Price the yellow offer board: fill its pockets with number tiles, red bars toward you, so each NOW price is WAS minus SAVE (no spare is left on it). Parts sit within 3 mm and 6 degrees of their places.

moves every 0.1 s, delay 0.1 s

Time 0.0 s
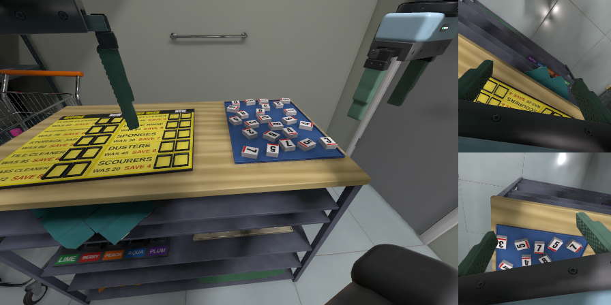C537 R564533323500600499412499453110e624500279 L460524285500600500412500452110e409497235

hold
R500501500 L500501500
Re501498500 Le499498500
Re502495501 Le498496500
Re503493501 Le497493499
Re503492501 Le496492499
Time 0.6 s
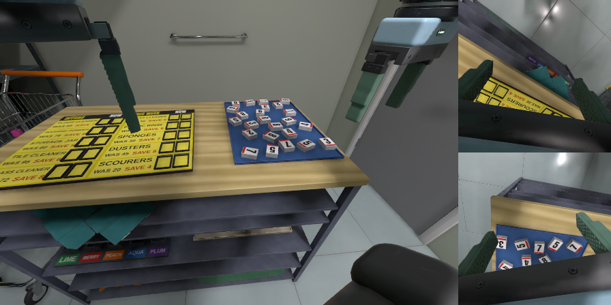C537 R563535323500600499412499453110e624501280 L459527285500600500412500452110e408498236

Re504490501 Le496491499
Re504489501 Le496490499
Re504489501 Le496489499
Re504489502 Le496489499
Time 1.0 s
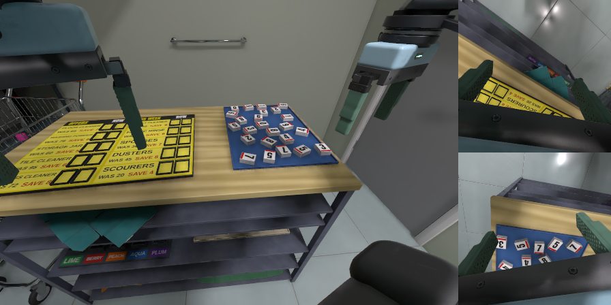C537 R563543325500600499412500453110e625504282 L458534287500600500412500452110e405501237

Re503489502 Le497489499
R500500500e503490501 Le497490499
Re502491501 Le498492499
R500499500e501493500 L499499500e498494499
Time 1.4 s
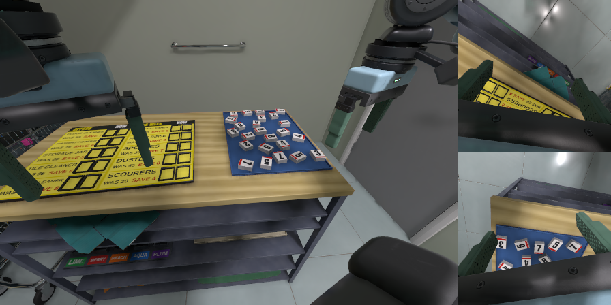C537 R562551327500600499412500453110e625507285 L458542289500600500412500452110e403505238

Re501495500 L500499500e499496500
hold
hold
L500500500
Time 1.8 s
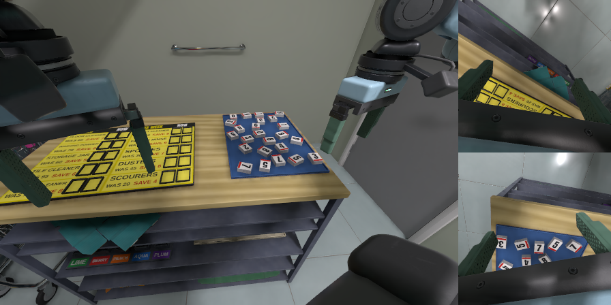C537 R561554327500600499412500453110e625509285 L457545290500600500412500452110e402507239

hold
hold
R495500504500502500500 L498499498
R489502509501505500500 L495499495
R481505515501509500500 L491500490
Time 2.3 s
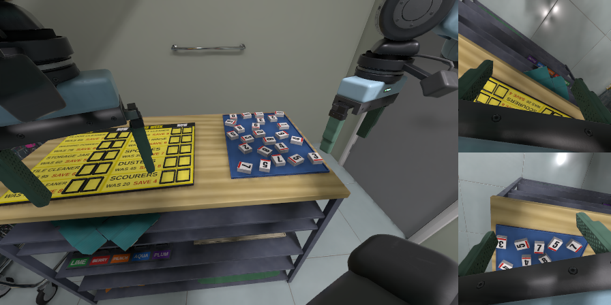C537 R560554329500600499411500455110e623506286 L456545289500600500412500452110e401507238

R474508519500512500460 L489500486
R467514525500516500460 L486500483
R462520529500518501460 L484500482
R460525531500519501467 L483500481
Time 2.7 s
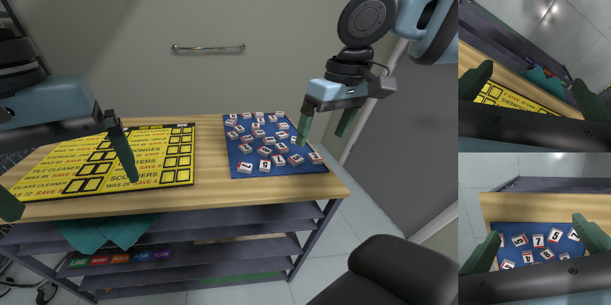C537 R550557336500600500404500470093e613498291 L452545284500600500412500452110e397507234

R459528532500519501500e455497531 L483500480
R460533531501519500500e461514537 L483500480
R461538531501518500500e465526538 L483500480500501500500
R463542529501517501500e469535537 L485500482
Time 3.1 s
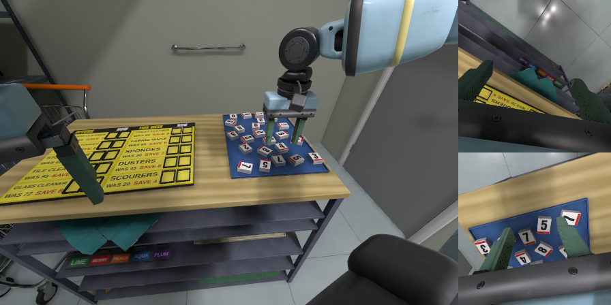C537 R531572351501600500400501501060e590501309 L444545274500600500412500452110e388510224

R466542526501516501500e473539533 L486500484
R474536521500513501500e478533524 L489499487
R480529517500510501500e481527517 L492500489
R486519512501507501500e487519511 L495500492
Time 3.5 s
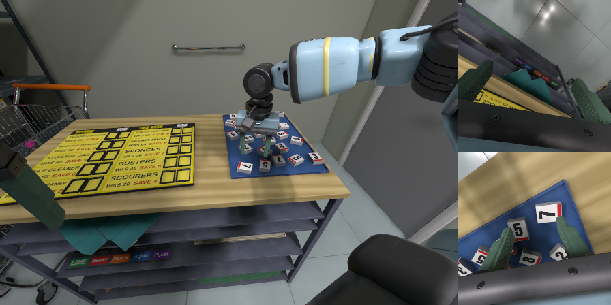C537 R519587360500600499402501521060e581512319 L439545268500600500412500453110e384511218

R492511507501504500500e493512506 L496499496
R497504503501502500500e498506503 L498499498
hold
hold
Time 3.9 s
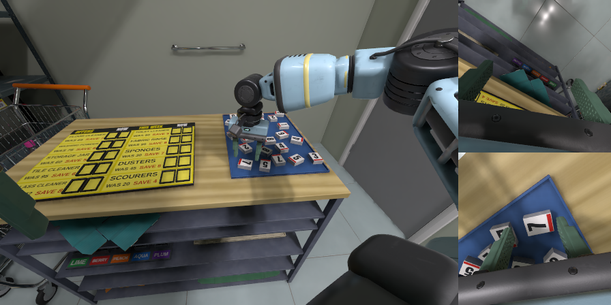C537 R514593363500600500404500528060e577518322 L437545266500600500412500453110e383511216

hold
R500503504
R501505508500499500500
R501508513
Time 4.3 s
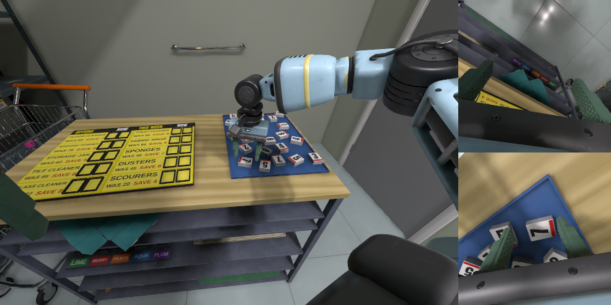C537 R514594364500600500404500528060e576519323 L437545266500600500412500453110e383511216

R501508516500499500500
R501507514500499500500
R501506509500499500500
R501503504
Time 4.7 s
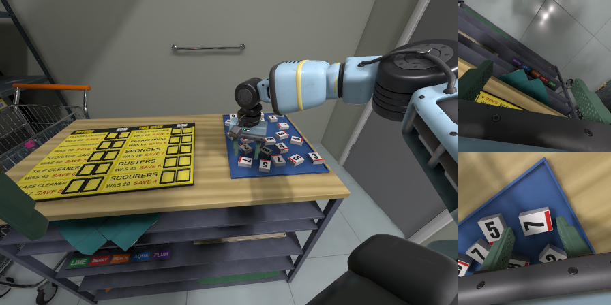C537 R515597370500600500404500526060e573522324 L437545266500600500412500453110e383511216

R500501501
hold
R500500500
R500501500
R500504500
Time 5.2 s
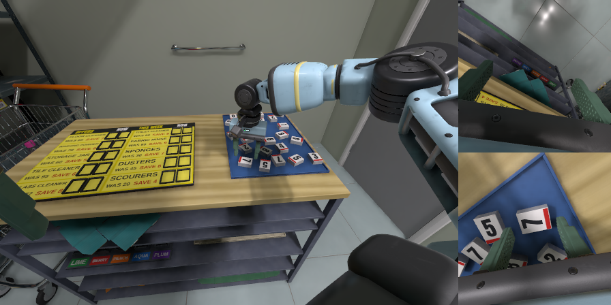C537 R515598371500600500403500526060e573522324 L437545266500600500412500453110e383511216

R500508500e502508502
R500511501e503513503
R500514501
R500512500
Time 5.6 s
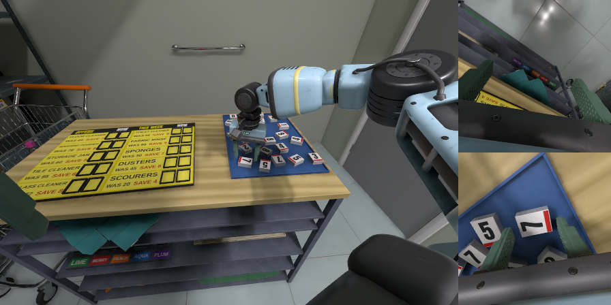C537 R515601371500600500403500526060e574526325 L437545266500600500412500453110e383511216

R500508499
hold
R500501500
R500500501500500501480
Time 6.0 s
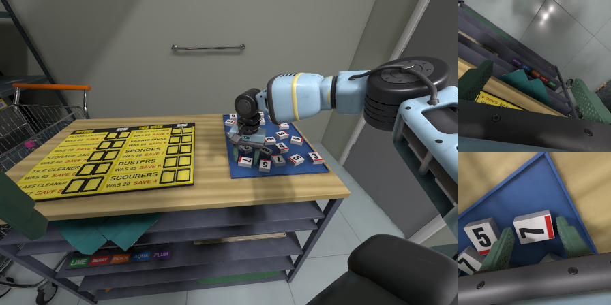C537 R515604371500600500403500526060e574527325 L437545266500600500412500453110e383511216

hold
R500500500500500500500
hold
hold
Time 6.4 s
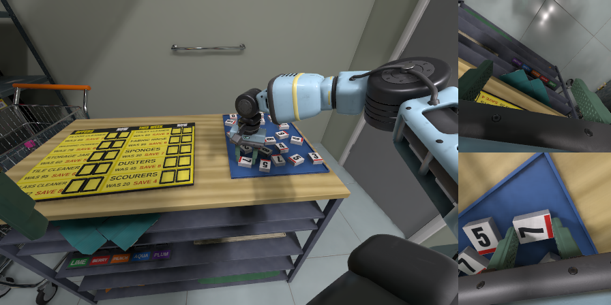C537 R515604371500600500403500526046e574527325 L437545266500600500412500453110e383511216

hold
R500488500500500500490
R500476500
R500470500
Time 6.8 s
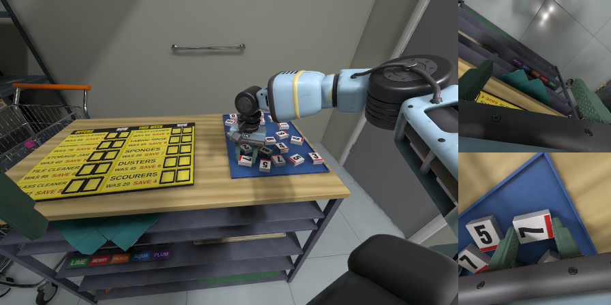C537 R515601371500600500403500526046e574526325 L437545266500600500412500453110e383511216

R500473499
R500483500
hold
R500500500
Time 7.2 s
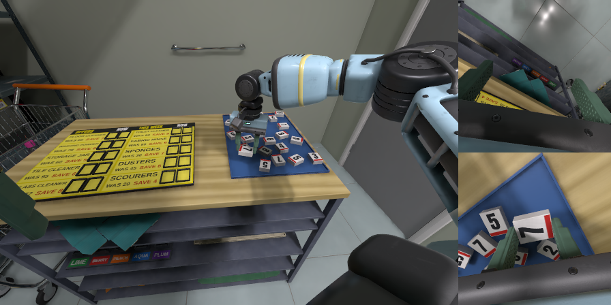C537 R515592371500600500403500526046e575522324 L437545266500600500412500453110e383511216

hold
B500500501
B503497507
B507491519
B512485533
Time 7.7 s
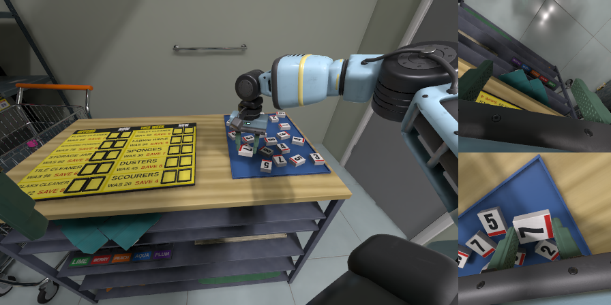C537 R515592371500600500403500526046e575522324 L437545266500600500412500453110e383511217

B517479545
B522474555
B526471564
B528469571
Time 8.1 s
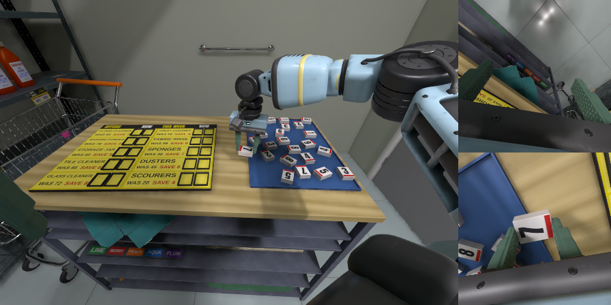C537 R515592371500600500403500526046e574522324 L437545266500600500412500453110e383511216

B529467574
B530467575
B529468572
B527470568
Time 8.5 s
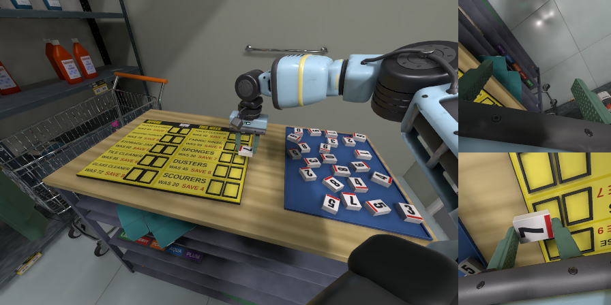C537 R515592371500600500403500526046e577522320 L437545266500600500412500453110e382511218

B524473561
B520477552
B515482541
L500500499 B510487528
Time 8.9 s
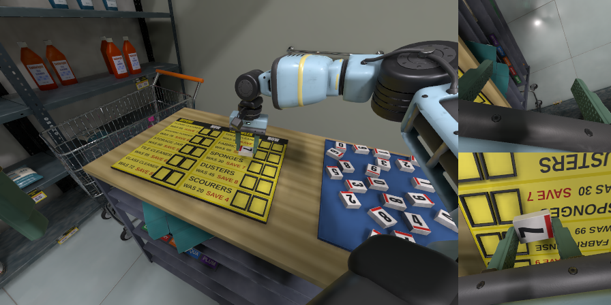C537 R515592371500600500403500526046e576522321 L437545266500600500412500453110e383511217

B505493514
hold
hold
hold
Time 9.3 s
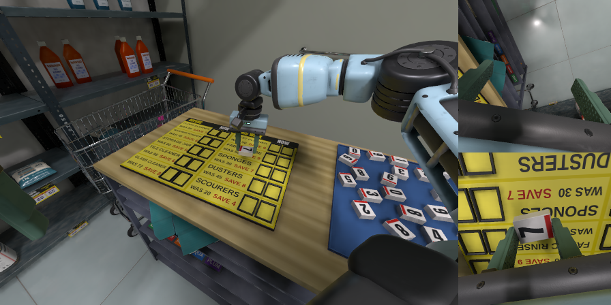C537 R515592371500600500403500526046e575522324 L437545266500600500412500453110e383511216

hold
hold
R503500496500495500500
R505500490500488500500
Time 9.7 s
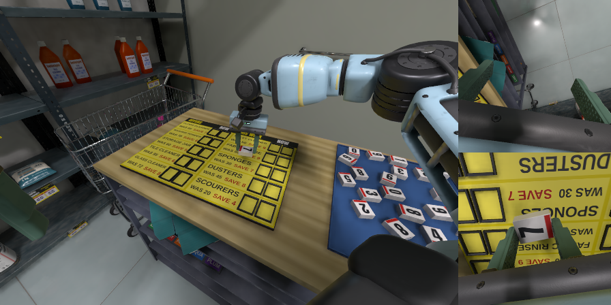C537 R516592370500600500403500523046e575521323 L437545266500600500412500453110e383511216

R509499483500481500500
R512499477500474499500
R516500471500466499500
R518500466500461500500
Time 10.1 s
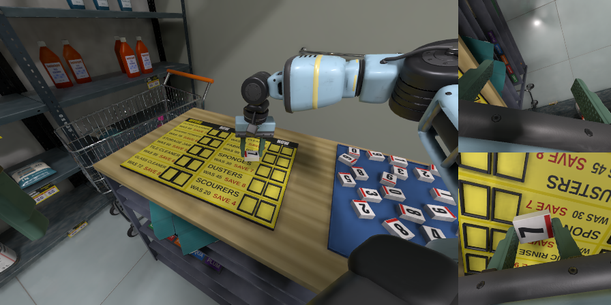C537 R520592361500600500401500485046e585521321 L437545266500600500412500453110e383511216

R519500464500459500500
R519501465500459500500
R518503468499462499500e528508490
R516505471499466499500e523511492
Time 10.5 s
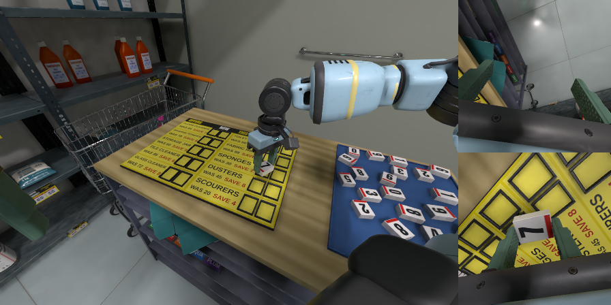C537 R528592348500600501422500437046e595521317 L437545266500600500412500453110e383511216

R512506476500472499500
R510506482500478500500
R506505488500485500500
R504504493500491500500
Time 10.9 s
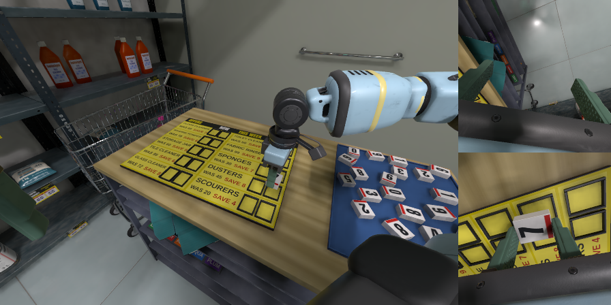C537 R533595338500600500454500411046e605525314 L437545266500600500412500453110e383511216

R502502497
hold
hold
R498504499
R496508499
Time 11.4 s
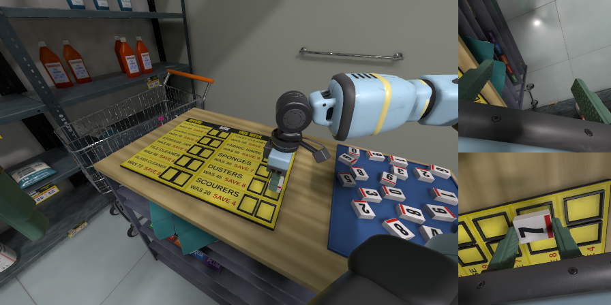C537 R533595337500600500456500410046e606526313 L437545266500600500412500453110e383511216

R497510499
R498509500
R499509500
R499509500
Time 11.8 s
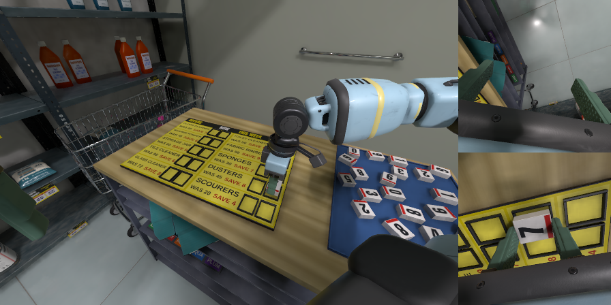C537 R532599336500600500456500410046e604526314 L437545266500600500412500453110e383511216

R500508500
R500506500
hold
hold
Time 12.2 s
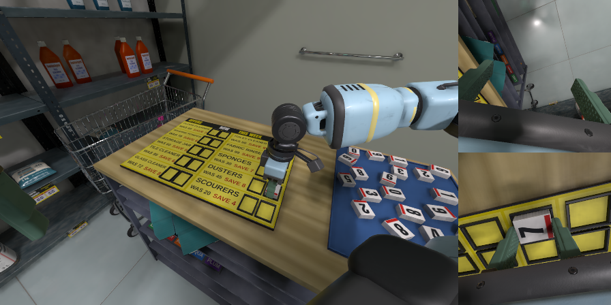C537 R532602336500600500456500410046e604527315 L437545266500600500412500453110e383511216

hold
R500501500500500500513
hold
hold
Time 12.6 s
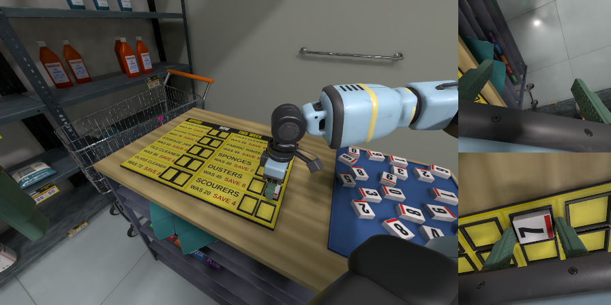C537 R532602336500600500456500410059e603527315 L437545266500600500412500453110e383511216

hold
R500496500
R501490500
R505485501500503500500
R512482502500508500500
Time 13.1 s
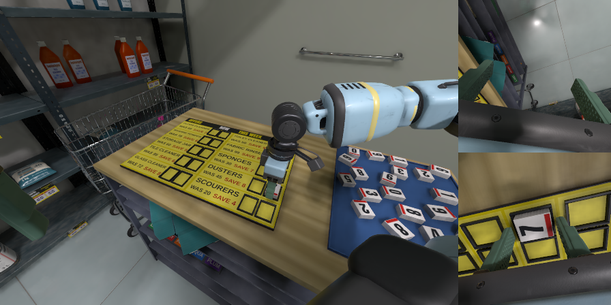C537 R532600336500600500456500410059e604527315 L437545266500600500412500453110e383511216

R522483504500515500500
R535487505500523500500
R547492507500532500500e537520476
R557495509500540500500
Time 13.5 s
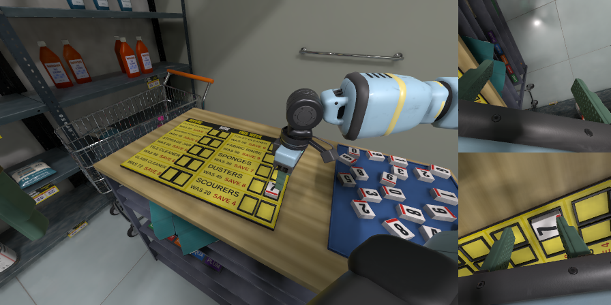C537 R542594338500600500438500422059e612527309 L437545266500600500412500453110e383511216

R562498511500543500500
R563499511500544500500
R564500510500544500500
R564501510500544500500
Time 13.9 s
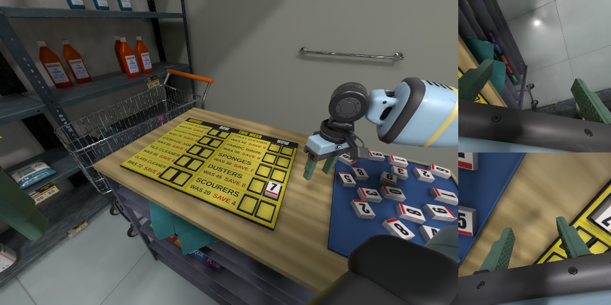C537 R571592343500600500402500480059e632544292 L438545266500600500412500453110e383511216

R564501511500544500500
R564500511500544500500e511523478
R565499511500545500500
R565500511500545499500
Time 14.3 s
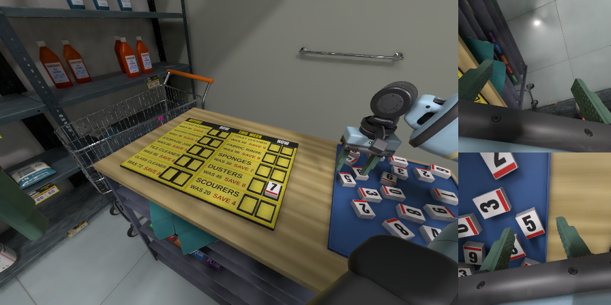C537 R598592347499600500410499544059e637556281 L437545266500600500412500453110e383511216

R565500512500544499500
R565499512500544500500
R564499512500544500500
R565500512500544499500
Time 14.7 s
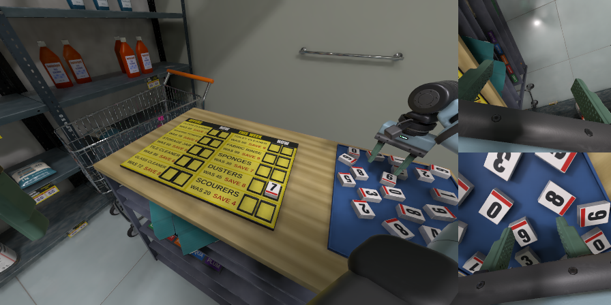C537 R626593351499600500457500590059e638559278 L437545266500600500412500453110e383511216

R562501511500542499500
R557504510500539499500
R548505509500533499500
R539506509501527499500
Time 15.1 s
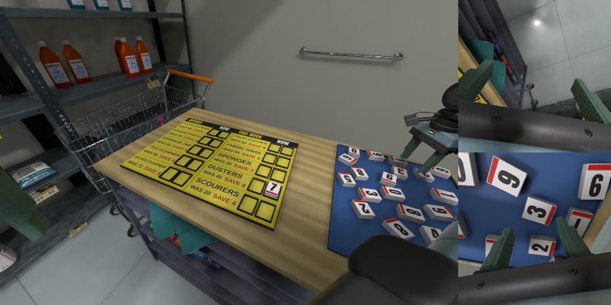C537 R651594355499600499516501599059e637555282 L437545266500600500412500453110e383511216

R529506507501519499500
R519505505501512499500
R510502504500507499500
R504501502
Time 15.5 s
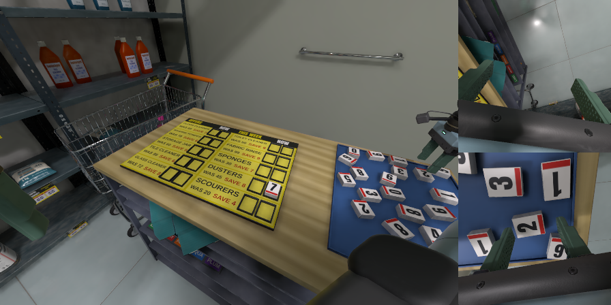C537 R662597357499600500541501591059e636552286 L437545266500600500412500453110e383511216

hold
hold
R500498498
R499497496
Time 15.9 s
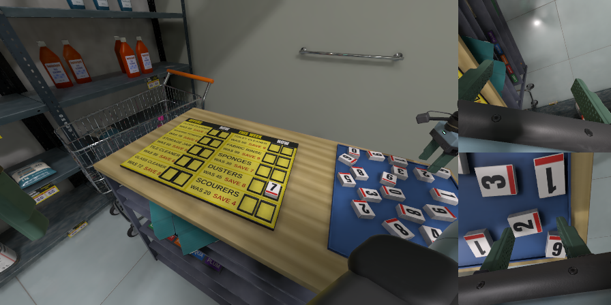C537 R662597357500600499542501591059e636552286 L437545266500600500412500453110e383511216

R498499494
R498501493e503508490
R499504493e504505492
R499504495500499500500
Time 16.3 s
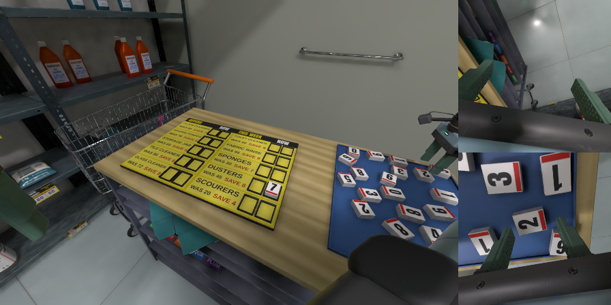C537 R662597354500600500542500591059e637554282 L437545266500600500412500453110e383511216

hold
R500500500
hold
hold
R500504500
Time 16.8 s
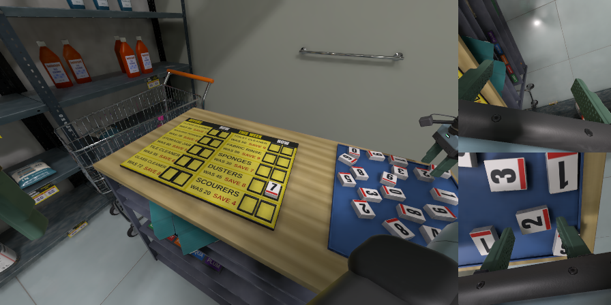C537 R662597353500600500541500591059e637555282 L438545266500600500412500453110e383511216

R500509499
R500512499
R500513499
R500511500
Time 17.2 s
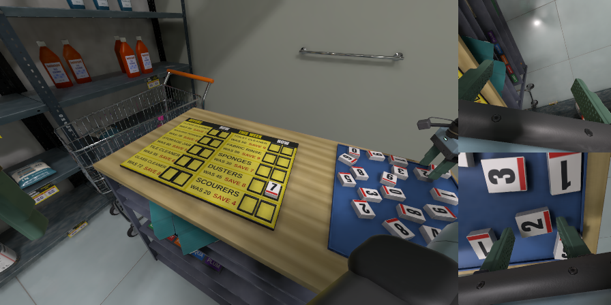C537 R662601353500600500541500591059e638556281 L438545266500600500412500453110e383511216

R500508500
R500504500
hold
hold
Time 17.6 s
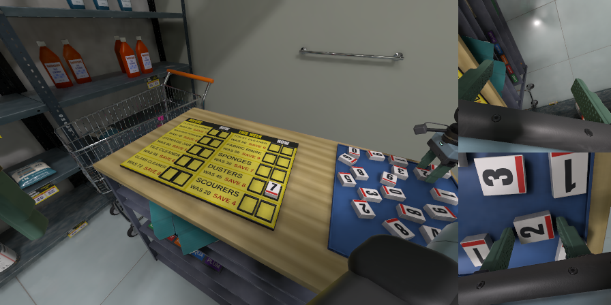C537 R662604353500600500541500591059e638557280 L438545266500600500412500453110e383511216

R500500500500500500480
hold
hold
hold
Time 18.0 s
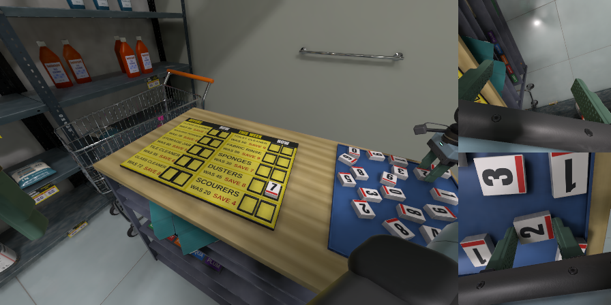C537 R662604353500600500541500591047e638557280 L438545266500600500412500453110e383511216

hold
hold
R500492500500500500490
R498483500500499500500
R491477501500495500500
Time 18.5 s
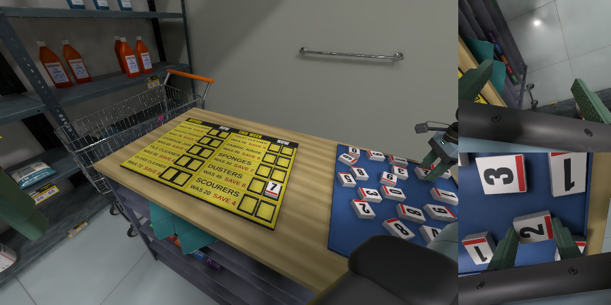C537 R661601353500600500541500591046e638556281 L438545266500600500412500453110e383511216

R483477501500489500500
R471481501500480499500
R459487501500472499500
R447492501500464500500
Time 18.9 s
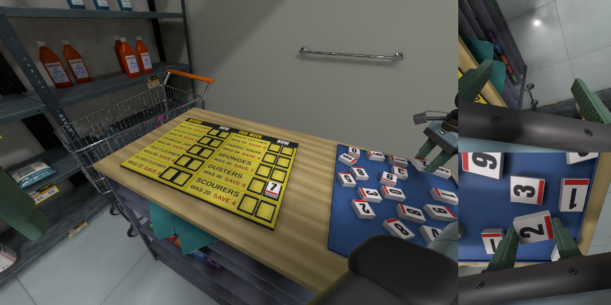C537 R649593354501600500514500599046e638557280 L438545266500600500412500453110e383511216

R438496502500459501500
R434499502500456500500
R434500503499455500500
R434500503499455500500
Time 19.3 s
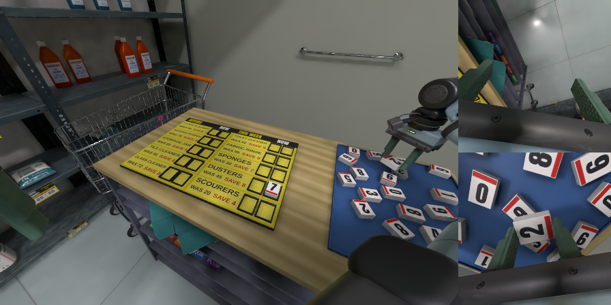C537 R622592355501600500452500588046e637556282 L438545266500600500412500453110e383511216

R434500502500456501500
R434500502500456501500
R434500503500455500500
R434500503500455500500
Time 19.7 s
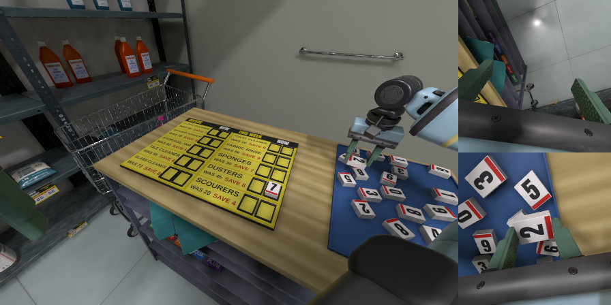C537 R594591356501600500408501540046e633546290 L438545266500600500412500453110e383511216

R433501503499456500500e477468530
R433501503499456500500e471471532
R433501503500455501500
R434501503500455501500
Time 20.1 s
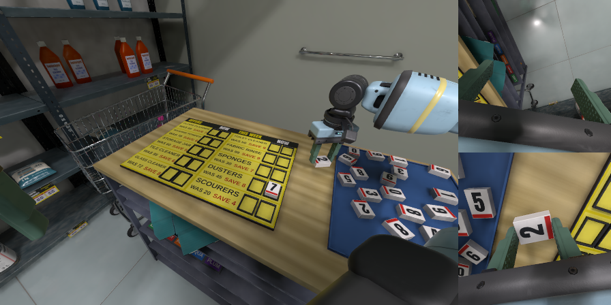C537 R566592357501600500403501475046e621533303 L438545266500600500412500453110e383511216

R436501503500456500500
R440503503500460500500
R446506503500464501500
R456507502500471501500
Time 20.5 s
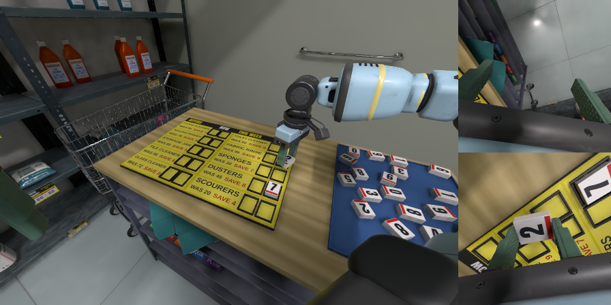C537 R541593358501600500434500425046e603525315 L438545266500600500412500453110e383511216

R466507502500477501500
R477506502500484500500
R486505501501491500500
R494503500501496500500
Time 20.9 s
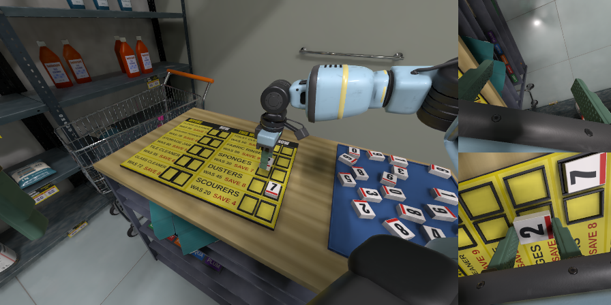C537 R529596359500600500456500410046e593524319 L438545266500600500412500453110e383511216

hold
hold
hold
hold
R501505500e502506501
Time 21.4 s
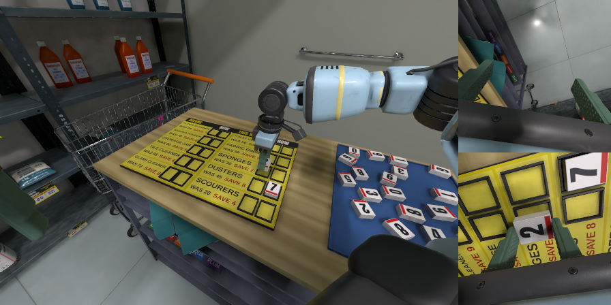C537 R529596359500600500457501410046e593524319 L438545266500600500412500453110e383511216

R502509499
R502512499
R500511500
R499509500
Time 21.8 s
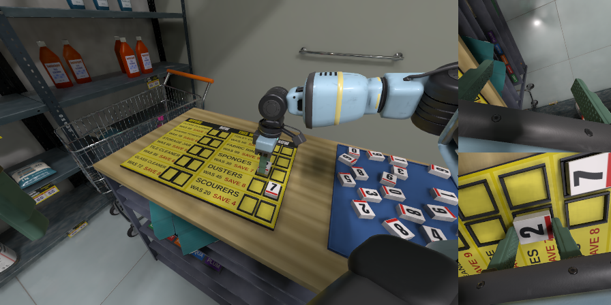C537 R530601358500600500457501410046e594527320 L437545266500600500412500453110e383511216

R500506500
R500503500
hold
hold
R500501500500500500513
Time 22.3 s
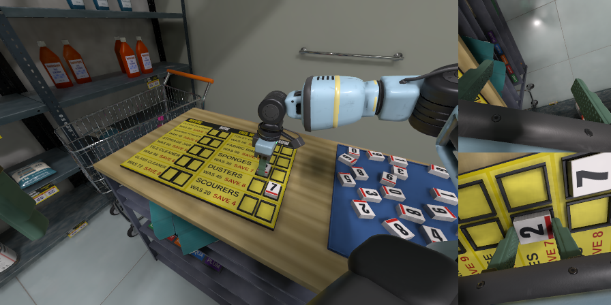C537 R529602359501600500457501410046e593528320 L437545266500600500412500453110e383511216

hold
hold
hold
R500496500
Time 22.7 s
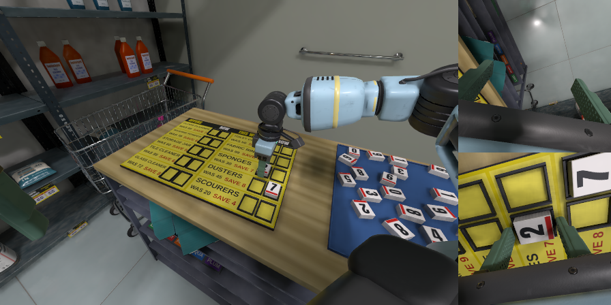C537 R529602358501600500457501410059e593528320 L437545266500600500412500453110e383511216

R501491500
R505486498500502501500
R511483496500506500500
R522484493500511500500
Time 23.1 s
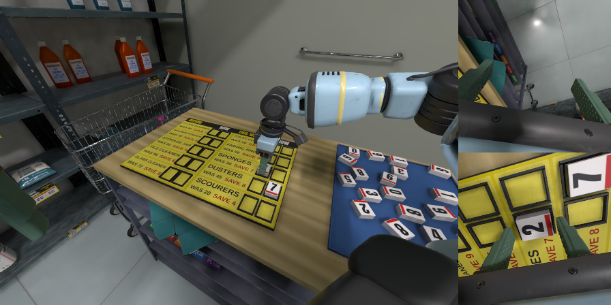C537 R531598358500600500454500411059e595526319 L438545266500600500412500453110e383511216

R534488488500517500500
R546493484500524500500
R556496481499529500500
R561498479499531500500
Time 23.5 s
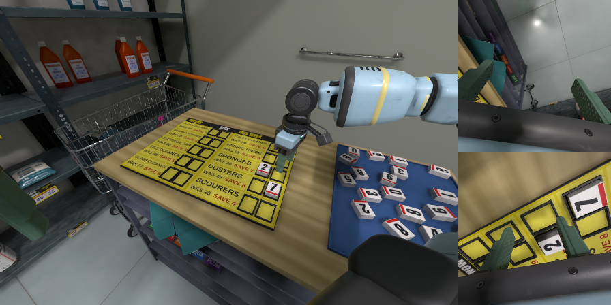C537 R550593351500600500427500432059e614529308 L437545266500600500412500453110e383511216

R562499478500532500500
R563500478500532500500
R563502478499532500500
R560503480499531500500e527549456
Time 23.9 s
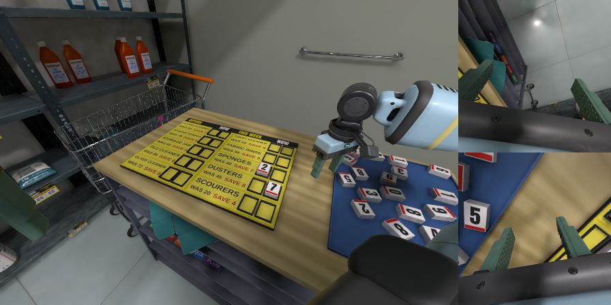C537 R577593342499600500404499473059e633547290 L437545266500600500412500453110e383511216

R555505481500529499500e518542460
R547507484500524499500e512533465
R539508487499520499500
R528507491500514499500
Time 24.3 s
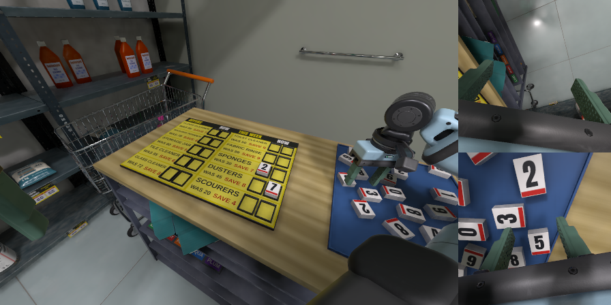C537 R596595335499600500400499507059e639560277 L438545266500600500412500453110e383511216

R518506495500509499500
R510504497500505500500e502501492
hold
hold
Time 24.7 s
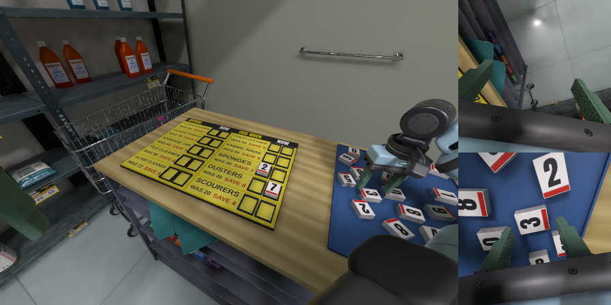C537 R603598333500600500402500519059e640565270 L437545266500600500412500453110e383511216

hold
R501504500
R502508500
R501511500
R500512501
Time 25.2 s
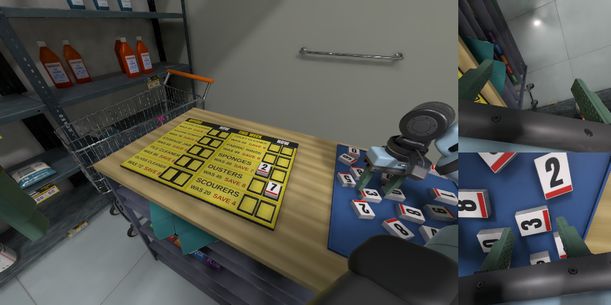C537 R603600333500600500402500519059e641565269 L437545266500600500412500453110e383511216

R500511500
R500508500
R500504500
hold
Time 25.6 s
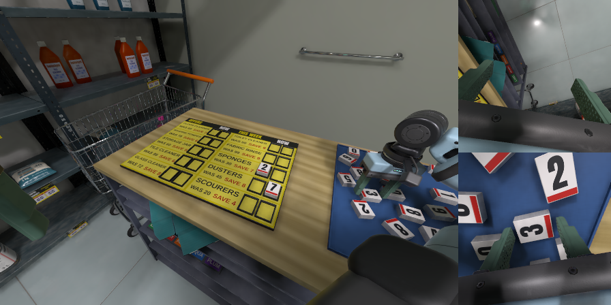C537 R603604333500600500402500519059e641566268 L437545266500600500412500453110e383511216

hold
R500500500500500500480
hold
hold
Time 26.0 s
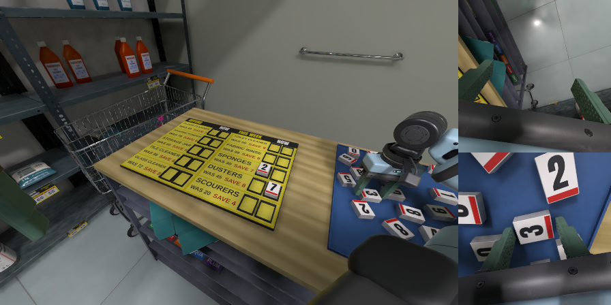C537 R603604333500600500402500519047e641566268 L437545266500600500412500453110e383511216

hold
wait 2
R499492500500500500490
R498483500500499500500
R492478503500495500500
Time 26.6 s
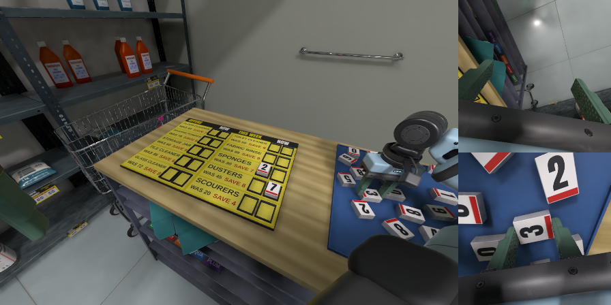C537 R603602333500600500402500519046e640566269 L437545266500600500412500453110e383511216

R484477505499490499500
R471481510500482499500
R458487514500475500500
R446492517500468500500
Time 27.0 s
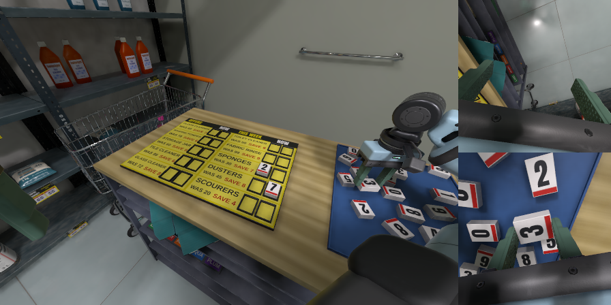C537 R593593336500600500400500499046e638557280 L437545266500600500412500453110e383511216

R439496520500463500500
R434499521500460500500
R435501521500461500500e462457546
R439503520500464501500e458465541
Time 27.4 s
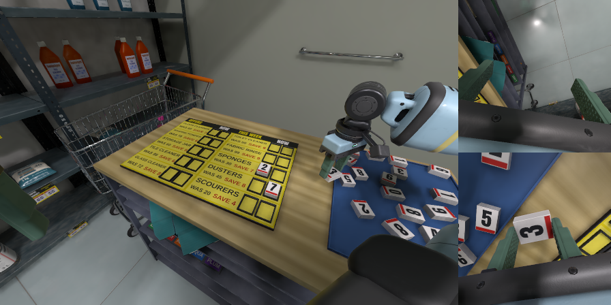C537 R571592344501600500412501453046e629541295 L437545266500600500412500453110e383511216

R445506518500467501500e458475535
R455507515500473501500
R465508511500479501500
R477507508501486501500
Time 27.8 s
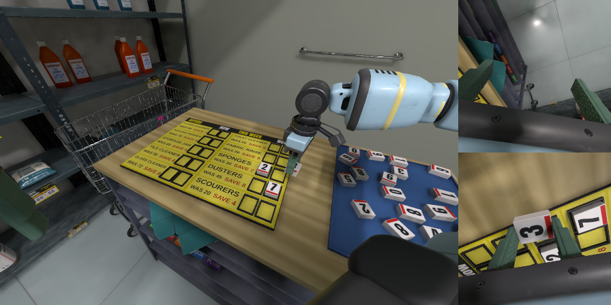C537 R548594351501600499444500417046e612529310 L438545266500600500412500453110e383511216

R487505505501492500500
R494503502500496500500
hold
hold
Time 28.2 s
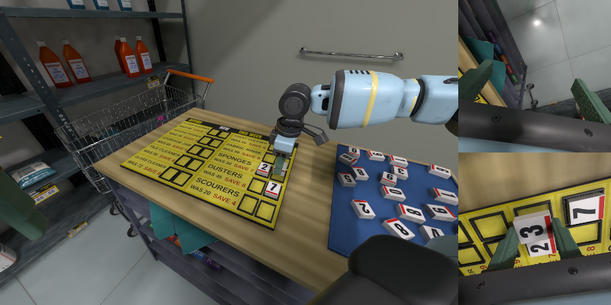C537 R540596353500600500457500410046e605527314 L438545266500600500412500453110e383511216

hold
hold
R501504500
R501508499
R501511499
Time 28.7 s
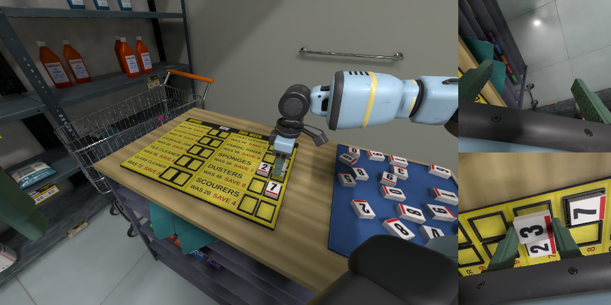C537 R541598353500600500457500410046e605528314 L438545266500600500412500453110e383511216

R501511500
R500509500
R500506500
hold
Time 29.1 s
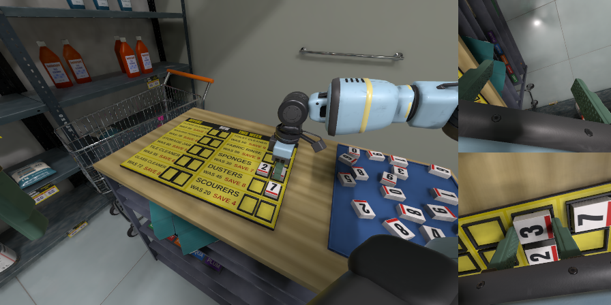C537 R541601353500600500457500410046e605529315 L438545266500600500412500453110e383511216

R500502500
hold
hold
R500500500500500500513
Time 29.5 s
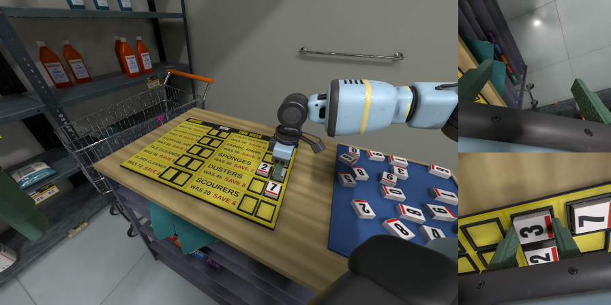C537 R541602353500600500457500410046e605529315 L438545266500600500412500453110e383511216

hold
hold
hold
R500499500
R500494500
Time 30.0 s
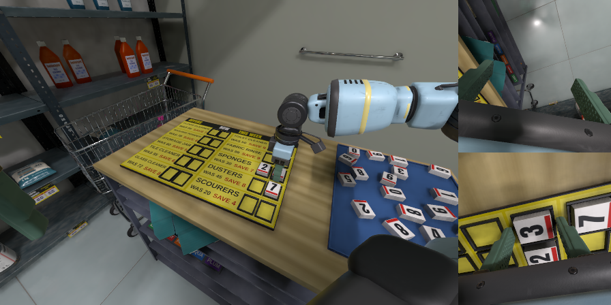C537 R541602353500600500457500410059e605529315 L438545266500600500412500453110e383511216

R502488500500501500500
R507484500500506500500
R513484500500512500500
R522487500500521500500
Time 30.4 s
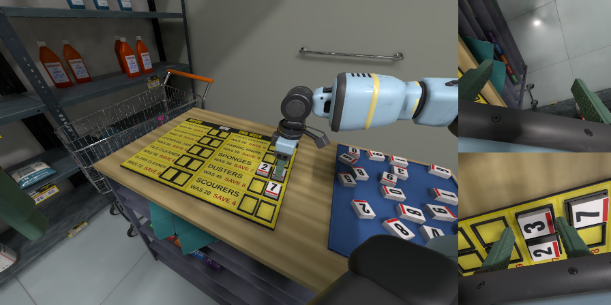C537 R544596353500600500449500414059e608528313 L438545266500600500412500453110e383511216

R532491501500529500500
R542494502500537500500
R548497502500543500500
R550499502500546500500
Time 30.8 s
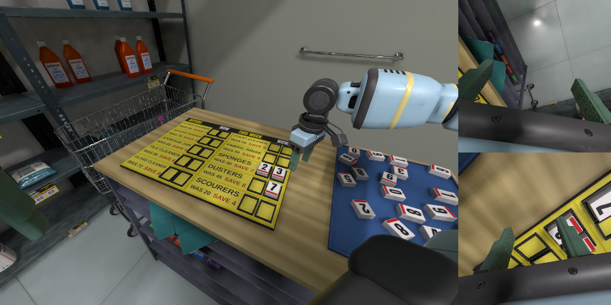C537 R558593354500600500417500444059e616530307 L438545266500600500412500453110e383511216

R550500502500547500500
R550500502500547500500
R550500501500546500500
R551500502500546500500
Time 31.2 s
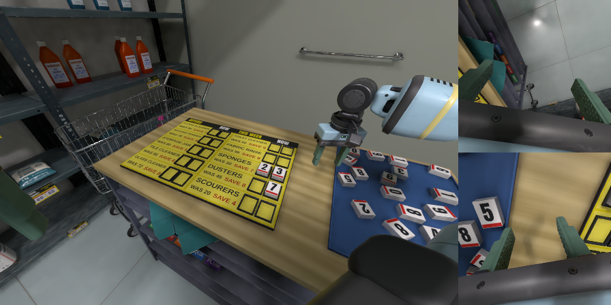C537 R582593354500600500402500519059e630542294 L438545266500600500412500453110e383511216

R551500502500546500500
R550500502500546500500
R550500502500547500500e510516484
R551500502500547500500e507511487
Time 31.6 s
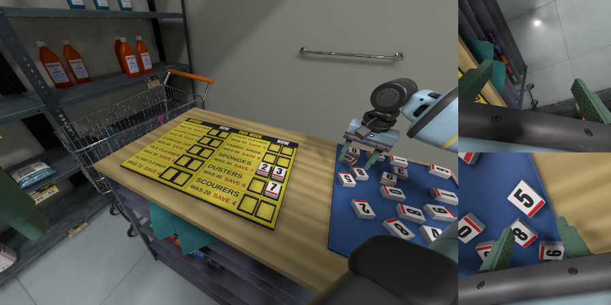C537 R604593355499600500437500578059e635551286 L438545266500600500412500453110e383511216

R551500502499546500500
R550501502500546500500
R550502502500546500500
R546504502500542500500
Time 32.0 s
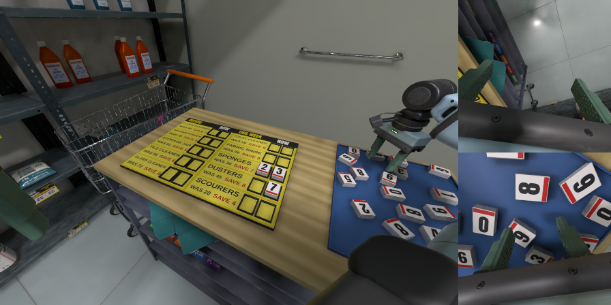C537 R623593356500600500493500600059e637554282 L437545266500600500412500453110e383511216

R541505502500538500500
R533507502500531500500
R526508501500524499500
R517507501500516499500
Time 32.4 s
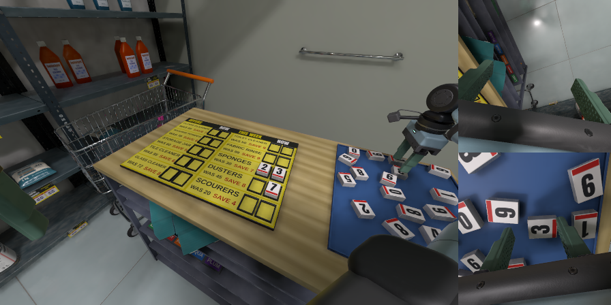C537 R641596356499600500547501588059e637556281 L437545266500600500412500453110e383511216

R511505501500510500500
hold
R501501500
hold
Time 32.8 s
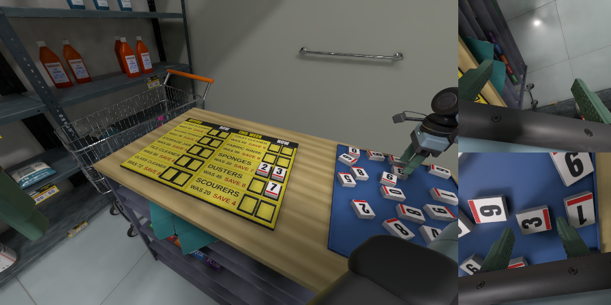C537 R644598356499600500555501583059e637556281 L437545266500600500412500453110e383511216

R500500500
R500500500
R500504499
R500508499
R501511499500501500500
R500512500e501500498
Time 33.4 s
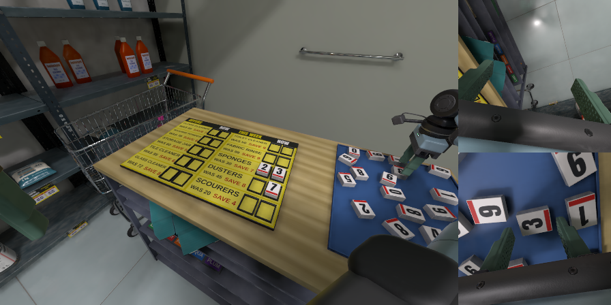C537 R644600356500600500555501584059e638557280 L438545266500600500412500453110e383511216

R500511500e501499497
R500508500
R500504500
hold
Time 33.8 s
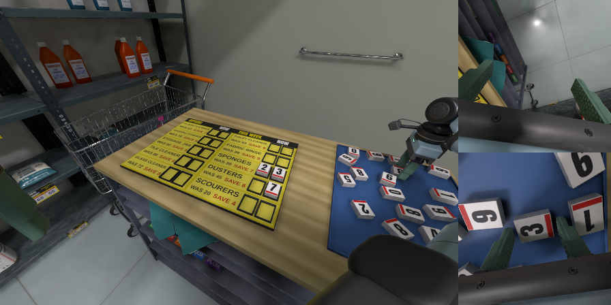C537 R644604356500600500556501583059e638558280 L437545266500600500412500453110e383511216

hold
R500500500500500500480
hold
hold
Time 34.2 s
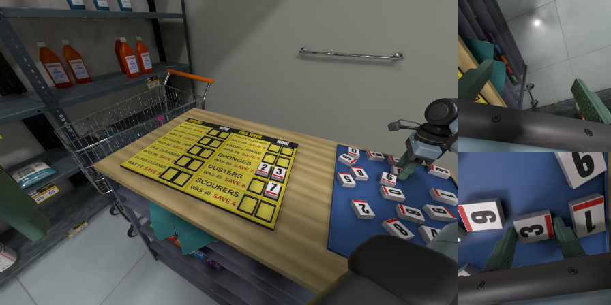C537 R644604356500600500556500583047e638558280 L437545266500600500412500453110e383511216

hold
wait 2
R500492500500500500490
R498483500500498500500
R492477499500494499500
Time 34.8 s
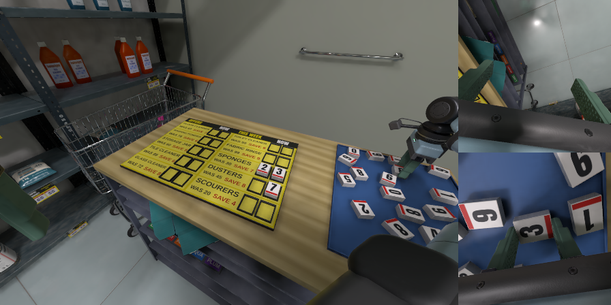C537 R644601356499600500555501584046e638557280 L437545266500600500412500453110e383511216

R485477498500488499500
R473481497500479500500
R462487496500471500500
R451493494500463500500
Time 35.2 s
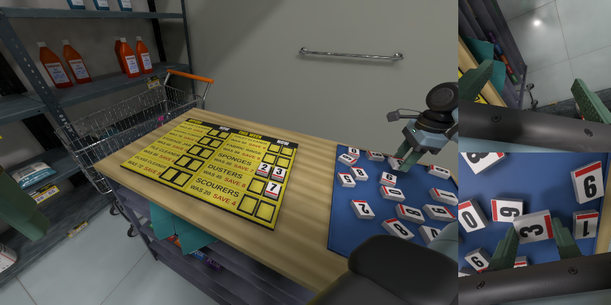C537 R635594355500600500534500594046e638557280 L437545266500600500412500453110e383511216

R443496493500457500500
R439498492500454500500
R439499493499453500500
R439501493499453500500
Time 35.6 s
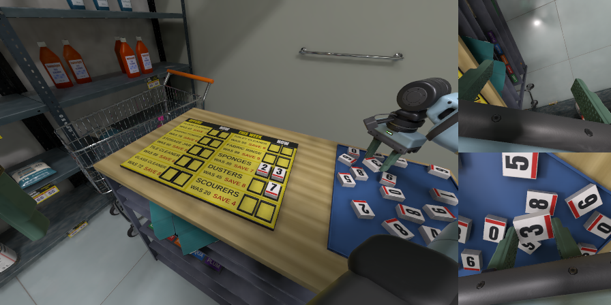C537 R608592352501600500463500593046e637554283 L437545266500600500412500453110e383511216

R439501493500453501500
R439500493500454501500
R439500493500454500500
R439500493500453500500e482472527
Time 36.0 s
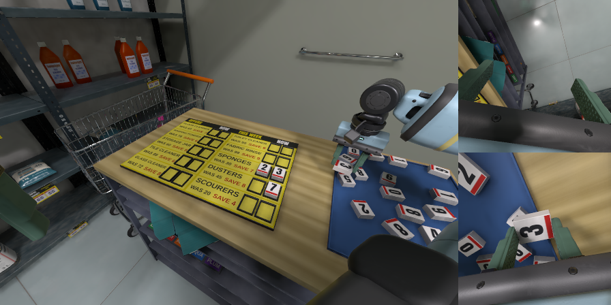C537 R581592349501600500412501547046e632544292 L437545266500600500412500453110e383511216

R439501493499453500500e476473529
R439501493499453500500
R439500494500454501500
R439500493500454501500
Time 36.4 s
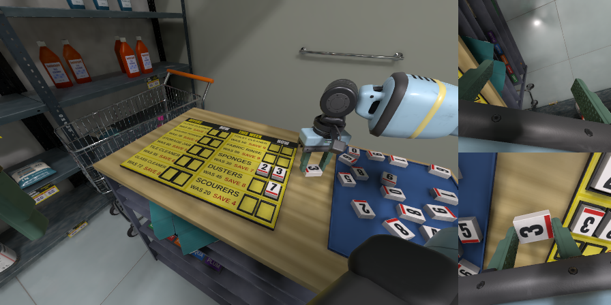C537 R555592346501600500402501479046e620532304 L438545266500600500412500453110e383511216

R441501493500455500500
R444503494500457500500e458484526
R450505495500462501500e461491522
R460507496500469501500e467495517
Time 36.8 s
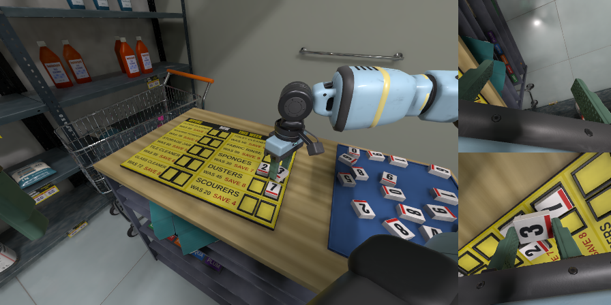C537 R534593343501600500429501430046e606525313 L438545266500600500412500453110e383511216

R469507497500476501500e472497513
R479507498500484500500e481501509
R487505499500490500500e489501505
R494502500
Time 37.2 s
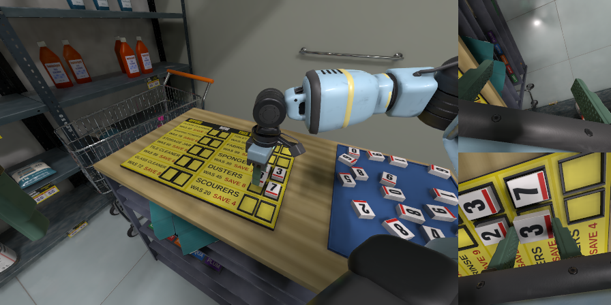C537 R521596342500600500456500410046e593524319 L437545266500600500412500453110e383511216

R499500500
hold
hold
R500505500500499500500
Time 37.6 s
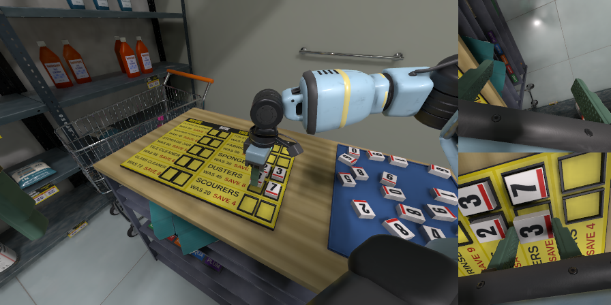C537 R521596342500600500456500410046e593524319 L438545266500600500412500453110e383511216

R500509499
R501512499
R500511499
R500509500
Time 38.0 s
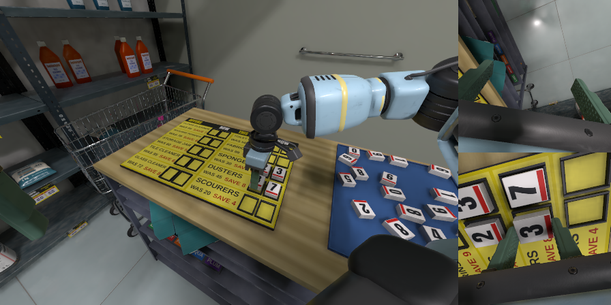C537 R521600342500600500457500410046e592525320 L438545266500600500412500453110e383511216

R500506500
hold
R500501500
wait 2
R500501500500500500513
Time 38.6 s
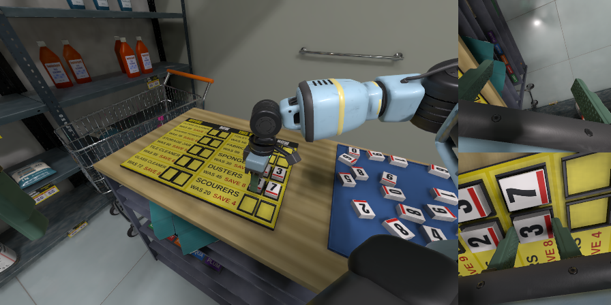C537 R521602342500600500457500410046e592526320 L438545266500600500412500453110e383511216

hold
hold
hold
R500496500
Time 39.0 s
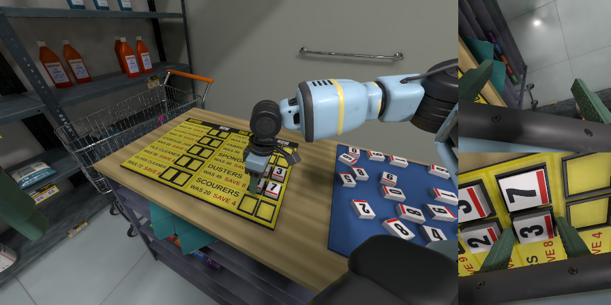C537 R521602342500600500457500410059e592526320 L438545266500600500412500453110e383511216

R501491500
R505486500500502500500
R512484499500504500500
R524485498500508500500
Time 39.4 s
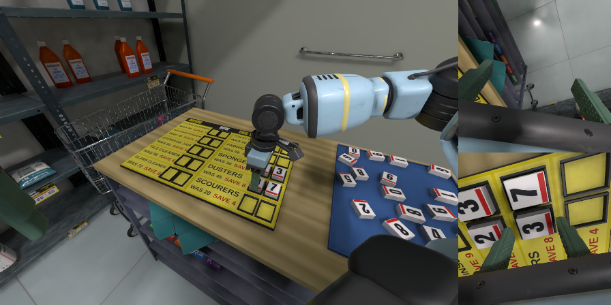C537 R524597342500600500454500411059e595524318 L438545266500600500412500453110e383511216

R536489497500512500500
R549493496500516500500
R559496495500520500500
R565498494500522500500
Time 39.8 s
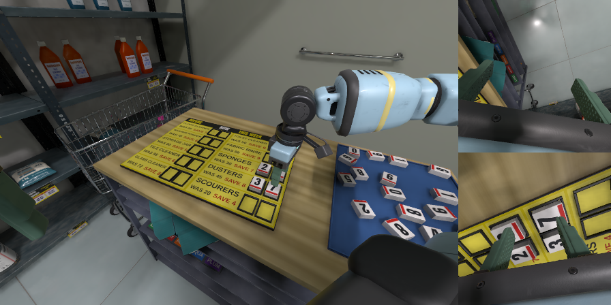C537 R544593340500600500435500424059e614528309 L438545266500600500412500453110e383511216

R566499494500522500500
R567500495500522500500
R566501495500523499500
R567501495500523499500e528546457
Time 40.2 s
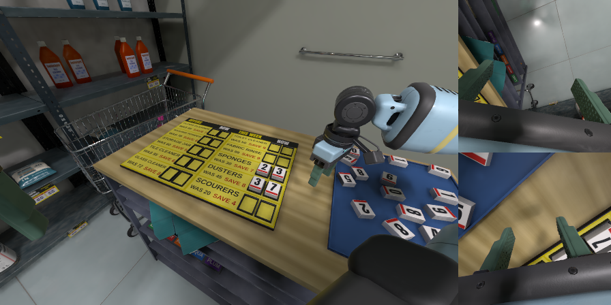C537 R569593338499600500416499445059e629541295 L437545266500600500412500453110e383511216

R567500495500522499500e520540459
R568500495500523499500
R568500495500523499500e510528464
R567500495499522500500e510512465
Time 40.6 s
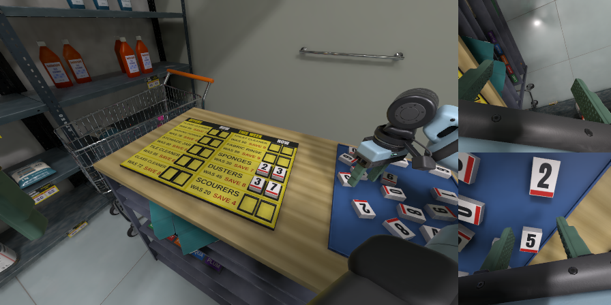C537 R597593335499600500403499477059e639559277 L438544266500600500412500453110e383511216

R568500495499522500500e511496466
R568501495500523499500e510487470
R567501496500523499500e508486474
R565502496500521499500e505490481
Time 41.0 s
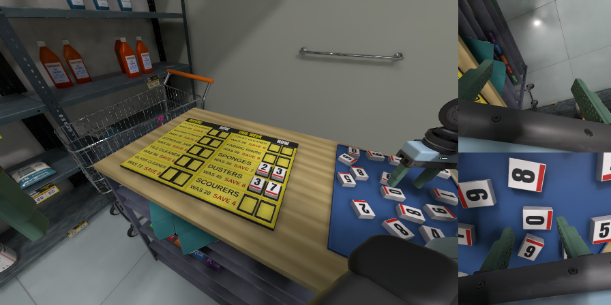C537 R629594332499600500401499514059e644559260 L437545266500600500412500453110e383511216

R560503496500519499500
R551505497500517499500
R541507498500514499500
R530507499500510499500
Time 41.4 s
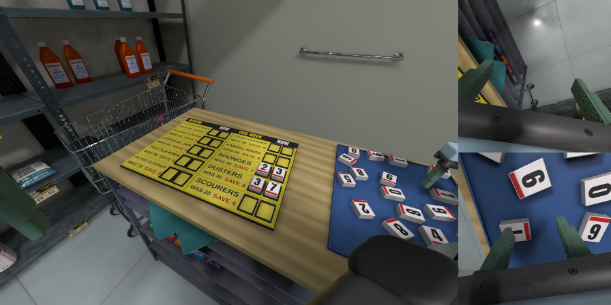C537 R651596331499600499408500539059e645559256 L437545266500600500412500453110e383511216

R519506500501506499500
R510504500501503499500
hold
hold
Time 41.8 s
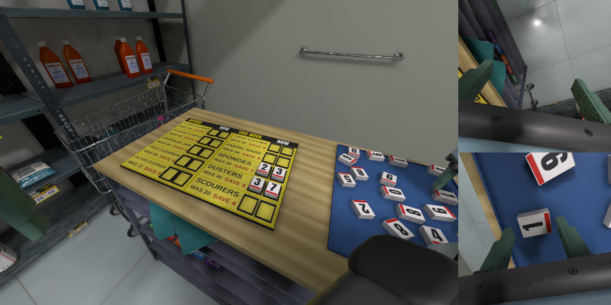C537 R657598330500600500410500544059e645559256 L437545266500600500412500453110e383511216

R500500501500500500500
hold
R500500500
R500501501
R501502503
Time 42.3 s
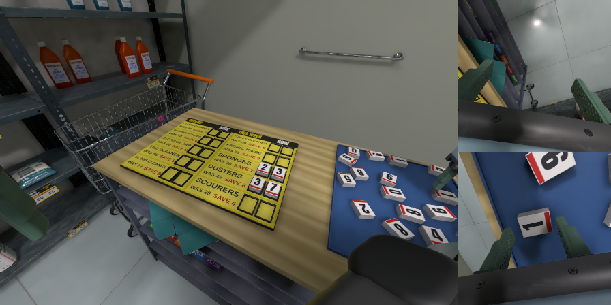C537 R657598330500600500410500544059e645559256 L437545266500600500412500453110e383511216

R501504504500501500500
R501507503
R501508501
R500509500
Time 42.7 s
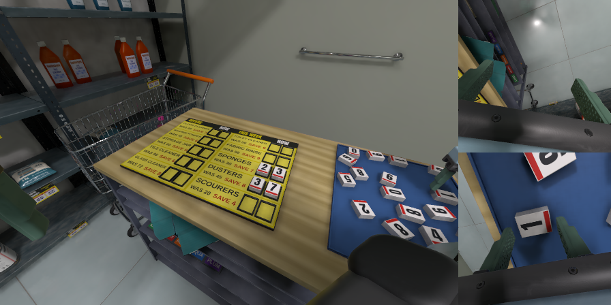C537 R657601332500600500411500545059e645559257 L437545266500600500412500453110e383511216

R500509500
R500508500
R500505500
hold
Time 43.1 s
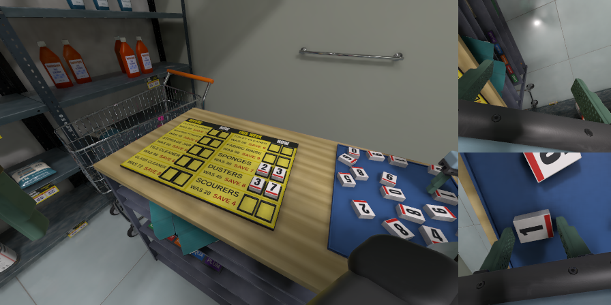C537 R657604332500600500411500545059e645560256 L437545266500600500412500453110e383511216

hold
R500500500500500500480
hold
hold
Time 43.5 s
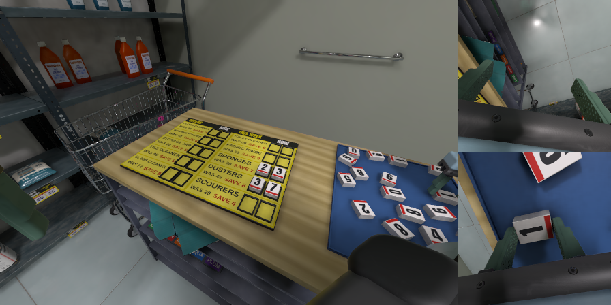C537 R657604332500600500411500545046e645560256 L437545266500600500412500453110e383511216

hold
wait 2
R500492500500500500490
R499483500500499500500
R492478500500497500500
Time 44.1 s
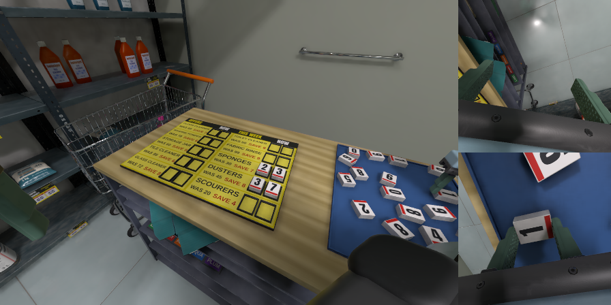C537 R657602332500600500411500545046e644560257 L437545266500600500412500453110e383511216

R483477499500495500500e501493501
R471481498500491500500e502489498
R459487497499487500500e502489497
R447492497499483500500e501494499
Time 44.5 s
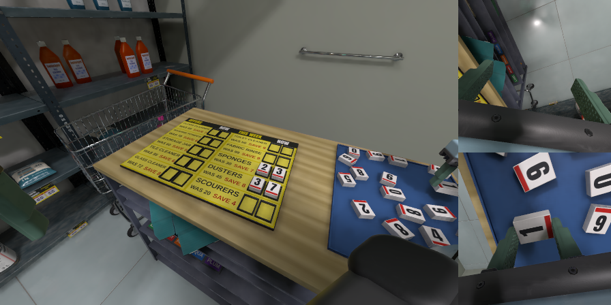C537 R648593331500600500406500535046e645557256 L438545266500600500412500453110e383511216

R440496498500481500500
R437498498500480500500
R436500497500480501500
R436500497500480501500
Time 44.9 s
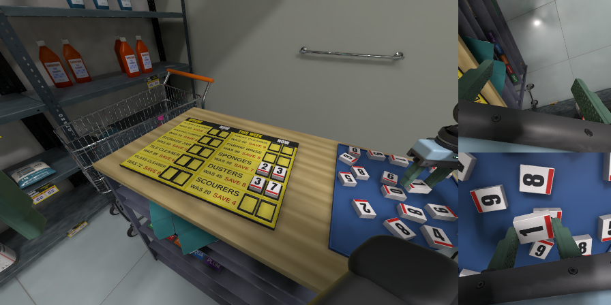C537 R619591330501600500400501504046e645554260 L438544266500600500412500453110e383511216

R435500497500480501500e495491525
R435500497500479500500
R435500497499479500500
R436500497499480501500
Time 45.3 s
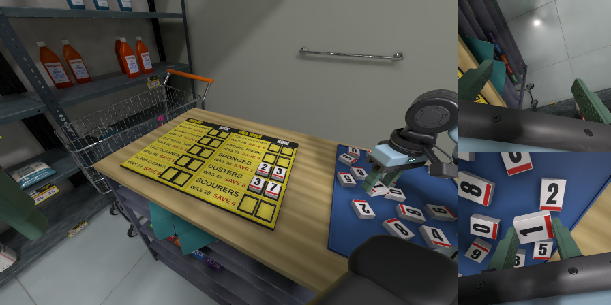C537 R591591329501600500404501474046e641551273 L438545266500600500412500453110e383511216

R436500498500480501500
R436500498500480500500
R436500497500480500500
R436500497500480501500
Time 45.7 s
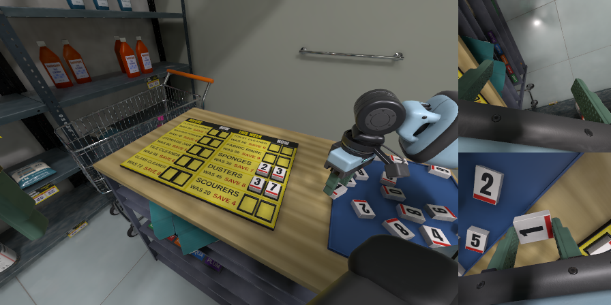C537 R563591327501600500416501446046e631544293 L438545266500600500412500453110e383511216

R437499497500479501500
R437500498500479500500
R437501498500480500500e449486542
R441504498500482501500
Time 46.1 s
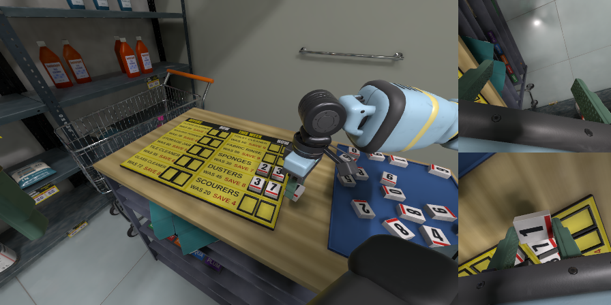C537 R539591326501600500433501425046e617538308 L438545266500600500412500453110e383511216

R448506498500484501500
R458507499500487501500
R467507499500489501500
R478506500500493501500e479503509
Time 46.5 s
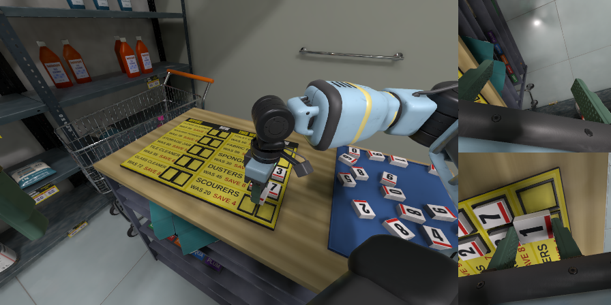C537 R517595325500600500453500412046e594534321 L438545266500600500412500453110e383511216

R487505500500496500500
R494503500
hold
hold
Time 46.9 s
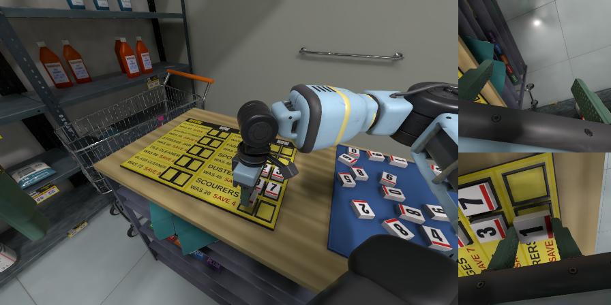C537 R513596325500600500456500410046e590535323 L437545266500600500412500453110e383511216

hold
R500504499
R500509499
R500512499
R500511499
R500508500
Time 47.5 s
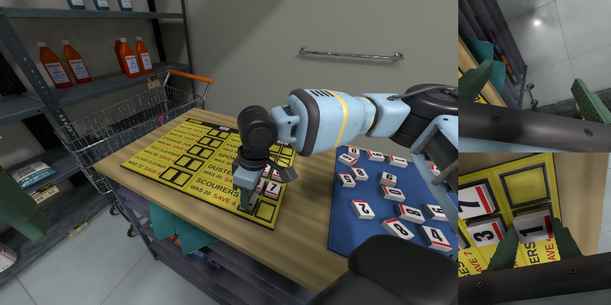C537 R513599325500600500456500410046e590536323 L437545266500600500412500453110e383511216

R500506500
hold
hold
R500500500
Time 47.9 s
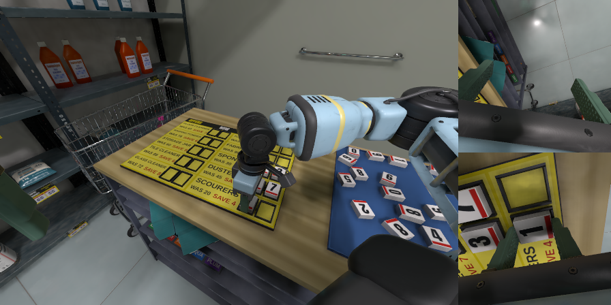C537 R513602325500600500456500410046e589537323 L437545266500600500412500453110e383511216

hold
R500500500500500500513
hold
hold
hold
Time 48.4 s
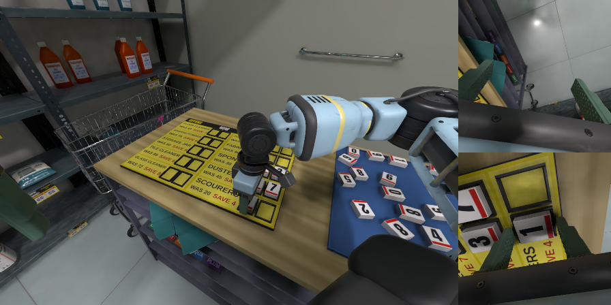C537 R513602325500600500456500410059e589537323 L437545266500600500412500453110e383511216

R500499500
R500494500
R502489500
R508485502
R516484504
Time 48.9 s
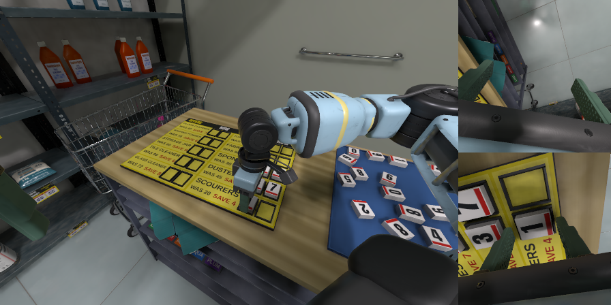C537 R515598325500600500456500410059e591536323 L437545266500600500412500453110e383511216

R529486506500502500500e529501488
R541490508500503500500e539506482
R552495511500504500500e547509475
R559497513500504500500e551511468
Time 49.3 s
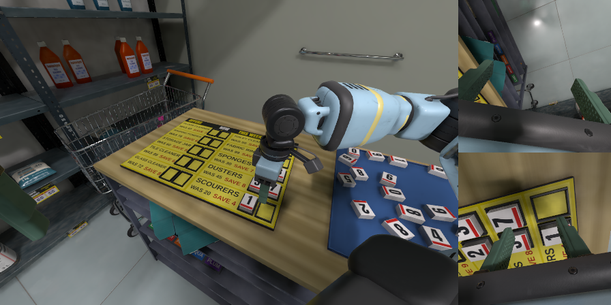C537 R531593329500600500453500412059e607537315 L437545266500600500412500453110e383511216

R563499513500504500500
R563500513500504499500
R563500513500504499500
R563500513500504500500
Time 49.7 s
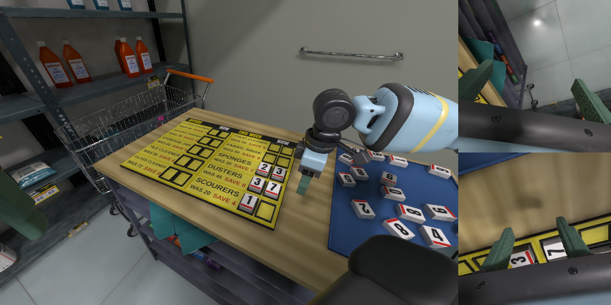C537 R558593334500600500448500415059e627542299 L438545266500600500412500453110e383511216

R563500513500505500500
R563500514501505499500
R563500514501504499500
R563500514500504499500e515508473
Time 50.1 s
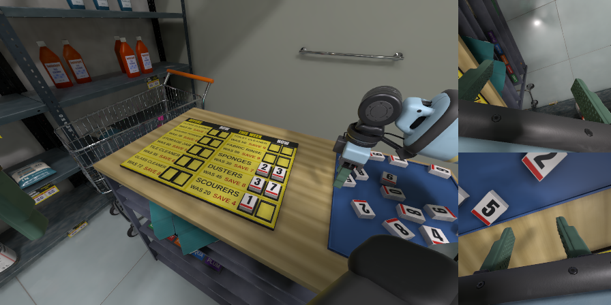C537 R586593340500600500442500418059e637549283 L438545266500600500412500453110e383511216

R563501514500504499500e511503477
R562502514500504499500e508503481
R558504513500504500500
R551505512500504500500
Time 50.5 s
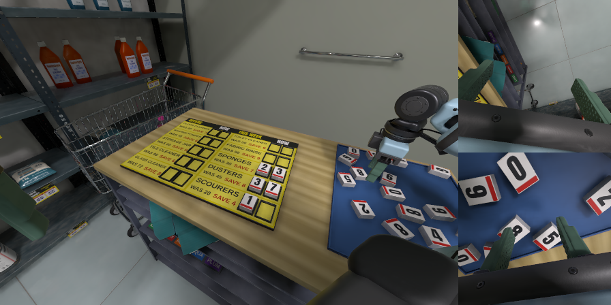C537 R613594345499600499438499422059e641551275 L437545266500600500412500453110e383511216

R542507510501503499500
R532508508501502499500
R522507506
R513505504500501499500
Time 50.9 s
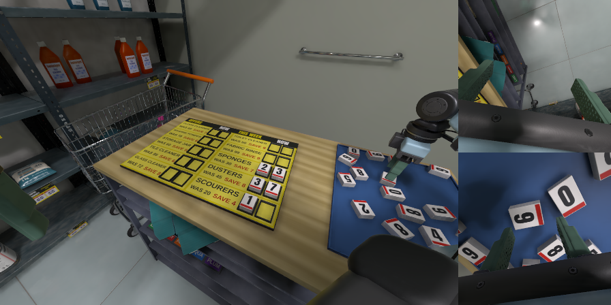C537 R627597348500600500435500424059e641552273 L437545266500600500412500453110e383511216

R506503502
hold
hold
hold
R499504500500501500500
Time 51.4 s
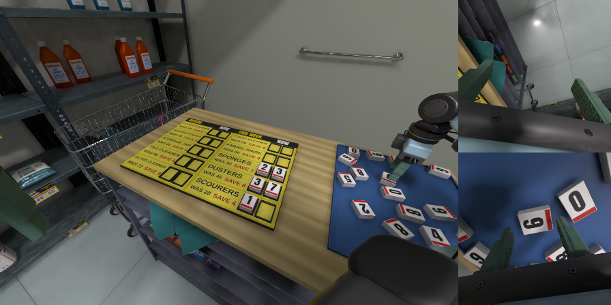C537 R629598349500600500435500424059e641552274 L437545266500600500412500453110e383511216

R498508500
R498511500
R499512500
R500511500
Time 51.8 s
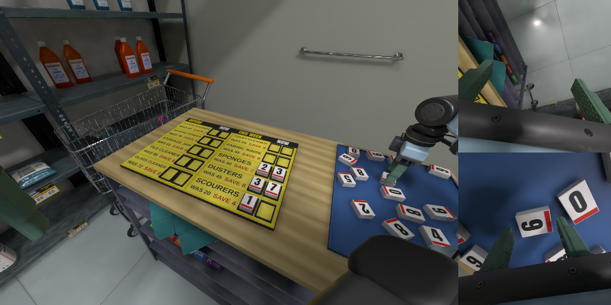C537 R628601349501600500434500425059e641552273 L437545266500600500412500453110e383511216

R500508500
R500504500
hold
hold
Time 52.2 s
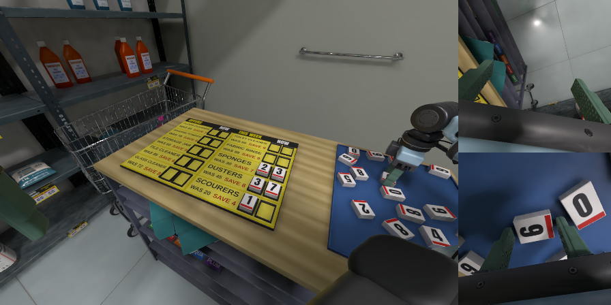C537 R629604349501600500434500425059e641552273 L437545266500600500412500453110e383511216

R500500500500500500480
hold
hold
hold
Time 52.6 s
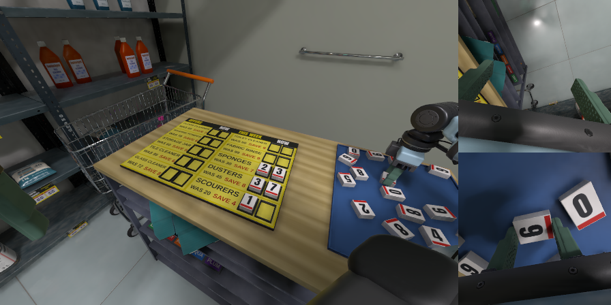C537 R629604349501600500434500425046e641552273 L437545266500600500412500453110e383511216

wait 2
R500491500500500500490
R499483499
R492478498
R484478495500499500500
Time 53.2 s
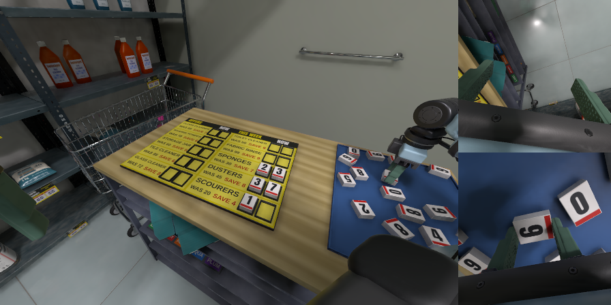C537 R628601349500600500434500425046e641552273 L437545266500600500412500453110e383511216

R471481492500497500500
R459487488500497500500
R446492485500496500500e499495505
R438496483499495501500
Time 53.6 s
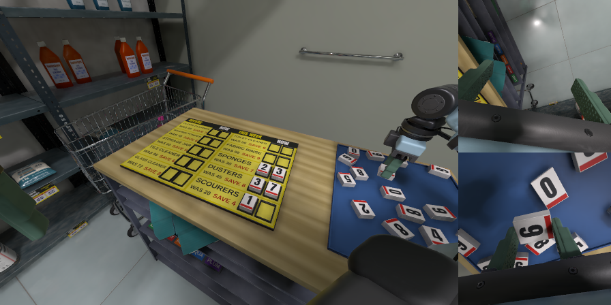C537 R617593345501600500436501423046e641552274 L437545266500600500412500453110e383511216

R435498482499495501500
R435499482500495501500
R435501481500495500500
R435501481499495500500
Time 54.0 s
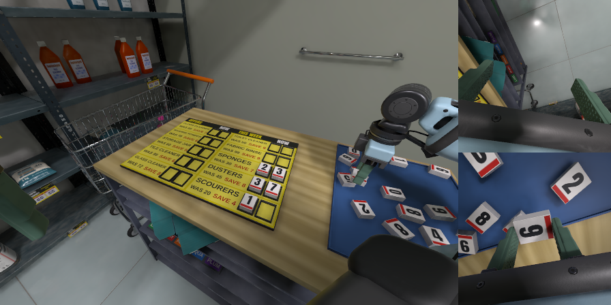C537 R589592338500600500442501419046e638550280 L437545266500600500412500453110e383511216

R435500482499495501500
R435500482500495501500
R434501482500495501500e467484542
R435502482499495501500e461485543
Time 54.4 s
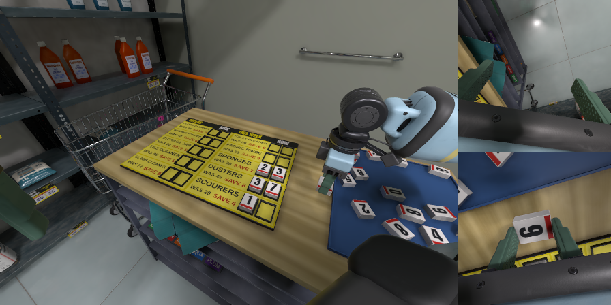C537 R558592329501600501449501414046e626542300 L437545266500600500412500453110e383511216

R440504483499495501500e458486539
R446505486500496501500e458489534
R456508489500497500500e463493527
R465508491500498500500e467496521
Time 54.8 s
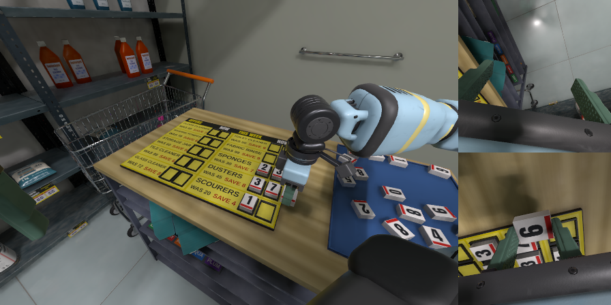C537 R536593323501600500454500411046e612538312 L437545266500600500412500453110e383511216

R477507494500498501500
R486504497
R494503498
hold
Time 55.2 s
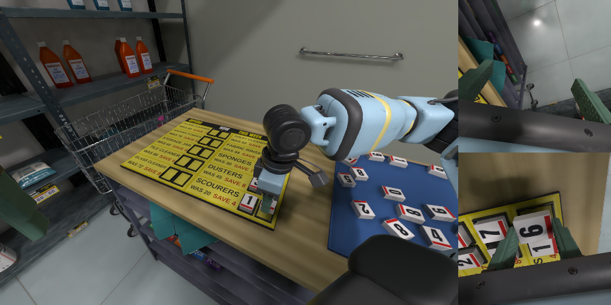C537 R525596320500600500457500410046e602537318 L437545266500600500412500453110e383511216

hold
hold
R500505499
R500509499
R500511499
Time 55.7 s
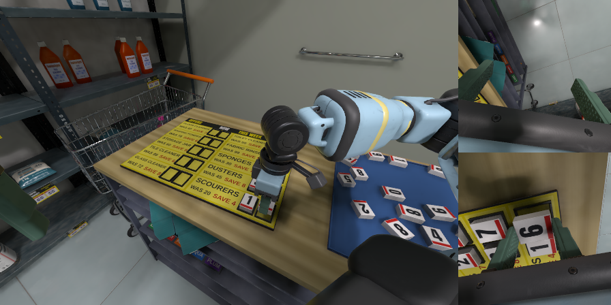C537 R524598320500600500456500410046e601537318 L437545266500600500412500453110e383511216

R500510500500499500500
R500509500
R500507500
hold
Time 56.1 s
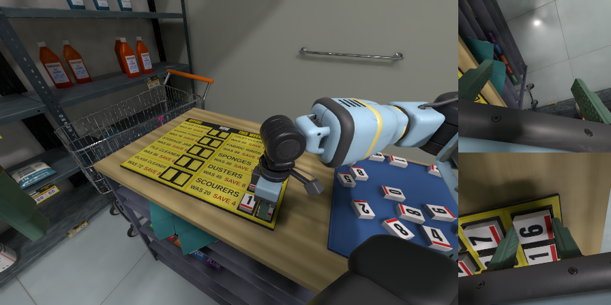C537 R524602320500600500457500410046e601538319 L437545266500600500412500453110e383511216

hold
hold
R500500500500500500513
hold
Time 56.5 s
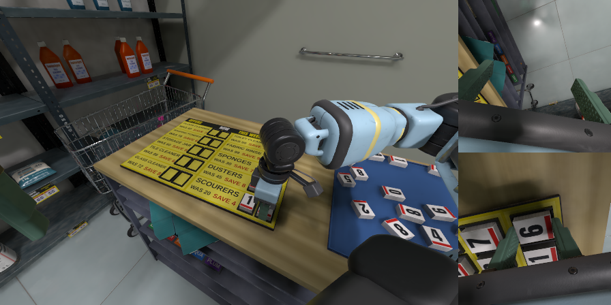C537 R524602320500600500457500410046e601538319 L437545266500600500412500453110e383511216

hold
hold
R500497500
R501491500
R504486501500499500500
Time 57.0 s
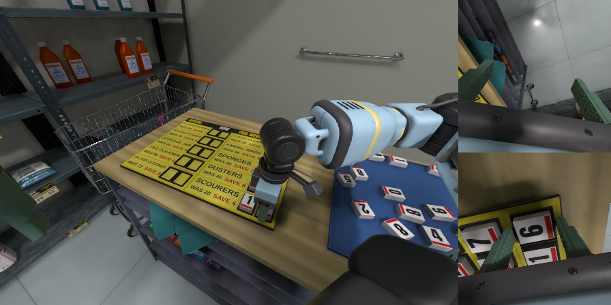C537 R524602320500600500457500410059e601538319 L437545266500600500412500453110e383511216

R511484503500498500500
R521485505500495500500
R533489508500492500500e531507481
R545493510500490500500
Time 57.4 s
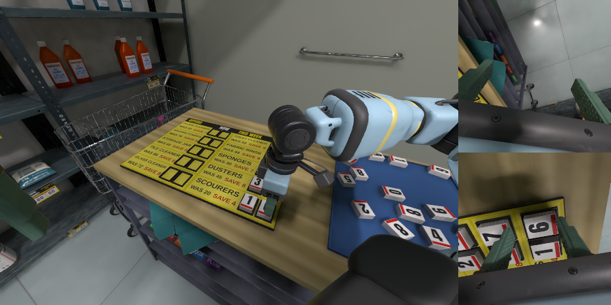C537 R529596321500600500461500408059e606536316 L437545266500600500412500453110e383511216

R555496510500488499500
R560497508500486499500
R561499506500485500500
R561501504500485500500
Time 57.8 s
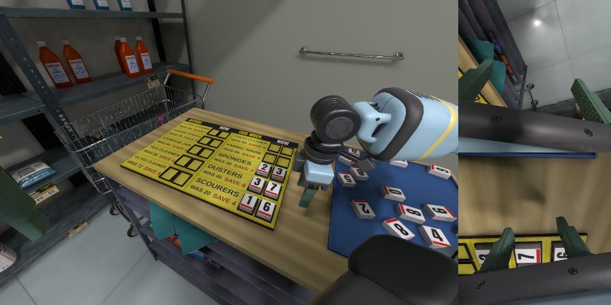C537 R555593325500600500480500402059e629544296 L437545266500600500412500453110e383511216

R562501502500486499500
R561500499501486499500e526517451
R562500496501485499500
R562500493500485499500
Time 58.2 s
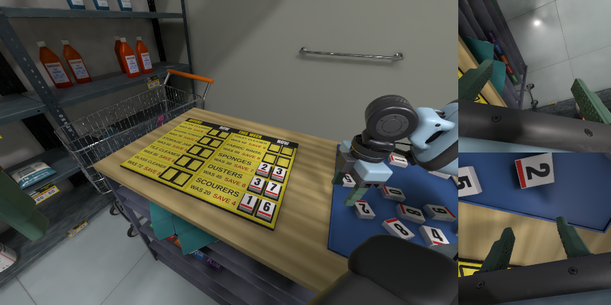C537 R581593325499600500502500400059e641552274 L437545266500600500412500453110e383511216

R561500490500486499500
R560500486500485499500
R559501483500485499500e506509453
R557501480500485499500e505498451
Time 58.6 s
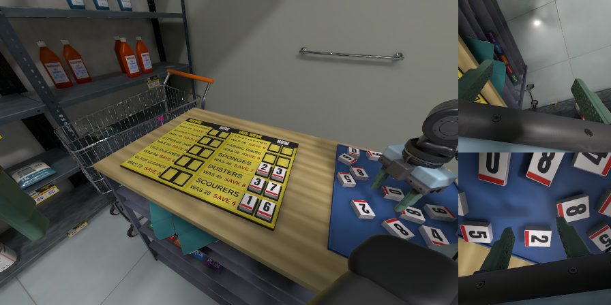C537 R608593320499600500523500403059e645558253 L437545266500600500412500453110e383511216

R557501477500486499500e502496452
R553502475500486499500
R547505475500487499500
R540507477500489500500
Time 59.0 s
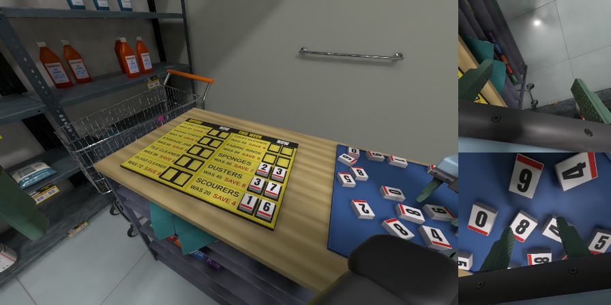C537 R632594310500600500543500410059e645559235 L437545266500600500412500453110e383511216

R531508481500491500500
R522508485500493499500
R514506490500496499500
R507504495
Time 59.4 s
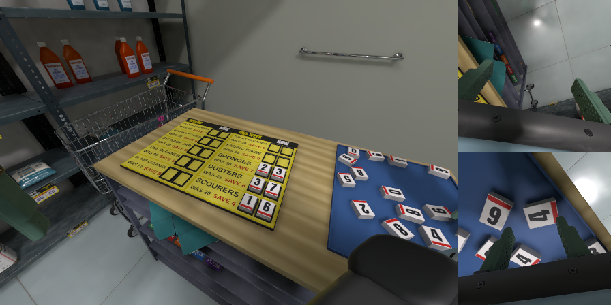C537 R644597302500600500553500415059e643560227 L437545266500600500412500453110e383511216

hold
R500500500
hold
hold
R500504501500499500500
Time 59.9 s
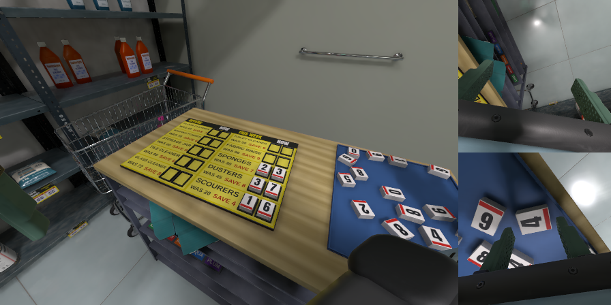C537 R645598301500600500554500416059e643560226 L437545266500600500412500453110e383511216

R501508501
R501510500
R500511500
R500509500
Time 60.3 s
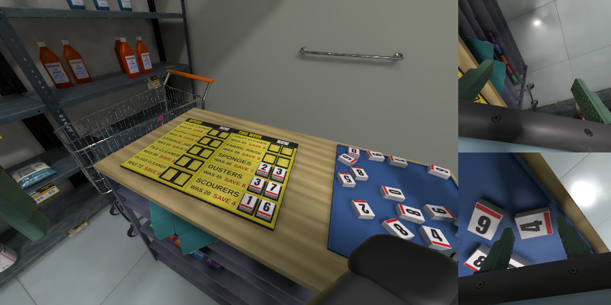C537 R645602301500600500554500416059e643561226 L437545266500600500412500453110e383511216

R500507500
R500504500
hold
hold
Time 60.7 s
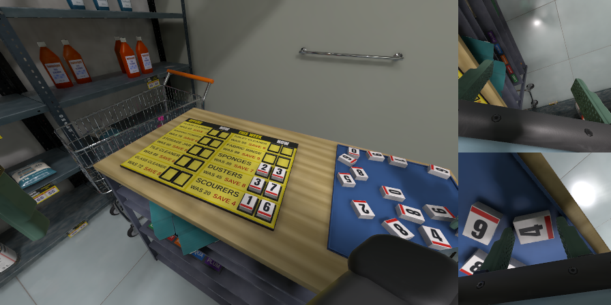C537 R645604301500600500554500416059e643562225 L437545266500600500412500453110e383511216

R500500500500500500480
hold
hold
hold
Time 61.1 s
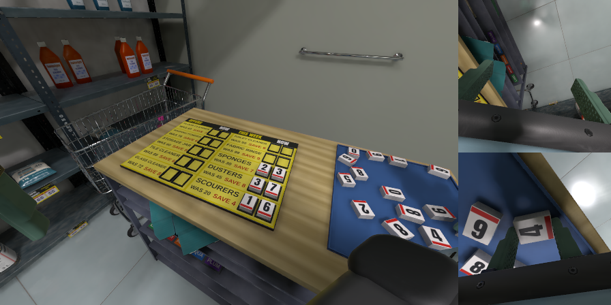C537 R645604301500600500554500416046e643562225 L437545266500600500412500453110e383511216

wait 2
R500492500500500500490
R498483501500501500500
R494478505500502500500
R488478511500504500500
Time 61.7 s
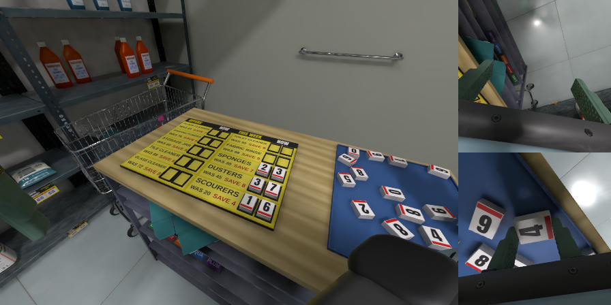C537 R644598302500600500553500415046e643560227 L437545266500600500412500453110e383511216

R478481520500506500500
R469487528500509500500
R460492537500512500500e506489542
R454495542500513501500
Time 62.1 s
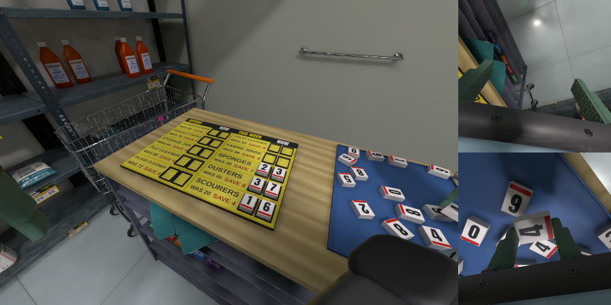C537 R632592314501600500542500409046e646557241 L437545266500600500412500453110e383511216

R451498544500514501500
R451499545500515501500
R451499545500515500500
R451499544500514500500
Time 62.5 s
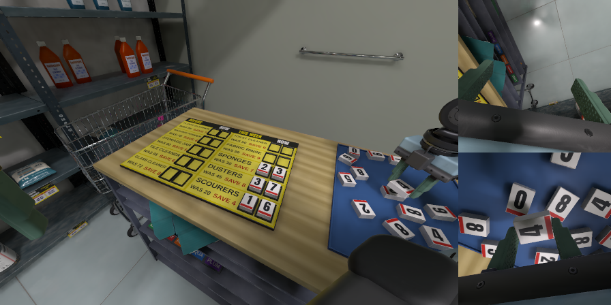C537 R610591333500600500521500402046e644552266 L438544266500600500412500453110e383511216

R451499544500514500500
R451499545501515501500
R451500545501515501500
R451500545500515500500
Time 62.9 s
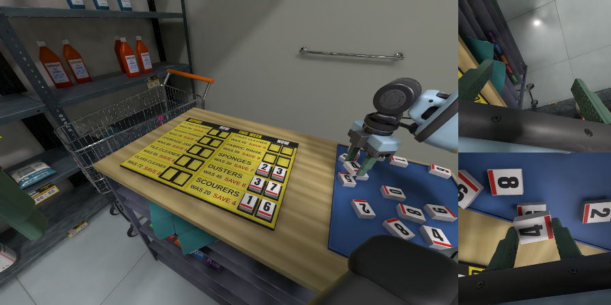C537 R589591352500600500500500400046e633546290 L438544266500600500412500453110e383511216

R451500544500514500500
R451499545501514500500
R452500545501514500500
R452501544501514501500
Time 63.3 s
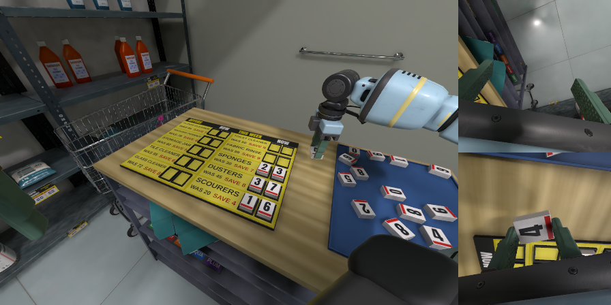C537 R568591371501600499479500402046e614539310 L438545266500600500412500453110e383511216

R455504541501513501500e448496534
R460506537500512500500e449501528
R468508530500510500500e454503521
R475508524501508500500
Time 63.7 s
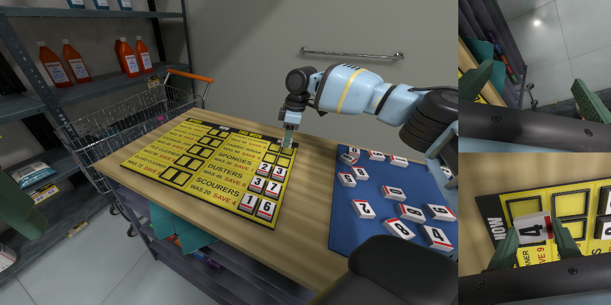C537 R550593387500600499462499408046e592538323 L438545266500600500412500453110e383511216

R485508516501505500500
R491506510500503500500
hold
R499501501
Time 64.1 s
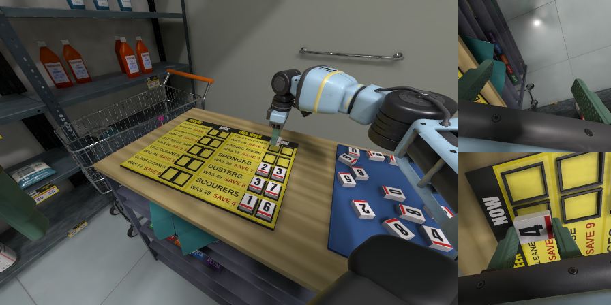C537 R545596392500600499457500410046e583539325 L437545266500600500412500453110e383511216

hold
hold
R502505499
R503510499500499500500
R502513499
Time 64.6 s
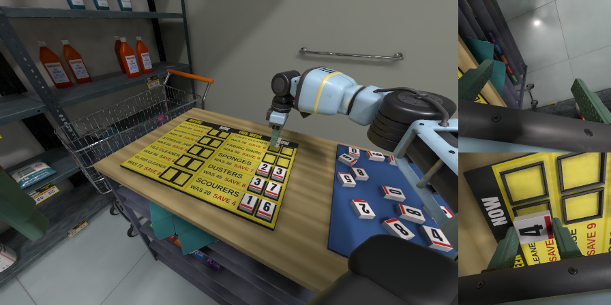C537 R546598392500600500457500410046e584540325 L437545266500600500412500453110e383511216

R501511500
R500509500
R500506500
R500503500
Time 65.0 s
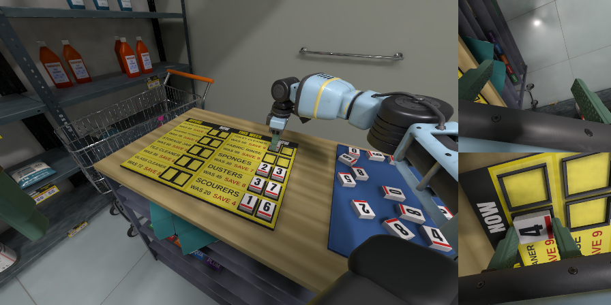C537 R546602392500600500457500410046e584542325 L437545266500600500412500453110e383511216

R500501500
hold
hold
R500500500500500500513
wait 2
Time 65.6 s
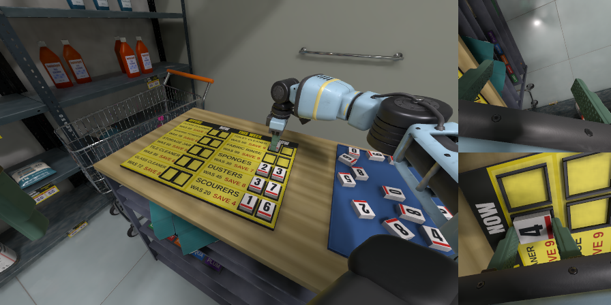C537 R546603392501600500457500410055e584542325 L437545266500600500412500453110e383511216

hold
R500497500
R501491500
R505485499500502500500
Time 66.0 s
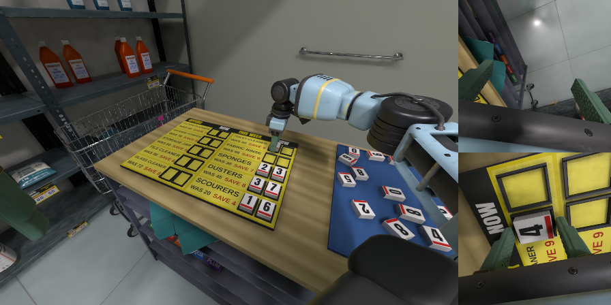C537 R546602392500600500457500410059e584541325 L437545266500600500412500453110e383511216

R512483497500505500500
R524485495500510500500
R537489493500516500500
R550493491500521501500
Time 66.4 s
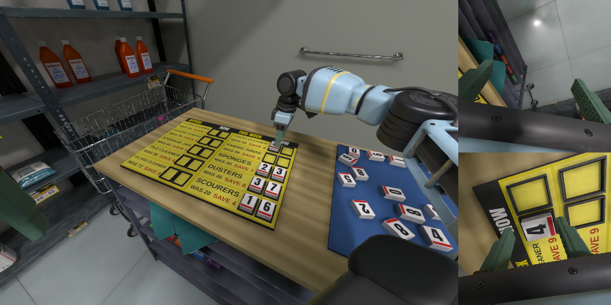C537 R553595390501600500448500415059e593538322 L438545266500600500412500453110e383511216

R560496489500526501500e543503481
R566498487500528500500e544506476
R567500487500529500500
R566500488500529500500
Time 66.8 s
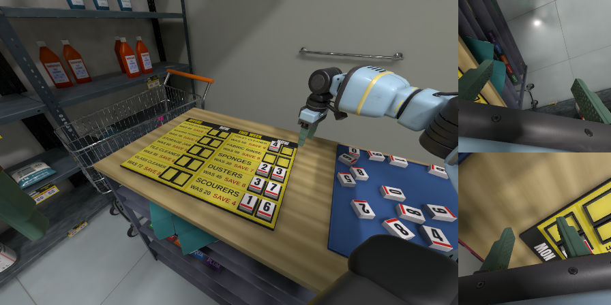C537 R579593385500600500419500441059e611540313 L437545266500600500412500453110e383511216

R567501488499529500500
R567500487499529500500
R568500487499529500500
R567500488500528500500
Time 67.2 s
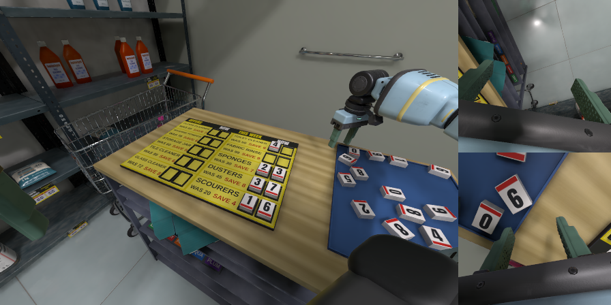C537 R608593380500600500402500481059e622542303 L437545266500600500412500453110e383511216

R567502488500528500500
R563504488500527500500
R558505490500525500500
R550506491500522499500
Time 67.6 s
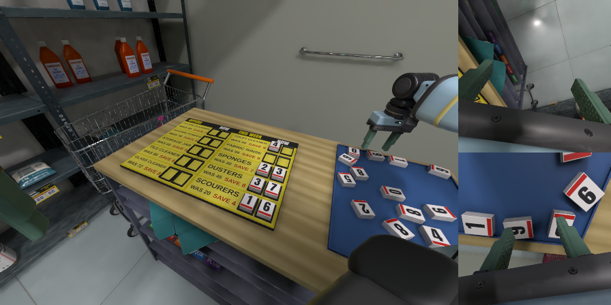C537 R636594374499600500402499522059e627543298 L437545266500600500412500453110e383511216

R540508493500517499500
R529508495500512500500
R518506498500508500500
R509504499500504499500
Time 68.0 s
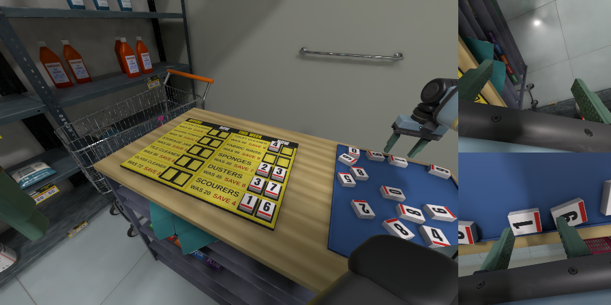C537 R652597371499600500410499544059e626543299 L437545266500600500412500453110e383511216

R504502499
R501500500500500500500
hold
hold
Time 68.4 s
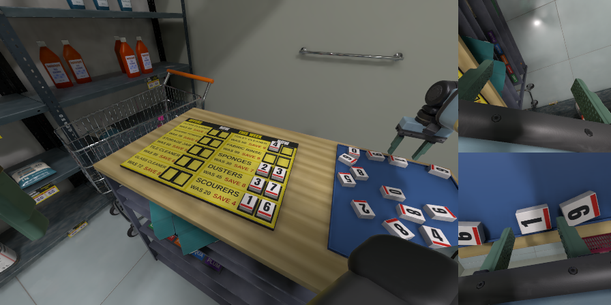C537 R654598371500600500411500546059e626543299 L437545266500600500412500453110e383511216

hold
R500502500
R501504500500501500500
R501506500
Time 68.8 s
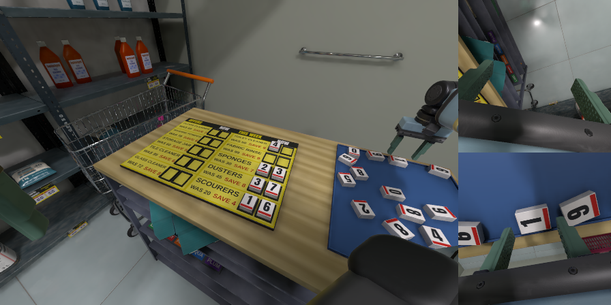C537 R654599371500600500412500547059e626544299 L437545266500600500412500453110e383511216

R500508500
R500509500
R500510500
R500508500
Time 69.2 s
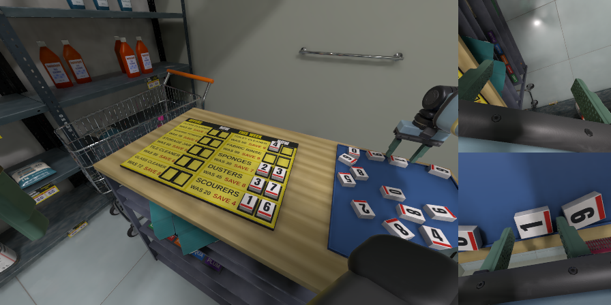C537 R654602371500600500412500547059e626544300 L438545266500600500412500453110e383511216

R500506500
R500504500
hold
hold
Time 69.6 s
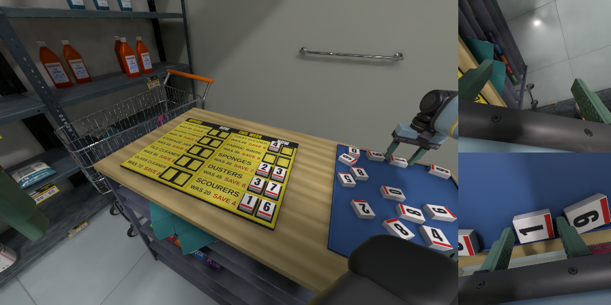C537 R654604371500600500412500547059e626545300 L437545266500600500412500453110e383511216

R500499500500500500480
hold
R500500500
hold
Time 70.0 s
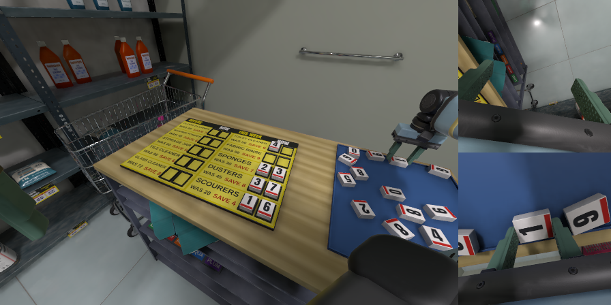C537 R654604371500600500412500547046e626545300 L437545266500600500412500453110e383511216

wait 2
R500492500500500500490
R499483500500499500500
R493478501500496500500
R484477502500493500500
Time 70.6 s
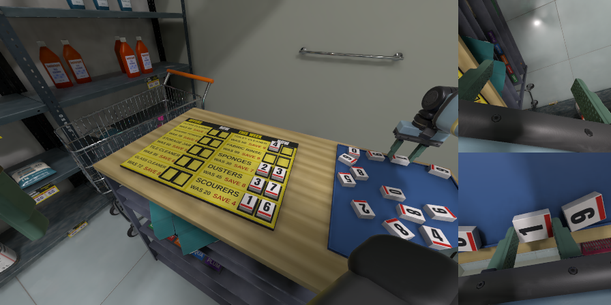C537 R653599371500600500411500546046e626543299 L437545266500600500412500453110e383511216

R472481504500487500500
R462486506500482500500
R450492508500476499500
R442496509500473500500
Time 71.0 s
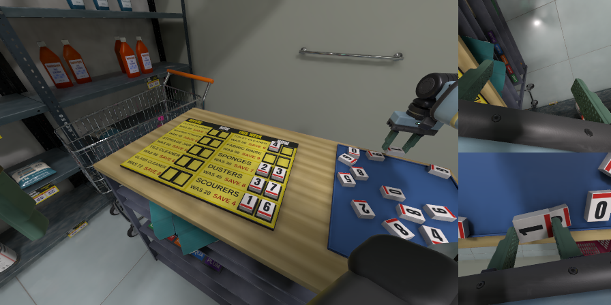C537 R640592374500600500403500525046e627542298 L437545266500600500412500453110e383511216

R439498509500471500500e494499509
R439499509500471500500e490498512
R439500509500471500500e487497515
R439499510500472501500e483496519
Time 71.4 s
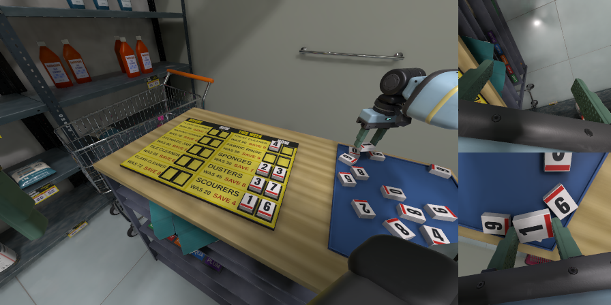C537 R617591377501600500401501488046e625541300 L438544266500600500412500453110e383511216

R439500510500471500500
R440500509500471500500
R439500509500471500500
R440502510500472500500
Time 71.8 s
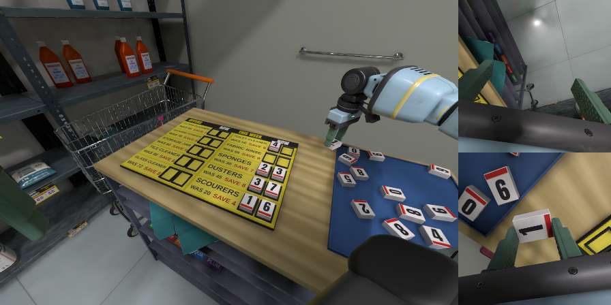C537 R588591382500600500418500443046e613539311 L437545266500600500412500453110e383511216

R445504509500474500500
R450506508500477500500
R459507507500481500500
R469508505500485500500e480504511
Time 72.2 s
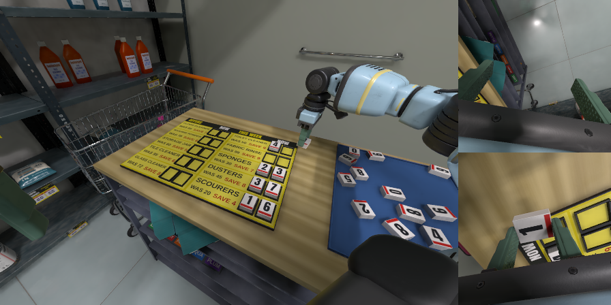C537 R564593386501600500445500417046e600537319 L438545266500600500412500453110e383511216

R479508503500490501500e487505508
R488506502500494501500e492503504
R494502501e496502501
hold
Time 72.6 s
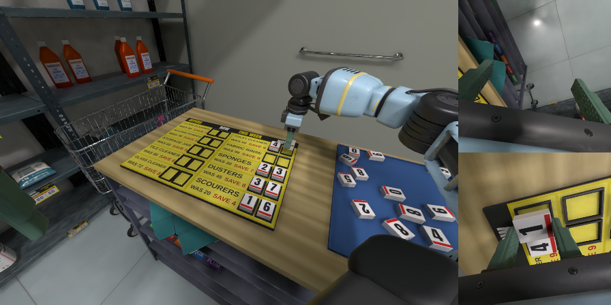C537 R557596387500600500456500410046e596538321 L438545266500600500412500453110e383511216

R500500500
hold
R501501500
R501505499
R501509498
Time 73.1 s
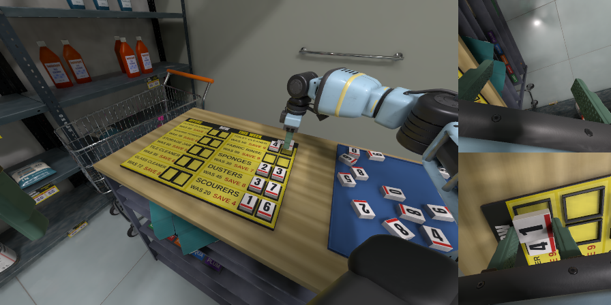C537 R556597387500600500457500410046e596539321 L438545266500600500412500453110e383511216

R501511499
R500511500
R500509500
R500506500
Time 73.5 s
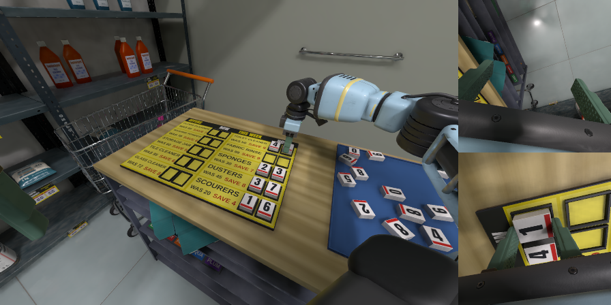C537 R557602386500600500457500410046e596541321 L437545266500600500412500453110e383511216

R500503500
hold
hold
R500501500500500500513
hold
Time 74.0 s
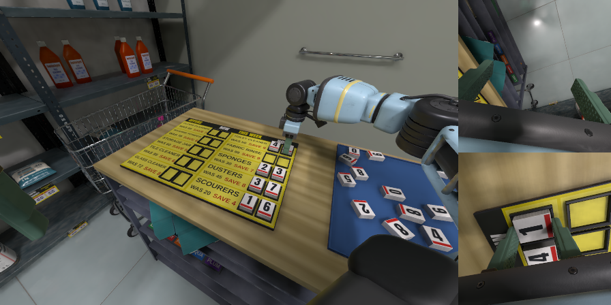C537 R557602386500600500457500410053e596541321 L437545266500600500412500453110e383511216

hold
hold
R500496500
R500490500
R504485500501502500500
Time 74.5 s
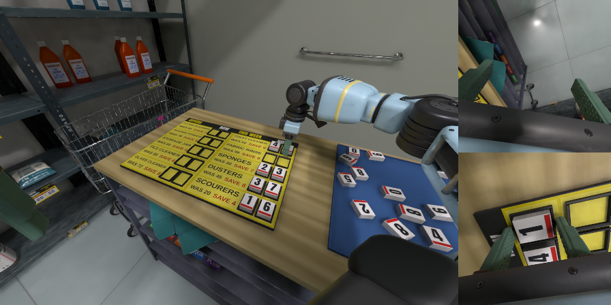C537 R557602386500600500457500410059e597540321 L437545266500600500412500453110e383511216

R511483499500505500500
R521484498500510500500
R532489497500515500500
R544493496500521500500
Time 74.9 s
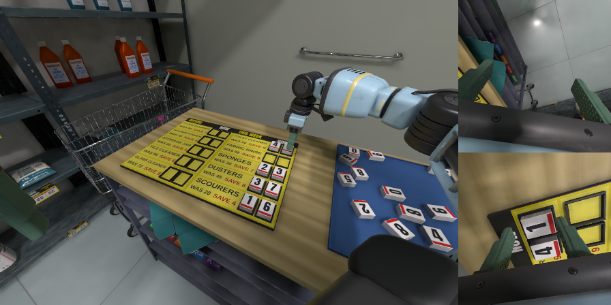C537 R561595386500600500450500414059e600538319 L438545266500600500412500453110e383511216

R553496495500526500500
R557498495500528500500
R559499495499528500500
R559500495499528500500
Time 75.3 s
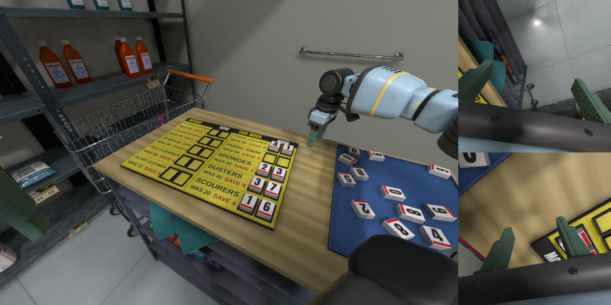C537 R586593384500600500419500441059e614539311 L437545266500600500412500453110e383511216

R559501495500529500500
R558501495500529500500
R559501495500528500500e514507489
R556502495500527500500
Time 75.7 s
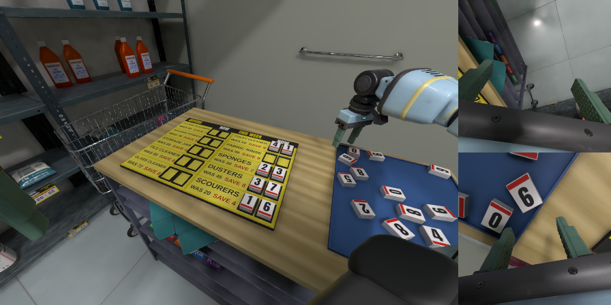C537 R608593382500600500403500475059e620540306 L437545266500600500412500453110e383511216

R551506495500525500500
R543507497500521500500
R535508497500517500500
R525507498500512499500
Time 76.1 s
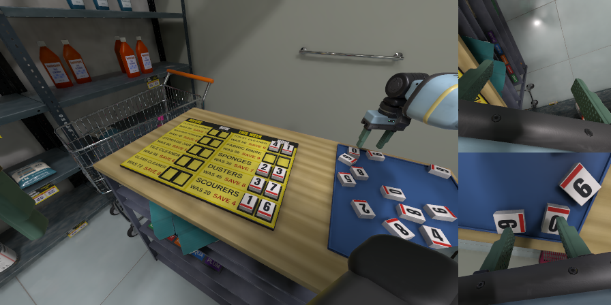C537 R632595379499600500401499515059e622542303 L438545266500600500412500453110e383511216

R516506499500508499500
R508504500500504500500
hold
hold
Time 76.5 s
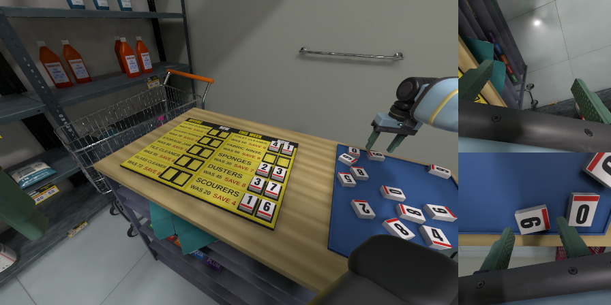C537 R638598379500600500403500526059e622542304 L438545266500600500412500453110e383511216

hold
hold
R500504500
R500508500
R500511500
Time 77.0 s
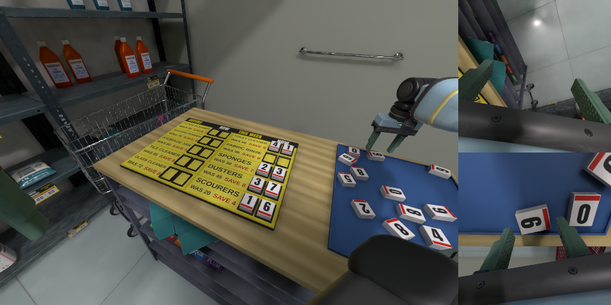C537 R638599379500600500403500526059e622543304 L438545266500600500412500453110e383511216

R500512500
R500511500
R500508500
hold
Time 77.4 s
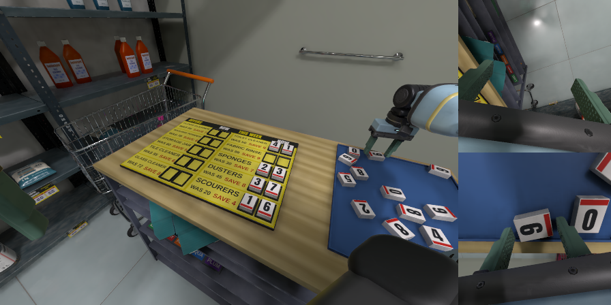C537 R638603379500600500403500526059e622544304 L438545266500600500412500453110e383511216

hold
R500500500500500500480
hold
hold
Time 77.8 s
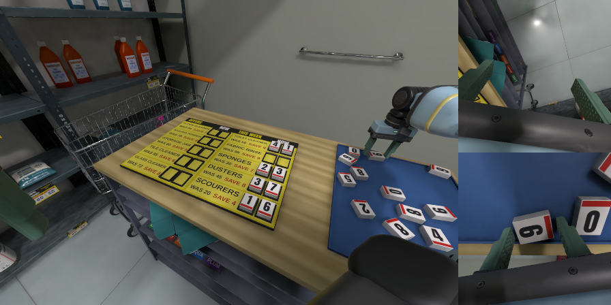C537 R638604379500600500403500526047e622544304 L438545266500600500412500453110e383511216

hold
hold
hold
R500492500500500500490
R499483500500499500500
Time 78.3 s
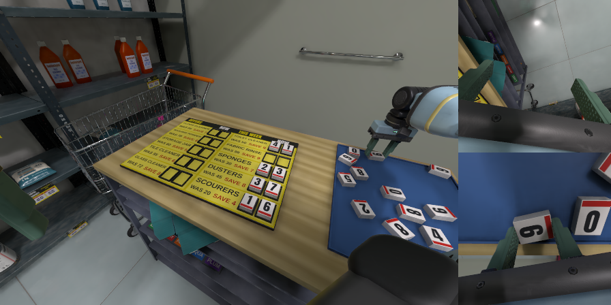C537 R638603379500600500403500525046e622544304 L438545266500600500412500453110e383511216

R492477499500497500500
R484477499500494500500
R471481499500489500500
R460487498500484499500
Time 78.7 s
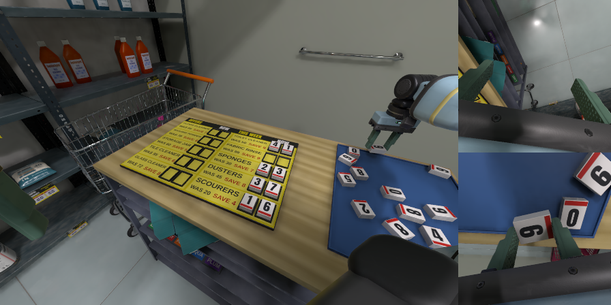C537 R631594379500600500401500516046e623541302 L438545266500600500412500453110e383511216

R449492498500480499500
R441495497500477500500
R437498497499475501500e494500507
R437499497499475501500e491500510
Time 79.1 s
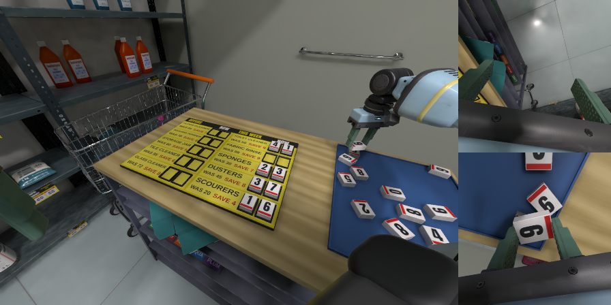C537 R607591378500600500401500483046e623540302 L438544266500600500412500453110e383511216

R437500498500476500500
R436500498500475500500
R437501497500475500500
R438500498500476500500
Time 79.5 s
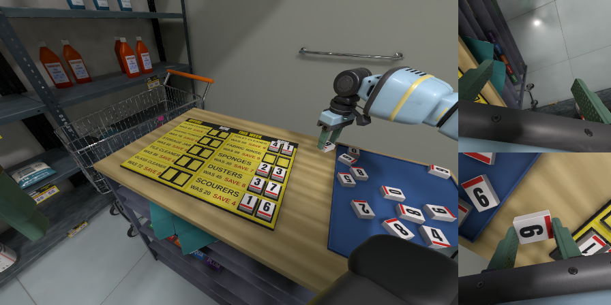C537 R580592377501600500414501448046e616539309 L437545266500600500412500453110e383511216

R437500498500476500500e473496520
R438501498500476501500e470499521
R443504498500477501500
R449506498500479500500
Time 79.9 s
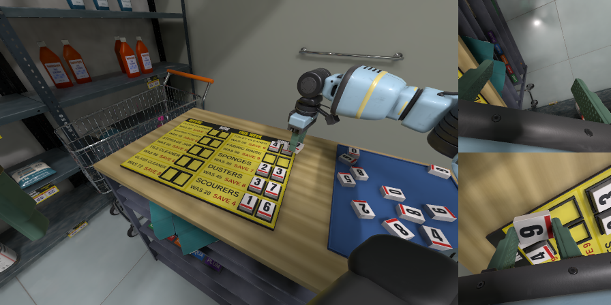C537 R556592376500600500435500424046e607538315 L437545266500600500412500453110e383511216

R458508498500484500500
R467508499500488500500
R479507500500491500500
R487505500500494500500
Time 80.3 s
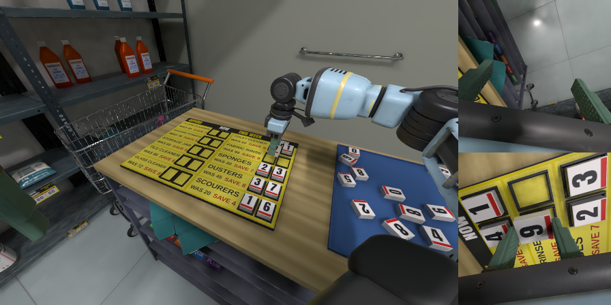C537 R539596375501600500455500411046e594537322 L438545266500600500412500453110e383511216

R494503500
hold
hold
hold
R501504499
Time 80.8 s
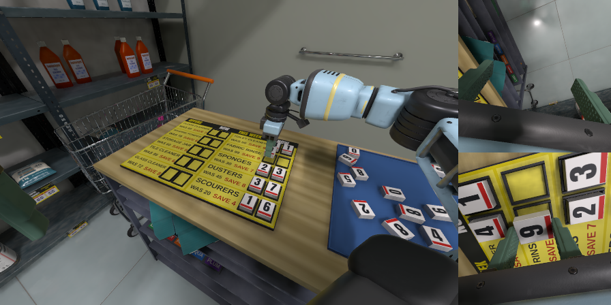C537 R537597375500600500457500410046e592537322 L437545266500600500412500453110e383511216

R501509498
R501512499
R501511500
R501509500
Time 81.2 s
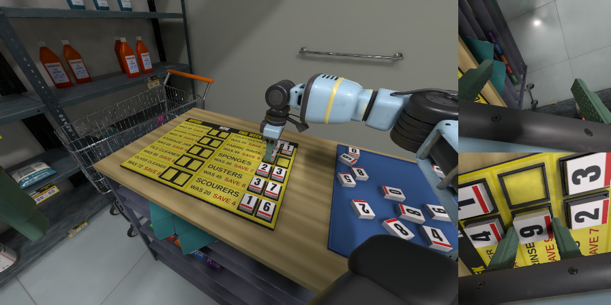C537 R538601375500600500457500410046e593539322 L437545266500600500412500453110e383511216

R500506500
R500503500
hold
hold
R500500500500500500513
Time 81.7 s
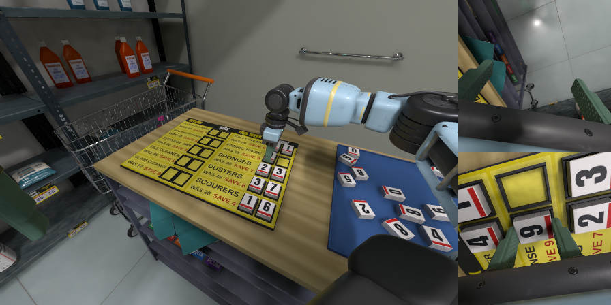C537 R538602375500600500457500410046e593539322 L437545266500600500412500453110e383511216

hold
hold
hold
R500497500
R500491500
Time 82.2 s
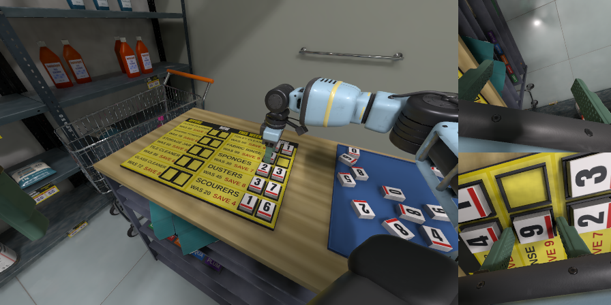C537 R538602375500600500457500410059e593539322 L437545266500600500412500453110e383511216

R504486500
R511483501
R522484502e514498494
R533488504500501500500e520501491
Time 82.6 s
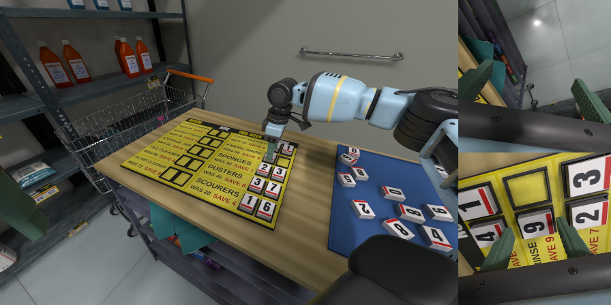C537 R541596375500600500457500410059e596537321 L437545266500600500412500453110e383511216

R544493505e525503488
R552496506500501500500
R558499507500501500500
R560500507500501500500
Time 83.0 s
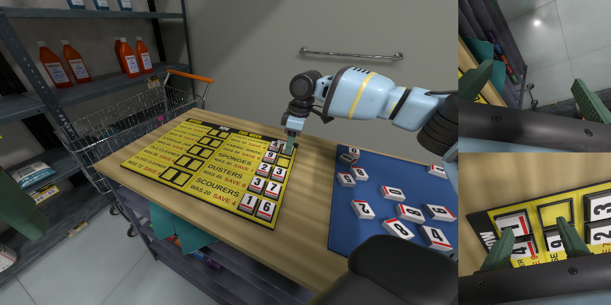C537 R561593378500600500456500410059e608538315 L437545266500600500412500453110e383511216

R560500507500501500500
R560500507500501500500
R559500507500502500500
R559501507
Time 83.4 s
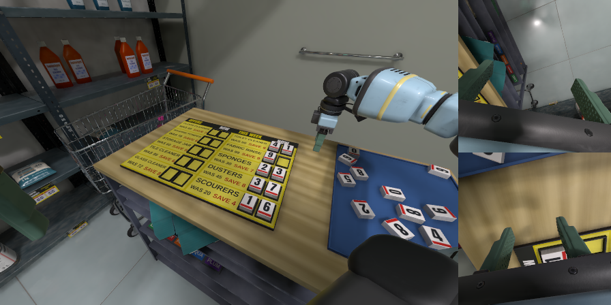C537 R587593380500600500454500411059e616539309 L437545266500600500412500453110e383511216

R557503506
R552505506501501499500e506506495 Le500500500
R544507506e503506498
R536508504500501499500e500504501
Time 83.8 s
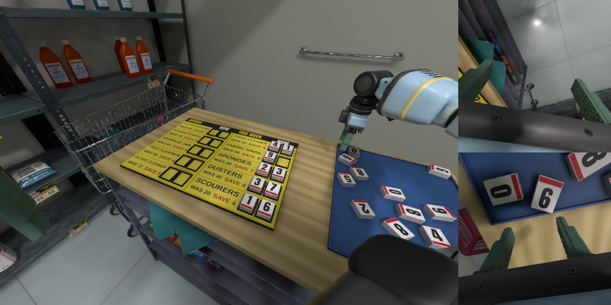C537 R610595383500600500453500412059e619541306 L437545266500600500412500453110e383511216

R525507503
R516506502
R508504502
hold
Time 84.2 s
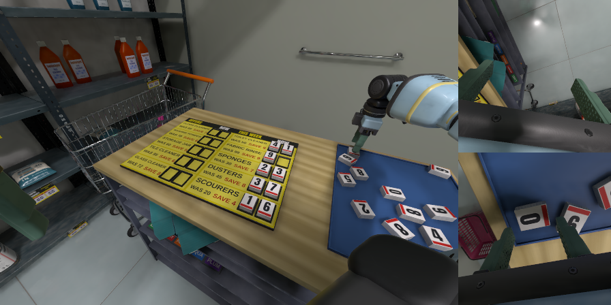C537 R620598384500600500452500412059e618542307 L437545266500600500412500453110e383511216

R501500500
hold
hold
hold
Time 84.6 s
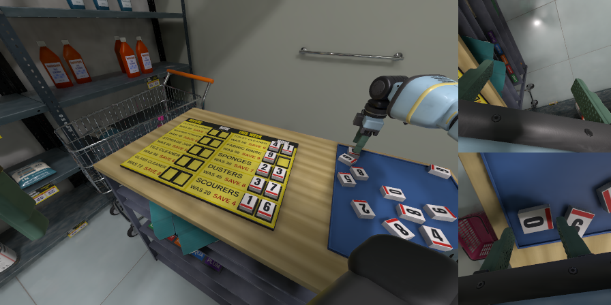C537 R621598384500600500452500412059e618542307 L437545266500600500412500453110e383511216

R499504499
R499508498
R499512499
R499513500
R499512500
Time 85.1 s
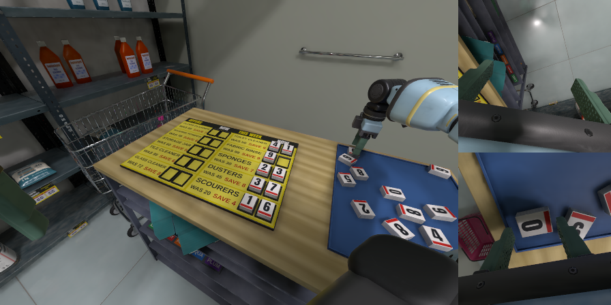C537 R620602384501600500452500412059e619543307 L437545266500600500412500453110e383511216

R500508500
R501504500
hold
hold
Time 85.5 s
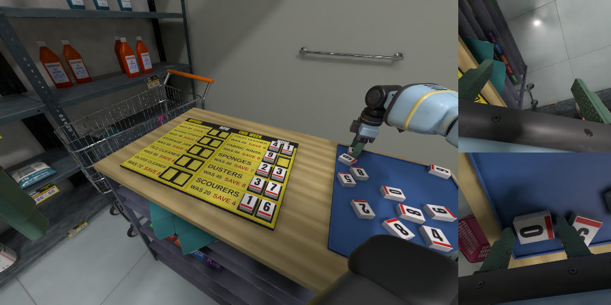C537 R621604384501600500452500412059e619544307 L438545266500600500412500453110e383511216

R499500500500500500480
hold
R500500500
hold
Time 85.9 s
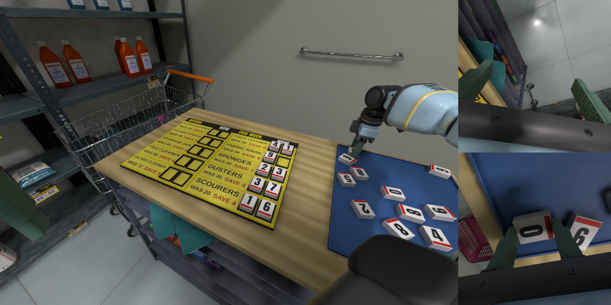C537 R620604384501600500452500412046e619544307 L437545266500600500412500453110e383511216

hold
hold
R500492500500500500490
R499483500
R493477498
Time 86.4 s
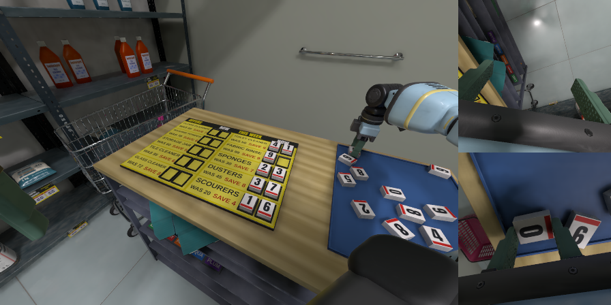C537 R620602384500600500452500412046e619543307 L437545266500600500412500453110e383511216

R484477496
R472481494
R461486492500499500500
R450492490
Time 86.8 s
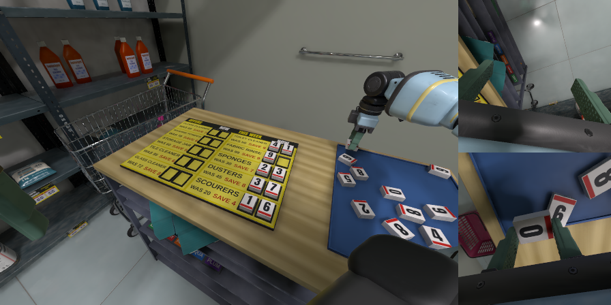C537 R611594382501600500452501412046e620541305 L437545266500600500412500453110e383511216

R442496489500499501500
R439498489499498501500e493500507
R439499488
R439501488499499500500
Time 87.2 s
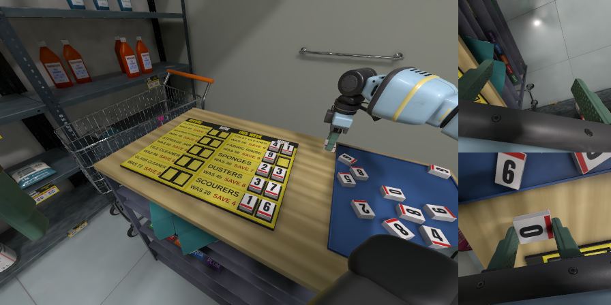C537 R584592377500600500454500411046e617540308 L437545266500600500412500453110e383511216

R439502488500498500500
R444504489
R450506490e481499514
R459507492500499501500e482502513
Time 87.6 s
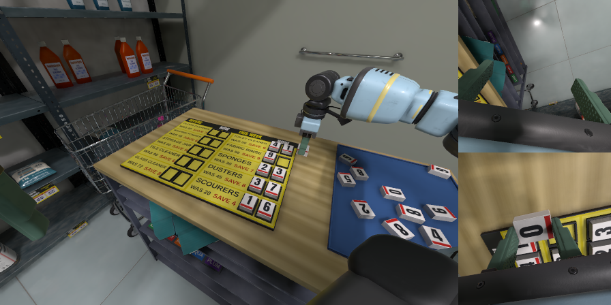C537 R559594372501600500456501410046e609538314 L437545266500600500412500453110e383511216

R468508494
R479507496
R488505498
R494502499
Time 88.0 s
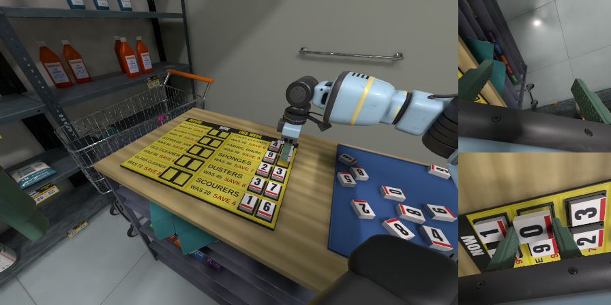C537 R550596370500600500456500410046e605538316 L438545266500600500412500453110e383511216

hold
R500500500
hold
R501501500
R501505500
R501509499500499500500
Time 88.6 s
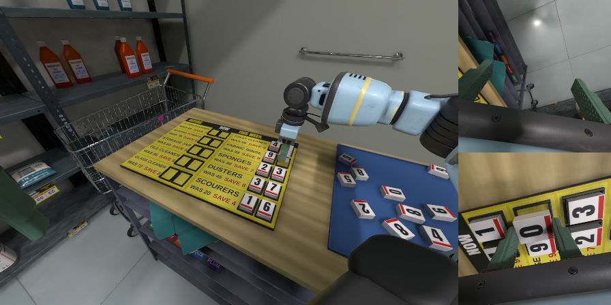C537 R549597370500600500456500410046e604539317 L438545266500600500412500453110e383511216

R500511499
R500511500
R500509500
R500507500
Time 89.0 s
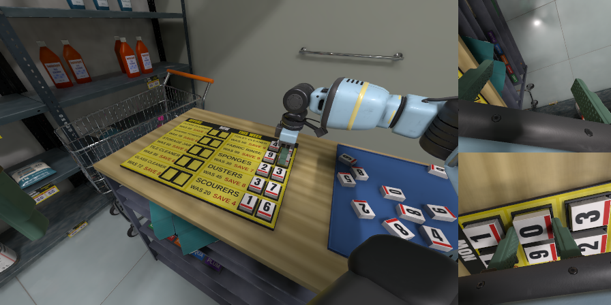C537 R549601370500600500457500410046e605540317 L437545266500600500412500453110e383511216

hold
hold
hold
R500500500500500500513
hold
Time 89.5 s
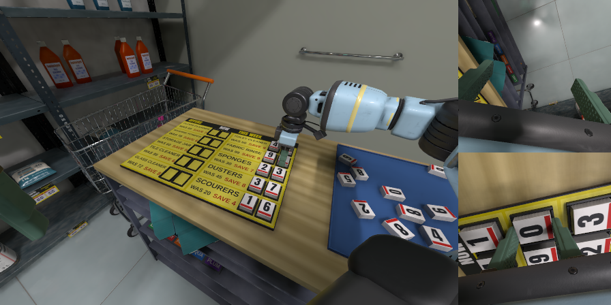C537 R549603370500600500457500410046e605540317 L437545266500600500412500453110e383511216

hold
hold
R500497500
R500491500
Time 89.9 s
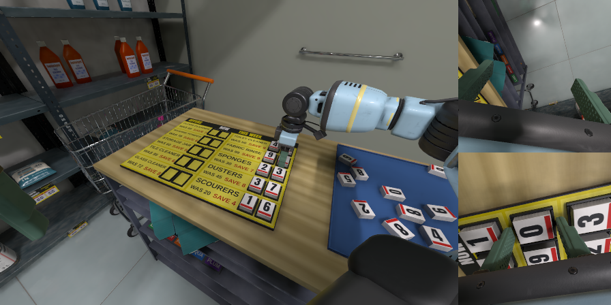C537 R549603370500600500457500410059e605540317 L437545266500600500412500453110e383511216

R503485497
R508482492
R517484485500499500497
R525488477
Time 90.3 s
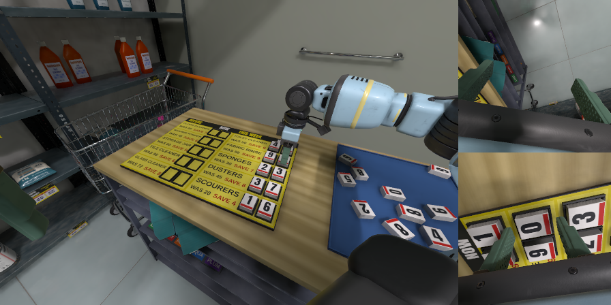C537 R550597368500600500457500410059e607538315 L438545266500600500412500453110e383511216

R534493469499498500500
R541496462499497500500
R545498458
R545500457500498499500
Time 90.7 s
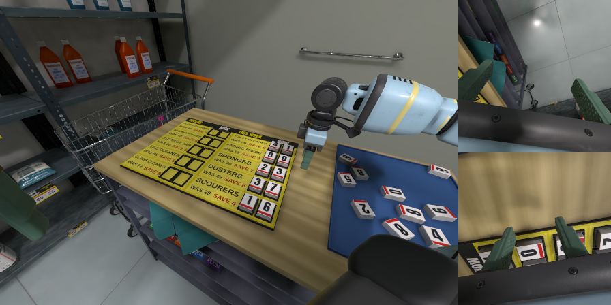C537 R564593356500600500460500408056e622540304 L437545266500600500412500453110e383511216

R545501457500497499500
R545501458500497500500e531521448
R545500458499497500500e526521446
R546500457e522519442
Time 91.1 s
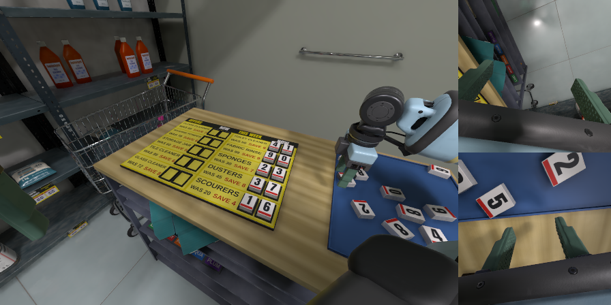C537 R586594335499600501464501407056e640552277 L437545266500600500412500453110e383512216

R546502457499498499500
R546502458500497499500
R544503460500497500500e507509437
R540505463499498500500e503501442
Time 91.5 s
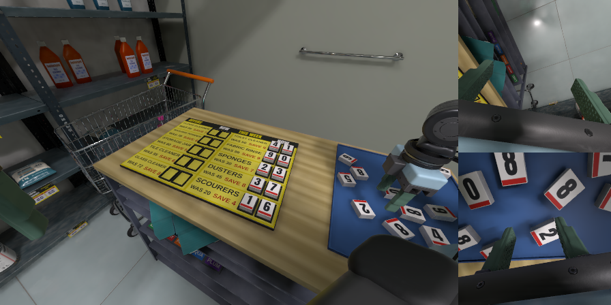C537 R603593319500600501467501406056e645558257 L438545266500600500412500453110e383511216

R534506468499498499500e499501452
R526508475
R519507482500499500500
R513506489
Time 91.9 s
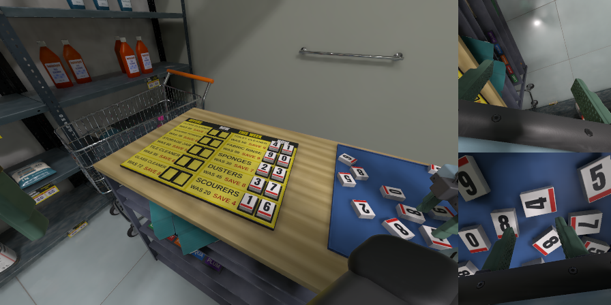C537 R618596305500600500470500405056e645559235 L437545266500600500412500453110e383511216

R507504494
hold
hold
hold
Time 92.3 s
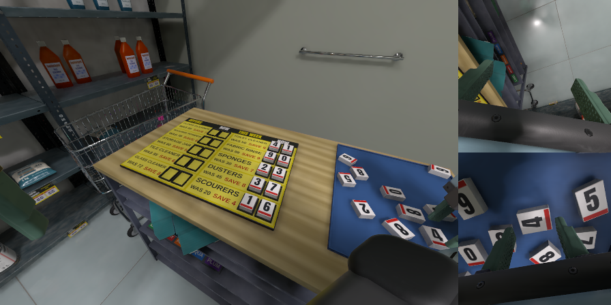C537 R622597301500600500470500405056e644561230 L438545266500600500412500453110e383511216

R500504499500501500500
R500508499500502500500
R499511499
R499512500
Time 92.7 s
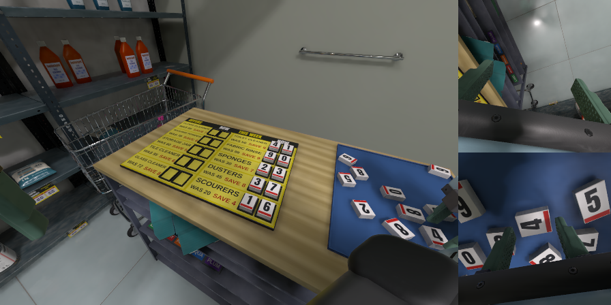C537 R621600301500600500469500405056e644561229 L438545266500600500412500453110e383511216

R500510500
R501508500
R500504500
hold
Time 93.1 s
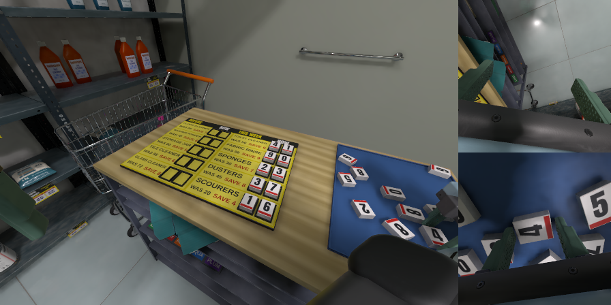C537 R622604301500600500469500405056e643562228 L438545266500600500412500453110e383511216

hold
R500500500500500500483
hold
hold
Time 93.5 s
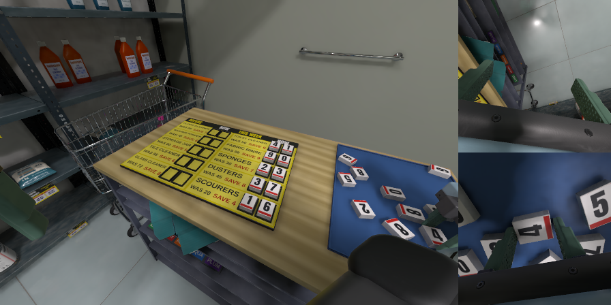C537 R621604301500600500469500405047e643562228 L438545266500600500412500453110e383511216

hold
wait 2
R500488500500500500490
R500476500
R500471500e503489505
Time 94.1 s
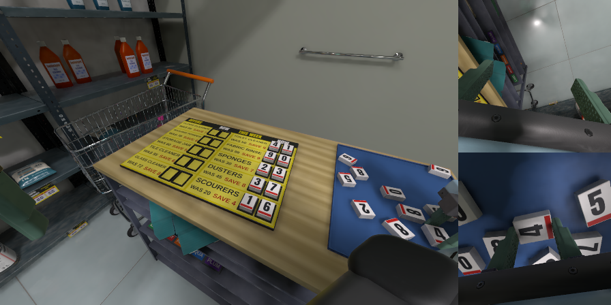C537 R621600301500600500469500405046e643562229 L437545266500600500412500453110e383511216

R501473500e504480503 Le500500500
R500484499e502483502
R500495500
hold
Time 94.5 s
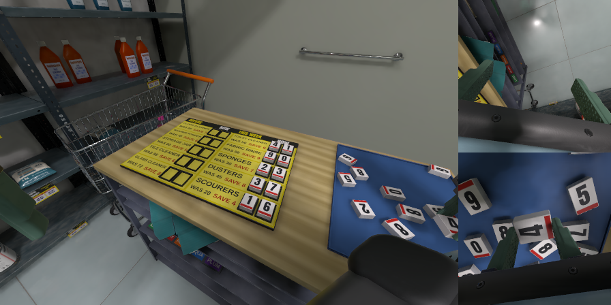C537 R621591301500600500469500405046e645556230 L438545266500600500412500453110e383511216

hold
hold
B505504500
B513510500
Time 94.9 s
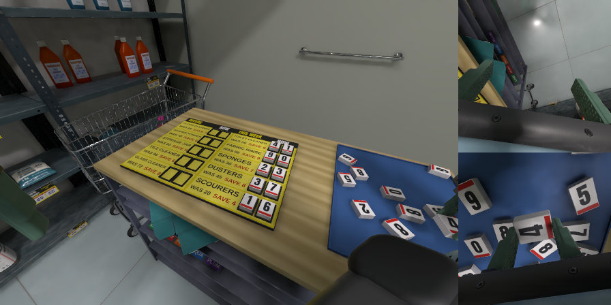C537 R621592301500600500469500405046e644556230 L437545266500600500412500453110e382511217

B523516500
B533522499
B540527499
B545531499
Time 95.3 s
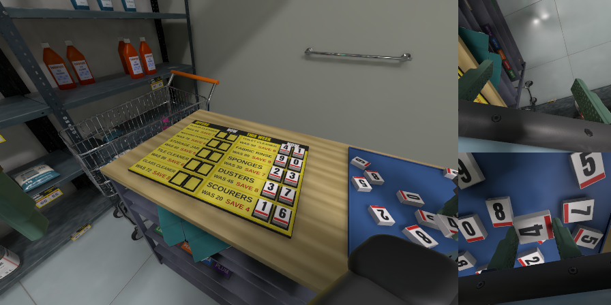C537 R621592301500600500469500405046e647556229 L437545266500600500412500453110e385511215

B549534500
B551535500
B551534500
B548532499
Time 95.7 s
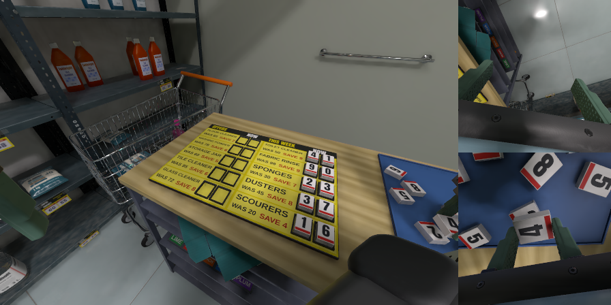C537 R622591301500600500469500405046e645556230 L438545266500600500412500453110e383511216

B543530499
B537526500
B529520500
B520514500
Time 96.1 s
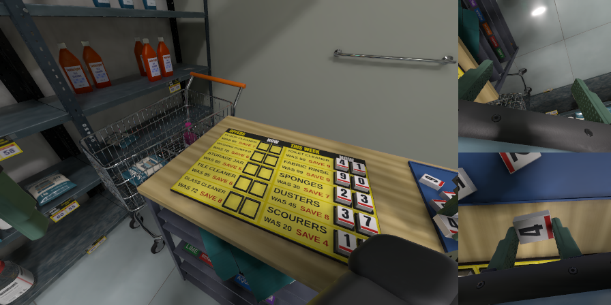C537 R622591301500600500469500405046e645556230 L438545266500600500412500453110e384511216

B511507500
hold
hold
hold
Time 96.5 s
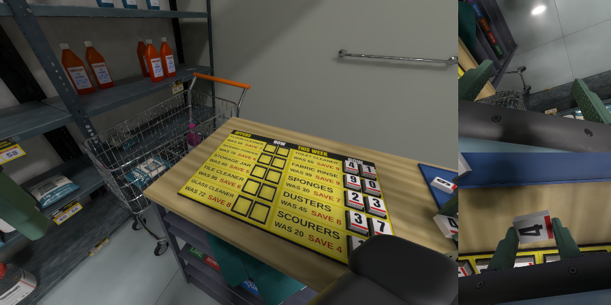C537 R622592301500600500469500405046e645556230 L437545266500600500412500453110e383511216

hold
hold
hold
hold
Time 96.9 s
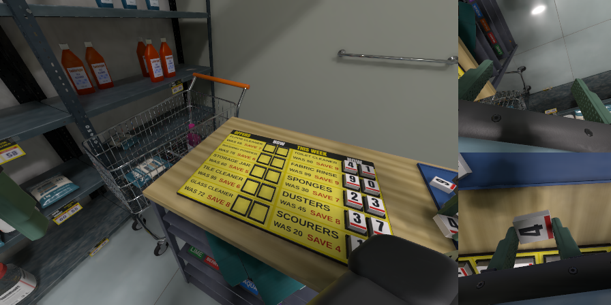C537 R622591301500600500469500405046e645556230 L438545266500600500412500453110e383511216

R494500505
R485499512
R475499520499501500500
R466499526500502500500
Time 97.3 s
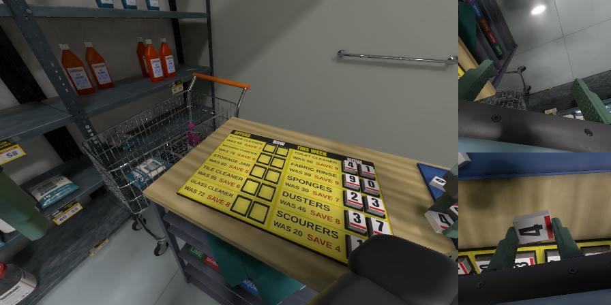C537 R616591306500600500468500405046e646555238 L437545266500600500412500453110e383511216

R455500531500502500500
R446499533500502500500
R440499531500502501500
R438499527500502501500
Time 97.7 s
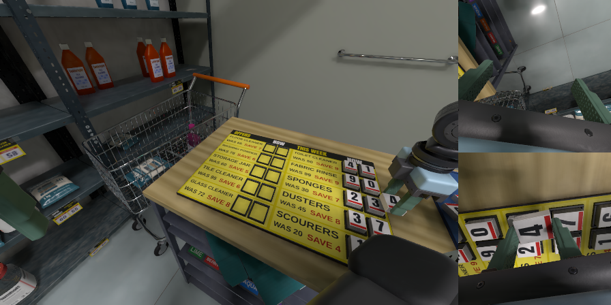C537 R593591319500600499465500406046e644551264 L437545266500600500412500453110e383511216

R436500522500502501500
R435500516501503500500
R434499510501503500500
R432499504500502501500
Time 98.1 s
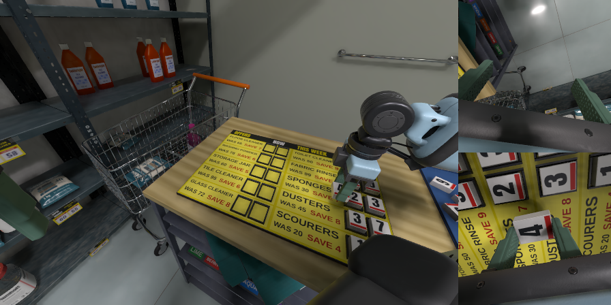C537 R565591327501600500462500408046e632545291 L437545266500600500412500453110e383511216

R433500498500502501500
R434501493500502501500
R440503489500502501500e453490540
R446505487500502500500e454494534
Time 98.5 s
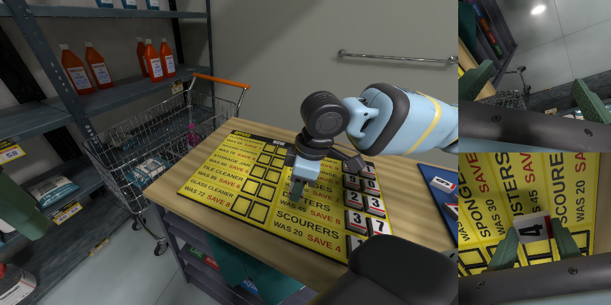C537 R537592324500600500459500409046e613539311 L438545266500600500412500453110e383511216

R456506487e462491524 Le500500500
R467507488500501501500e469489516
R479505491e481493509
R488504495e487500506
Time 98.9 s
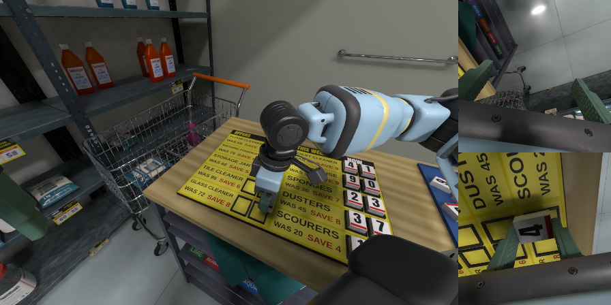C537 R523595320500600500458500409046e601537318 L438545266500600500412500453110e383511216

R495503498e495500502
Re498499500
R500500500
hold
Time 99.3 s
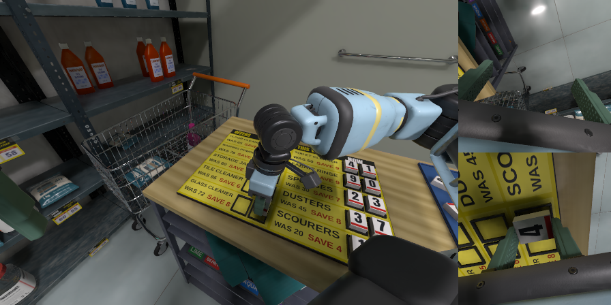C537 R521594318500600500457500409046e598535320 L438543266500600500412500453110e383511216

R500500500
R498506500
R497510500
R498511500
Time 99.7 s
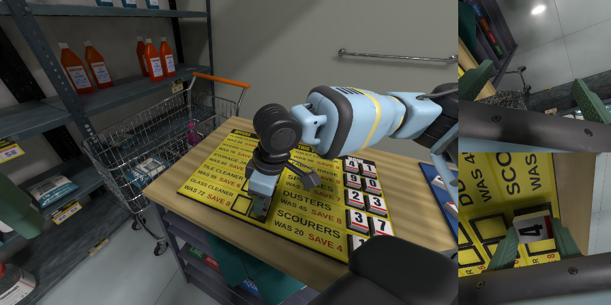C537 R520596318500600500457500410046e597535320 L438543266500600500412500453110e383511216

R499511500
R499509500
R500506500
R500503500
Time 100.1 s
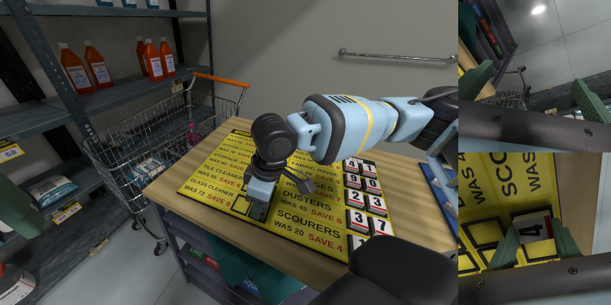C537 R520600318500600500457500409046e596536320 L438543266500600500412500453110e383511216

hold
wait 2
R500500500500500500513
hold
hold
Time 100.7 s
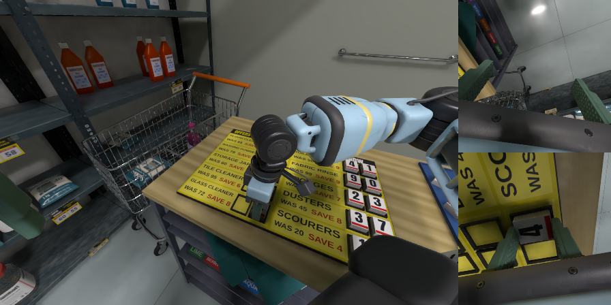C537 R520600318500600500457500409047e596537320 L438543266500600500412500453110e383511216

hold
R500496500
R501491500
R505486501500503500500
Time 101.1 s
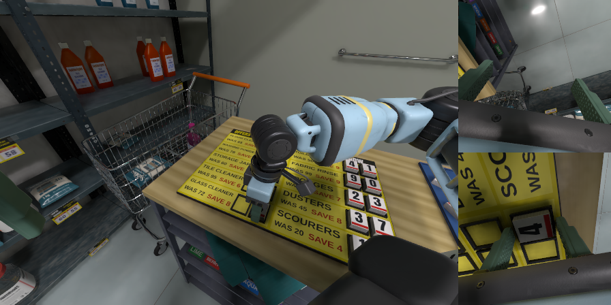C537 R520599318500600500457500409059e597536320 L438543266500600500412500453110e383511216

R512483503500508500500
R523484505500514500500
R535488507500521500500e533506482
R547493509499529500500
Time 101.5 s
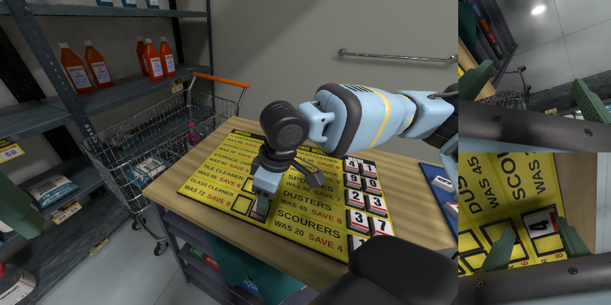C537 R527593320500600500444500417059e606535315 L438544266500600500412500453110e383511216

R558497511499536500500
R563498510500539500500
R565499509500540500500
R565500508500540500500
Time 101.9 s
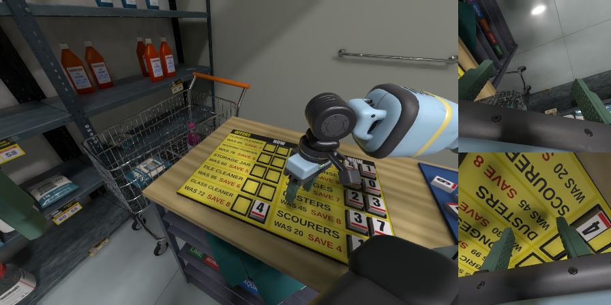C537 R552591324499600500410499457059e627542297 L438544266500600500412500453110e383511216

R565501506500539500500
R565500505500539499500
R565500503500540499500
R566500502500540500500e516517456
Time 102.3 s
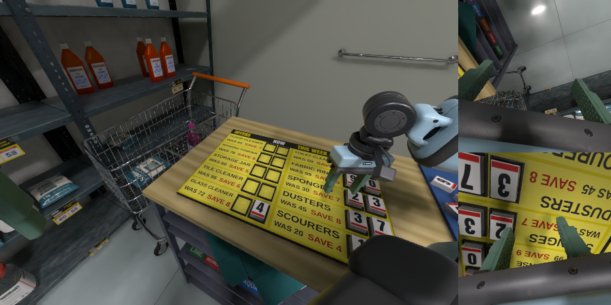C537 R580592327499600500401499515059e640552276 L438544266500600500412500453110e383511216

R566500500500540500500e513515457
R567500498500540499500e509512461
R565499497500539500500e507507464
R565500495500540500500e506498466
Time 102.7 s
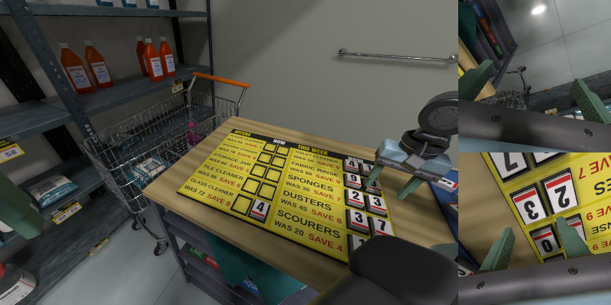C537 R605591326499600500422499563059e644557263 L438543266500600500412500453110e383511216

R565501493500540499500
R562502492500538499500
R557505491500534500500
R548507492500529500500
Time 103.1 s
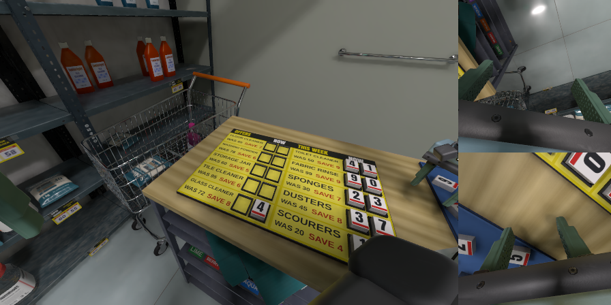C537 R636591322500600500477500597059e646557248 L438543266500600500412500453110e383510216

R538507493500524500500
R527507494500517499500
R517506496500511499500
R509504498500506500500
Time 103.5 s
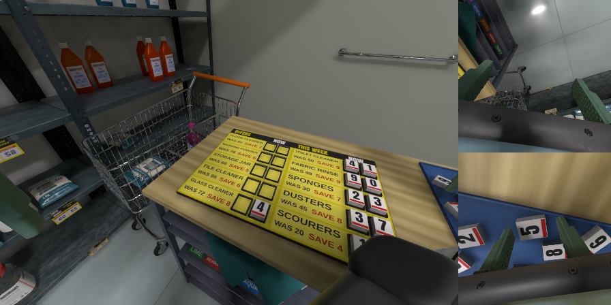C537 R650594319500600500507500600059e646558245 L438543266500600500412500453110e383510216

R504502500
hold
hold
hold
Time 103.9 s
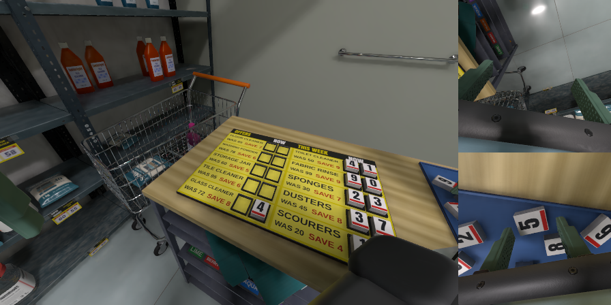C537 R653595319500600500512500599059e646559244 L438543266500600500412500453110e383510216

R500504498e500496496 Le499496499
R501508496500499500500
R501512496
R500514499
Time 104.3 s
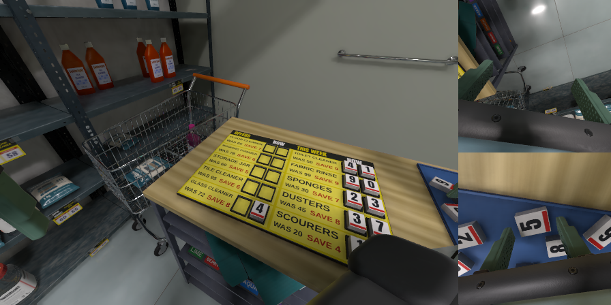C537 R653600318500600500511500599059e645560243 L437545266500600500412500453110e383511216

R500511500
R500508500
R500504500
hold
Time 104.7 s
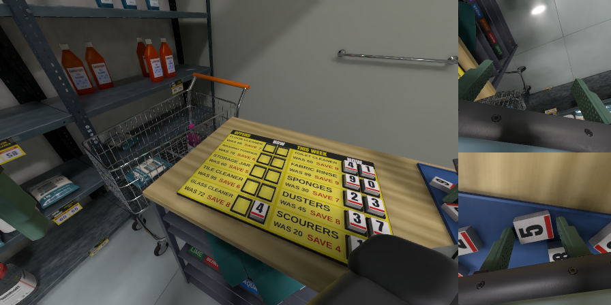C537 R653604318500600500511500599059e645561242 L437545266500600500412500453110e383511216

hold
R500500500500500500480
hold
hold
hold
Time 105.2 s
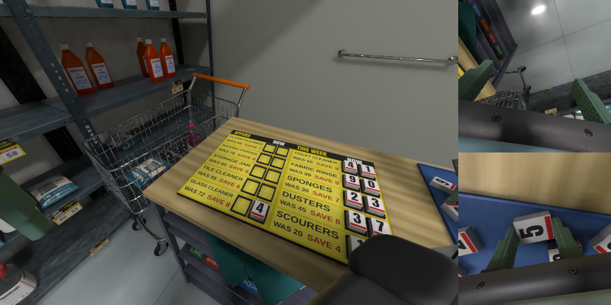C537 R653604318500600500511500599046e645561242 L437545266500600500412500453110e383511216

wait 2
R500492500500500500490
R499483501500499500500
R493478504500495500500
R486477509500490499500
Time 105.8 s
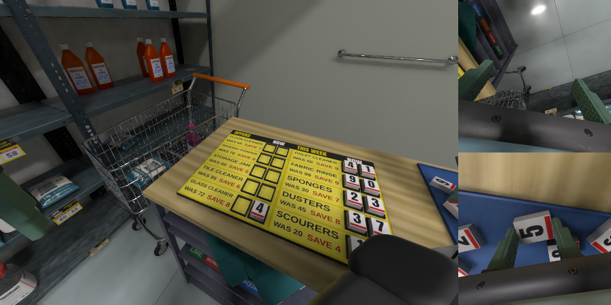C537 R653600318500600500511500599046e645561243 L437545266500600500412500453110e383511216

R475481516500482499500
R465487523500475500500
R454492529500467500500
R448495533500462500500
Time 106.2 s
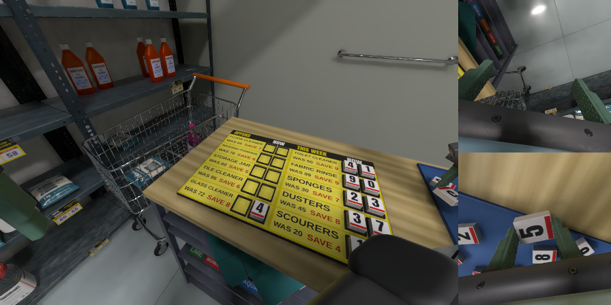C537 R643592325500600500486500599046e645558251 L437545266500600500412500453110e383511216

R445498535500461500500e494486543
R444499536500461500500e491484545
R444500536500460500500e487486546
R445500535501460500500e484485547
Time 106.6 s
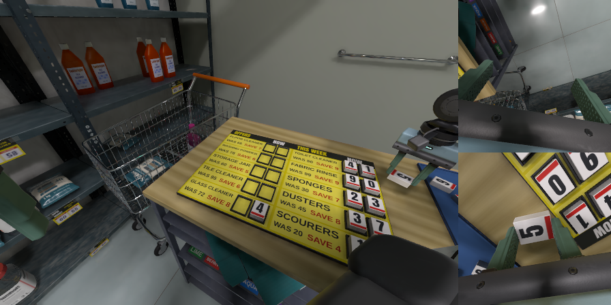C537 R616591341500600500428501570046e641551274 L438545266500600500412500453110e383511216

R445499535501461500500
R445499535500461500500
R445499536500461500500
R445499536501460500500
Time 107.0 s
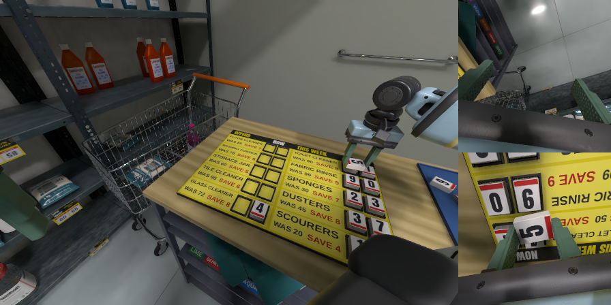C537 R592591357500600499402500518046e630544294 L437545266500600500412500453110e383511216

R445499536501460500500
R445500536501460500500e457490542
R445500535501460500500e453493539
R446502535500461500500e449495535
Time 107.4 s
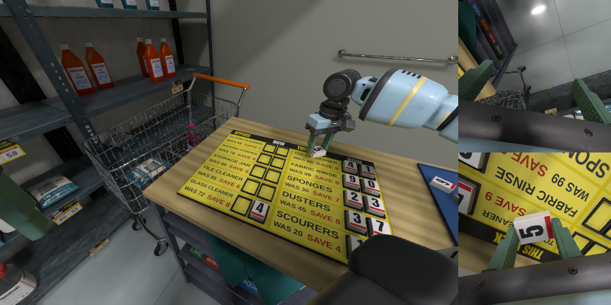C537 R568591372500600500409500459046e611539312 L438545266500600500412500453110e383511216

R450503533501464500500e449496530
R455505529501468500500e451499525
R463506524501473500500e456503518
R472507519501479500500e464504514
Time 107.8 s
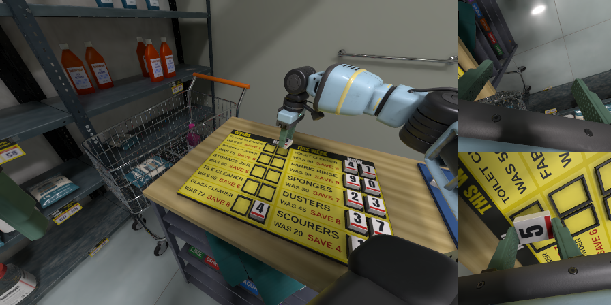C537 R548592386500600499441500420046e590539323 L438544266500600500412500453110e383511216

R482507513501486500500e475503509
R489505508500492500500e484503504
R495501504500496500500e493501501
Re498500500
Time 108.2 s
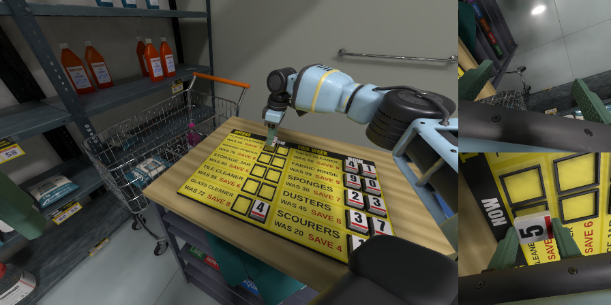C537 R540595390500600500457500410046e581540326 L438544266500600500412500453110e383511216

hold
hold
hold
hold
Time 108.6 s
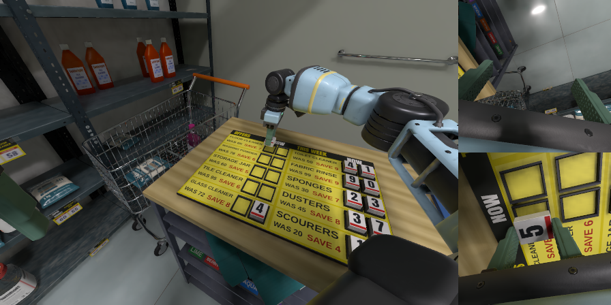C537 R540596391500600500457500410046e581540326 L437545266500600500412500453110e383511216

R502504500
R503508500
R503510500
R502509500
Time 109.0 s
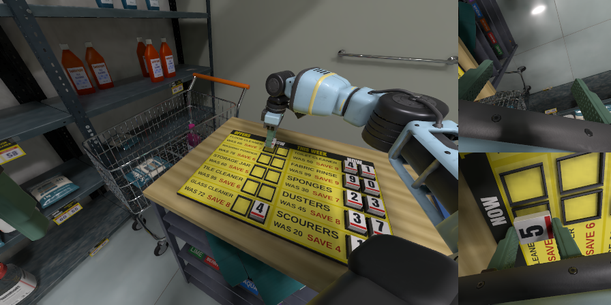C537 R541598391500600500457500410046e582541326 L437545266500600500412500453110e383511216

R501509500
R500509500
R500508500
R500506500
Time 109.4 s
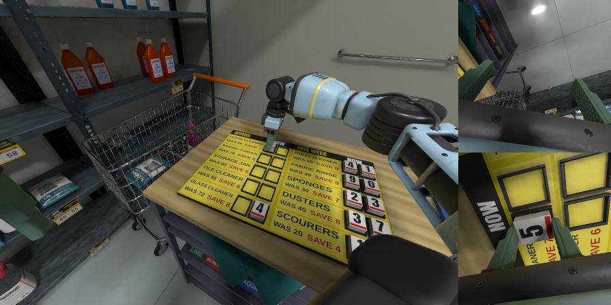C537 R541602391500600500457500410046e582543326 L437545266500600500412500453110e383511216

hold
hold
R500500500
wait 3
R500500500500500500513
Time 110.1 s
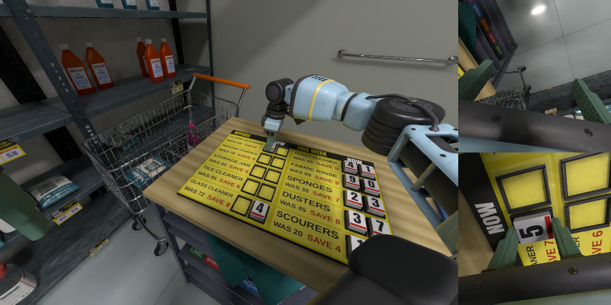C537 R541602391500600500457500410046e582543326 L437545266500600500412500453110e383511216

hold
hold
hold
R500498500
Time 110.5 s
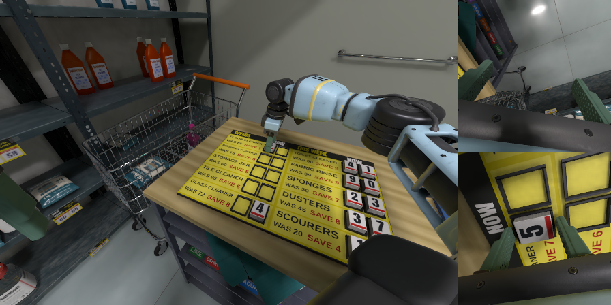C537 R541602391500600500457500410059e582543326 L437545266500600500412500453110e383511216

R500493500
R503487498500502500500
R509483495500506500500
R518483491500511500500
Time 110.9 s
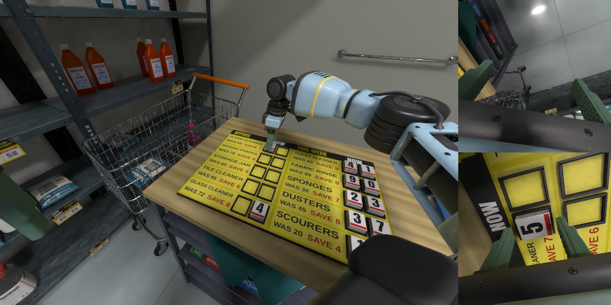C537 R543598390500600500454500411059e585540325 L437545266500600500412500453110e383511216

R529486485500518500500
R540491480500525500500
R550495475500532501500
R555497472500535501500
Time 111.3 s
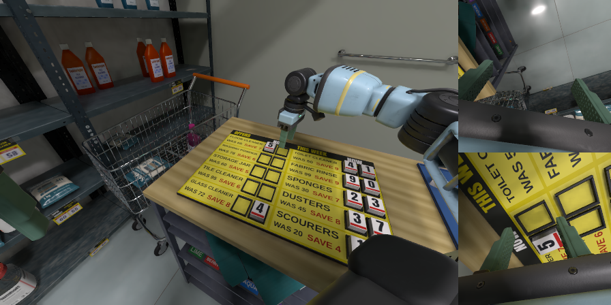C537 R556593383500600500430501428059e597539321 L437545266500600500412500453110e383511216

R557499470499536500500
R557501471499536500500
R557501471499537500500
R556501471499537501500
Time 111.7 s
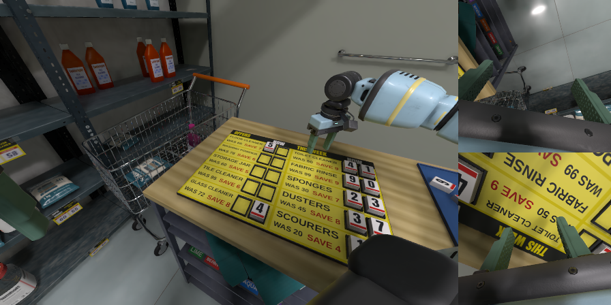C537 R584593369500600500402500481059e623541303 L437545266500600500412500453110e383511216

R556500471500536501500
R557500471499536500500
R557500472499537500500
R557501472499537500500e521511461 Le500500500
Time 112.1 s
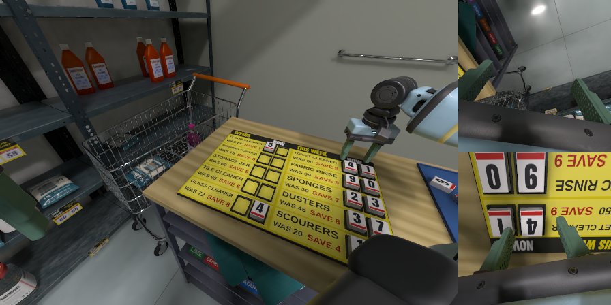C537 R608593356500600500406499535059e636548285 L437545266500600500412500453110e383511216

R557501471500536500500
R557500471500536500500
R556500472500536500500
R556501472499536500500
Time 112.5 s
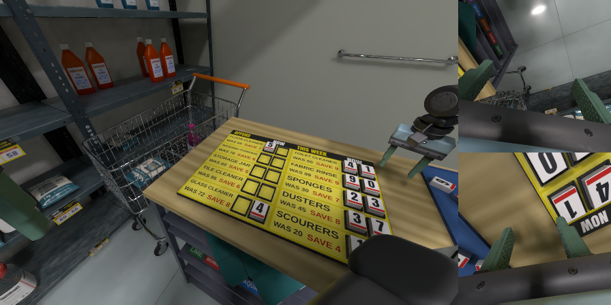C537 R630593346499600501433499574059e642551272 L437545266500600500412500453110e383511216

R556501472499536500500e507505470
R555502472500535500500
R551504474500532500500
R544506478500528500500
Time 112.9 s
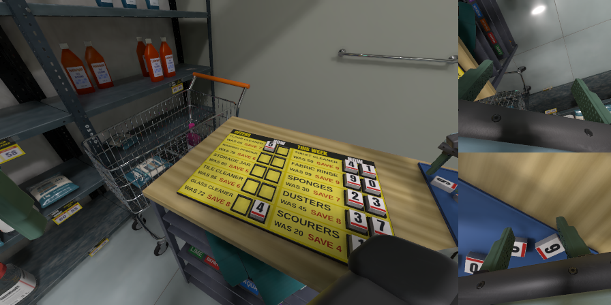C537 R654593333500600501480499598059e645554259 L438544266500600500412500453110e383511216

R535508483499522500500
R526508488500516500500
R517507492500511499500
R510505495500507499500
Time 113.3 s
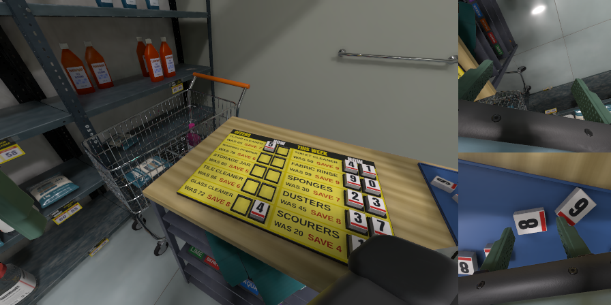C537 R668596326500600500513500599059e645556254 L438544266500600500412500453110e383511216

R504502498
hold
hold
R499504499
R499508497
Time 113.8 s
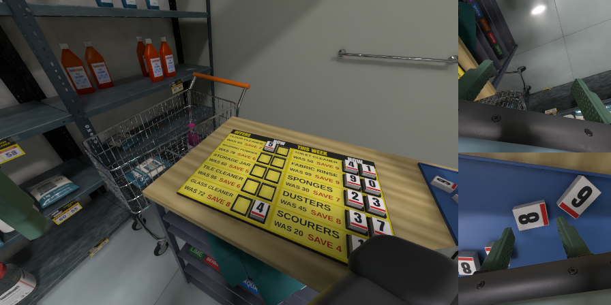C537 R670597325500600500515500599059e645556253 L438544266500600500412500453110e383511216

R500511498
R500512499
R500511500
R500508501
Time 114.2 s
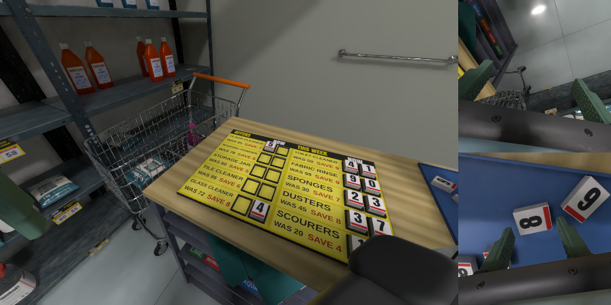C537 R669601324500600500515500599059e645558252 L438544266500600500412500453110e383511216

hold
hold
R500500500500500500480
hold
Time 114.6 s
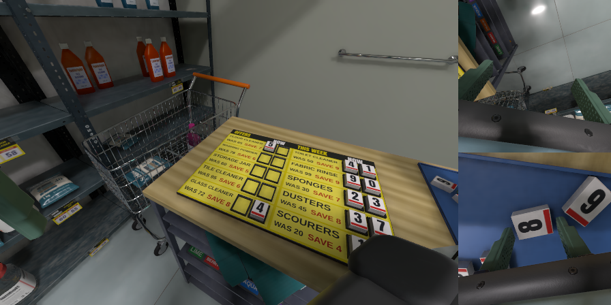C537 R669603324500600500515500599059e645558252 L438544266500600500412500453110e383511216

hold
hold
hold
hold
R499491500500500500490
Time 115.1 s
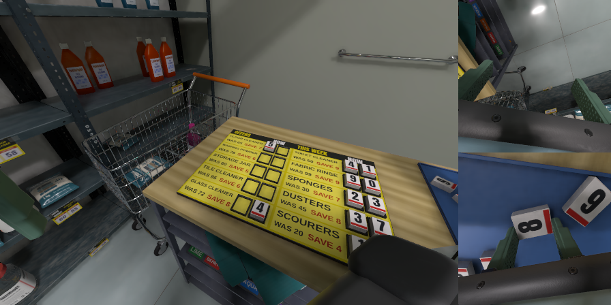C537 R669603324500600500515500599046e645558252 L438544266500600500412500453110e383511216

R498483500500499500500
R493478503500495500500e501491505
R486477507500490500500
R474481514500482500500
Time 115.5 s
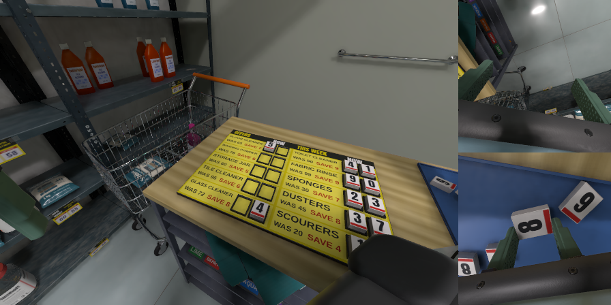C537 R666595326500600501507499600046e645556253 L437545266500600500412500453110e383511216

R463487519500474500500
R452492525500467500500
R445496528500462500500
R442498530500460499500
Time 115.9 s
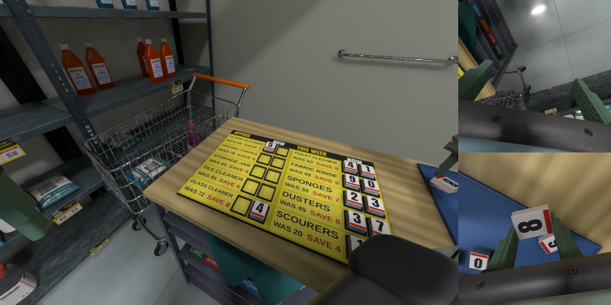C537 R647591336500600500462500592046e644555261 L437545266500600500412500453110e383511216

R441499531500460500500
R441500531500460500500
R442500530500460500500
R442499530500460500500
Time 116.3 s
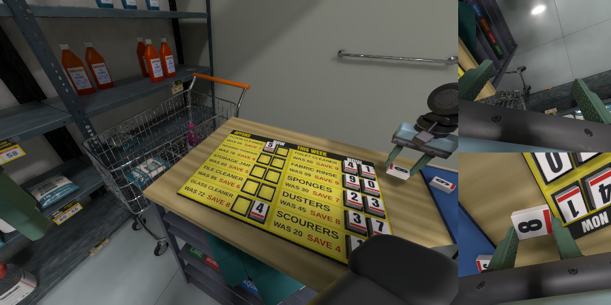C537 R621591350500600500416500554046e640551276 L437545266500600500412500453110e383511216

R442499530500460500500
R442499530500460500500
R441500530501460500500
R442500530501461500500e469488541 Le500500500
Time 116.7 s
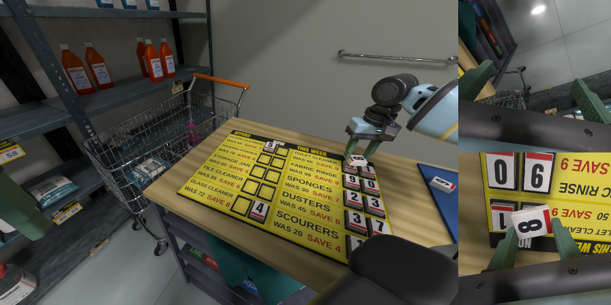C537 R596591363500600500400500497046e630544294 L437545266500600500412500453110e383511216

R442500530500460500500e464490541
R442501530500460500500e460492540
R443501530501460500500e457492537
R447504528501463500500e457495532
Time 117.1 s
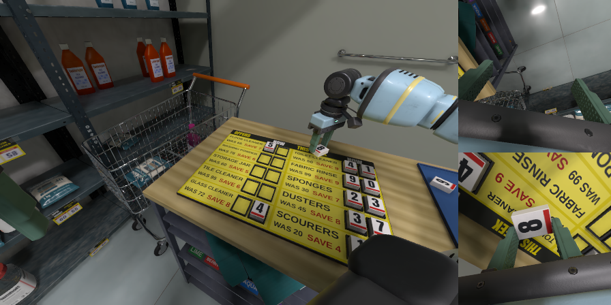C537 R571592376500600500419500441046e613540311 L437545266500600500412500453110e383511216

R453506525500467500500e458497527
R462509520500473500500e463501520
R470509516501479500500
R480508511501486500500
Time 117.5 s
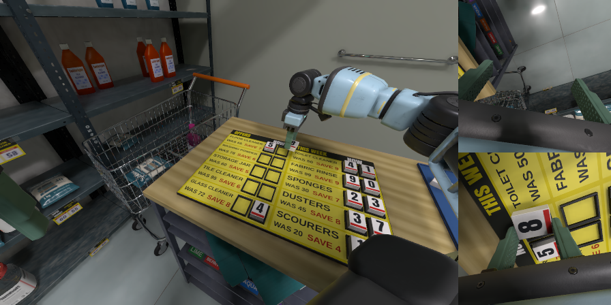C537 R554595385500600499450500413046e596540321 L437545266500600500412500453110e383511216

R488506507501492500500
R495503503500496500500
hold
hold
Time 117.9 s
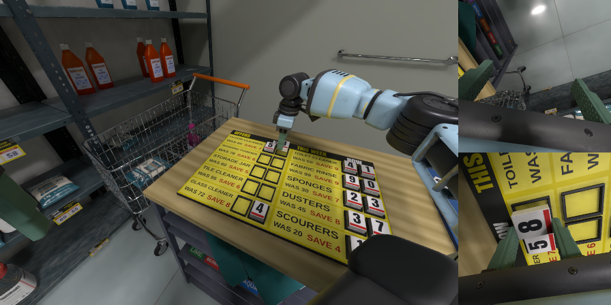C537 R550597386500600500457500410046e593541323 L437545266500600500412500453110e383511216

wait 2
R500504500
R500508500
R500511500e500500500
R500511500e500499500
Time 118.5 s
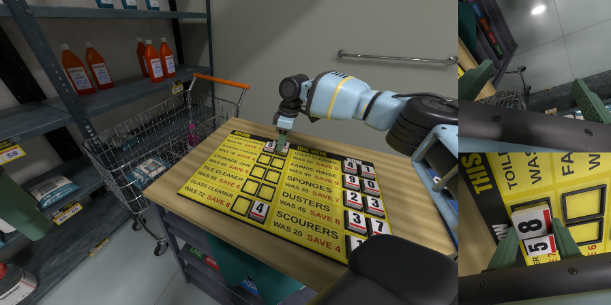C537 R550599386500600500457500410046e593541323 L437545266500600500412500453110e383511216

R500508500
R500505500
R500503500
hold
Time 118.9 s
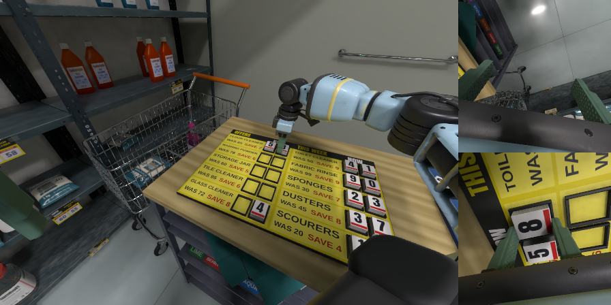C537 R551602386500600500457500410046e593540322 L438544266500600500412500453110e383511216

hold
hold
R500501500500500501513
hold
hold
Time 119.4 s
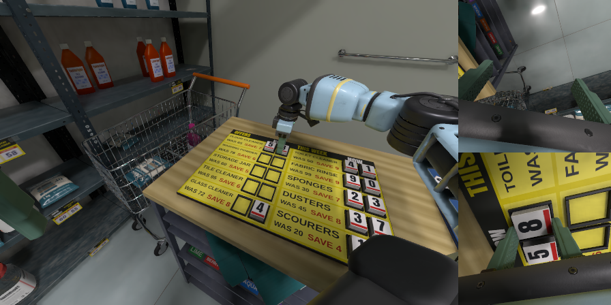C537 R551602386500600499457499410059e593541322 L438544266500600500412500453110e383511216

hold
R500499500
R500493500
R501487499
R505483493500504500500
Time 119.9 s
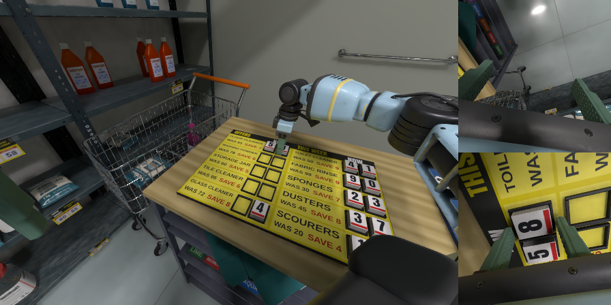C537 R551600386500600500457499410059e593539322 L438544266500600500412500453110e383511216

R512482486500509500500
R521485477500517500500
R530489467500523500500
R538494458500529500500
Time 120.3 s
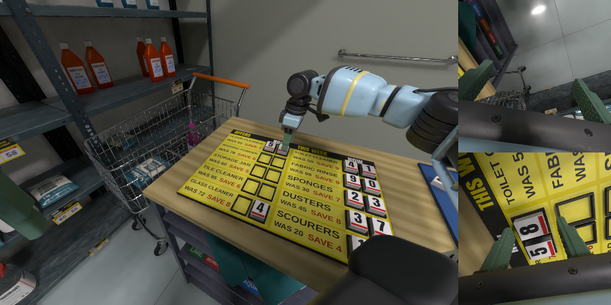C537 R557593379500600500441500419059e606537315 L438544266500600500412500453110e383511216

R544497451499534500500
R546499448499536500500
R546501448499536500500
R546501448499537500500
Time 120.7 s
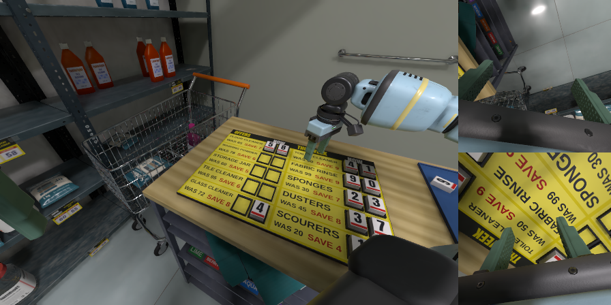C537 R576592358500600501410500457059e628543297 L438544266500600500412500453110e383511216

R546501448499537500500e537522445
R546501448499537500500e532521440
R546501448499536500500e525521438
R547501448499537500500e520524434
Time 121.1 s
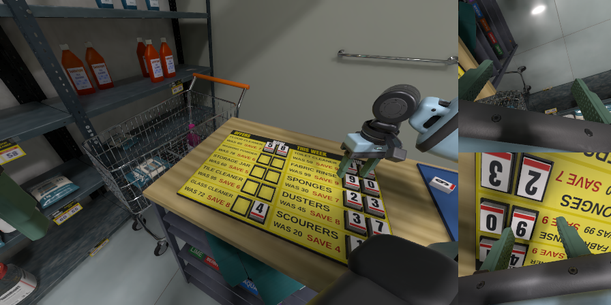C537 R595593336500600500400500510059e642553272 L437545266500600500412500453110e383511216

R546501449499537501500e513517434
R546501448499537500500e508510431
R546500448499536500500e503499428
R546501448499536500500e497496428
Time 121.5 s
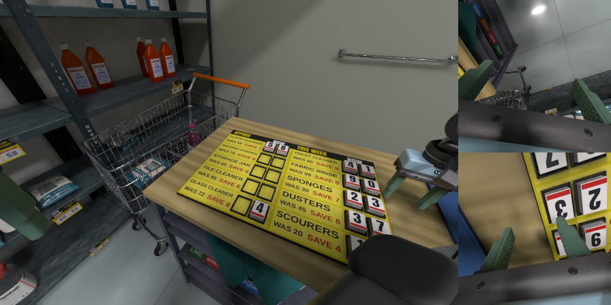C537 R615593314500600501420499560059e646558242 L437545266500600500412500453110e383511216

R546501449499536500500e490502434
R546500449499536500500e485507439
R545501450500536500500e481502441
R545502449499536500500e479489444 Le500502500
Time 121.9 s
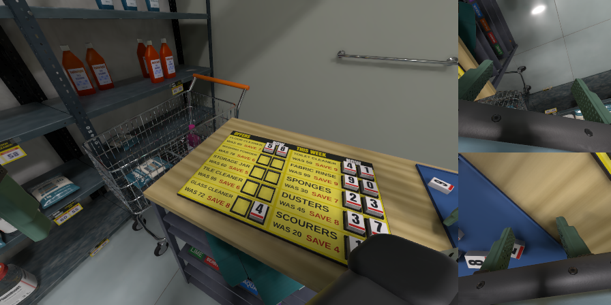C537 R635593291500600500463500593059e640559214 L437546266500600500412500453110e383512216

R545501450499535500500e478485451
R542504453500533500500e478495461
R537506459500529500500e481502471
R530507467500524500500e486503481
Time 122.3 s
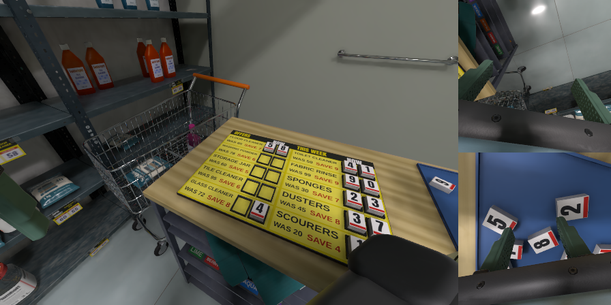C537 R653594270500600501513499599059e631556197 L437545266500600500412500453110e383511216

R524508474499519500500e490503487
R516508482499512500500
R510506489500507500500
hold
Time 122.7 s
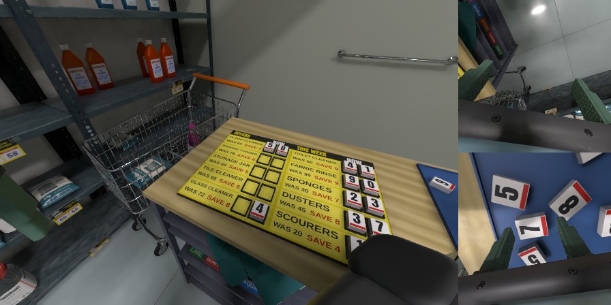C537 R662597261500600500536500593059e628557193 L437545266500600500412500453110e383511216

R501501499500501499500
hold
hold
R500503499
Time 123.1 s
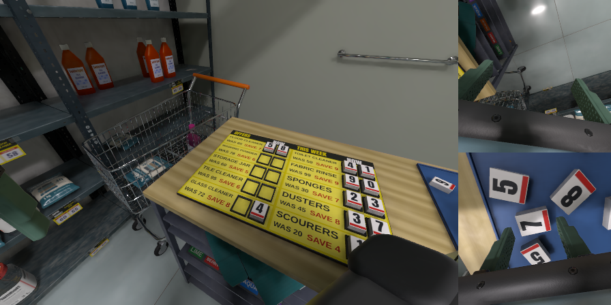C537 R663598259500600500539500592059e627558192 L437545266500600500412500453110e383511216

R501507498500499500500
R501510499
R500511500
R500510500
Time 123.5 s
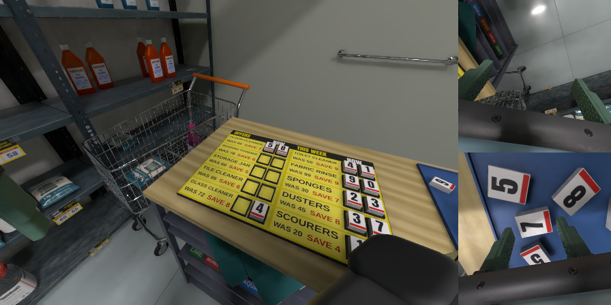C537 R663600259500600500538500592059e627559192 L437545266500600500412500453110e383511216

R500507500
R500504500
hold
hold
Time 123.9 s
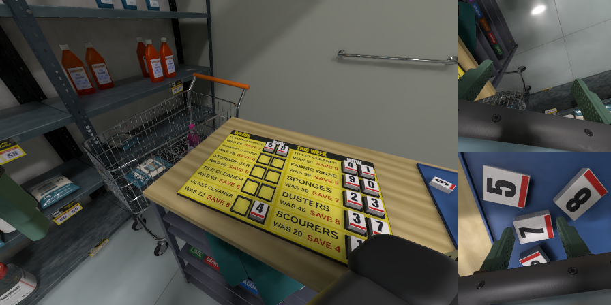C537 R663603259500600500538500592059e626560192 L437545266500600500412500453110e383511216

R500500500500500500480
hold
hold
hold
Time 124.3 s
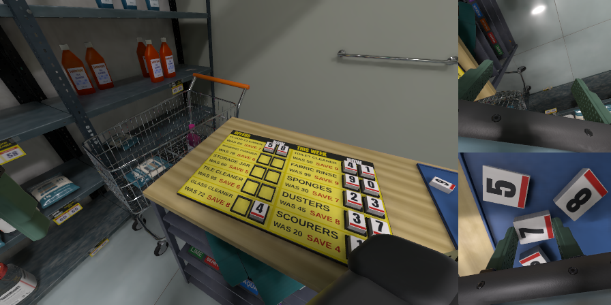C537 R663603259500600500538500592046e626560192 L437545266500600500412500453110e383511216

hold
hold
R500492500500500500490
R499483501500499500500
R494478505500496500500
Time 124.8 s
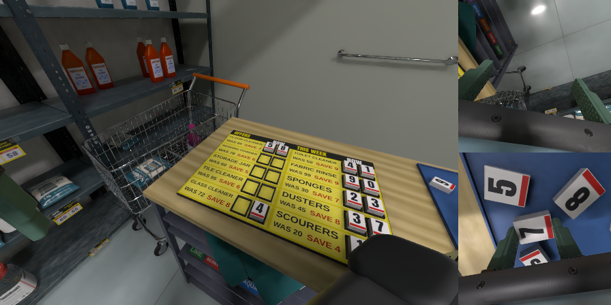C537 R663600259500600500538499593046e627559192 L437545266500600500412500453110e383511216

R488477512500492500500
R480481521500485500500
R472487529500479500500
R463492537499473500500
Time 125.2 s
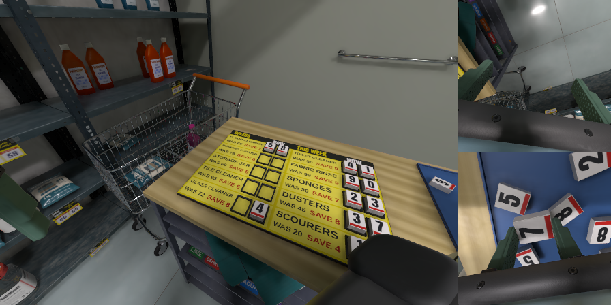C537 R657593266500600501522499597046e629555194 L437545266500600500412500453110e383511216

R457495543500469500500
R454498546500467500500
R454500545500467501500
R453500545500467501500
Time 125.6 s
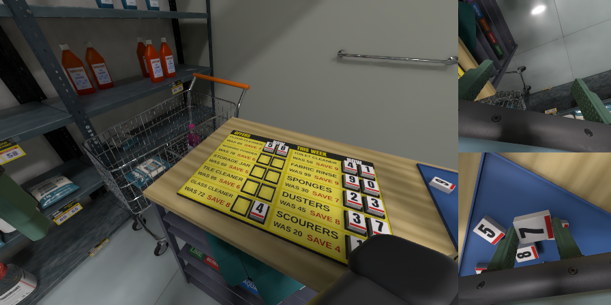C537 R636591287500600500470501595046e639553212 L437545266500600500412500453110e383511216

R453499544501467500500
R453499544501467500500
R453500544500467500500
R453500544500467500500
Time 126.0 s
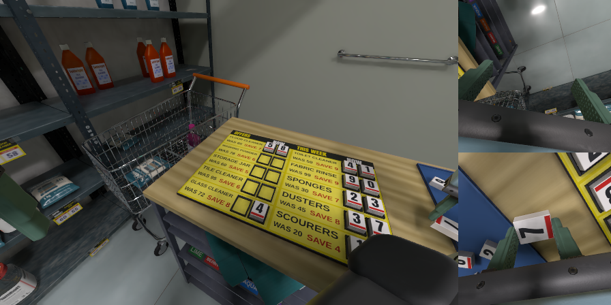C537 R618591303500600500433500574046e645552230 L437545266500600500412500453110e383511216

R453499543501467500500
R453499543501467500500
R452499543500467500500e488498569
R452499542500468500500
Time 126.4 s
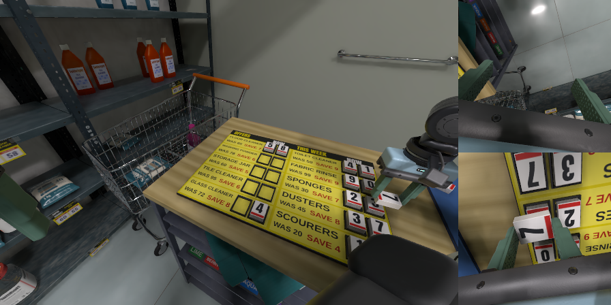C537 R595591324500600499404500527046e643549267 L437545266500600500412500453110e383511216

R451499542501467500500
R450499542501467501500
R450500542501467500500
R451499541501467500500e463486552
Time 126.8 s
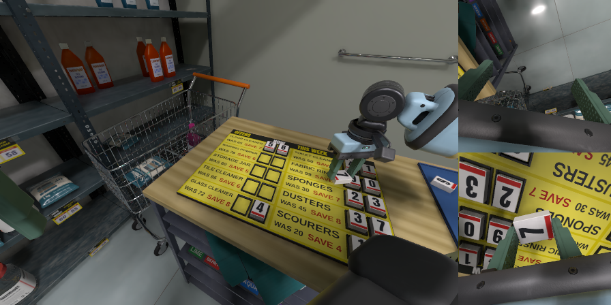C537 R576590340500600499401500484046e635546287 L438544266500600500412500453110e383511216

R451499541501467500500e459484547 Le499499499
R450501541500467500500e455486544
R450502540501468500500e452491540
R453504537501470500500
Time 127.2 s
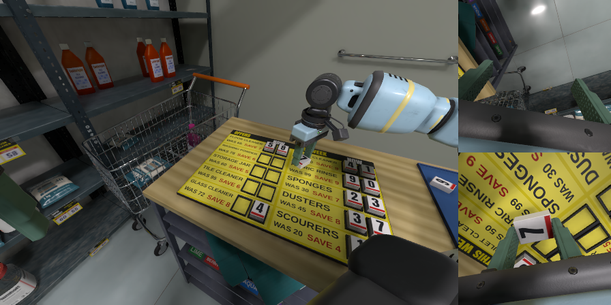C537 R551591360500600499425500434046e611540312 L437545266500600500412500453110e383511216

R458507532501473500500
R466509527500478500500e462495521
R474511521500483500500e470497514
R483510514501489501500
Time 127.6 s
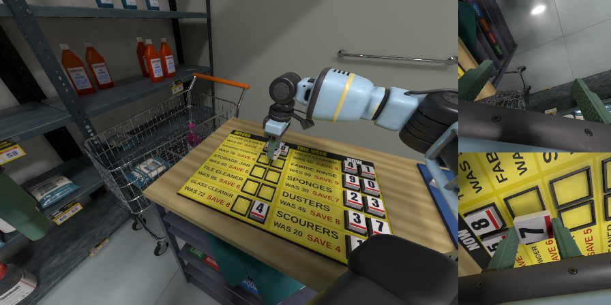C537 R536595372500600499451500413046e594538322 L437545266500600500412500453110e383511216

R490508508501493501500
R496503504
hold
hold
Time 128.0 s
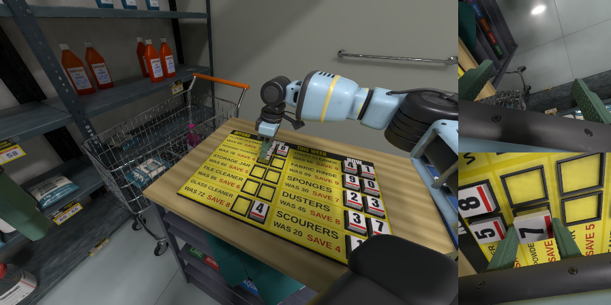C537 R533597374500600500457500410046e591539323 L437545266500600500412500453110e383511216

R500504501
R499508502
R499511502
R500511501
R500509500
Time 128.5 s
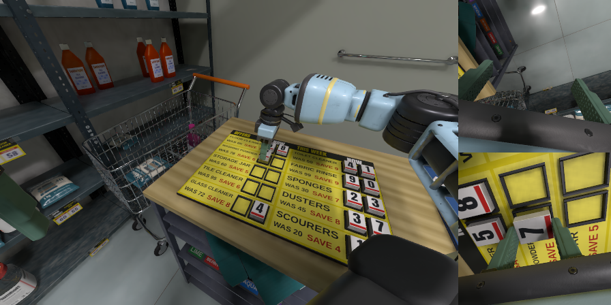C537 R533600375500600500457500410046e590540323 L437545266500600500412500453110e383511216

R500506500
R500504500
hold
hold
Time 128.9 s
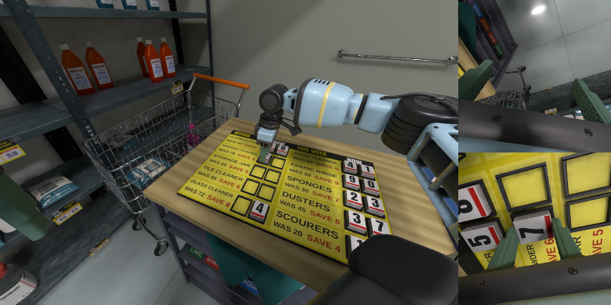C537 R533603375500600500457500410046e590540323 L437545266500600500412500453110e383511216

R500501500500500500513
hold
hold
hold
R500496500
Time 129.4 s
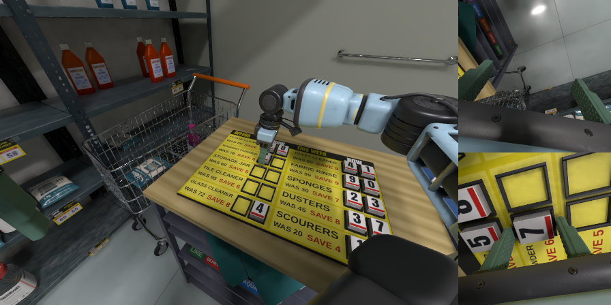C537 R533603374500600500457500410059e590541323 L437545266500600500412500453110e383511216

R501490500
R504484497500502500500
R509482493500506500500
R518484487500512500500
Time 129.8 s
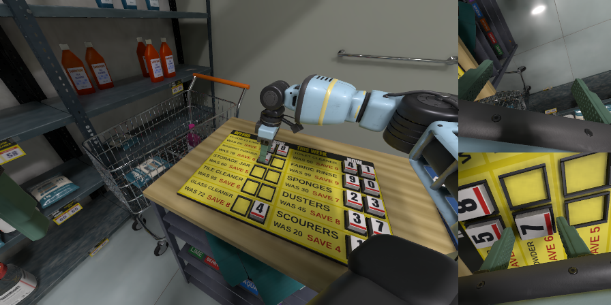C537 R533599374500600500456500410059e591539323 L437545266500600500412500453110e383511216

R529488480500519500500
R539492472499526500500
R547496466499532500500
R550498464499535500500
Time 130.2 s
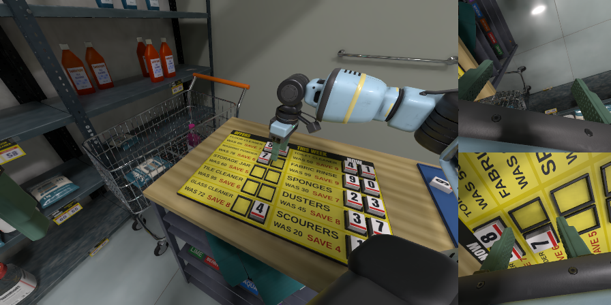C537 R548593364500600500429500429059e610538313 L437545266500600500412500453110e383511216

R552499463499535500500
R552501462499536500500
R552501462500536500500
R552501463500536500500
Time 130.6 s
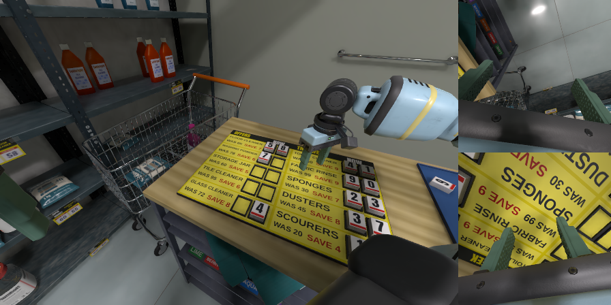C537 R570593348500600500403500475059e630544294 L437545266500600500412500453110e383511216

R552501463499535500500
R552501463499535500500e527523445
R552500463499536500500e521521444
R553500463499536500500e516521442
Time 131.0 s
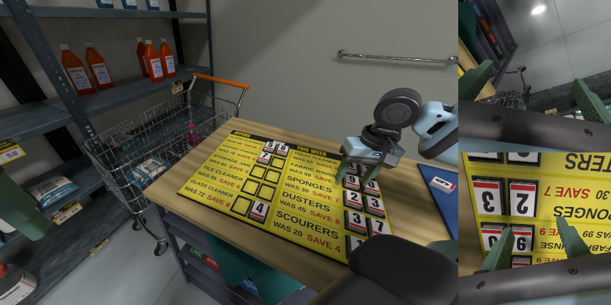C537 R592593332500600501404499527059e642554271 L437545266500600500412500453110e383511216

R552501464499535500500e512516441
R551501463499535500500e508508440
R551501463499535500500e505496439
R552501463500536500500e500493441
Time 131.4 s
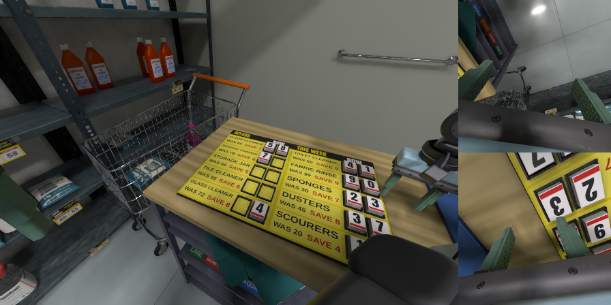C537 R614593316499600500431499573059e646558245 L437545266500600500412500453110e383511216

R552501464500535500500
R549502466499533500500
R545505468499531500500
R538507473500527500500
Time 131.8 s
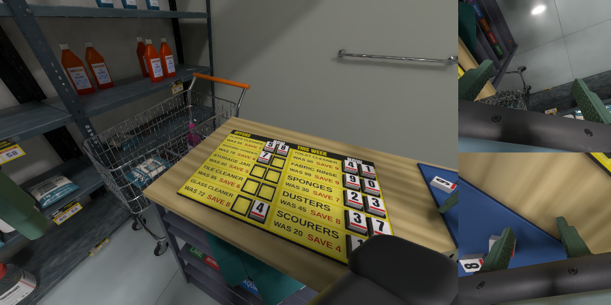C537 R634593302499600500470500596059e644558228 L438544266500600500412500453110e383511216

R530508479500521500500
R522508485500515500500
R514506490500509499500
R507504495500505499500
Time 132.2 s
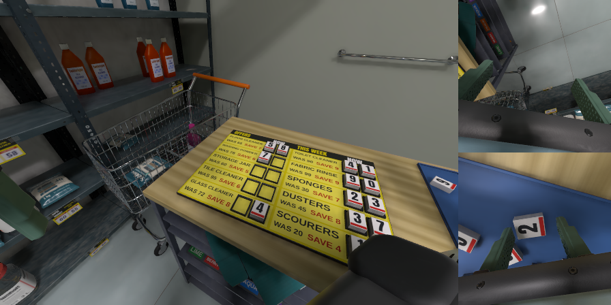C537 R648596292500600501505499600059e640560217 L438545266500600500412500453110e383511216

R503502498
hold
hold
hold
R500504499
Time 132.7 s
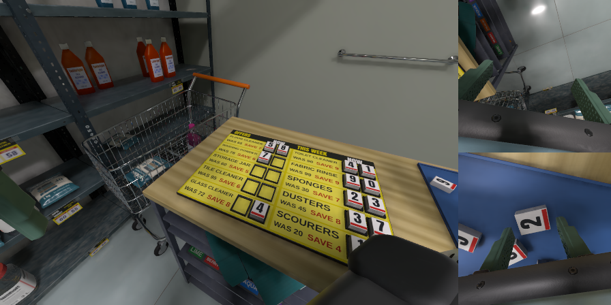C537 R650597291500600501508499600059e640560216 L438545266500600500412500453110e383511216

R500508499
R500511499
R500511500
R500510500
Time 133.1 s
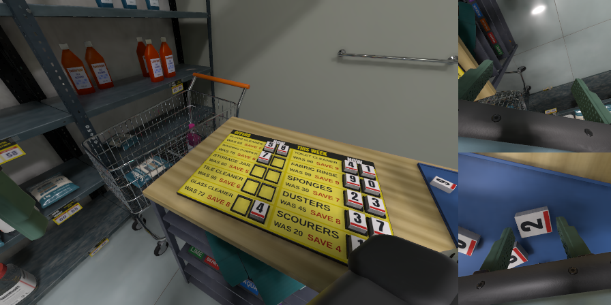C537 R650600290500600500508499600059e640562215 L438545266500600500412500453110e383511216

R500507500
R500504500
hold
hold
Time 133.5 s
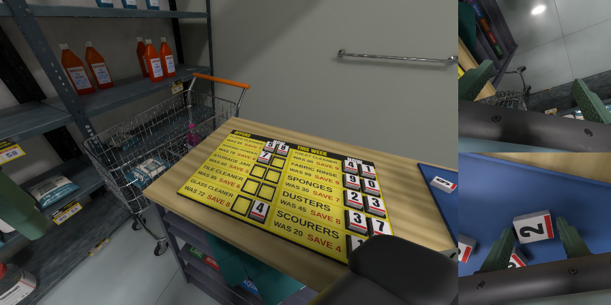C537 R650603290500600500508500600059e639562215 L438545266500600500412500453110e383511216

R500500500500500501480
hold
hold
hold
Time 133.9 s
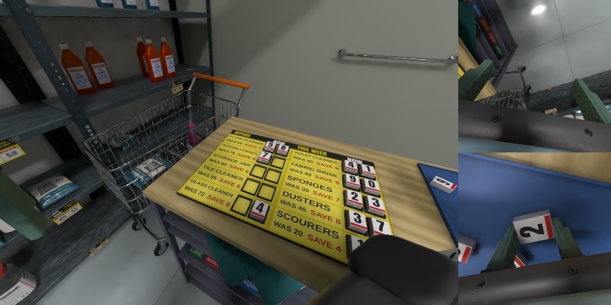C537 R650603290500600500508500600046e639563215 L438545266500600500412500453110e383511216

hold
hold
R500492500500500499490
R499483501500499499500
R493478505499495500500
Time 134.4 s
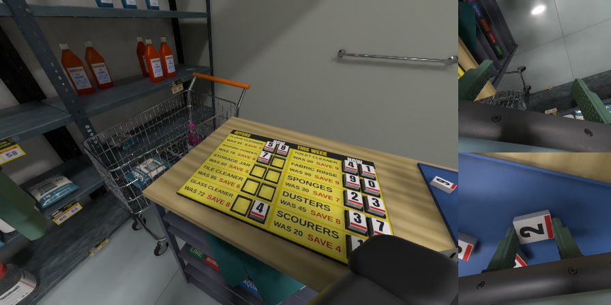C537 R650601290500600501507499600046e639562215 L438545266500600500412500453110e383511216

R487478509499490500500
R477481517500483500500
R467486525500475500500
R458492531500468500500
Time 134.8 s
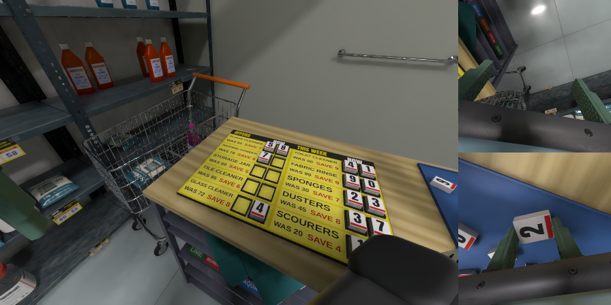C537 R642592296500600500488500599046e642559220 L438545266500600500412500453110e383511216

R451496536500463500500
R448498538500461500500
R448499539500461500500e505488554
R449499539501461500500
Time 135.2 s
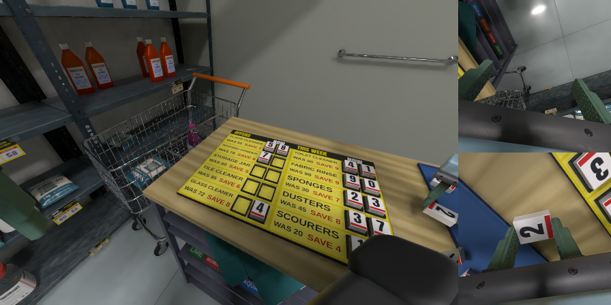C537 R618591314500600500432501574046e646555245 L438545266500600500412500453110e383511216

R449500538501461500500
R449499538500461500500
R448499539500461500500
R448500538500461500500
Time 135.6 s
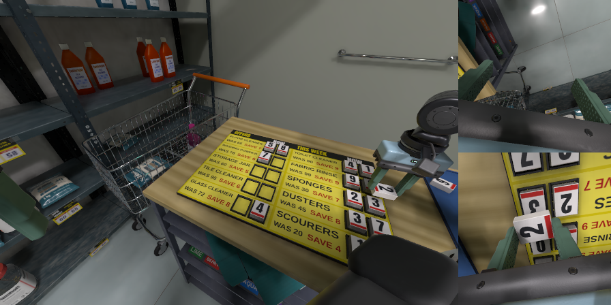C537 R596591330501600499403501523046e642550271 L438545266500600500412500453110e383511216

R449499538501461501500
R449499538501461501500
R448500539501461500500
R448500539501461500500
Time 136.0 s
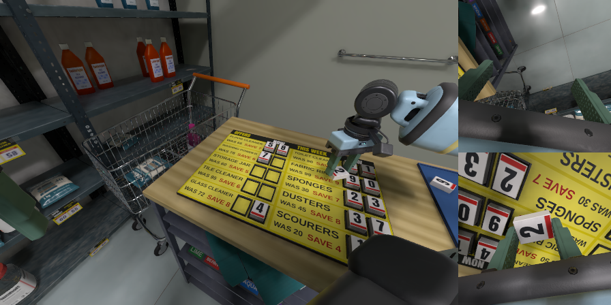C537 R573591347500600500406500465046e629544295 L438545266500600500412500453110e383511216

R450501538500462500500
R454504535500464500500
R458507532501468500500
R466509526501474500500
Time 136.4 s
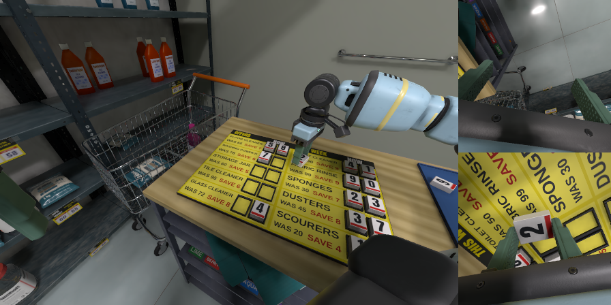C537 R553593362500600499437499422046e611539312 L438545266500600500412500453110e383511216

R473509521501479500500
R482508514501486500500e482503512
R490506508501492500500e491504506
R496504503e496502501
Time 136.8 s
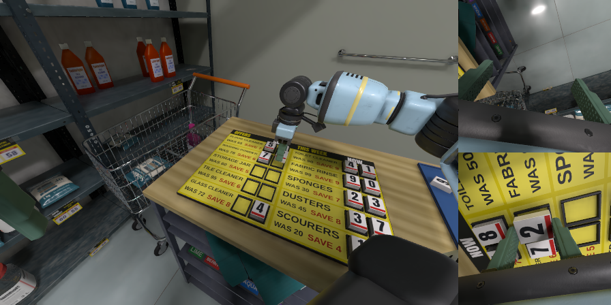C537 R545596368500600500455500410046e603539317 L438544266500600500412500453110e383511216

R499500501500499501500e498501501
hold
hold
R500505500
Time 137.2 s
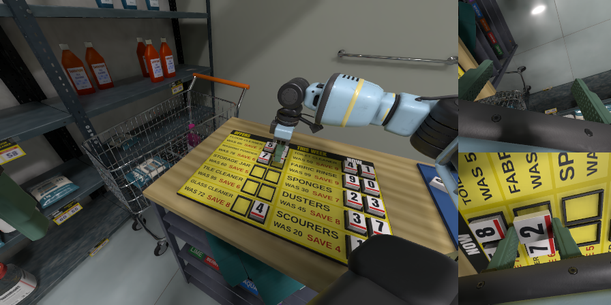C537 R544597369500600500457500410046e602540318 L437545266500600500412500453110e383511216

R500509500
R500511500e499498501
R500511500e498495502
R499508500e499498500
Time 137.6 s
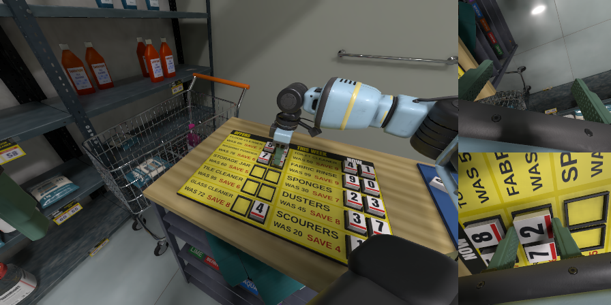C537 R544601369500600500457500410046e602540318 L437545266500600500412500453110e383511216

R500506500e499502501
R500503500
hold
hold
R500501500500499500513
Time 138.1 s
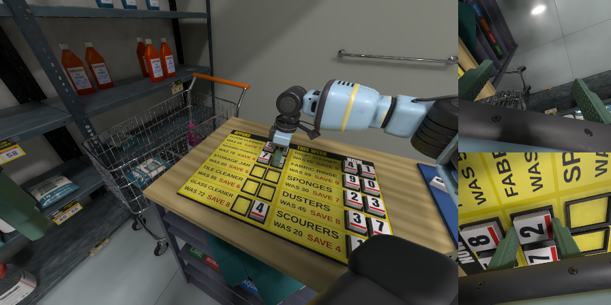C537 R544602369500600500457500410046e602540318 L437545266500600500412500453110e383511216

hold
R500501500500500500500
hold
R500496500
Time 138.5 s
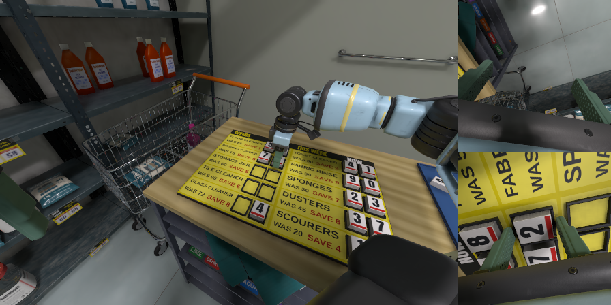C537 R544602369500600500458500409059e602540318 L437545266500600500412500453110e383511216

R500490500
R504484498500503500500
R511481494500508500500
R521483488500516500500
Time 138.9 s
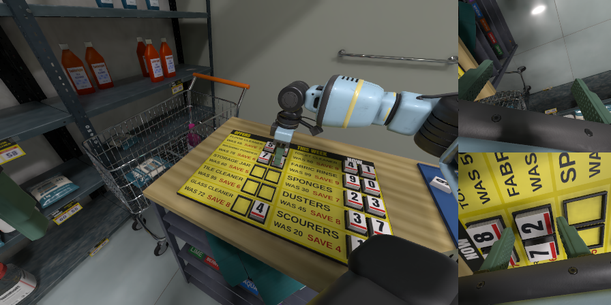C537 R545598368500600500455500411059e602538318 L438545266500600500412500453110e383511216

R532487481500525500500
R543492473500533500500
R551496466500540500500
R554498462499544500500
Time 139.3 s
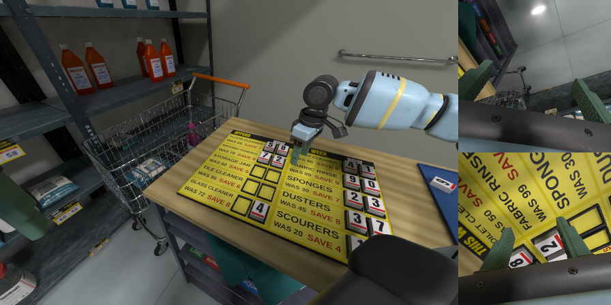C537 R563592357500600501418500442059e620539305 L437545266500600500412500453110e383511216

R554500459499546500500
R553501458499546501500
R552501456499545501500e534524444
R551500455499545500500e528522441
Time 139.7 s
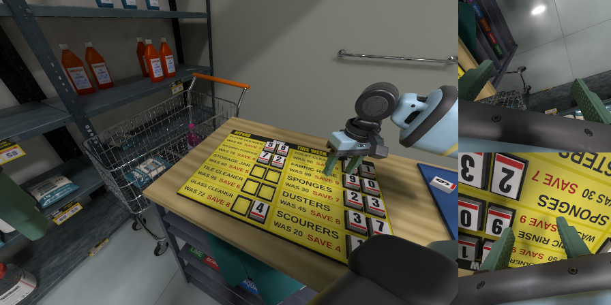C537 R586592339499600501400499506059e637549282 L437545266500600500412500453110e383511216

R550500453499546500500e522521438
R548501451499546500500e517521434
R547501450499546500500e511514432
R545501449499545500500e506502429
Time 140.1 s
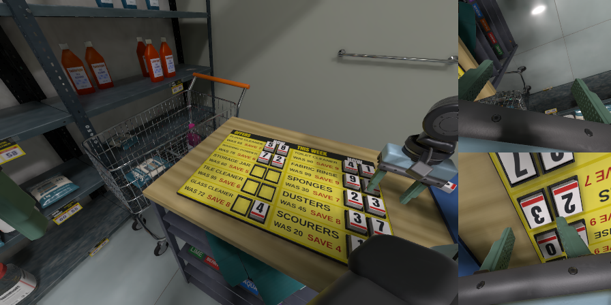C537 R607592318499600500427499568059e645558254 L437545266500600500412500453110e383511216

R544500449499545500500e501497426
R543500448499546500500e493501430
R541500446499546500500e486505432
R539502446499545500500e480493431 Le500499500
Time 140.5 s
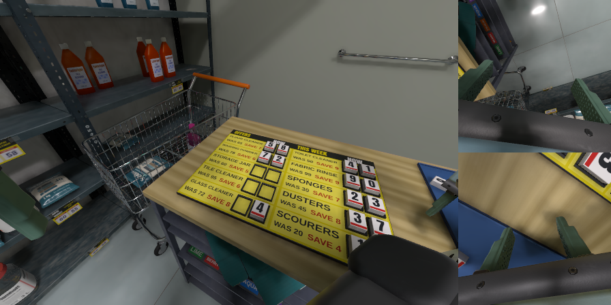C537 R623592298500600500478500597059e645558231 L438545266500600500412500453110e383511216

R538502444499545500500e475490432
R535502447500543500500e472495443
R532505451500540500500e471504452
R527507458499533500500
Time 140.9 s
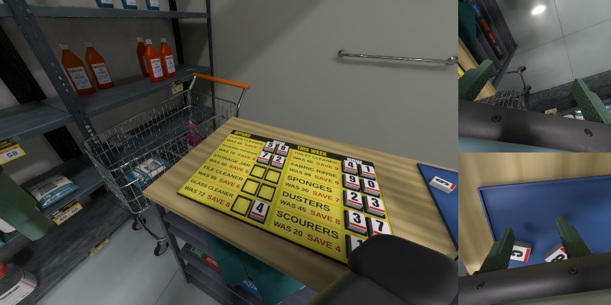C537 R639593275500600501542499591059e634556203 L437545266500600500412500453110e383511216

R521508466499526500500
R515507475500520500500
R509506484500513500500
R505504492500506500500
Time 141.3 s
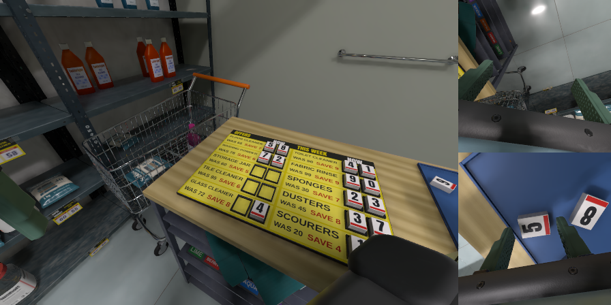C537 R647596261500600501572500569059e625558190 L438545266500600500412500453110e383511216

R502502497500502500500
hold
hold
R500504500
R500508500
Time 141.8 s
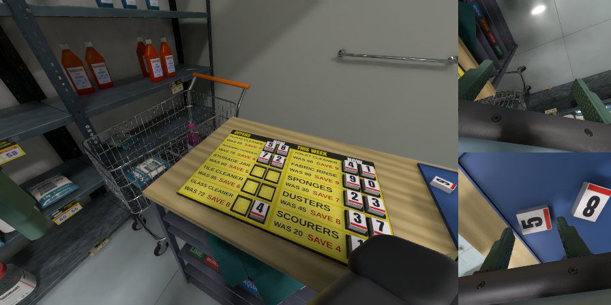C537 R648597260500600501574500567059e623558188 L438545266500600500412500453110e383511216

R500511501
R500512501
R500511500
R500508500
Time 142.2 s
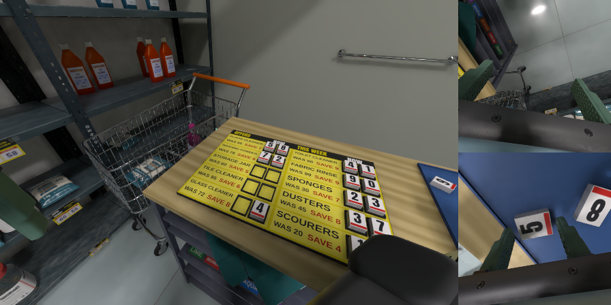C537 R648601260500600500574500567059e623561188 L438545266500600500412500453110e383511216

hold
hold
R500500500500500500480
hold
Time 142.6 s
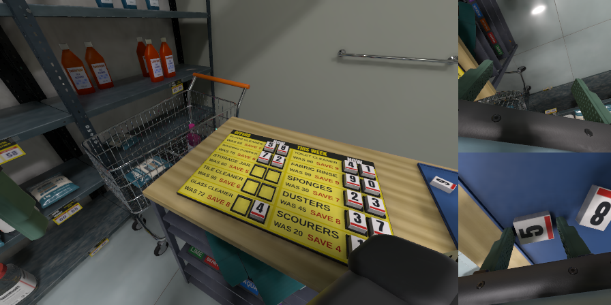C537 R648603260500600500574500567058e623561188 L438545266500600500412500453110e383511216

hold
hold
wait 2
R500492500500500500490
R499483501500499500500
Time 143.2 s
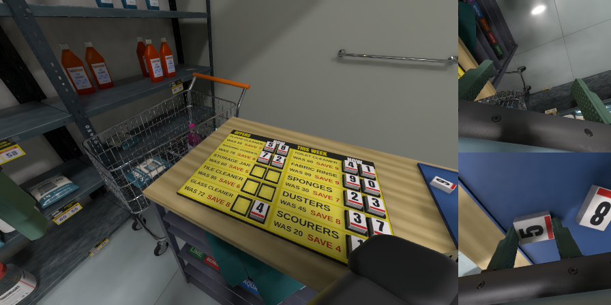C537 R648603260500600500574500567046e623561188 L438545266500600500412500453110e383511216

R496478507499495500500
R492477514500490500500
R486481525500481500500
R479487536500474500500
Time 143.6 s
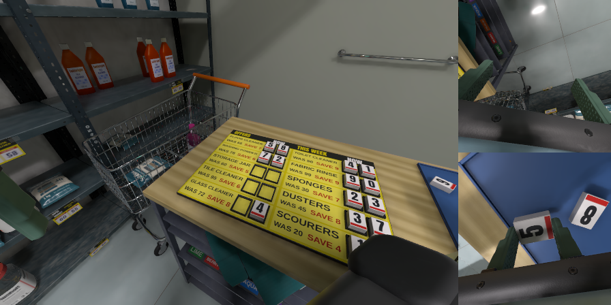C537 R646593264500600500566500575046e628556193 L438545266500600500412500453110e383511216

R472492546500467500500
R466495552500461500500e530498549
R463498554500459500500
R461500554501459500500
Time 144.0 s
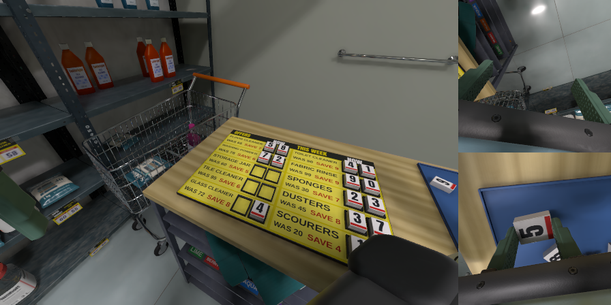C537 R633591285500600500520500598046e640554214 L437545266500600500412500453110e383511216

R460500552501459500500
R458499550501459500500
R457499549500459500500
R455499548501459500500
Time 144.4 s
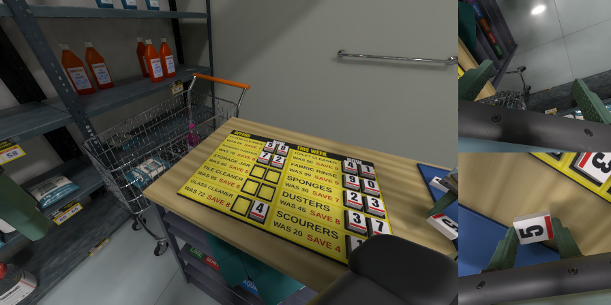C537 R617591304500600500467500594046e646552235 L437545266500600500412500453110e383511216

R453499546501459500500
R451499544501459500500
R449500541500459500500
R448499540501459500500
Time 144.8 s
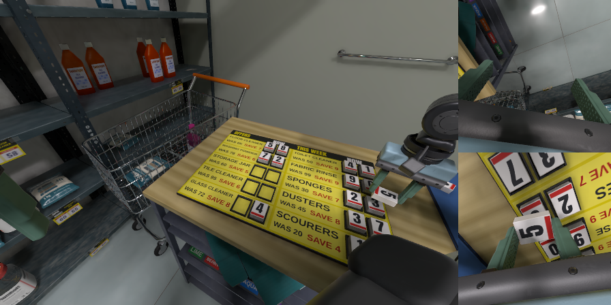C537 R594591327500600500414500551046e642549272 L437545266500600500412500453110e383511216

R446499537501459500500
R444499534501459500500
R442499532501459500500
R441500529500459500500
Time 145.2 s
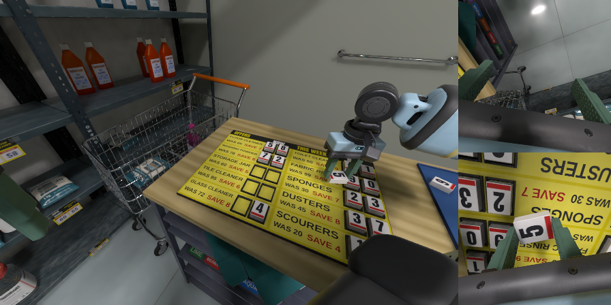C537 R574591341500600500400500500046e632545291 L437545266500600500412500453110e383511216

R440500526500458500500
R439501523501459500500
R443504518501463500500
R448507514501466500500
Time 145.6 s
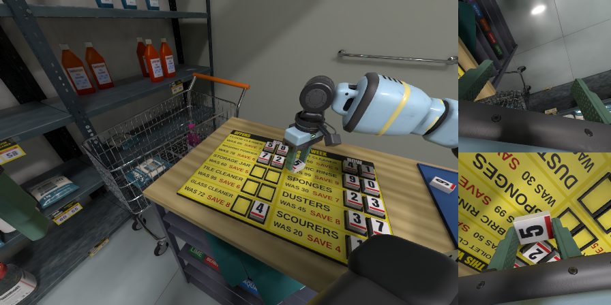C537 R548591352500600499419500442046e613540311 L437545266500600500412500453110e383511216

R457509510501472500500
R467510507500478500500e472494514
R478509504500486501500e482495509
R487505502500492501500e489498505
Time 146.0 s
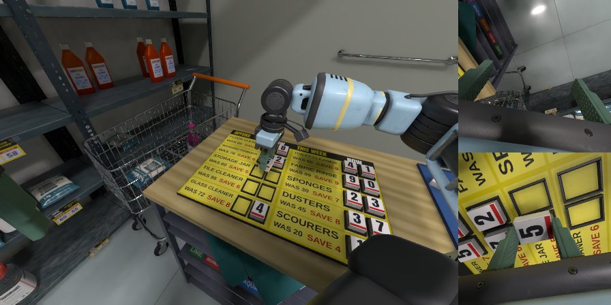C537 R527596357500600500453500412046e595538322 L437546266500600500412500453110e383511216

R495504501500496500500e495501503
hold
R500500500
hold
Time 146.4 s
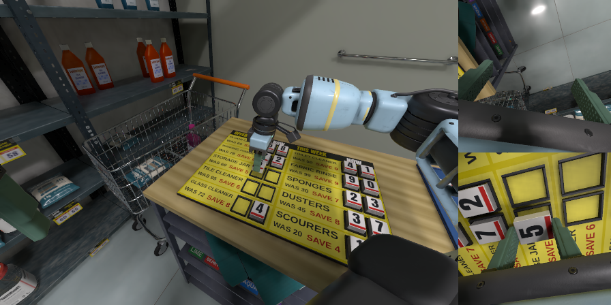C537 R525597358500600500457500410046e593538322 L437545266500600500412500453110e383511216

hold
R500504500
R499509500
R499511500
R500511500
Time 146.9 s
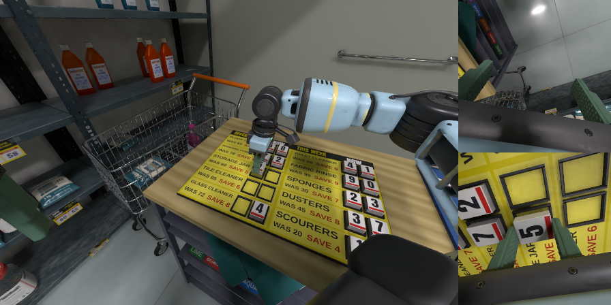C537 R525600358500600500457500410046e593539322 L437545266500600500412500453110e383511216

R500509500
R500506500
R500503500
hold
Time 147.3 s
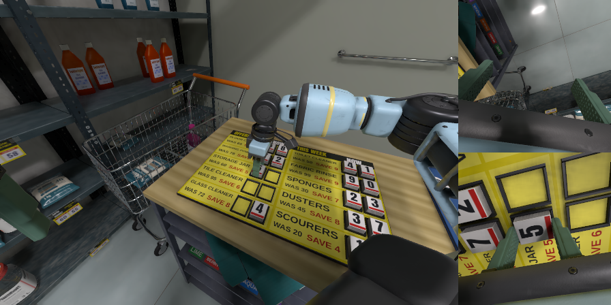C537 R525603358500600500457500410046e593540322 L437545266500600500412500453110e383511216

hold
R500501500500500500513
hold
hold
hold
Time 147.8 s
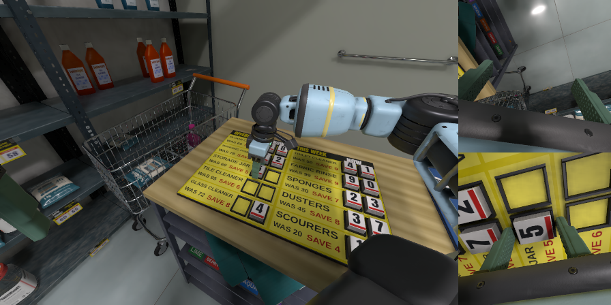C537 R525603357500600500457500410059e593540322 L437545266500600500412500453110e383511216

R500496500
R501489500
R504484498
R510481495500502500500
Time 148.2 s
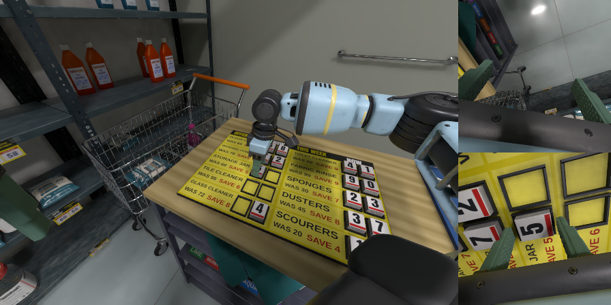C537 R526599357500600500457500410059e594538322 L437545266500600500412500453110e383511216

R521483491500505500500
R533487486500507500500
R544492480500508500500e542506477
R552496475500510500500
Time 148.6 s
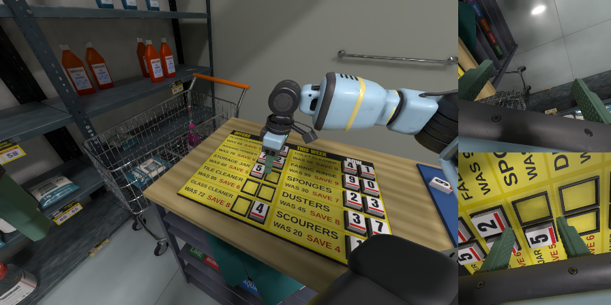C537 R539593351500600500449500414059e607537315 L437545266500600500412500453110e383511216

R557499472500512500500
R558499471500512500500
R557500470499512500500
R557501469499512500500
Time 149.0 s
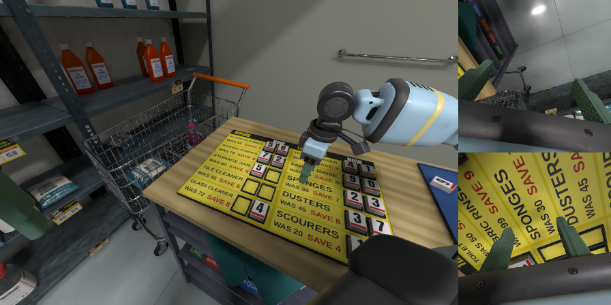C537 R560592341499600501437500423059e623541302 L438545266500600500412500453110e383511216

R556501468499512499500
R556501467500512499500e531520442
R555500467500512500500
R555500465499512500500
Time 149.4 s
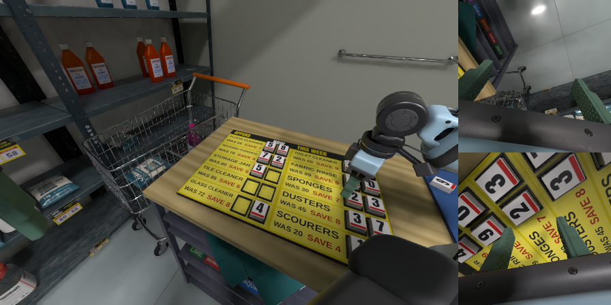C537 R587592325499600501422500437059e642552272 L437545266500600500412500453110e383511216

R554501465499512500500e513519436
R553501464499512499500e509509434
R553501463499512499500e503503436
R552501462500512500500e498496434
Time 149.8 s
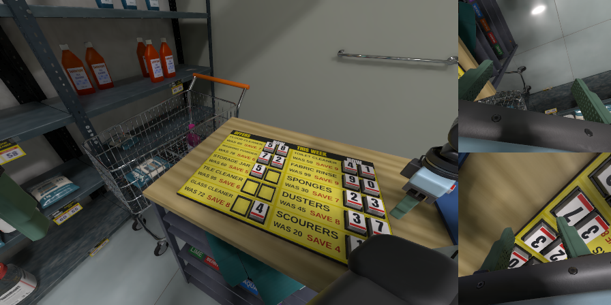C537 R611592309500600500412500452059e646558243 L437545266500600500412500453110e383511216

R551500462500511500500e493496438
R551500461500512499500e488500444
R550501460500512500500e485502449
R549501459499512500500e484502454
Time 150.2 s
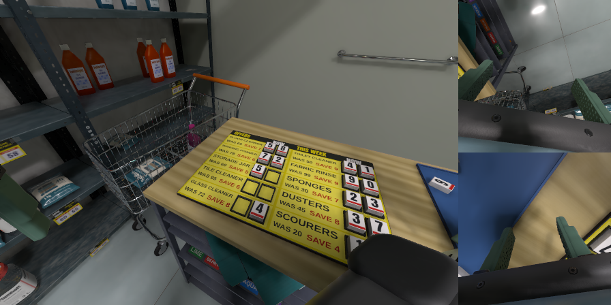C537 R630593294500600500406500466059e643558224 L437546266500600500412500453110e383512216

R549500458499512500500
R548500458500512499500
R548501457500512499500
R547502456500512500500
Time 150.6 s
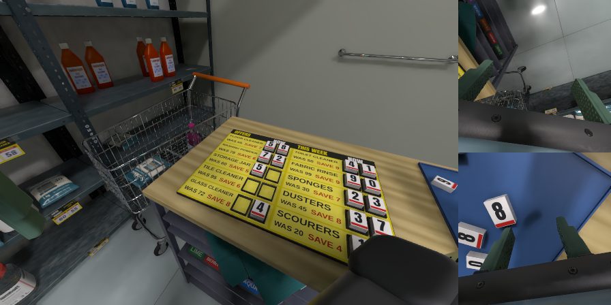C537 R654591273500600500401500486059e634557202 L438544266500600500412500453110e383511216

R544503458500511500500
R540505461499510500500
R534507467499509499500
R527508473500507499500
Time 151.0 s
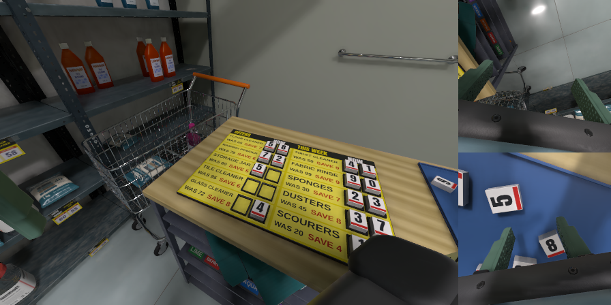C537 R671593256499600500400499501059e629557195 L438544266500600500412500453110e383511216

R519508480500505499500
R512506488500503500500
R507504494500502500500
hold
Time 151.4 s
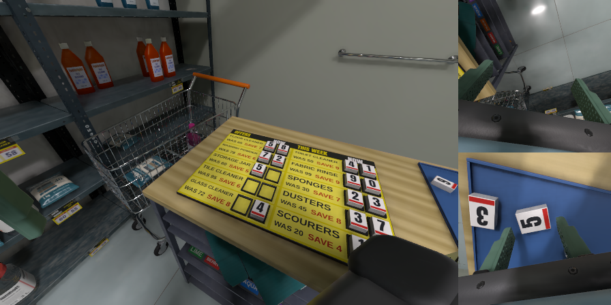C537 R677596250500600500400499507059e628557193 L438544266500600500412500453110e383511216

hold
hold
R499504501
R499508502
R499511501
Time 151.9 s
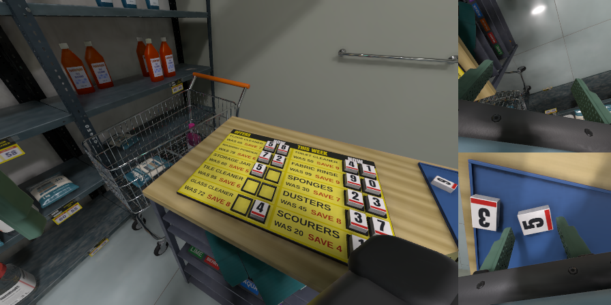C537 R677597250500600500400500507059e628558193 L438544266500600500412500453110e383511216

R499512501
R500511500
R500508500
R500504500
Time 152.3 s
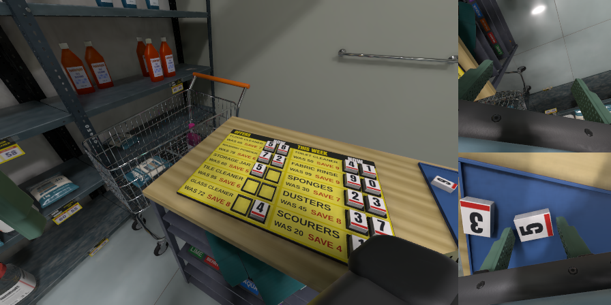C537 R677602250500600500400500507059e627560193 L438544266500600500412500453110e383511216

hold
hold
R500500500500500500480
hold
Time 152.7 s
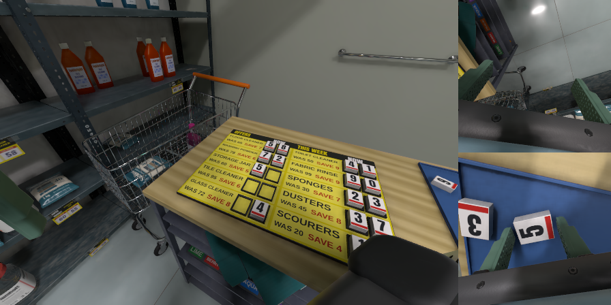C537 R677602250500600500400500507059e627561193 L438544266500600500412500453110e383511216

hold
hold
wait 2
R500492500500500500490
R499483501
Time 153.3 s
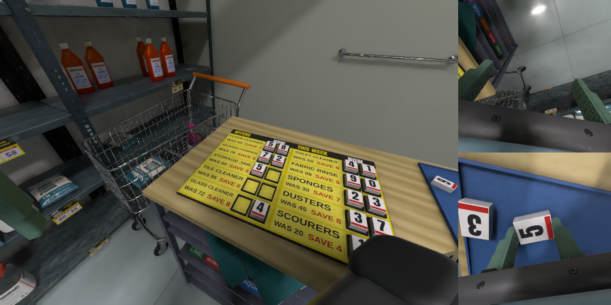C537 R677602250500600500400500507046e627560193 L438544266500600500412500453110e383511216

R494477506500499500500
R488477512500497500500
R480481521500494500500
R472487530500491500500e508499510
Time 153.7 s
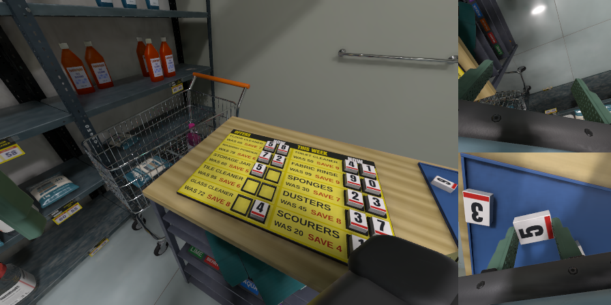C537 R673593254500600500400500504046e629556194 L438544266500600500412500453110e383511216

R462492538500489500500e510503514
R456496543500488500500
R453498544500487501500
R452499544500487501500
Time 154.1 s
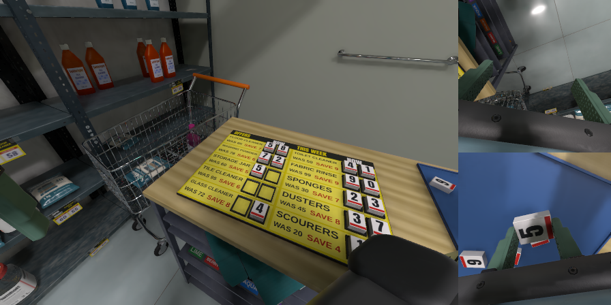C537 R659591268501600500401501490046e632557199 L437545266500600500412500453110e383511216

R452500544500487500500
R451500543500487500500
R450500542500487501500
R450499541501488501500
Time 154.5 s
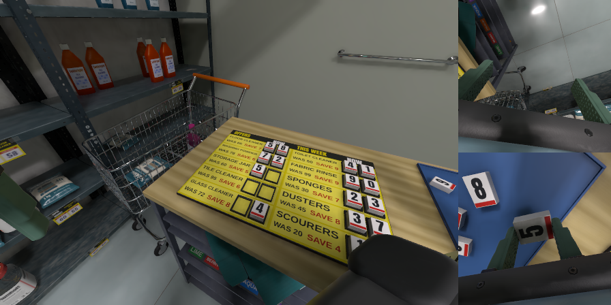C537 R635591290501600499405500468046e642556218 L437545266500600500412500453110e383511216

R450499540501488501500
R449499539500487500500
R448500538500487500500
R447500538500487500500
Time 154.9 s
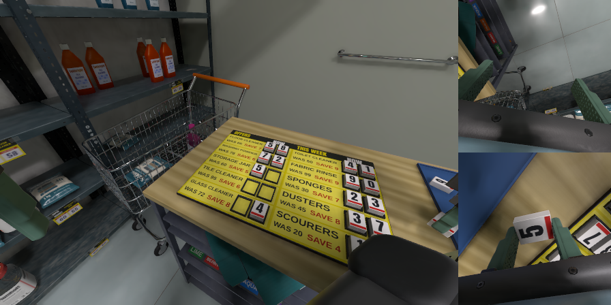C537 R613591307500600500413500451046e646553243 L437545266500600500412500453110e383511216

R447499537500487501500
R447499536500487501500
R446499535501487500500
R445499534501487500500
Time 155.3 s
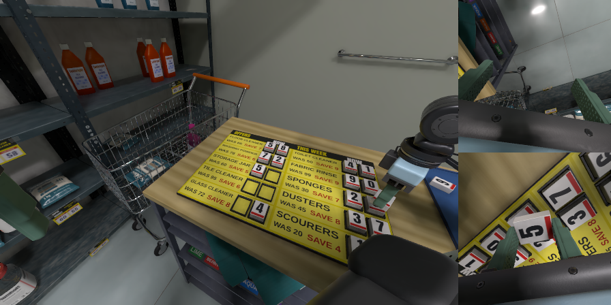C537 R590591323500600499424499435046e642549273 L437545266500600500412500453110e383511216

R445499533501487500500
R444499533501487501500
R444501532500487500500
R444502530500488500500
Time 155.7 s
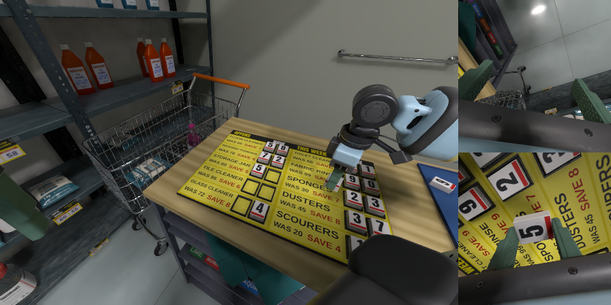C537 R566591337500600500438500422046e627544298 L437545266500600500412500453110e383511216

R447504527501489501500
R452506524501489501500
R462508520500491500500
R470510515500493500500
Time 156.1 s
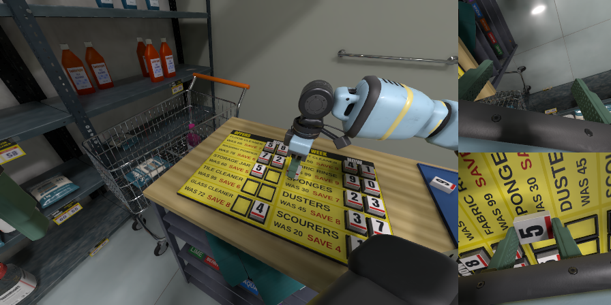C537 R546593347500600500450500413046e614540311 L437545266500600500412500453110e383511216

R480509510
R488506506501498501500
R495503502
R499501500500499500500
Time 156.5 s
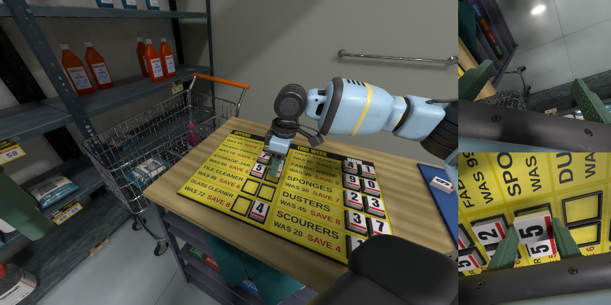C537 R536596352500600500456500410046e605540317 L437545266500600500412500453110e383511216

hold
hold
R500505501
R500509501
R500512500500499500500
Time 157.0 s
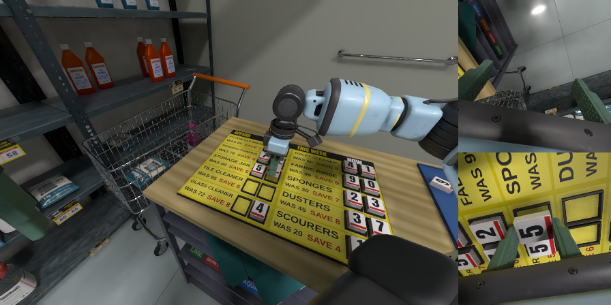C537 R536598352500600500457500410046e604540317 L437545266500600500412500453110e383511216

R500511500e500498501
R500508500e499496501
R500505500e499497501
Re499499501
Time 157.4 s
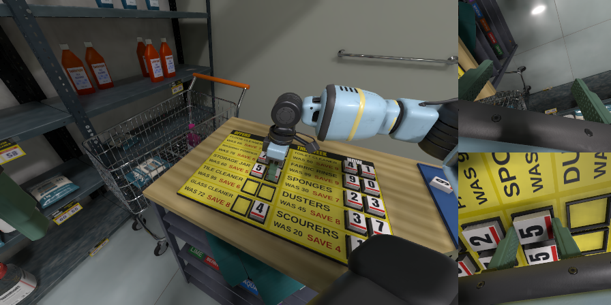C537 R536602352500600500458500409046e604540317 L437545266500600500412500453110e383511216

R500501500
hold
hold
R500500500500500500513
hold
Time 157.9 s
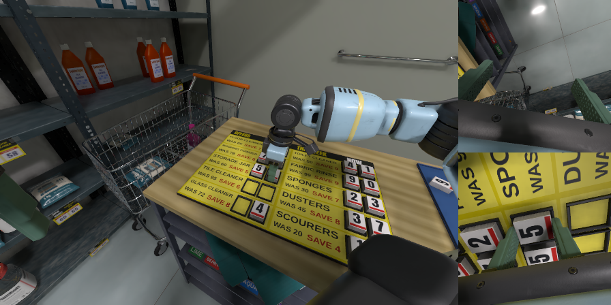C537 R536603352500600500458500409050e604540317 L437545266500600500412500453110e383511216

hold
hold
R500497500
R500490499
R504484497500503500500
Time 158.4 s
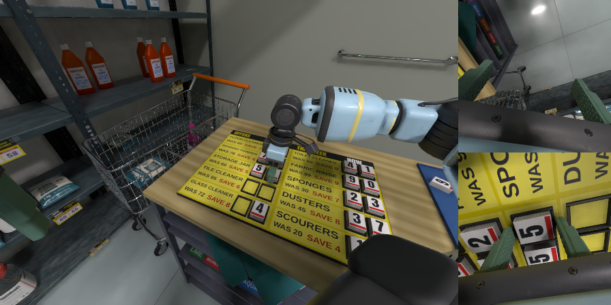C537 R536602352500600500458500409059e604539317 L437545266500600500412500453110e383511216

R511481495500506500500
R521483489500511500500
R531488483500517500500
R543492477500523500500
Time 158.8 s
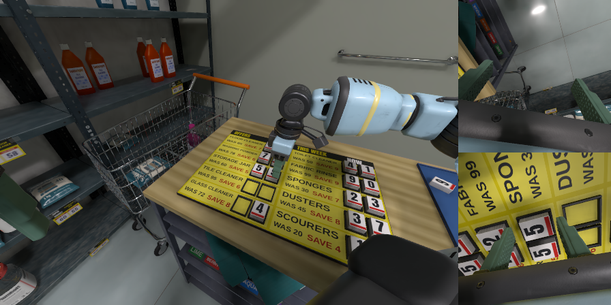C537 R541595350500600500450500414059e609537314 L437545266500600500412500453110e383511216

R552495473500528500500
R557498469499531500500
R557500468499531500500
R557501468499532500500
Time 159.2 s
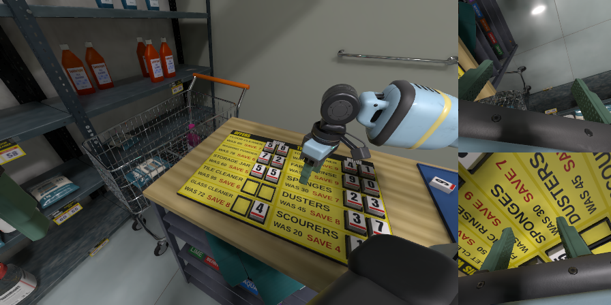C537 R565592337500600500417500444059e631545292 L437545266500600500412500453110e383511216

R557501467500532500500
R557501467500532500500e525526439
R557501467499532500500e519523437
R557501466499531500500e514516434
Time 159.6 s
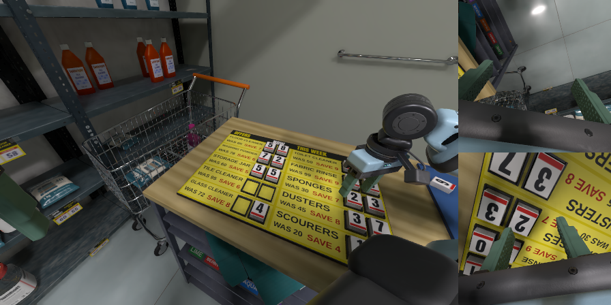C537 R589592323499600501401499489059e643556266 L437545266500600500412500453110e383511216

R556500466499531500500e510504432
R557500466499532499500e505498433
R556500466500532499500e499499436
R556501465500532500500
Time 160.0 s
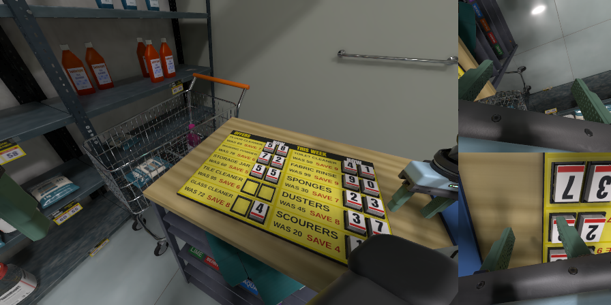C537 R614593308500600500406499535059e645558237 L437545266500600500412500453110e383512216

R555500465499531500500e491495446
R555501465499531500500e490490451
R555502465499531500500e487493456
R552503466500530500500
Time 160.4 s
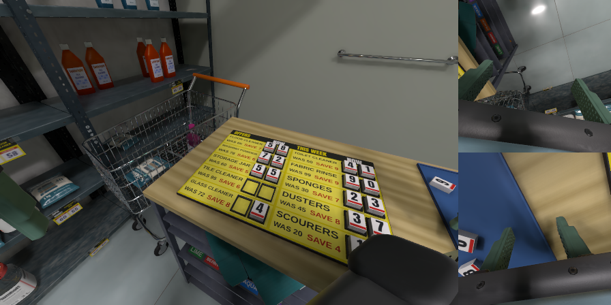C537 R635593294499600500429500570059e642556220 L437545266500600500412500453110e383511216

R548504468500528500500
R540507473500524500500
R532508479500519499500
R523508484499513499500
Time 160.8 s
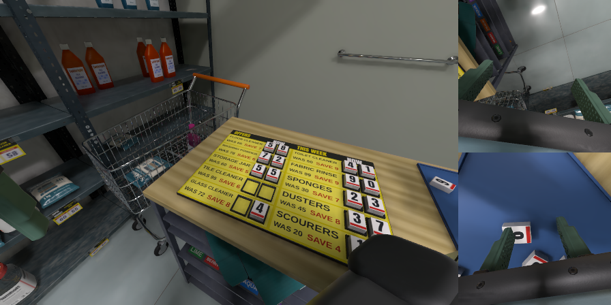C537 R657595279499600501466499594059e636557206 L437545266500600500412500453110e383511216

R515506490499508500500
R508504495500504500500
hold
hold
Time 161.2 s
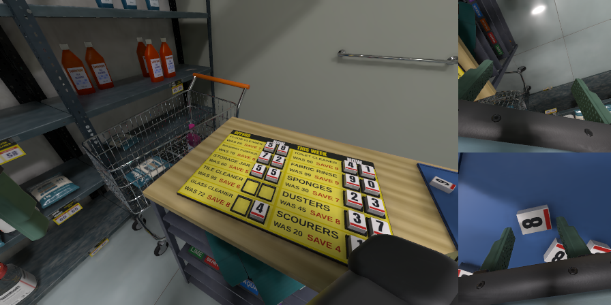C537 R663597275500600500477500597059e635557205 L437545266500600500412500453110e383511216

hold
hold
R500504501
R499508502
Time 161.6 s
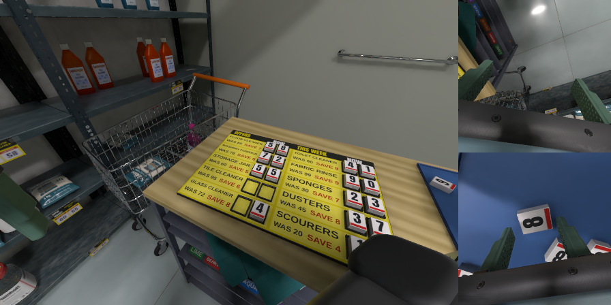C537 R663597275500600500477500597059e636558205 L437545266500600500412500453110e383511216

R499511502
R500512501
R500511500
R500508500
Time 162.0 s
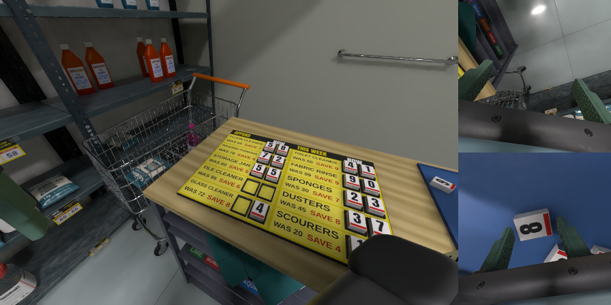C537 R662602276500600500477500597059e635560205 L437545266500600500412500453110e383511216

hold
hold
R500500499500501500480
hold
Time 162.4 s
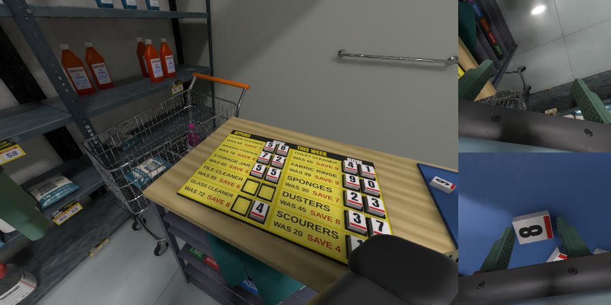C537 R662603276500600500477500597052e635560205 L437545266500600500412500453110e383511216

R500500500500500500500
hold
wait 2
R500492500500500500490
R499484501500499500500
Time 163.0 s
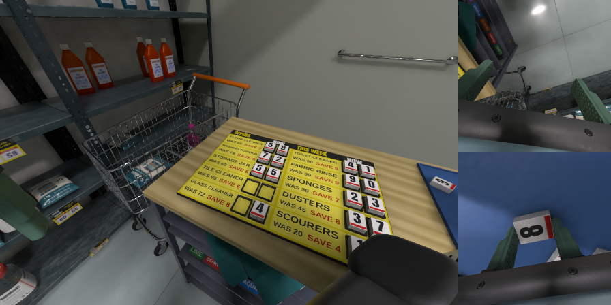C537 R662603276500600500477500597046e635560205 L437545266500600500412500453110e383511216

R494478505500496500500
R487477510500493500500
R477481518500487500500
R467487525500482500500
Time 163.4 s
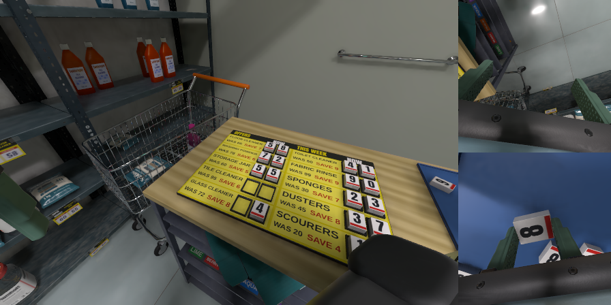C537 R660595278500600500472500596046e636557206 L437545266500600500412500453110e383511216

R457492532500476500500
R450495536500473500500
R447498537500472500500
R446499535500471500500
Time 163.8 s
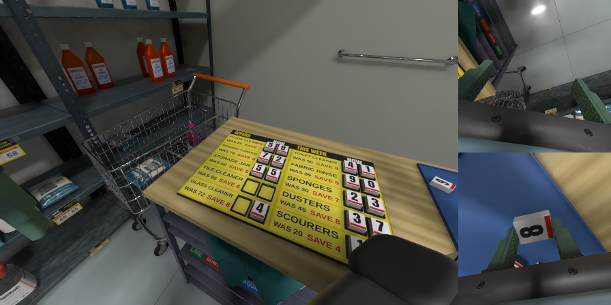C537 R639591293500600500438500578046e643554221 L437545266500600500412500453110e383511216

R445500534500471500500
R444500533500471500500
R443499532500471500500
R443499530501472501500
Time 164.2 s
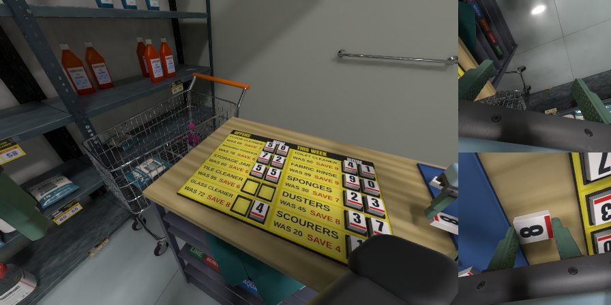C537 R615591308501600500410501544046e646553243 L437545266500600500412500453110e383511216

R441500529501472501500
R442500527500472500500
R441499526500471500500
R440499525500471500500
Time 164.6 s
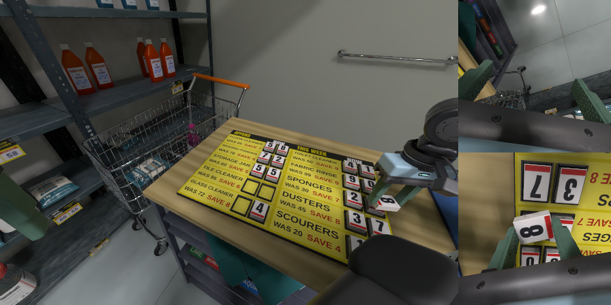C537 R590591320500600500400500503046e642549271 L437545266500600500412500453110e383511216

R439499523500472500500
R438500522500472501500
R438500520501471501500
R438499518501471500500
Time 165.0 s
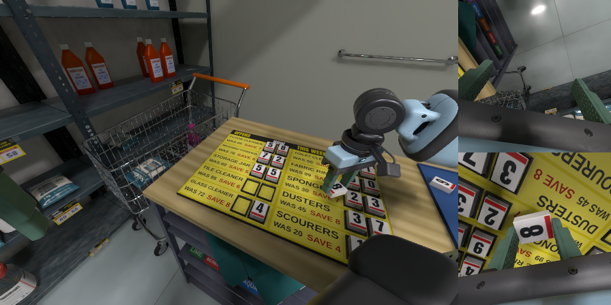C537 R563591330500600499408500461046e628544297 L437545266500600500412500453110e383511216

R438499517501471500500
R438501516500472500500
R442504513500474501500
R448507510500477501500
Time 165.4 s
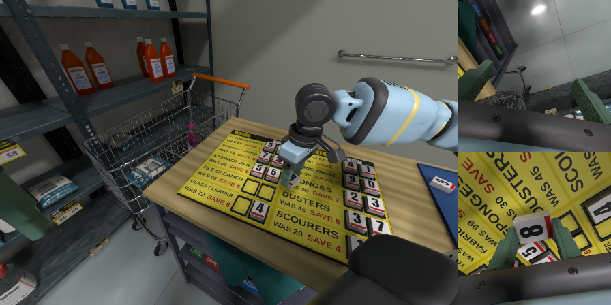C537 R536591337501600499432500427046e607539315 L437545266500600500412500453110e383511216

R457508508501481500500
R466509506501485500500
R478508504500490501500
R487506502500494501500
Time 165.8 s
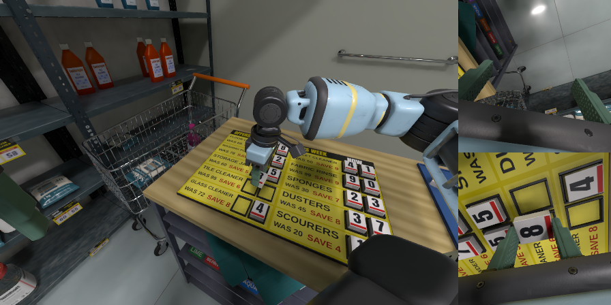C537 R519595340500600500454500411046e593538322 L437545266500600500412500453110e383511216

R494503501500497500500
hold
hold
hold
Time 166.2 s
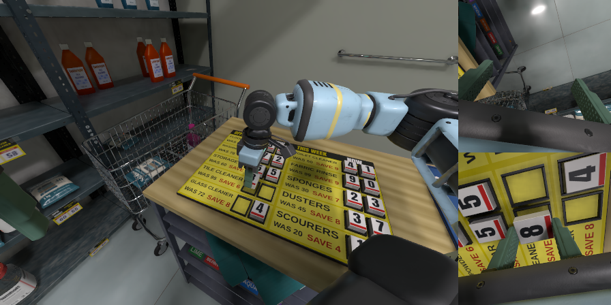C537 R517596341500600500457500409046e591538323 L437545266500600500412500453110e383511216

R500504500
R500509501e499499501
R500512501e499498501
R499511500e499498501
R500509500e499500501
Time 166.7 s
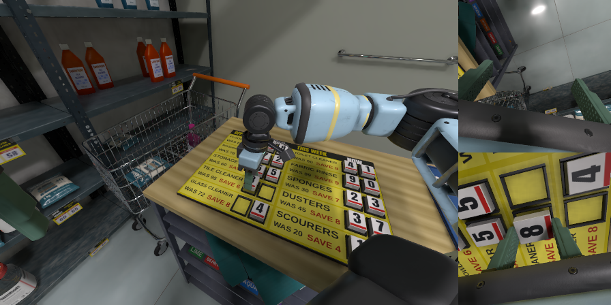C537 R517600341500600500457500410046e591538323 L437545266500600500412500453110e383511216

R500506500
hold
R500501500
hold
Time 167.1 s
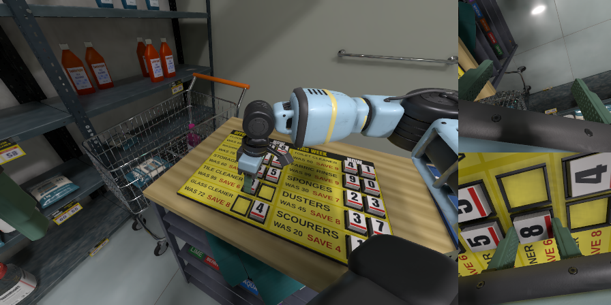C537 R517602341500600500457500410046e591538323 L437545266500600500412500453110e383511216

hold
R500501500500500500513
hold
hold
hold
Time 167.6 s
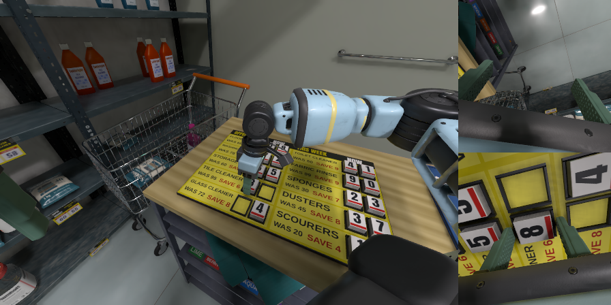C537 R517602341500600500457500410059e591538323 L437545266500600500412500453110e383511216

R500496500
R501490500
R505485500500499500500
R512483500500498500500
R523484500500495500500
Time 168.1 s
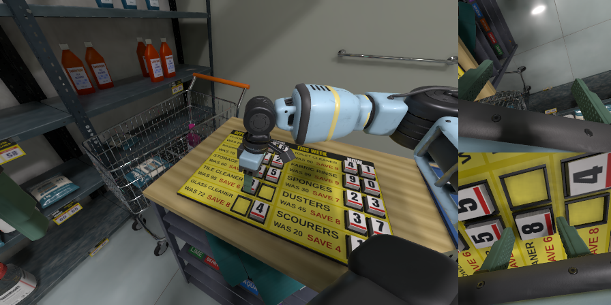C537 R518599341500600500458500409059e592536322 L437545266500600500412500453110e383511216

R537488501500493500500
R550493501500491500500
R560496501500488500500
R565498500500487500500e550513465
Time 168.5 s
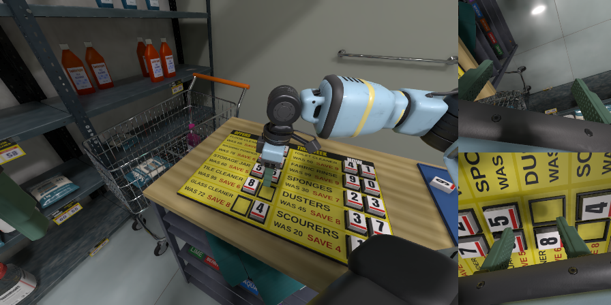C537 R536593341500600500469500405059e611537312 L437545266500600500412500453110e383511216

R566499500500487500500e546516462
R567500501500487499500e541516460
R566500502500487499500
R566500501500487499500
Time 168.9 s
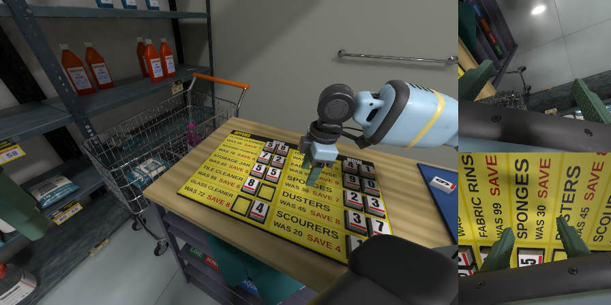C537 R564593341499600500488500401059e629544295 L437545266500600500412500453110e383511216

R567500501500487499500
R566500501500487499500
R567501502501486500500e517512466
R567500502501486500500e513509469
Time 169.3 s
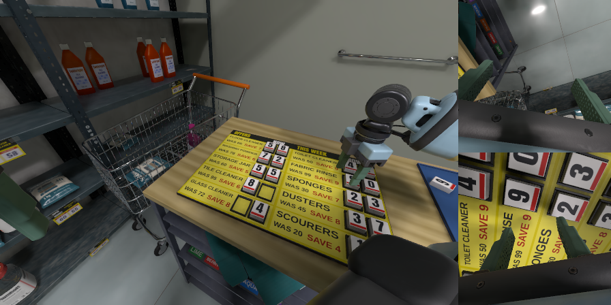C537 R590593342500600499505499400059e637549283 L437545266500600500412500453110e383511216

R567500501500487499500e510508473
R566500501500487499500e507508478
R566500502501487499500e505504484
R567500503501487499500
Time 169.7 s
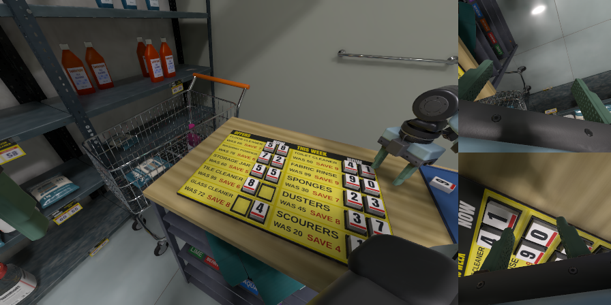C537 R622593342499600500527500404059e643554269 L437545266500600500412500453110e383511216

R567501502500486499500
R564503502500487499500
R558505503500488499500
R550506503501490499500
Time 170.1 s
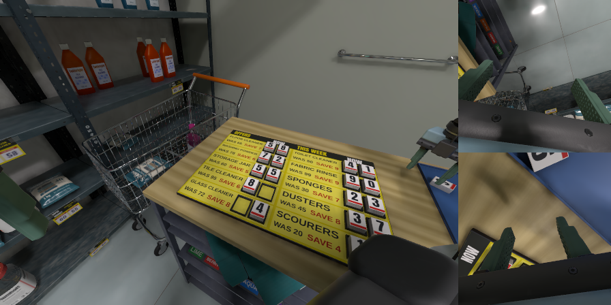C537 R647593342499600499543500410059e643554267 L437545266500600500412500453110e383511216

R540507503501492499500
R528507502501494499500
R517505503500496499500
R509503502500498499500
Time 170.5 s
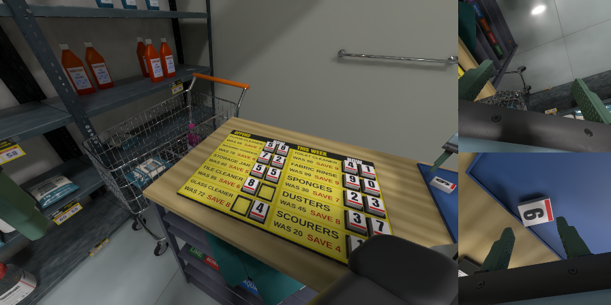C537 R666597342499600500554500416059e642553271 L437545266500600500412500453110e383511216

R504501502
hold
hold
hold
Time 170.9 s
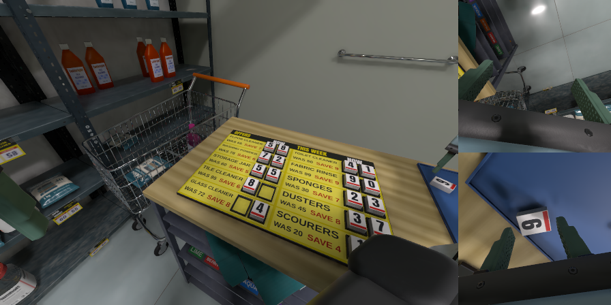C537 R668597343500600500555500416059e642553271 L437545266500600500412500453110e383511216

hold
R498504499
R496509499500501500500
R497513499e501500495
R499514499e501499496
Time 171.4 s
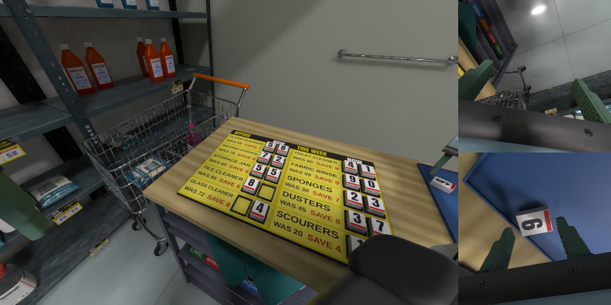C537 R667601342500600500554500416059e642553270 L437545266500600500412500453110e383511216

R500512500
R500508500
R499503501
R500501500
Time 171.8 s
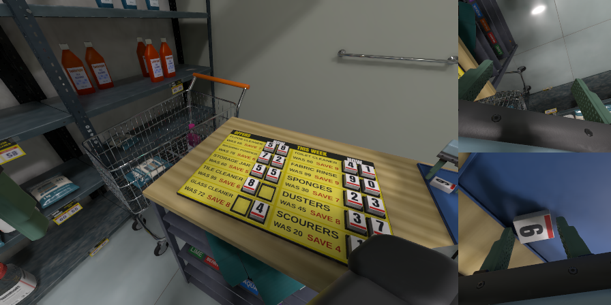C537 R667604342500600500554500416059e642553269 L437545266500600500412500453110e383511216

hold
R500500500500500500480
hold
hold
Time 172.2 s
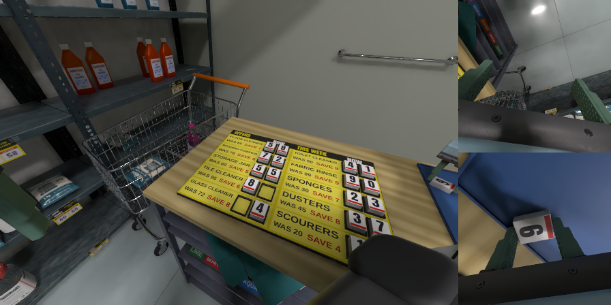C537 R667604342500600500554500416046e642553269 L437545266500600500412500453110e383511216

hold
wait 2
R500492500500500500490
R498483500
R492478499500502500500
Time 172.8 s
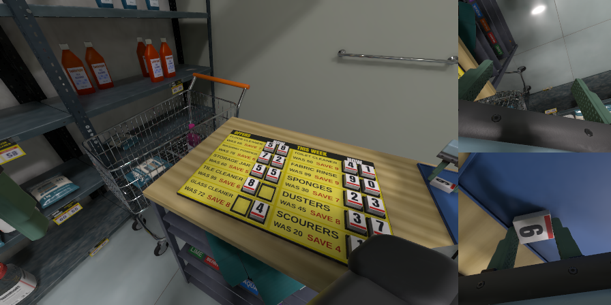C537 R666602342500600500554500416046e642553270 L437545266500600500412500453110e383511216

R483477498500504500500
R470481498500506500500
R457487498500509500500
R444492497499512501500e502500492
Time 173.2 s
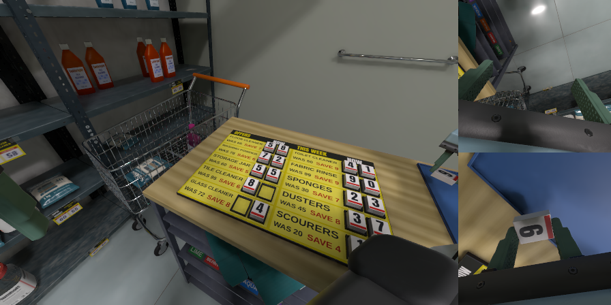C537 R659594342500600500550500413046e643553268 L437545266500600500412500453110e383511216

R435496496499514501500
R432499496499514501500
R431500496500514501500
R431500496500514501500
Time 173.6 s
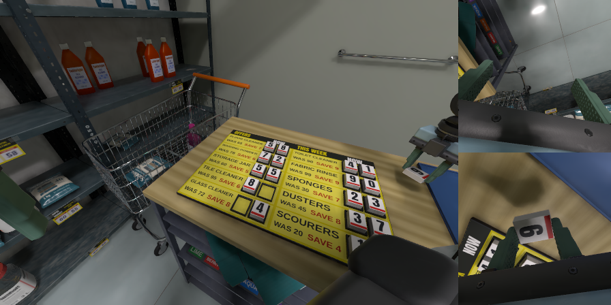C537 R630591341501600500530500405046e643554267 L438545266500600500412500453110e383511216

R430500496499515501500
R430500496499515501500
R431501496500514501500
R431501496500514501500
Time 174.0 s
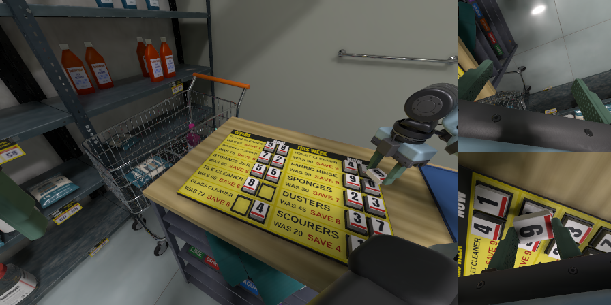C537 R600591339501600500508500400046e640551277 L438545266500600500412500453110e383511216

R431500497499515501500
R430500497499515501500
R431501496500514501500
R431501496500514501500
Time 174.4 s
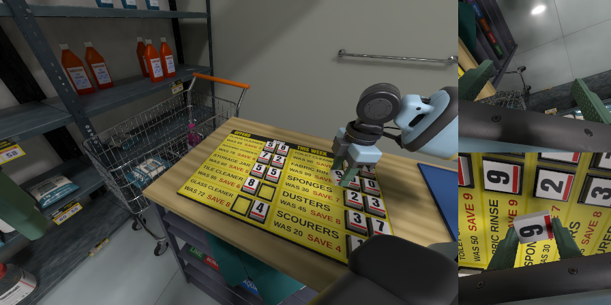C537 R570591338501600500487500401046e630544294 L438545266500600500412500453110e383511216

R432501497500514501500e461483544
R437504497499514501500e458488540
R443507497499512501500e459491534
R454507498500510501500e464493526
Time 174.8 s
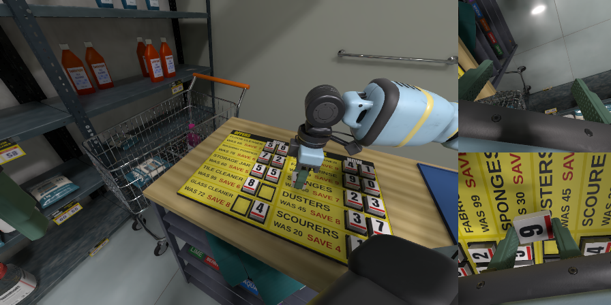C537 R543593336501600500467500406046e612538311 L437545266500600500412500453110e383511216

R464507498500508501500
R476507499500505501500
R486506500500503501500
R494503500
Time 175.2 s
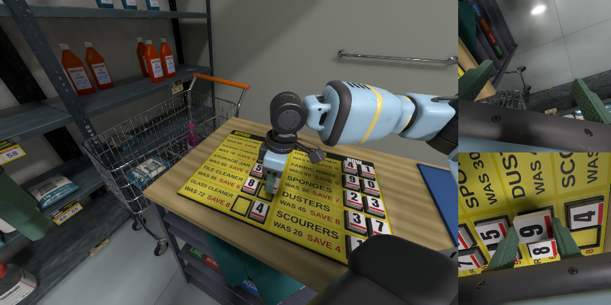C537 R529596335500600500458500409046e603537317 L437545266500600500412500453110e383511216

R498500500
hold
hold
R500505501
R500509501
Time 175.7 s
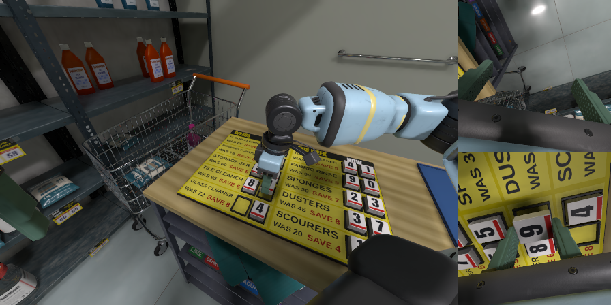C537 R528596335499600500457500410046e603537318 L437545266500600500412500453110e383511216

R500511500
R499511500
R500509500
R500506500
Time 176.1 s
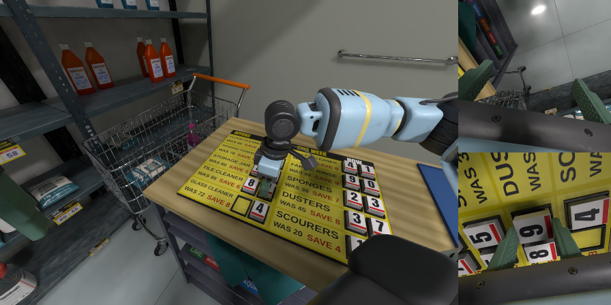C537 R528601336500600500457500410046e602538318 L437545266500600500412500453110e383511216

R500503500
hold
hold
R500500500500500500513
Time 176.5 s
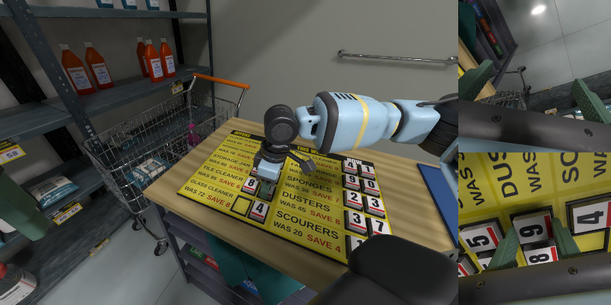C537 R528602336500600500457500410046e602538318 L437545266500600500412500453110e383511216

hold
hold
hold
R500499500
R500494500
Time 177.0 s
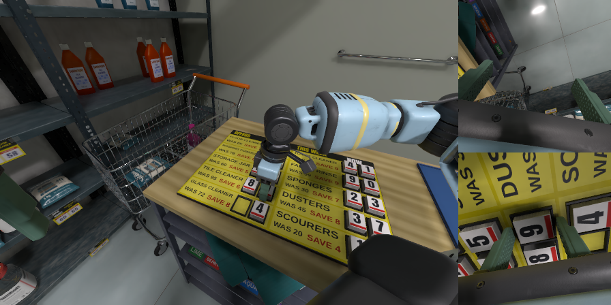C537 R528602336500600500457500410059e602538318 L437545266500600500412500453110e383511216

R502487500
R508483498500501500500
R517482496500503499500
R529485493500507500500e525504484
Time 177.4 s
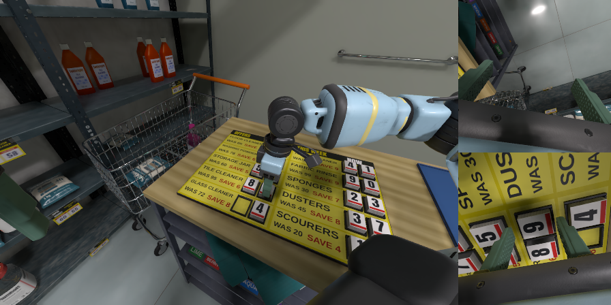C537 R531596335500600500455500411059e606536316 L437545266500600500412500453110e383511216

R541490491500509500500
R554495489500511500500
R561497487500513500500
R564499485500514500500
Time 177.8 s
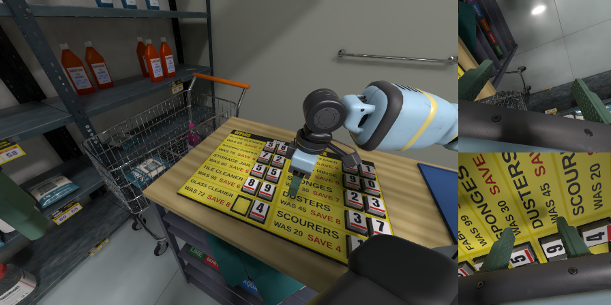C537 R553592330499600500441500419059e624541301 L438545266500600500412500453110e383511216

R564500485500514499500
R564501485499514499500
R564501485499514500500e528522442
R565500484500514500500
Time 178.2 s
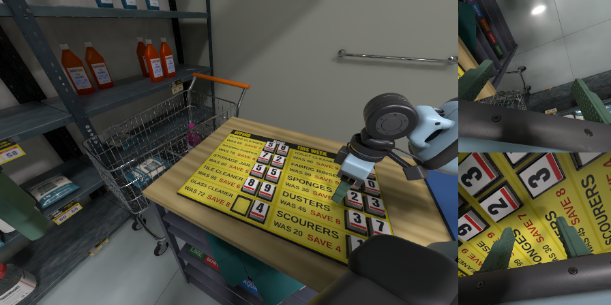C537 R577592324499600500428499431059e637549283 L438545266500600500412500453110e383511216

R565500483500514499500
R564500484500514499500e511512444
R564501484500514499500e507505446
R564501483500514500500e503501450
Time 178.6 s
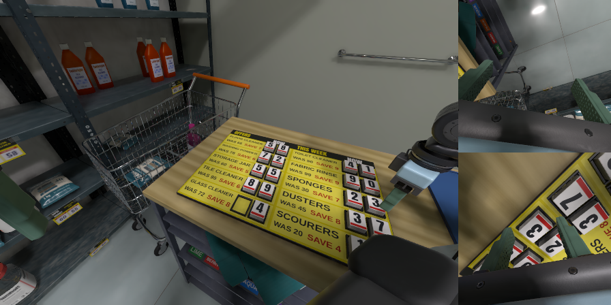C537 R608592316499600500413500450059e645557252 L437545266500600500412500453110e383511216

R564501482500514500500e501495453
R563500482500514499500e499494460
R563499482500514499500e497499470
R563500482500514500500e497499475
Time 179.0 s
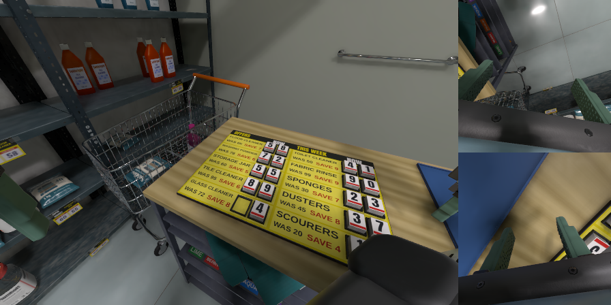C537 R636592308499600500405500469059e645557234 L437545266500600500412500453110e383511216

R564501481499514500500e497498481
R563500481500514499500
R563500480500514499500
R563502480500514499500
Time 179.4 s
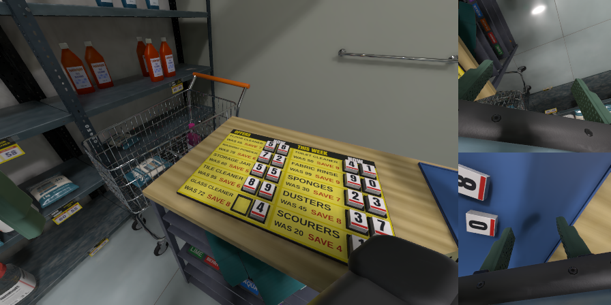C537 R663591299499600500401499490059e644555227 L438544266500600500412500453110e383511216

R562503480500514500500
R558504481500513500500
R551506484500511499500
R542507488500509499500
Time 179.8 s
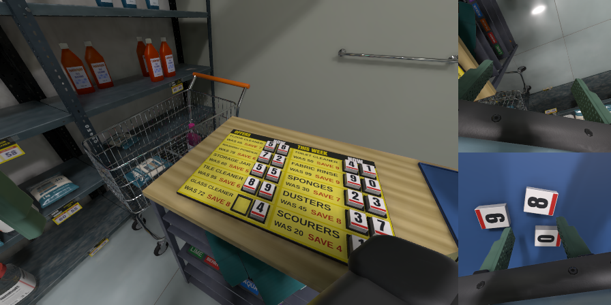C537 R688593290499600500400499509059e645553229 L438544266500600500412500453110e383511216

R533508490500508499500
R522507494500505499500
R513506497500503499500
hold
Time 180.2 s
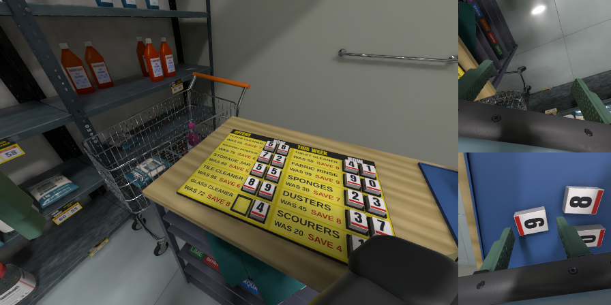C537 R698596287499600500402499518059e645553232 L438544266500600500412500453110e383511216

hold
R500500501
hold
hold
R500504502
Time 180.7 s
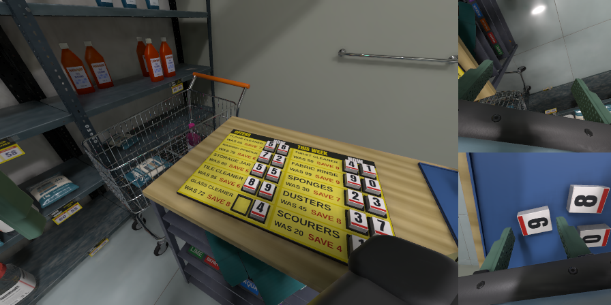C537 R699596287500600500402500518059e645553232 L438544266500600500412500453110e383511216

R500508503
R500511502
R500512501
R500511500
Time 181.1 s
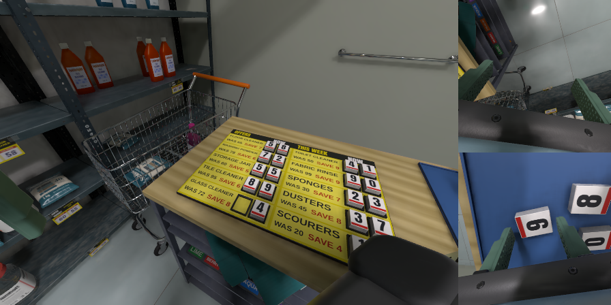C537 R699600288500600500402500518059e645555233 L438544266500600500412500453110e383511216

R500508500
R500504500
hold
hold
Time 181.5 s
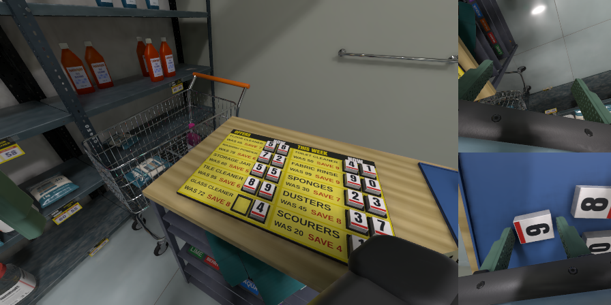C537 R699602287500600500402500518059e645556233 L438544266500600500412500453110e383511216

R500500500500500500480
hold
hold
hold
hold
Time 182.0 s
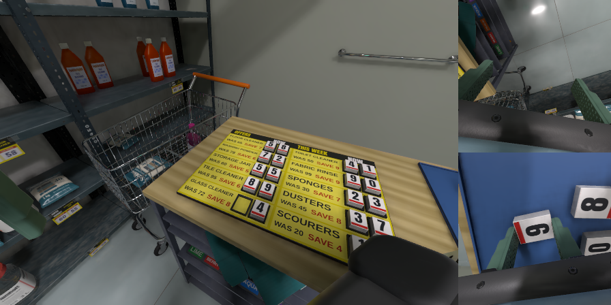C537 R699602287500600500402500518046e645556233 L438544266500600500412500453110e383511216

hold
R499492500500499500490
R498483501
R493477504500495500500
R485477508500489500500
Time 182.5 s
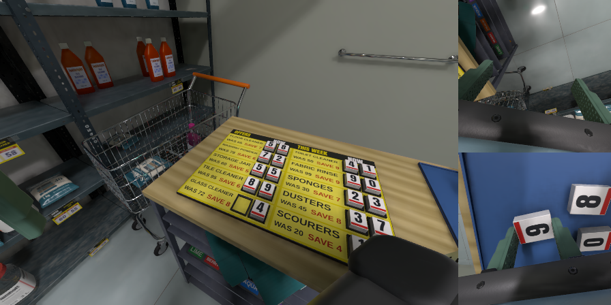C537 R698598288500600500401500516046e645554233 L438544266500600500412500453110e383511216

R473481514500480500500
R462487519500472500500
R451492524500464500500
R442495527500458500500
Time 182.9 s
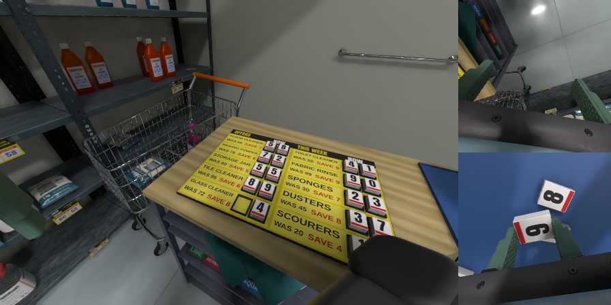C537 R682590296500600500403500475046e645553231 L438544266500600500412500453110e383511216

R438498527500456500500
R437500526500456500500e501501507
R436500524500456500500e502500512
R436500522500456500500e502499516
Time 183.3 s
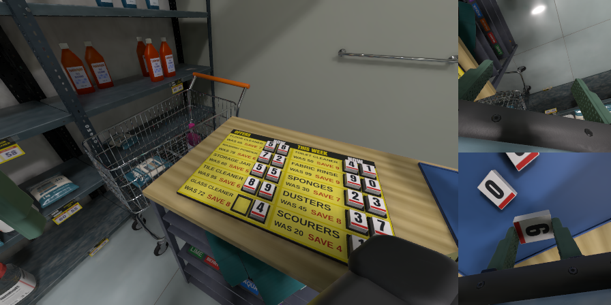C537 R659590306501600500432501426046e645554232 L438544266500600500412500453110e383511216

R434500521500455501500e502499521
R434500519500456501500e502497526
R434500517500456500500
R434500516500456500500
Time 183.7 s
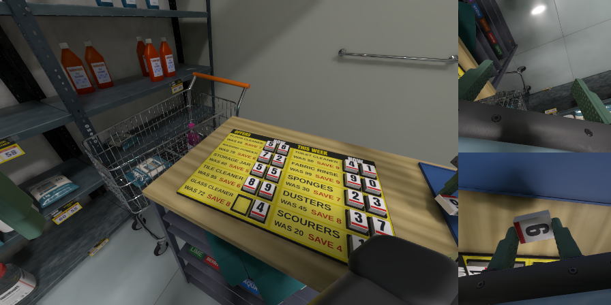C537 R627590316501600500500500400046e646552243 L438544266500600500412500453110e383511216

R433500515500455500500
R433499513500455500500
R433499511500456500500
R433500509500456501500
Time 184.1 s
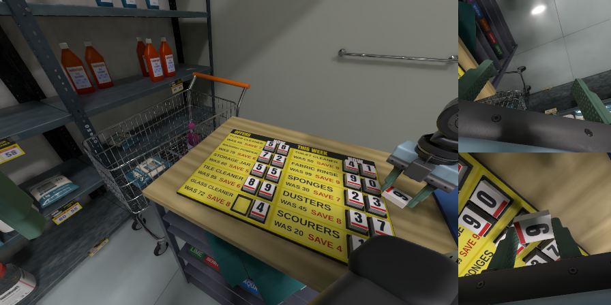C537 R598590321501600500562499422046e644551263 L438544266500600500412500453110e383511216

R434500507500456501500
R433500507500456500500
R433500505500457500500
R433499504500457501500
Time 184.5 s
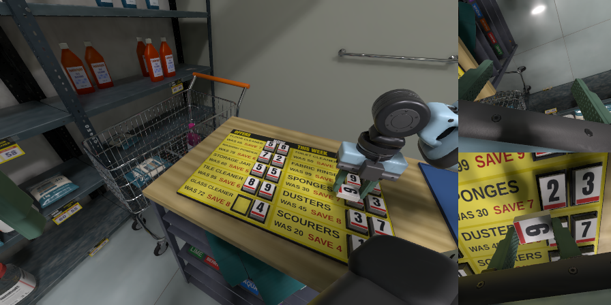C537 R573590324501600500595499469046e638548281 L438544266500600500412500453110e383511216

R433499503500456501500
R433500502500456500500
R433501500500457500500e448488549
R434501499500457500500e445491543
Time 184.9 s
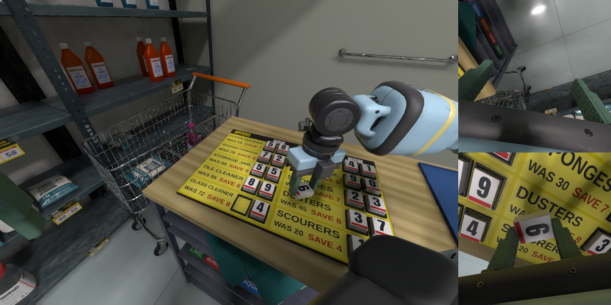C537 R540590325501600500591499541046e615540310 L438544266500600500412500453110e383511216

R438504498500460501500e447490534
R444506498500464501500e450487526
R455508498501471501500e459491518
R465508499501477501500e467499513
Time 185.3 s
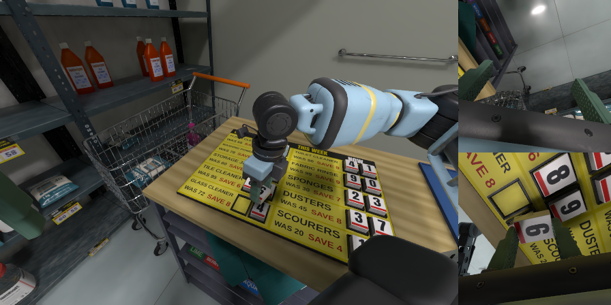C537 R518592324501600500561500580046e597536320 L438544266500600500412500453110e383511216

R477507499500485500500
R486505500500491500500
R494504500
R499501500500499501500
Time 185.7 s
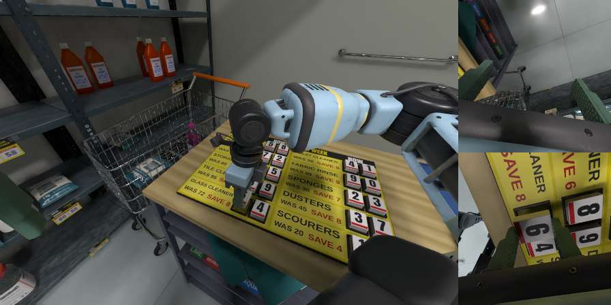C537 R509595323500600500543500590046e586536324 L438544266500600500412500453110e383511216

hold
hold
R501505500
R502510500
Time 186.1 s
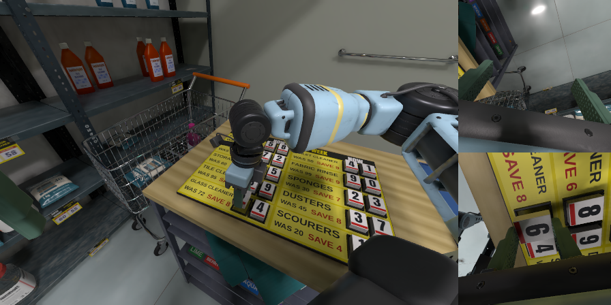C537 R509595323500600500543500590046e586536324 L438544266500600500412500453110e383511216

R502512500
R501512500500499500500
R500509500
R499506500
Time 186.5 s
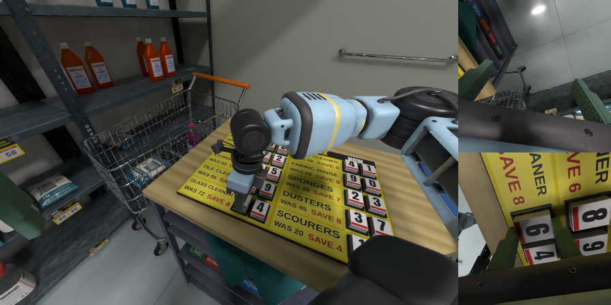C537 R509600323500600500542500591046e586538324 L438544266500600500412500453110e383511216

R500503500
hold
hold
R500501500500500500513
hold
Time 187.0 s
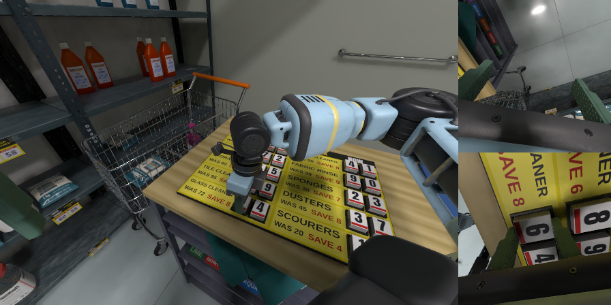C537 R509601323500600500542500591046e586538324 L438544266500600500412500453110e383511216

hold
hold
R500496500
R500488500
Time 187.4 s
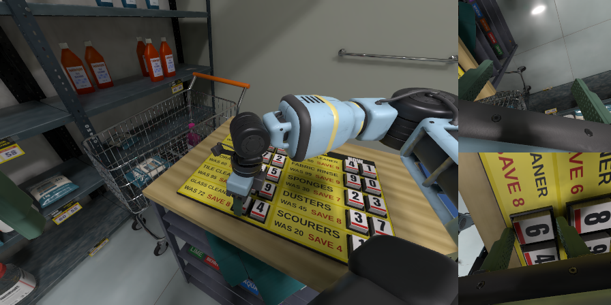C537 R509601323500600500542500591059e586538324 L438544266500600500412500453110e383511216

R501482499
R503481496
R506477492500500499540
R508471488500500499540
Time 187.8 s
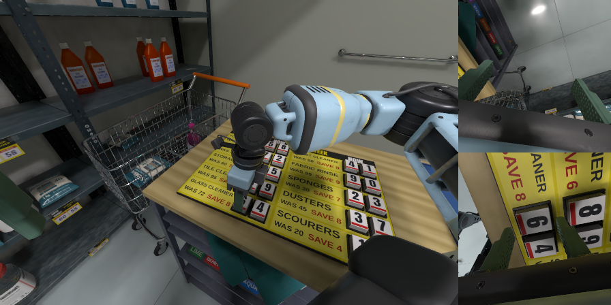C537 R510594322500600500542500591059e588534323 L438544266500600500412500453110e383511216

R510468486500501500540
R511472484500500500537
R511480485
R508488488
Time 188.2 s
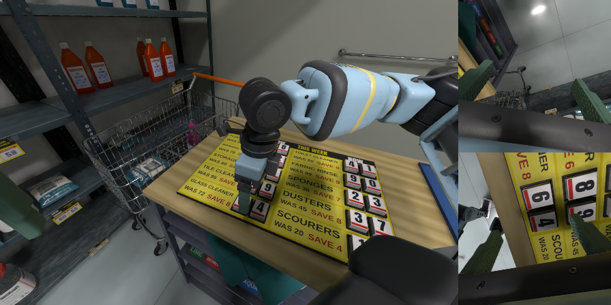C537 R514582317500600501542500591102e591529321 L438544266500600500412500453110e383511216

R506494491
R504498494
R502500497
R501500499
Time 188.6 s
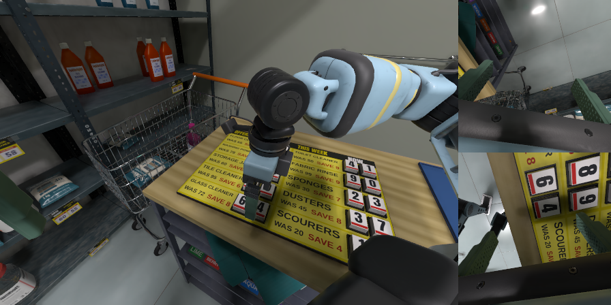C537 R517579313500600501542500591110e593527320 L438544266500600500412500453110e383511216

hold
hold
hold
hold
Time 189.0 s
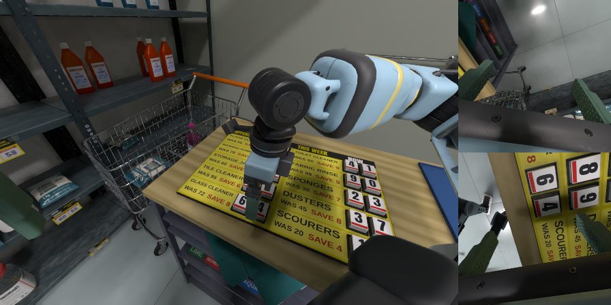C537 R517579312500600500542500591110e593527320 L438544266500600500412500453110e383511216

hold
hold
hold
hold
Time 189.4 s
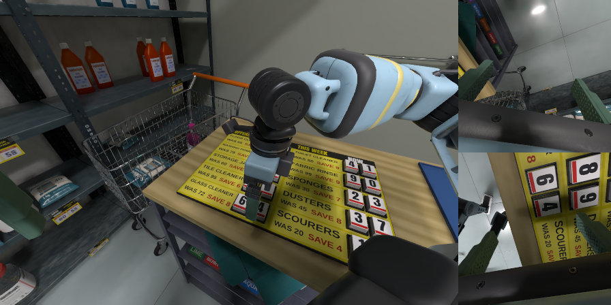C537 R517579312500600500542500591110e593527320 L438544266500600500412500453110e383511216

done
